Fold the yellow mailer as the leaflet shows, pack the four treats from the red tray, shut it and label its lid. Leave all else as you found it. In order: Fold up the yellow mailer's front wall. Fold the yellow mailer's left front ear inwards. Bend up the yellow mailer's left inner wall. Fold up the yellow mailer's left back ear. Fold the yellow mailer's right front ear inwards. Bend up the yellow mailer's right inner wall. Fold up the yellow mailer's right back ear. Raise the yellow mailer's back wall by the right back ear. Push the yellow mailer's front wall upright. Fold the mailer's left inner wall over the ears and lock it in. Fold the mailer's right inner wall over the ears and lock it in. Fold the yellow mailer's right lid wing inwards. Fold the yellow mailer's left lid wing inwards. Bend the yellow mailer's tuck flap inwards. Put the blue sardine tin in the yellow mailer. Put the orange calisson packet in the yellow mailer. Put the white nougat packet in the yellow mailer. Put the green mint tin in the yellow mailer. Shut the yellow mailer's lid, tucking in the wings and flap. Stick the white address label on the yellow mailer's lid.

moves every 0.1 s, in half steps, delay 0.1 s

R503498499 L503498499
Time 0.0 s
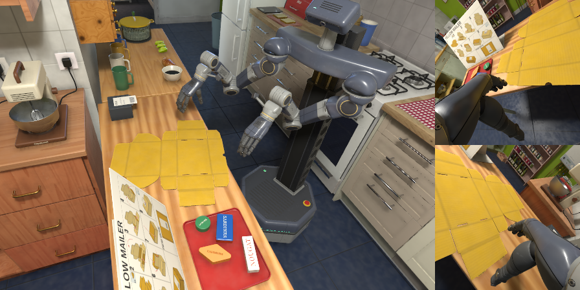C542 R480688530500600500425500433096t515488623i521606624m504606625r487607622l472604602e532691591 L547687462500600500574500567096t515512623i521394624m504394625r487393622l472396602e604691517

hold
L499494497501500503500
L496486495499500506500e493500492
L492478493499500509500e490502485
L487470490499498513500e484500479
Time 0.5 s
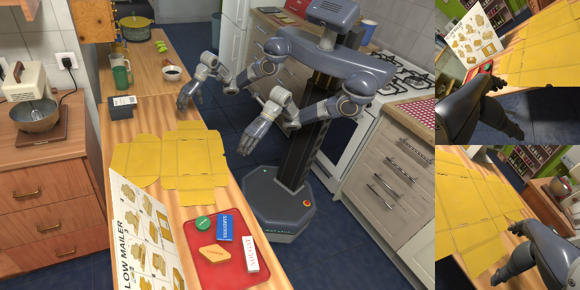C542 R480688530500600500425500433096t515488623i521606624m504606625r487607622l472604602e532691591 L546687462499600500574500567096t515512623i521394624m504394625r487393622l472396602e604691516

L484460488500498516500e480500475
L481452484498500520500e477500468
L481446482497500521500e476500461
L481440482496500523500e475500455
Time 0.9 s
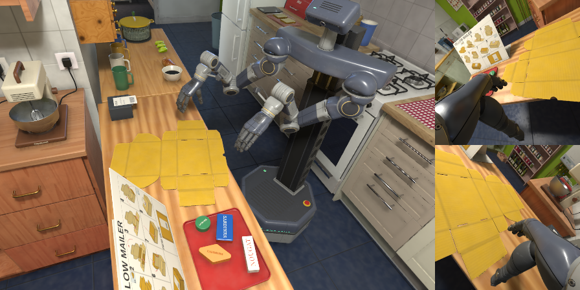C542 R480688530500600500425500433096t515488623i521606624m504606625r487607622l472604602e532691591 L542679460489599499573509567096t515512623i521394624m504394625r487393622l472396602e600691511

L481434482495502525500e475498448
L482430483492504525500e476500442
L486430485490504524500e477500436
L489432487489506523500e481498429
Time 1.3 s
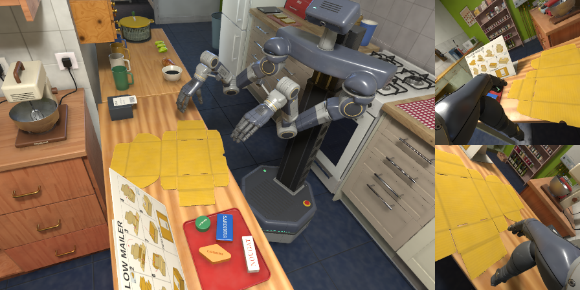C542 R480688530500600500425500433096t515488623i521606624m504606625r487607622l472604602e532691591 L536664455470595495571526565096t515512623i521394624m504394625r487393622l472396602e594690499

L493434489488506521500e484498424
L495438493487508518500e488496417
L498446496485510517500e495496414
L501456498486510515500e504496410
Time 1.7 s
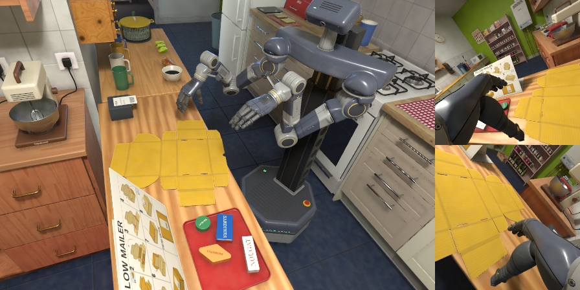C542 R480688530500600500425500433096t515488623i521606624m504606625r487607622l472604602e532691591 L533649452455589488569543559096t515512623i521394624m504394625r487393622l472396602e590690483

L504466500489510512500e509492408
L509474501491508508500e515488407
L511484502493508505500e520486405
L515496502495508501500e529484406
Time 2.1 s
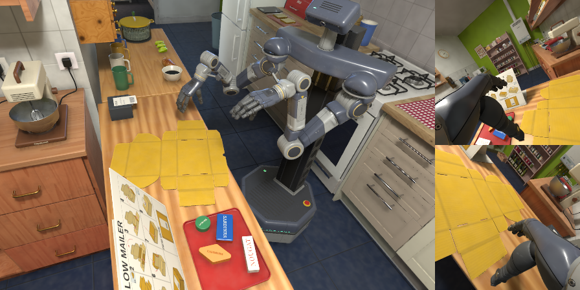C542 R480688530500600500425500433096t515488623i521606624m504606625r487607622l472604602e532691591 L533641452447583483568554549096t515512623i521394624m504394625r487393622l472396602e592688463

L521508500498506499500e537484408
L524518498500504496500e544482412
L526530494501504491500e551480416
L531544490504502486500e557480422
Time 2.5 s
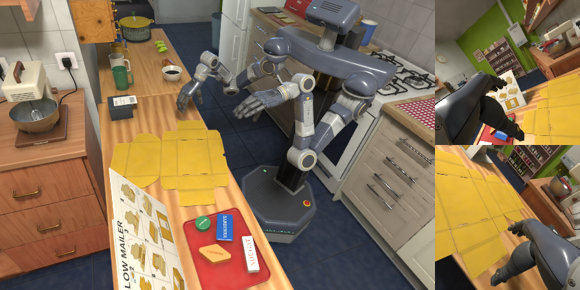C542 R480688530500600500425500433096t515488623i521606624m504606625r487607622l472604602e532691591 L536643452447583483571555545096t515512623i521394624m504394625r487393622l472396602e600684443

L535554488506500482500e563480428
L540562486508496479500e567480437
L544566484509494477500e569480445
L549570482510494476500e569480452
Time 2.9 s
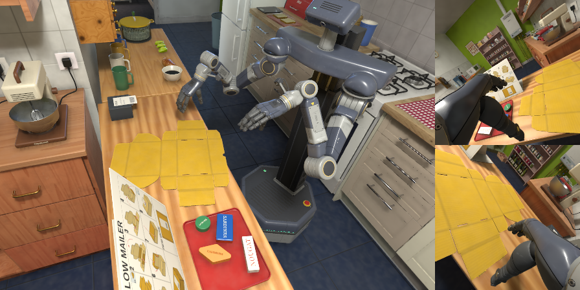C542 R480688530500600500425500433096t515488623i521606624m504606625r487607622l472604602e532691591 L544655450458590485577544547096t515512623i521394624m504394625r487393622l472396602e613680427

L552570482510492476500e568480459
L555566481510490476500e567482465
L556562484510488476500e560482472
L555558485511488477500e554484478
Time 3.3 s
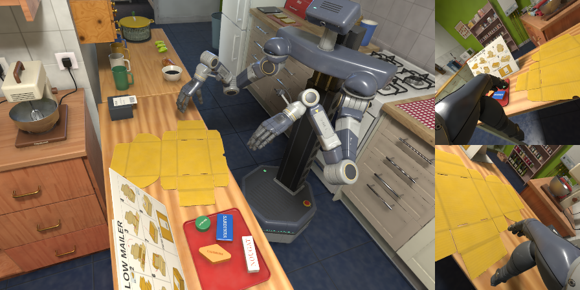C542 R480688530500600500425500433096t515488623i521606624m504606625r487607622l472604602e532691591 L555670446476596490580526554096t515512623i521394624m504394625r487393622l472396602e628676418

L551552488510488478500e549486482
L547544490509490480500e542488487
L543536493509492484500e539490493
L535528495507492488500e532492493
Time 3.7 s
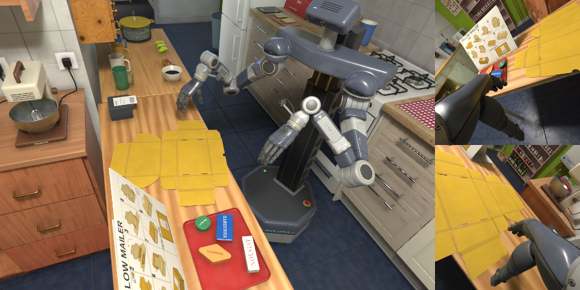C542 R480688530500600500425500433096t515488623i521606624m504606625r487607622l472604602e532691591 L567682443492600496578509563096t515512623i521394624m504394625r487393622l472396602e639673414

L527520497505494491500e520492498
L517512498503496495500e513494498
L509506501
hold
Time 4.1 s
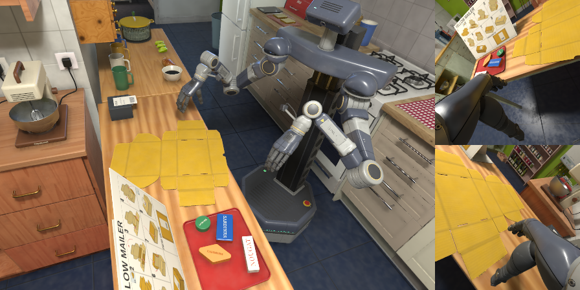C542 R480688530500600500425500433096t515488623i521606624m504606625r487607622l472604602e532691591 L573687443499600500575500566096t515512623i521394624m504394625r487393622l472396602e645672413

hold
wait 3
L504498500
hold
L502498501
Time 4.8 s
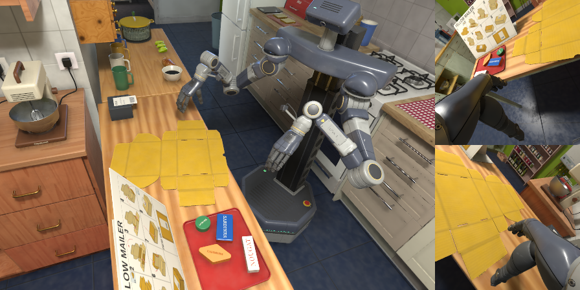C542 R480688530500600500425500433096t515488623i521606624m504606625r487607622l472604602e532691591 L573688443499600500575500566096t515512623i521394624m504394625r487393622l472396602e645672413

hold
hold
R502494501 L502494501
R502484501e500486500 L502484501e498484499
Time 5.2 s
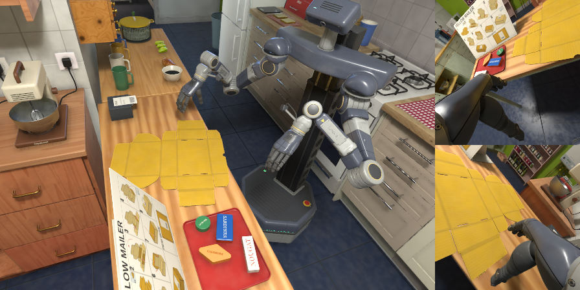C542 R480688530500600500425500433096t515488623i521606624m504606625r487607622l472604602e532691591 L573687443500600500575500566096t515512623i521394624m504394625r487393622l472396602e645672413

R502476501e503476499 L503476499e500474500
R502478501e503478499 L503478499e502478501
hold
hold
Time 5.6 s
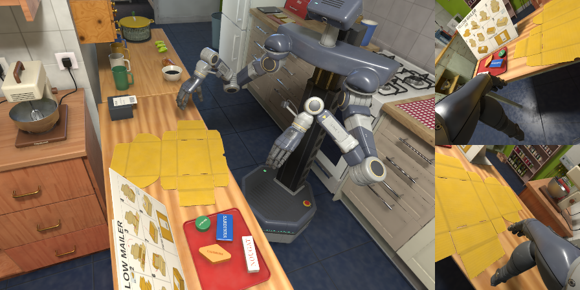C542 R480684530500600500425500433096t515488623i521606624m504606625r487607622l472604602e532687591 L573683443499600500575500567096t515512623i521394624m504394625r487393622l472396602e645668413

hold
hold
hold
B500500499
B504503492
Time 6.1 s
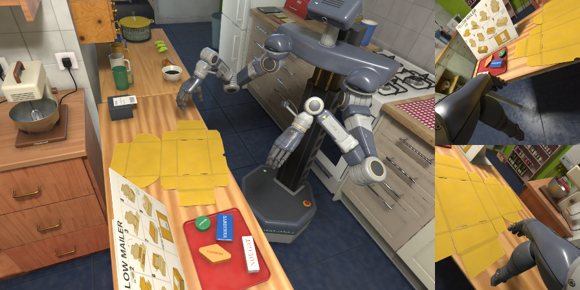C542 R480684530500600500425500433096t515488623i521606624m504606625r487607622l472604602e532687591 L573683443500600500575500567096t515512623i521394624m504394625r487393622l472396602e645668413

B509509480
R501498498 L501500498501500498500 B516515465
B521519453
L502500497500500500500 B526523443
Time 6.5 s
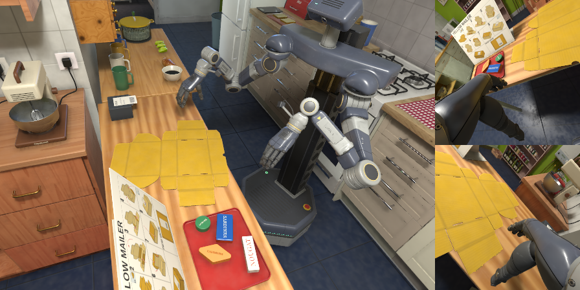C542 R480684535500600500421500439096t515488623i521606624m504606625r487607622l472604602e535687592 L566683441500600500580500561096t515512623i521394624m504394625r487393622l472396602e638668408

B530526435
B533529429
L503500499 B534529426
B534529426
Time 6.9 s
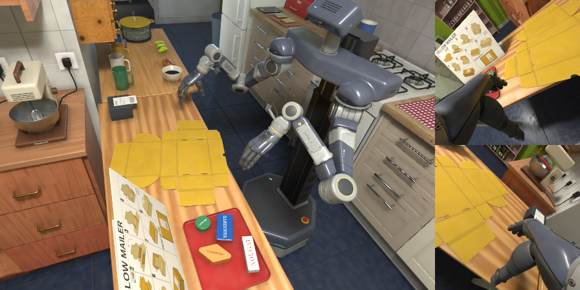C542 R480684546500600500410500456096t515488623i521606624m504606625r487607622l472604602e545687591 L545683437500600500590500543096t515512623i521394624m504394625r487393622l472396602e610667391

B533528429
B531527434
B527524441
B523520450
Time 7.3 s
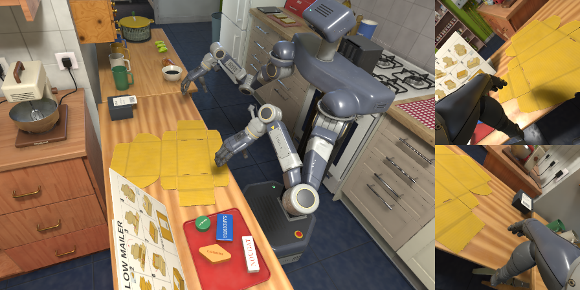C542 R482684558500600500403500476096t515488623i521606624m504606625r487607622l472604602e556687589 L523683438500600500597500523096t515512623i521394624m504394625r487393622l472396602e577668379

B517515461
B511510475
B505505489
hold
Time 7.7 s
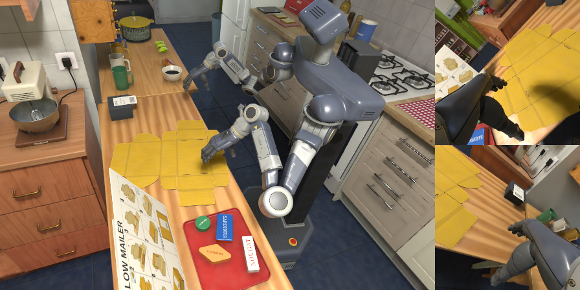C542 R484684564500600500401500486096t515488623i521606624m504606625r487607622l472604602e562687586 L513683440500600500599500514096t515512623i521394624m504394625r487393622l472396602e557668376

hold
hold
hold
hold
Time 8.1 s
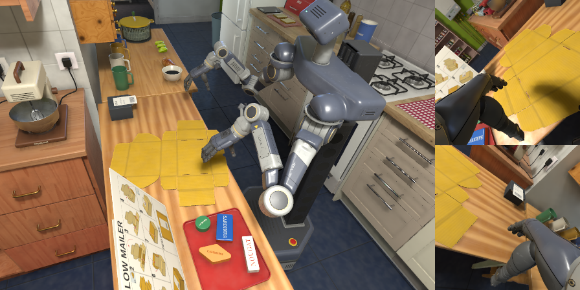C542 R485684564500600500401500486096t515488623i521606624m504606625r487607622l472604602e562687586 L513683440500600500599500513096t515512623i521394624m504394625r487393622l472396602e556667376

hold
hold
hold
Li499500500m500504500
Li498500500m500524497r500516501l500505502
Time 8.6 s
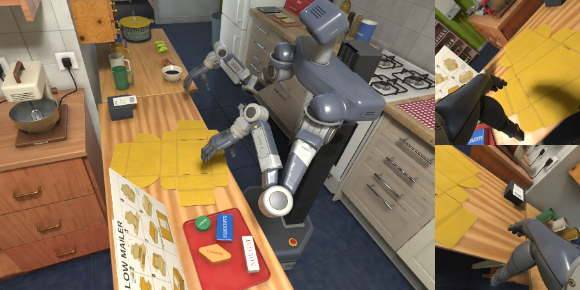C542 R485684564500600500401500486096t515488623i521606624m504606625r487607622l472604602e562687586 L513683440500600500599500513096t515512623i521394624m504394625r487393622l472396602e556668376

Li496500500m501551480r500544493l502529507
Li495500500m502556456r502563465l506558492
Lm502536456r503550448l507560464
Lm501514472r502522455l505536455
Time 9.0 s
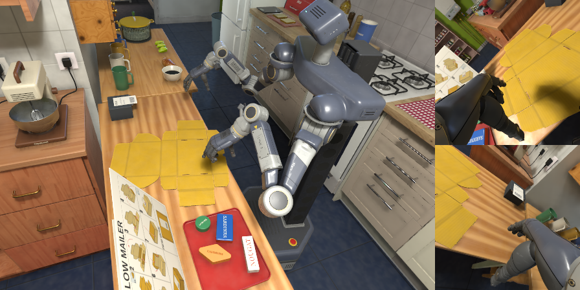C542 R485684564500600500401500486096t515488623i521606624m504606625r487607622l472604602e562687586 L513683440500600500599500513075t515512623i517395624m505451596r488449603l475440605e556668376

Lm501503491r501504479l501509465
Lm500501494l500500487
Lr500500498l501500498
Ri499500500m500496500 Lm500500497r500500496l501500497
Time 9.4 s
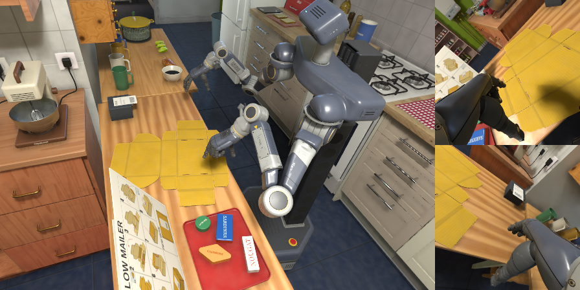C542 R485684564500600500401500486096t515488623i521606624m504606625r487607622l472604602e562687586 L513683440500600500599500513071t515512623i515396624m506456576r490460570l478462562e556668376

Ri497500500m500476497r500484501l500495502 Lr500499497l501500498
Ri496500500m501449480r500456492l502471507 Lr500500498
Ri495500500m502444456r502437465l506442492 Lr500500499l500499499
Rm502464456r503450448l507440464 Ll500499499
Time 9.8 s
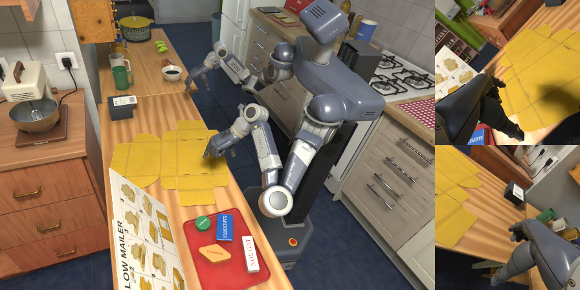C542 R485684564500600500401500486084t515488623i518605624m505569616r487577620l473587608e562687586 L513683440500600500599500513071t515512623i515396624m506456575r490460567l479462561e556668376

Rm501486471r503476456l505464455
Rr501496478l501492466
Rm500499495l500501488
Rr500501496l501500495
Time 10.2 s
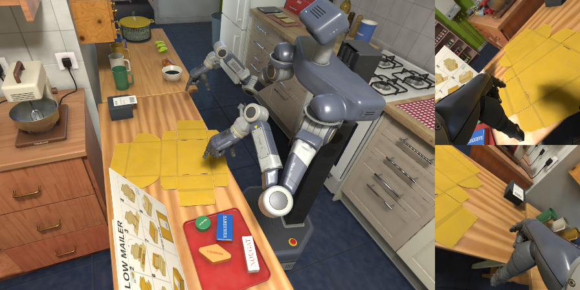C542 R485684564500600500401500486072t515488623i515605624m506544578r490539570l478539564e562687586 L513683440500600500599500513071t515512623i515396624m506456575r490460566l479461560e556668376

Rl501500496
Rr500500498l500501497
R502500497500498500500r500500499l500500499 L497504505t500495501i500506501e496494500
R501502487500494500500 L485516521500502504500t500488501i500512501e486480501
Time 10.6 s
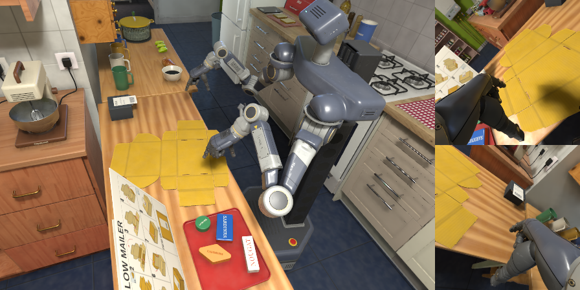C542 R485684564500600500401500486072t515488623i515605624m506544575r490540567l479539560e562687586 L513683440500600500599500513071t515512623i515396624m506456575r490460566l479461560e556668376

R501506475500488500500 L476534542499504509500t500488501i500512500e476484509
R499512458500480500500 L482554563498504515500t500488499i500507499e470510529
R496516442500474500500 L493568579500506521500t500489493i500508489e468530546
R497518433500468500500 L508572586499508522500t500487485i500512482e468536551
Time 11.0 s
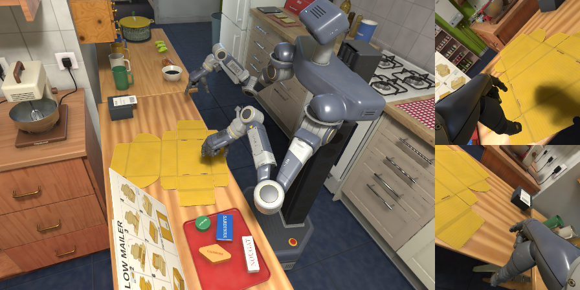C542 R484686559500600500403500478072t515488623i515605624m506544575r490540567l479539560e561688585 L509691449494600499599506511051t515499624i515410625m506456575r490460566l479461560e551666379

R499518430500466500500 L522568582498510524500t501486489i500511492m500500499r500500499e472536556
R499518430499466502500 L535558571499510525500t500501498i500498500m500500499e488546556
R499518430499464502500 L543550553501508522500t500499496i500500496m500500499
R497518429500464500500 L544538523501504514500t498500495m500500501
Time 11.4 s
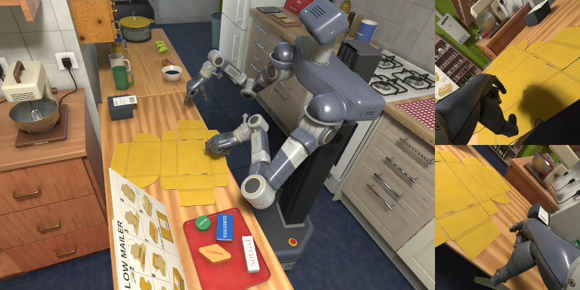C542 R483691542500600500413500451072t515488623i515605624m506544575r490540567l479539560e558689582 L513707468475597499597525504034t516487614i515419616m506456574r490460566l479461560e546675390

R497518429500464500500 L538524502499502509500m500500501
R497518429500464500500 L521510496500502504500t500498497
R497518429499464502500 L506502497
R496518431499464502500
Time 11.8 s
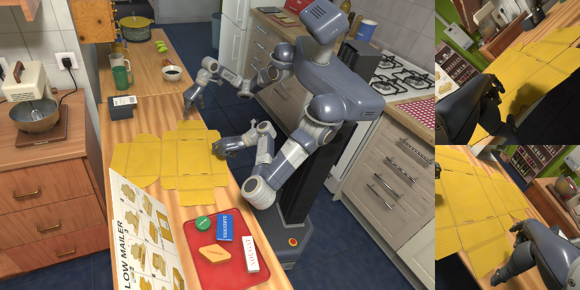C542 R483694529501600500427501432072t515488623i515605624m506544575r490540567l479539560e552689579 L519711469469595500595531502031t514485608i516422608m506456575r490460566l479461560e547679393

R498520432500464500500e469490486 Lt501500499
R498520432500464500500e466488487
R498518432499466502500e464490482
R497518429499466502500
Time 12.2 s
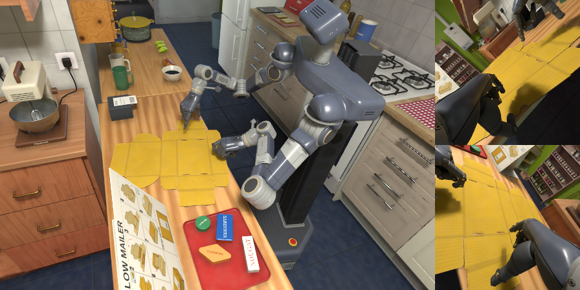C542 R481699512500600501451501413072t515488623i515605624m506544575r490540567l479539560e545687576 L519711469469595499595531502030t516484607i516421608m506456575r490460566l479461560e547678393

R497518429500466500500
R499518430498466499500
R498518432499466502500
R498518436499468502500
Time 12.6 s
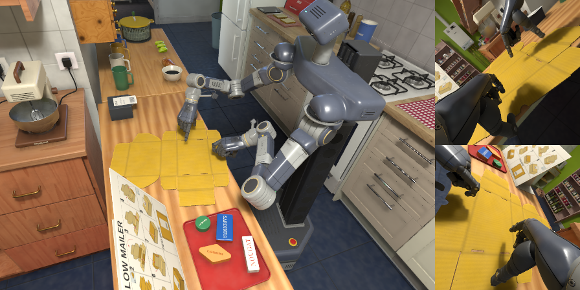C542 R481704496500600500475500403072t515488623i515605624m506544575r490540566l479539560e536685570 L519711469469595499595531502030t516484607i516421608m506456575r490460566l479461560e547679393

R498514443500472500500
R499510458500480500500
R501506475499488502500
R502502489
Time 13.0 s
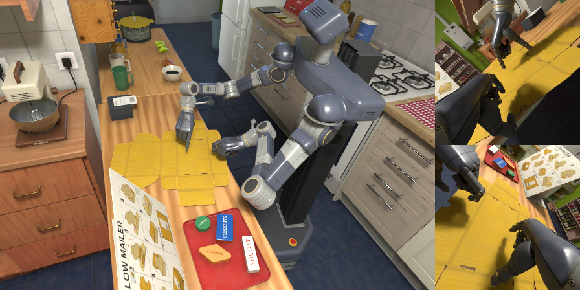C542 R480707485500600501494501400072t515488623i515605624m506544575r490540566l479539560e529682563 L519711469469595499595531502030t516484607i516421608m506456575r490460566l479461560e547679393

hold
hold
R502498501
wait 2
R503496502
hold
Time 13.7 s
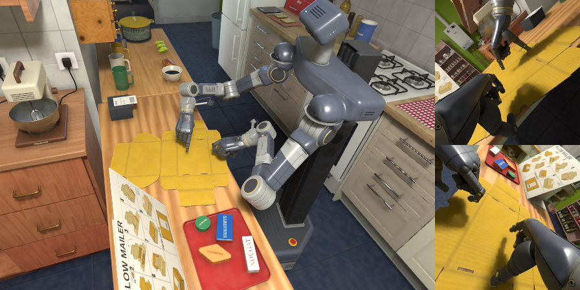C542 R480707485500600500495500400072t515488623i515605624m506544575r490540566l479539560e529682562 L519711469469595499595531502030t516484607i516421608m506456575r490460566l479461560e547679393

R503498499
hold
hold
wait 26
R502502501 L502508501501500503500
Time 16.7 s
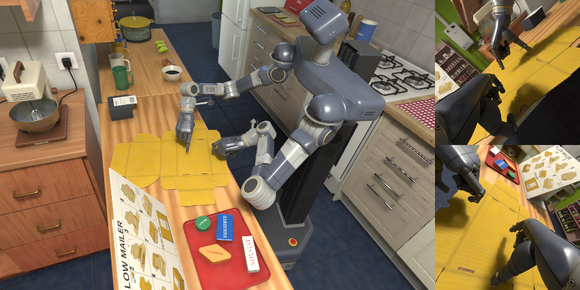C542 R480707485500600500495500400072t515488623i515605624m506544575r490540566l479539560e529682562 L519711469469595499595531502030t516484607i516421608m506456575r490460566l479461560e547679393

R503508502 L503516502500500507500
R504520500e505504503 L503522502499500509500
R504528500 L504526505499500509500
R503528502 L502524504
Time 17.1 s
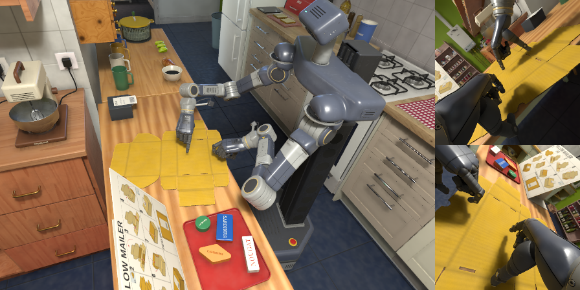C542 R480708485500600500495500400072t515488623i515605624m506544575r490540566l479539560e530683562 L519714469466594500594534502030t516484607i516421608m506456575r490460566l479461560e547679393

R502520501 L499518502501500503500
R500516500 L497510501
R503516499
R503520499 L494500499e494492499
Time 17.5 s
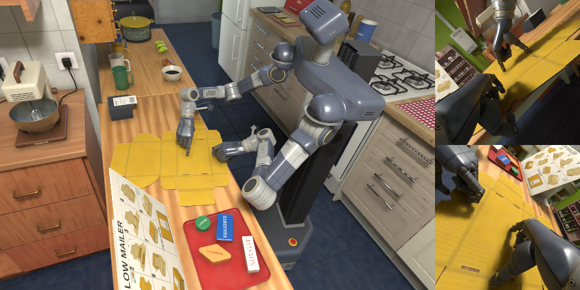C542 R480714485500600500495500400073t515487623i515606624m506544575r490540566l479539560e531685562 L518718470463593500593537502030t516484607i516421608m506456575r490460566l479461560e548680394

R502524501 L486498496
R502526501 L485488498499500495500
Rt501503501 L489476498499500490500
Rt501504501i501500500 L486466496500500484500
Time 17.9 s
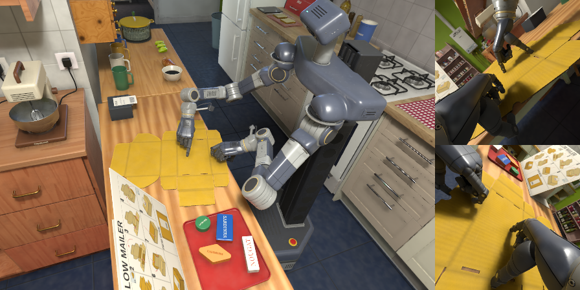C542 R480714485499600499495499400075t514485622i515606624m506544575r490540566l479539560e532685562 L516717470464593499593536502031t516484607i516421608m506456575r490460566l479461560e547679393

L480460495500498479500
Rt501505502 L472458496501498478500
L466460494501500478500t498498499e488482497
Rt502506502 L460464493500500484500e484478495
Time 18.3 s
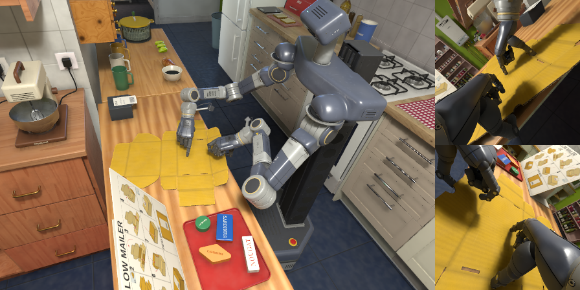C542 R480714485499600499495499400075t514485622i515606623m506544575r490540566l479539560e532685562 L514710469478597499597522502033t517486608i516421608m506456575r490460566l479461560e546677392

Rt502506502 L456468493501500491500t498497499e488480497
Rt502507502 L451476492e491482495
Ri502499500 L449484491e492484493
Rt502508503i502497501 L448494490e495488493
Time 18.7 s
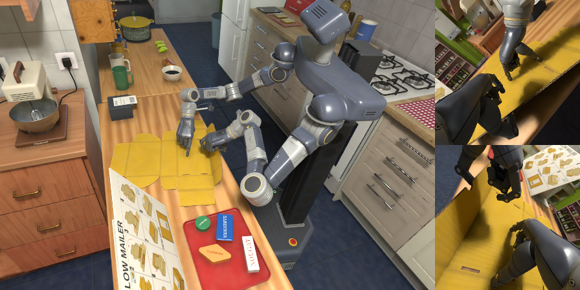C542 R480714485499600499495499400075t515486622i515606623m506544575r490540566l479539560e532685562 L506704468486599500599514502031t516485607i516421608m506456575r490460566l479461560e544673392

Ri502496501 L446502489t499498499e499490495
Ri501494502 L446510489
Rt502509502i501492502 L450518490
Rt501509503i500491503 L457522491
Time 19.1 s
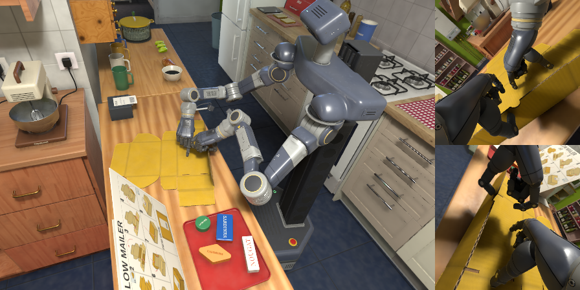C542 R480714485499600499495499400075t515486622i516606623m506544575r490540566l479539560e532685562 L497703467486599500599514502031t516484607i516421608m506456575r490460566l479461560e543671391

Ri501489504 L467520493
Rt502510503i501487504 L499504497
Rt501511503i501486504 L531488502t499500500e499498497
Rt501511503 L548488505e501500498
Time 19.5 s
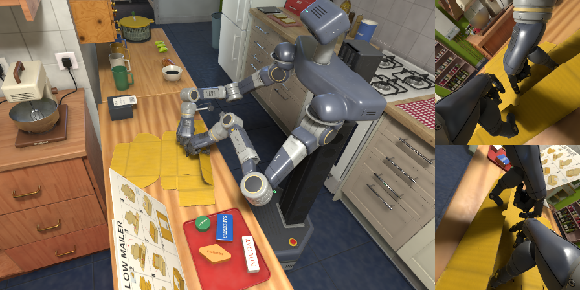C542 R480714485499600499495499400074t515485622i515605624m506544575r490540566l479539560e532685562 L490706466486599500599514502029t516483607i516421608m506456575r490460566l479461560e543672391

Rt501512503i501487503 L553496505e504506500
L550502506t499501500
Rt501513504 L541506505t500501500
Rt501512503 L530508504
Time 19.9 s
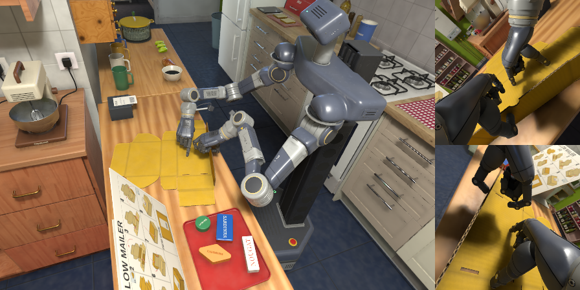C542 R480714484499600499495499400074t515485622i515604624m506544575r490540566l479539560e532685562 L501705467485599500599515502030t515484607i516421608m506456575r490460566l479461560e544673390

L519506504
Rt501511503 L509504501t501500500
Rt501511503
Rt501510502
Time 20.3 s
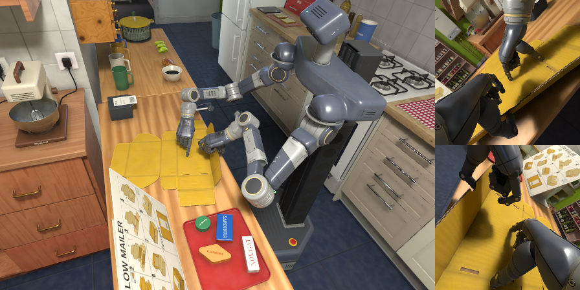C542 R480714484499600499495498400074t515485622i515604624m506544575r490540566l479539560e532685562 L506706467485599500599515502031t515484607i516421608m506456575r490460566l479461560e545674391

Rt501509502
Rt500508502
hold
Rt500507501 L499500502
L497502501
Rt500507501
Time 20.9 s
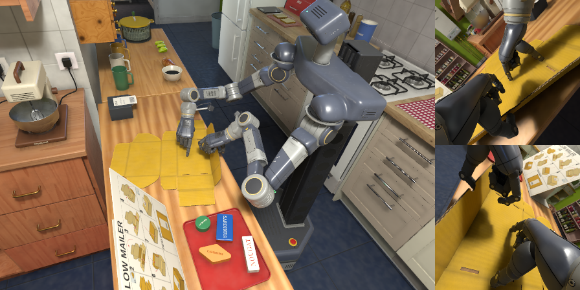C542 R480714485499600499495499400074t515485622i515604624m506544575r490540566l479539560e532685562 L506706467486599500599514502031t516484607i516421608m506456575r490460566l479461560e545674391

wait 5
Ri500487503 Lt500501500
hold
hold
hold
Rt500508502
Ri501487503
hold
hold
hold
Rt499508502
hold
hold
hold
R502526504
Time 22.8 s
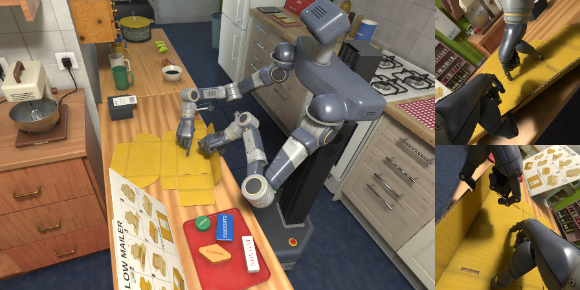C542 R480714485499600499495499400074t515485622i515604624m506544575r490540566l479539560e532685562 L505706467486599500599514502031t516485607i516421608m506456575r490460566l479461560e545675391

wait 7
Ri502487503
Rt500507501
L503502479499500497500
L506506450500502496500e538490450
Rt500507502 L510510427500502496500e560484428
L511510416501502494500e576480421
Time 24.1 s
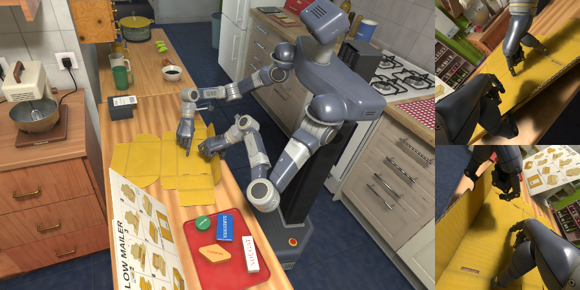C542 R480714485499600499495499400074t515485621i516605624m506544575r490540566l479539560e532685562 L506707460488599500599512501031t516485607i516421608m506456575r490460566l479461560e549674386

Rt499507502 L512510412500504493500e585474425
Ri501487503 L510510411500504493500e590470432
R502526504504498498500 L508510414501502494500e589466443
L504510421500502496500e580464454
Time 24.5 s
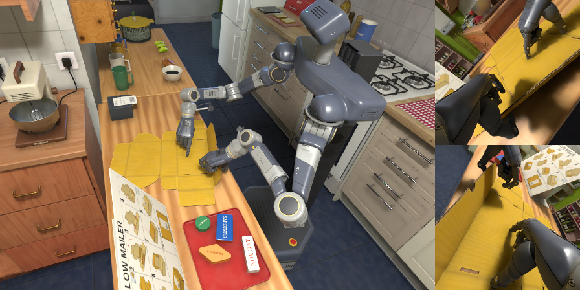C542 R480714484499600499495499400075t515485621i515604624m506544575r490540566l479539560e532685562 L509709441492600500600508499031t516485607i516421608m506456575r490460566l479461560e567668370

L484504444
L459498474499500497500
L444494500
L444492513t500499500
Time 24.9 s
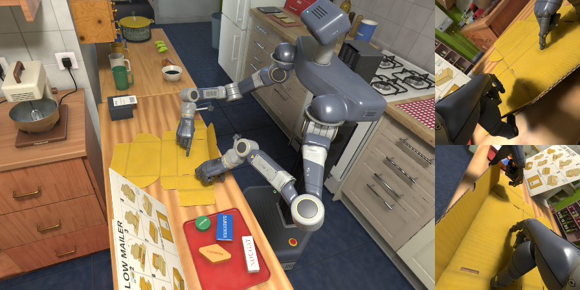C542 R480714484499600499495499400074t515485622i515604624m506544575r490540566l479539560e531685562 L506710431494600500600506498031t516485607i516421608m506456575r490460566l479461560e576663364

L448494525
L454494536e438496527
L460496544e439498529
L466500550e443504534
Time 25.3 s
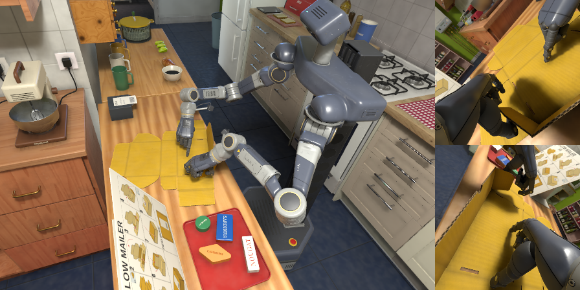C542 R480714484499600499495499400074t515485622i515604624m506544575r490540566l479539560e531685562 L493708437495600500600505498031t515485607i516421608m506456575r490460566l479461560e564662368

L478504554e448508537
Rt498507501 L488506556
L504510553
L516512553t502500500
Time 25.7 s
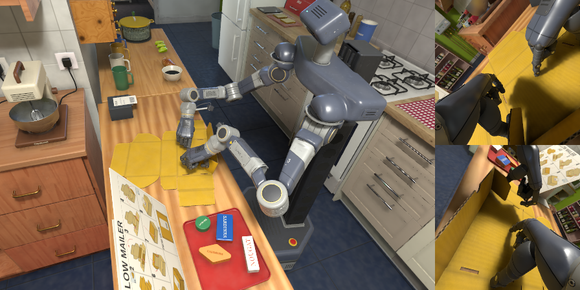C542 R480714485499600499495499400074t515485622i515604624m506544575r490540566l479539560e532685562 L489709449495600500600505499031t515484607i516421608m506456575r490460566l479461560e553663376

L524514546
L524512535
Rt498508502 L505500503500508500500e501492494
L481490468500520500500e521470464
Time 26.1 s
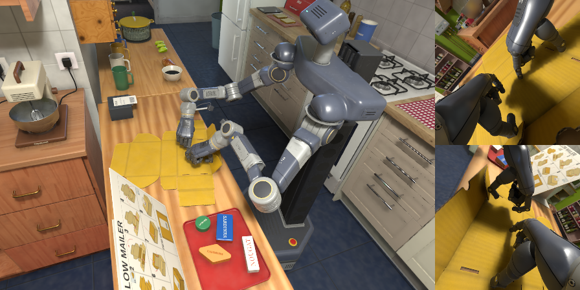C542 R480714485499600499495499400074t515485621i515605624m506544575r490540566l479539560e531685562 L494712457495600500600505498030t516484607i516421608m506456575r490460566l479461560e548667382

L476486446500526500500t500501499
L485486443500530500500
L497488445502532501500t499500500
Rt497508501 L507492448501532503500
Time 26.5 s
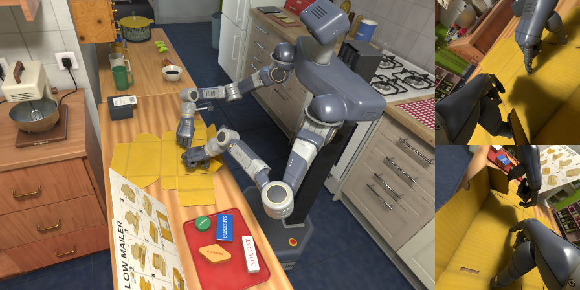C542 R480714484499600499495499400074t515485622i515604624m506544575r490540566l479539560e531685562 L490709446495600501597505477030t517484607i516421608m506456575r490460566l479461560e556660372

L511496449502532504500e562464457
L510498450504532505500e560456461
Rt497508502 L510500450503534506500
L510500450501534505500
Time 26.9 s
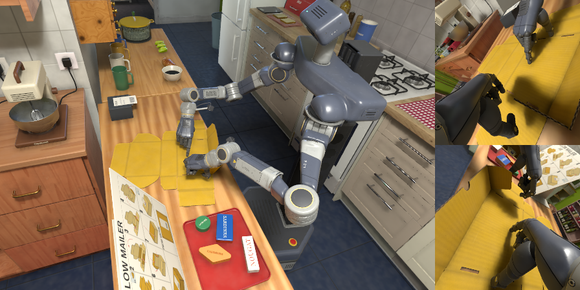C542 R480714485499600499495499400074t515486621i515605624m506544575r490540566l479539560e531685562 L492708437493600504590508457030t516484607i516421608m506456575r490460566l479461560e569653363

L509500452502530504500
L507500456504528505500
Rt498508502 L505500468502522504500
L504498481501516503500
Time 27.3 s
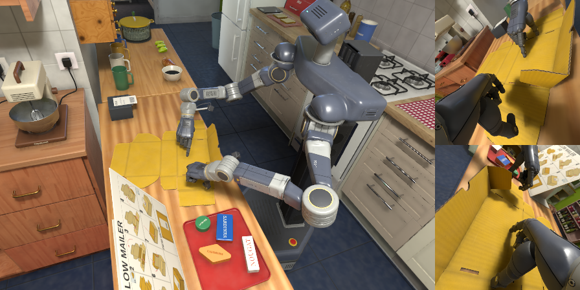C542 R480714484499600499495499400074t515485622i515604624m506544575r490540566l479539560e532685562 L494708425490599509576513437030t516484607i516421608m506456575r490460566l479461560e579647359

L502500492e507506500
Le504496498
hold
hold
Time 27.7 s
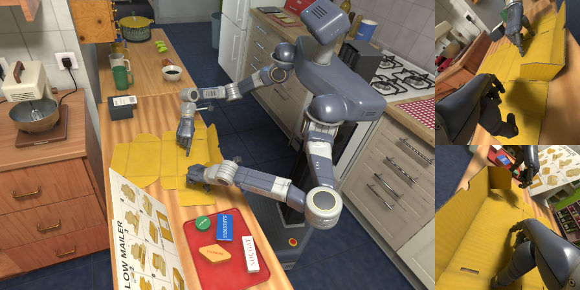C542 R480714484499600499495499400074t515485622i515604624m506544575r490540566l479539560e531685562 L495708423490599509573514433030t516484607i516421608m506456575r490460566l479461560e581648358

hold
hold
Rt498507501
L501500503
hold
hold
L499500502
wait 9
L500500500500502500500
L499500497499504502500
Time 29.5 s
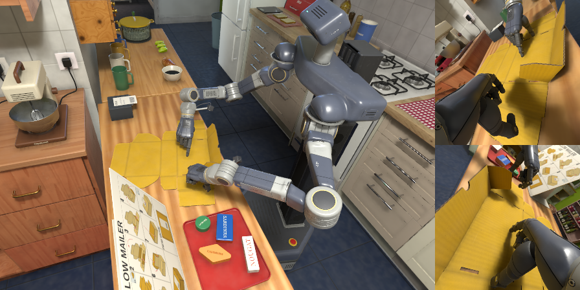C542 R480714484499600499495499400074t515486621i515604624m506544575r490540566l479539560e531685562 L495708424490599509573514433030t516484607i516421608m506456575r490460566l479461560e581648358

L501502491497508505500
L503504483495516509500
L502506476494524510500
L503506471493528512500
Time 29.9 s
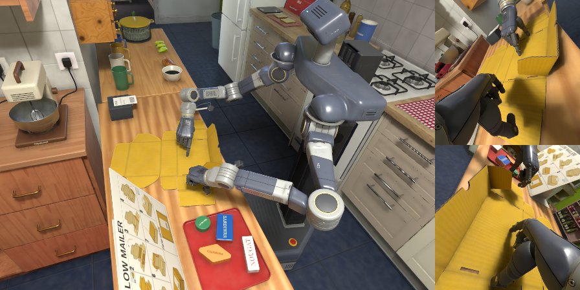C542 R480714484499600499495499400074t515486621i515604624m506544575r490540566l479539560e531685562 L495708421486599508566515426030t516484607i516421608m506456575r490460566l479461560e583650359

L503506467490528513500
L503506467490530513500
L502508469492530514500e509520505
L501512470492528514500
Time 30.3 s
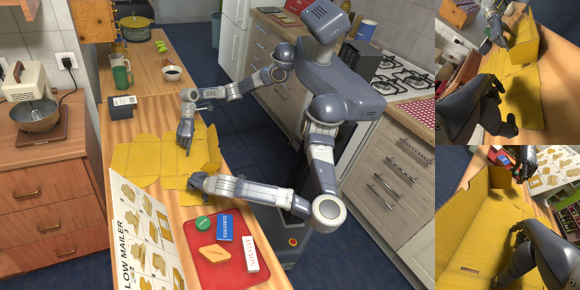C542 R480714484499600499495499400074t515486621i515604624m506544575r490540566l479539560e531685562 L495710414478597506546516413030t516484607i516421608m506456575r490460566l479461560e587657360

L502516473491524511500
L502526480493518508500
L502534489495512504500
L499530497
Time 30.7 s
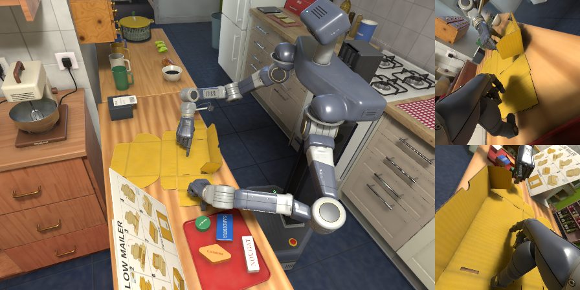C542 R480714484499600499495499400074t515486621i515604624m506544575r490540566l479539560e531685562 L496714408471596505530514406030t516484607i516421608m506456575r490460566l479461560e589661361

L500520504
L499508509
L498504515e494496499
Rt498508502 L496504519e494496499
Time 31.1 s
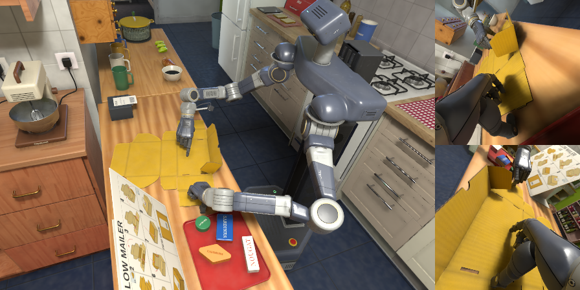C542 R480714484499600499495499400074t515486621i515604624m506544575r490540566l479539560e531685562 L496717409471596505529513405030t515484607i516421608m506456575r490460566l479461560e588664362

L496502519t501501500e496498500
L499492513501500498500
Rt498508502 L500480512504500498500
Rt498507501 L499468513505500496500t502499500
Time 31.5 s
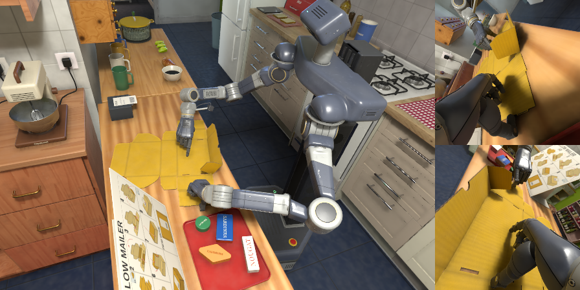C542 R480714484499600499495499400074t515485621i515604624m506544575r490540566l479539560e532685562 L495716411472596505529513405032t515486608i516421608m506456575r490460566l479461560e587662361

L499462518503500495500t502498499
L497462526501502494500
Rt498508502 L497462533503502495500t502497498e478472494
L497466540503500495500t502496498
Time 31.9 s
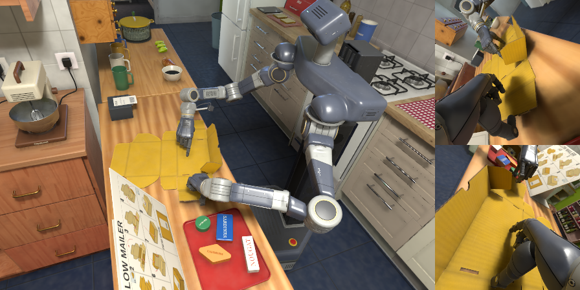C542 R480714484499600499495499400073t515486621i515604624m506544575r490540566l479539560e532685562 L495710412475597506529513405033t515487608i516421608m506456575r490460566l479461560e585659361

Rt498507502 L496474546504500493500
L497480554508502493500t502495498
L495488560514502496500
L494498561522502499500t503496498
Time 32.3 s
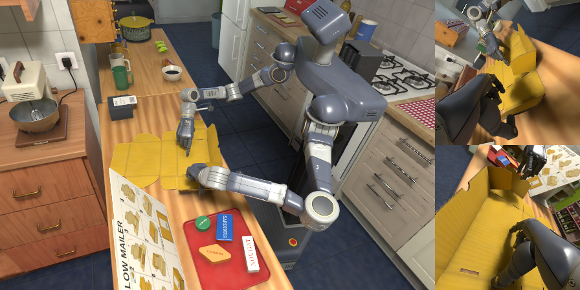C542 R480714484499600498495498400073t514485622i515603624m506544575r490540566l479539560e532685562 L494701420478597509529515406031t515484607i516421608m506456575r490460566l479461560e580654360

L494508554530502501500
L494514550534502501500e507562520
Rt499506501 L494516545534502501500t503505502e508562523
Rt499506501 L495514541533500503500t502506502e508562526
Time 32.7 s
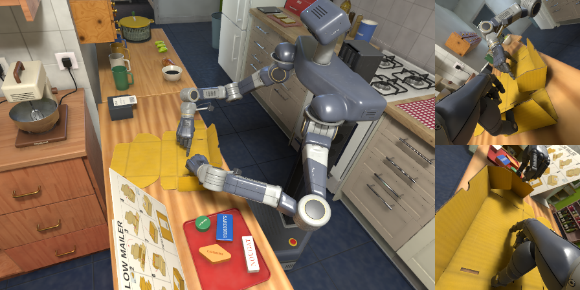C542 R480714484499600499495499400073t514486622i515604624m506544575r490540566l479539560e531685562 L493700430478594526527531409025t516479605i516421608m506456575r490460566l479461560e578662363

Rt499506501 L497506529524500502500
L501502491505500491500t500503501
L504498454484502479500t500502500
L500498436474500478500
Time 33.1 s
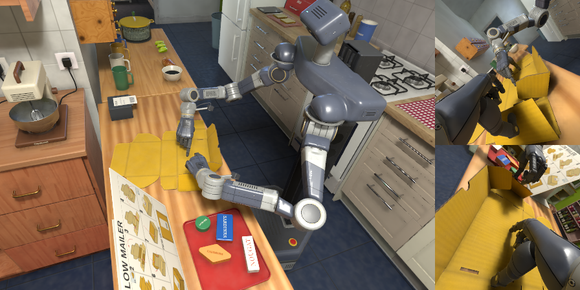C542 R480714484499600499495499400073t515487622i515604624m506544575r490540566l479539560e531685562 L493702433482590539528542414031t518485607i516421608m506456575r490460566l479461560e579669366

L494496439471500483500t499501500e477432480
L478480457475500488500e460430489
L455466481479502492500t498499500
L428472500486502496500
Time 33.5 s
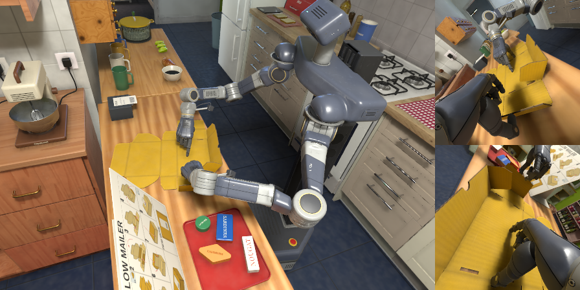C542 R480714484499600499495499400073t515486622i515604624m506544575r490540566l479539560e531685562 L490699421493598520532521408032t517486607i516421608m506456575r490460566l479461560e573655362

L408488511492504498500e405476540
L403508515494504499500e405488551
Rt499506501 L412526516496502500500e417500556
L440552516497502501500e441520549
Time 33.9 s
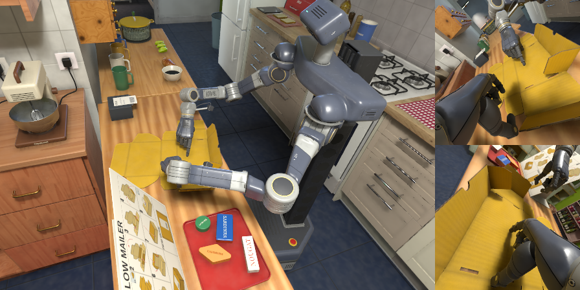C542 R480714484499600499495499400073t515486622i516604624m506544575r490540566l479539560e531685562 L471698423496599514530515406031t516485607i516421608m506456575r490460566l479461560e554649370

L466570515e467530536
L485564510
L496546507
L498524503
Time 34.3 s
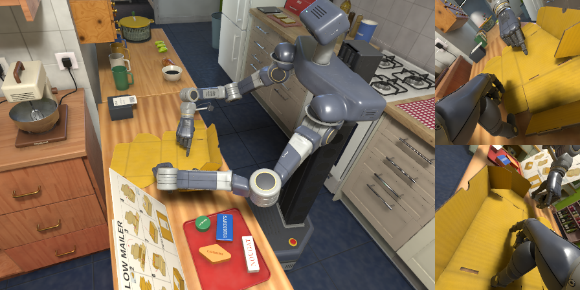C542 R480714484499600499495499400073t515486622i515604624m506544575r490540566l479539560e531685562 L464711425496599514529514405031t516485607i516421608m506456575r490460566l479461560e545654378

hold
hold
hold
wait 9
L502514501
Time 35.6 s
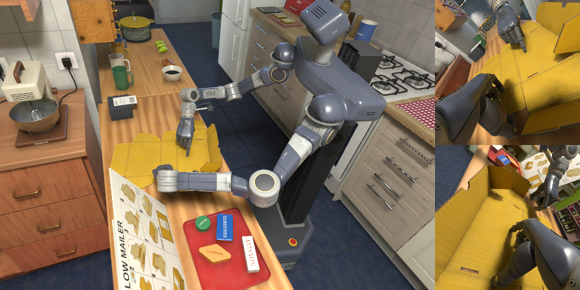C542 R480714484499600499495499400073t515486622i515604624m506544575r490540566l479539560e531685562 L464712425495599514529514405031t516485607i516421608m506456575r490460566l479461560e545656379

L501526503
L500526504
L498518503
L498508508
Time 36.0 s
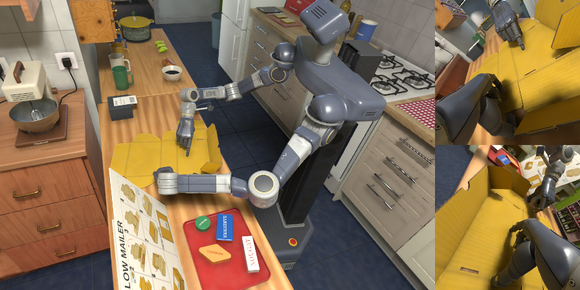C542 R480714484499600499495499400073t515486622i515604624m506544575r490540566l479539560e531685562 L464716426495599514529514405031t516485607i516421608m506456575r490460566l479461560e545658380

L499506513
L499504518
L499502518
L499492513
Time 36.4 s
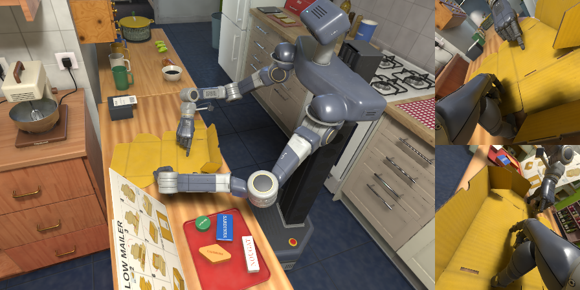C542 R480714484499600499495499400073t515486622i515604624m506544575r490540566l479539560e531685562 L464717428495599513529514405031t515484607i516421608m506456575r490460566l479461560e544658381

L499478513e495484497
L498466515501500498500t501498499
L499460522
L499460530t501497498
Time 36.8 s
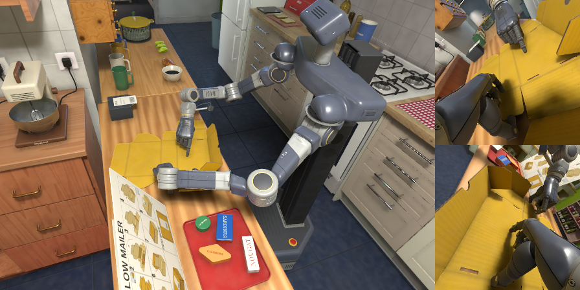C542 R480714484499600499495499400073t515486622i515604624m506544575r490540566l479539560e531685562 L464713429496599513529514405033t515487608i516421608m506456575r490460566l479461560e544656380

L497464537t501496498
L496472546
L496480555t501496498
L493494563t501496498e480492518
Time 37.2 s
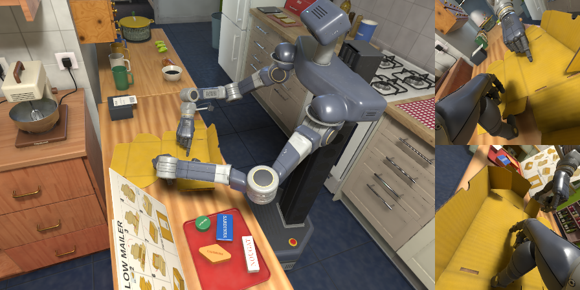C542 R480714484499600499495499400073t515486622i515604624m506544575r490540566l479539560e532685562 L463704433496599513530513405032t516486607i516421608m506456575r490460566l479461560e543652380

Rt500507502 L493508568
L494524566
L493534556t501503501
L492534549t501504501
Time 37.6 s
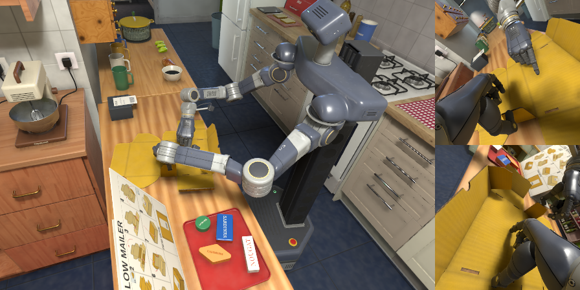C542 R480714484499600499495499400073t514486622i515604624m506544575r490540566l479539560e531685562 L462701446496599512529513405026t516479605i516421608m506456575r490460566l479461560e538649384

Rt500506501 L495522548t500503501
L498526543t500503501e487510522
L497532537e490510522
L496536528t500502500
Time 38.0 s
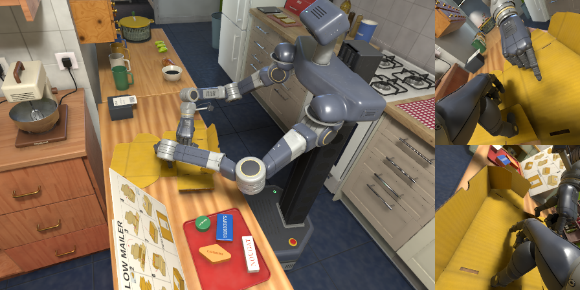C542 R480714484499600499495499400073t515487622i516604624m506544575r490540566l479539560e531685562 L461708456496599513529514405030t517484607i516421608m506456575r490460566l479461560e535653389

L497530517
L501492491t499501500
R504526505501500498500 L503454463
R503518506491500499500 L506442441t499500500
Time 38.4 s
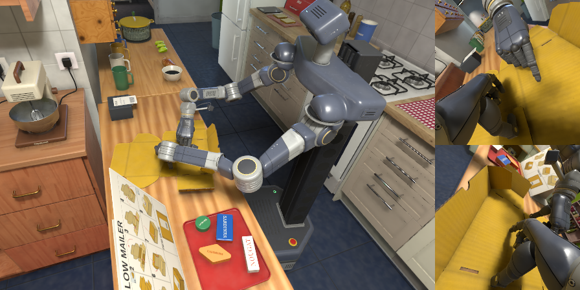C542 R480714484499600499495499400073t515486622i516604624m506544575r490540566l479539560e531685562 L460712459496599513529514405032t516485607i516421608m506456575r490460566l479461560e534655391

R504510509481500501500 L508450438e522472462
R502504508482500499500 L507452444t500499500e519468467
R502500504i499507499 L506454457
R503488502i499512498 L505460475
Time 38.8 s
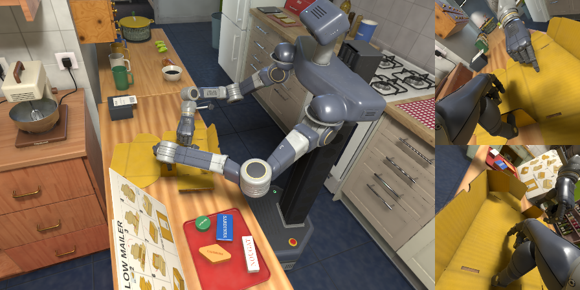C542 R480713485499600493495493400065t515488622i517592627m506544575r490540566l479539560e534687563 L462701446496599513529514405032t516485607i516421608m506456575r490460566l479461560e539649383

R504474500i499512497 L503470490
R503476499t500499501 L504484498
R503488499t500497501
Rt501496500
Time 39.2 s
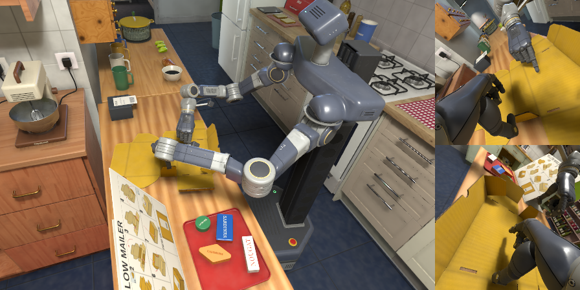C542 R480709485500600490495490401067t515491623i516602625m506544575r490540566l479539560e534686563 L462694442496599513529514405031t516485607i516421608m506456575r490460566l479461560e540646381

R502500501
Rt500499500
hold
L503500499
R502502501
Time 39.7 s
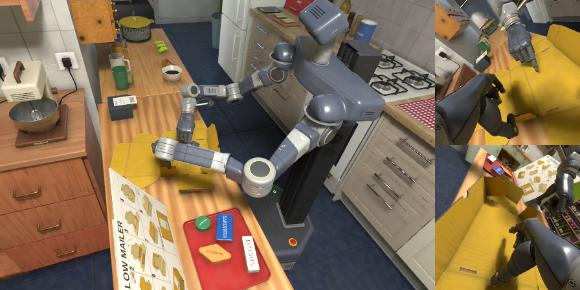C542 R480709485500599490495490401071t515488623i515602625m506544575r490540566l479539560e534687563 L462694442496599513529514405031t516485607i516421608m506456575r490460566l479461560e540646381

hold
L504500500
hold
hold
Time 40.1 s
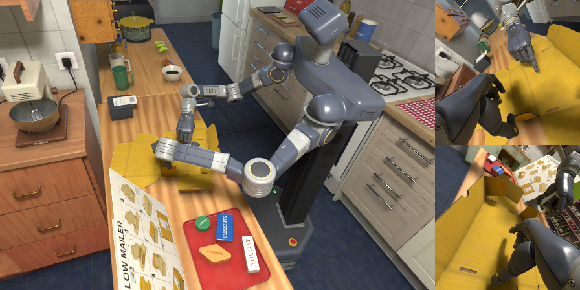C542 R480709485500599490495490401071t515488623i515602625m506544575r490540566l479539560e534687563 L462694442496599513529514405031t516485607i516421608m506456575r490460566l479461560e540646381

L502498501
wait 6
Lt500500501i500499502
Lt501504508i501493510m499499511
Lt502513514i502483516m499491531
Lt499522515i505477514m499463547
Lt499523509i507482507m501440539
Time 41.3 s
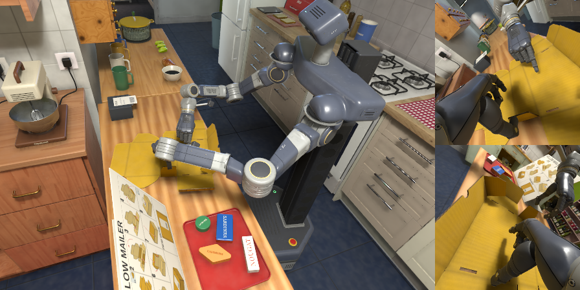C542 R480709485500599490495490401071t515488623i515602625m506544575r490540566l479539560e534687563 L462694442496599513529514405047t517492618i517408621m505454595r490460566l479461560e540646381

Lt499514502i503492501m501453520
Lt499507499i504498500m501472503
Lm500488499
hold
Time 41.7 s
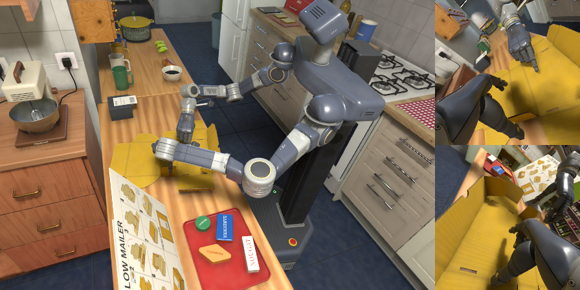C542 R480709485500599490495490401071t515488623i515602625m506544575r490540566l479539560e534687563 L462694442496599513529514405096t515512623i522396625m506400625r490460566l479461560e540646381

hold
Li500498499m500499500
R503498499t500507502i499498501
R502488501t500515501i499489500
R502472504t500516500i500488500 L504498500
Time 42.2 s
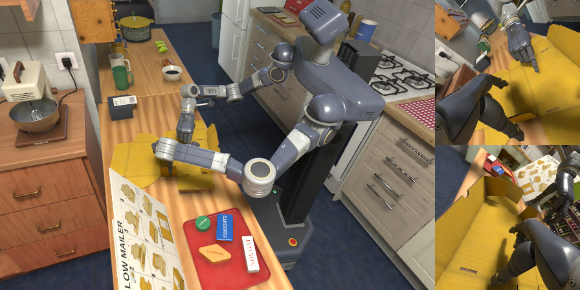C542 R480709485500599490495490401070t515488623i515602625m506544575r490540566l479539560e534687563 L462694442496599513529514405096t515512623i524397625m506394625r490460566l479461560e540646381

R506458510502504501500t500511498i500489496 L528496519496498500500
R511448518502512501500t500508492i500489486e496484519 L561492542490494497500
R520454525502522501500t501511485i501489483e511494525 L580488553487494495500
R529470530503528499500t502514491i501492497m500500499r500500499l500500499e525508524 L581490556486494496500e512454484
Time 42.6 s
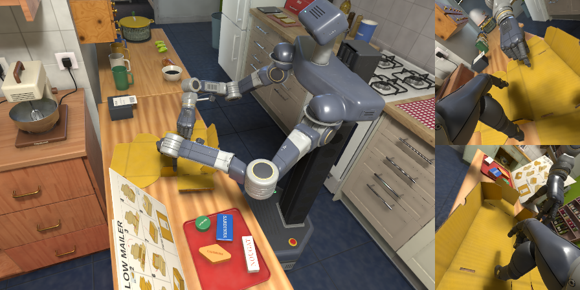C542 R481701487499600490491490401044t515506622i515585621m506544575r490540566l479539560e533684565 L468694446497599510531510406096t515512623i524398626m506394625r490460566l479461560e543644378

R532482532504534498500t500500497i500501499e534516522 L570506550490492497500e505460491
R533486535504536498500t499501494i500500496 L560524544493490496500e501476498
R533490535504536498500t499507496i501491494m500500499r500500499l500500499 L548548537495490497500e496496502
R534492533504536498500t499499498i500501498m500499500r500500501l500500501 L536568530498488499500
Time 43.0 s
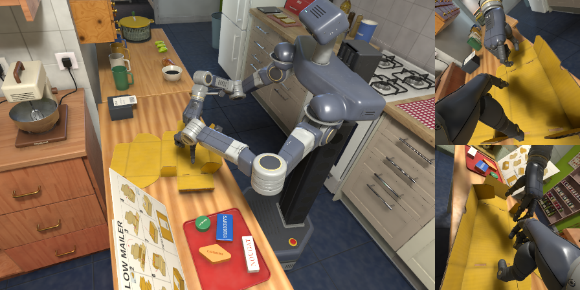C542 R486696493498600493470492405033t516515614i515580614m506544574r490540566l479539559e540687571 L482694456499600502536502407096t515512623i524398626m506394625r490460566l479461560e545635376

R538496534503536499500t500502500i500497499r499500500l501500500 L522562518
R541502533503536499500t501497498i500504498m500500501r500500501l500500501 L510544506502498501500
R543506534503536499500t501499497 L503532499502500501500e498518503
R542508536500536500500 L501528498
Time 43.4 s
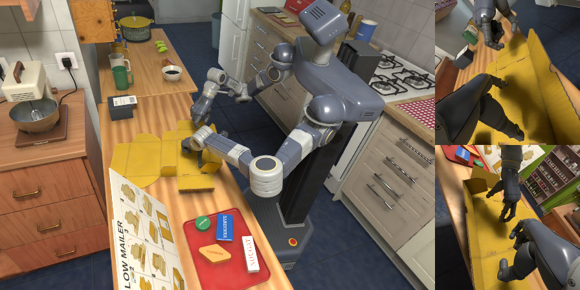C542 R495696502497600495442495418028t516517609i516576609m506543574r490540566l479539560e550693572 L489708461500600500542501409096t515512623i524398626m506394625r490460566l479461560e544639376

R539510536500536500500 L503526499502500501500
R537512535501536498500 L502526501
R529522530501536498500 L501524498
R518534524500536500500e573534450 L502526497
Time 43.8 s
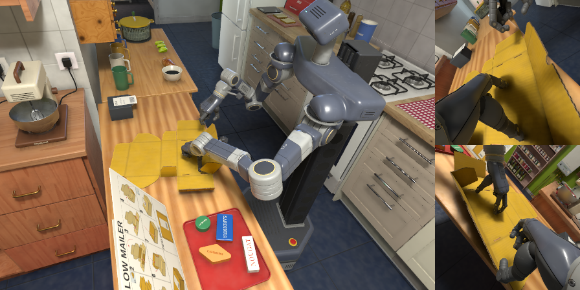C542 R502697509496600496424494435031t516515607i516578608m506544574r490540566l478539560e565701568 L489713461499600502542502409096t515512623i524398626m506394625r490460566l479461560e544643376

R509542517502532501500e574532437 L502528497m500499501
R501546510503528499500e567524437 L502528497t501498501i500495498m500498501
R500540504501524498500e552512463 Lt501497501i500494498
R505526503500518500500 Lt501496501i500493497m500497501
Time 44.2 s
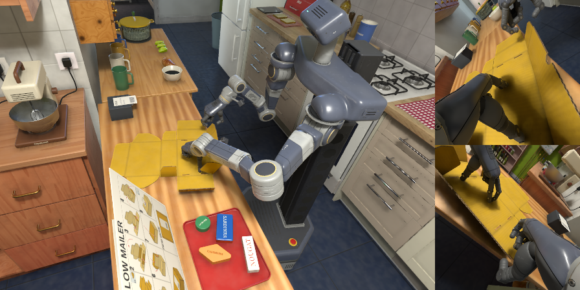C542 R506706514495600498409495458031t516515607i516578608m506544574r490540566l478539560e581708555 L489714461498600503542504410096t515515622i523398626m506395624r490460566l479461560e544644377

R509516501500512500500
R507508500e509496512 Lt500495502i500498500m499496502
Li500499500
Lm499495502
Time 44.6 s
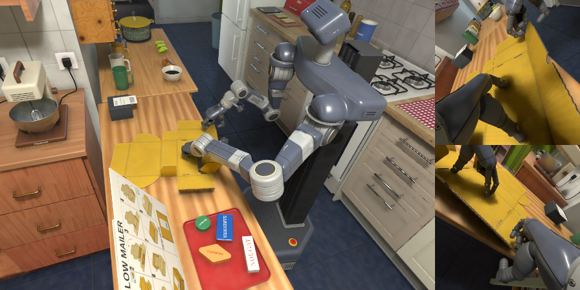C542 R507710514495600498406494468031t516515607i516578608m506544574r490540566l478539560e586707557 L488714461497600503542504410096t515514622i523395625m507396624r490460566l479461560e544644376

Lt501495502
Lt501494502m499495501
hold
R495502501 Lm499494500
Lm498494500
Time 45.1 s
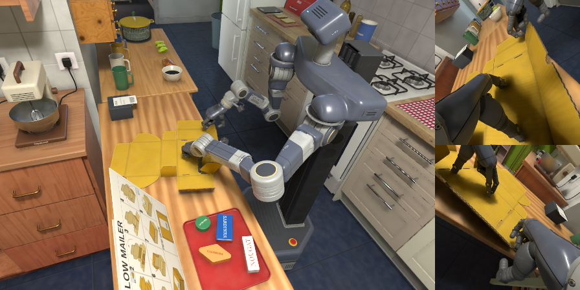C542 R508710514495600498406495467031t516515607i516578608m506544574r490540566l478539560e587707557 L489714461497600503542504410096t515513623i523394624m507395626r490460566l479461560e544644376

Lt501494502
hold
Lt501494502m498494500
R495500501
R475504499500506500500e484506479 Lt501493502
R454510496500514500500e472510461 Lm498493500
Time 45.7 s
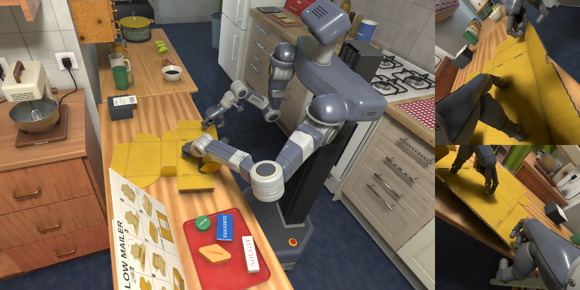C542 R507710514495600498406494467031t516515607i516578608m506544575r490540566l478539560e586707555 L489714461497600503542504409096t515513623i523394624m506394626r490460566l479461560e544644376

R452508495e462506478
R458500496500504500500e450496519
R463492497e443486543
R460488489e433478547 Lm499496500
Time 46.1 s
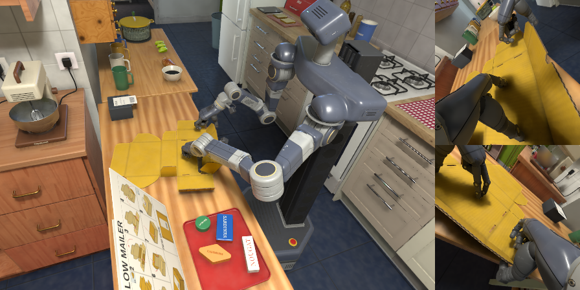C542 R499711513495600498404495473031t516515607i516578608m506544575r490540566l478539560e578708553 L489714461498600503542503409096t515513623i523394624m506392625r490460566l479461560e544643376

R454488476e422474538
R457488463 Lt501492502m499497500
R463488456t500501499
R472494449 Lm499497500
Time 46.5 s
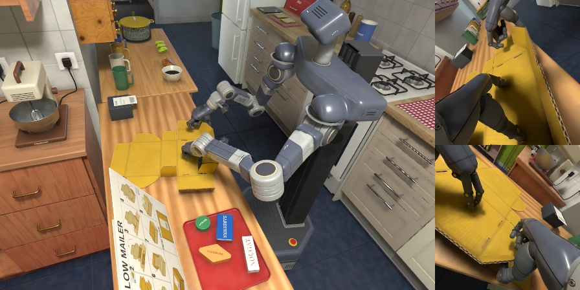C542 R490708510495600499404495474031t516515607i516578608m506544575r490540566l478539560e562703561 L489714461498600503542503409096t515513623i523394624m506392625r490460566l479461560e544644376

R481500445 Lt501491503
R490504446 Lm499498500
R499510446 Lt501490503
R513514450
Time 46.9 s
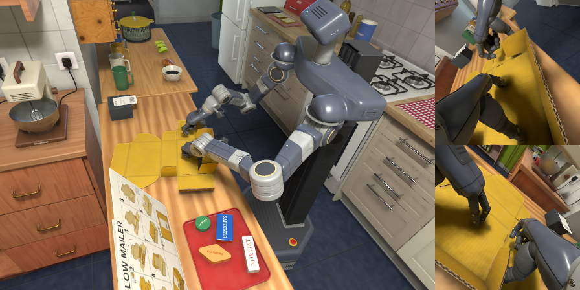C542 R485707498495600498404495474030t515516607i516578608m506544575r490540566l478539560e550700559 L489714461498600502542503409096t515514623i523394624m506392625r490460566l479461560e544643377

R524516454e494502483 Lm499499501
R531518463
R530516471t502499500 Lm499500502
R507504495500494500500 Lt500490503
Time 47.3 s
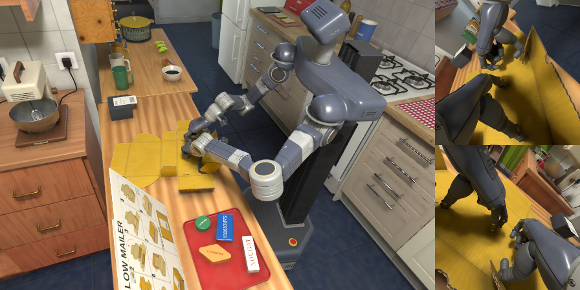C542 R490711487495600499404495474030t515516607i516578608m506544575r490540566l478539560e549700555 L488714461498600502542503409096t515513623i523394624m506392624r490460566l479461560e544643377

R476488525500482500500
R464482546500474500500t501499500 Lt500490503m499501502
R472484553500470500500t500499500 Lt500490503
R485488554500468500500t499499500
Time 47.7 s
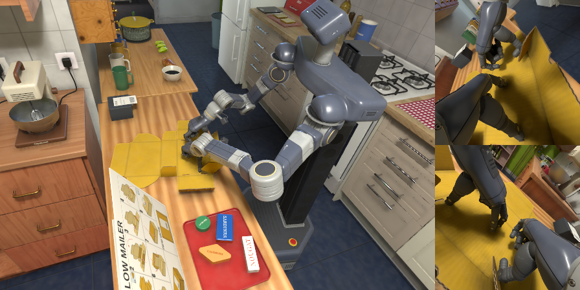C542 R488709490495600498407495463031t517516607i516578608m506544575r490540566l478539560e550699559 L489714461498600503542503409096t515513623i523394624m506392625r490460566l479461560e544643377

R492492553499468502500t499500500e527494541 Lm499501502
R494496554496468502500 Lt500489503m499502502
R492500553496468502500
R491502551495468504500 Lm499502501
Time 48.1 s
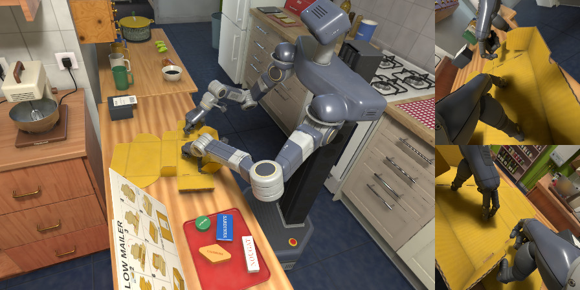C542 R485707502494600496419493442031t516515607i516578608m506544575r490540566l478539560e555698567 L489714461498600503542504410096t515513623i523394624m506392625r490460566l479461560e544644376

R491502551495466504500
R492502549495468504500 Lm499503501
R493502544495470504500
R494502534498478503500
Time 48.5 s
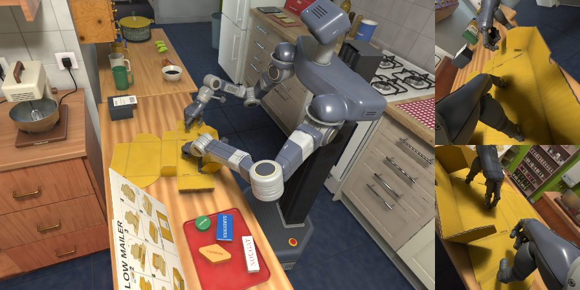C542 R484707512493599491436488424031t516516607i516578608m506544575r490540566l478539560e560697572 L488714461498600503542503410096t515513623i523394624m506392625r490460566l479461560e544643376

R496502523499486502500 Lt500488503
R497502512500492500500
Lt501487503m499503502
Lm500504502
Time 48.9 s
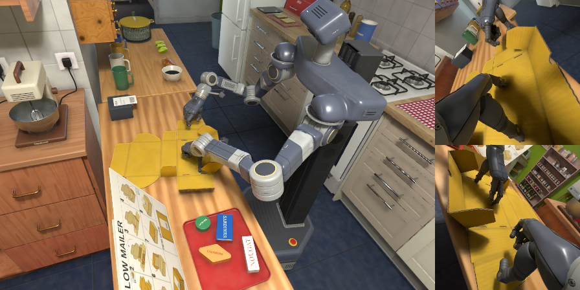C542 R483707518492599488446486417031t516516607i516578608m506544575r490540566l478539560e560696575 L488714461498600503542503410096t515514623i523394624m506393625r490460566l479461560e544643377

R498502499500500500500
Lt501486504
Lt500486504
R500500500 Lm499505502
hold
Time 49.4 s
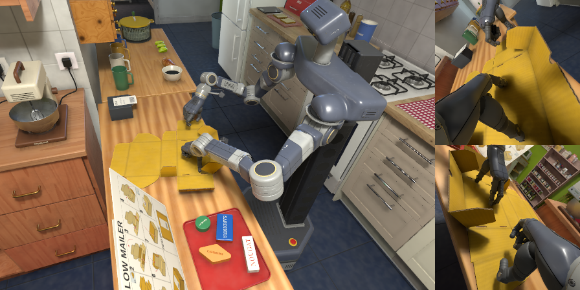C542 R483707518492599488446486417031t516516607i516578608m506544575r490540566l478539560e560696575 L488714461498600503542503410096t515513623i523394624m507392625r490460566l479461560e544643377

R498502503499496502500
R497504510501492503500e501494510 Lt500486504
R497504517503486506500
R496504523505478512500 Lm499506502
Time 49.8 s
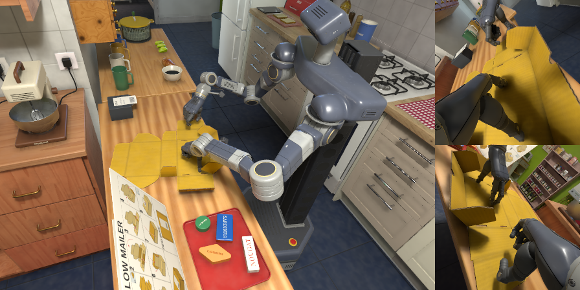C542 R483708519491599488449485415031t516516607i516578608m506544575r490540566l478539560e561695576 L488714461498600503542503410096t515513623i523394624m506392625r490460566l479461560e544643377

R495508529504474514500
R494508534505472515500
R494508534505470515500
R494508534505470515500 Lt500486503
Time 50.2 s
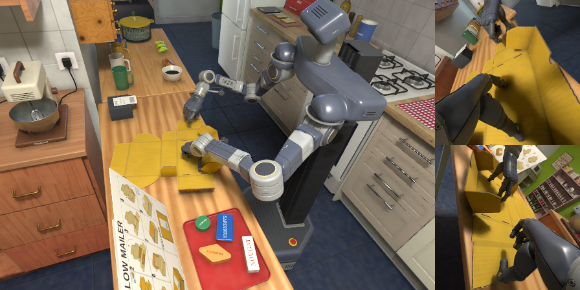C542 R482709524485598489464484408031t516516607i516578608m506544575r490540566l478539560e561694578 L488714461498600503542503410096t515513623i523394624m506393625r490460566l479461560e544643377

R494510531505472515500 Lm499507502
R496514528505474512500
R495524520504480509500
R496534514501488505500
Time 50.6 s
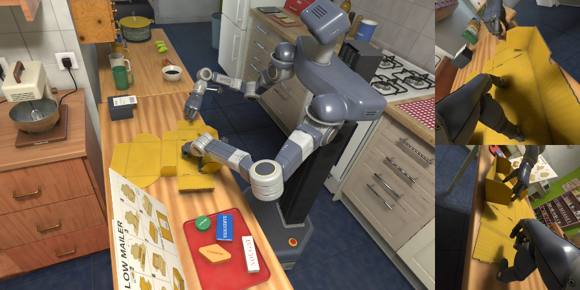C542 R480711532475596488489485402031t516516607i516578608m506544575r490540566l478539560e561692580 L488714461498600503542503409096t515514622i523394624m506393625r490460566l479461560e544643377

R498532503501494503500 Lt500484504
R498522499 Lm500507503
R500512493e502500501
R503504488
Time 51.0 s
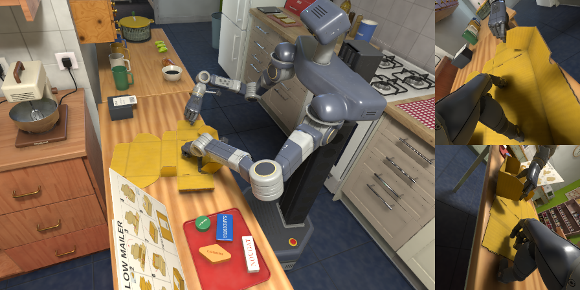C542 R480716533473595488495486401031t516516607i516578608m506544575r490540566l478539560e562693579 L488714461498600503542503409096t515514622i523394624m506393625r490460566l479461560e544643377

R502502485 Lt500484504m499508502
R500502484
R499492486
R500482488499500497500 Lt501483504
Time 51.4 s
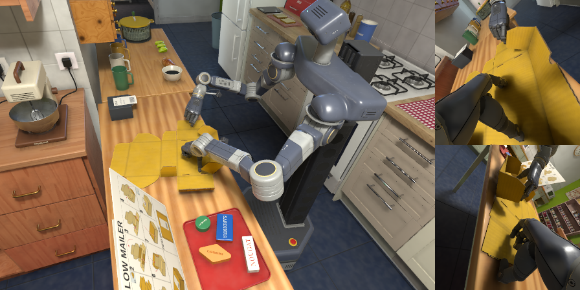C542 R480717531473596488495486401031t516515607i516578608m506544575r490540566l478539560e562693579 L488714461498600503542504410096t515513623i523394624m506393625r490460566l479461560e544644376

R501470487499498495500
R500464484499498495500
R501462478499500495500t501503498
R503464471499500495500t501504498 Lt501482504m500508502
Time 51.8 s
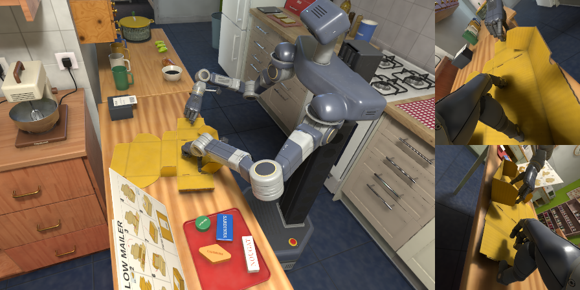C542 R481711530476596488495486401034t516513608i516578608m506544575r490540566l478539560e559691581 L488714461497600503542504409096t515513623i523394624m506393625r490460566l479461560e544644376

R505468464499498495500t501505498
R505474456498498492500
R505482452495498493500t501505498
R505488447490498494500e485498494 Lt501481504
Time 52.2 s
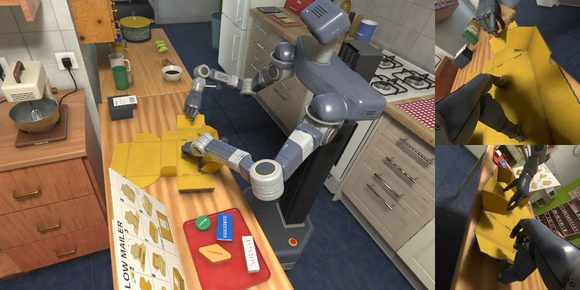C542 R481705526479597488495486401032t515514607i516578608m506544575r490540566l478539560e554688581 L488714461497600503542503410096t515513623i523394624m506393625r490460566l479461560e544644376

R504494445481498493500 Lm500508503
R505502447473498494500
R504498454468500495500t501500500
R505500456466498494500t501499500
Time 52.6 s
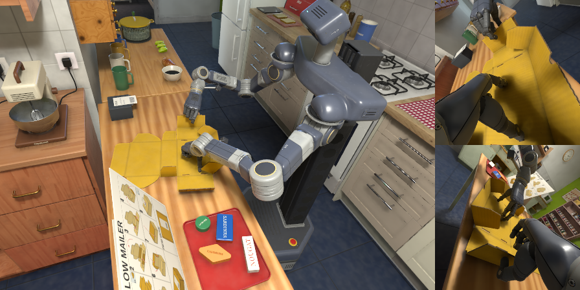C542 R483701514484596476496475403028t516518606i516578608m506544575r490540566l478539560e552689579 L488714461498600502543503410096t515512623i523394624m507392625r490460566l479461560e544643376

R504506461470498496500 Lt500483504m499510502
R504508470475498495500t500498500 Lt500484504
R498504503494498490500t500498500 Lt500485503
R492500542516500484500 Lm499510502
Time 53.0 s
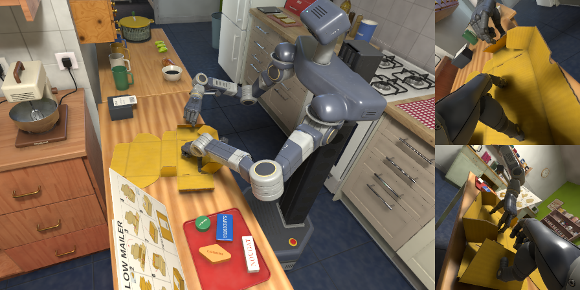C542 R484701506487589457496456410029t517518606i516578608m506544575r490540566l478539560e555695573 L488714461498600503542503410096t515512623i523394624m507393625r490460566l479461560e544643376

R487498562529500487500t500498500e467454541 Lt500485503
R482498563534500490500e465448540
R469486545529500494500e453446528 Lt500486503
R454470515523498497500 Lt500487503
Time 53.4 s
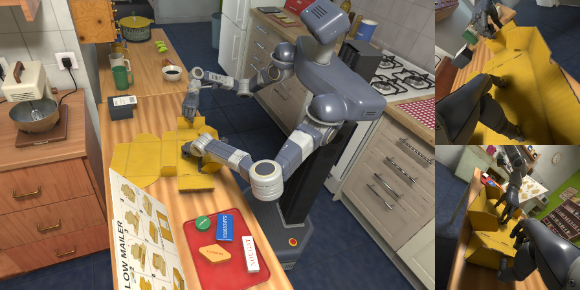C542 R482701517497596471492471405031t516516607i516578608m506544575r490540566l478539560e549687580 L488714461498600503542503409096t515514622i523394624m506393625r490460566l479461560e544643377

R433470489517498498500
R413482470512498500500
R411504462506496501500
R417522463e435460453
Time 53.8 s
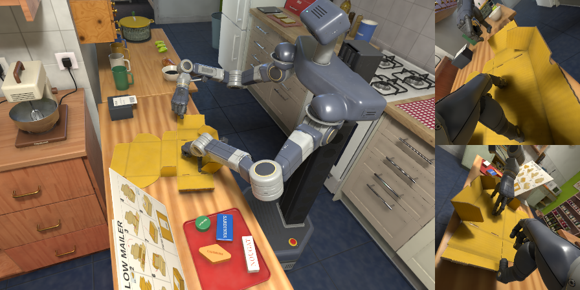C542 R468696517499599484493484401031t516515607i516578608m506544575r490540566l478539560e533674578 L488714461498600503542504409096t515514622i523394624m506394625r490460566l479461560e544644377

R439548469502498501500
R465570477
R484568484
R493550492
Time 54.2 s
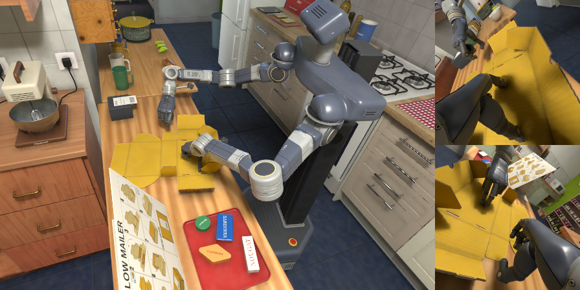C542 R455705510500599486495486401031t516515607i516578608m506544575r490540566l478539560e523670568 L488714461498600503542504409096t515514622i523394624m506394625r490460566l479461560e544643377

R498528496 Lt499487503
hold
Lm500509503
hold
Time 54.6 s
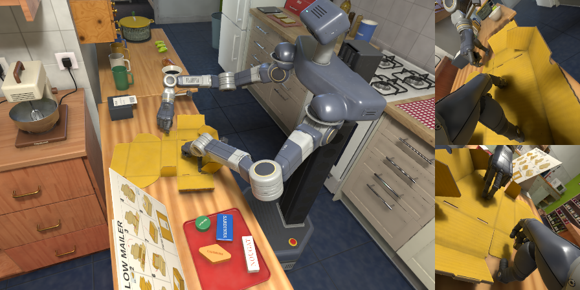C542 R454712509499599486495486401031t516515607i516578608m506544575r490540566l478539560e524672566 L488714461498600503542504409096t515514622i523394624m506394625r490460566l479461560e544643377

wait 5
Lt499488503m499509502
hold
hold
Lm499509502
hold
hold
R501514498 Lt499488503
R501526498
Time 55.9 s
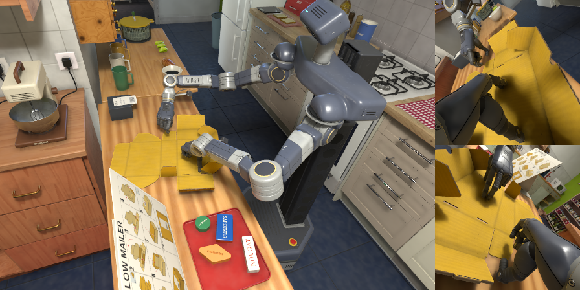C542 R454712509499599486495486401031t516515607i516578608m506544575r490540566l478539560e524673566 L488714462497600503542504410096t515515622i523394624m506394625r490460566l479461560e544644376

R499526497
R499520497
R500510493
R501502487 Lt499489503
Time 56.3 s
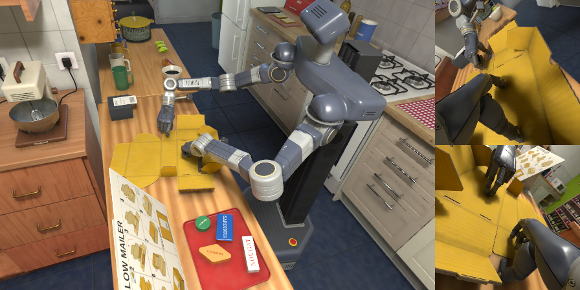C542 R454717508499599486495486401031t516515607i516578608m506544575r490540566l478539560e524674565 L488714462498600503542504410096t515515622i523394624m506394625r490460566l479461560e544644376

R503502483t499500500 Lm500508502
R502500485
R501490487
R501478487
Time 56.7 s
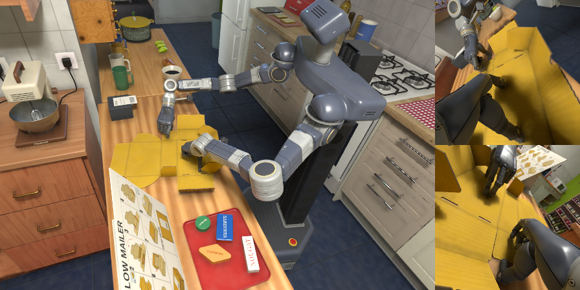C542 R454717506499599486495486401032t516515607i516578608m506544575r490540566l478539560e524675564 L488714462497600503542504410096t515515622i523394624m506394625r490460566l479461560e544644377

R502466485e492486507 Lt499489503
R503460479t500503499 Lm499506502
R503460471t500504498
R505464464t500505498
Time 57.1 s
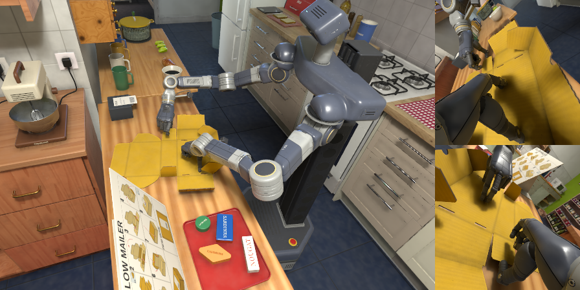C542 R455711505499599486495486401034t515513608i516578608m506544575r490540566l478539560e523672566 L488714462497600503543504410096t515515622i523394624m506395625r490460566l479461560e544644376

R506474455 Lt499489503
R506482446t500505498
R507494440 Lt500490503m500505503
R507510437
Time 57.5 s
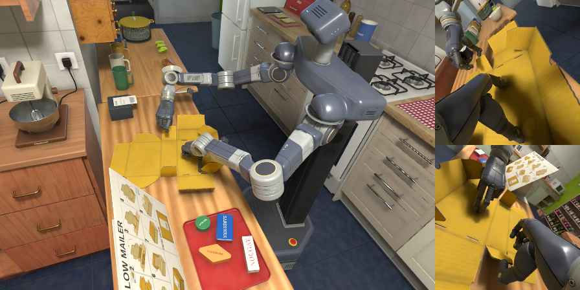C542 R455703500498599486495486401032t516514607i516578608m506544575r490540566l478539560e521670564 L488714462497600503542504410096t514515622i523394624m506395625r490460566l479461560e544644376

R506524439 Lm501505502
R504534445e495508476 Lm501506502
R502538453t500494502 Lt501492502
R503528455t500495501
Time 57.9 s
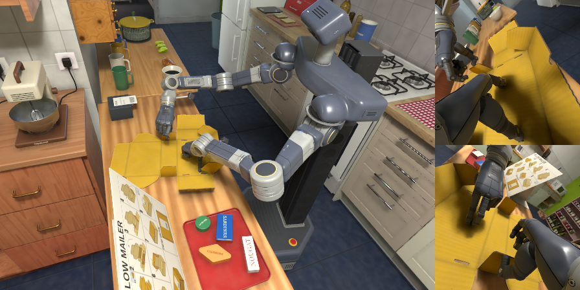C542 R457702486498599487496487401024t516522605i516578608m506544574r490540566l478539560e518670559 L489714461497600503543504410096t514513623i523394624m506393626r490460566l479461560e544644377

R505528459t500496501 Lt499492502
R507532465t500497501 Lt499492502
R504536472
R502528485t500499500
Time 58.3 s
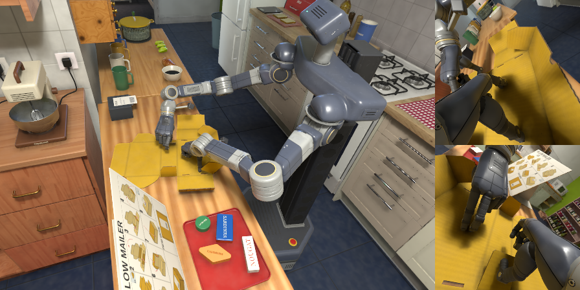C542 R458710477499599486495486401031t516515607i516578608m506544575r490540566l478539560e518672554 L488714461497600503543504410096t515514622i523394624m507394626r490460566l479461560e544644376

R497492510 Lm499506501
R494456538 Lt499493501
R492444558
R492448565e498476538 Lt499493501
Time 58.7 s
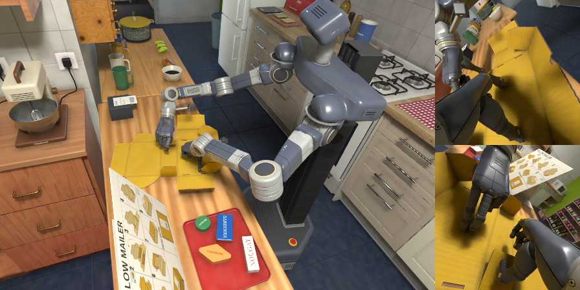C542 R458711477499599486495486401032t516515607i516578608m506544575r490540566l478539560e519672555 L488714461498600503543504410096t515515622i523394624m507394625r490460566l479461560e544643377

R493452556t500501500
R493454544
R497464526
R497474512
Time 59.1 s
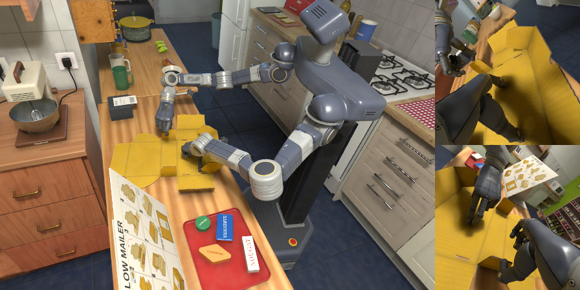C542 R456698490499599486495486401031t516515607i516578608m506544575r490540566l478539560e519668562 L488714461498600502542503409096t515514622i523394624m506393625r490460566l479461560e544643377

R498486503 Lm499507503
Lt498493502
hold
hold
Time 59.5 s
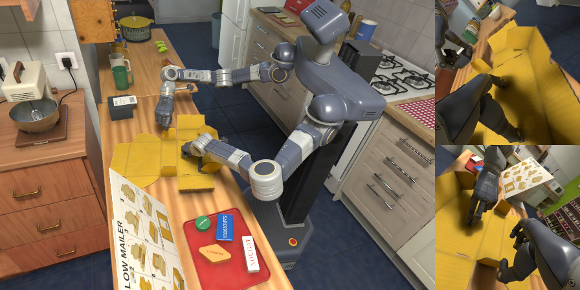C542 R456694492499599486495486401031t516515607i516578608m506544575r490540566l478539560e518666562 L488714461498600503542503409096t515514622i523394624m506393625r490460566l479461560e544643377

hold
hold
R501502498
Lt499493501
hold
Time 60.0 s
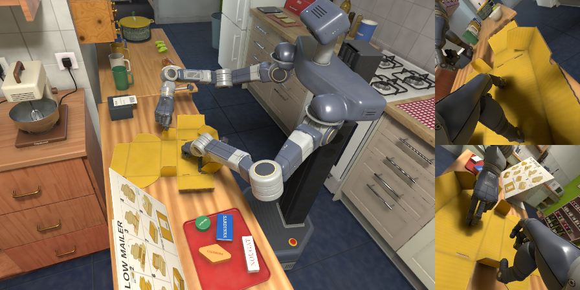C542 R456694492499599486495486401031t516515607i516578608m506544575r490540566l478539560e518666562 L488714462498600503543504410096t515515622i523394624m506394625r490460566l479461560e544643377

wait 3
Lt499493502
hold
hold
Lm500507502
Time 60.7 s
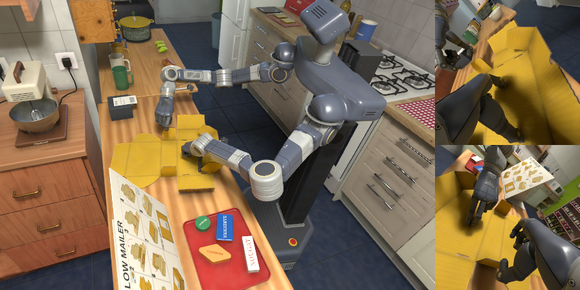C542 R456694492499599486495486401031t516515607i516578608m506544575r490540566l478539560e518666562 L488714462498600503542504410096t515515621i523394624m506394625r490460566l479461560e544643377

hold
Rt500500501i500501502 Lm500506502
Rt501496508i500507510m500501511 Lt499493501
Rt502487514i502517516m499511532
Rt500478515i504523514m499541548
Rt497477508i506518507m500555540
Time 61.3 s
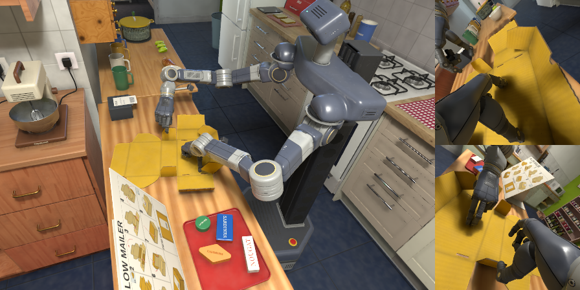C542 R456694492499599486495486401047t517508618i516591621m505547596r490540566l478539560e518666562 L488714461498600503543503410096t515514622i523394624m507393625r490460566l479461560e544643377

Rt501484502i506509501m501551519 Lm499507502
Rt499493499m501527502
Ri502501500m501512499
Lt498493502
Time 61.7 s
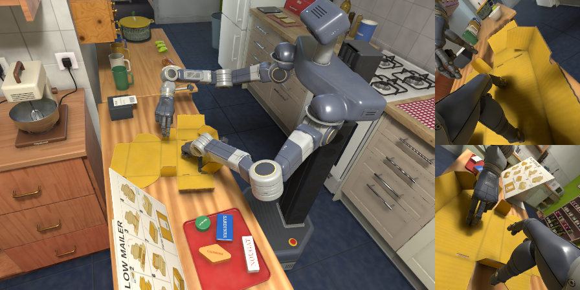C542 R456694492499599486495486401096t516488623i523605624m506603625r490540566l478539560e518666562 L488714461498600503542503410096t515514621i523394624m506393625r490460566l479461560e544643377

hold
Rt500502501i500499501m500499500
R500500500501500498500t500509502i500495501m500496500 Lm499507502
R499500502504498498500
R497500505506494494500t500506501i500494500m500495500
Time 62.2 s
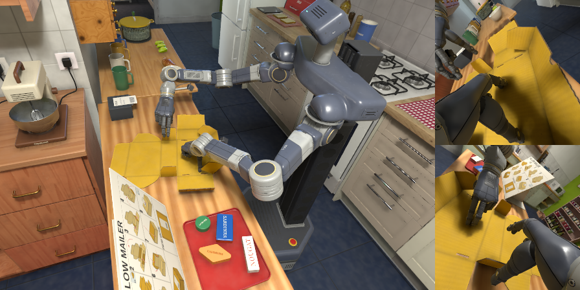C542 R456694492499599486495486401096t515490624i523603625m506604625r490540566l478539560e518666562 L488714462498600503543504410096t515515621i523394624m506394625r490460566l479461560e544643377

R497502510509490492500i500495500m500496500
R496502511510490490500m500496500 Lt499493501
R495500513510488490500i501495500m500495500 Lm500506502
R493500512510488490500m500495500
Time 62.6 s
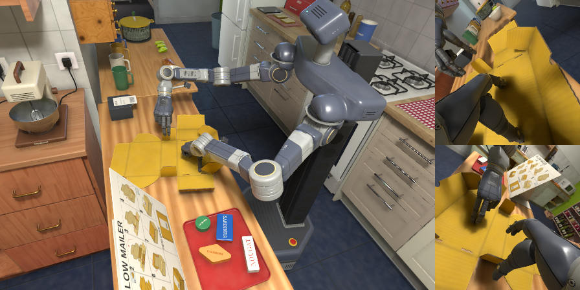C542 R456694494504600491500491400087t515496625i523596625m506600625r490540566l478539560e515662559 L488714462498600503542504410096t515515622i523394624m506394625r490460566l479461560e544643377

R494502510510490490500t500500499i500495500m500495500
R497504510508492493500t500501499i500495500m500495500 Lt499493502
R499506506t500503500i500495500m500495500 Lt498493501
R499510502503498499500t500505500i500495500m500495500
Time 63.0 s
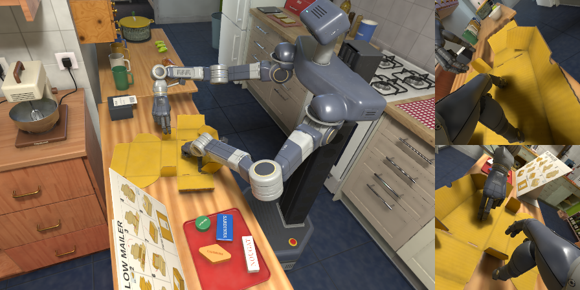C542 R455694497513599500508499400080t515497625i524590625m506593625r490540566l478539560e511656554 L488714461498600503542503410096t515514621i523394624m507393625r490460566l479461560e544643377

R499512502i500495500m500495500
R499512502t500504500i500495500m500495500
R499512502t500504500i500495500m500495500 Lm499508502
R500512500t500504500i500495500m500495500
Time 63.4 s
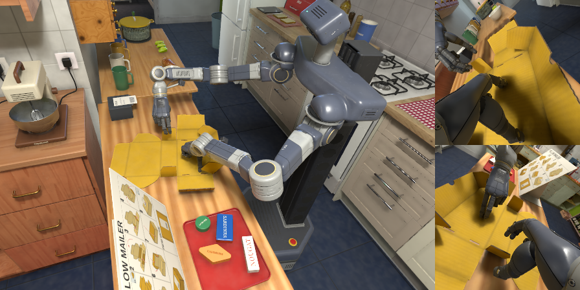C542 R455697497513599501509500400069t515502625i524584625m506587625r490540566l478539560e511656553 L488714461498600503543503410096t515514621i523394624m506393625r490460566l479461560e544643377

R500512500t500504500i500495500m500495500
R500512500t500504500i500495500m500495500 Lm499508503
R498512499t500504500i500495500m500495500
R498512499t500504500i500495500m500495500
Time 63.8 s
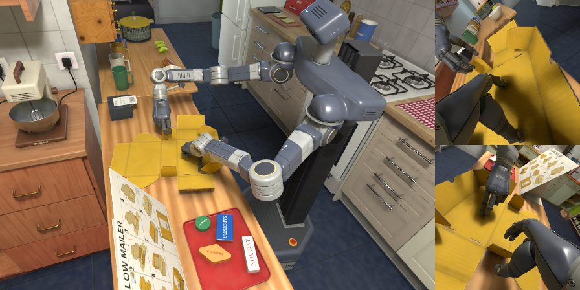C542 R455699497513599501509500400060t515506625i524579625m506582626r490540566l478539560e511658553 L488714461498600503542503410096t515514621i523394624m506393625r490460566l479461560e544643377

R500510500t500504500i500495500m500495500
R499510502t500504500i500495500m500495500 Lm499509502
R499512502t500505500i500495500m500495500
R500512500t500505500i500495500m500495500
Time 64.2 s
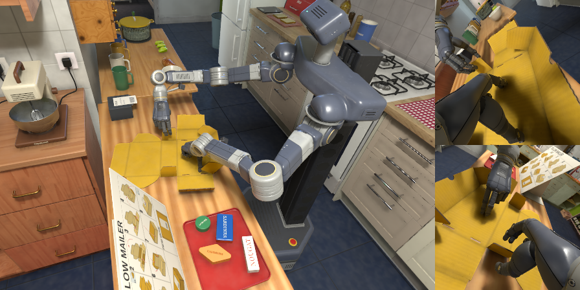C542 R455701497513599501509500400048t515511625i524572625m506575626r490540566l478539560e512658553 L488714461498600503542504410096t515514621i523394624m506393625r490460566l479461560e544643376

R500512500t500505500i500495500m500495500
R498508499t500505500i500495500m500495500
R498506499t500506500i500495500m500495500
Rt500506500i500495500m500495500
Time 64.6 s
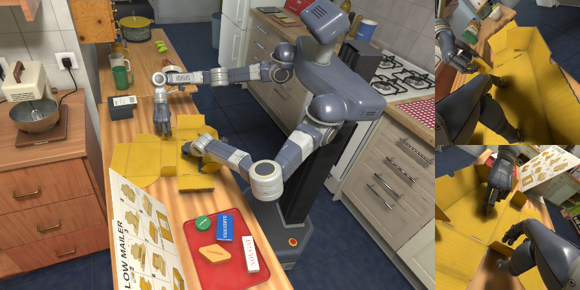C542 R455703497513599501509500400036t515517625i524566626m506569626r490540566l478539560e512659552 L488714461498600503542503409096t515514621i523394624m506393625r490460566l479461560e544643377

Rt500506500i500494500m500495500
Rt500506500i500494500m500495500
Rt499506500i500494500m500495500 Lm500509502
Rt499506500i500494500m500494500
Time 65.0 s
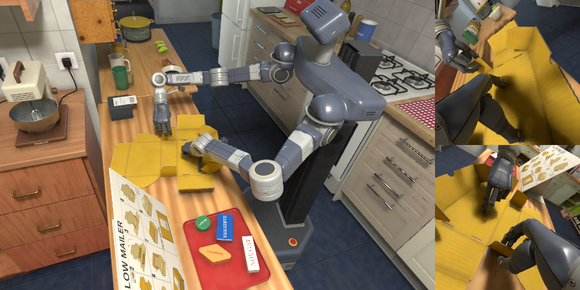C542 R455704497513599501509500400023t516523625i524559626m506563626r490540566l478539560e512660552 L488714461498600503542503409096t515514621i523394624m506393625r490460566l479461560e544643377

Rt500506500i500494500m500494500 Lm500510502
Rt500506500i500494500m500494500
Rt500506500m500494500
Rt500506499m500495499
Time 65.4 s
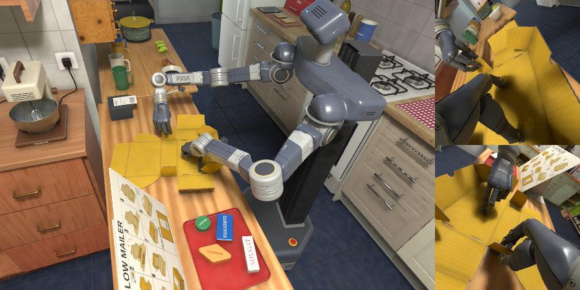C542 R455704497513599501509500400009t515530625i524553626m506556626r490540566l478539560e512660552 L488714461498600503543503410096t515515621i523394624m506393625r490460566l479461560e544643377

Rt500506499
Rt500504500 Lm499510503
Rt501507498i499494498m500497498r500500499l500500499
Rt501515495i497490496m500493496r500500497l501500497
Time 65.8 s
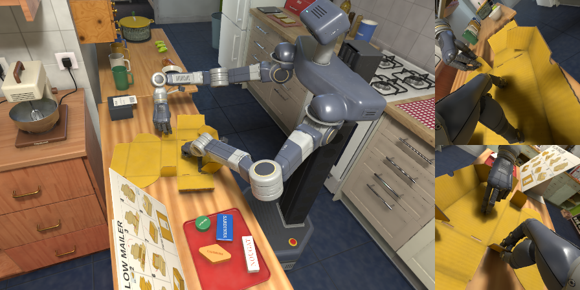C542 R455704497513599501509500400002t515535625i524551626m506552625r490540566l478539560e512660552 L488714461498600503542503410096t515514621i523394624m506393625r490460566l479461560e544643377

R503500499t503523490i496487494m499489494
R506498497499500502500r500500497
R511496497499500509500t503522491i496488495r500500497l501501497e512510528
R520492498500500516500r500500497e519516543
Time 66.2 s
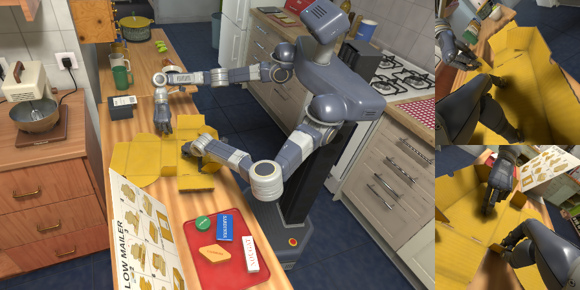C542 R456703497512599501509500400000t515537624i525549625m506550624r490540563l479539557e512660553 L488714461498600503542504410096t515514621i523394624m506393625r490460566l479461560e544643376

R528490500498500520500r500500497
R533490503496500523500r500500497l500500498
R536494505498500524500
R539496504498498524500m500491496r500501497l500500498 Lm499511502
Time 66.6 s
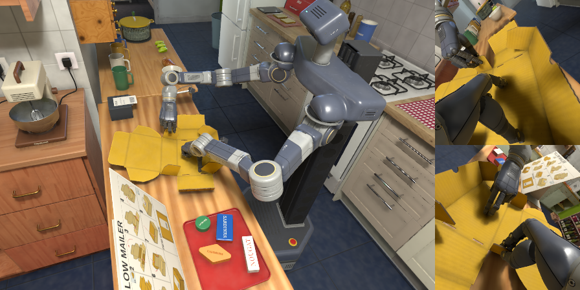C542 R460701497494600499509500400000t514536624i524548625m505550624r491540560l479540554e518665563 L488714461498600503542504410096t515515621i523394624m506393625r490460566l479461560e544643376

R539500504498498524500
R539504504499500522500 Lt498493502
R539508504499500522500t506523491m500492496r499501499l500501499
R539512504499500522500
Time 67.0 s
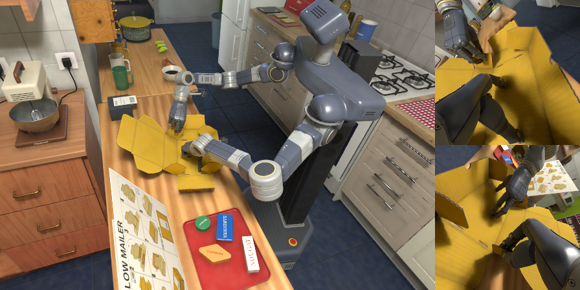C542 R467701497475597498509500400000t512536624i524548625m505549624r491541557l479540552e527673572 L488714462498600503542504409096t515515621i523394624m506394625r490460566l479461560e544643376

R539516504499500522500
R536520505499500522500t507523491i496489495r500501499l500501499e555536520 Lt499491502m499509502
R533522503499498522500
R529524503500498521500
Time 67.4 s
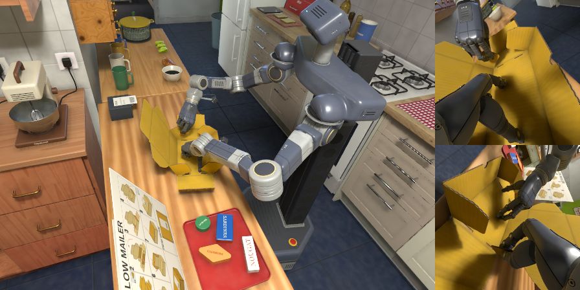C542 R473703498457590496509500400000t512536624i524547625m506549624r490542556l478541551e538681577 L488714462498600503542504410096t515515621i523394624m506394625r490460566l479461560e544643377

R522520501500500516500 Lt499493501
R515516502500500512500 Lm499510503
R511512502t508524490r500501500
Lt499492502
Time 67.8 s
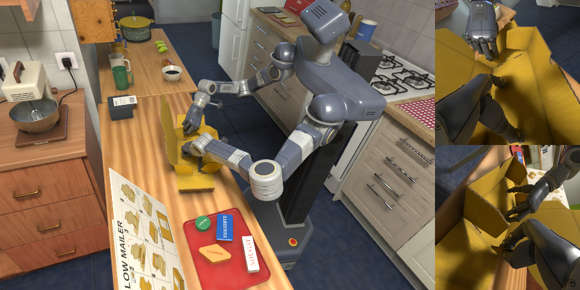C542 R476706499447584495509500400000t512536624i524548625m506549624r490542556l478542551e548688578 L488714461498600503542503409096t515515621i523394624m506393625r490460566l479461560e544643377

hold
hold
Rt509524491 Lm500510502
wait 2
Lt498492501
Lm499509502
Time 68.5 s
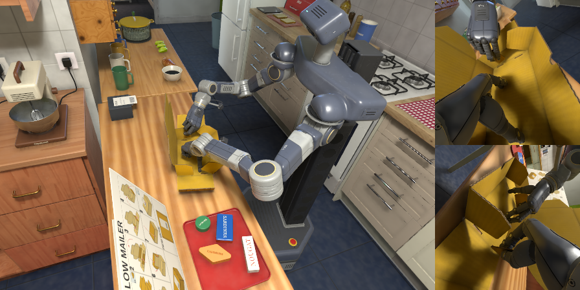C542 R477706499446584495509500400000t513536624i524548625m506550624r490543556l478542551e549688578 L488714461498600503542504410096t515515621i523394624m506394625r490460566l479461560e544643377

hold
Rt510524490i496488495 Lt499492502
R502504501
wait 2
Lm500509503
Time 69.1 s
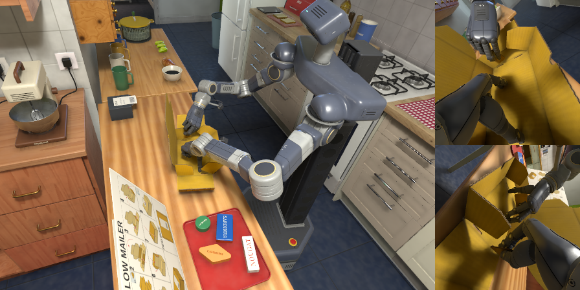C542 R477706499446584495509500400000t514536624i526547625m506549624r490543556l478542551e549688578 L488714462498600503542504409096t515515621i523394624m506394625r490460566l479461560e544643377

R504508500500500500500
R504510500499500502500
R504514500501500503500 Lt498492502m499509503
R504514500501500503500t510525489i493488494 L505528496499500497500
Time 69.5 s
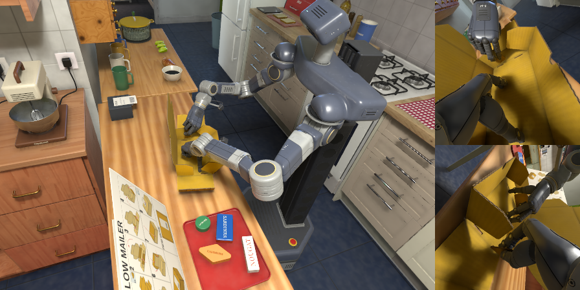C542 R477706499445583494509499400000t514536624i526547625m506549624r490543556l478542551e550689577 L488714461498600503542504410096t515515621i523394624m507394625r490460566l479461560e544643377

R504516500 L506520494508500502500
R502516501502500501500 L505512491516500505500t499493501
R502516501501500503500 L503508490513502505500m500503500
R503516499501500503500t510525489m499493497 L504502493m501494498
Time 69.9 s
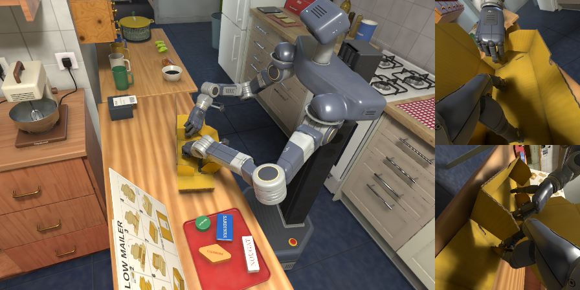C542 R478708499442581494509500400000t514536624i526547625m506549624r490543556l478542551e553691577 L489713461496600508543509410096t514513622i523394624m506402628r490460566l479461560e547646375

L503488499t499495501m501492497e508502493
L503470502e507488492
L524444510500506500500t501501501e505466491
Rt511525489i493488494m500494498 L551430516494514499500t501503501e501446494
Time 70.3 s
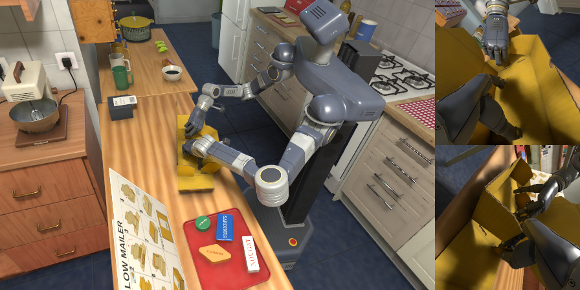C542 R478708498441580494509500400000t514536624i526546624m505549624r490543556l478542551e555692577 L490708461495599510542511410096t514508623i523394624m506395625r490460566l479461560e548645373

L575446518492516502500m500499500e512446486
L591470518493512508500t501502500e521452484
L599484516497510510500e526454483
L602490515497510510500
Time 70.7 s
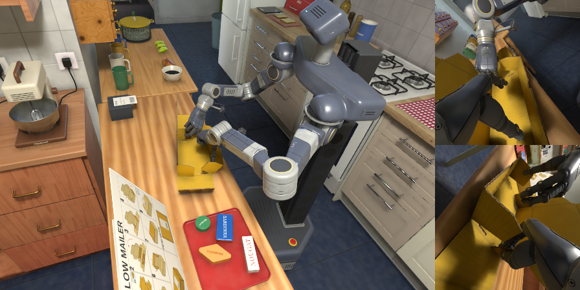C542 R478708498441580494509500400000t515536624i526547624m506549624r490543556l478542551e555692577 L506698464492600505532507405096t515512623i523394624m507394625r490460566l479461560e551633370

L593502515495508513500
L579518516494506518500
L549544515496502519500
Rt511526489i493487493 L518562513496500514500
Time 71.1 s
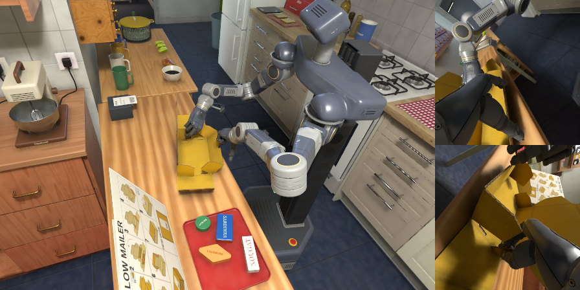C542 R478708498441580494509500400000t515536624i526547624m506549624r490543556l478542551e555692577 L525700467481598502526507404096t515512623i523394624m507394625r490460566l479461560e555627368

L490542506498500508500
L474510501e486494508
Ri495487494 L466494499501500498500
L466490499501500494500
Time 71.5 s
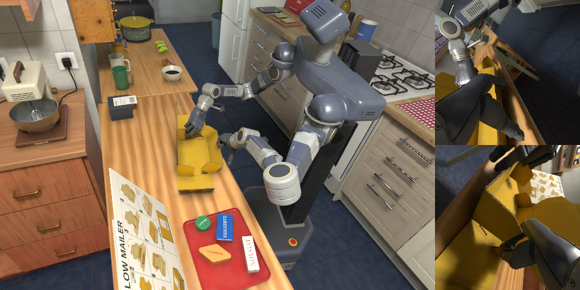C542 R478708498441580494509500400000t515536624i523547624m506549624r490543556l478542551e555692577 L522707468477597501526507404096t515512623i523394624m507394625r490460566l479461560e553637369

L465490496504500486500
R502512501500500500500 L464490495505500480500e484450516
R503514502500500512500 L460488493507500476500m499500500e495502504
R503514502499500525500 L465488493507502476500
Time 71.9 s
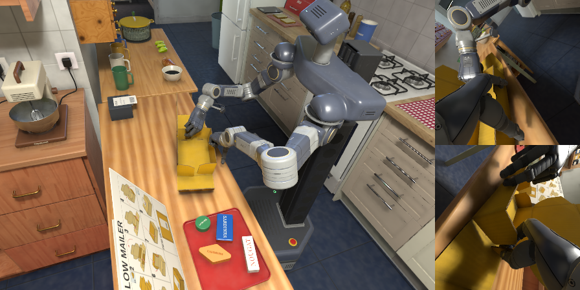C542 R478708499439579494509500400000t515536624i524547625m506550625r490543556l478542551e555692577 L514704468488599503526506404096t515512623i523394624m507393625r490460566l479461560e549625373

R506514501497500533500e569534485 L480492498506502482500
R506512501498500536500e576530481 L493496500
R503510502498500536500e574524480 Lm498500500
R503508502498500536500e566516485 Lm497500500
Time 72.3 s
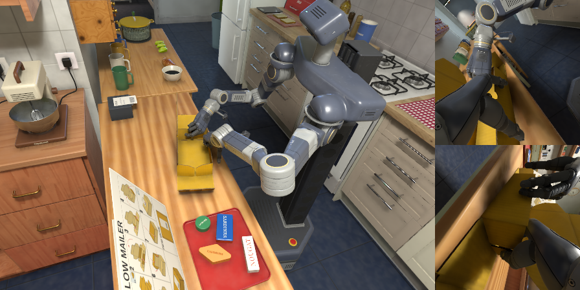C542 R478708499421561492509500400000t515536624i524547625m506550625r490543556l478542551e569699574 L511703467499600506525507404096t515512623i523394624m508394625r490460566l479461560e549631372

R502504501499500530500 Lm497499500
R502502501500500521500 Lm497499500
R503506499501500514500
R503508499 Lm497499500
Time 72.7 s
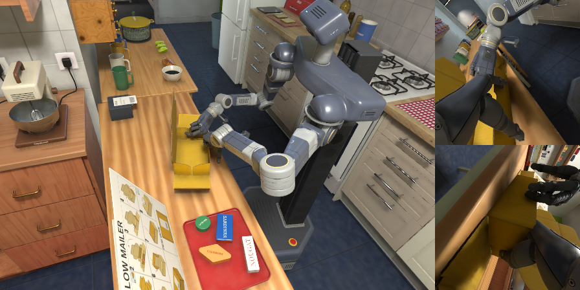C542 R478707499412548492508499400000t518536624i525548625m506549625r490543556l478542551e578701572 L511703467498600507526507404096t515512623i523394624m507394626r490460566l479461560e549631372

Rt506525489i494485493m499493496
hold
hold
Ri496486494 Lm498498499
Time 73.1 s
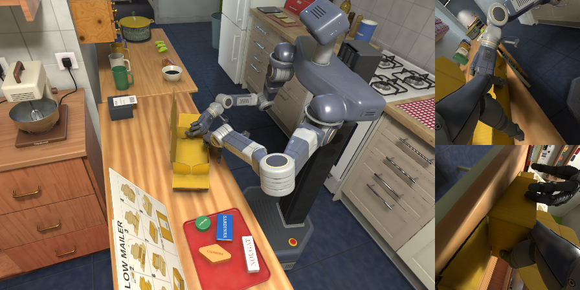C542 R478707499412547492508499400000t518536624i523548625m505549625r490543556l478542551e579701572 L511703467498600507526507404096t515512623i523394624m506394626r490460566l479461560e549631372

Lt500499500i500503501m499499499
L511496502t500491501i500512501m500508499
Rt505525490m500494496 L527490502t500489501i500514501m500512500
L529482473500492500500t500485501i500512500m501513500
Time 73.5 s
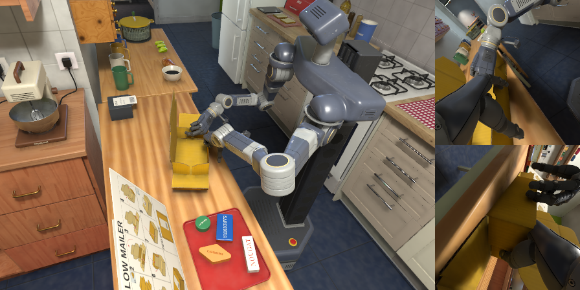C542 R478707499412547492508499400000t518536624i524548625m505549625r490543556l478542551e579701572 L512703467498600507526507404092t515507624i523402626m506398625r490460566l479461560e549631372

L519474428500482500500t500487500i500511499m501513500e574474455
L511472402500474500500t500487500i500512500m500512500e600476447
L507472396500472500500t500487500i500512500m500512500e611482451
L506478406502470497500t500487500i500513500m500512500e601488466
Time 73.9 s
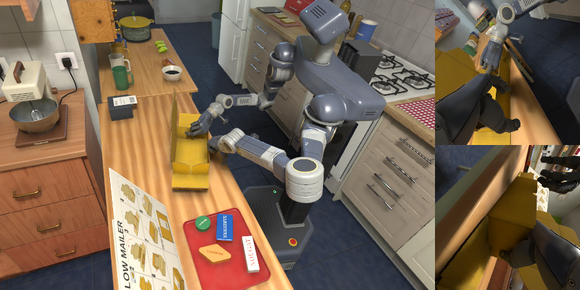C542 R478706499412547492508499400000t518536624i524548625m506549625r490543556l478542551e579701572 L516697452497600507540507409061t515491624i523417625m506414625r490460566l479461560e564626363

Rt504525490i495487494 L503484419501468494500t500489500i500512500m500512500
L501492431502466492500t500491500i500507500m500512500
L498498439503466490500t500497500i500504500m500505500
Rt503526489m500496498 L497500441503464490500t500498500i500503500m500505500e545482498
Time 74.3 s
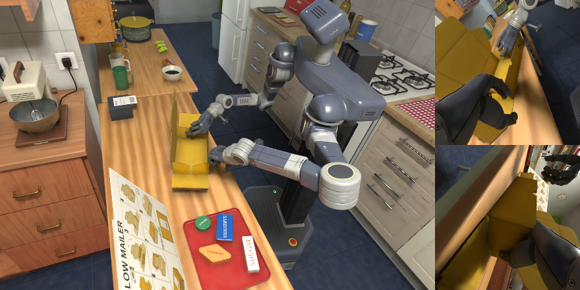C542 R478706499412547492508499400000t518535625i526547624m506548624r490543556l478542551e579701572 L516694436499600508559507419036t515479624i523429625m506427625r490460566l479461560e583623358

L497502441503464490500i501500500m500499500e541476501
L497500441504464489500t501490498i500504499m500505499r500500499l500500499e538480502
L497498441504464489500t500497500i500501500m500501500r500500501l500501500e536480502
L499498442505464491500t501490498i499505499m500506499r500500499l500500499e531478506
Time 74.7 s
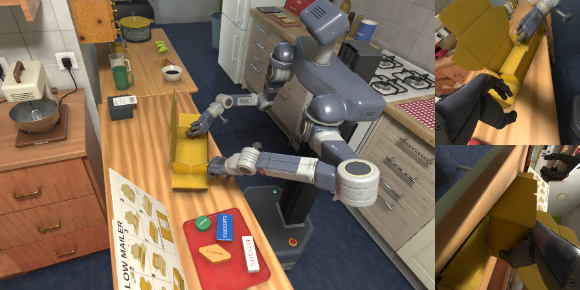C542 R478706499412547492508499400000t518535625i526547624m506548624r490543556l478542551e579701572 L516694421505599512581503441027t515473624i524432625m506432625r490460565l479461559e593620358

L495500444504464493500t500502500i500499500m500500501r500500501l500500501e530486504
L490504450504464493500t499503501i500499501m500499501e523504500
R501510498501498505500t502526489 L484512456505462496500t499505501e509502501
L480520463505464499500e497498501
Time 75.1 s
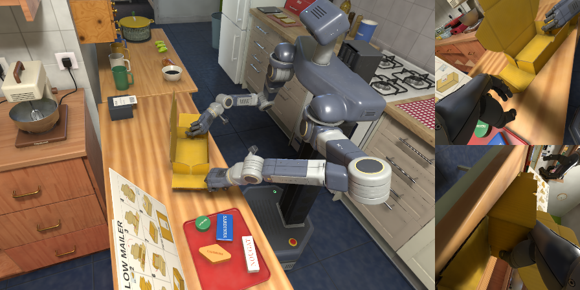C542 R478706499412547492508499400000t518535625i526547624m506548624r490543556l478542551e579701572 L514695409506598518594500466026t515473624i523432625m506433625r490460566l479461560e600618358

R502510501 L479526469505466499500e489502498
L482530483503472499500e480502498
L488528497502480501500e471492502
L493518505502488501500
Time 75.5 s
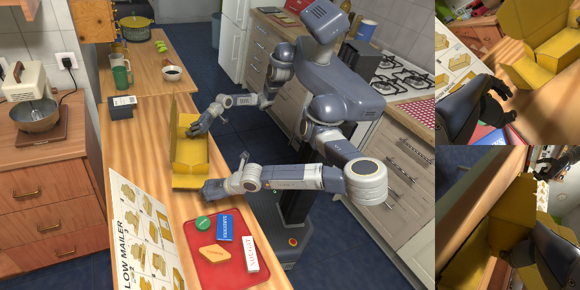C542 R478706499412547492508499400000t517535625i526547624m506548624r490543556l478542551e579701572 L509701404502597522599500488028t515475624i523432626m506432626r490460566l479461560e598618358

L497506505500496500500
Rt501526489m500497499
hold
hold
L500512507
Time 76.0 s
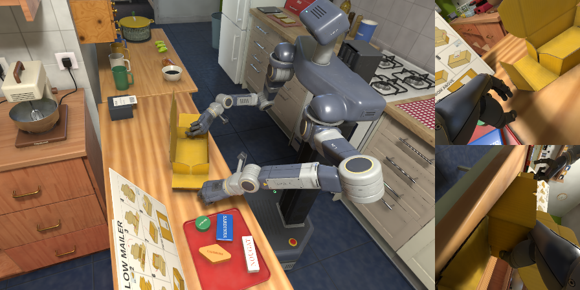C542 R478706499412547492508499400000t517535625i526547624m506548625r490543556l478542551e579701572 L509703404502597523600500492028t515475624i523432626m506432626r490460566l479461560e595617358

L497534517497500501500
L492544525494500499500
L486538529491502499500
L477526528490502501500e464544495
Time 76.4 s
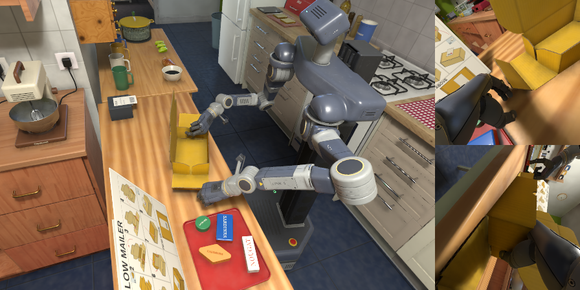C542 R478706499412547492508499400000t517535625i526547624m506548625r490543556l478542551e579701572 L508708407502598521600500492028t515475624i523432626m506432626r490460566l479461560e589619358

L468512528492502502500
L462504529497504501500i500500499
L461500528500506500500
Rt500527488 L464498526499506502500i501499499
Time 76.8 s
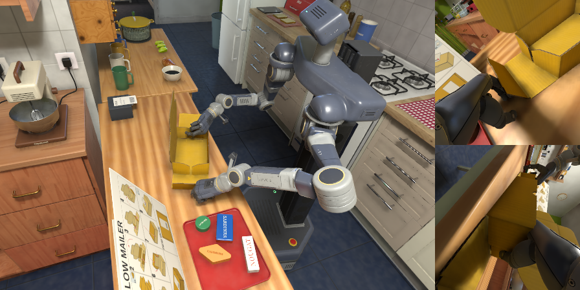C542 R478706499412547492508499400000t517535625i526547624m506548625r490543556l478542551e579701572 L501713413502599516599500489028t515475624i523432626m506432626r490460566l479461560e580626358

L468498523499504502500
L480492518503510502500i501499500
L491480511510518506500e498474503
L496470507514526512500i500498501e522502494
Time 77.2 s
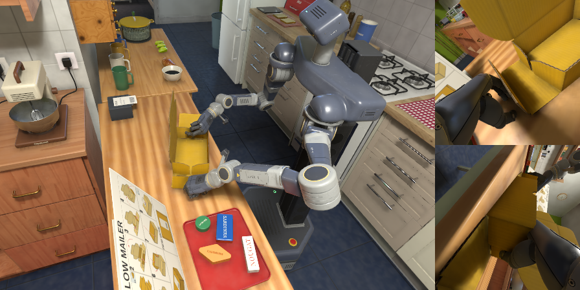C542 R478707499412547492508499400000t517535624i526547624m506548625r490543556l478542551e579701572 L494713417502599517599501484028t515475624i524433624m506432626r490460566l479461560e573626360

L497472510513530517500e545550482
L497474512511532518500e549584482
L498476515509534517500i502496501e544602491
L498478515509534517500e532596500
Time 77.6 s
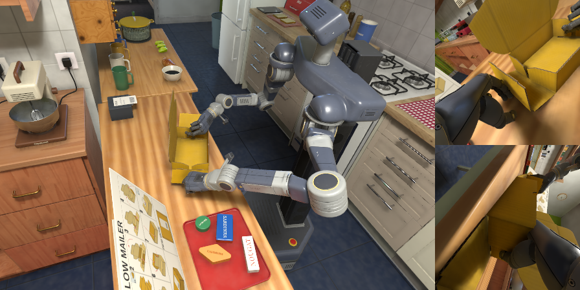C542 R478706499412547492508499400000t517535624i526547624m506548625r490543556l478542551e579701572 L493707419496597525593513465027t515475624i523434625m506432626r490460566l479461560e580634357

L499480518508534518500e521586508
L500482521508536518500i502495501e509574512
L500482523508536518500
L500484523505534519500
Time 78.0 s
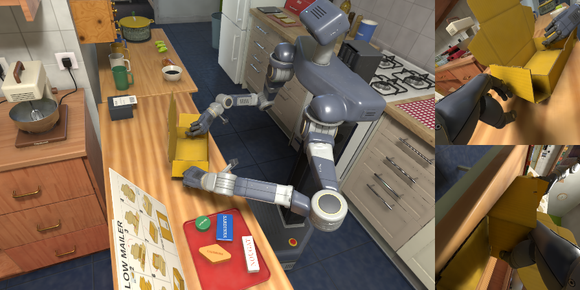C542 R478707499412547493508499400000t517535625i526547624m506548625r490543556l478542551e579701572 L491702421491594533579527444028t515475624i524433625m506432626r490460566l479461560e585652358

L500486523505534519500i501496501
L498486527506534517500
L497486529507534516500
L496486530507536516500e460520516
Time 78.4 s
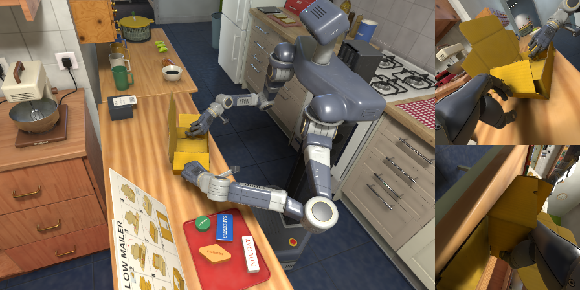C542 R478706499412547493508499400000t517535624i526547624m506548625r490543556l478542551e579701572 L491699426487591540558539429029t515475624i524431626m506432626r490460566l479461560e583662362

L494488531508536514500
L490488533506534513500
L491488536506534510500i500499500
L491490539503532511500
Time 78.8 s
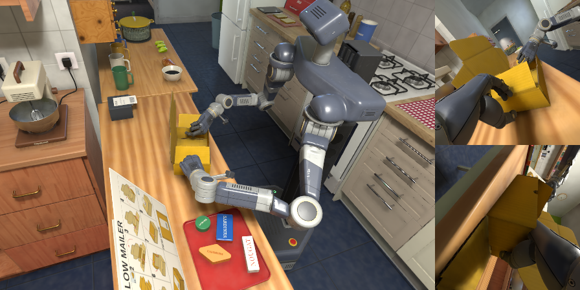C542 R478707499412547492508499400000t517535624i526547624m506548625r490543556l478542551e579701572 L489696433489587548533549419029t515475624i525430626m506432626r490460566l479461560e574666366

L492496542501530510500
L496502539499522506500e457494519
L498510536495512504500i499500500e471492511
L499518525494504503500i499502500m500497501
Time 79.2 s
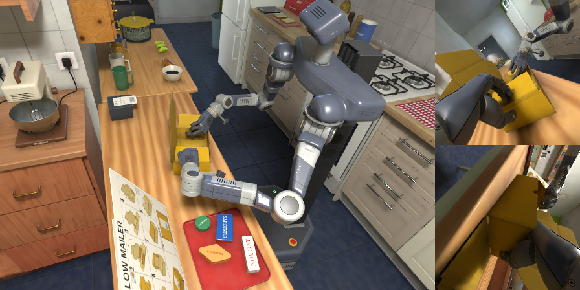C542 R478707499412547492508499400000t517535624i526547624m506548625r490543556l478542551e579701572 L487695441494586551511551415028t515475624i524430626m506434625r490460566l479461560e563666371

L501524514491502499500
L500520507485500498500m500498500
L499510506476500498500
L499502509471502497500
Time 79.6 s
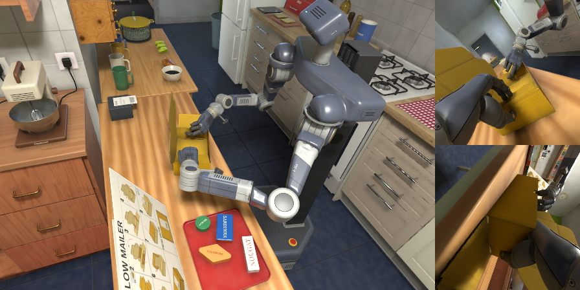C542 R478707499412547493508499400000t517535624i526547624m506548625r490543556l478542551e579701572 L487699444495588547509547412029t515475624i524431626m506431625r490460566l479461560e560665372

L499504509470502496500m500501500e470450499
Rt499527488i494489495 L500506507471500497500e472450500
L500508507473500498500
L501508505479500500500i500501499m500501500
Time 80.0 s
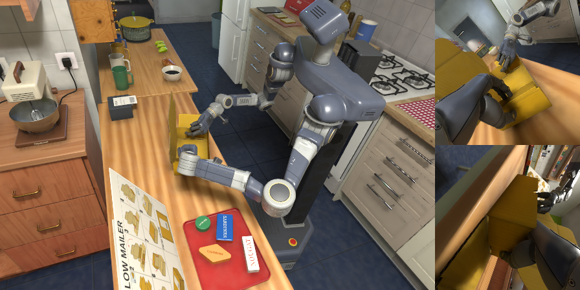C542 R478707499412547492508499400000t516535624i526547624m506548625r490543556l478542551e579701572 L487700445498597525509525404029t515475624i524431626m506430625r490460566l479461560e554655371

L500506504487500499500
Lm500502500
L502502501497500501500
Lt500496499r500500499l500500499
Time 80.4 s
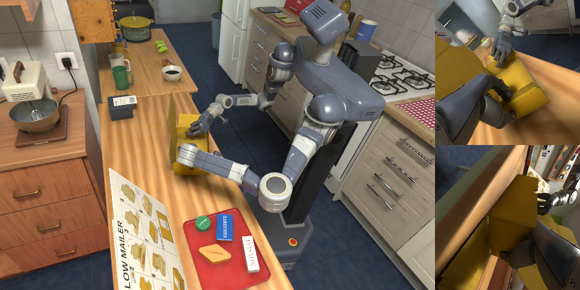C542 R478707499412547493508499400000t516535624i526547624m506548625r490543556l478542551e579701572 L486701445498599515509515401029t515475624i524432625m506431625r490460566l479461560e551651372

L502500501t501492499i500502500m500502499r500500497l500500498
Ll501500497
Lm500503499r500500497
Lt500493498i500503499m500504499r500500497l501499497
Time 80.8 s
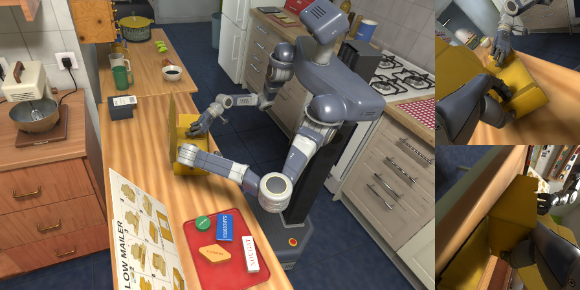C542 R478707499412547493508499400000t516535624i526547624m506548625r490543556l478542551e579701572 L486702445498599514509514401026t515473624i524433625m506432625r490460564l478461558e552651372

Lr500500497
L503502502503500499500t501490498i499505499m500505499r500500497l500500498
L508508498512500500500t501489498m500505499r500499498l500499498
L510510494521500500500i499504499l500500499
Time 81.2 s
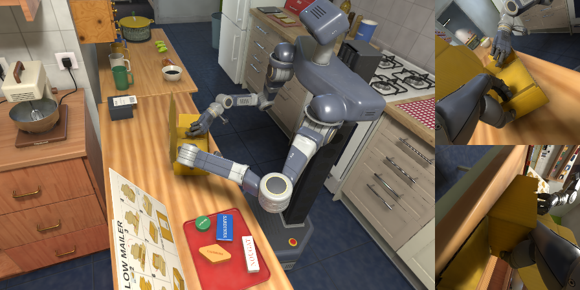C542 R478707499412547492508499400000t516535624i526547624m506548625r490543556l478542551e579701572 L487702445498599515509515401024t515472624i524434624m506433625r490460561l479460555e552651372

L510510494527502502500t502488497i500505499m500505498r500499500
L507508495527502502500t503489497i500506499m500506498
L505508496525500501500t503489497i500506499m499506498e521540503
L505510496522500501500t504489497i499507498m499507498e518534506
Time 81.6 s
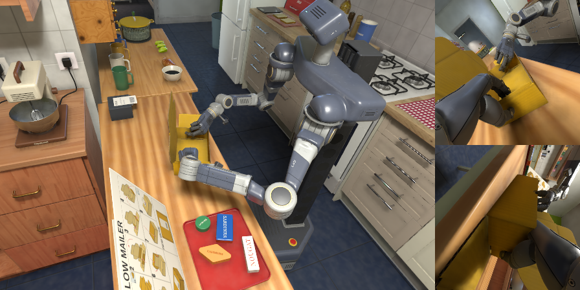C542 R478707499412547492508499400000t516535624i526547624m506548625r490543556l478542551e579701572 L487703443497595532508532406016t513467623i523436624m507436624r490459560l479460554e557661371

L506512497520500502500t504488497i499508498m499508497e514532508
L505514499513502501500i499510497m500510496
L504518500503502499500t504489497m500511496r499499499
L505524503494502499500t505489497i498512496m500512495l500499499
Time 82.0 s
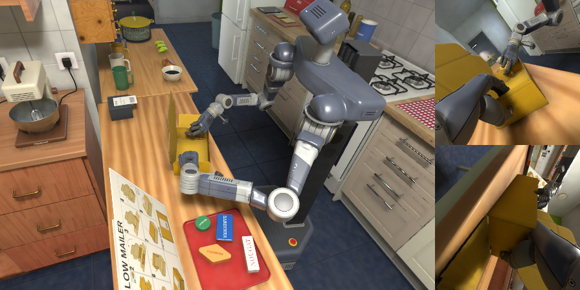C542 R478707499412548493508499400000t516535624i526547624m506548625r490543556l478542551e579701572 L487704443496589545508545411014t513464622i524435625m506435625r490459560l479460554e560666372

L507528504491500499500
L506532506488500497500t503486495i498511496m499511495
L504534505483502497500
L504538505481502496500t504485495i499512497m499512496r500500499
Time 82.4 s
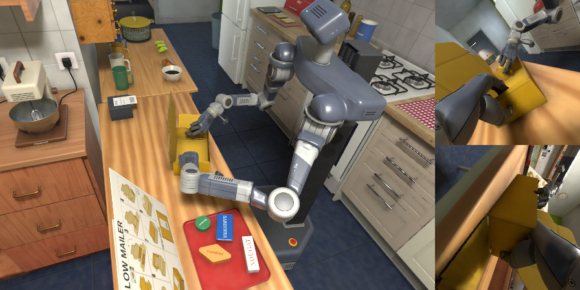C542 R478707499413548493508499400000t516535624i526547624m507548625r490543556l478542551e579701572 L487705442495591541508541409012t514461621i523435625m506435625r490458559l478459553e560665372

L505540507481502496500
L506542506482502494500t504484494i499513496m500513495l500500499
hold
Lt504482493i498514496m500514495r500499500
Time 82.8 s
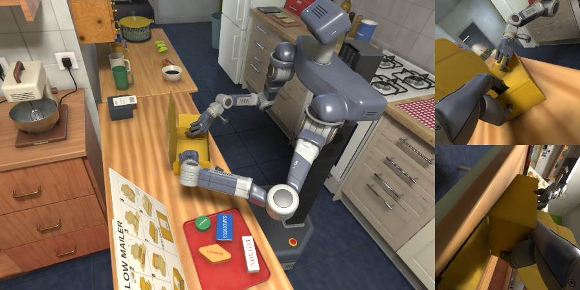C542 R478707499412548493508499400000t516535624i526547624m507548625r490543556l478542551e579701572 L487705442495595532508532406011t514460620i524435625m506434624r490458558l478459553e558662371

hold
Lt504480492i498515496m499515495r500499499
L506544506491502495500t504482493i498514496m499514496l501499499
L506544506487502495500t503488496i498511497m499511497
L506544506485502494500t503491498i498509498m499509498r500500499
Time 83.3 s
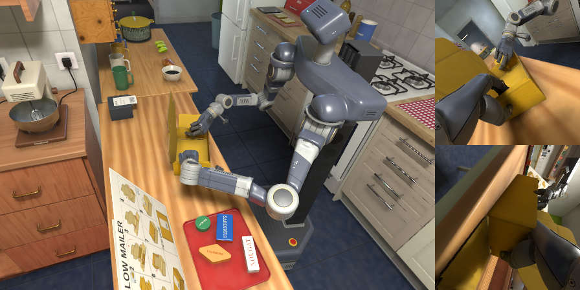C542 R478707499413548493508499400000t516535624i526547624m507548625r490543556l478542551e579701571 L487705442495595531508531405010t514460621i524435625m507435624r490457557l478459552e558661371

L506544506488502493500t502494499i499508498m499508498l500500499
Lt502495499i499507498m499507498
Ri494490495m499496497 Lt502496499i499506498
Lt502496499i499505499m500505499
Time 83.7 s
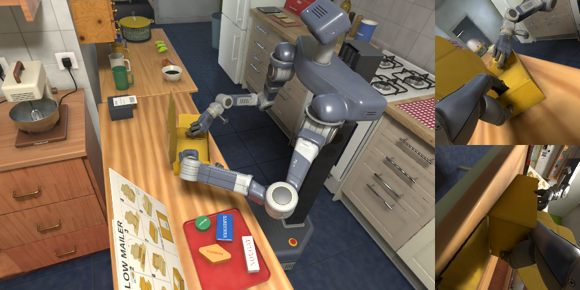C542 R478707499413548493508499400000t516535624i526547624m507548625r490543556l478542551e579701571 L487705443495596526508527404012t514462622i524435625m506435624r490457555l478458551e557660371

Lt502496499
Ri497490496m500495497 Lt502496499
Lt501497499
Li500504499
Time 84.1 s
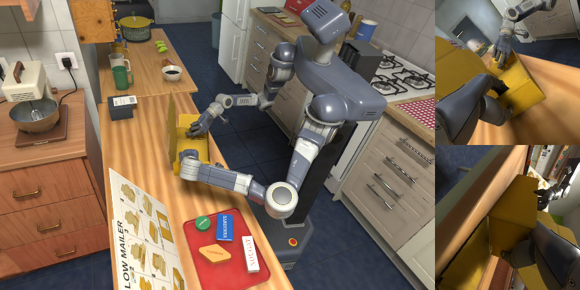C542 R478707499413548493508499400000t515537624i524549625m507550625r490543556l478542551e579701571 L487705443494596526508527404013t515463622i523436625m507435624r490457554l478458550e557660371

Ri495487494 L506544501t502487495i499509497m499509497r500501503l501500501
L506546501498502492500t504475489i498515495m499514494
Lt504474489i498515495m499515494r500500502
Lt504474488i498515495m499515494
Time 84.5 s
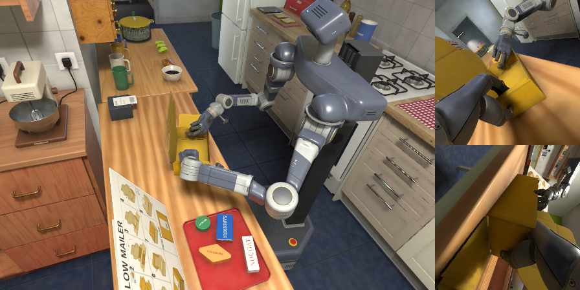C542 R478707499412548493508499400000t516536624i527548625m507550625r490543556l478542551e579701571 L487705443494596527507527404011t515463621i523437624m506437624r490457554l478458551e557660371

Lt504474488
Ri492487494
hold
hold
L508546502493500489500t504477489i498513495m499513494e490500506
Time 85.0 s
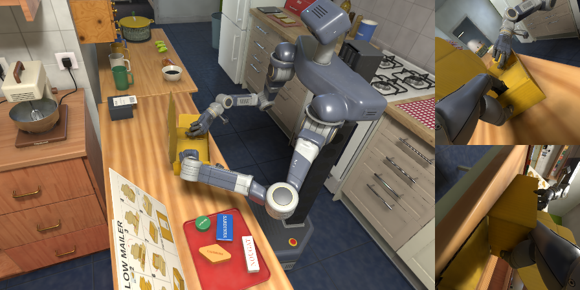C542 R478707499412548493508499400000t516536624i527548625m507550625r490543556l478542551e579701571 L487705443493596527507527404009t515462622i523438625m506438624r490456555l478458551e557660371

L507546504490500490500t503483493i498510497m500510496
Lt502487495i499508497m500508497
Lt502490497i499506498m500506498
Lt502491497i499505498m499505498
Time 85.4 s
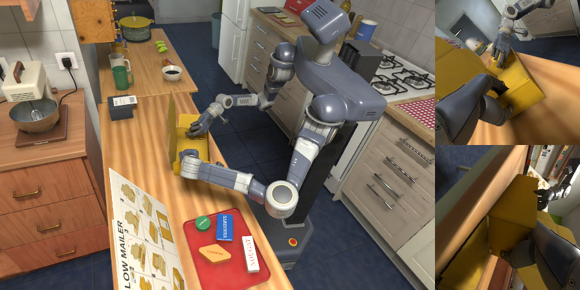C542 R478707499412548493508499400000t516536624i527548625m507550625r490543556l478542551e579701571 L487705443493597524508524403009t515462622i523438625m506438624r490456555l478458551e557658371

Lt501493498i499504499
Rt501526489i492486494 Lt501494499m500504499
Lm500504499
Lt501495499i500503499
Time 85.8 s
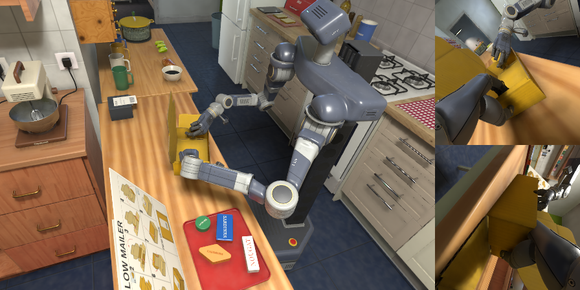C542 R478707499412548493508499400000t516536624i527548625m507550625r490543556l478542551e579701571 L487705443493597524508524403011t515463622i523438625m506438624r490457554l478458551e557658371

Lm500503499
Lt502489497i499506499m499506498
L506546501t503479491i498511496m499511495r500501502
L506546501497502489500t504473487i498514495m499514494
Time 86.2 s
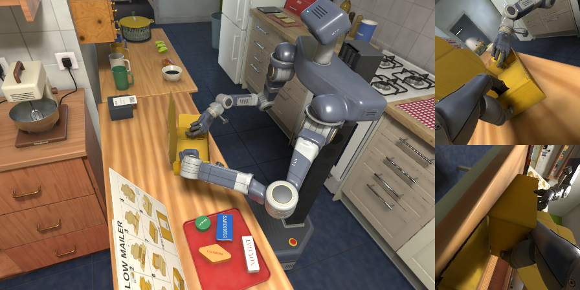C542 R478707499412548493508499400000t516535624i526547625m507549625r490543556l478542551e579701571 L487705443493597524508524403011t515463622i523438625m506438624r490457554l478458551e557658371

Lt504473487m499513494
L506546501t504472487i498514495m499514494
hold
Lr499500501
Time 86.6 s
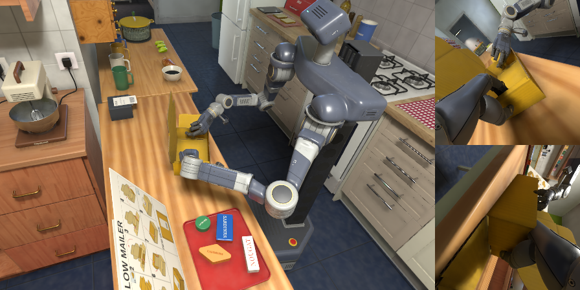C542 R478707499412548493507499400000t516535624i526547625m507549625r490543556l478542551e579701571 L487705443493597524507524403007t515462622i523441624m506440624r490456555l478458551e557658371

hold
hold
L507546504494500490500t504476489i499512495m500512494l500500499
L507548504490500490500t503481493i500509497m500509496
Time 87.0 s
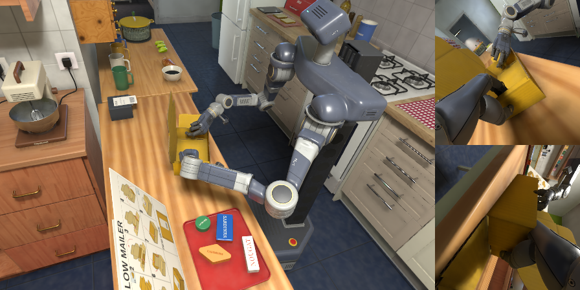C542 R478707499412548493508499400000t516535624i526547625m507549625r490543556l478542551e579701571 L487705443494597524507524403006t515462622i522441624m505441624r490456555l478458551e556658371

Lt502485495i500507498m500507497
Lt502488496i500505498m500505498
Lt502490497i499504499m500504498
R501508498 Lt502491497
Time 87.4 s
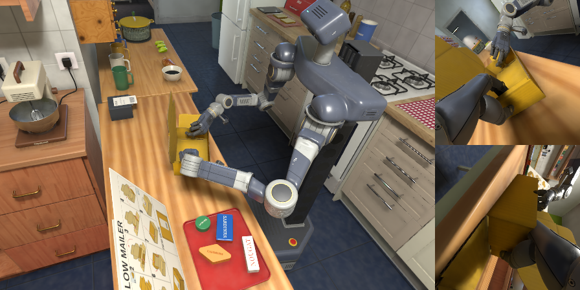C542 R478707499412548493508499400000t516535624i526547625m507549625r490543556l478542551e579701571 L487705443493598521508522403007t515462622i523441624m506440624r490456555l478458550e556657371

Lt501492498i499503499m500503499
Lt501493498
Lt502490496i500504498m500504498l500500501
Lt503479491i499509496m500509495r500501502l501500501
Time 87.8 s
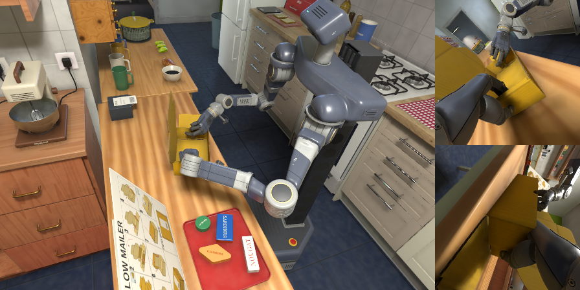C542 R478707499412548493508499400000t516535624i526547625m507549625r490543556l478542551e579701571 L487705443493598521508522403007t515463623i523441624m506441624r490456555l478458550e556657371

Lt504472487i498512495m500512494
Lt504473487r500501500
hold
L507542504497500489500
Lm498511494
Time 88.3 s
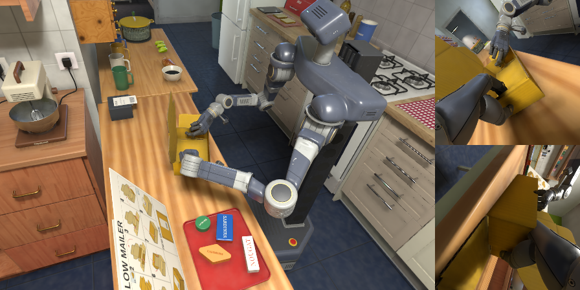C542 R478707499412548493508499400000t516535624i526547625m507549625r490543556l478542551e579701571 L487706443494598520508521403004t515461622i522443624m507442623r489456556l478458551e556657371

hold
hold
R497502501500500500500
hold
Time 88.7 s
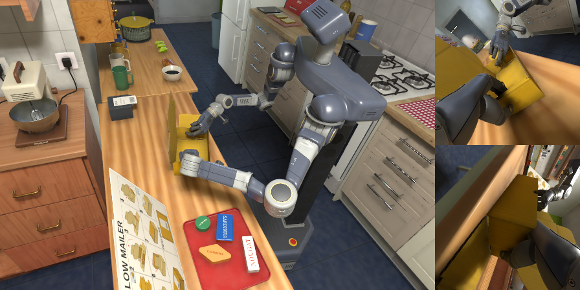C542 R478707499412548493508499400000t516535624i526547625m507549625r490543556l478542551e579701571 L487706443494598520508520402004t514461622i522443624m505442623r489456556l478458551e556657371

hold
hold
R497502501500500500500
hold
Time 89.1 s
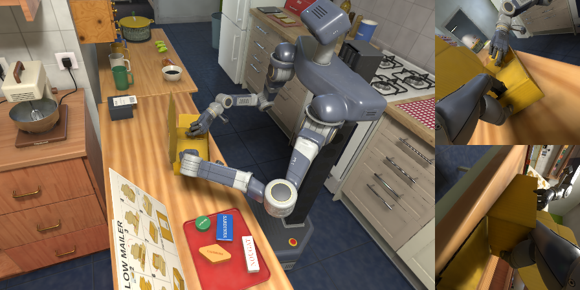C542 R478707499413549493507499400000t516536624i526547625m507549624r490543556l478542551e578701571 L487706443494598520508520402004t514461622i522443624m505442623r489456556l478458551e556657371

Rt502527488m499496498
hold
hold
Rt501514495i496494497m499498499 L507540504496500491500t504477490i499510496m500510495l500500499
Rt499500500i500501500m501500500 L507538504494500490500t504479491i499508497m500508496
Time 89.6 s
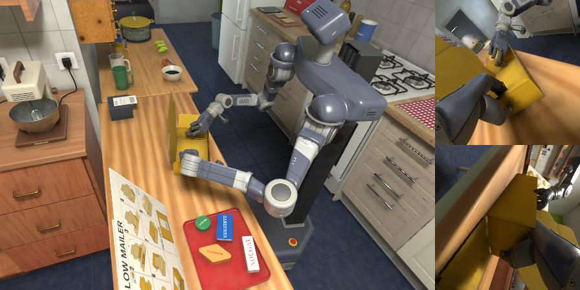C542 R478707499413549493507499400000t516536624i526547625m507549625r490543556l478542551e578701571 L487706443494598520508520402004t514461622i522443624m505442623r489456556l478458551e556656371

Rt500498500i500501500m500501500 L507536504494502490500t503481492
Rt500497500i501502501m501502500 Lt503482493i500507498m500507497
Rt500497500i500503501m500504500 L505538503498500492500t503483494
Rt499493500i500509501m500511500r500499502l500499501 Lt503484494i500506498m500506497
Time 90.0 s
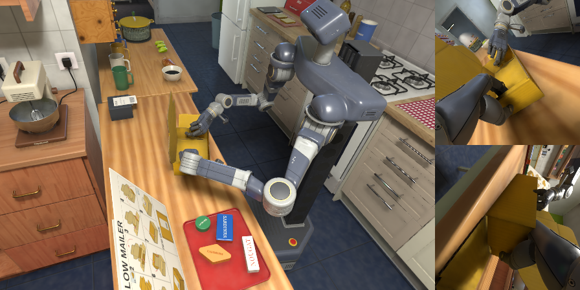C542 R478707499413549493507499400003t517533624i527550626m507551625r490543556l478542551e578701571 L487706443495598518508518402004t514461622i523443624m506442623r490456556l478458551e555655371

Rt499488500i500516500m500517500r500499504l501497503
Rt499492500i500516501l500498505 Lt503484494
R498504499501498503500t499498500i498512500m499509501r500499506l500499503 L505536503496500491500
R500508500500496507500l500500502 L507530504492500491500
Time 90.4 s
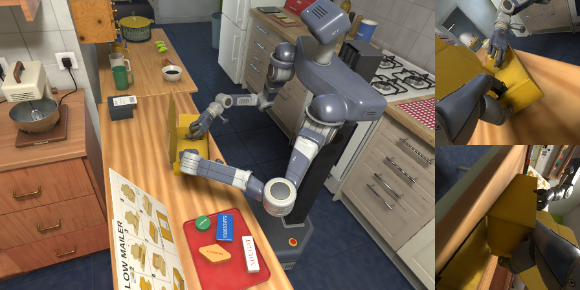C542 R478707499413549493507499400029t515523625i526566626m507567625r490542560l478539555e578701571 L487706443495598517508518402005t514462622i523443624m506442623r489456556l478458550e555655371

R499500502501496510500i498501499r500499505l501500502 L507526504489500491500
R499478502r500500502 L507524504491502492500
R500452500r500500502 L505522503493502492500
R500436500l500500502
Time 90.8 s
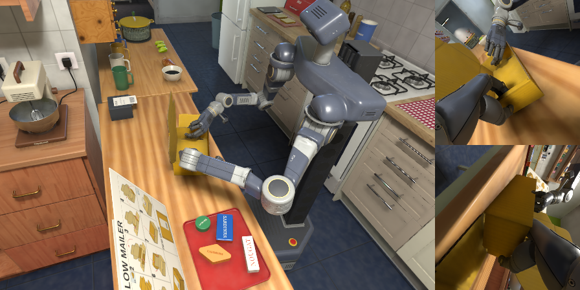C542 R478705499412546492509500400029t515525625i524568626m506569626r490540565l479539557e578701572 L487706443496599512508513401005t514462622i523443624m506442623r490457555l478458550e553653371

R502444504498504499500
R508466514495512488500l500500502
R512486523491520479500 Lt503485495i499505498m500505498
R513492526491524476500
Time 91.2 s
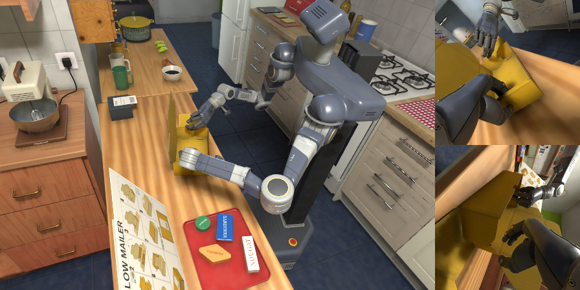C542 R479694500413549495505498400029t515525625i524568626m506569626r490541566l479539559e574701571 L487706443497599511508512401005t514462622i523443624m506442623r490457555l478458550e553652371

R513492526492524474500
R513492526492524474500
R512494528492524474500
R512494528492524474500
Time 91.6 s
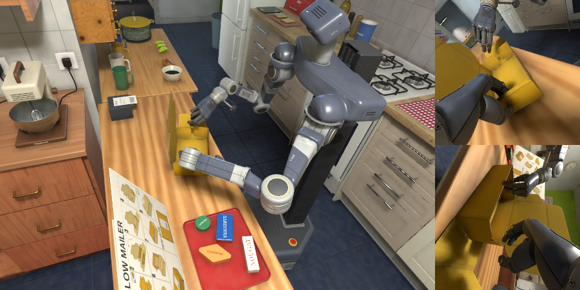C542 R482693506424564505487493401029t515525625i524568626m506569626r490541566l479539559e573703568 L487706443497599511508512401005t514462622i523442624m507442624r490457555l478458550e553652371

R512494528493526473500
R511492525491526472500
R511492525490524473500
R512494528492524474500
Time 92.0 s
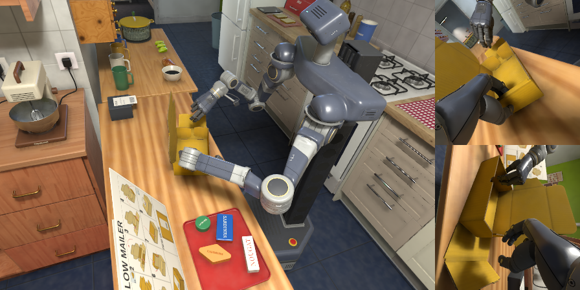C542 R486691513442580514464491407029t515525625i524568626m506569626r490541566l479539559e567701569 L487706443497599511508512401005t514462622i523442624m507442624r490457555l478458550e553652371

R512494528492524474500
R510494527492524474500
R511494529492524474500
R511494529492524474500
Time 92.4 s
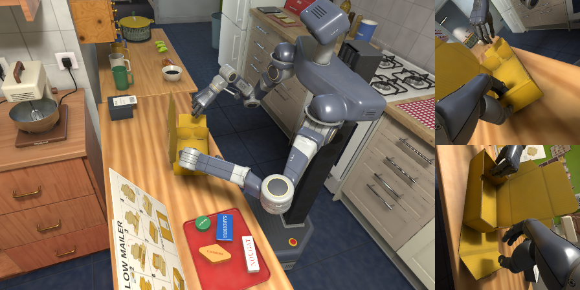C542 R489690519462591518447494416029t515525625i524568626m506569626r490541566l479539559e560698571 L487706443497599511508512401005t514462622i523442624m507442624r490457555l478458550e553652371

R512496528491524476500
R511498529490524478500
R512502530486524480500
R514506531484526484500
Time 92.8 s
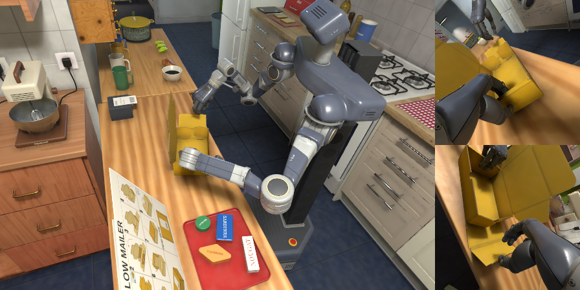C542 R492690525479597516433498426029t515525625i524568626m506569626r490541566l479539559e556695573 L487706443497599511508512401005t514462622i523442624m507442624r490457555l478458550e553652371

R516508532482528487500
R516508532482530487500
R516508532482530487500
R516508532482528487500
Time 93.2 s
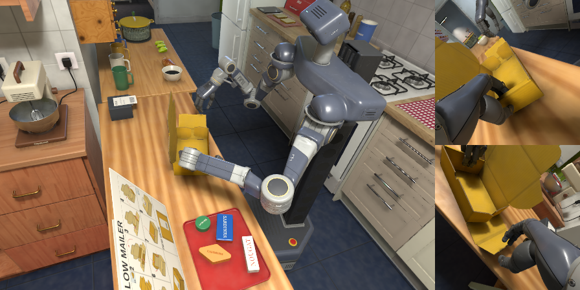C542 R496691531493600506419497442029t515525625i524568626m506569626r490541566l479539559e562698571 L487706443497599511508512401005t514462622i523442624m507442624r490457555l478458550e553652371

R516512532482528487500
R514516531482530487500
R512524528481530489500
R508540523482526492500
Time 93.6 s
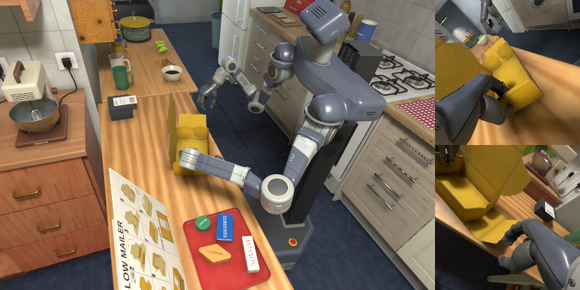C542 R500694538503599490407499464029t515525625i524568626m506569626r490541566l479539559e568702567 L487706443497599511508512401005t514462622i523442624m507442624r490457555l478458550e553652371

R503546515483524493500
R499536509489518496500
R500522504494510499500
R501512503
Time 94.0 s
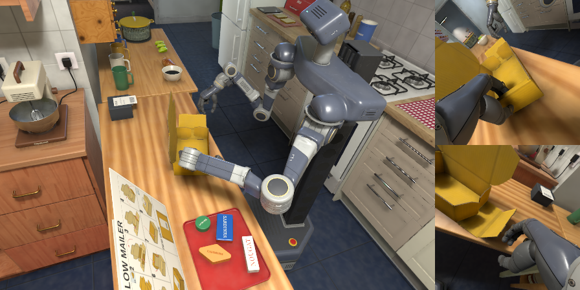C542 R500702541504598478402500479029t515525625i524568626m506569626r490541566l479539559e576707557 L487706443497599511508512401005t514462622i523442624m507442624r490457555l478458550e553652371

hold
hold
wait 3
R499498502
R501498503
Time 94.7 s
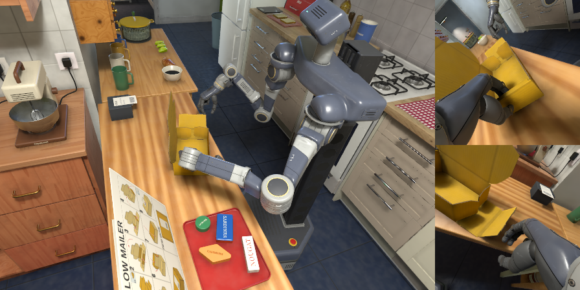C542 R501703541504597478402500480029t515525625i524568626m506569626r490541566l479539559e577708555 L487706443497599511508512401005t514462622i523442624m507442624r490457555l478458550e553652371

hold
hold
R500500500
hold
R500492500501496503500
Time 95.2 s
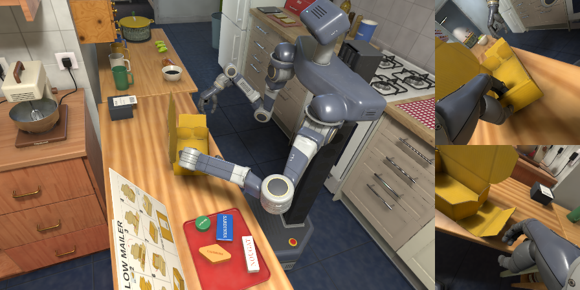C542 R501703541504597478402500480029t515525625i524568626m506569626r490541566l479539559e577708555 L487706443497599511508512401005t514462622i523442624m507442624r490457555l478458550e553652371

R501482498502492504500e494494522
R502474489507486508500e492492525
R501470478508480514500e492494518
R499474465509474517500e492498509
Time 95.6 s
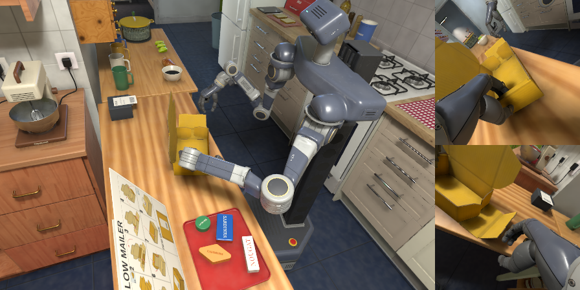C542 R501699539501598482404496472029t515525625i524568626m506569626r490541566l479539559e576707558 L487706443497599511508512401005t514462622i523442624m507442624r490457555l478458550e553652371

R498484460509474517500e496500500
R492500454506472517500e503504488
R487514451504472516500
R483522449503472515500
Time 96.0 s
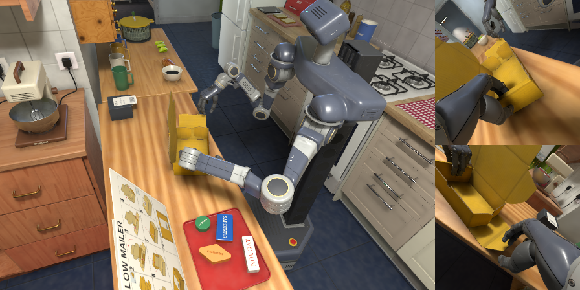C542 R500696532493599486412487455029t515525625i524568626m506569626r490541566l479539559e575707559 L487706443497599511508512401005t514462622i523442624m507442624r490457555l478458550e553652371

R482524448503472515500
R478528446501470514500
R477532440496470511500
R486522441496480507500
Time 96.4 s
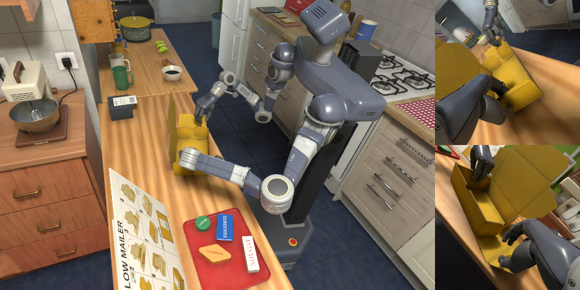C542 R494702518484598485428478434029t515525625i524568626m506569626r490541566l479539559e576708554 L487706443497599511508512401005t514462622i523442624m507442624r490457555l478458550e553652371

R496508442
R502500448
R505500456
R503500490
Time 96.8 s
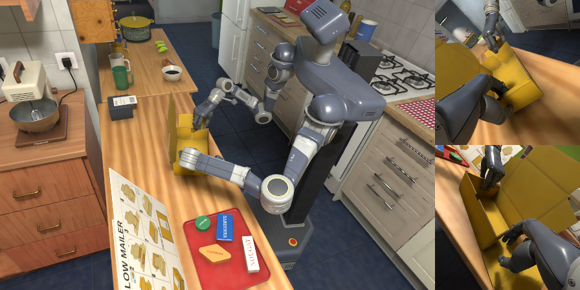C542 R493704507483597483432476430029t515525625i524568626m506569626r490541566l479539559e575708552 L487706443497599511508512401005t514462622i523442624m507442624r490457555l478458550e553652371

R501498531
R500498551
R501498554
R507488552502510497500e502496517
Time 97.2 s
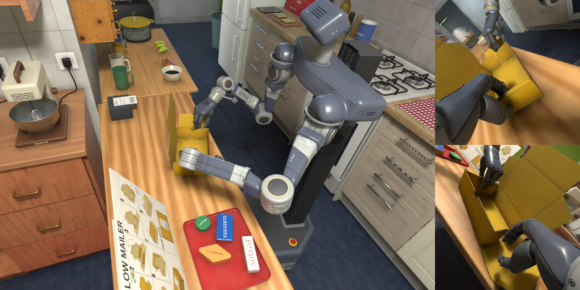C542 R494704512483597483432476431029t515525625i524568626m506569626r490541566l479539559e576709551 L487706443497599511508512401005t514462622i523442624m507442624r490457555l478458550e553652371

R512476551505522491500e493492528
R514470552505528487500e486490531
R514472552502530485500
R514476552498530483500
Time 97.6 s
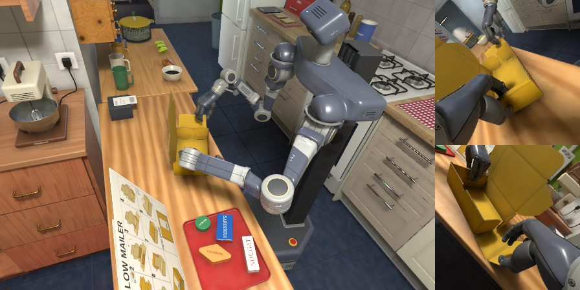C542 R497699523487598488420482442029t515525625i524568626m506569626r490541566l479539559e576707556 L487706443497599511508512401005t514462622i523442624m507442624r490457555l478458550e553652371

R516478553496528484500
R512490551493528484500
R507504548491528483500
R504520544491526483500
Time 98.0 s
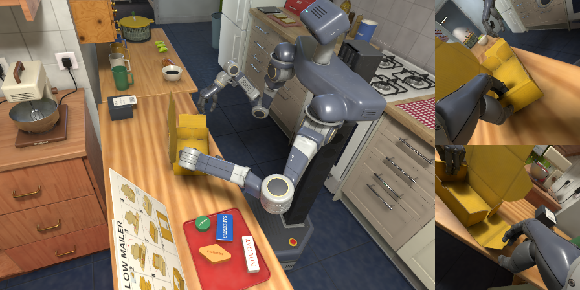C542 R499695533495599486409490459029t515525625i524568626m506569626r490541566l479539559e574706560 L487706443497599511508512401005t514462622i523442624m507442624r490457555l478458550e553652371

R503532539491524483500
R502532524491520488500
R500528512495514493500
R501518503498506496500
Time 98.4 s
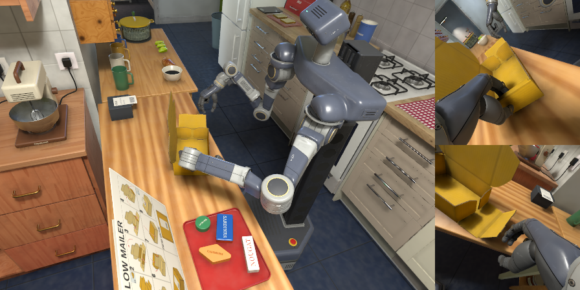C542 R501701541503598479403498477029t515525625i524568626m506569626r490541566l479539559e576707557 L487706443497599511508512401005t514462622i523442624m507442624r490457555l478458550e553652371

hold
hold
R501520491502500501500
R500542479504500500500
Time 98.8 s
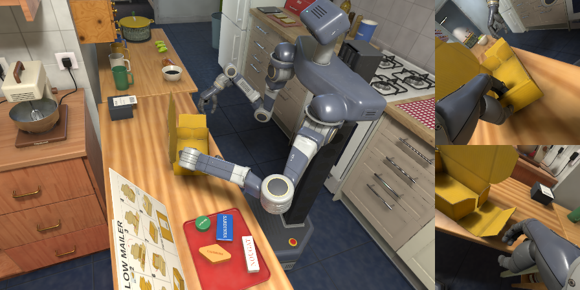C542 R501703541504597478402500479029t515525625i524568626m506569626r490541566l479539559e577708555 L487706443497599511508512401005t514462622i523442624m507442624r490457555l478458550e553652371

R493544473506500501500
R486534473508500502500
R475522472508498502500
R469512470506496501500
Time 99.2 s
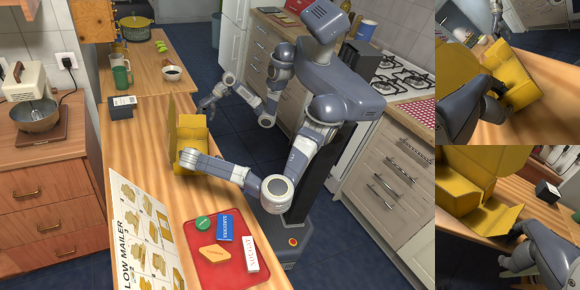C542 R499711536504598482402500479029t515525625i524568626m506569626r490541566l479539559e581710545 L487706443497599511508512401005t514462622i523442624m507442624r490457555l478458550e553652372

R464504470504496500500e474492545
R464500470502494501500i499501500
R468500475
R474498478497496501500
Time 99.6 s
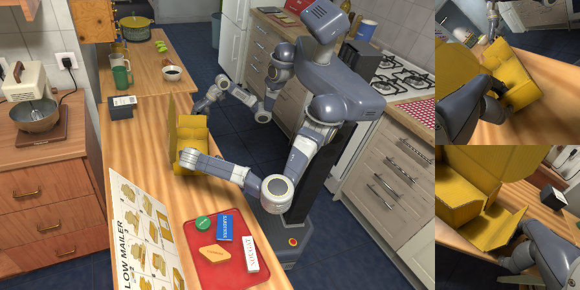C542 R491713529504599485403500476029t515525625i524568626m506569626r490541566l479539559e576708553 L487706443497599511508512401005t514462622i523442624m507442624r490457555l478458550e553652371

R483488485491488504500
R492476493486478508500
R497472494484472512500i501502500
R498474492485468514500i502503500
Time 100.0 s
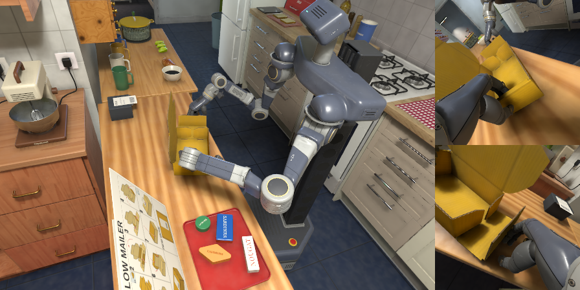C542 R488710526502598479406494465028t515525625i522566625m506569626r490541566l479539559e572706558 L487706443497599511508511401005t514462622i523442624m507442624r490457555l478458550e553652371

R499478490488466516500
R498480487491466516500
R500482484491466516500i502504501
R500484484491466516500
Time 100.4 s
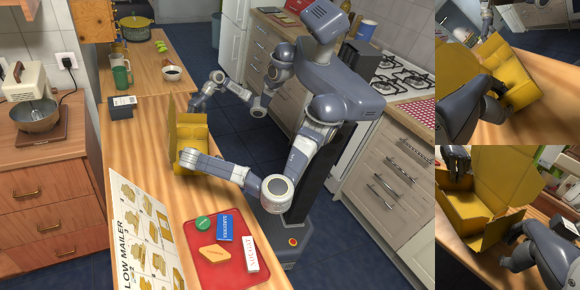C542 R486704524497596471419481445028t515525625i523567625m506569626r490541566l479539559e570705561 L487706443497599511508511401005t514462622i523442624m507442624r490457555l478458550e553652371

R499484481490464517500
R501486478492464518500i502503501
R501486478492466518500e485490517
R501488478493466517500
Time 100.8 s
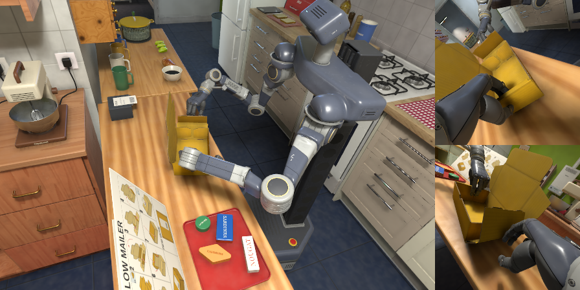C542 R486701520493593463438467429029t515525625i524569625m506569626r490541566l479539559e568704564 L487706443497599511508511401005t514462622i523442624m507442624r490457555l478458550e553652371

R500488477491466516500
R497488473491466516500
R495488472492466514500
R495488469491464511500i500501500
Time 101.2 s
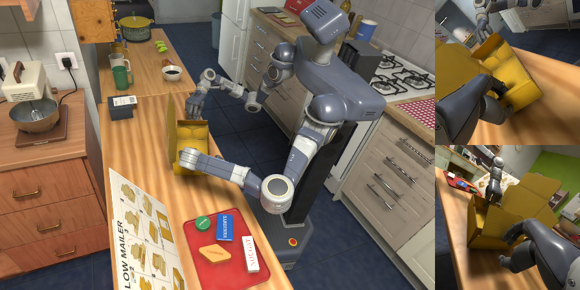C542 R486698514492589455463456418029t515525625i525569626m506569626r490541566l479539559e563701567 L487706443497599511508511401005t514462622i523442624m507442624r490457555l478458550e553652371

R494488466491464511500
R492490465493466512500i499501500
R494494462494470510500
R495498460498474508500
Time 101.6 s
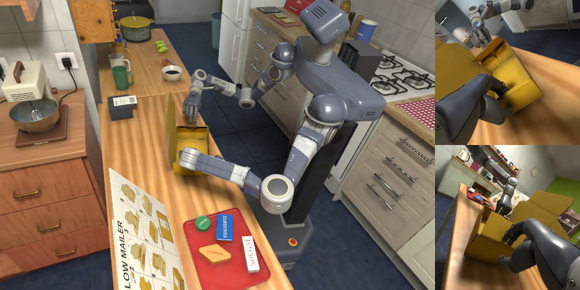C542 R484695507498586449489449415029t515525625i524568625m506569626r490541566l479539559e554697569 L487706443497599511508511401005t514462622i523442624m507442624r490457555l478458550e553652371

R498506464501482505500
R501514470505490503500
R501522482508496502500i500499500
R501524491511500502500
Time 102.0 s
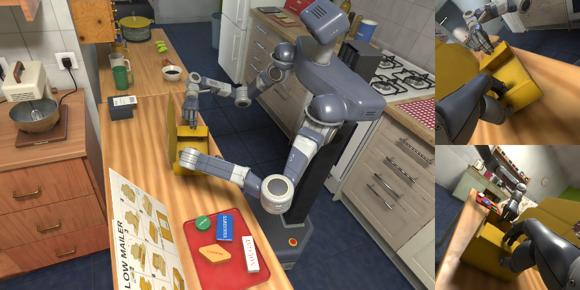C542 R484696500501587450501450413029t515525625i524570625m506568625r490541566l479539559e547694567 L487706443497599511508512401005t514462622i523442624m507442624r490457555l478458550e553652371

R499518495518500501500e490488510
R499508495526498499500
R499504495531500499500
R500506493530500501500
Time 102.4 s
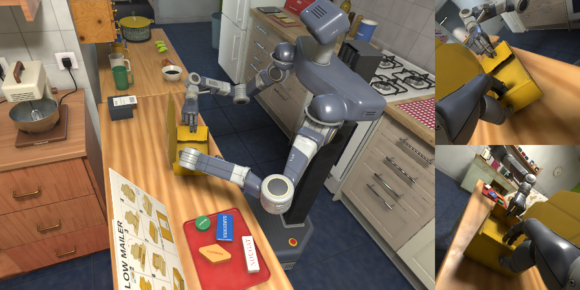C542 R484699499501593464502464407029t515525625i524569625m506569626r490541566l479539559e545692569 L487706443497599511508511401005t514462622i523442624m507442624r490457555l478458550e553652371

R499508495527498502500
R499508495525500501500m500499500
R500508496519500499500
R501506498510500499500i500499500
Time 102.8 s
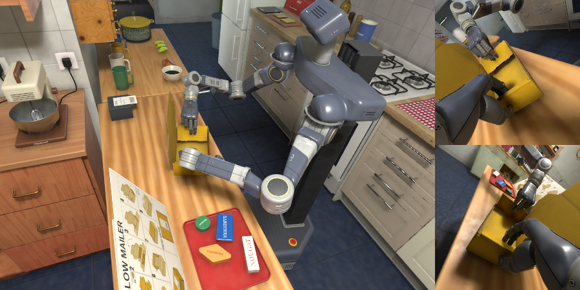C542 R484701498500599483503483402030t515525625i524569625m506569626r490541566l479539559e539687570 L487706443497599511508512401005t514462622i523442624m507442624r490457555l478458550e553652371

R500504500504500500500m500498500
Rt501501499m500498499
hold
Rt501502499
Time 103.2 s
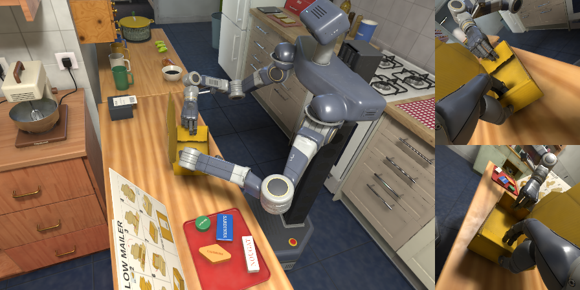C542 R484701498500599486503486401029t515524624i524568625m506568625r490541566l479539559e537686570 L487706443497599511508512401005t514462622i523442624m507442624r490457555l478458550e553652371

hold
R501504503496500500500t501508499i499496499m500496499
R502508504488498500500t502522494i499489497m499490497r500500497l500500498
R501512505480496498500t503533488i498483495m499484494
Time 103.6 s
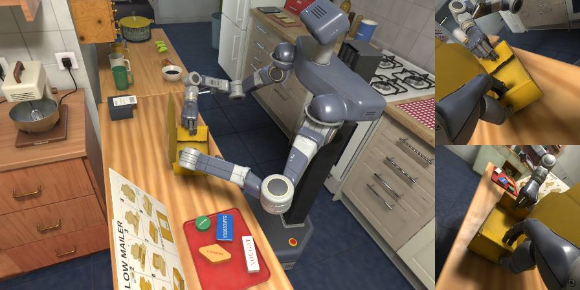C542 R484702498500599484503484401027t515526624i523567625m506568625r490541566l479539559e538686570 L487706443497599511508512401005t514462622i523442624m507442624r490457555l478458550e553652371

R500512507476498498500t504532487i498483494m499485493l501500497
R501508505473500498500t504528488i498486495m500488495r499500497
R501508503473500498500m500488495l501501498
R501510503475500499500t504524490i498485494m500487494r500500497l500500498
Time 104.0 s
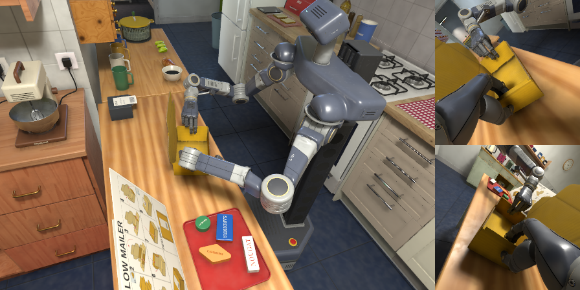C542 R484703500501594467504467406011t515536621i523561624m506562624r490541562l479539556e543691569 L487706443497599511508511401005t514462622i523442624m507442624r490457555l478458550e553652371

R501512503479498500500i498484494r500500497l500500498
R502516501487498499500t503522492m499485493l500500498
R503520499t503521492i497483493r500501497l500501498
R502526497503500499500e505502503
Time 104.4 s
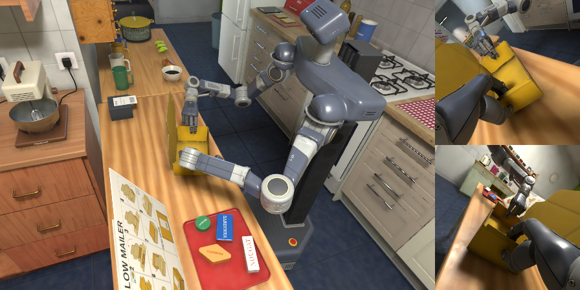C542 R484703501501589455504455411010t515538620i524563625m507563625r490540559l479540554e547694567 L487706443497599511508511401005t514462622i523442624m507442624r490457555l478458550e553652371

R502530497508500498500t503522490i498484494m499485493r500501498l500501498
R501534494513500498500 L505522503
R501538494517498498500
R502540492519498499500t503519492r500501499l500501499
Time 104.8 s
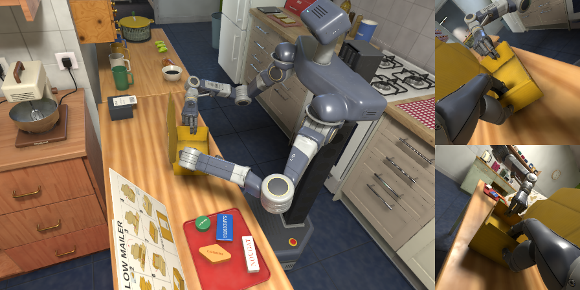C542 R484704501500592460504460409009t515541619i524564625m507565624r490541557l478541552e547693569 L487706443497599511508511401005t514462622i523442624m507442624r490457555l478458550e553652372

R502544492520498498500
R502546492517498498500
hold
hold
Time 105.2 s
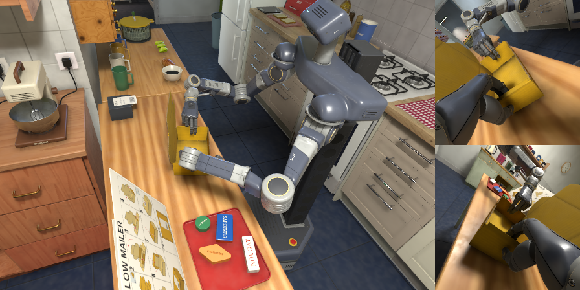C542 R484705501499595468505468405008t516542619i525565625m507565624r490542556l478542551e544691569 L487706443497599511508511401005t514462622i523442624m507442624r490457555l478458550e552652372

R502544492512500495500t503515495i497484495m498486495r499501500
R502544492514500496500t502510498i497487496m498488497
R502546492512498495500t501506500i498489497m499490498
Rt501504500i498490497m500492498
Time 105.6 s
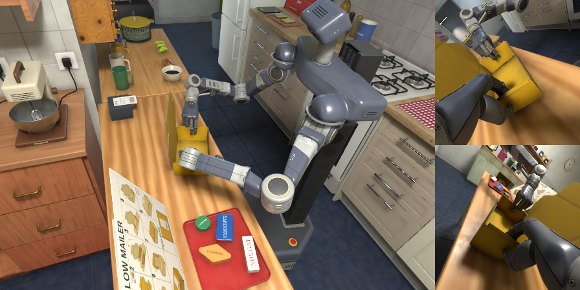C542 R484705501499596470504470405009t515541619i524565625m506565624r490543556l478542551e544691569 L487706443497599511508511401005t514462622i523442624m507442624r490457555l478458550e552653372

Rt501503500i499492498m500493498
Rt501503500m499494499
Rt501502500i499494499m499495499r500500501
Rt501502500
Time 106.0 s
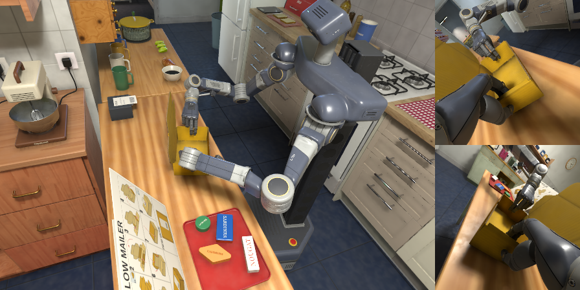C542 R484705501498596472505472404012t515537621i524564625m506564624r490543554l478542550e544691569 L487706443497599511508511401005t514462622i523442624m507442624r490457555l478458550e552653372

Rt501502500m500496499
Rt501505498i499493498m500494498
Rt502516494i498488496m500489496r500499503l501500501
R503546499505498491500t503524489i498484494m499486494
Rt503524489m499486494r500500502
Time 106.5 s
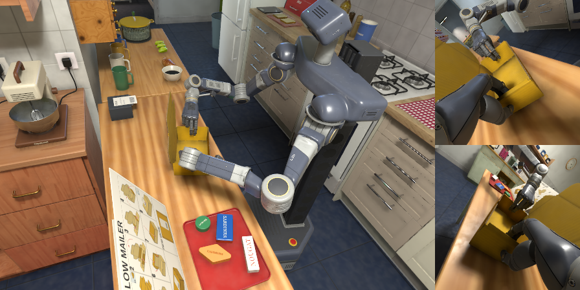C542 R484705500497596472505472404012t516537622i523563625m506563624r490543554l478542550e544691569 L487706443497599511508511401005t514462622i523442624m507442624r490457555l478458550e552653372

Rt503526488i498483494m499485494
hold
R502546497504500489500
hold
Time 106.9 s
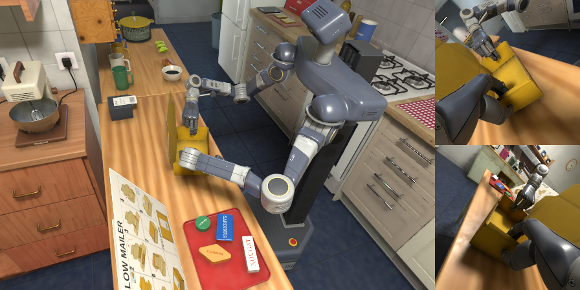C542 R484705501496596472506472404008t516538621i524561625m506561624r490544555l478542551e544691569 L487706443497599511508511401005t514462622i523442624m507442624r490457555l478458550e552653372

hold
Rt502519492i498487496m499489495
R501548498506498490500t502515495i498490497m499491497
Rt501511496i498492497m499493497
Rt501509497i499493497m500494497
Rt501507498i499493498m500495498
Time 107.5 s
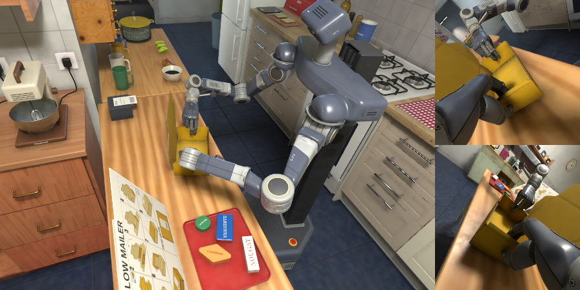C542 R484705501496596472505472404009t516538622i523561625m506561624r490544555l478542551e544691569 L487706443497599511508511401005t514462622i523442624m507442624r490457555l478458550e552653372

Rt501506498i499494498
Rt500505499
Ri499495499m500496499
Rt501508498i499493498m500494498
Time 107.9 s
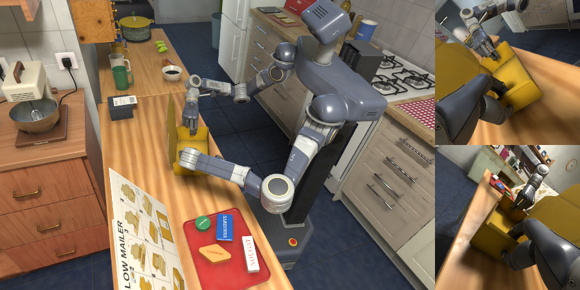C542 R484705501496596472506472404010t516537622i523561625m506562624r490544555l478542551e544691569 L487706443497599511508511401005t514462622i523442624m507442624r490457555l478458550e552653372

R501548498507500488500t502519493i499488496m499489496r500499502
R502548497509500489500t503526488i498484494m499486494
hold
Rt503527487i497484494m499486493r500500501
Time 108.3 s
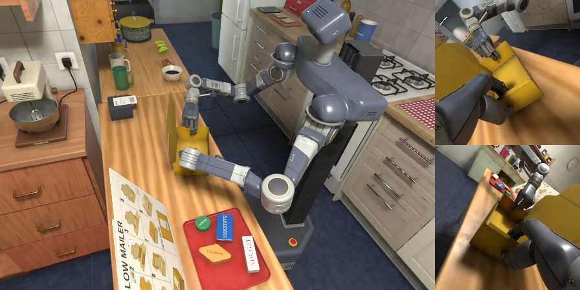C542 R484705501496596473505473404008t516538622i524560625m506560624r490543555l478542551e544691569 L487706443497599511508511401005t514462622i523442624m507442624r490457555l478458550e552653372

hold
hold
hold
R502548497510500487500t503524489i498486494m501488494
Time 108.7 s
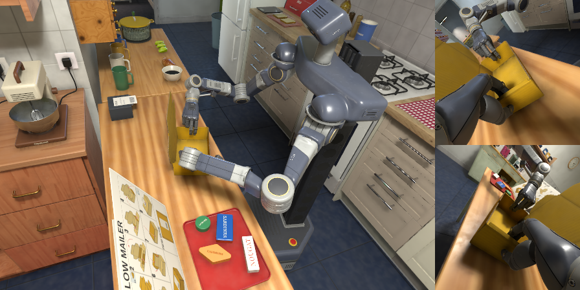C542 R484705501496596474505474404005t515538622i523558625m505559624r490544555l478542551e544691569 L487706443497599511508511401005t514462622i523442624m507442624r490457555l478458550e552653372

R502548497516500488500t502518493i498489496m501491496l500500499
Rt502514495i499492497m500493497
R502548497t501511496i499493497m499494497
Rt501509497i499494498m500495498
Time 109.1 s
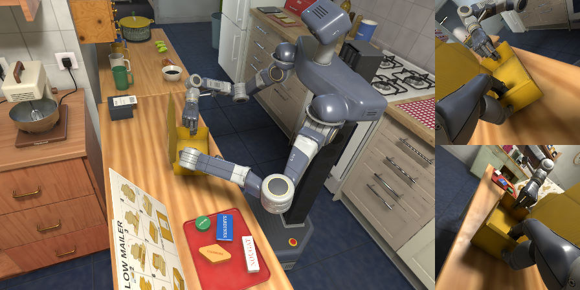C542 R484705501496597478505478402006t516538622i523558625m506559624r490543554l478542550e543690570 L487706443497599511508511401005t514462622i523442624m507442624r490457555l478458550e552653372

Rt501508497i499495498m500496498
Rt501507498m500496499
Ri499496499m500497499
Rt500506499
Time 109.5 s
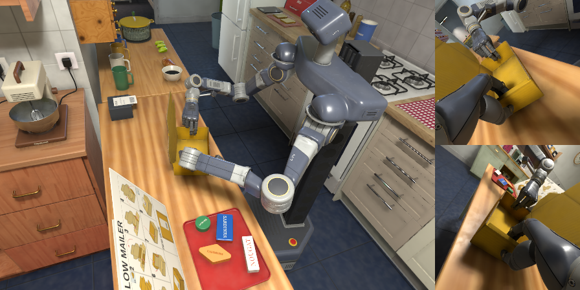C542 R484705500496598478505478402006t516537622i523558624m506559624r490543554l478542550e543690570 L487706443497599511508511401005t514462622i523442624m507442624r490457555l478458550e552653372

hold
Rt501512496i499493498m499494498l501500501
Rt503524489i498489495m499490495r500499502
Rt504529486i498487494m499488494
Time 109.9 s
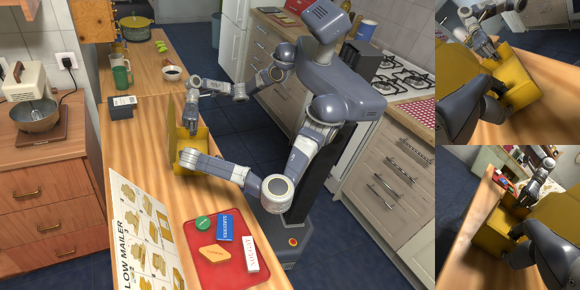C542 R484706500496598479505479402006t515536623i523557624m506558624r490544555l478542550e543690570 L487706443497599511508512401005t514462622i523442624m507442624r490457555l478458550e552653372

Rt504530486i498486494m499487494
Rr499500501
Rm499487493
Rm500487493
hold
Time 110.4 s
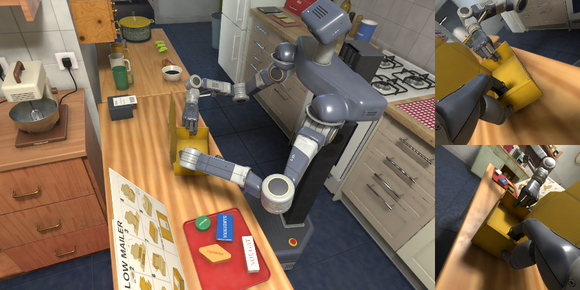C542 R484706501496598479505479402004t515538623i523556624m505557624r490544555l478542551e543690570 L488706443497599511508511401005t514462622i523442624m507442624r490457555l478458550e552653372

hold
R502536497t504527487m500488494 L503518502
R502528497t503524489i498488495m500489494 L503516502
R501520498t503522490i498489496m500490495 L503510502
R502512497t503521491i498490496m499491495 L503506502
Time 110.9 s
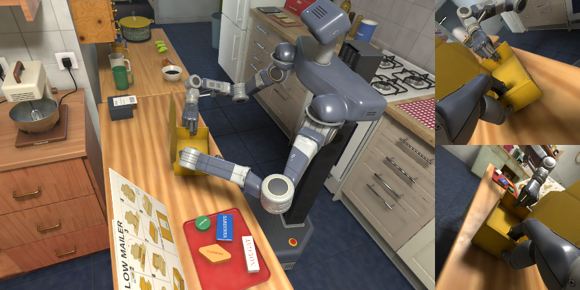C542 R484706501497598479505479402004t515538623i524556624m506557624r489544555l478542551e542690570 L488706443497599511508511401005t514461622i523442624m507442624r490457555l478458550e553652372

R502506497502498492500t503520492i498491496m499492496 L506502501
R503502495501496494500t503519492 L509500501499498497500
R502502492501494494500 L515500497499494497500
R503502490500492496500t502518493i498492497m500493497 L523500497501492498500t502484494i499509497m499509497
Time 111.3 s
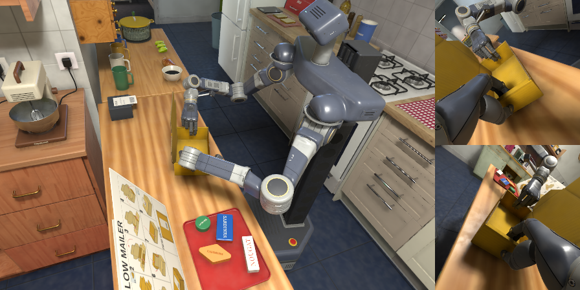C542 R484706500500598481506481402005t515537623i524556624m506557624r489543556l478542551e541689570 L488706442498599510509510401005t515461622i523442624m507441624r490457556l478458550e553652371

R504502489499492497500 L521500496500492500500e520494486
R504502489 L516502496500494500500e512494491
R502502492501498498500
hold
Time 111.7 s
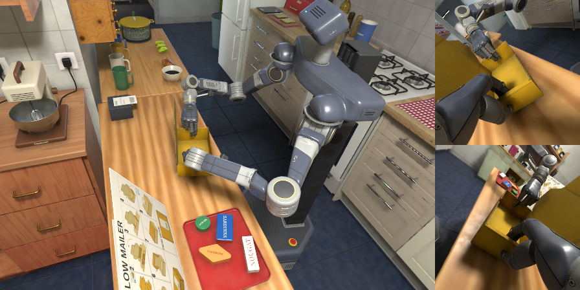C542 R484706499501598481510481402005t515537623i523556624m506557624r489544556l478542551e539688569 L491706441498599510514510402005t515461623i523442624m506442624r490457556l478458550e557651368

hold
B501497503
B505486513
B512472528
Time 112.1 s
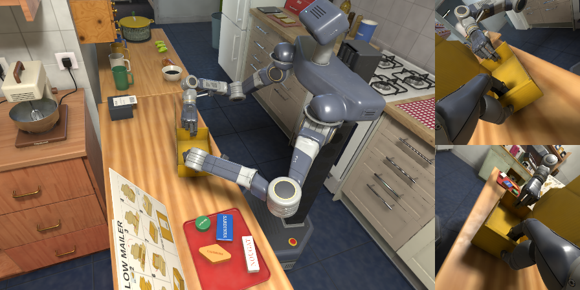C542 R484706499501598482512482402005t515537623i523556624m507557624r489544556l478542551e538688569 L492706441498599510515511402005t515462623i524442624m506442624r490457556l478458550e557651368

B518460540
B521452548
B522448551
R498502499498500499500 B522449550
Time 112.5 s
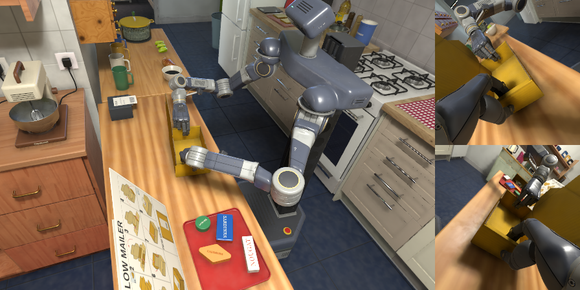C542 R473706500504598482524481405005t516537623i523556625m507557624r489544556l478542551e521688575 L488706444497599510527510404005t515462623i524443624m506443624r490457556l478458550e561651378

B520456544
Rt500518493i499493497 Lt502482493i498507497 B515466535
B509479522
hold
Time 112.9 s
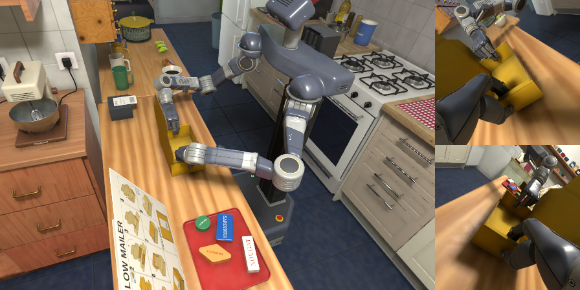C542 R462706500507598482535480408005t516537623i523556625m507557624r489544556l478542551e498688580 L483706446496600509538510408005t515462623i523443624m506443624r490457556l478458550e565651391

hold
hold
hold
hold
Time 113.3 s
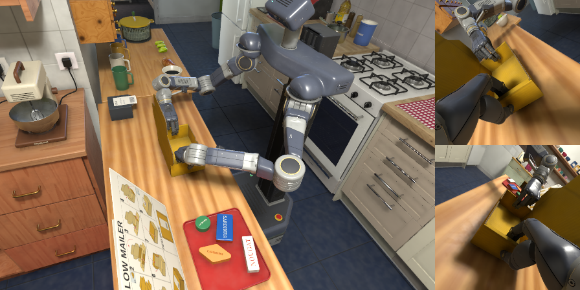C542 R461706499506598482536481409005t516536623i523556624m507556624r489544556l478542551e496688581 L483706445495599510539511409005t515461623i523442624m506442625r490457556l478458550e565651392

hold
hold
R502500501500500500500 L502500501
hold
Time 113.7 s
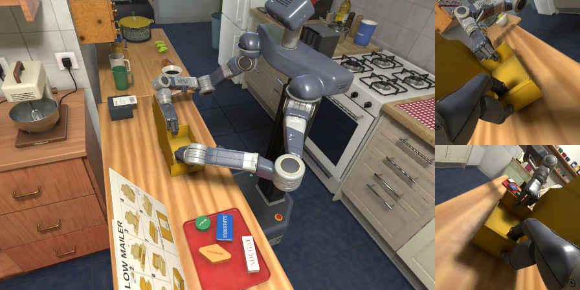C542 R461706499506598482536481409005t516536623i523556624m507556624r489544556l478542551e496688581 L483706446496599509539510409005t515461623i523442624m506442625r490457556l478458550e565651392

R501500498t499518493
Lt501483493m500508495
R502498501500500500500
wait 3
Rt499515494i499495498m499494497 Lt501486495i499507498m499507497
Rt500506498i500498499m500498499 Lt500494498i500503499m500503499
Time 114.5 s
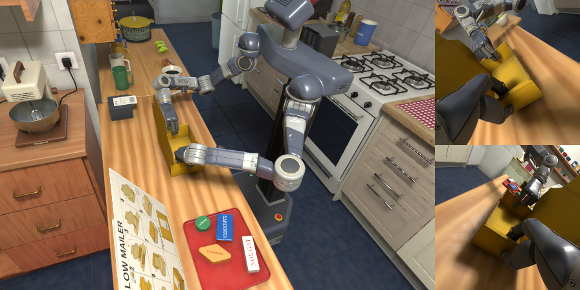C542 R461706499506598483536482409005t515537623i523556624m507557624r489544556l478542551e496688581 L483706446496599509539510409005t514461623i523442624m507442624r490457556l478458550e565651392

Rt500499500i500501500m500501500 Lt500501500i500499500m500499500
R502500501t500498500i500502500m500502500 Lt500502500i500498500m500498500
Rt500497500i500503500m500503500 Lt500503500i500497500m500497500
Rt500496500i500504500m500504500 Lt500504500i500496500m500496500
Rt500489500i500511500m500511500r500498503l500498502 Lt500513501i500489501m500489501r500502503l501501503
Rt500481501i500519501m500519501r500499503l501498503 Lt500521501i500481501m500481501r500503504l500501503
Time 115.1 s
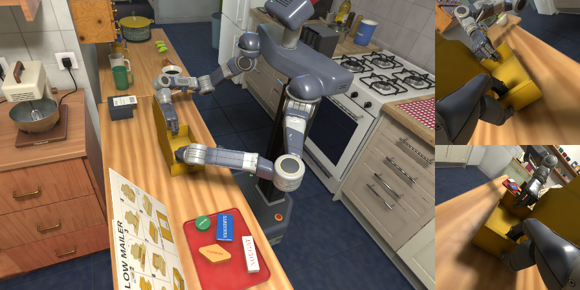C542 R461706499506598482536481409012t515533623i523560624m506560624r489543556l478542551e496688581 L483706446496599510539510409012t514465623i523439624m507438624r490457556l478458550e565651392

Rt500476501i500524501m500524501r501498506l501498506 Lt501527501i501474501m500475501r500502507l501502506
Ri500518501 Lt501529501i501473500m500473500r500501506l500501503
Ri500510500m500510500r500499504 Lt501528499i500474499m500473500r501500505
Rt500496500r500499505l500500502 Lr501500505l500500502
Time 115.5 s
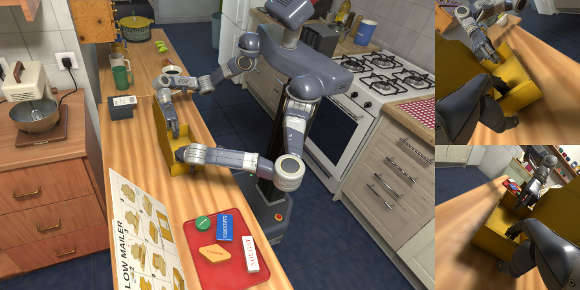C542 R461706499506598482536481409053t515513624i523581626m507581626r490541560l479539556e496688581 L483705446495599510539511409056t515488624i523417626m507417626r490460561l478460555e565651392

Rr500499505l500500502 Lt500511498i500491498r500500505
Ri500501500r500500506 L500502500r500500506
Rr500500506 Lm499499500r499499505l501501503
Rr500500506 Ll501500502
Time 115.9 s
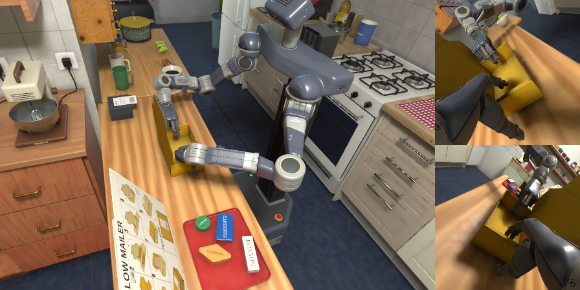C542 R461706499506598482536481409066t515506624i523587626m507587625r490540565l479539559e496688581 L483705446495599510540511409096t515511623i523396625m507395625r490460565l478460557e565651392

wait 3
Rr499501503
Lr500500501
hold
Rr500501502
hold
Rr500502502 Lr501499501
Rr500502501 Lr501499500
hold
Rr500501501
Rr500501501
hold
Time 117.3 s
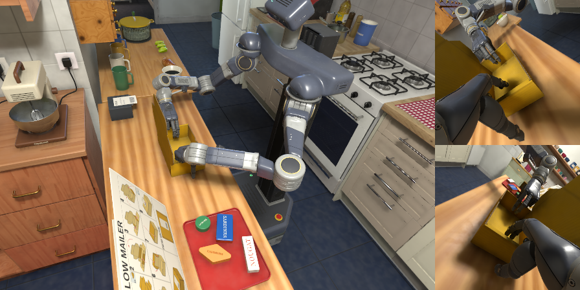C542 R461705500506598482536481409066t515506624i523587626m507587625r490541566l479539559e496688581 L483705446495599510539511409096t515512623i523399626m506394626r491459566l479460559e565651392

hold
Lr499501501
hold
hold
Rr500500501
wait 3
Rr499499501
hold
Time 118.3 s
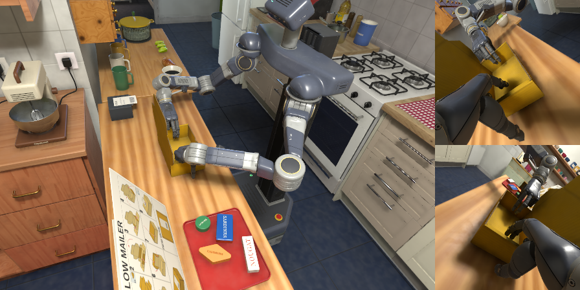C542 R461705499506598482536481409066t515506624i523587626m507587625r490540566l479539559e496688581 L483705446495599510539511409096t515512623i523399626m506394626r490460566l479460559e565651392

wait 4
Lr500499500
Rr501500502
hold
Rr501501502 Lr500500501
Ll500501500
hold
hold
R501498498 L503496499
R501488498r499500501 L503488499
R504464500503502499500 L503466499
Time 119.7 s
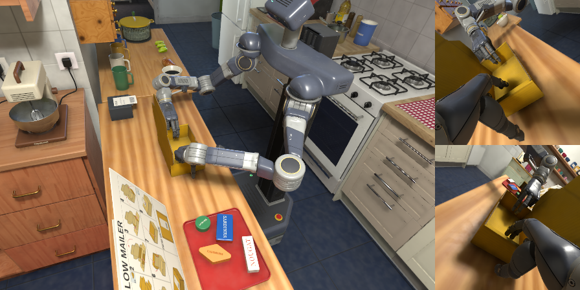C542 R461705499506598482536481409066t515506624i524587626m507587625r491540567l479539559e495688581 L483705446495599509539511409096t515512623i523399626m506394626r490460566l479461559e565651392

R511438504506506501500 L503444499
R511434513507510500500r500500499 L501442510498496499500e493464496
R503448523506516497500 L498452524497490498500e488458497
R495468532505524496500 L490470541495482497500e477462503
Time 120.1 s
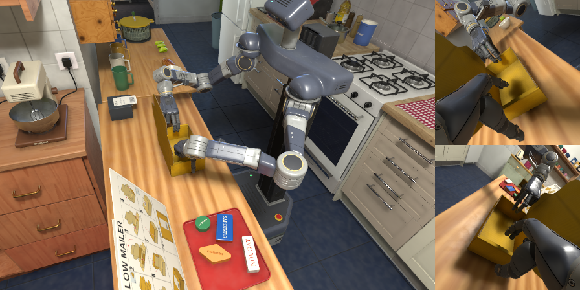C542 R462696500505599485533484407066t515506624i523587626m507587625r490540567l479539559e492684582 L483697445496599509540510409096t515512623i523398626m506394626r490460566l479461559e565646391

R493484540502530492500 L486488556493474496500e471460506
R491490543502534489500 L484498567493470496500e462452510
R493490544502536489500 L484504567494468494500e452446519
R493488544503536490500 L485518554494472494500e453458521
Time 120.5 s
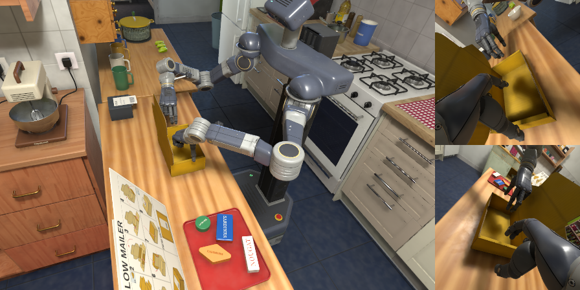C542 R460690508508599487511486402066t515506624i523587626m507587625r490540566l479539559e495684587 L480692457498600503556504417096t515512623i523398626m506394626r490460566l479461559e560636392

R491488543503534490500 L491536536497478498500
R490488541502534489500 L498554515498482499500
R491486539501534491500e520500521 L501566498500486500500
R485488533500534493500 L503568495501492503500
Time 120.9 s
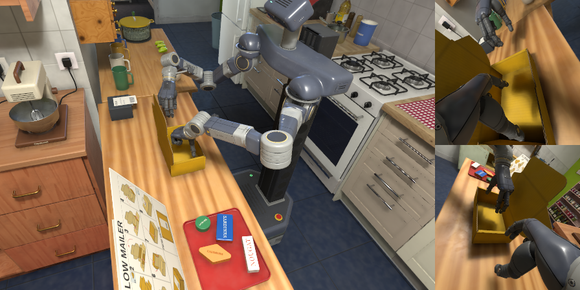C542 R458687518512598485483488402066t515506624i523587626m507587625r490540566l479539559e500686591 L477699465500600500570500429096t515512623i523398626m506394626r490460566l479461559e552631396

R480488523495534493500 L505564496502498504500
R473490514492534493500 L504548498
R468490507491534495500 L501528498e496516502
R463490499490536497500 L502520501e494504503
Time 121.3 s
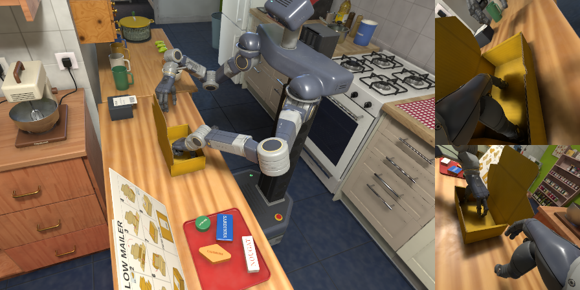C542 R453685523513597479458486410066t515506624i523587626m507587625r490540566l479539559e503687594 L478713464499600501572502431096t515512623i523398626m506394626r490460566l479461559e552638395

R460490493492536498500 L503522499e493510505
R449494477496536500500 L503522499m500498501
R439498462497536501500 L504522498t500498501
R464502454500524500500 Lm500496501
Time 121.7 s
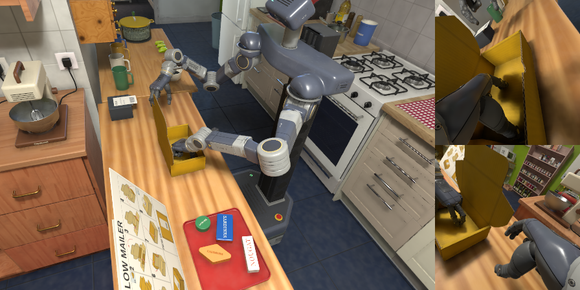C542 R446683522509595471437483424066t515506624i523587626m507587625r490540566l479539559e503688592 L477714464497600502572504431096t515514622i523398626m506396625r490460566l479461559e551639396

R500502452 Lt501496502
R527500465e499504495 Lm500495501
R540500486499496502500 Lm500494501
R545502503499494502500 Lt500495502
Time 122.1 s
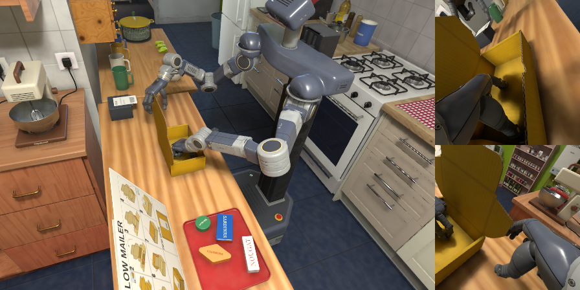C542 R441683512505595470427483433066t515506624i523587626m507587625r490540566l479539559e500687588 L477714464497600502572504431096t515514622i523398626m506396625r490460566l479461559e552639396

R551504509500490500500 Lm500494500
R554506503501488498500i501499500 Lm500493500
R552506493501486498500
R548506481500486500500i502498500 Lt500495502m500492500
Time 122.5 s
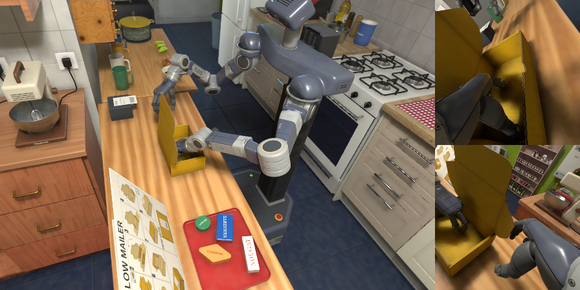C542 R452684513507595470431482429067t515506624i523589625m507587625r490540566l479539559e505692589 L477714464497600502572504431096t515514623i523398625m507396625r490460566l479461559e552639395

R543506470500486500500i502497500
R535504460500486500500 Lm499492500
R526502455501486498500 Lt500495502m499493500
R510498490503494502500e489492503
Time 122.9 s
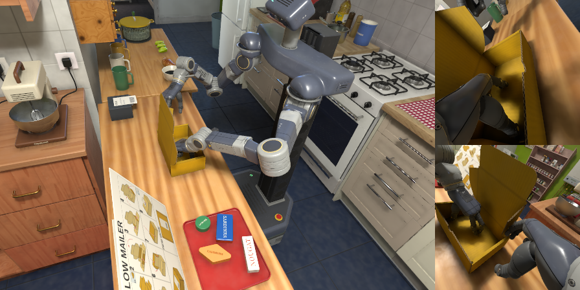C542 R462685507509595471439482423066t515506624i524586625m507587625r490540566l479539559e507694587 L477714464497600502573504431096t515513623i523398625m507392625r490460566l479461559e551639396

R492492537505502507500e506494522 Lt501494502i500496498
R468486563506500510500e504488530 Li500495498m500500501
R449482563507496508500i500501500 L505520499499500497500t500493502i500494498m500502501
R470492547510490506500i500502500 L506514497507500504500m500503501
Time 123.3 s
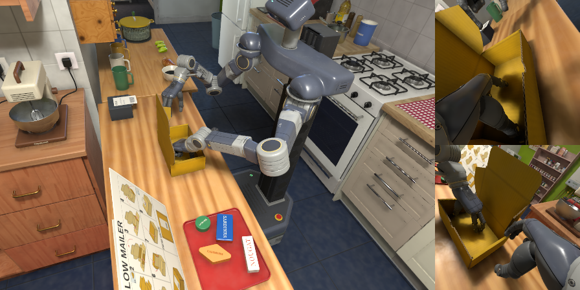C542 R460683512506596474441482421065t515506624i524585625m507587625r490540566l479539559e506692590 L477714464497600501572503431096t515513623i523398625m506387625r490460566l479461559e551638396

R511504529513482505500 L507506495514500512500t501493502i501494498m500505501
R534508517513480505500i499501500 L508500493512500511500i500499500m500504500
R537506512511484504500 L507496495t501491503i500502501m500503500
R527506509508488502500 L504484500
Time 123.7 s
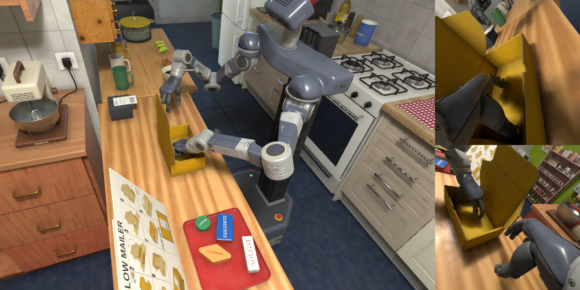C542 R459684520504598483451487414066t515506624i524587625m507587625r490540566l479539559e505689594 L478713464493600506573509432096t515513623i524392623m506392626r490460566l479461559e556641394

R517504507503492502500 L501470503t501494502
R509502505502496501500 L502472501t501500500e506490497
Lt500505499e504492498
Lt499506498
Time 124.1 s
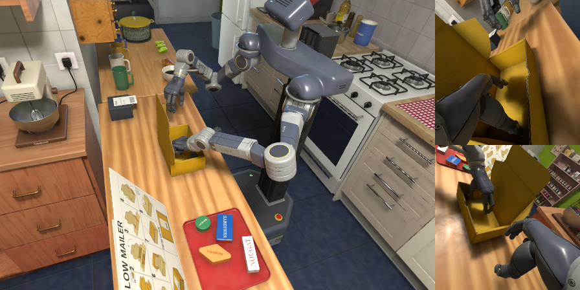C542 R463685521503599487457489410066t515506624i523587625m507587625r490540566l479539559e507690595 L478708464492599508572511432096t516506625i524395624m506393626r490460566l479461559e557640393

hold
hold
hold
R504500500
hold
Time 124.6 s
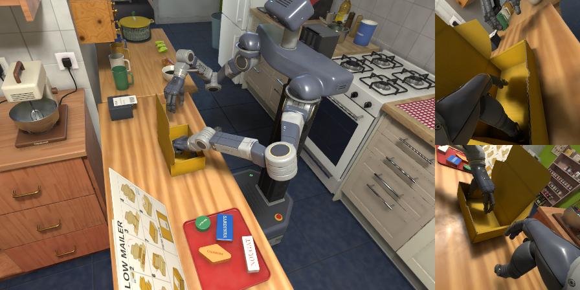C542 R463685521503599487457490410066t515506624i523587625m507587625r490540566l479539559e506690595 L478708464492599508572512432096t515512623i524395625m506393626r490460566l479461559e557639393

hold
hold
Le502516501
Le512546500
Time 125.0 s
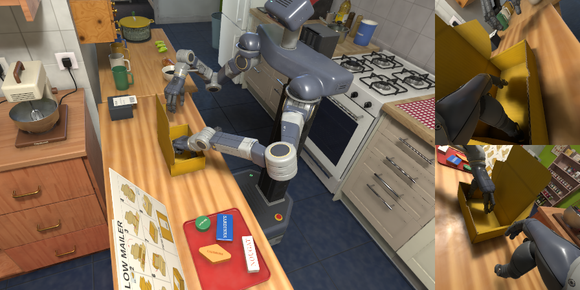C542 R463685521503599487457490410066t515506624i523587625m507587625r490540566l479539559e507690595 L478708464492599508572512432096t515512623i524395625m506393626r490460566l479461559e557639393

L502500501e517570503
Le518580508
Le520582514
Le517580519
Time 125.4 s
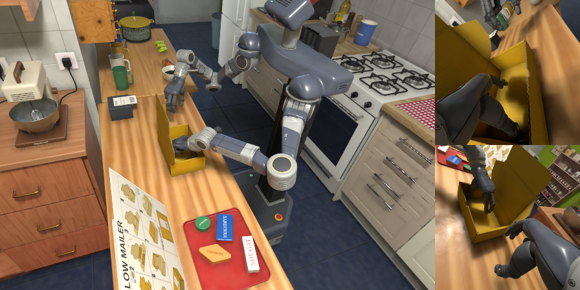C542 R463685521503599487457490410066t515506624i523587625m507587625r490540566l479539559e507690595 L478708464492599508572512432096t515512623i524395625m506393626r490460566l479461559e561652393

Le515578525
Le511576532
Le510574538
Le508572542
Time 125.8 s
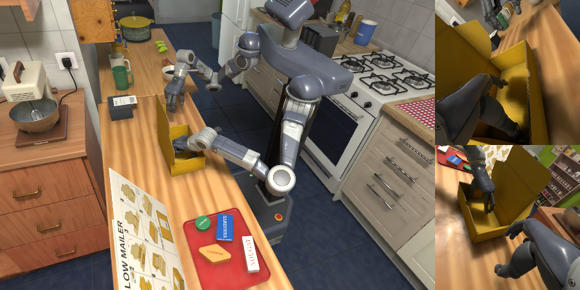C542 R463685521503599487457490410066t515506624i523587625m507587625r490540566l479539559e507690595 L478708464491599508572512432096t515512623i524395625m506393626r490460566l479461559e564669399

R503500499t500495500i500505500m500505500 L501496505t500492502i500505501m500506500e501560542
R507500492502494501500t500487500i500513500m500513500 L499484518497502498500t500485502i500512501m500513500e479532532
R515504483505488503500t500482499i500517499m500519500 L499466525494500494500t500486501i500512500
R520510470510480503500 L508444509493498492500m501511500
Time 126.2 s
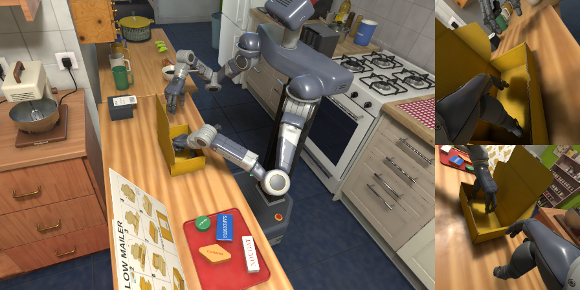C542 R464685520503599488460490409083t515498625i524596626m507595626r490540566l479539559e506689594 L477706466493599507572510431085t515503625i523404627m506402626r490460566l479461559e564681407

R523512456511474504500i500506499 L520430482493496492500i500507499m501511500
R526514448511470504500e462480482 L530438453498492492500i500512500m500511500
R523514444510470506500i500501500 L534454430504488493500t500499498i500513500m500512500
R519512439507474504500 L536466414510484494500t500492499i500512500m500512500
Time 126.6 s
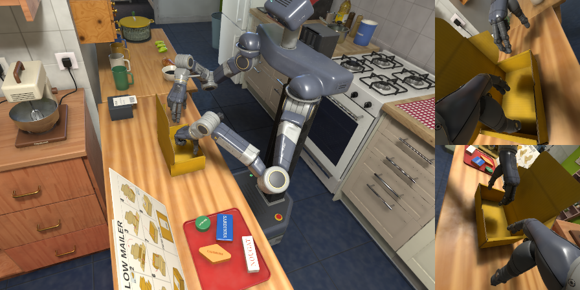C542 R469688511502600497479497402096t515488623i524606624m507607625r490540566l479539559e500686591 L482693460499600504576503435066t515496625i523416625m506415626r490460566l479461559e560674403

R512510435505482503500 L537474408514482496500t500489500i500505500m500505500e567506484
R508508435502488501500 L535482407514482499500t500489500i500504500m500505500e569508489
R506506434500490500500 L533484411514480499500t500499500i500501500m500502499e563510495
R505508431500490500500 L526486420514478499500t501490499i500508499m500509498r500500498l500499499e548510500
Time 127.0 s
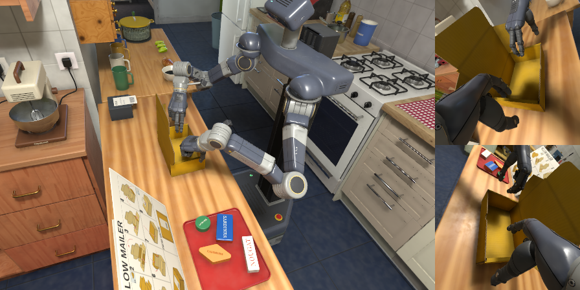C542 R471690497500600500492500400096t515488623i524605625m507607625r490540566l479539559e492683584 L489688440499599514584508446047t515485624i523424625m506424626r490460566l479461559e574675400

R506514434499492502500 L517486431512476500500t500497500i500501500m500501500r500500499l500499500e538508502
R505528447 L504488445511474502500t500495500e526506503
R502542464497496501500 L495488458511472502500r500500501l501500501e517506503
R495560485 L486488469510470503500
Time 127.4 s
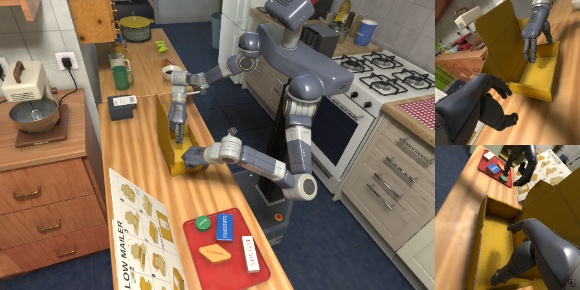C542 R472694484500600501497501400096t515488623i524605625m507607625r490540566l479539559e487681575 L492685427496597522591513462039t515481624i523427625m506427625r490460565l478460559e584678400

R490570501 L478490474508468502500
R493568505 L470490476507468504500
R497560505497500501500 L464492479505468503500
R502542504 L450496483502468501500
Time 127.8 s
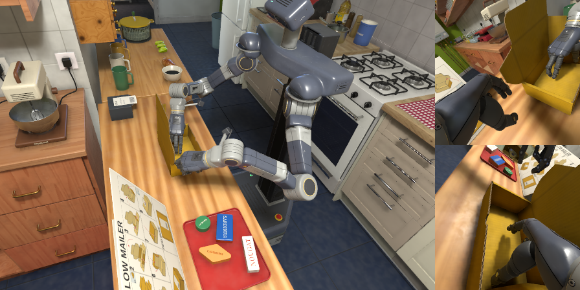C542 R470710483500600500498500400096t515488623i524605625m507607625r490540566l479539559e493688575 L486683420487595527598517488040t515481624i523426625m506426625r490460566l479461560e584679401

R502526504e512508507 L442496492500470500500
R502518501 L457498519499482502500
R502522501 L479500541e481498501
R501522503m499500501 L505502542500502500500
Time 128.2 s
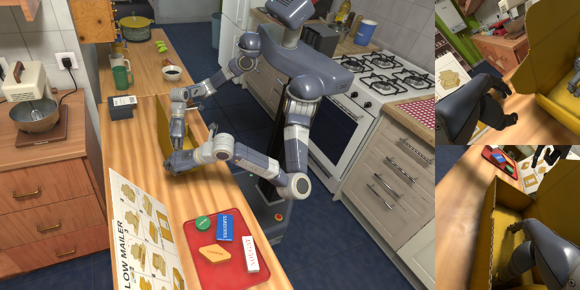C542 R470714483499600497498497400096t515487623i524605625m507606625r490540566l479539559e497690576 L476682421482595525598517505040t515481624i523426625m506426625r490460566l479461560e578677401

R501522503504500498500 L524502535500504500500
L536506530500508500500
Rm499501501 L540508535500510500500
Rt501503501 L537508540500512500500i501501500
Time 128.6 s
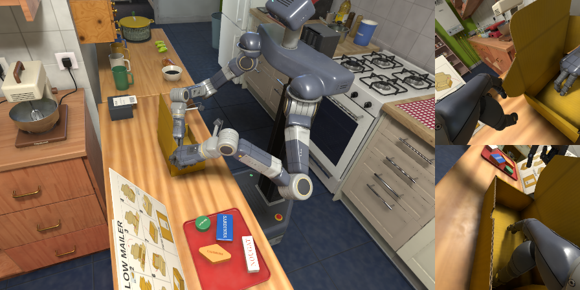C542 R470714482499600496498496400096t515486622i524605625m507605625r490540566l479539559e497691576 L481683428483595525598518501041t515481624i523424625m506425625r490460566l479461560e580680402

Rm499502501 L528508547500514500500i501502500
L518506552501514498500e502504504
Rt501504501 L506506554501514498500e491498499
Rm498503502 L491504555500514500500i501503500
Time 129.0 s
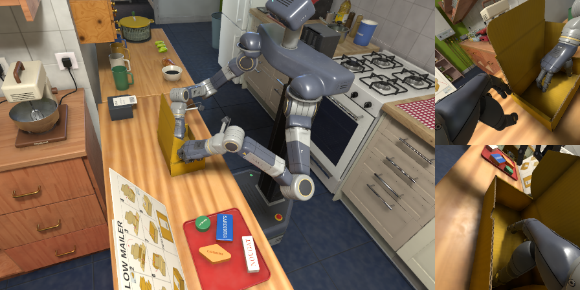C542 R470714482499600496498496400096t515486622i524605625m507605625r490540566l479539559e497691576 L487685438485595527598518492040t515480624i523425626m506425625r490460566l479461560e583683404

L488500544498510499500
Rt501505502 L505496503496504500500
L522492457490498501500i501499500
L517484427489500503500i501498500
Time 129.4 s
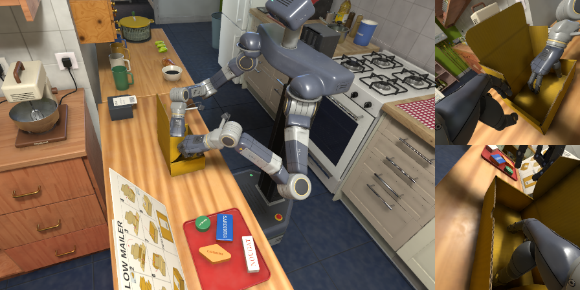C542 R470714483499600496498496400096t515487623i524605625m507606626r490540566l479539559e497691576 L487685443487596526598517487039t515480624i524428625m506425625r490460566l479461560e580682404

L510472423489502503500
Rt501504501 L524448454491492504500i500498500e521468475
Rm498503500 L539426497493482505500i499499500
L521416531491480508500
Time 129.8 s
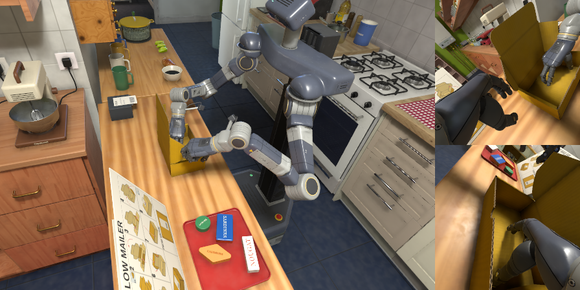C542 R470714482499600496499496400096t515487623i524605625m507606626r490540566l479539559e497691576 L492676431483597518598519489040t515480624i525426625m506425625r490460566l479461560e586678401

Rt502505501 L491418548489480507500
Rm498503500 L463418552486480508500
L445420551486480508500e393398477
Rt502506502m498503501 L439422550488478509500
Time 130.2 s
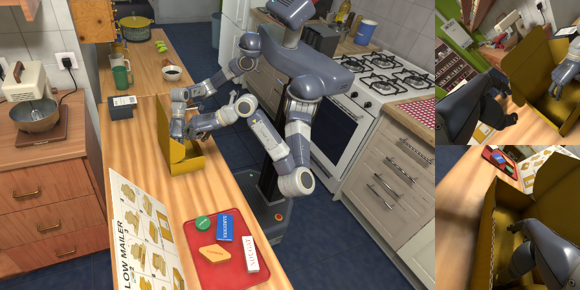C542 R470714483499600496499496400096t515487622i524605625m506606625r490540566l479539559e497691576 L490660438476597507597524501040t515480624i524425625m506425625r490460566l479461560e575665394

Rt502505501m498503501 L438426547491476508500e392398511
L436436546495476509500e405402524
L439450541498476508500e418420533
L451468529499482506500e440450532
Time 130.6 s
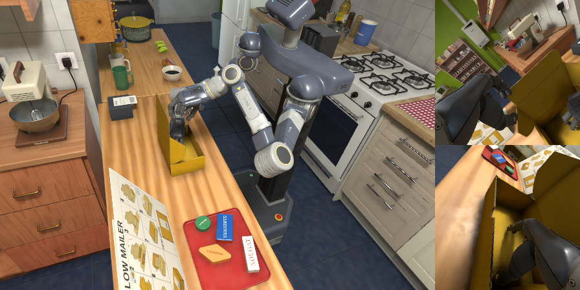C542 R470714483499600497499497400096t515488623i524605625m506607625r490540566l479539559e497691576 L475642450469595494593532517040t515480624i524425625m506425625r490460566l479461560e552642396

L465486517498490503500
L482496503499494502500
hold
Rm498501501
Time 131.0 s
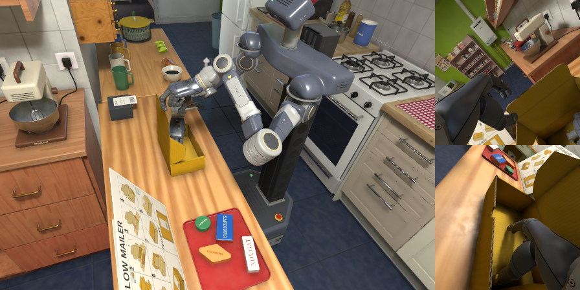C542 R470714483499600497499497400096t515488623i524605625m507607625r490540566l479539559e497690576 L468639453467594491591534525040t515480624i524425625m506425625r490460566l479461560e543634401

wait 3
L499502497
L498502496
Rm497500501
hold
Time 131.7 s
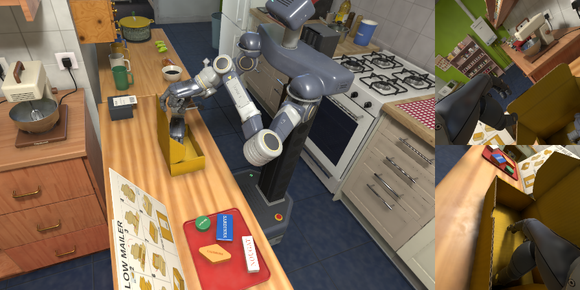C542 R470714483499600497499497400096t515488623i524605625m507607625r490540566l479539559e497690576 L468639452467594491591534524040t515480624i524425625m506425625r490460566l479461560e543635401

hold
hold
hold
hold
hold
Rm497499501
hold
hold
hold
hold
hold
Rm498499501
hold
Rm498498501
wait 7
Rm498497502
hold
hold
hold
hold
hold
L493504496t500495500i500505500m500505500
L486510492500498500500
L480516491500494500500t500495500i500505500m500506500
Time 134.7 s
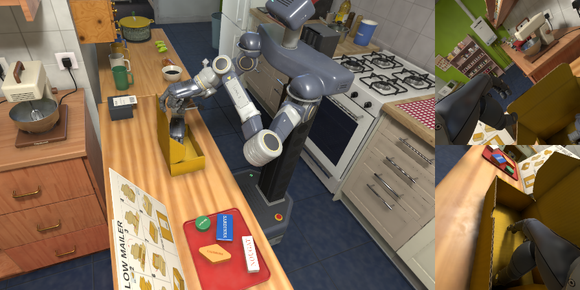C542 R470714483499600497499497400096t515488622i524605625m506607625r490540566l479539559e497690576 L468640452467594491591534524039t515480624i524426625m506426626r490460566l479461560e543635401

L477522489500492500500t500496500i500505500m500506500
L483526490t500496500i500505500m500505500
Rm498496502 L490526494t500496500i500505500m500506500
L495526497t500496500i500506500m500506500
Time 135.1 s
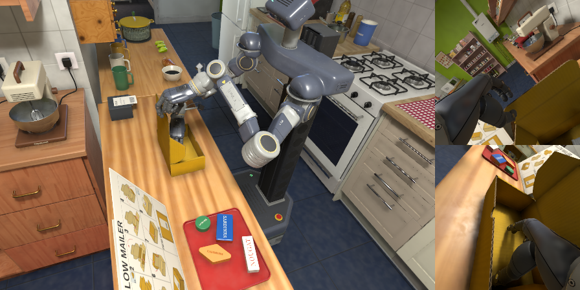C542 R470714483499600497499497400096t515488622i524605625m506607625r490540566l479539559e497690576 L464644450468594490590534528026t515474624i524433626m506434626r490460566l479461560e542637401

L497524498t500496500i500505500m500506500
Rt501504500 L498520496t500496500i500506500m500506500
L499514497t500496500i500506500m500506500e504504498
Lt499495500i500506500m500506500e505496496
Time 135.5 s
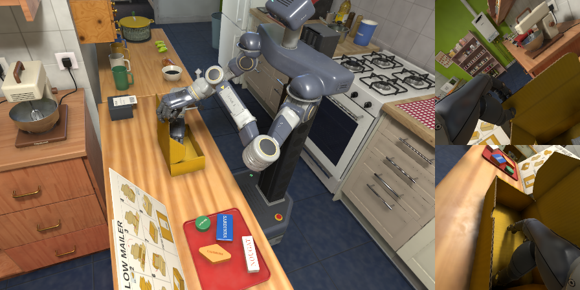C542 R470714483499600497499497400096t515487622i524605625m506607625r490540566l479539559e497690576 L463650449468594489590534528013t516469624i524440626m506442626r490460566l479461560e543641401

Rt501505501 Lt499495500i500506500m500506500
Rt501506501m497496501 Lt500495500i500506500m500505500
Lt500495500
Lt500498500m500502499
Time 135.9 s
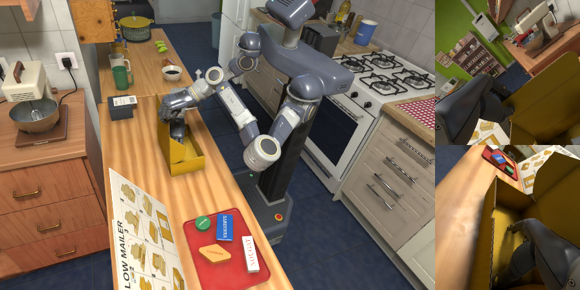C542 R470714483499600497499497400096t515487622i524605625m506606625r490540566l479539559e497691576 L463650450468594490590534528002t515464625i524446626m507448626r490460566l479461560e543640401

Lt501493498i498505498m499504498r500500499l500500499
Rm498496502 L498502499501500503500t501486495i498508497m499507496r500500497l500500497
L498502499499500506500t502482493i497509496m499508496
Rt502505501 L498502499497500510500r500500497
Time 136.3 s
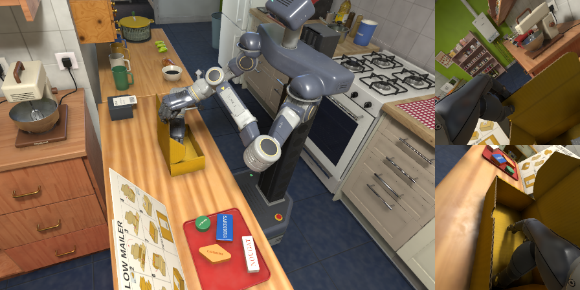C542 R470714483499600497499497400096t515487622i524605625m506607625r490540566l479539559e497690576 L463650450466594490589535528000t515463625i524448626m506449625r490460564l479461558e543640401

L498502499494498518500t502482493i497510496m499509496r500500497l501500498
L499504497491498527500i498510496l501499498
L498506496491500532500r500500497l501499498
L496506495490500533500r500500497l500500498
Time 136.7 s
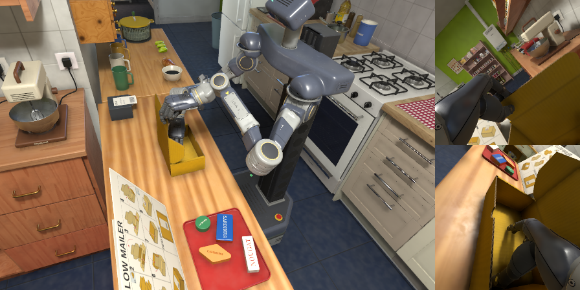C542 R470714483499600497499497400096t515487622i524605625m506607625r490540566l479539559e497690576 L462650449453587485583550526000t515462624i524448626m505450626r490460561l479460555e545644400

L494510494490500533500e522530494
L491514495490500533500r500499497l500500498
L491520495489500531500
L490526494491500527500
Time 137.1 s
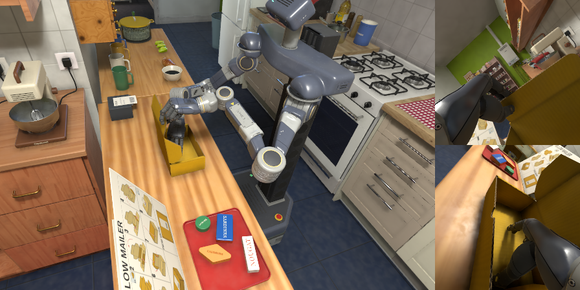C542 R470714483499600497499497400096t515487622i524605625m506607625r490540566l479539559e497690576 L460651449433572479568570522000t515463624i524447626m505450626r490459558l479460553e550650398

L490534494494502518500t501482494i497512496r499499498l500499498
Rm499495502 L490544494497502510500
Rt503505501 L491550495498500503500e511524504
L491552495t501486495i496513495m500512494r500498499l500499499
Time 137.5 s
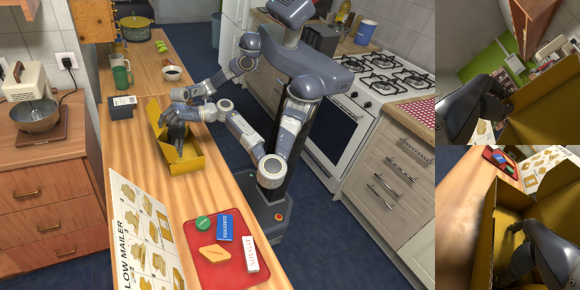C542 R470714483499600497499497400096t515487622i524605625m506607625r490540566l479539559e497690576 L459655448425561476559579518000t515460624i525447627m505448626r490458556l478459551e554658398

L491550495500500500500
L493544496
L497540498
L497534498
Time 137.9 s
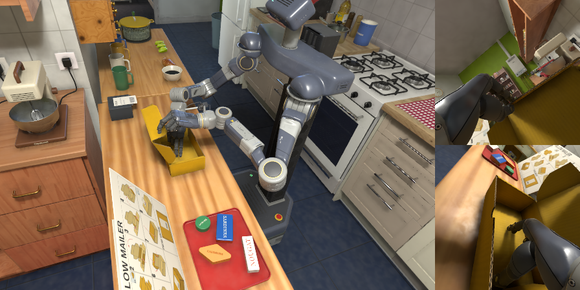C542 R470714483499600497499497400096t515488622i524605625m506607625r490540566l479539559e497690576 L458662448423559476556581518001t515462624i524446627m505446627r490457555l478458550e556663399

hold
hold
L498522499
hold
Lt501487495i498512495m500513493
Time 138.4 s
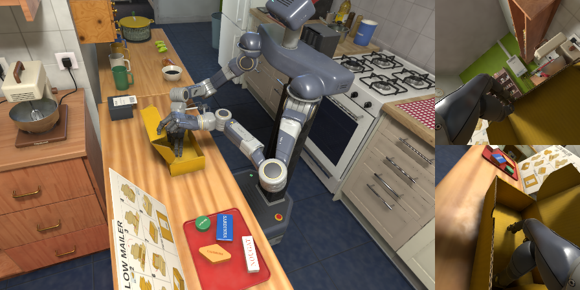C542 R470714483499600497499497400096t515488622i524605625m506607625r490540566l479539559e497690576 L458663447422558475556581517002t515462624i524445627m505444628r490457555l478458550e557664399

L500520500t500494498i499505498m500506497
L502516501t500501500i499500500m499500500
L502512501t500502500i499499500m499499500
Rm498494502 L502508501t500503500i499498500m500498500
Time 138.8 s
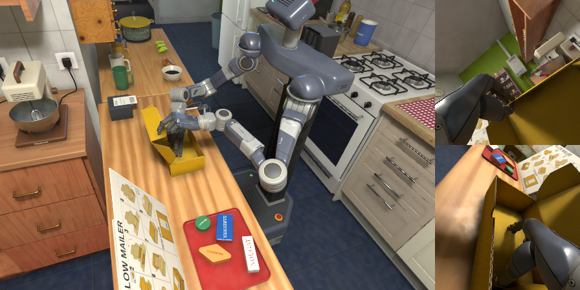C542 R470714483499600497499497400096t515487622i524605625m506607625r490540566l479539559e497691576 L458663448423559476556581518005t515462624i524443627m505443628r490457555l478458550e557664399

Rt503505501 L508498502t500504499i499498499m500497499e498488496
L515488506t500510500i500491499m500491499r500502504l500502503
L518482506t500517500i500482498m501482497r500501503l500501503
L519480507t500523500i500476496m501475496r500502507l501502506
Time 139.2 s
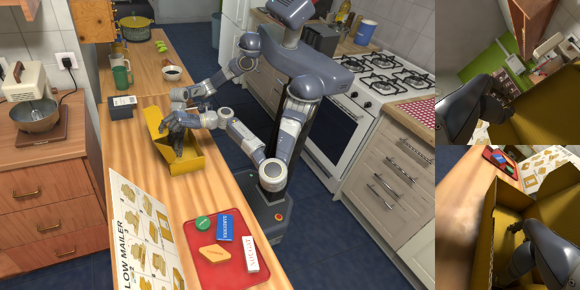C542 R470714483499600497499497400096t515487622i524605625m506607625r490540566l479539559e497690576 L461662449424561476558580518014t515467624i523438627m505438627r490457556l478458551e556663399

L519478507t500519500i499478497m501479498r500501504l501501503
L520478509t500511500i500489499m501490500l501502503
L523476509i500498501m500499501r500500502l501501503
L524472510m500502501r500500502e491484499
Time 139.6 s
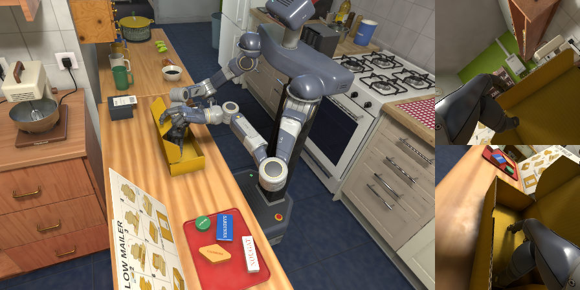C542 R470714483499600497499497400096t516487622i524605625m506607625r490540566l479539559e497690576 L464658450425561476558579518059t515489624i523415624m506414624r490459562l478460556e556662399

L530468513r500500502e487480499
L535466516r500500502l500500501
R502516504494502499500 L536464514r500500502l500500501
R501508505485502498500 L536464514
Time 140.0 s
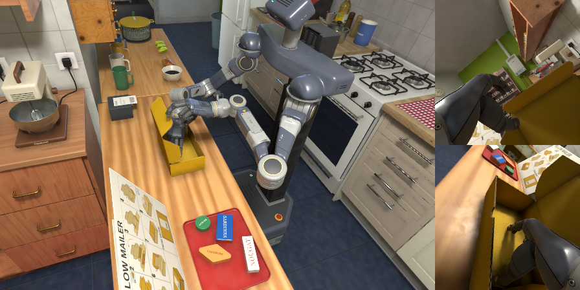C542 R470714483499600497499497400096t516487622i524605625m506606625r490540566l479539559e497691576 L472650453425561476558579518061t515491624i523415625m506415625r490459564l479461559e554658398

R501502505485502498500m500499500 L528472512r500501501
R503498502m501504499 L517482510
R504484500m502505498 L510492506
R505470499 L505496503
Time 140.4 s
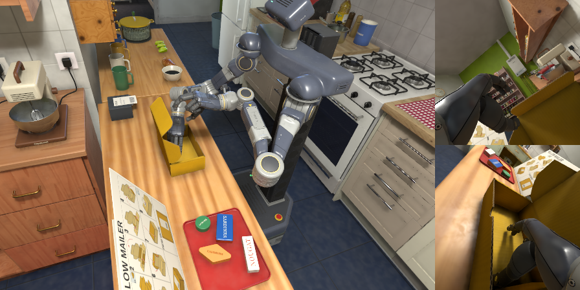C542 R470712483500600491498491400096t516489622i524605625m505602627r490540566l479539559e500693578 L477645455425561476559579518061t515491624i523415625m506416625r490460566l479461559e551656399

R503472499t499499501
R502488501497500501500t498497501
Rt497497501
Rt498498500
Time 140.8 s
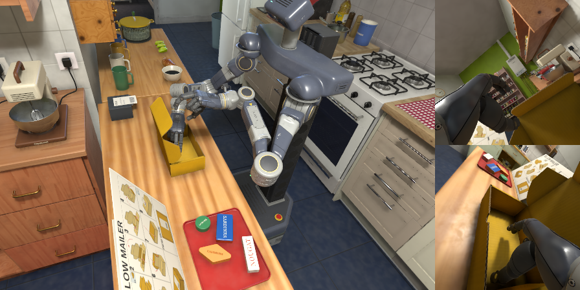C542 R470708483500599489498489401096t517490623i524605625m507606625r490540566l479539559e499692578 L478644456425561476559579518061t515491624i523415625m506416625r490460566l479461559e550656399

hold
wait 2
L503498502
hold
L503498502
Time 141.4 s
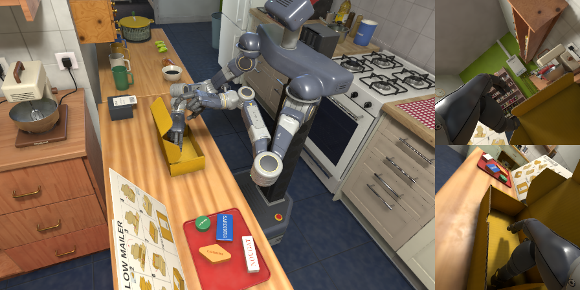C542 R470708483500599488498488401096t515488623i524605625m507606625r490540566l479539559e499692578 L478644456425561476559579518061t515491624i523415625m506416625r490460566l479461559e550656400

hold
hold
R510482487502500501500 L495500497500502496500t500506500i500494500m500494500e505492496
R518464478506500501500 L489500491502504492500e512488491
R513440494512500500500 L492504482503506488500
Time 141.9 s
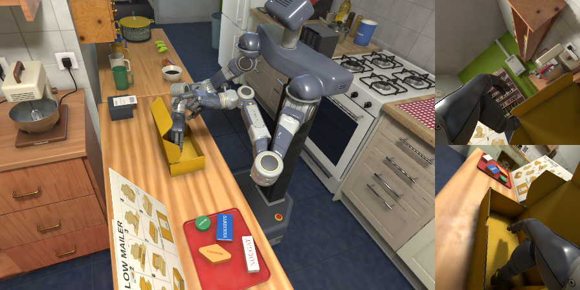C542 R471706481500599489498489401096t515488623i524605625m507606625r490540566l479539559e498691577 L477644455426563477561578518066t515493625i523412625m506413625r490460566l479461559e550655399

R506424522514502499500e448446498 L499508474502508480500
R497432554510502499500 L507510467503512474500
R489452579 L514510464504514470500
R485472598498500499500 L524512463504516470500
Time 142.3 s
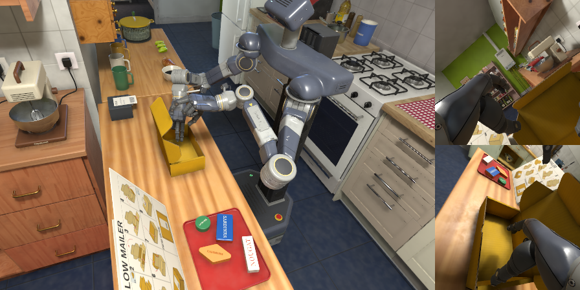C542 R472693486500600497497497400096t515488623i524605625m507606625r490540566l479539559e489682577 L477646450434573482571568516072t515497624i523409625m506410625r490460566l479461559e558653395

R480486606493498500500 L531514463505516468500
R475488599491498499500e546514557 L539518465505516468500e574482480
R470484580488498497500e533506542 L546522469505516468500
R461468547480496498500 L550524469505516468500
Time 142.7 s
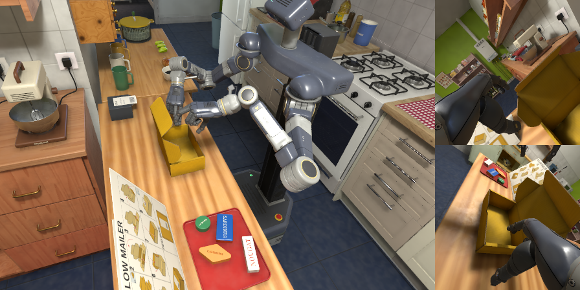C542 R467688507500600493498493400096t515488623i524605625m507606625r490540566l479539559e497685589 L483650442452587492587549508072t515497624i523409625m506410625r490460566l479461559e574650390

R454454515474494497500 L553528468505514468500
R447442495471492495500 L551530465504512472500
R443436487469492494500 L548534456505510475500
R439434485466492494500 L544540444502508480500
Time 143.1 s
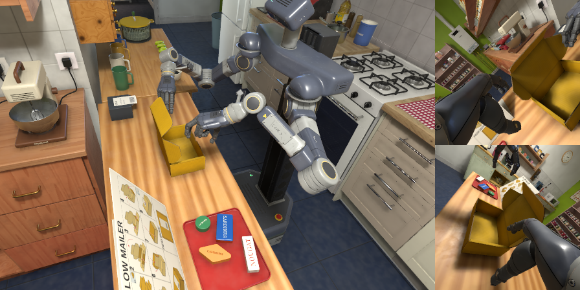C542 R456677511504596472502472404096t515488623i524605625m507606625r490540566l479539559e496683591 L496657434474597499597526499072t515497624i523409625m506410625r490460566l479461559e587650389

R436436486466492494500 L539546433500504484500e563530516
R438438483468492495500 L535548423500502488500e562530520
R447444476470494496500 L533548420499500490500e557532521
R469462466479496497500 L532550417499500490500e547532523
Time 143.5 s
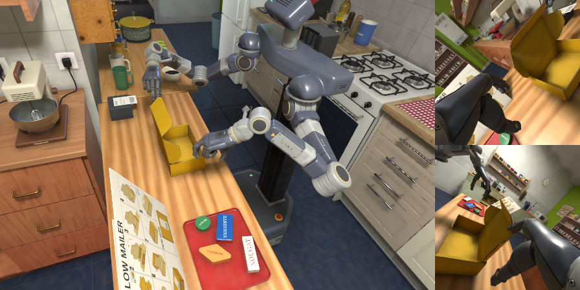C542 R442663507511586450506449414096t515488623i524605625m507606625r490540566l479539559e488677585 L505668419485599501599515496072t515497624i523409625m506410625r490460566l479461559e602657392

R491478460487498499500 L532550417499500490500e538526522
R502492473 L532548417498498492500e532524521
R502498492498500499500 L532548417498498492500e525516517
L532548417499500490500e518512513
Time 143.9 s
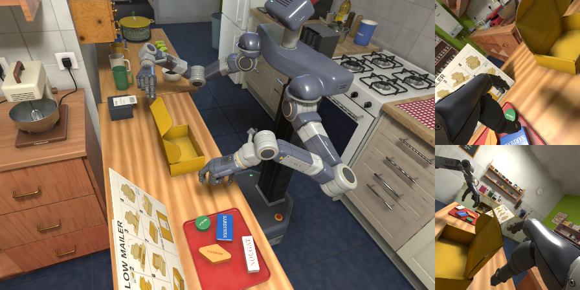C542 R439659500513581443507442419096t515488623i524605625m507606625r490540566l479539559e484674580 L511677403491600500600509497072t515497624i523409625m506410625r490460566l479461559e611663397

L531548419499500490500e511510509
R502500501 L526554427500500493500e507512508
L523560437500500493500e505512507
L519560455
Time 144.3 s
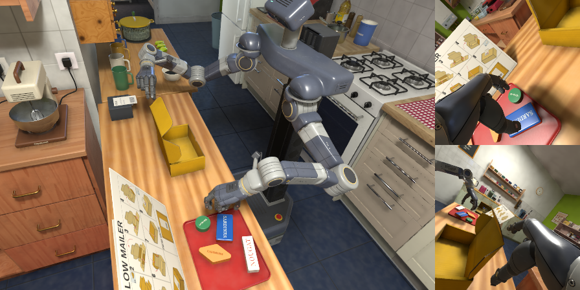C542 R439659500513581443507442419096t515488623i524605625m507606625r490540566l479539559e484674580 L518690383498600501600502496072t515497624i523409625m506410625r490460566l479461559e614666400

L511554474
L504540489498500499500
L504528498
L502514501
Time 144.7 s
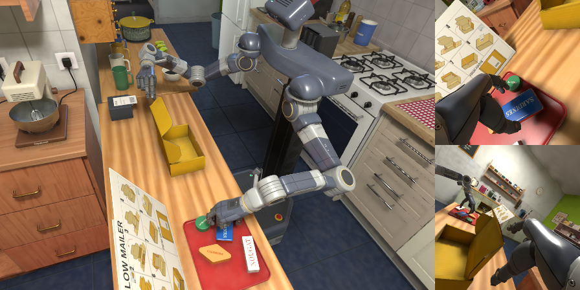C542 R439659500513581443507442419096t515488623i524605625m507606625r490540566l479539559e484674580 L520701378500600500600500496072t515497624i523409625m506410625r490460566l479461559e615670402

L501502503
hold
hold
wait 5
L503508506500496500500
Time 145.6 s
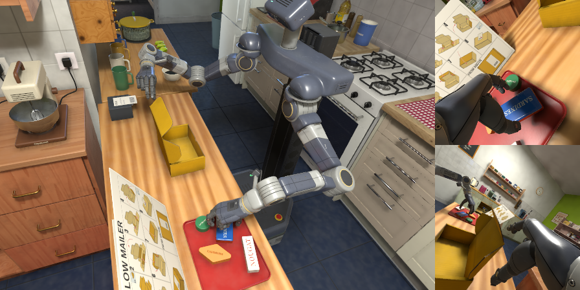C542 R439659500513581443506442419096t515488623i524605625m507606625r490540566l479539559e484674580 L520702378500600500600500496072t515497624i523409625m506410625r490460566l479461559e615671403

L506520510
L506530510500496500500
L504536509
L501532505e502512508
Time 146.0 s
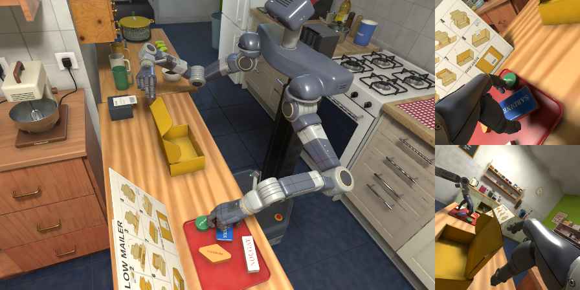C542 R439659500513581443507442419096t515488623i524605625m507606625r490540566l479539559e484674580 L521706379500600500600500499072t515497624i523409625m506410625r490460566l479461559e616674405

L502524501
L502512501
L502504501
hold
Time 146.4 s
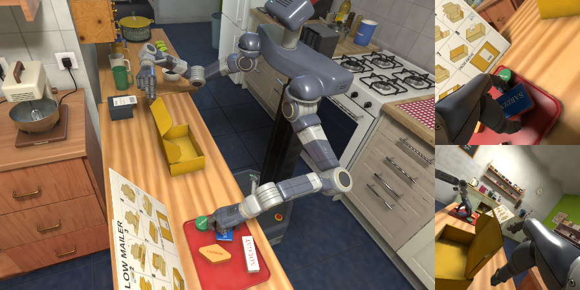C542 R439659500513581443506442419096t515488623i524605625m507606625r490540566l479539559e484674580 L521712379500600500600500499072t515497624i523409625m506410625r490460566l479461559e616676407

Lm501499500
Lt500496500i500506500m500504500
Lm500505500
Lt500496500i500506500m500505500
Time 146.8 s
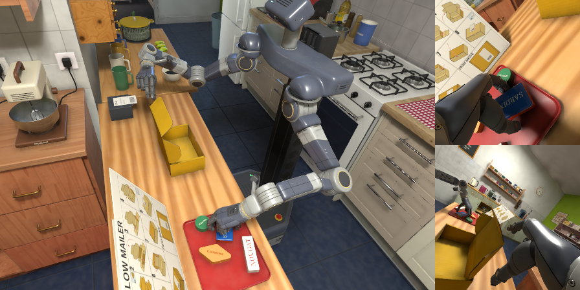C542 R439659500513581443507442419096t515488623i524605625m507606625r490540566l479539559e484674580 L521712379500600500600500499071t515496624i523410625m506410625r490460566l479461559e616676407

Lt500496500i500506500m500505500
Lt500496500i500506500m500505500
Lt500496500i500505500m500505500
Lt500496500i500499500m500505500
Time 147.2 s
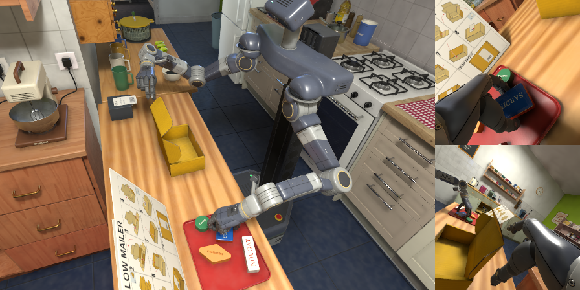C542 R439659500513581443506442419096t515488623i524605625m507606625r490540566l479539559e484674580 L521712380500600500600500499059t515491624i523418625m506417625r490460566l479461559e616676407

Lt500499500i500501500m500501500
Lt501495500i500503500m500502500r500500499l500499499
Lt501490499i500506500m500504499r500500497l501499498
Lt501488499m500505499l501500497
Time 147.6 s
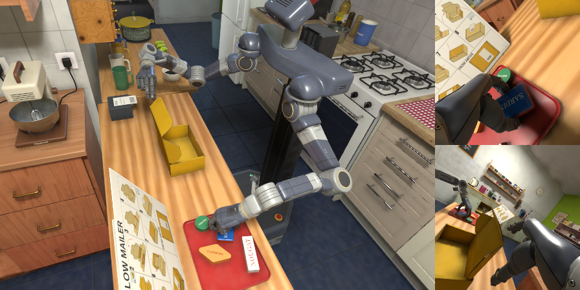C542 R439659500513581443507442419096t515488623i524605625m507606625r490540566l479539559e484675580 L521712379500600500600500499057t515491625i523419625m506418625r490460566l479461559e616676407

L501492503r500500497l501500497
L501484503t500487499i500507500m500507499r500500497
L502480501t500488499r500500497l500500498
L501476503r500500497l500500498
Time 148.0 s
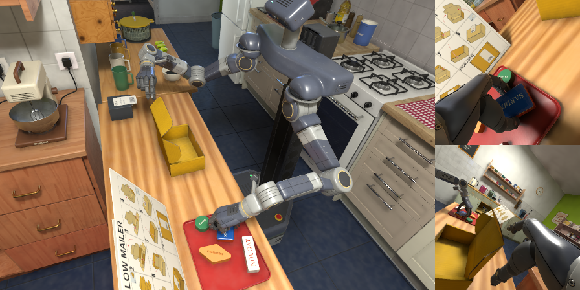C542 R439659500513581443506442419096t515488623i524605625m507606625r490540566l479539559e484675580 L521710380500600501600500499055t515489624i524420626m506419625r490460562l479461556e616676407

L498450508
L493426519500498500500r500499497l500499498
L487428539500494500500e494466478
L479446557500490500500e492474482
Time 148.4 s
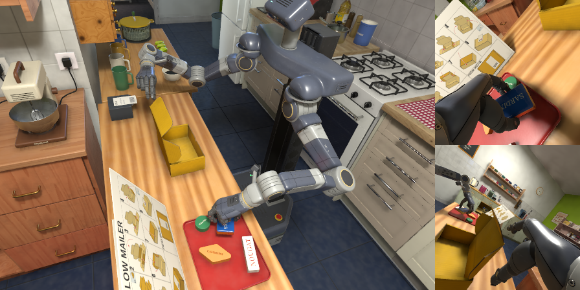C542 R439659500513581443507442419096t515488623i524605625m507606625r490540566l479539559e484674580 L520701381500600500600500500055t515489624i524420626m506419625r490460559l479460554e616672404

L471464573500488500500r499499498l500499498e481486484
L466476587500486500500e472494484
L462480594500486500500e463494481
L463482596500486500500m500506499r500498499l500499499e450494478
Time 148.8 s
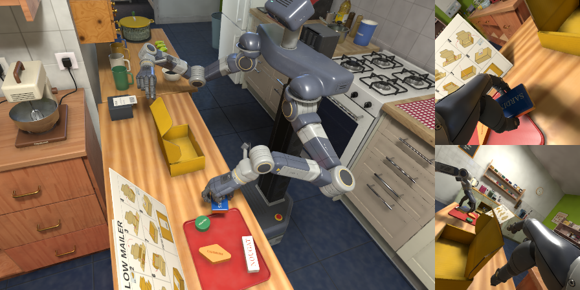C542 R439659500513581443507442419096t515488623i524605625m507606625r490540566l479539559e484674580 L514693396500600500600500509055t515489624i524420626m506419625r490459557l478459551e613668400

L463482596500486500500e438492476
L464484595500484500500e422490475
L462484594502486501500e408488479
L461486595502486501500e396486484
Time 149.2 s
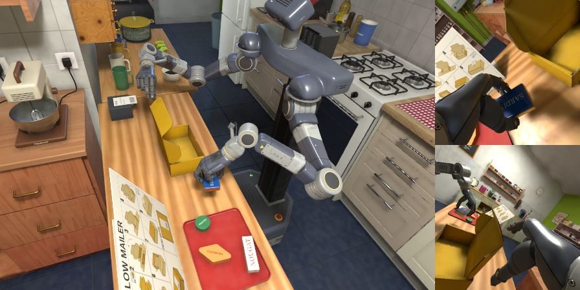C542 R439659500513581443507442419096t515488623i524605625m507606625r490540566l479539559e484674580 L504689419500600499598500521055t515489624i524420626m506419625r490457556l478458551e599667395

L463488596500488500500e385484491
L463492596500490500500e379486501
L462496594500492500500e378486515
L459498594500492500500e378488526
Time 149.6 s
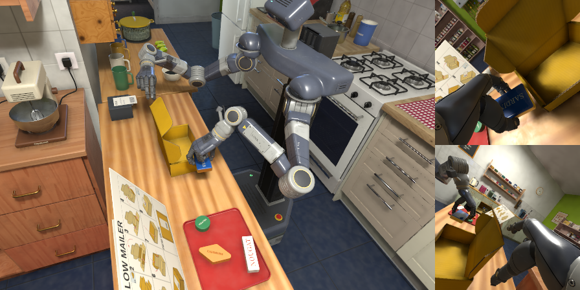C542 R439659500513581443506442419096t515488623i524605625m507606625r490540566l479539559e484674580 L496687437500600500596500528055t515489624i524420626m507419625r490457556l478458551e576664393

L461498595502494501500e382488540
L461498595502494501500e388488550
L462496594500494500500e393486561
L462498594500494500500e402484566
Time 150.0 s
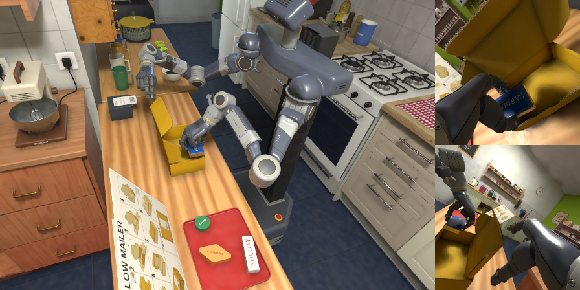C542 R439659500513581443506442419096t515488623i524605625m507606625r490540566l479539559e484675580 L486687460500600500594500534055t515489624i524420626m507419625r490457556l478458551e550661401

L458502589500494500500
L455508582500496500500t502487499i499507499
L456512567
L462514550502498501500
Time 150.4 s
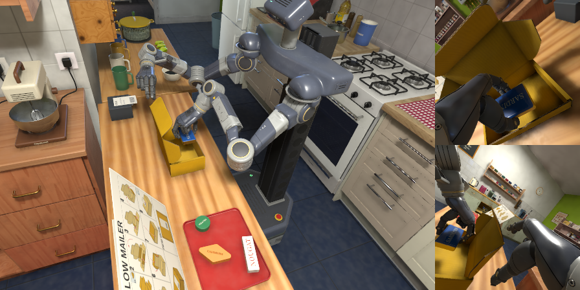C542 R439659500513581443506442419096t515488623i524605625m507606625r490540566l479539559e484675580 L477688477500600500593500537055t515489624i524420626m507419625r490457556l478458551e531658417

L473514531
L482510515e489496515
L493504505499500502500
hold
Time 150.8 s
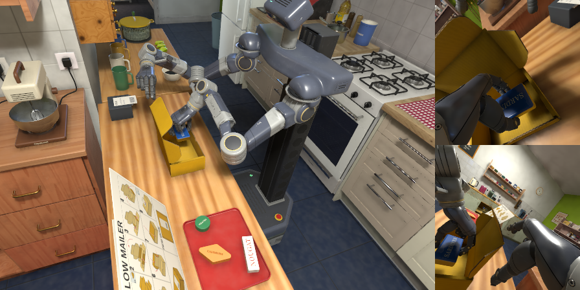C542 R439659500513581443506442419096t515488623i524605625m507606625r490540566l479539559e484675580 L470692485500600500592500538055t516490624i524420625m506420625r490457556l478458551e525659424

hold
Lt500487499
hold
hold
hold
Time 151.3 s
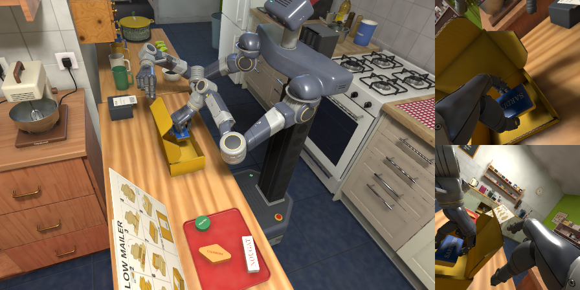C542 R439659500513581443506442419096t515488623i524605625m507606625r490540566l479539559e484675580 L470692485500600500592500538055t516490624i524420625m506420625r490457556l478458551e525658424

L502498497
hold
hold
hold
L499516497
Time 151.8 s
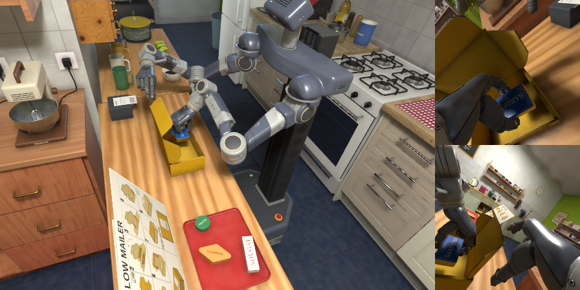C542 R439659500513581443506442419096t515488623i524605625m507606625r490540566l479539559e484675580 L470692484500600500592500538055t516490624i524420625m506420625r490457556l478458551e525658424

L493538496
L488558493
L486570492e514528499
L491566495e513524498
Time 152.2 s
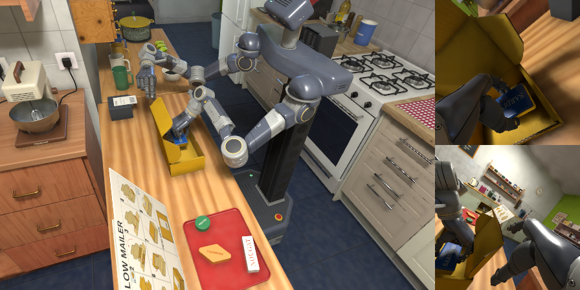C542 R439659500513581443506442419096t515488623i524605625m507606625r490540566l479539559e484675580 L468699484500600500592500538055t516490624i524420625m506420625r490457556l478458551e527662424

L499552497e511522502
L503532499e508516502
L503516499e504508500
L503506499
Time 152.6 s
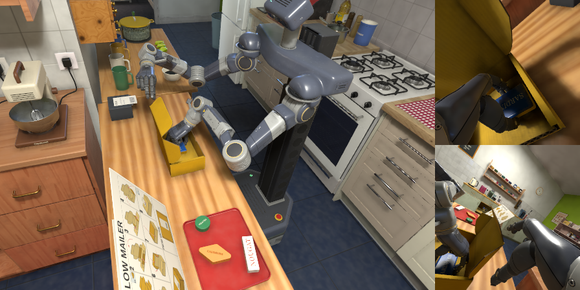C542 R439659500513581443506442419096t515488623i524605625m507606625r490540566l479539559e484674580 L467712483500600500592500538055t516490624i524420625m506420625r490457556l478458551e529667424

hold
Lt499487499
hold
Lt499491499i500505499m500504499
L503500499t500497500i500502500m500501500
L503498499t500501500i500499500m500499500
L503496499t500502500i500498500m500498500
L503492499t500503500i500497500m500497500
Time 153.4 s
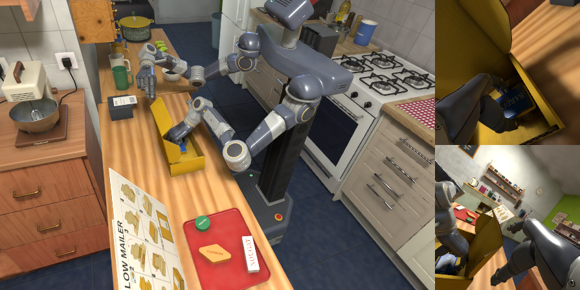C542 R439659500513581443506442419096t515488623i524605625m507606625r490540566l479539559e484674580 L467712483500600500592500538057t515491624i524419625m507419625r490457556l478458551e529667424

L503482499t500504500i500496500m500496500
L503468499t500507500i500491500m500491500r500502504l500502504
L505438496t500505500r500501504l500501503
L512412491m500495500r500502507l501502506e487460490
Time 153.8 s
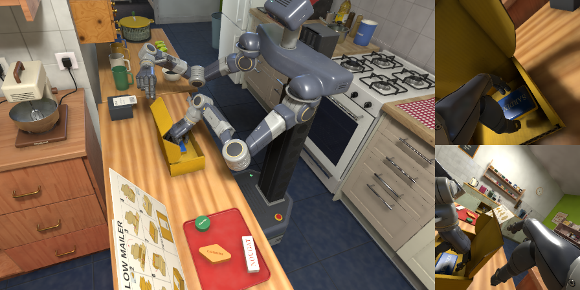C542 R439659500513581443506442419096t515488623i524605625m507606625r490540566l479539559e484674580 L467707483500600500592500538069t515496624i524412625m507412626r490458558l478459552e529666424

L530416480500498500500e497460477
L549436468r500500504l500500503
L560460445500496500500r500500502l500500502
L564480426501494498500r500500502l500500502
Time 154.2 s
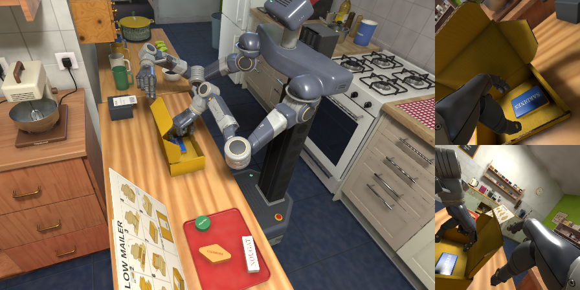C542 R439659500513581443506441419096t515488623i524605625m507606625r490540566l479539559e484674580 L474691478499600500592501539074t515498624i524409625m507409625r490459563l478460557e529659419

L562494413501492498500t500499500r500500502l501501502e571510433
L557498406500492500500r500500502e583508433
L554500404498492499500e592510438
L554500404498492499500e598510446
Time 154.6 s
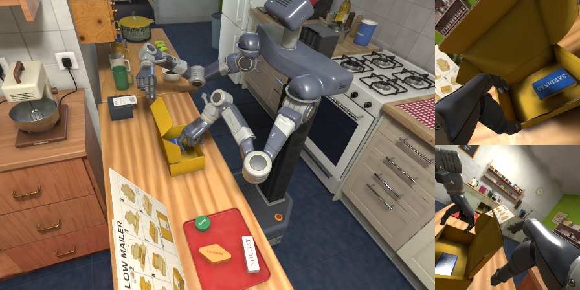C542 R439659500513581443506442419096t515488623i524605625m507606625r490540566l479539559e484675580 L485689461499600500590501544074t515498624i524409625m507409625r490459566l479461559e544661405

L550500402500492500500e607510456
L544500401500490500500e609508464
L536500398500490500500e607508474
L531500395500490500500e601504485
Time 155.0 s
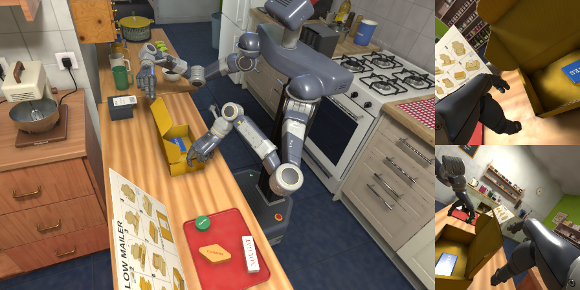C542 R439659500513581443507442419096t515488623i524605625m507606625r490540566l479539559e484674580 L497690437499600500586500551074t515497624i524409625m507409625r490459566l479461559e567663395

L525500394500490500500e593502491
L521500392498488499500e578500497
L518500393498488499500e566500501
L517502392500488500500e558498504
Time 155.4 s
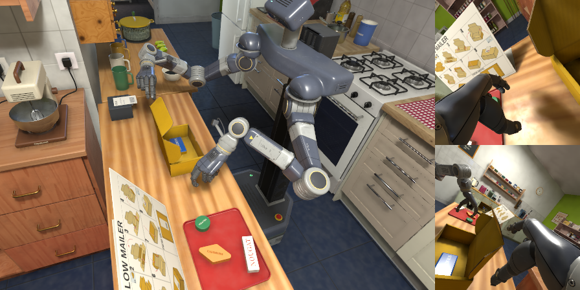C542 R439659500513581443506442419096t515488623i524605625m507606625r490540566l479539559e484674580 L502690413500600500582500557074t515497624i524409625m507409625r490459566l479461559e588664393

L518502393500488500500e550498506
L520502394500488500500e541498505
L520502394499488502500e532496505
L519500395499488502500e524494502
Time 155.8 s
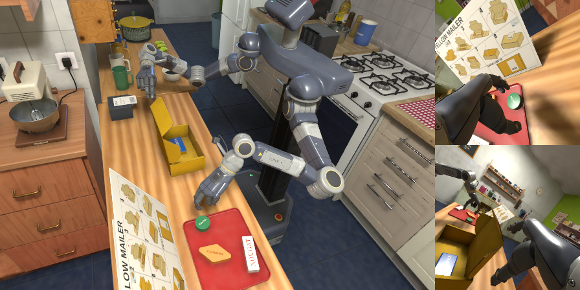C542 R439659500513581443506442419096t515488623i524605625m507606625r490540566l479539559e484674580 L506691390500600501577499564074t515497624i524409625m507409625r490459566l479461559e599664394

L520500394497488501500e513492501
L519502395498488499500e507492500
L519510404500488500500e503496499
L516520417499490502500e500500500
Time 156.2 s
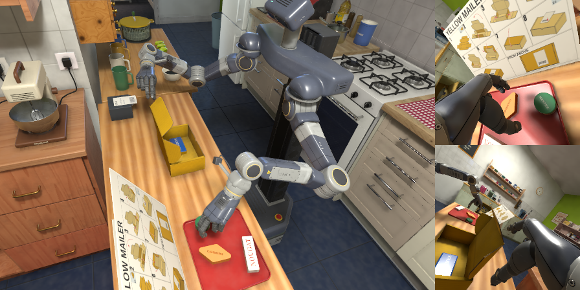C542 R439659500513581443507442419096t515488623i524605625m507606625r490540566l479539559e484674580 L510692367500600501570499571074t515497624i524409625m507409625r490459566l479461559e604662395

L513534438497492501500
L509540461
L505538484500498500500
L502528497
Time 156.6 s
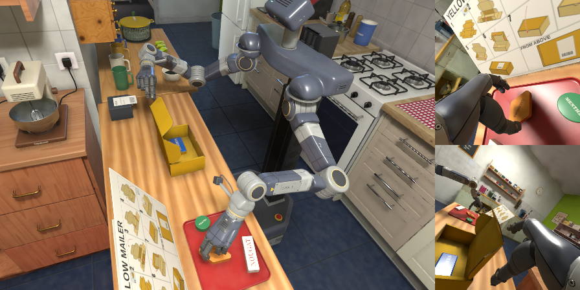C542 R439659500513581443506442419096t515488623i524605625m507606625r490540566l479539559e484674580 L512699354500600500567500574074t515497624i524409625m507409625r490459566l479461559e604664395

L501514503
hold
hold
hold
hold
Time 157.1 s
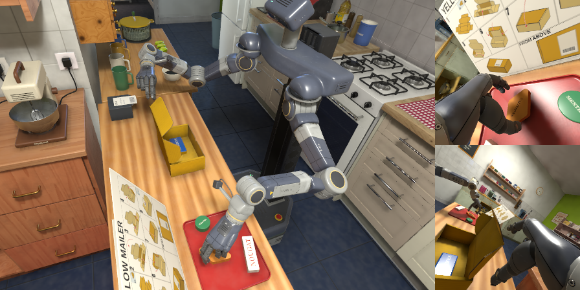C542 R439659500513581443507442419096t515488623i524605625m507606625r490540566l479539559e484674580 L512702354500600500567500574074t515497624i524409625m507409625r490459566l479461559e604666396

hold
L501498503
hold
L501498503
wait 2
L502510504
L502522504
L502532504
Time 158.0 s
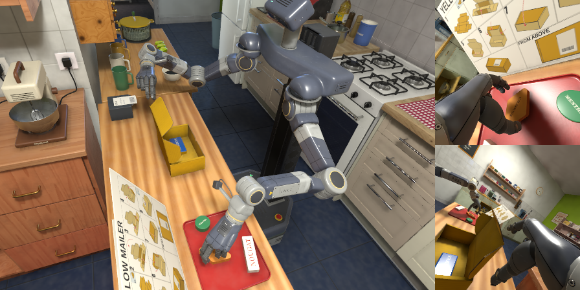C542 R439659500513581443507442419096t515488623i524605625m507606625r490540566l479539559e484674580 L512704355500600501567499574074t515497624i524409625m507409625r490459566l479461559e604667397

L502534501497502501500
L502530501
L502522501500500500500e501504503
L502512504
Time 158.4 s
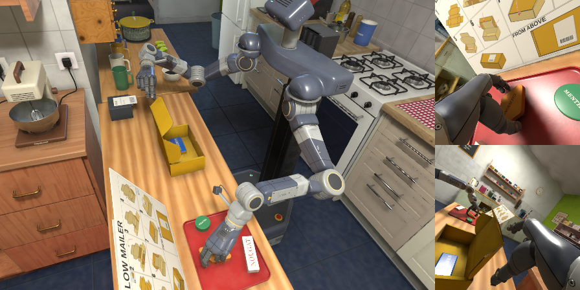C542 R439659500513581443507442419096t515488623i524605625m507606625r490540566l479539559e484674580 L512710355500600500568500574074t515497624i524409625m507409625r490459566l479461559e604671399

hold
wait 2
Lt500494500i500506500m500505500
hold
Lm500505500
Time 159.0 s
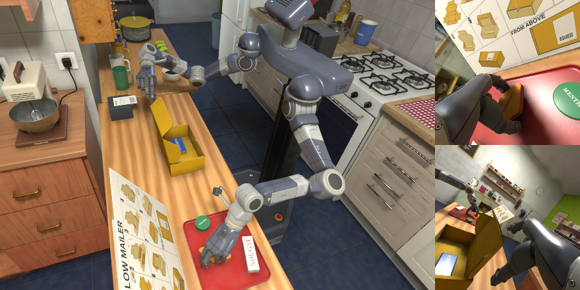C542 R439659500513581443507442419096t515488623i524605625m507606625r490540566l479539559e484674580 L512712355500600500567500574072t515497624i524410625m507410625r490459566l479461559e604671399

Lt500495500i500505500m500505500
Lt500495500i500505500m500505500
Li500505500m500505500
Lt500496500i500501500m500505500
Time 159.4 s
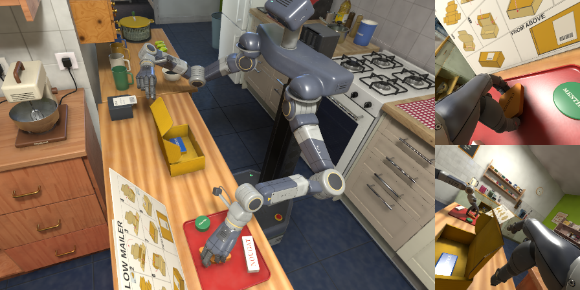C542 R439659500513581443506442419096t515488623i524605625m507606625r490540566l479539559e484674580 L512712355500600500567500574060t515491624i524416625m507416626r490459566l479461559e604671399

Lt500501500m500505500
Lt500499500i500501500m500501500
Lt500494500i499503500m500502499r500500499
Lt500488499i499505500m500503499r500500497l500500498
Lt500487499i499506500m500505499l501500497
L502496501r500500497
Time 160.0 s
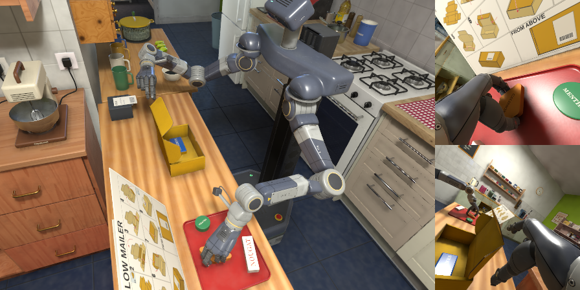C542 R439659500513581443507442419096t515488623i524605625m507606625r490540566l479539559e484674580 L512712355500600500567500574055t515489624i524418625m507420625r490459565l479461559e604671399

L500488500t501488499i500507500m500507499r500500497l501499497
L500482500i500507499r500500497
L501482503r500500497l500500498
L500466507r500500497l500500498
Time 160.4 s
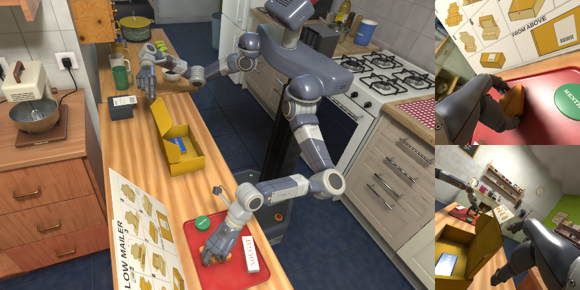C542 R439659500513581443506442419096t515488623i524605625m507606625r490540566l479539559e484674580 L512710355500600500567500574054t515488624i524419626m507420625r490459561l479460555e604670398

L501434514500502500500
L497424533500504500500r500499497l500499498e500466484
L493438556500506500500e500474488
L490460577500508500500e497488494
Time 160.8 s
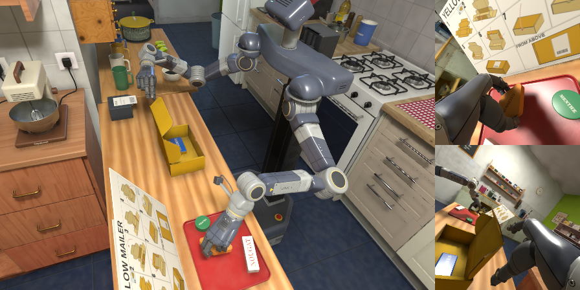C542 R439659500513581443507442419096t515488623i524605625m507606625r490540566l479539559e484674580 L512701357500600500568500573053t515488624i524419625m507420625r490460559l479460553e605665396

L484476595500512500500r499499499l500499499e492500498
L484484604500512500500e489504498
L483486608500512500500e481502496
L485488609501512498500r500499499l500499499e476502493
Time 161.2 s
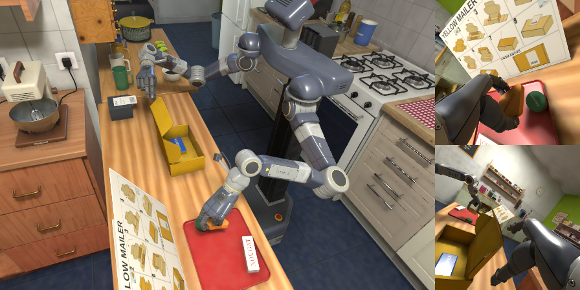C542 R439659500513581443507442419096t515488623i524605625m507606625r490540566l479539559e484674580 L508693377500600499574500567053t515488624i524419625m507420625r490458557l478459552e604664396

L483488608503512499500e466500492
L484488607502514501500e457498494
L484486607500514500500e449496491
L484486607500512500500e439494490
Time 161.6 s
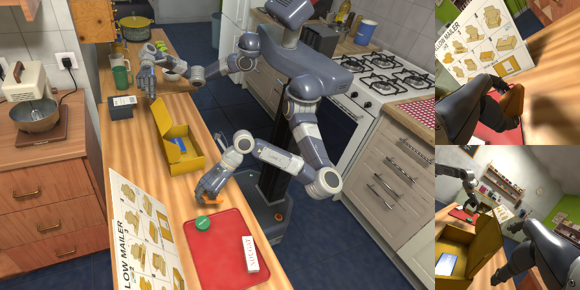C542 R439659500513581443506442419096t515488623i524605625m507606625r490540566l479539559e484674580 L505691398500600500579500561053t515488624i524419625m507420625r490457556l478458551e597664394

L484488607501512498500e429492491
L483488606501512498500e417492496
L476490604500512500500e406492503
L469492602500514500500e399492511
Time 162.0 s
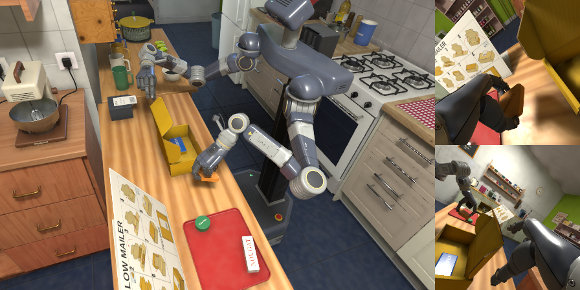C542 R439659500513581443506442419096t515488623i524605625m507606625r490540566l479539559e484674580 L501688424500600500585500553053t515488624i524419625m507420625r490457556l478458551e582663393

L464496602500514500500e397492519
L459500599502512501500e394488531
L453504593502512501500
L452508583500510500500
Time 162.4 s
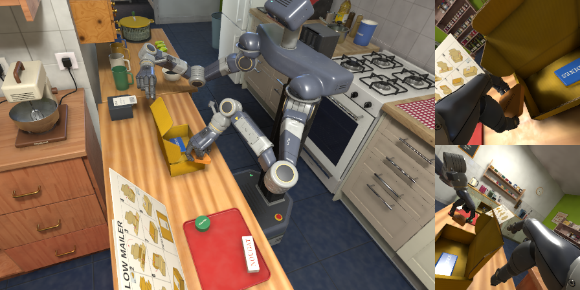C542 R439659500513581443507442419096t515488623i524605625m507606625r490540566l479539559e484674580 L492687446500600500590500544053t515488624i524419625m507421625r490457556l478458551e560661397

L453514565500508500500
L459516546
L473514526e473498519
L487510511
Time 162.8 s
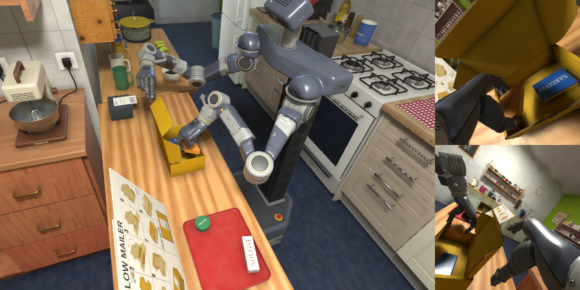C542 R439659500513581443506442419096t515488623i524605625m507606625r490540566l479539559e484674580 L482690461500600500592500539053t515488624i524419625m507421625r490457556l478458551e544661405

L496502502
hold
hold
hold
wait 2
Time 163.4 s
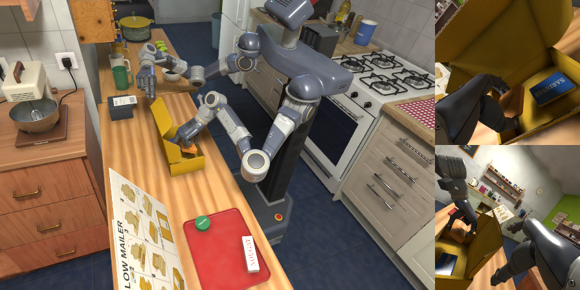C542 R439659500513581443506442419096t515488623i524605625m507606625r490540566l479539559e484674580 L480691462500600500592500539053t515488624i524419625m507421625r490457556l478458551e542660406

L503500499
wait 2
L503498499
hold
L501500498
L497510498500496500500
L493524496500490500500
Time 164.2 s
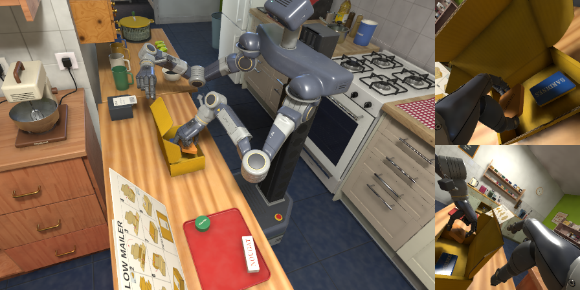C542 R439659500513581443506442419096t515488623i524605625m507606625r490540566l479539559e484674580 L480692462500600500592500539053t515488624i524419625m507421625r490457556l478458551e543661406

L486542496500482500500
L482556494500478500500
L487560495500482500500e498524515
L492556498499488502500e501520510
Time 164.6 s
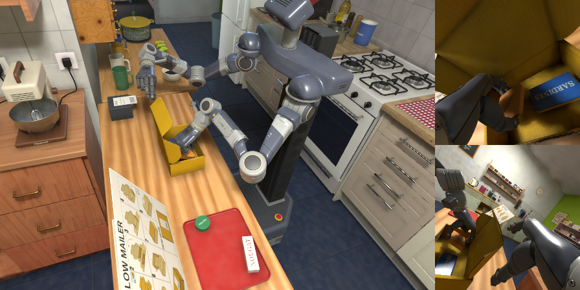C542 R439659500513581443506442419096t515488623i524605625m507606625r490540566l479539559e484674580 L476702461501600500586499551053t515488624i524419625m507421625r490457556l478458551e542665409

L498544499e505518507
L503532499500498500500e507514504
L503520499
L503512499
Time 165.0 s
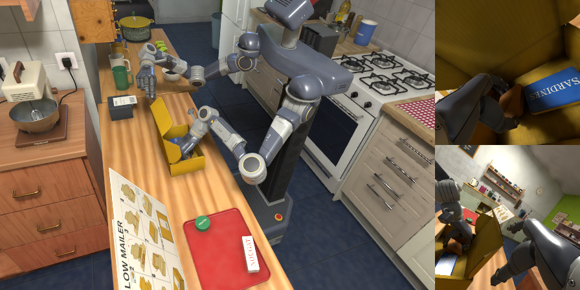C542 R439659500513581443507442419096t515488623i524605625m507606625r490540566l479539559e484674580 L475711460500600500584500554053t515488624i524419625m507421625r490457556l478458551e543669411

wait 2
Lt501490499i500504500m499504499
L502498501t500497500i500501500m500501500
L503496499t500501500i500499500m500499500
L501492498t500502500i500498500m500498500
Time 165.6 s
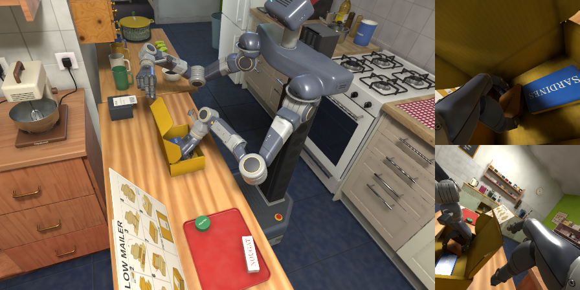C542 R439659500513581443506442419096t515488623i524605625m507606625r490540566l479539559e484674580 L475712461500600500584500554054t515488624i524419625m506420625r490457556l478458551e543669411

L501482498t500503500i500497500m500497500
L503470502500502500500t500504500i500496500m500496500
L515442502500512500500
L526416499500524500500t500501500m500497500r500500503l500502503e507462472
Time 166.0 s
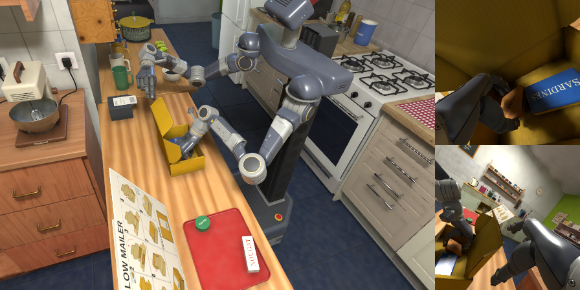C542 R439659500513581443506442419096t515488623i524605625m507606625r490540566l479539559e484674580 L475709460500600500584500554060t515492624i524416625m507417625r490457556l478458551e542668411

L540418486500524500500r500501504l500501503e523460460
L554436471500518500500r500502507l501502506e543474458
L561458450502512501500l500500504e572490452
L562476432500510500500r500500504e594500450
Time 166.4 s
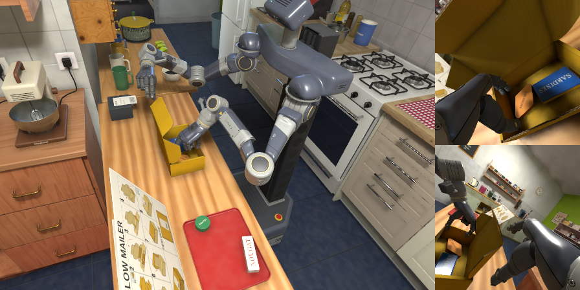C542 R439659500513581443506442419096t515488623i524605625m507606625r490540566l479539559e484674580 L483693458500600500592500540064t515493624i524414625m507414625r490459560l478459554e548661403

L557490418500510500500r500500502l500500502e614506455
L552496407500510500500r500500502e626506467
L547500403500508500500e630508479
L546500402500508500500r500500502l501500501e627508493
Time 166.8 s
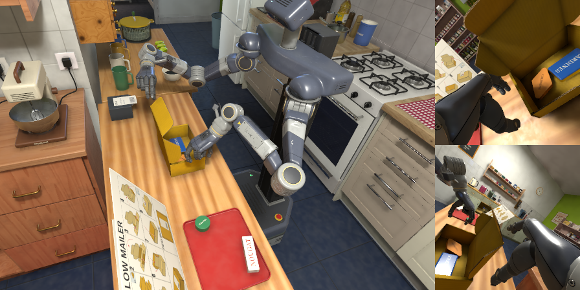C542 R439659500513581443506442419096t515488623i524605625m507606625r490540566l479539559e484674580 L495689440500600500594500533064t515493624i524414625m507414625r490459564l478460558e572662394

L547502403500508500500e620506505
L547502403500506500500e610504513
L548500405500506500500l500501501e599504521
L552500407500506500500e589502526
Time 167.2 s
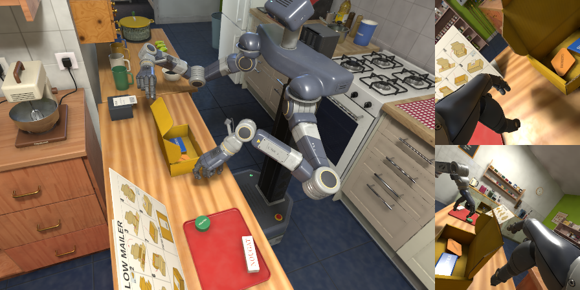C542 R439659500513581443506442419096t515488623i524605625m507606625r490540566l479539559e484675580 L505690419500600500596500527064t515493624i524414625m507414625r490459566l479460559e599664394

L553502408498506499500
L554502407498506499500
L554502407500508500500
L553502408500508500500e543498522
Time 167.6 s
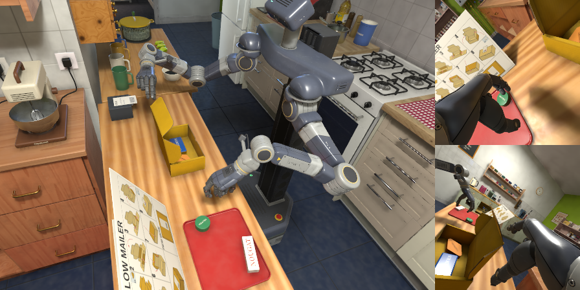C542 R439659500513581443506442419096t515488623i524605625m507606625r490540566l479539559e484674580 L517690399500600500597500523064t515493624i524414625m507414625r490459566l478461559e616664400

L553502408498506499500e533492515
L555500409498506499500e523494511
L555500409500506500500e515496506
L552504410500506500500e506494501
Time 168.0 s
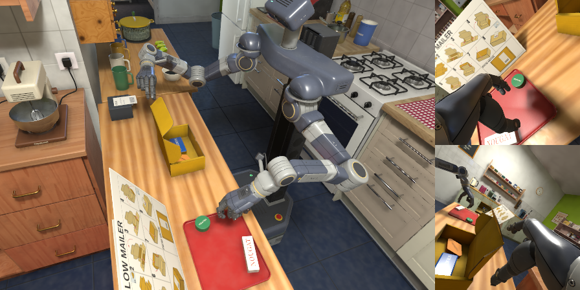C542 R439659500513581443506442419096t515488623i524605625m507606625r490540566l479539559e484674580 L528691378500600500598500518064t515493624i524414625m507414625r490459566l478461559e624664404

L548512417498506499500e501496498
L543520430497506501500e497500498
L532532449
L521540468498502499500
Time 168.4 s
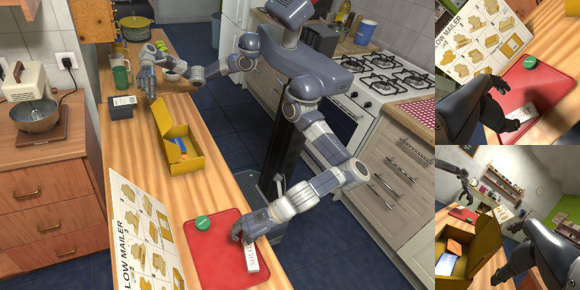C542 R439659500513581443507442419096t515488623i524605625m507606625r490540566l479539559e484674580 L539694360500600501599500513064t515493624i524414625m507414625r490459566l478461559e625663405

L510538487
L504528498
L502514501
hold
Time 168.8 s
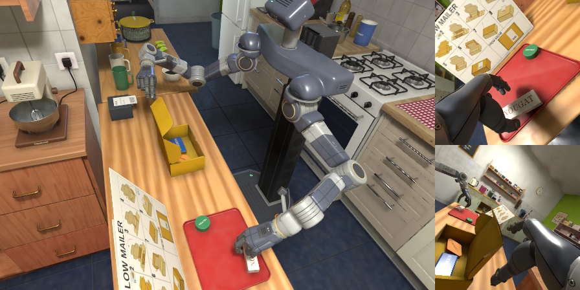C542 R439659500513581443507442419096t515488623i524605625m507606625r490540566l479539559e484674580 L541702356500600500599500512064t515493624i524414625m507414625r490459566l478461559e624667406

hold
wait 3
L500496504
hold
hold
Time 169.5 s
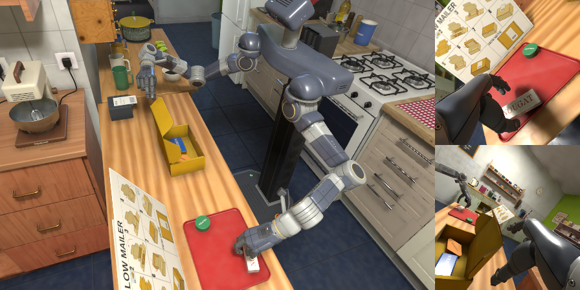C542 R439659500513581443507442419096t515488623i524605625m507606625r490540566l479539559e484674580 L541702356500600500599500513064t515493624i524414625m507414625r490459566l478461559e624667406

hold
Lt500495500i500506500m500505500
hold
Lt500495500
Lt500495500m500502499
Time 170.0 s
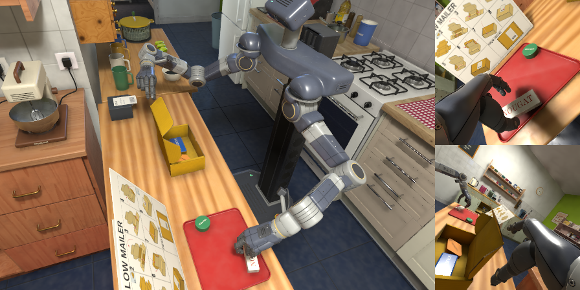C542 R439659500513581443507442419096t515488623i524605625m507606625r490540566l479539559e484674580 L541702356500600500599500513055t515489624i524419625m507418625r490459566l478461559e624667406

Lt501487499i499506500m500506499r500500497l501500498
Lt500497500i500502500m500502500r500501500l501500500
L501506503t500502500i500499500m500499500
L502520504500502500500l500500501
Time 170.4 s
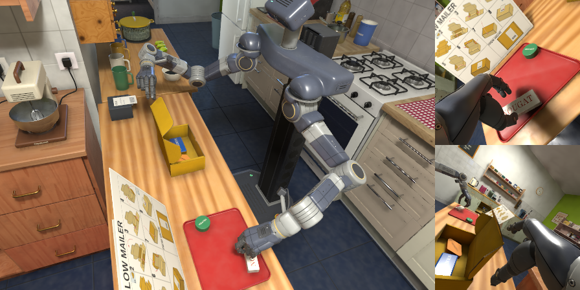C542 R439659500513581443507442419096t515488623i524605625m507606625r490540566l479539559e484674580 L541702356500600500599500513044t516481624i524423625m507422625r490460565l479461559e624667406

L504530505m500498500
L502530504
L502526504e500508504
L501520503e501504503
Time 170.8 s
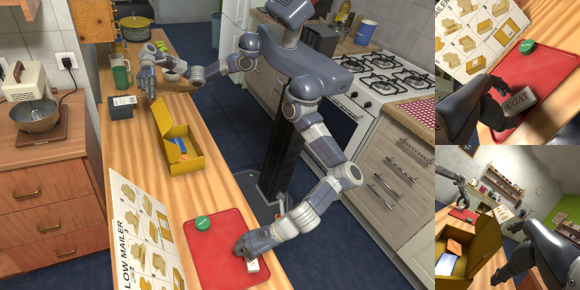C542 R439659500513581443507442419096t515488623i524605625m507606625r490540566l479539559e484674580 L541708356500600500599500512052t515486624i524420625m507420625r490460566l479461559e624670408

L502512501
hold
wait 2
Lt500494500i500505500m500505500
hold
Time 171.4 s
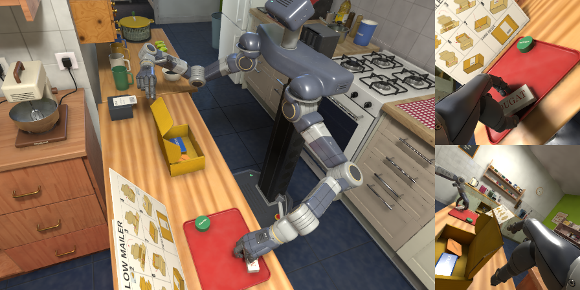C542 R439659500513581443507442419096t515488623i524605625m507606625r490540566l479539559e484674580 L542711356500600500599500512052t515486624i524420625m507419625r490460566l479461559e624671408

Li500505500
Lt500496500i500505500m500505500
Lt500496500i500505500
Li500505500m500504500
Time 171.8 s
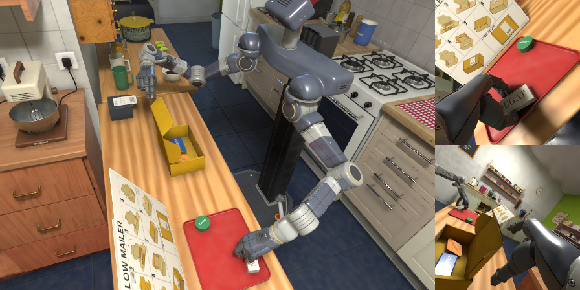C542 R439659500513581443507442419096t515488623i524605625m507606625r490540566l479539559e484674580 L542711356500600500599500512040t515481624i524426625m507425625r490460566l479461559e624671408

Lt500496500i500505500m500504500
Lt500501500i499500500m500504500
Li500499500m500502500
Lt500495499i499502499
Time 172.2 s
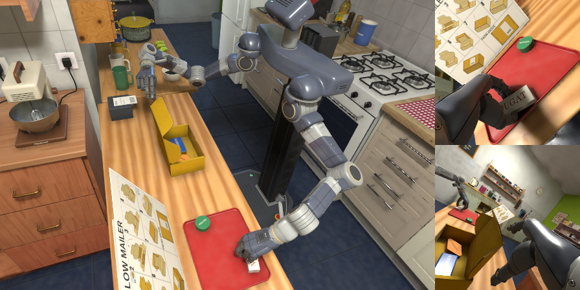C542 R439659500513581443507442419096t515488623i524605625m507606625r490540566l479539559e484674580 L542711356500600500599500512035t515479625i524429626m507430625r490460566l479461559e624671408

Lt500489498i500505499m500502499r500499498l500500498
Lt501486498i499507499m500504499r500500497l501500497
L501494503
L501488503m499505498r500500497l501499497
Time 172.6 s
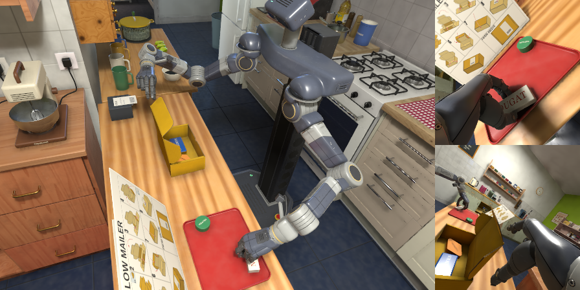C542 R439659500513581443507442419096t515488623i524605625m507606625r490540566l479539559e484674580 L542711356500600500599500512033t515477624i524430625m507429625r490460564l479461557e624671408

L502484501i500507499m499506498r500500497
L502482501l500500498
L498464508r500500497l500500498
L493436517
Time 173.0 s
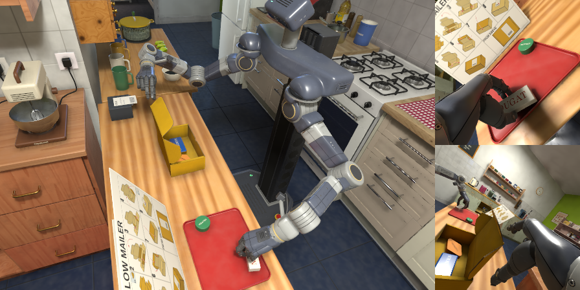C542 R439659500513581443506442419096t515488623i524605625m507606625r490540566l479539559e484674580 L542708357500600500599500512032t515477625i524430626m506430625r490460561l479460555e624670408

L484428532500498500500r500499497l500499498e507470488
L473442551500496500500e507476492
L464462569500494500500e504490498
L456476583500494500500r500499498l500499499e499496497
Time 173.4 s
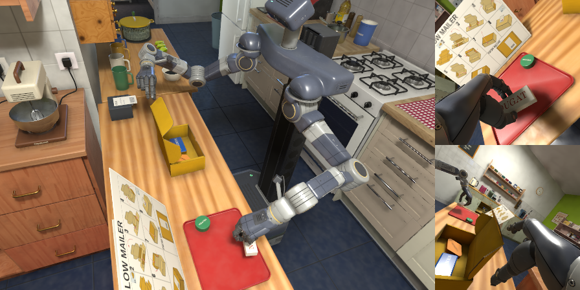C542 R439659500513581443507442419096t515488623i524605625m507606625r490540566l479539559e484674580 L537695365500600500599500514032t515477625i524430626m506430625r490459558l479460552e625665406

L451484592502494501500e493502496
L448486593502494501500e487500490
L448486593500492500500r499499499l500499499
L450486594500492500500
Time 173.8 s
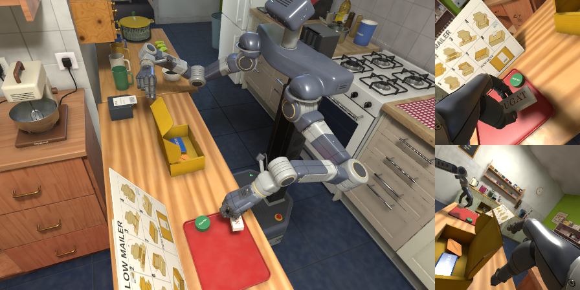C542 R439659500513581443507442419096t515488623i524605625m507606625r490540566l479539559e484674580 L526692384500600500598500519032t515477625i524430626m506430625r490459556l478459552e624664405

L450486594502494501500
L450488594502494501500e448492470
L451488592500492500500e435486465
L451486592500492500500e422486464
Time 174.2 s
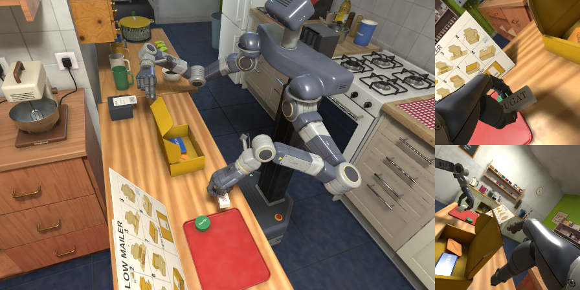C542 R439659500513581443507442419096t515488623i524605625m507606625r490540566l479539559e484674580 L515689404500600500597500524032t515477625i524430626m506430625r490458556l478458551e615664400

L450486594502494501500e408488467
L450488594502494501500e396486472
L453488593500492500500
L455490594500492500500
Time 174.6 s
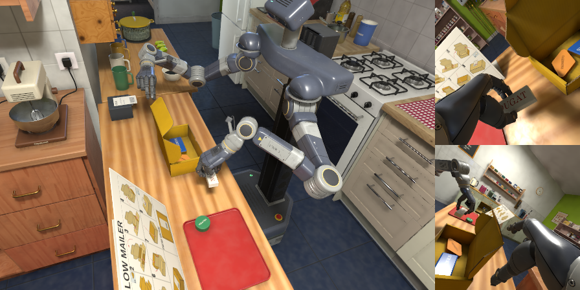C542 R439659500513581443506442419096t515488623i524605625m507606625r490540566l479539559e484674580 L504687424500600500596500529032t515477625i524430626m506430625r490458556l478458551e596661392

L455492597500494500500
L455496597500496500500e371484515
L458498596500496500500e375482529
L460498597500496500500e380488539
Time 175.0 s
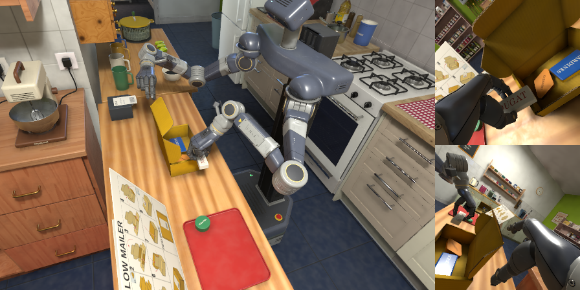C542 R439659500513581443506442419096t515488623i524605625m507606625r490540566l479539559e484674580 L493686444500600500594500533032t515477625i524430626m506430625r490458556l478458551e568658393

L460498597502496501500e385490556
L460498597500494500500e389488563
L458502596e400488569
L455508589500496500500e415494575
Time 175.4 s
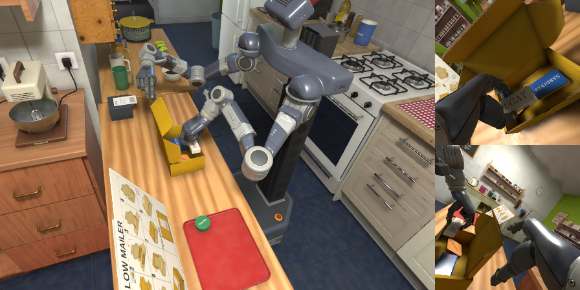C542 R439659500513581443507442419096t515488623i524605625m507606625r490540566l479539559e484674580 L485686463500600500593500536032t515477625i524430626m506430625r490458556l478458551e543655404

L456512576e436500567
L458518561501498503500e454502555
L464520542i498507498m500504499r500499500e471502538
L475516523
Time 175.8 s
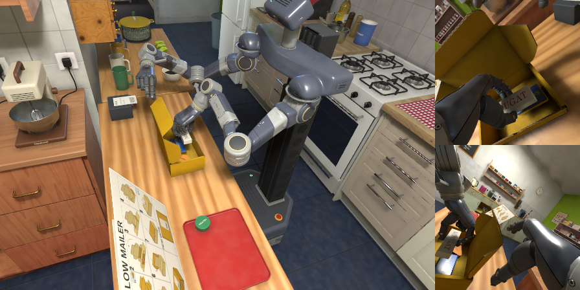C542 R439659500513581443506442419096t515488623i524605625m507606625r490540566l479539559e484674580 L474690481500600500592500539032t515477625i524430626m506430625r490458556l478458551e528654418

L488508509
L497502501
hold
hold
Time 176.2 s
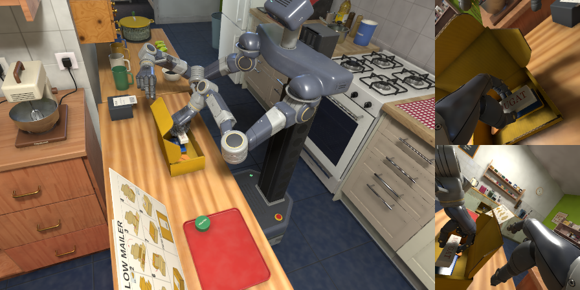C542 R439659500513581443506442419096t515488623i524605625m507606625r490540566l479539559e484674580 L471691483500600500592500539032t515477625i523430625m506430625r490457556l478458551e525654422

hold
hold
hold
L504500498
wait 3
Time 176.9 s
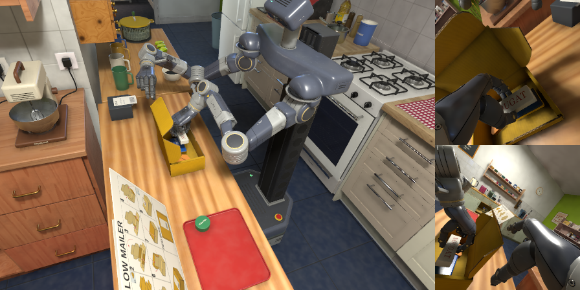C542 R439659500513581443506442419096t515488623i524605625m507606625r490540566l479539559e484674580 L471692483500600500592500539032t515477625i523430625m506430625r490457556l478458551e526655421

L497510498
L489524496
L485538494
L487548495
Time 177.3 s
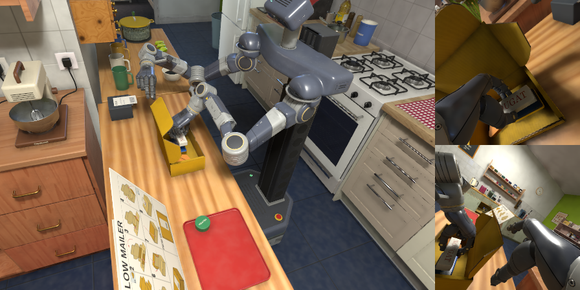C542 R439659500513581443506442419096t515488623i524605625m507606625r490540566l479539559e484674580 L469695482500600500592500539032t515477625i523430625m506430625r490457556l478458551e526656421

L495546497e506518501
L501536498e504510500
L503522499500498500500
L503512499
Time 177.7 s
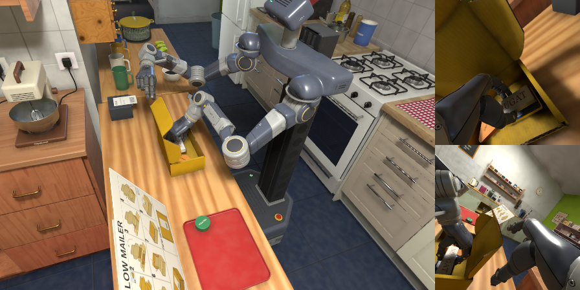C542 R439659500513581443506442419096t515488623i524605625m507606625r490540566l479539559e484674580 L468705482500600500592500539032t515477625i523430625m506430625r490457556l478458551e528660421

L503504499500500500500
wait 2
L503500499t500494499i500503499m500502499
L503498499t500499500i500500501m500500501
L503496499t500502500i500499500m500498500
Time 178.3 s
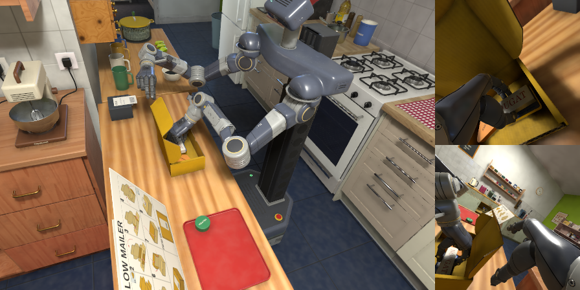C542 R439659500513581443506442419096t515488623i524605625m507606625r490540566l479539559e484674580 L468706482500600500592500539032t515477625i523430625m506430625r490457556l478458551e528660422

L503494499t500503500i500497500m500497500
L503484499t500504500i500496500m500496500
L505470499t500507500i500492500m500492500r500501502l500501501
L520450493t500514500i500485500m500485500r500503503l501502505
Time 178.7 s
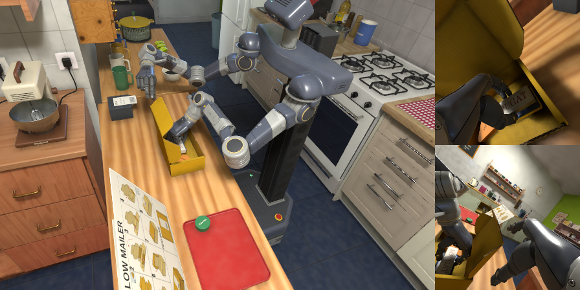C542 R439659500513581443506442419096t515488623i524605625m507606625r490540566l479539559e484674580 L468704482500600500592500539039t515480625i523427625m506427625r490457556l478458551e527660422

L538434483t500514500i500486500m500486500r500502506l500502503e507474476
L553442464r500501504l501502505e522480462
L558460444500502500500i501496500r500500503l500501504e543490446
L558478425r500500502l501501504e565500431
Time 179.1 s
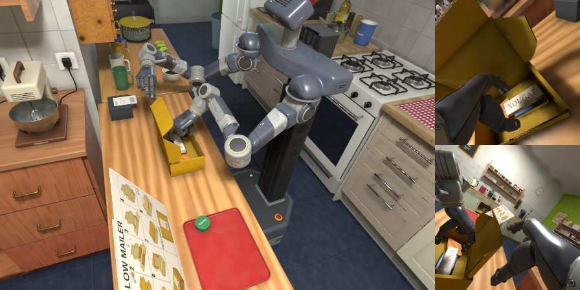C542 R439659500513581443506441419096t515488623i524605625m507606625r490540566l479539559e484674580 L475692478500600500592500539068t515494625i523412626m506412626r490460561l478460555e530656417

L556490412r500500502e582504427
L557496406501502498500r500500502l501500502e598510430
L555498405r500500502e610508434
L552500403500504500500r500500502l500500501e620504445
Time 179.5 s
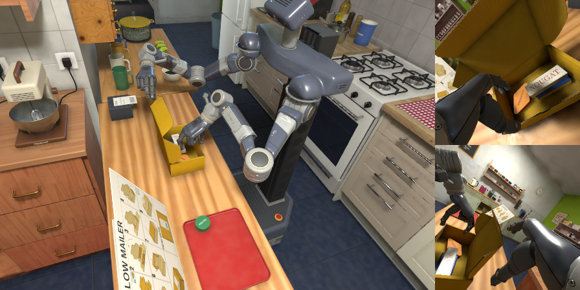C542 R439659500513581443506442419096t515488623i524605625m507606625r490540566l479539559e484674580 L487689460500600500593500538071t515496625i524411626m506411626r490460564l479461559e547657402

L548500401r500500502
L542500400498502499500
L532500396498502499500
L522500395500504500500e605500494
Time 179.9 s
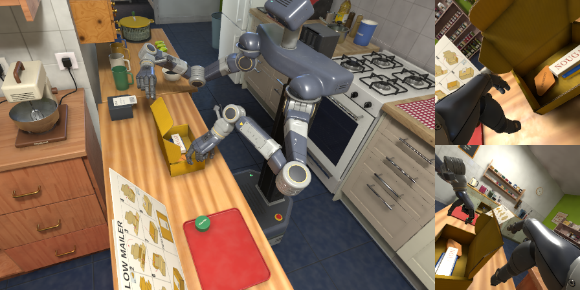C542 R439659500513581443506442419096t515488623i524605625m507606625r490540566l479539559e484674580 L496690441500600500593500536071t515496625i524411626m506411626r490460566l479461560e574658392

L512502391e591496499
L506502390500504500500e570494503
L503502391499504502500e554498506
L503504391499504502500e540500507
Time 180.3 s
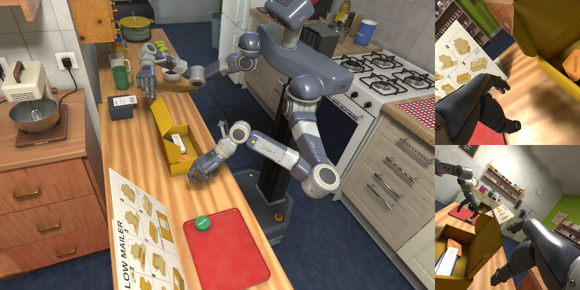C542 R439659500513581443506442419096t515488623i524605625m507606625r490540566l479539559e484674580 L500690418500600500594500534071t515496625i524411626m506411626r490460566l479461560e595658391

L504506394498506499500e528498504
L503512403e519502504
L504520414499504502500e513508505
L504534438
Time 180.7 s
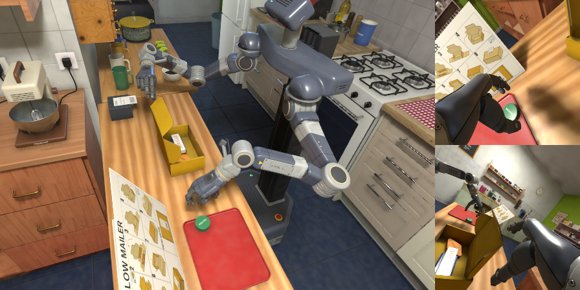C542 R439659500513581443506442419096t515488623i524605625m507606625r490540566l479539559e484674580 L500691394501600500595499530071t515496625i524411626m506411626r490460566l479461560e602658393

L504542461
L503538483
L502528497
L502514501
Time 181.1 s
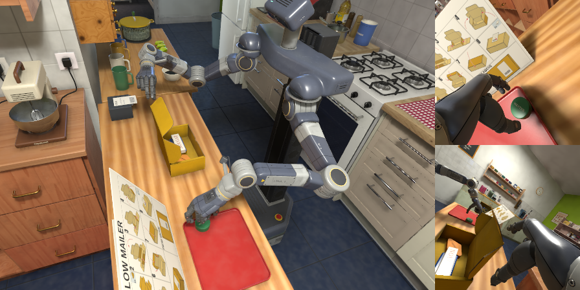C542 R439659500513581443506442419096t515488623i524605625m507606625r490540566l479539559e484674580 L501700381500600501596500528071t515496625i524411626m506411626r490460566l479461560e603662394

hold
L501498503
hold
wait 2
L501498503
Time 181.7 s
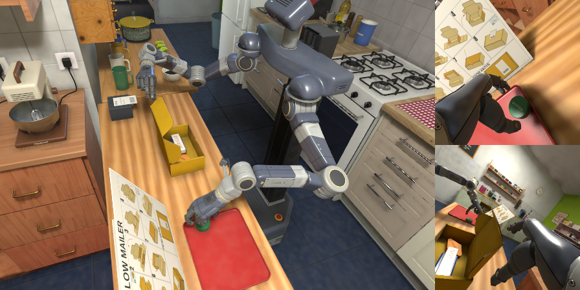C542 R439659500513581443507442419096t515488623i524605625m507606625r490540566l479539559e484674580 L501702382500600500596500528071t515496625i524411626m506411626r490460566l479461560e603663395

hold
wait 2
L501510503500496500500
L502524504500492500500
L502532504500492500500
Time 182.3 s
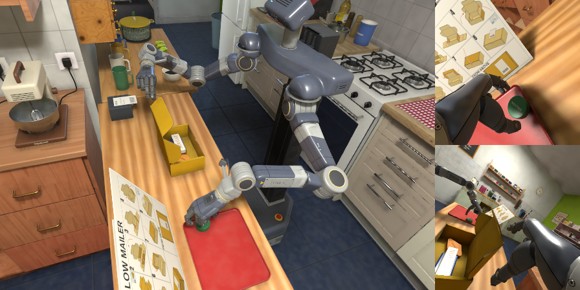C542 R439659500513581443507442419096t515488623i524605625m507606625r490540566l479539559e484674580 L501704382500600500595500530071t515496625i524411626m506411626r490460566l479461560e603664395

L502534504e500510504
L502530504498498499500
L502524501
L502512501
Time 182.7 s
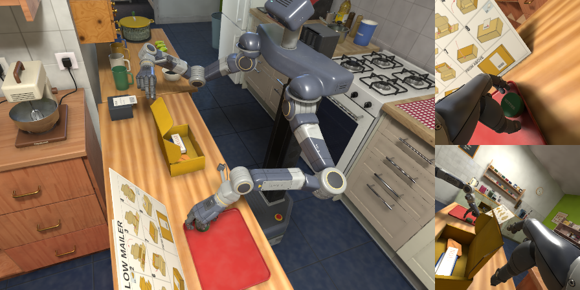C542 R439659500513581443506442419096t515488623i524605625m507606625r490540566l479539559e484674580 L501711382500600500594500533071t515496625i524411626m506411626r490460566l479461560e604667397

L502504501
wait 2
Lt500498500i500503500m500504500
Lt500497500m500505500
Li500503500
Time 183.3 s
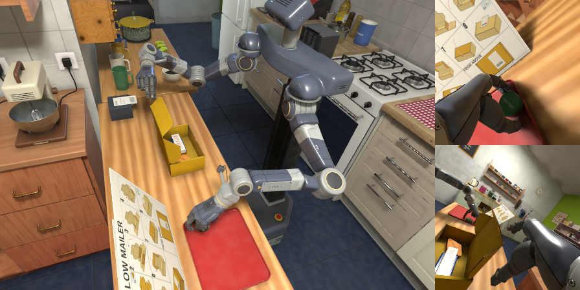C542 R439659500513581443507442419096t515488623i524605625m507606625r490540566l479539559e484674580 L501712382500600500594500533070t515496625i524411626m506411626r490460566l479461560e604668397

Lt500497500i500503500m500505500
Lt500497500i500504500m500505500
Lm500505500
Lt500497500i500504500m500505500
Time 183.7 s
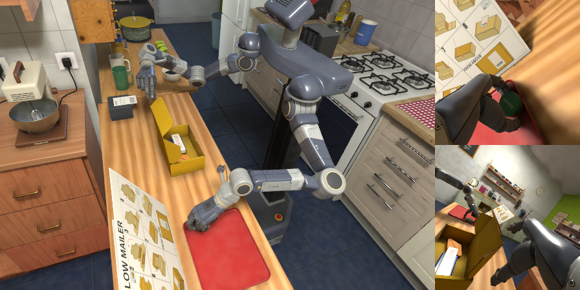C542 R439659500513581443506442419096t515488623i524605625m507606625r490540566l479539559e484674580 L501712382500600500594500533061t515493625i524415626m506418626r490460566l479461560e604668397

Lt500497500i500505500m500506500
Lt500497500m500506500
Lt500497500i500505500m500506500
Lt500501500i500505500m500501500
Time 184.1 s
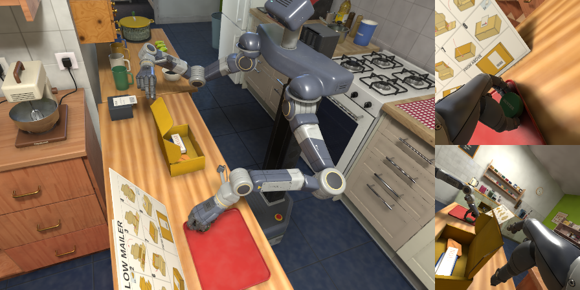C542 R439659500513581443506442419096t515488623i524605625m507606625r490540566l479539559e484674580 L501712382500600500594500533053t515490625i524421626m506424626r490460566l479461560e603668397

Li500506500
Li500506499
Lt500498499i500501499m500503499
Lt500492499i499502499m500505498r500500499l500500499
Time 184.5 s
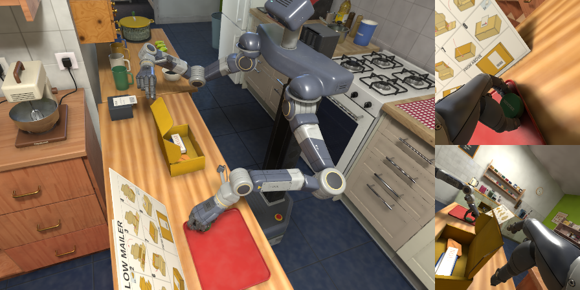C542 R439659500513581443507442419096t515488623i524605625m507606625r490540566l479539559e484674580 L501712382500600500594500533051t515491625i524426626m506425626r490460566l479461560e603668397

Lt501487499i499503499m500506498r500500497l501500497
L502496501t501487500i499505500
L502490501t501487500i500507500m500507499r500500497
L502484501t500488499r500500497l501499497
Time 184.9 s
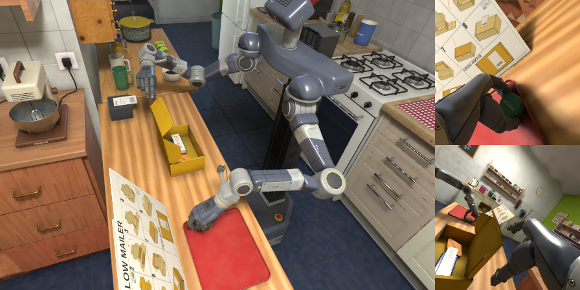C542 R439659500513581443506442419096t515488623i524605625m507606625r490540566l479539559e484674580 L501712382500600500594500533049t515490624i524426625m506426625r490460564l479461558e604668397

L502482501i499507499
L501478503r500500497
L501452510t501487499r500500497l500500498
L501426522
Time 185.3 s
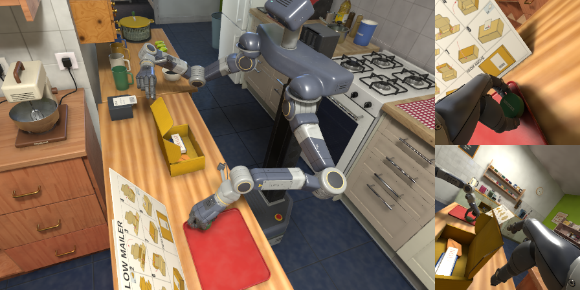C542 R439659500513581443507442419096t515488623i524605625m507606625r490540566l479539559e484674580 L501709382500600500594500533048t515490624i524427626m506427626r490460561l479460555e603666396

L501428542502498501500r500499497l500500498e493466484
L501444563
L500462583500498500500
L499474597r500499499l500499499
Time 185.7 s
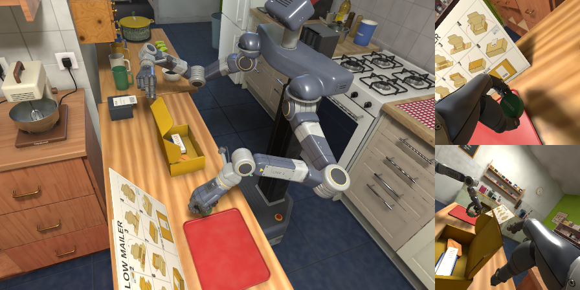C542 R439659500513581443507442419096t515488623i524605625m507606625r490540566l479539559e484674580 L501695391500600500594500534048t515490624i524427626m506427626r490459558l479460553e603660394

L498480603500498500500e464492491
L499482606e453488489
L499482606501498498500t500487499r499499499l500499499e442490489
L497484605501498498500e426492492
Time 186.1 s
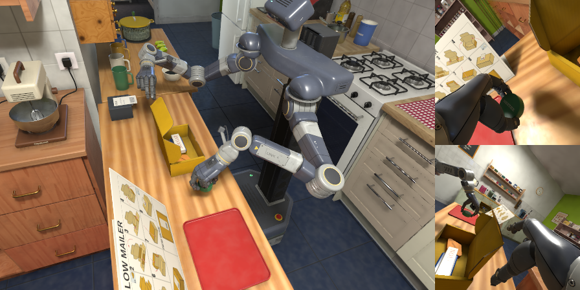C542 R439659500513581443507442419096t515488623i524605625m507606625r490540566l479539559e484674580 L500690409500600500593501536048t515490624i524427626m506427626r490459557l479459552e596659392

L489486602500498500500e410490496
L479490599500498500500e394488503
L470494596e383488515
L463498596501498498500e379494525
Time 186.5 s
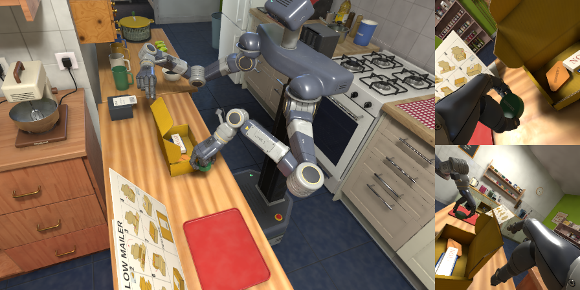C542 R439659500513581443506442419096t515488623i524605625m507606625r490540566l479539559e484674580 L498687432500600500593500537048t515490624i524427626m506427626r490458556l478458551e577657391

L456502592e382494536
L453506586e393494544
L454512571e417500544
L458516552e438500538
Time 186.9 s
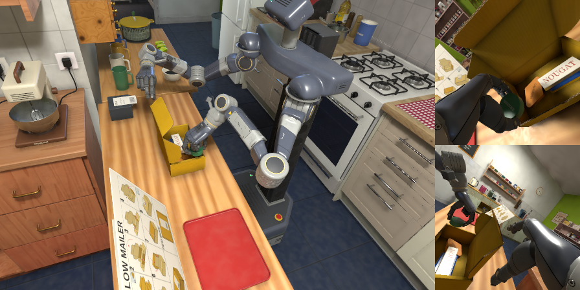C542 R439659500513581443506442419096t515488623i524605625m507606625r490540566l479539559e484674580 L488688454501600500592499538048t515490624i524427626m506427626r490458556l478458551e552655398

L469516533
L479510516501498503500
L492506507
hold
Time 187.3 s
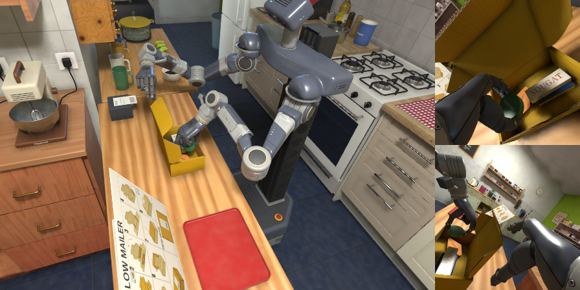C542 R439659500513581443506442419096t515488623i524605625m507606625r490540566l479539559e484675580 L481691462501600500592499538048t515490624i524427626m506427626r490458556l478458551e542655405

L503498499
hold
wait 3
L504498498
hold
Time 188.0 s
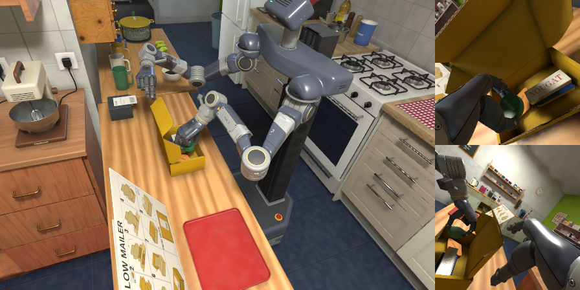C542 R439659500513581443506442419096t515488623i524605625m507606625r490540566l479539559e484675580 L480692462500600500592500539048t515490624i524427626m506427626r490458556l478458551e542656405

hold
hold
L493512496
L486528492
L483544490
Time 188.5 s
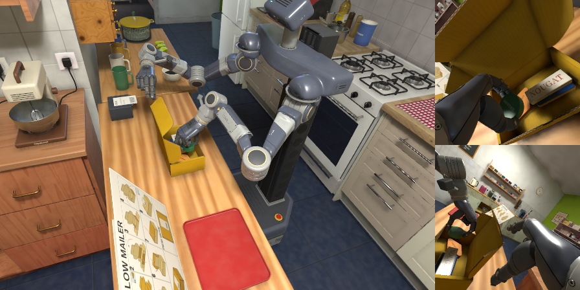C542 R439659500513581443506442419096t515488623i524605625m507606625r490540566l479539559e484675580 L479693462500600500592500539048t515490624i524427626m506427626r490458556l478458551e542656405

L485554489e511522502
L492550493e511520502
L499540497e508516502
L502526501
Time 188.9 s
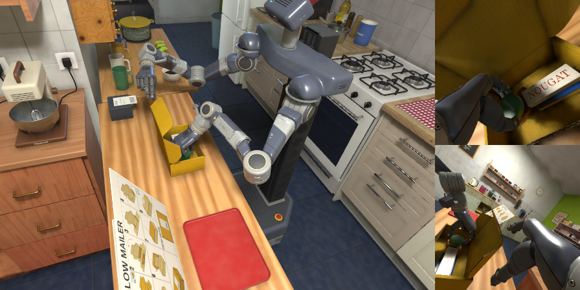C542 R439659500513581443506442419096t515488623i524605625m507606625r490540566l479539559e484674580 L476703460500600500592500539048t515490624i524427626m506427626r490458556l478458551e544661405

L503514502
hold
L503500499
hold
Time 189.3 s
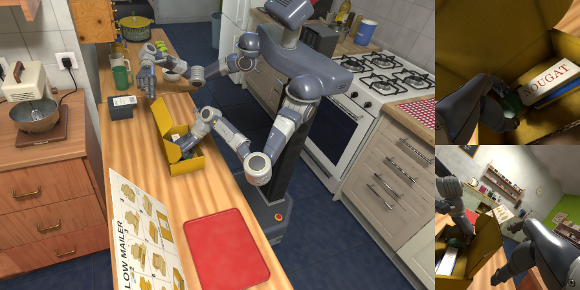C542 R439659500513581443506442419096t515488623i524605625m507606625r490540566l479539559e484674580 L476707460500600500592500539048t515490624i524427626m506427626r490458556l478458551e545663405

hold
L502498501t501490499i500504499m500505498r500499500
L502496501t500497500i500501500m500502500
L503494499t500501500i500499500m500499500r500501500
L503490499t500502500i500498500m500498500r500501500
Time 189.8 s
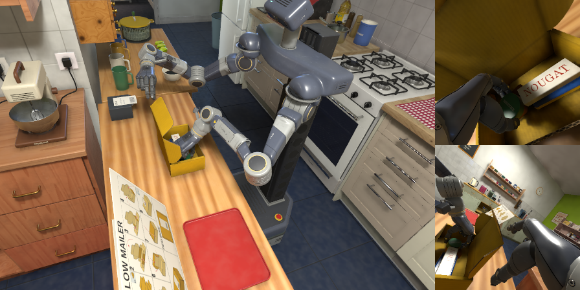C542 R439659500513581443506442419096t515488623i524605625m507606625r490540566l479539559e484674580 L476707460500600500592500539049t515490624i524426626m506427626r490457556l478458551e545663405

L503482499t500503500i500497500m500497500
L504472500t500504500i500496500m500496500
L512448503500504500500t500510500i500485500m500484500r500500503l500501504
L524430502499510502500t500517500i500478500m500477500r500501503l500501503e501466487
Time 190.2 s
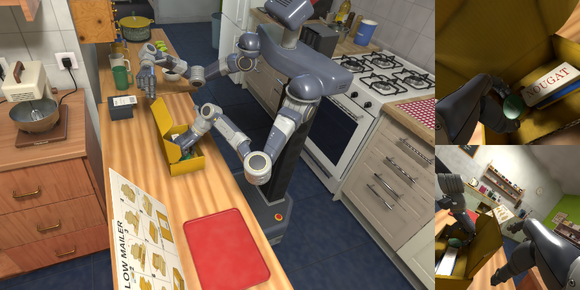C542 R439659500513581443506442419096t515488623i524605625m507606625r490540566l479539559e484674580 L477702460500600500592500539057t515494624i524422626m506423626r490458556l478458551e545661405

L533440496498518503500t500517498i500477499m500473499r500501507l501502506e522472474
L536460491499526506500m500482499l500501503e542482467
L537474484499532509500t500505499i500492498l500500503
L537480480499536509500i500496499r500500502l500500502
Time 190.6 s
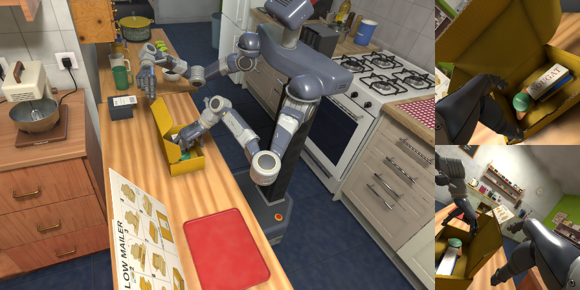C542 R439659500513581443506442419096t515488623i524605625m507606625r490540566l479539559e484674580 L483691459496600499597504524096t515512623i524398625m506395625r490459563l478460556e549656400

L535482476500536512500r500500502
L531480470502534513500r500500502
L531480463502534513500r500500502l501500501
L530478457503534515500e618500483
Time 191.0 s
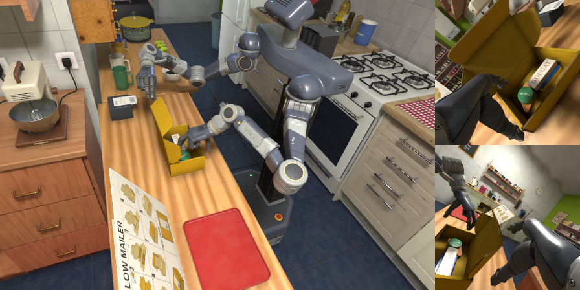C542 R439659500513581443506442419096t515488623i524605625m507606625r490540566l479539559e484674580 L490687453488599502599513497096t515513623i524394624m506394625r490459565l478461558e568657392

L529478454504534516500l501500501
L528476452504534516500
L526476451504534516500
L525476452504532516500
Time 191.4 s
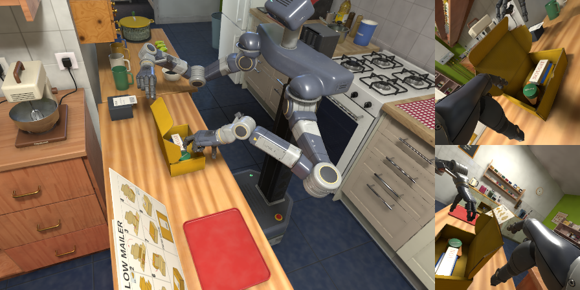C542 R439659500513581443506442419096t515488623i524605625m507606625r490540566l479539559e484674580 L495682443477597509593525473096t515512623i524394624m506394625r490459566l479461559e594656391

L522476455504532516500
L512472456507534516500
L485466461510534515500
L458458469513532514500
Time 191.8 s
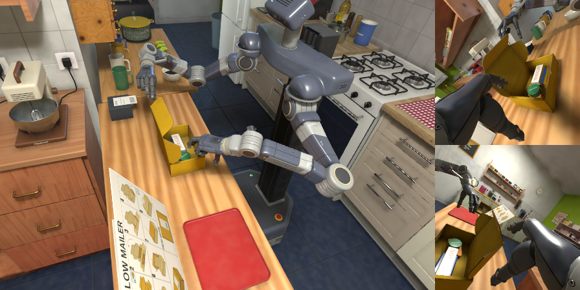C542 R439659500513581443507442419096t515488623i524605625m507606625r490540566l479539559e484674580 L498676433469593520580537453096t515512623i524394624m506394625r490459566l479461559e606661395

L433450475515532514500
L417444480515530514500e389492484
L412444484516528512500e384480488
L418450490516526512500e388476497
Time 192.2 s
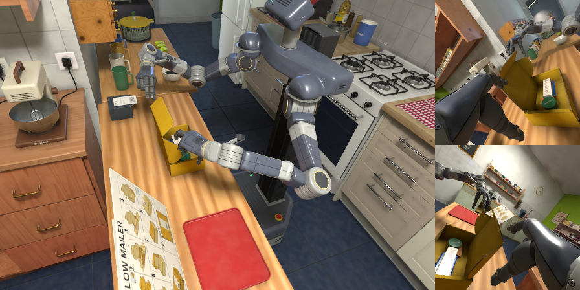C542 R439659500513581443506442419096t515488623i524605625m507606625r490540566l479539559e484674580 L482665428467586538563550441096t515512623i524394624m506394625r490459566l479461559e588663393

L437466505513518510500e414484505
L458482517506510506500
L482494515502504504500
L496496507
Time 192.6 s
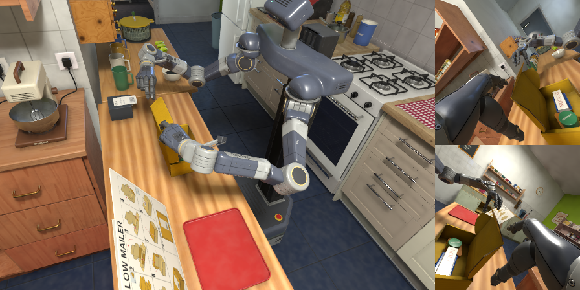C542 R439659500513581443507442419096t515488623i524605625m507606625r490540566l479539559e484674580 L470658430468581549552558438096t515512623i524394624m506394625r490459566l479461559e570660393

hold
hold
hold
hold
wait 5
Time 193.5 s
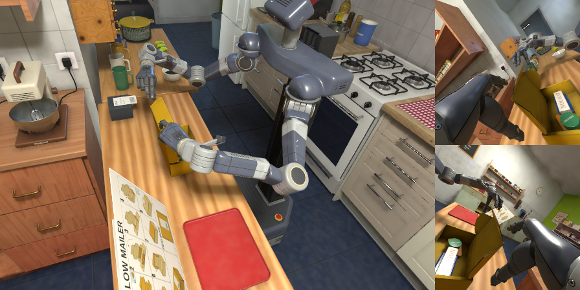C542 R439659500513581443506442419096t515488623i524605625m507606625r490540566l479539559e484674580 L469658430467581549552559439096t515512623i524394624m506394625r490459566l479461559e569660393

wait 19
R511506481499500502500 L492506521
R521512459 L483512541
R531514451498500503500e506516485 L482514554499502502500
R537510452e509516489 L489512558
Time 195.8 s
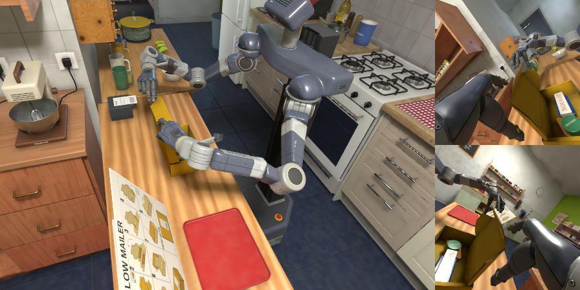C542 R442660494512581442507441419096t515488623i524605625m507606625r490540566l479539559e485676578 L467660436467581549552559438096t515512623i524394624m506394625r490459566l479461559e567661394

R542504464498500503500 L501506554499500502500
R542502476 L512502546498500503500
R536504482498500503500 L513504538
R527510481 L506510534e501508503
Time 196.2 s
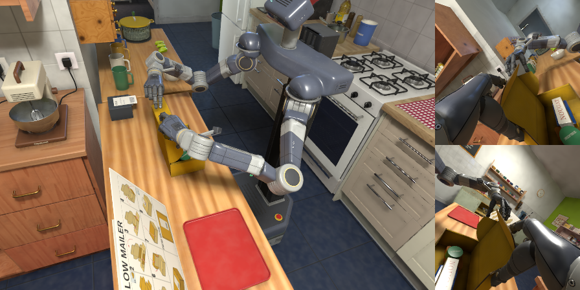C542 R450662487511580442508441420096t515487623i523605625m507606625r490540566l479539559e487680577 L467661447466581548551559437096t515513623i524394624m506394625r490459566l479461559e566663395

R519514483 L501512526501500503500e499506502
R514512487 L499512518t501498501
R509508492499500502500
Rt501502501 Lt501497501
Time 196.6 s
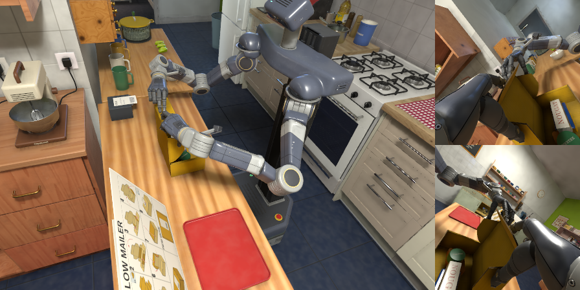C542 R453664484510580441509440420096t515487623i523605624m507606625r490540566l479539559e489683576 L467664451465580548550560437096t515514622i524394624m506394625r490459566l479461559e567665396

Ri501501500 Lt501496501
Rt501503501 L501500503
R503500502500498500500 L502500504499500502500
R513504505498496503500 L512504507497502505500
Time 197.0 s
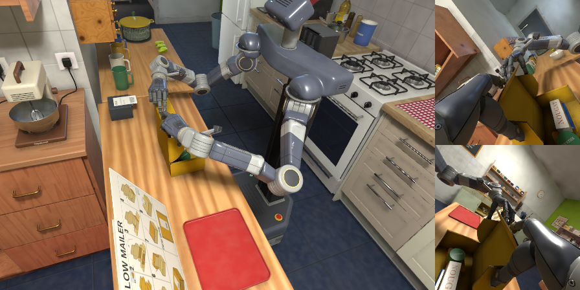C542 R454664483509580441509440420096t515487623i524607624m507606625r490540566l479539559e490684576 L467664452465580548550560437096t516513623i524394624m506394625r490459566l479461559e567665396

R523510509497494510500t501503501 L523508511497506510500t500496501
R534514513495492513500 L532514516495510513500
R539518516493492517500 L537518519493512517500
R542524515494490518500i500498501 L537522519493514517500
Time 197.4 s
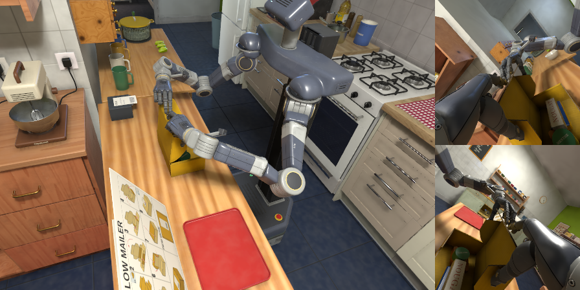C542 R459667486506579439517439423096t515488623i524607624m507606625r490540566l479539559e493687577 L472666454461579547542561433096t515512623i524394624m506394625r490459566l479461559e570669397

R540526514494488518500e532524509 L538524518493514517500t500498500e525528512
R538528515494486518500 L537528517491512516500t500497500e528526512
R536532514494488518500 L535532516491510516500e530530515
R530534515494494518500i500498501 L532532509493506517500i499501500
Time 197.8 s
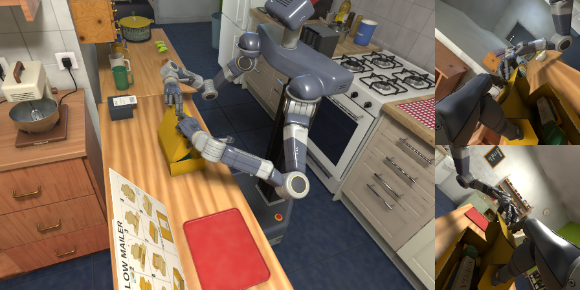C542 R467672489501577436533439428096t515488623i524607624m507606625r490540566l479539559e501693579 L480672457456577546528561426096t515510623i524394624m506394625r490459566l479461559e576675399

R523536520495498516500 L530532501493502517500t501498501
R512532523496502511500 L525528493495498513500t502497501r500501500
R503522523495506509500 L519520488498496511500
R500512516r500499500 L511510493500496504500t500502500
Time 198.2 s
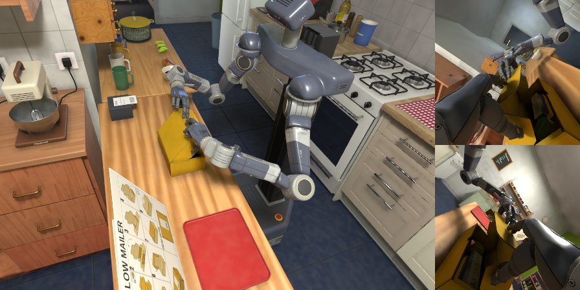C542 R471678493493573433540440430096t515489623i524606624m507606625r490541566l479539559e511699579 L485678457448573543520560423096t516508623i523394624m506394625r490460566l479461559e584683404

Rt500499500i500498501 L505502499t499505499i500502500
R498502503 Li500503501
Rt499498499 Li500505501
Lt500501500i500506502
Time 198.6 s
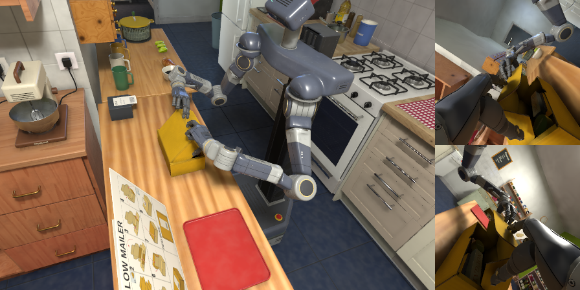C542 R471679494491573432540440430096t516488623i524606624m507607625r490540566l479539559e514701579 L486679456446573543521560423096t515512623i523394624m506394625r490460566l479461559e587685406

Li500508502
Ri499497501 Li500510503
L500500500i500511503
Rm499499501 Li500512503
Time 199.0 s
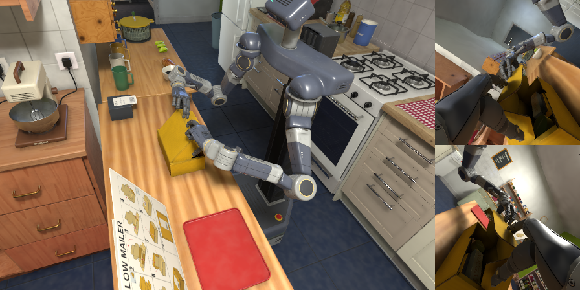C542 R471679494491573432540440431096t515487623i524605624m507607625r490540566l479539559e514701579 L486678456446573543521560423096t515512623i524397625m506394625r490460566l479461559e587685406

hold
Li499510502
Ri499500500
Rm501500500r501499500
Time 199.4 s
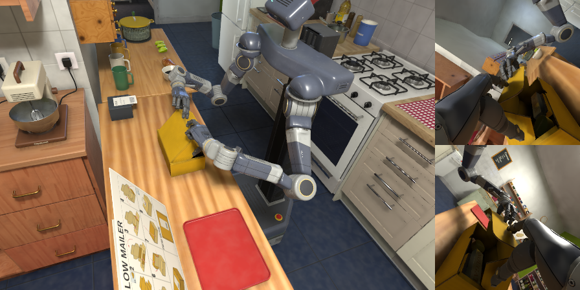C542 R471679494491573432539440430096t515487623i524604625m506607626r490540566l479539559e514701579 L486678456446573543520561423096t515512623i524400626m506394625r490460566l479461559e586685406

hold
Ri500501500 Li499509502
hold
Rm500499499
Rm500498499r499501500
hold
hold
Li498509502
Rm499499501
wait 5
Rm500499501 Li499508501
hold
hold
Rm501499500 Li499508502
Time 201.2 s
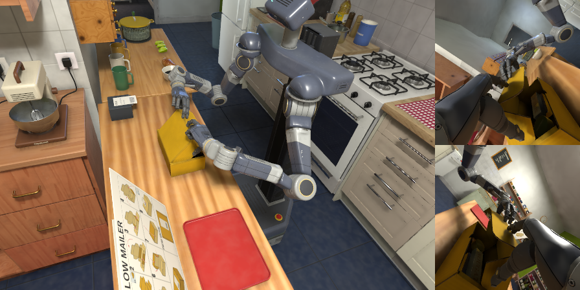C542 R471679494491573432539440430096t515487623i523606624m506606625r490540566l479539559e514701579 L486678456446573543520561423096t515512623i523400626m506394625r490460566l479461559e586685406

Rt500505502i500498501 Li499510502
R501498503t500513502i500488501 L502502497i499509502
R499492509t500515501i500486501m500500499 L505504496
R496482519t500511500i500501500 L511508493499498502500
R494474527t500508499i500507499m500501500 L518512489498496503500
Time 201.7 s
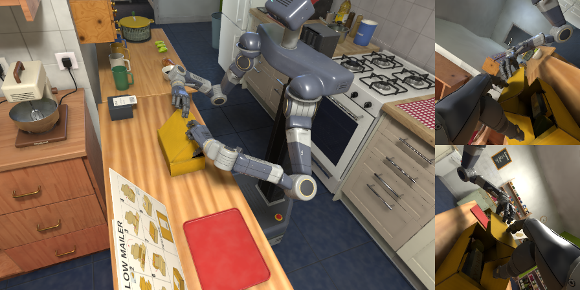C542 R470678495491573432539440430085t515501625i524596625m507606625r490540566l479539559e514701579 L487678456446572543520561423096t515512623i522400626m506394625r490460566l479461559e587685406

R500472523503506495500t500501500i500504500m500498500 L522514485498496503500
R512478516509518489500t500511500i500485501m500491501r500500499l500500499 L525514485498496503500i500509502e531510511
R518486508515524486500t500506500i500494501m500495500r500501500l500500501 L525514485i501509502
R522486506516526484500i500490500m500490500r500501500 L525514485498496503500
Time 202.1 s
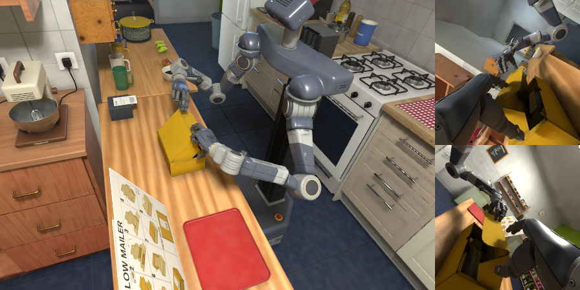C542 R471673500489576436530441425075t515508625i524595626m507601625r490540566l479539559e512699581 L491681453443571541521561424096t515512623i522400626m506393625r490460566l479461559e593688409

R520486505516526484500i500492499m500488500r500500501l500500501 L525514485
R519486507516526481500m500488500 L526514487498498503500
R519488507516526481500i500497500m500488500 L519512490499498502500i500506501
R519488507516526484500i500496500m500495500
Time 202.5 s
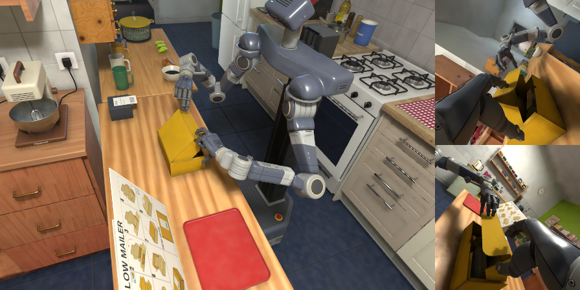C542 R475670502489585449506449414061t515511624i524586625m506589625r490540567l478539560e512699583 L496683450440569540520561424096t515512623i523403627m506394625r490460566l479461559e599691413

R518486506516526484500m500495500e475478515 L503502499i500504501
R519488504516526484500t501513499i500492500m500495499r500500498l501500499e468472516
R515492495516526484500t502528495i499487499m500488498r500500497l501500497
R511498481515526486500t500498500i500501500m500499500r500500499l501500500 Li500503500
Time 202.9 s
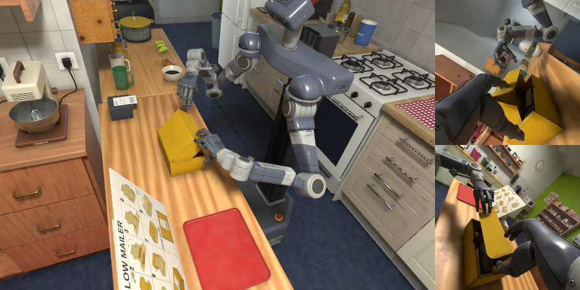C542 R478668503490591460486459410054t515513624i524582625m506583625r490540566l478539560e507694586 L497684450440570540521561424096t515512623i524403627m506394625r490460566l479461559e600691415

R506502469516528488500i500504500m500503501r500500501l500500501
R502504462516528488500 Li500502500
R501504459515528490500 Li499503501
R501504459517528491500 Li499504501
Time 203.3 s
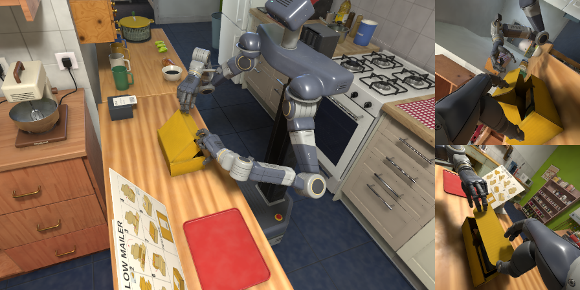C542 R479669497493597475462474411055t515512624i523582625m506582625r490540566l479539560e496687583 L497684450440570540521561424096t515512623i524402626m506393625r490460566l479461559e600692415

R500504461517530491500 Li499503501
R500504461515530490500
R500504461515530490500 Li500502500
R501506459517528491500 Li500502500
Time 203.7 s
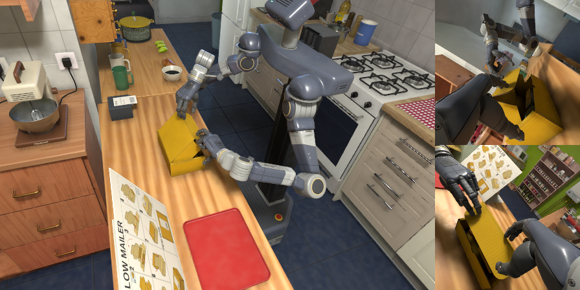C542 R479670488496599489441488420056t515511624i523582625m506582625r490540566l479539560e484677572 L497684450440570540521561424096t515512623i523402627m506394625r490460566l479461559e600691415

R501508459517528491500e466448439 Li500501500
R502510462517528491500e469438445
R505512471506522497500e483462469 L502486492i499503501
R511518485493510508500 L506468478500502496500
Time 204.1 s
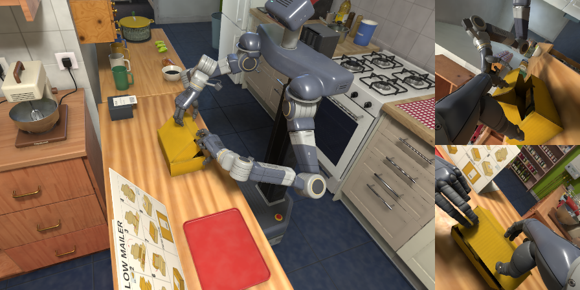C542 R479672481501600501427501432056t515511624i523582625m506582625r490540566l479539560e476666558 L497684450440570540521561424096t515512623i523401626m506393625r490460566l479461559e600691415

R514520496486502515500 L488460472499506486500i499503500
R515520497486500515500 L457462475499510474500e429426419
R511514497492498509500i501500500 L431476476500512468500i501493498e403416425
L422494475501510466500i501491498e394422448
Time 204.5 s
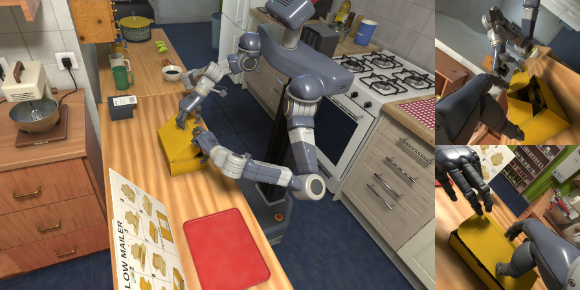C542 R481676478492599493424489436058t514510624i523583625m506582625r490540566l479539560e477668559 L492676444453577542525558422096t515512623i522405626m506393625r490460566l479461559e593681404

R502502501499498502500t501502500 L422506475501510466500i501492498e390432471
Ri501499500 L424510476499510465500i501495499e387436488
Rt501503500 L425516486498510467500e387440504
Rt501503500 L426522501495508472500i500499500e392448518
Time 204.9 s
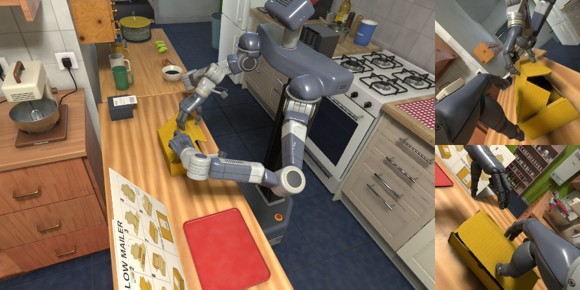C542 R481677477490599493425488435058t514510624i524583625m506582625r490540566l479539560e478669560 L475678438479586546533550420096t515512623i524394624m506393625r490460566l479461559e569666396

Rt501504500 L428530521491504479500
L428540541487502486500
L432550553487502490500
Rt501504500i500498500 L441558558489500491500
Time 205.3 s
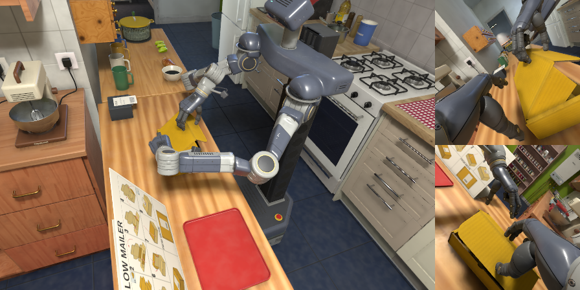C542 R481677478491599493425488435058t515510624i524583625m506582625r490540566l479539560e478669560 L459686444494591541536540416096t515512623i524394624m506393625r490460566l479461559e547657402

L457568554491498495500e449506544
L476576546494500499500e469518537
Rt501504500 L490566533e481524528
Ri499497500 L496548523
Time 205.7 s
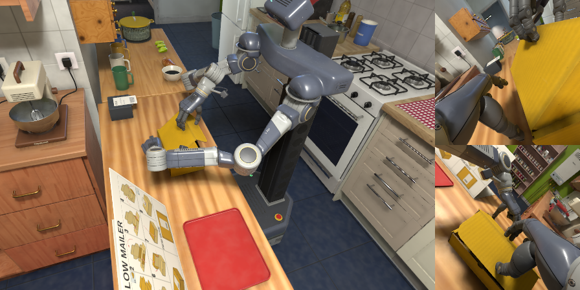C542 R481677478491599493425488435057t515511624i524583625m506582625r490540566l479539560e478669560 L451701454498593536537534414096t515512623i524394624m506393625r490460566l479461559e535659412

L499526513
hold
hold
hold
Rt500504501
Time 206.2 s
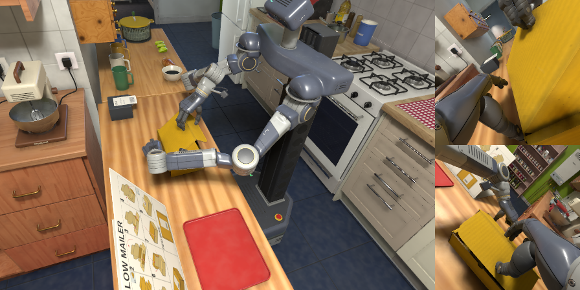C542 R481677478491599493425488435056t515511624i523583625m506582625r490540566l479539560e478669560 L450706457497593536537534414096t515512623i524394624m506393625r490460566l479461559e534662414

hold
hold
Rt500503500i500496501
hold
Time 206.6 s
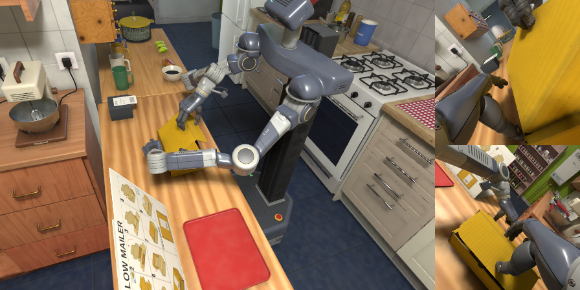C542 R481677478491599493425488435055t515512625i523583626m506582625r490540566l479539560e478669560 L450706457497593536537534414096t515512623i524394624m506393625r490460566l479461559e535662414

Rt500502499i501496500
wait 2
Rt499501499
Ri500497500
R504502500500500500500
Rt499501500
hold
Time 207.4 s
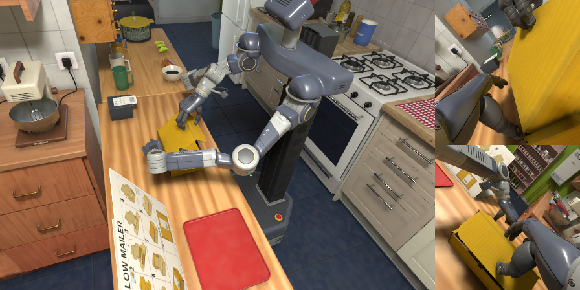C542 R481677477491599492425488435055t515512624i524582626m506582625r490540566l479539560e478669560 L450706457497593536537534414096t515512623i524394624m506393625r490460566l479461559e535662414

R502500501
hold
hold
Rt500500501
hold
hold
Ri499498499
hold
hold
Ri500498500
Rt499500499
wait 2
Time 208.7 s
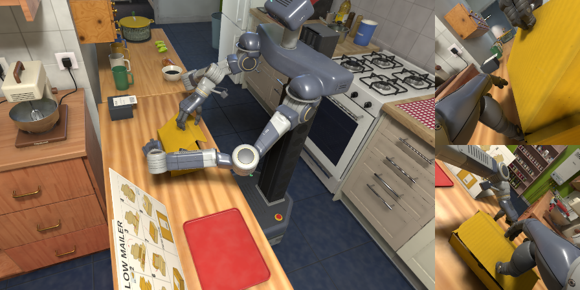C542 R481677477491599493425488435056t515511625i523582625m506582625r490540566l479539560e478669560 L450706457497593536537534414096t515512623i524394624m506393625r490460566l479461559e535662414

R505508496493500508500 L505500503
R507516492488500514500i501499500 L510500503
R507522488485498517500t501501500 L514498504
R506526485485498517500i501500501 L516498505500498500500
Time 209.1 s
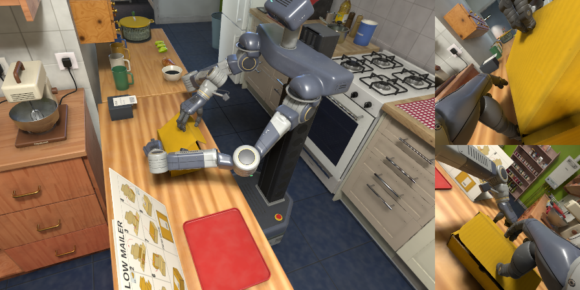C542 R482679476485598487426480436057t513510624i524581625m506582625r490540566l479539560e479671561 L451706457497593536537534414096t515512623i524394624m506393625r490460566l479461559e535662414

R502528485488500514500t502503501i500500501 L514498504
R497528485491500511500 L511500502
R494526487493500508500t503505501e510512515
R493524489495500504500
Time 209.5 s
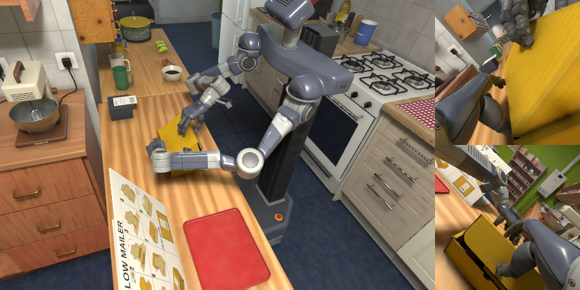C542 R482683473476595480428469438059t513508624i524582626m506582625r490540566l479539560e483677565 L454706458497593536538534414096t515512623i523394624m506393625r490460566l479461559e538663412

Rt502506500i500498500m500497500l500500499
Rt501509499i500497499m500496499r500500498l500500498
Rr500500497l500500497 Li501501500
Rt501508500
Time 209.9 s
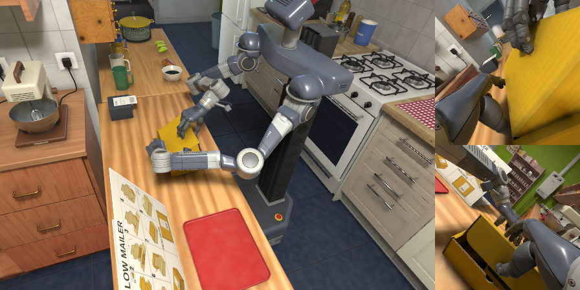C542 R481686472474594478429466438057t514509624i524582625m506580625r490540565l478539559e483678566 L454706458497593536538534414096t515512623i523394624m506393625r490460566l479461559e538664412

Ri500497500r500500497l501501498
Rt501507500l501501498 Li501500500
Rr500501498
Rm500499500r500501498l500500498
Rt501505500i500498500r500501498l500500498
Rt501504500i500499500m500500501 Li502500500
Rt500503500m500501500
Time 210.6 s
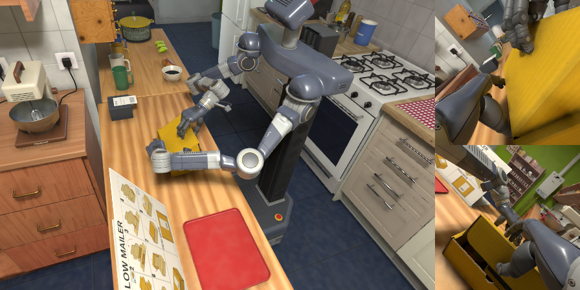C542 R480686472474594478429466438056t514509624i524582625m506580625r490541560l479540554e484678566 L454706458497593536538534414096t515512623i523394624m506393625r490460566l479461559e538664412

Rt500502500r500500501l500500501 Li501502500
Rt500502500i500500501m500501500r500500502l500500502 Li501503501
Li501504501
Rt501505500i500498500m500499500 Li501506502
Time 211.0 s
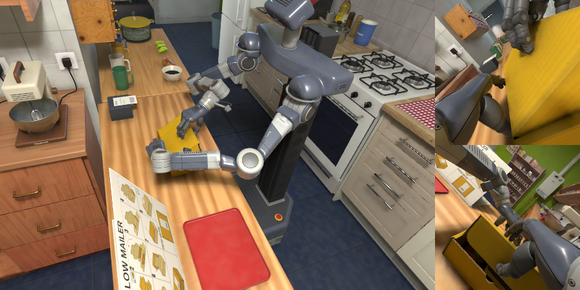C542 R481686472474594478429466438059t513508624i524583625m506581625r490541561l478540555e484678566 L454706458497593536538534414096t515512623i524395624m506393625r490460566l479461559e538664412

Rt501507500i500496500m500498500
Rt501508500r500500498l500500499 Li500506502
Rm500498500 Li500505501
Rr500501497l500500498 Li500505501
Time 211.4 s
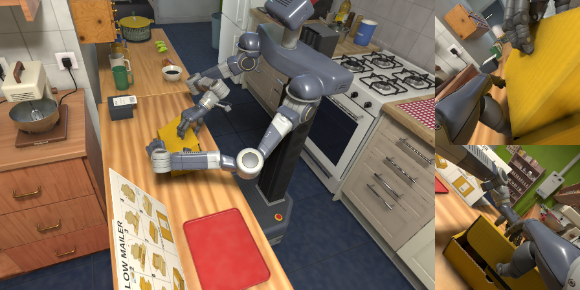C542 R481686472474594478429466438057t513509624i524582626m506580625r490541561l478540555e484678566 L454706458497593536538534414096t515512623i523400626m506393625r490460566l479461559e538664412

Rt500506500i500497500
Rt500505500i500498500m500499500 Li501504501
Rt500504500 Li501504501
Rt500503500i500499500m500501500r500499501l501500501 Li501504501
Rr500499502
Rl501500502
R500502500t501504500i500498500m500499500
Rt501506500i500497500 Li501501500
Rm500498500r499500499l500500499
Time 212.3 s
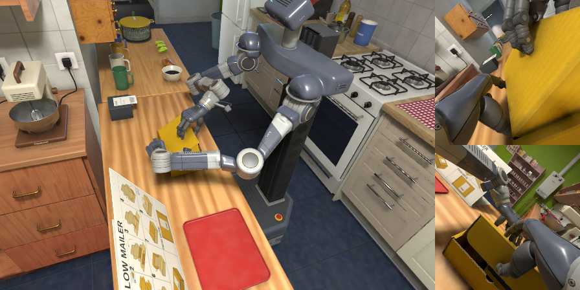C542 R481686472474594478429466438058t513509624i524583626m507580625r490541561l479540555e484678566 L454706458497593536538534414096t515512623i523405627m506393625r490460566l479461559e538664412

Rt500506500r499501498l500500498
Li501501501
R500506500498500503500t500505500i500498500m500499500
R503514502493500508500t500504500 Li501500500
R509522505492502509500i500499500m499500500r500500501l500500501 Li501499499
R512524507493502508500t500502500m500501500r500499502 Li501497499
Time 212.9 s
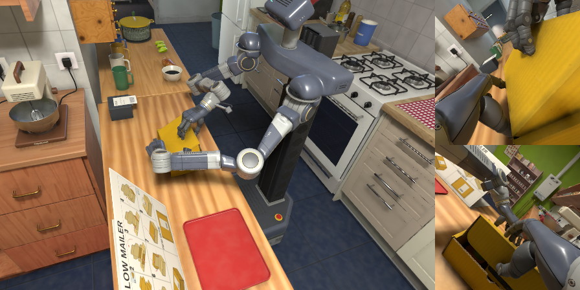C542 R481687472472593475430463439057t513509624i524582626m507580625r490542559l478540554e485679568 L454706458497593536538534414096t515512623i523404627m506393625r490460566l479461559e538664412

R513522505499500502500l501500502
R511518504508500491500t501505500i500496500m500497500
R511516502517500482500t500508500i500495500m500495499l501500500 Li501498499
R511516502523500476500t502509500 Li501498499
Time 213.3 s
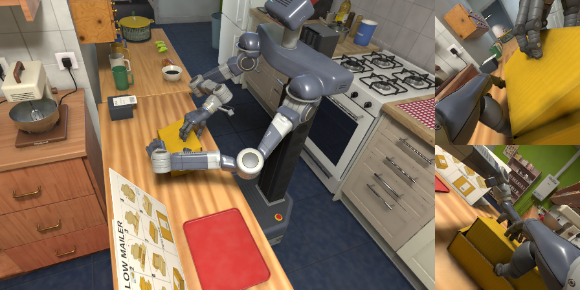C542 R483691473472593476429463440059t514509624i524584626m506583625r490541561l479540555e487682570 L454706458497593536538534414096t515512623i523402626m506393625r490460566l479461559e538664412

R511518502524498475500
R511518502523498472500t501504500m500495500e483482469 Li500500501
R507514500522500474500t500505500i499493500m500493500r500500499 Li500501501
R505514499520500477500i499495500m500497500r500501498l500501498 Li500501500
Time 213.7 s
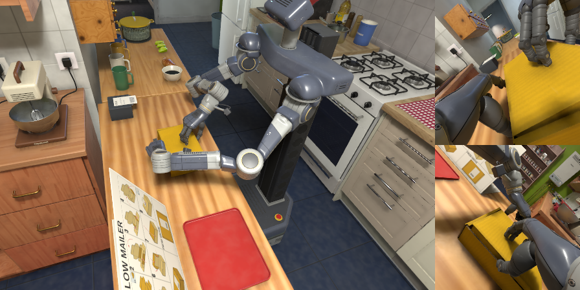C542 R485694474488599490425484436052t515516624i524583626m506582625r490541561l479540555e484679563 L454706458497593536538534414096t515512623i524401626m506393625r490460566l479461559e538664411

R504514500516498481500t500502500i500497500m500498500 Li500499499
Rt500498500i500498500m500501500 Li501498499
Rt500493500i501500500m500504501r500500504l500499504
Rt500493500m500503500 Li501500500
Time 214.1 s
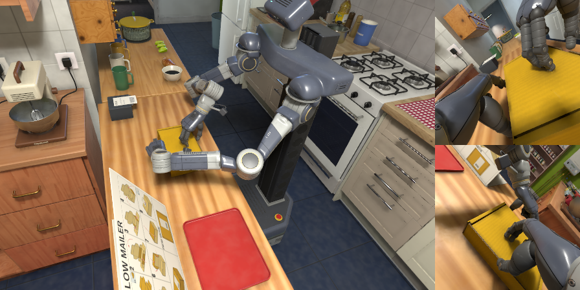C542 R485695474499600499424499435049t515518624i523582626m506579625r490542559l478541553e483678559 L454706458497593536538534414096t515512623i523401626m506393625r490460566l479461559e538664411

Rm500503500r500500504 Li500501500
Rm500503500r500500502l500500502 Li500502501
R502500501500500500500r500500502 Li500502501
Rm501502501
Ri500498500r500499501l501500501 Li501500500
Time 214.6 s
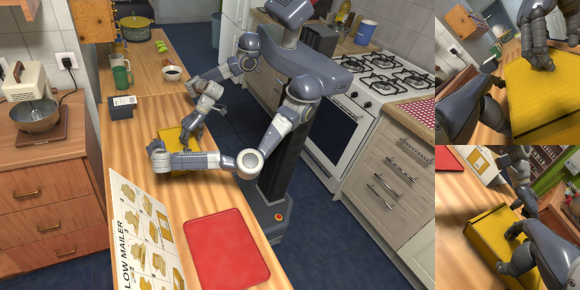C542 R485695474499600499424499435056t515512624i524583626m506582625r490541564l478540558e483678559 L454706458497593536538534414096t515512623i523402626m506393625r490460566l479461559e538664411

Ri500498499r500499501
Ri500499499 Li501499499
Ri500501500m500500501r500499501l500499501 Li501499499
Li500498499
Li500499500
Rm500501500
Li500501500
Li500502500
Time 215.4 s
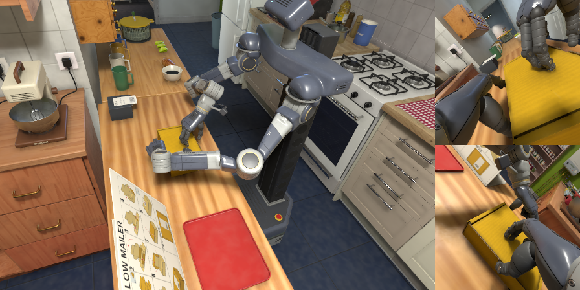C542 R485695474499600499424499435056t515511624i524582625m506582625r490540566l478539560e483678559 L454706458497593536538534414096t515512623i523402626m506393625r490460566l479461559e538664411

hold
Li501502501
hold
Li501503501
hold
Li500503501
Li500503501
Li500502500
Li500500499
Li500498499
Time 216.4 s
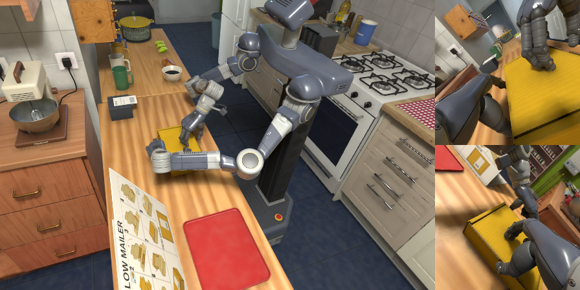C542 R485695474499600499424499435056t515511624i524582625m506583625r490540566l478539560e483678559 L454706458497593536538534414096t515512623i523406627m506393625r490460566l479461559e538664411

Li500500501
hold
Rm501500500 Li501500500
Li501498499
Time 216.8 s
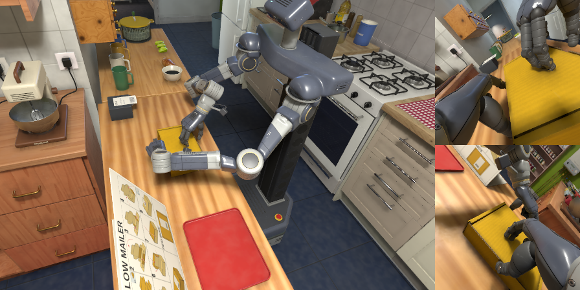C542 R485695474499600499424499435056t515511624i524582625m506583625r490540566l478539560e483678559 L454706458497593536538534414096t515512623i523405627m506393625r490460566l479461559e538664411

Li501495498
Li501492497
Rm500500501 Li501489496
Li501488496
Li501488496
R502500501 Li501489496
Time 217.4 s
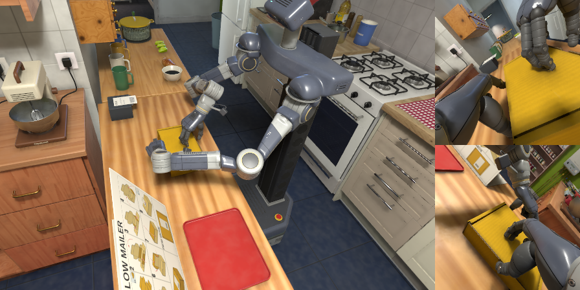C542 R485695474499600499424499435056t515511624i524582625m507582625r490540566l478539560e483678559 L454706458497593536538534414096t515512623i523401626m506393625r490460566l479461559e538664411

Li501490496
hold
Rm500501500 Li501493497
hold
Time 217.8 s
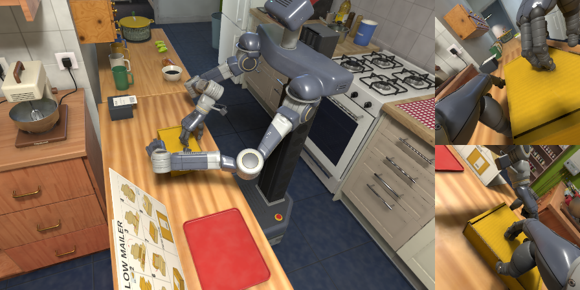C542 R485695474499600499424499435056t515511624i524582625m506582625r490540566l478539560e483678559 L454706458497593536538534414096t515512623i524393624m506393625r490460566l479461559e538664411

hold
Li501496498
R502498501t500504500i500496500m500496500 L500498500t500491501i501503501m500505500
R502488501t500512500i500488500m500488500 L490494497t500483501i500513502m500513500
R502476501t500512500i500488500 L483484493i500514502
R502470501t500505500i499498500m500498500 L486448492493498500500t500487500i500511500m500512500
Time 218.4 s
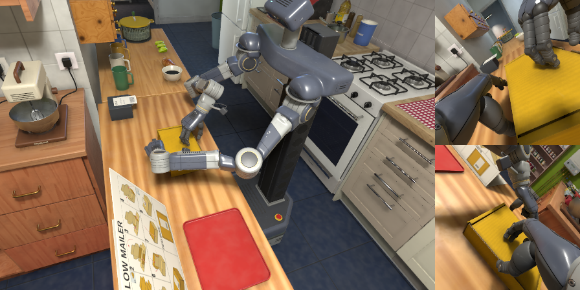C542 R485694474500600499424499435043t515518624i524575626m506575625r490540566l478539560e482677559 L452705457497593536538534414085t515501624i524401626m506402625r490460566l479461559e537663412

R496472507499500502500t501517496i499492498m500493497r500501498l501500498 L497416494486494501500i500510499m500512500
R471478530495502513500t500501500i500499500m500499500r500501500l501500500 L516414493481494501500i500509499m500505500e514446464
R444484557489506526500t501513497i499490498m500491498r500500499l500500499 L537434489478494499500i500505500m500505500
R431488571486506531500t499495502i500500501m500500502r500500501l500500501e525516605 L560460484474494497500t500497500i500501500m500501500
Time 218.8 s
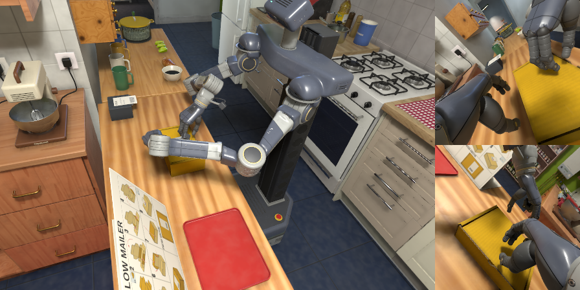C542 R481688478493600497424492436026t516529623i524569625m506570624r490541565l479539559e481675560 L453690454496597525541525412063t516492624i524414625m506413625r490460566l479461559e537655408

R428490572486506531500t500507498i500496499m500497499r500500499l500500499e535516611 L580480482472496493500t499499500i500501500m500503500
R428492569486506531500t499493502i501503501m500503501r500500501l500500501e549520607 L588490480470496492500i500502500
R429492567486506531500e562524601 L584496479472496493500
R431492571486506529500i500503501m500502501e573522593 L563498483480498495500
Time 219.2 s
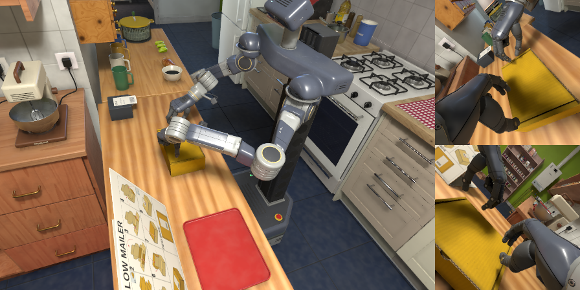C542 R463686492469594487426468441023t515529623i524567625m506568624r490540565l478539559e489679583 L470686449500600503545503411060t515490624i524415625m506416625r490460566l479461559e549646398

R432494574488506525500e580518586 L540498491489500496500
R436498578488506521500e581512575 L520498498495500497500
R443504582489508515500e581506568
R451508589491510508500e577498559
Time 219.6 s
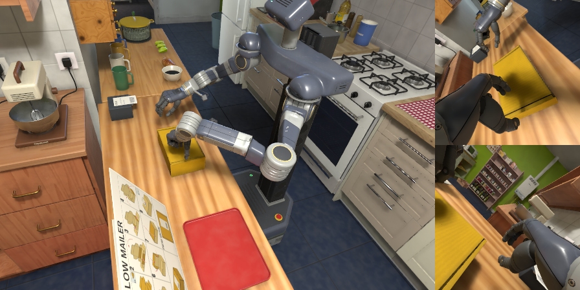C542 R448685508453586480430450449030t515525625i524569625m506569625r490540566l478539560e506683602 L477686447502600496546495412060t515490624i524416625m506416625r490460566l479461559e555642394

R454508591493510505500e571490553
R454508591491510504500e563484546
R454510591491510504500e555480541
R453510593493510505500
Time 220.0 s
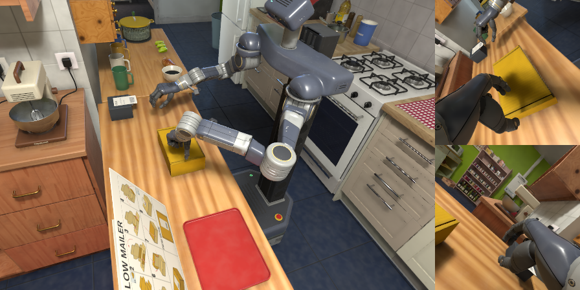C542 R439687525448583479429445456030t515525625i524569625m506569625r490540566l478539560e521681614 L477686447502600496546495411060t515490624i524416625m506416625r490460566l479461559e555642394

R454510591493510505500
R455510589491510504500
R454510587491508504500
R455514573493508505500
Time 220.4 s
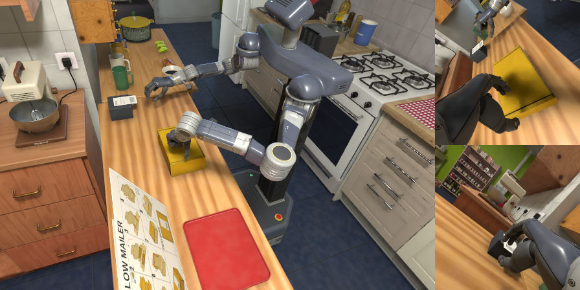C542 R427690548444579477428439466030t515525625i524569625m506569625r490540566l478539560e531676621 L477686447502600496546495411060t515490624i524416625m506416625r490460566l479461559e555642394

R455518553493506508500
R456524523494504510500
R461528500494502510500
R473522491497502510500
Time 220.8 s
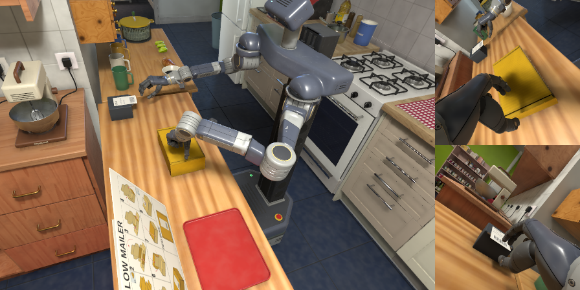C542 R416694557439575475431434472030t515525625i524569625m506569625r490540566l478539560e531675622 L477686447502600496546495411060t515490624i524416625m506416625r490460566l479461559e555642394

R483514493499500506500
hold
R501500498
hold
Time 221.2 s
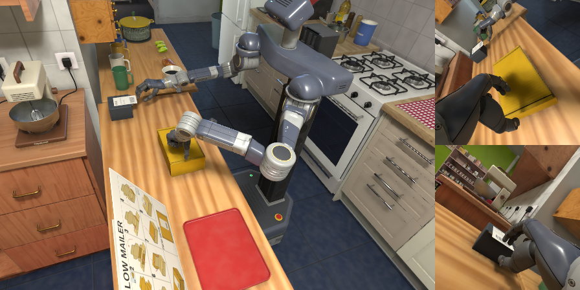C542 R413697556436572474433431473030t515525625i524569625m506569625r490540566l478539560e529680617 L477686447502600496546495411060t515490624i524416625m506416625r490460566l479461559e555642394

hold
R502498501
hold
R497498498
R485500494499502502500
R477500489
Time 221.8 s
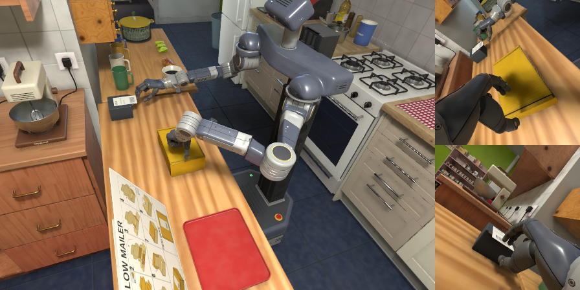C542 R412697555436572474433431473030t515525625i524569625m506569625r490540566l478539560e529681617 L477686447502600496546495411060t515490624i524416625m506416625r490460566l479461559e555642394

R471500486500502500500
R470498487
R477500489
R485498494
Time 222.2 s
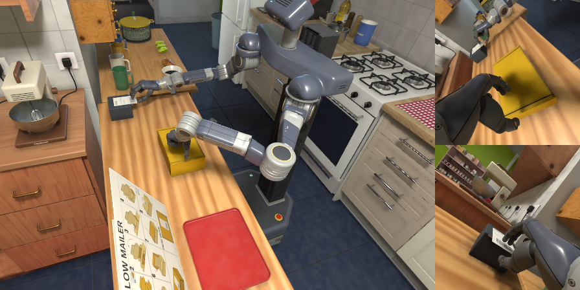C542 R405698553436572475433431474030t515525625i524569625m506569625r490540566l478539560e523683614 L477686447502600496546495411060t515490624i524416625m506416625r490460566l479461559e555642394

R495498497
hold
hold
hold
Rt500507500i500495500m500495500
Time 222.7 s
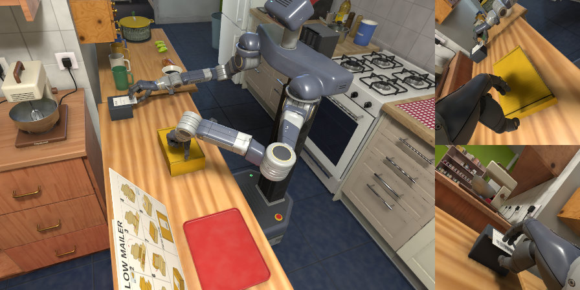C542 R404698552435572475433431474030t515525625i524569625m506569625r490540566l478539560e521683613 L477686447502600496546495411060t515490624i524416625m506416625r490460566l479461559e555642394

hold
Rt500507500i500495500m500495500
Rt500506500i500495500m500495500
Rt500505500i500495500m500495500
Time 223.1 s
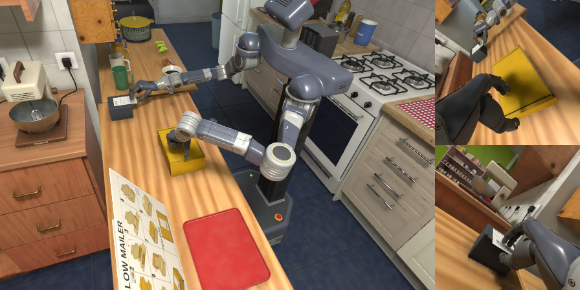C542 R404698552435572475433431474018t515531625i524564625m506564625r490540566l478539560e521683612 L477686447502600496546495411060t515490624i524416625m506416625r490460566l479461559e555642394

Rt500505500i500495500m500495500
Rt500505500i500494500m500495500
Rt500506500i500494500m500499500
Rt500502499i500498499m500499499
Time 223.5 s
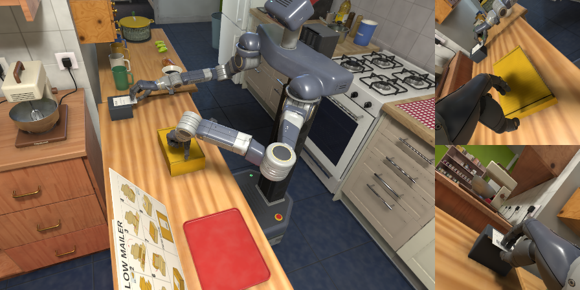C542 R404697552435572475433431474009t515536625i524558626m507560626r490540566l478539560e521683613 L477686447502600496546495411060t515490624i524416625m506416625r490460566l479461559e555642394

Rt501506497i499498498m500497498r500500499l501500499
Rt501510496i499496498m499495498r500500497l501500497
Rt501512496i499494498m499493498
Rt501508498i499495499m499495499r500500497
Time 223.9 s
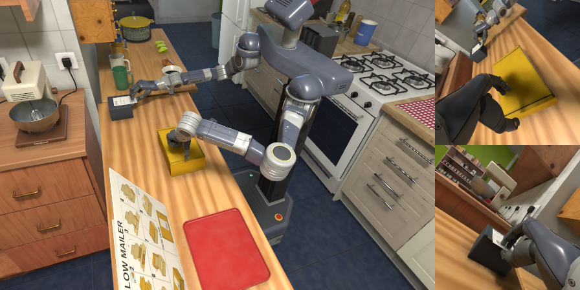C542 R404697552435572475433430474006t515538624i524558625m507560625r490540565l479539559e521683612 L477686447502600496546495411060t515490624i524416625m506416625r490460566l479461559e555642394

Rm500494498r500500497l501500497
R502498501i499494498m500493497
R503490502t502508498i499493498r500500497
R503480502r500500497l500500498
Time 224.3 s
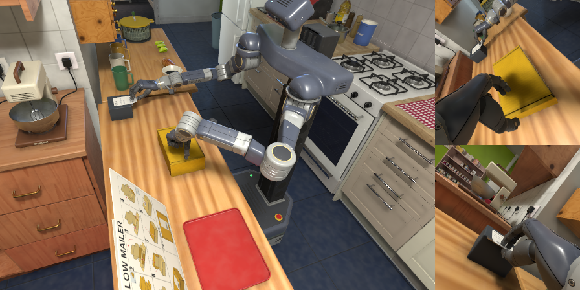C542 R404697552435572475433430474003t515541623i523558626m506559626r490540561l479539555e521683613 L477686447502600496546495411060t515490624i524416625m506416625r490460566l479461559e555642394

R504468500i499493498l500500498
R504454500i499493497m500495498r500501497l500501498
R503446499t500507498i499494498m500496499
R501438498l500501499
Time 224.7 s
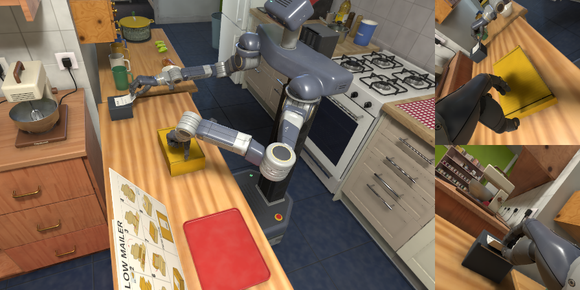C542 R404689552435572475433431474000t516543623i523554625m506555624r491540558l479540553e520679615 L477686447502600496546495411060t515490624i524416625m506416625r490460566l479461559e555642394

R503432495t500507497r499501499l500501499e478454522
R513434489t500508497i499495498e485462517
R526446478m499496498r499501499l500501499
R540464463499500502500
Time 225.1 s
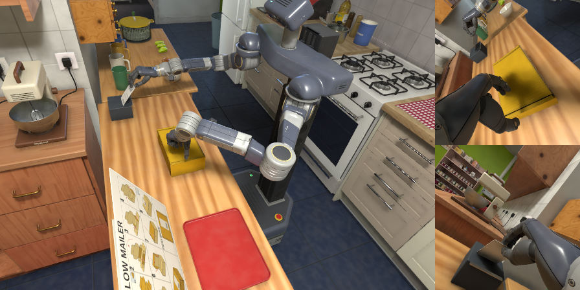C542 R406676551435572475433431474000t515543623i523554625m506555625r490541557l479541552e517671619 L477686447502600496546495411060t515490624i524416625m506416625r490460566l479461559e555642394

R553480445500498504500
R561492434r500502499
R566496430499500502500e509558457
R567498428498500503500e509558452
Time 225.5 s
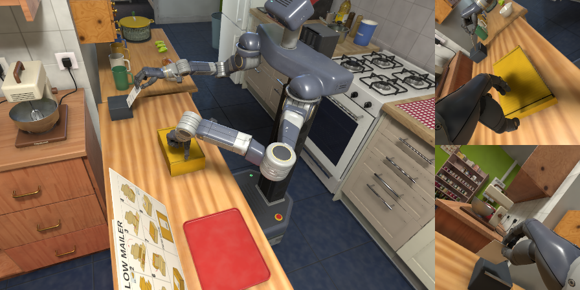C542 R417672538434571474434429474000t515543623i523554625m506555624r490543556l478541551e518679614 L477686447502600496546495411060t515490624i524416625m506416625r490460566l479461559e555642394

R567498428
R567500428499498502500
R568500426499498502500
R570500427498500503500e510544439
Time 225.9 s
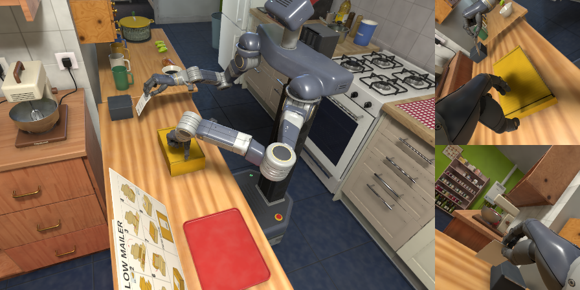C542 R431672523433569473436428474000t515543623i523554625m506555624r490543556l478541551e521692603 L477686447502600496546495411060t515490624i524416625m506416625r490460566l479461559e555642394

R569500429e509538441
R567500428501498503500e508536438
R567500428501498503500e507532437
R567500428498498503500e507528437
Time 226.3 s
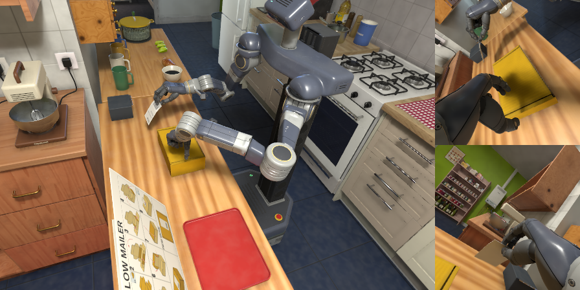C542 R446672507432568473437426474000t515543623i523554625m506555624r490543556l478541551e523701589 L477686447502600496546495411060t515490624i524416625m506416625r490460566l479461559e555642394

R567498428e503522439
R566500430499500502500e497516441
R566500430500500504500e488508445
R564500433e476502449
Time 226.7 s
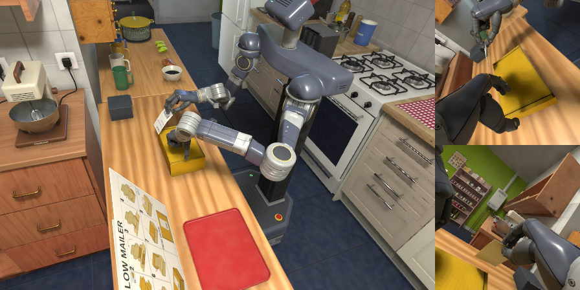C542 R460672491431566472439425475000t515543623i523554625m506555624r490543556l478541551e524706576 L477686447502600496546495411060t515490624i524416625m506416625r490460566l479461559e555641394

R557498441499498502500e469496454
R543500453499498502500e470494464
R529498470e478496474
R518498485e487498486
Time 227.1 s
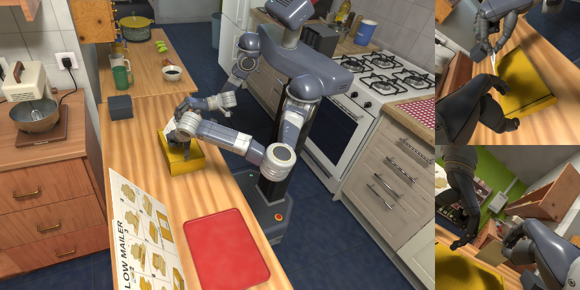C542 R471672479429565471440424475000t515543623i523554625m506555624r490543556l478541551e519705566 L477686447502600496546495411060t515490624i524416625m506416625r490460566l479461559e555641394

Re494498494
hold
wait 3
R501498503
Rt499508497i499495498m500496499
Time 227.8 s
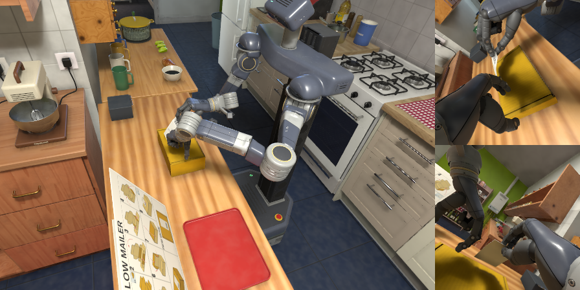C542 R472672478430565471440424475000t515543623i523554625m506555624r490543556l478541551e517705564 L477686447502600496546495411060t515490624i524416625m506416625r490460566l479461559e555642394

hold
hold
R503514502497504501500
R507528504495508501500
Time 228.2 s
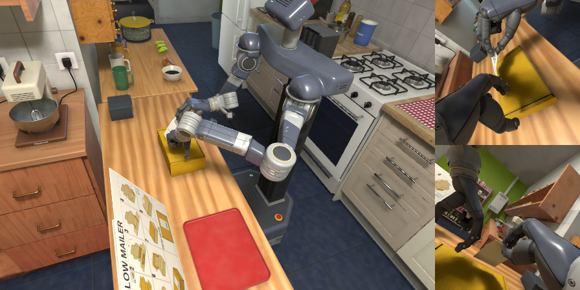C542 R472672478429565471440424475000t515543623i523554625m506555625r490543556l478541551e517705564 L477686447502600496546495411060t515490624i524416625m506416625r490460566l479461559e555642394

R511536504495508501500
R515534506496506502500e546512517
R516532509497504505500e543510522
R518528508496502507500 L499500506
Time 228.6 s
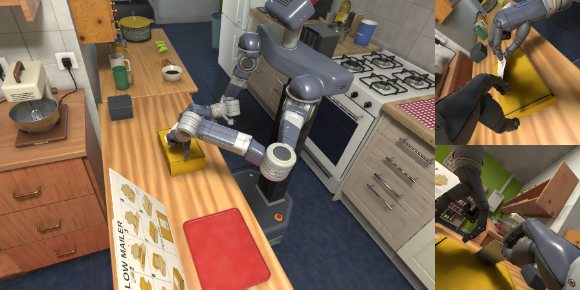C542 R475680479427562472441422481000t515543623i523554625m506555625r490543556l478541551e526708566 L477686447502600496546495411060t515490624i524416625m506416625r490460566l479461559e555642394

R518528508497500505500 L489504523
R517528510 L479508544502500501500
R514530508499500502500 L475512555
R512528507498500503500 L472512556503500502500e462504522
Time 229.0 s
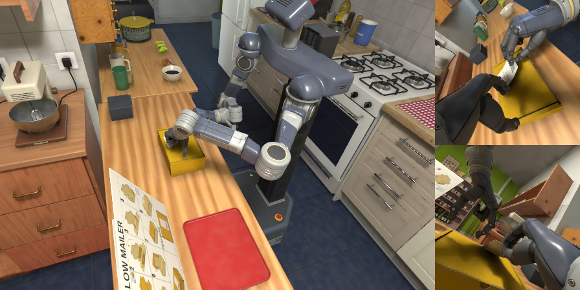C542 R478686480425559472443419483000t515543623i523554625m506555625r490543556l478541551e526707572 L474687453502600497546496411060t515490624i524416625m506416625r490460566l479461559e552642396

R510526506497500505500 L476512553
R510524503 L479512548
R505520503499500502500 L484518535502500501500
R503518502 L490522524
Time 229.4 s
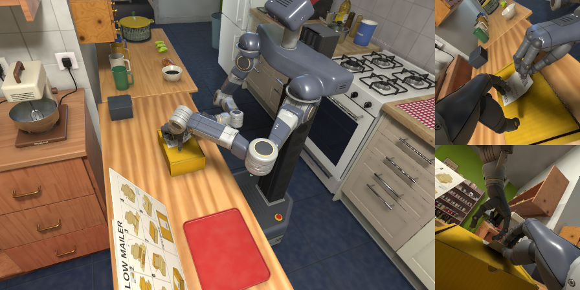C542 R480691481423557470446418484000t515543623i523554625m506555625r490543556l478541551e521705576 L468691464502600498546498411060t515490624i524416625m506416625r490460566l479461559e544643401

L497522512
R502502501 L501520505
L502518501
L503518499
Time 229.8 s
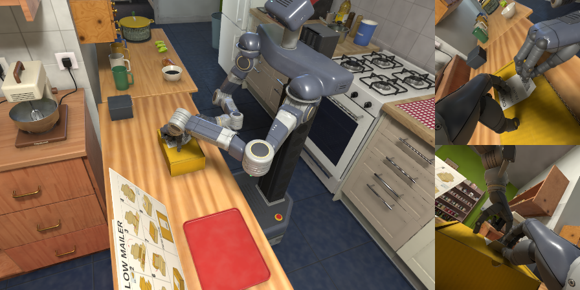C542 R480693481423556470446417484000t515543623i523554625m506555625r490543556l478541551e520704577 L467695466501600499546499411059t515490624i524416625m506417624r490460566l479461559e542646402

L504520498m500498501
Le500498500
Li500499501m500497502
hold
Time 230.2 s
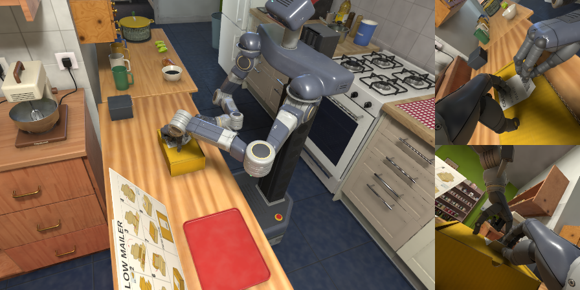C542 R480694481423556471446417484000t514543623i523554624m506555625r490543556l478541551e520704577 L467695466500600501546501411059t515490624i524416625m506417624r490460566l479461559e543647402

hold
Rt500504499i499498499m500498499 Lm500496502
Rt501500500i500499500m500499500 Li500498500
Rt500498500i500502500m500502500
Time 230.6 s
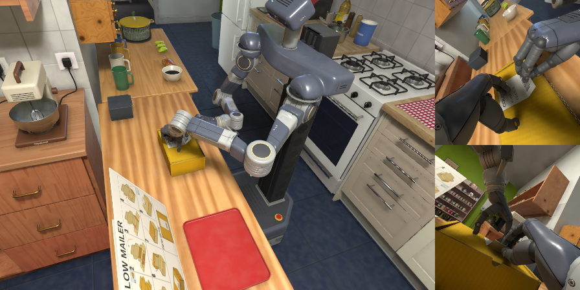C542 R480693481423556470446417484000t514542624i523554624m506555625r490543556l478541551e520704577 L467695466499600501546501411059t515490624i524417625m506417625r490460566l479461559e543647402

Rt500497500i500503500m500503500 Lm500495502
Rt500497500i500505500m500505500
Rt500491500i500509500m500508500r500499502l500499502
Rt500488500i500508501m500507500r500500504l501497503 Lt501501501i500498501m501494503
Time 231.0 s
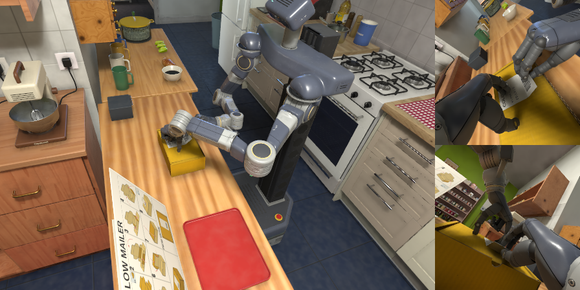C542 R480693481423556470446417484005t514538624i523557624m506559625r490543556l478541551e520704577 L467695466499600501546501411059t515490624i524416625m506417624r490460566l479461559e543647402

Rt501487500m500505500r500499504l500498505
Rt501490500i500503501r500498506
Rt501491500r500498505l500500502 L503518499i499497500
Rr500500503l501500502 Lm500493502
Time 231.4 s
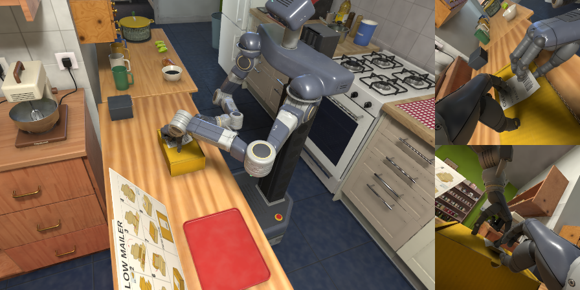C542 R480693481423556471446417484020t515530623i523564625m506565625r490541562l478539556e520704577 L467695466499600501546501411060t515491625i524416626m507417625r490460566l479461559e543647402

Rt500492501r500500502 Lt500500499
R510502503t500492501r500500502l501500502 Li500500499
R519502507503498499500 Lt499499499i500502499m500492502
R527500509504496498500t499492501l500500502
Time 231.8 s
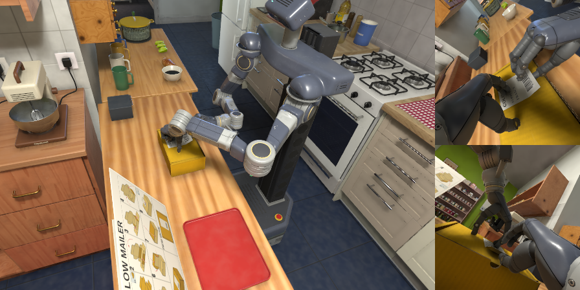C542 R480693482423556471446417484021t516529624i523565626m506565625r490541565l479539558e520704577 L467695466499600500546501411061t516491624i523414625m507417625r490460566l479461559e543647402

R533498510504494498500t498491501r500499501 Lm499491503
R539496513504494498500
R543496513505494496500t497489501 L504516498495498497500m498490503
R527500513505496496500e498498508 Lm498490503
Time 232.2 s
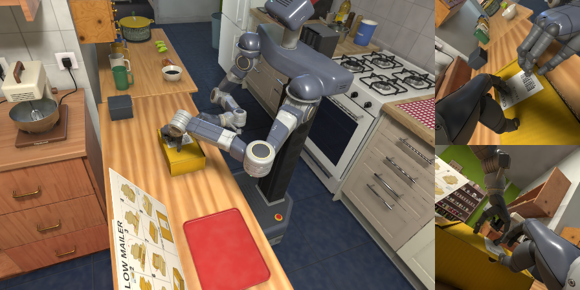C542 R484692483424558470446418481021t516529624i523565626m506565625r490540566l479539559e517702578 L467695466499600500546501411060t515491624i523416625m507417625r490460566l479461559e543647402

R526498511505494496500t497490502
R526496511t497488502
R510500506t498496501 Lm499490503
Rt500505499
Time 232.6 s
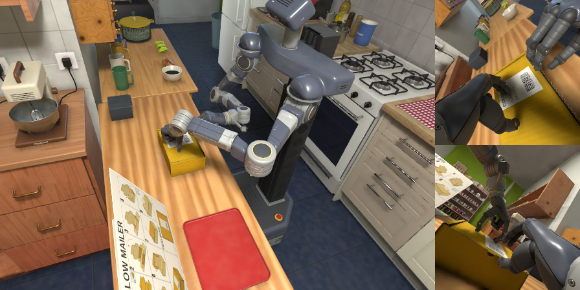C542 R490692485426560469445420477030t514520625i523565626m506565625r490540566l479539559e516702580 L468695466499600500546501411060t515491624i523416625m506416625r490460566l479461559e543647402

Rt501508499
hold
hold
hold
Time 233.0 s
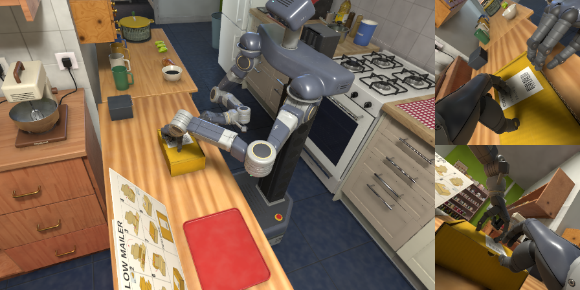C542 R490692485426560469445420477024t514526624i523565626m506565625r490540566l479539559e516702580 L468695466499600500546501411060t515491624i523416625m506416625r490460566l479461559e543647402

R497500501 Lm499489503
hold
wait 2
R498494508502498497500t500492500i500509500m500509500 L500512500
R493486519503494490500t500484500i500517500m500517500 L500506500
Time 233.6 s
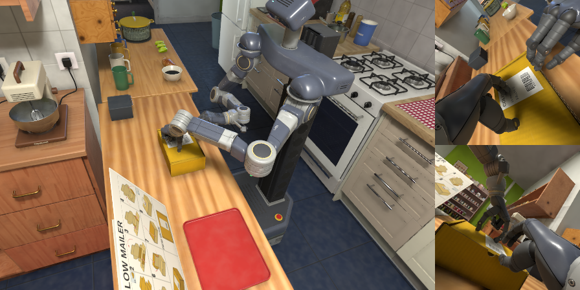C542 R490692485426560469445420477023t515528624i523565626m506565625r490540566l479539559e516702580 L468695466499600500546501411060t515491624i523416625m506416625r490460566l479461559e543647402

R485476533506490485500t500478500i500523500m500523500 L499500502m499489502
R479468548508488482500 L504494505
R468466560511484481500 L533488515m500493501
R455468566511482481500 L563484527m501498500e525484480
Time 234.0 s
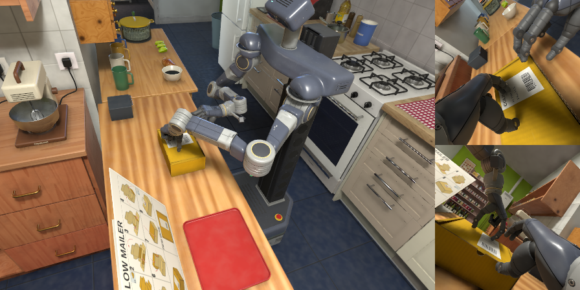C542 R487688492435569468438427470064t515508625i523587626m506586625r490540566l479539559e511696587 L467694466500600499546499411064t515491624i523416625m505408627r490460566l479461559e542646402

R445470567510484483500 L571490530m501508498e532486477
R439476569512484484500e513380621 L564502526m501510498e525496485
R435480569512482484500e528356618 L538512515m500508498
R433480568510482483500 L514516504
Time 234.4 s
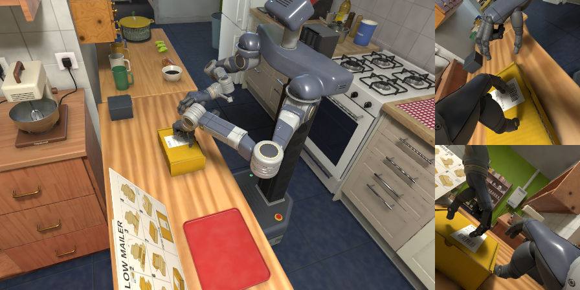C542 R475682506449579467435439455070t515504624i523589626m506589625r490540566l479539559e508674612 L481693472500600498547498412062t515491624i523416625m506412626r490460566l479461559e548644398

R437480565509484484500 L501516498
R443480559508486486500 L501514498
R459484543506488490500 L503510499
R473490526503492495500
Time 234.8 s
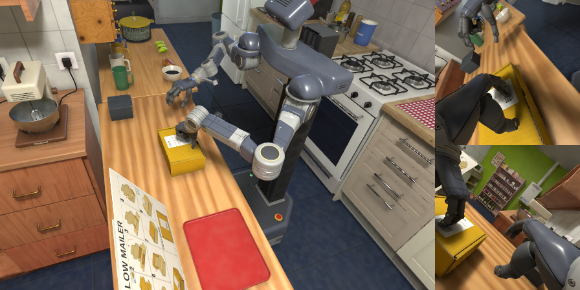C542 R463679519461586468434449444070t515504624i523589626m506589625r490540566l479539559e516639628 L482695472501600499547499412060t515491624i523416625m506416625r490460566l479461559e549646397

R489496512 L502502497
R498500503501500498500 L503498499i501500500
L503492499
L503484495m500500501
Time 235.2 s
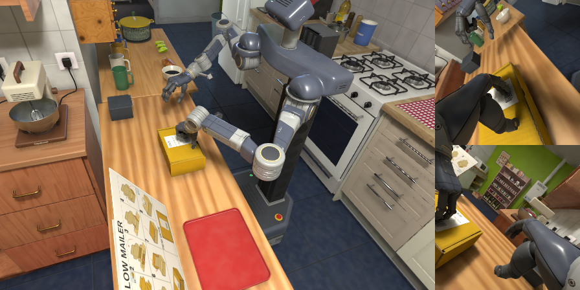C542 R458677524466588468435453440070t515504624i523589626m506589625r490540566l479539559e518628629 L482695472501600499547499412060t515491624i523416625m506416625r490460566l479461559e549646397

L513464473500496500500e522482485
L524446447500492500500e546470473
L531446428500486500500e565476468
L534456418502480501500e578482469
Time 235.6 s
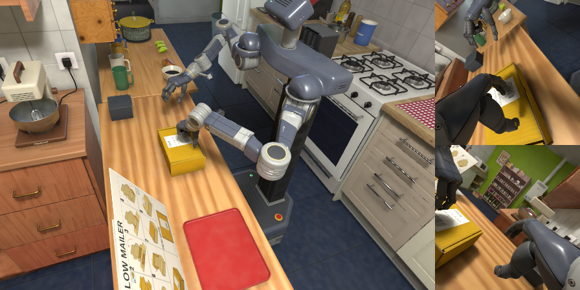C542 R458677524466588468435453440070t515504624i523589626m506589625r490540566l479539559e518628629 L484688467501600499549498413060t515491624i524416625m506415626r490460566l479461559e554642394

L536464414502474501500
L535466416500472500500
L533468420500474500500
L529470427500478500500e565488492
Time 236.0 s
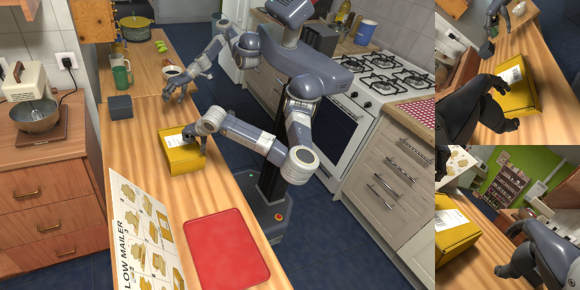C542 R458677524466588468435453440070t515504624i523589626m506589625r490540566l479539559e518628629 L492680448500600499564499423060t515491624i524416625m506416626r490460566l479461559e572639389

L522480446500484500500e550486494
L515486467500490500500
L506492485
L502496497
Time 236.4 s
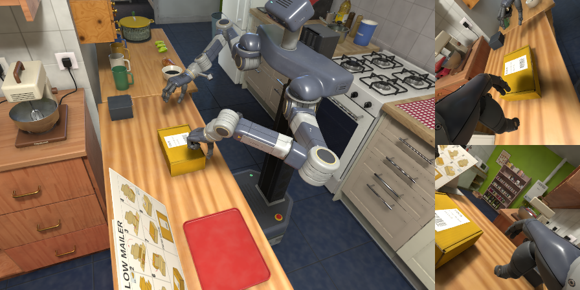C542 R458677524466588468435453440070t515504624i523589626m506589625r490540566l479539559e518628629 L496675436500600500573500432060t515491624i524416625m506416626r490460566l479461559e584637387

hold
hold
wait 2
R504498500 L502502501
hold
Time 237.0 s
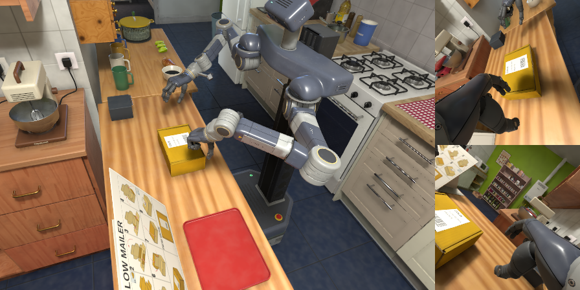C542 R458677524466588468435453440070t515504624i523589626m506589625r490540566l479539559e518627629 L496675436500600500574500432060t515491624i524416625m506416626r490460566l479461559e584637387

hold
hold
hold
hold
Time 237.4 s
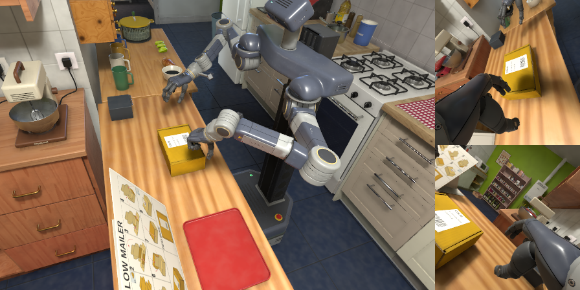C542 R458677524466588468435453440070t515504624i523589626m506589625r490540566l479539559e518627629 L496675436500600500574500432060t515491624i524416625m506416626r490460566l479461559e584637387

L502498501
hold
hold
hold
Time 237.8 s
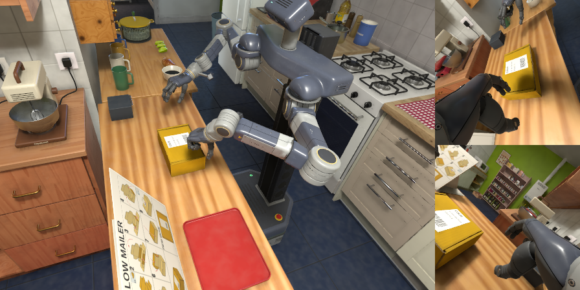C542 R458677524466588468435453440070t515504624i523589626m506589625r490540566l479539559e518627629 L496675436500600500574500432060t515491624i524416625m506416626r490460566l479461559e584637387

done
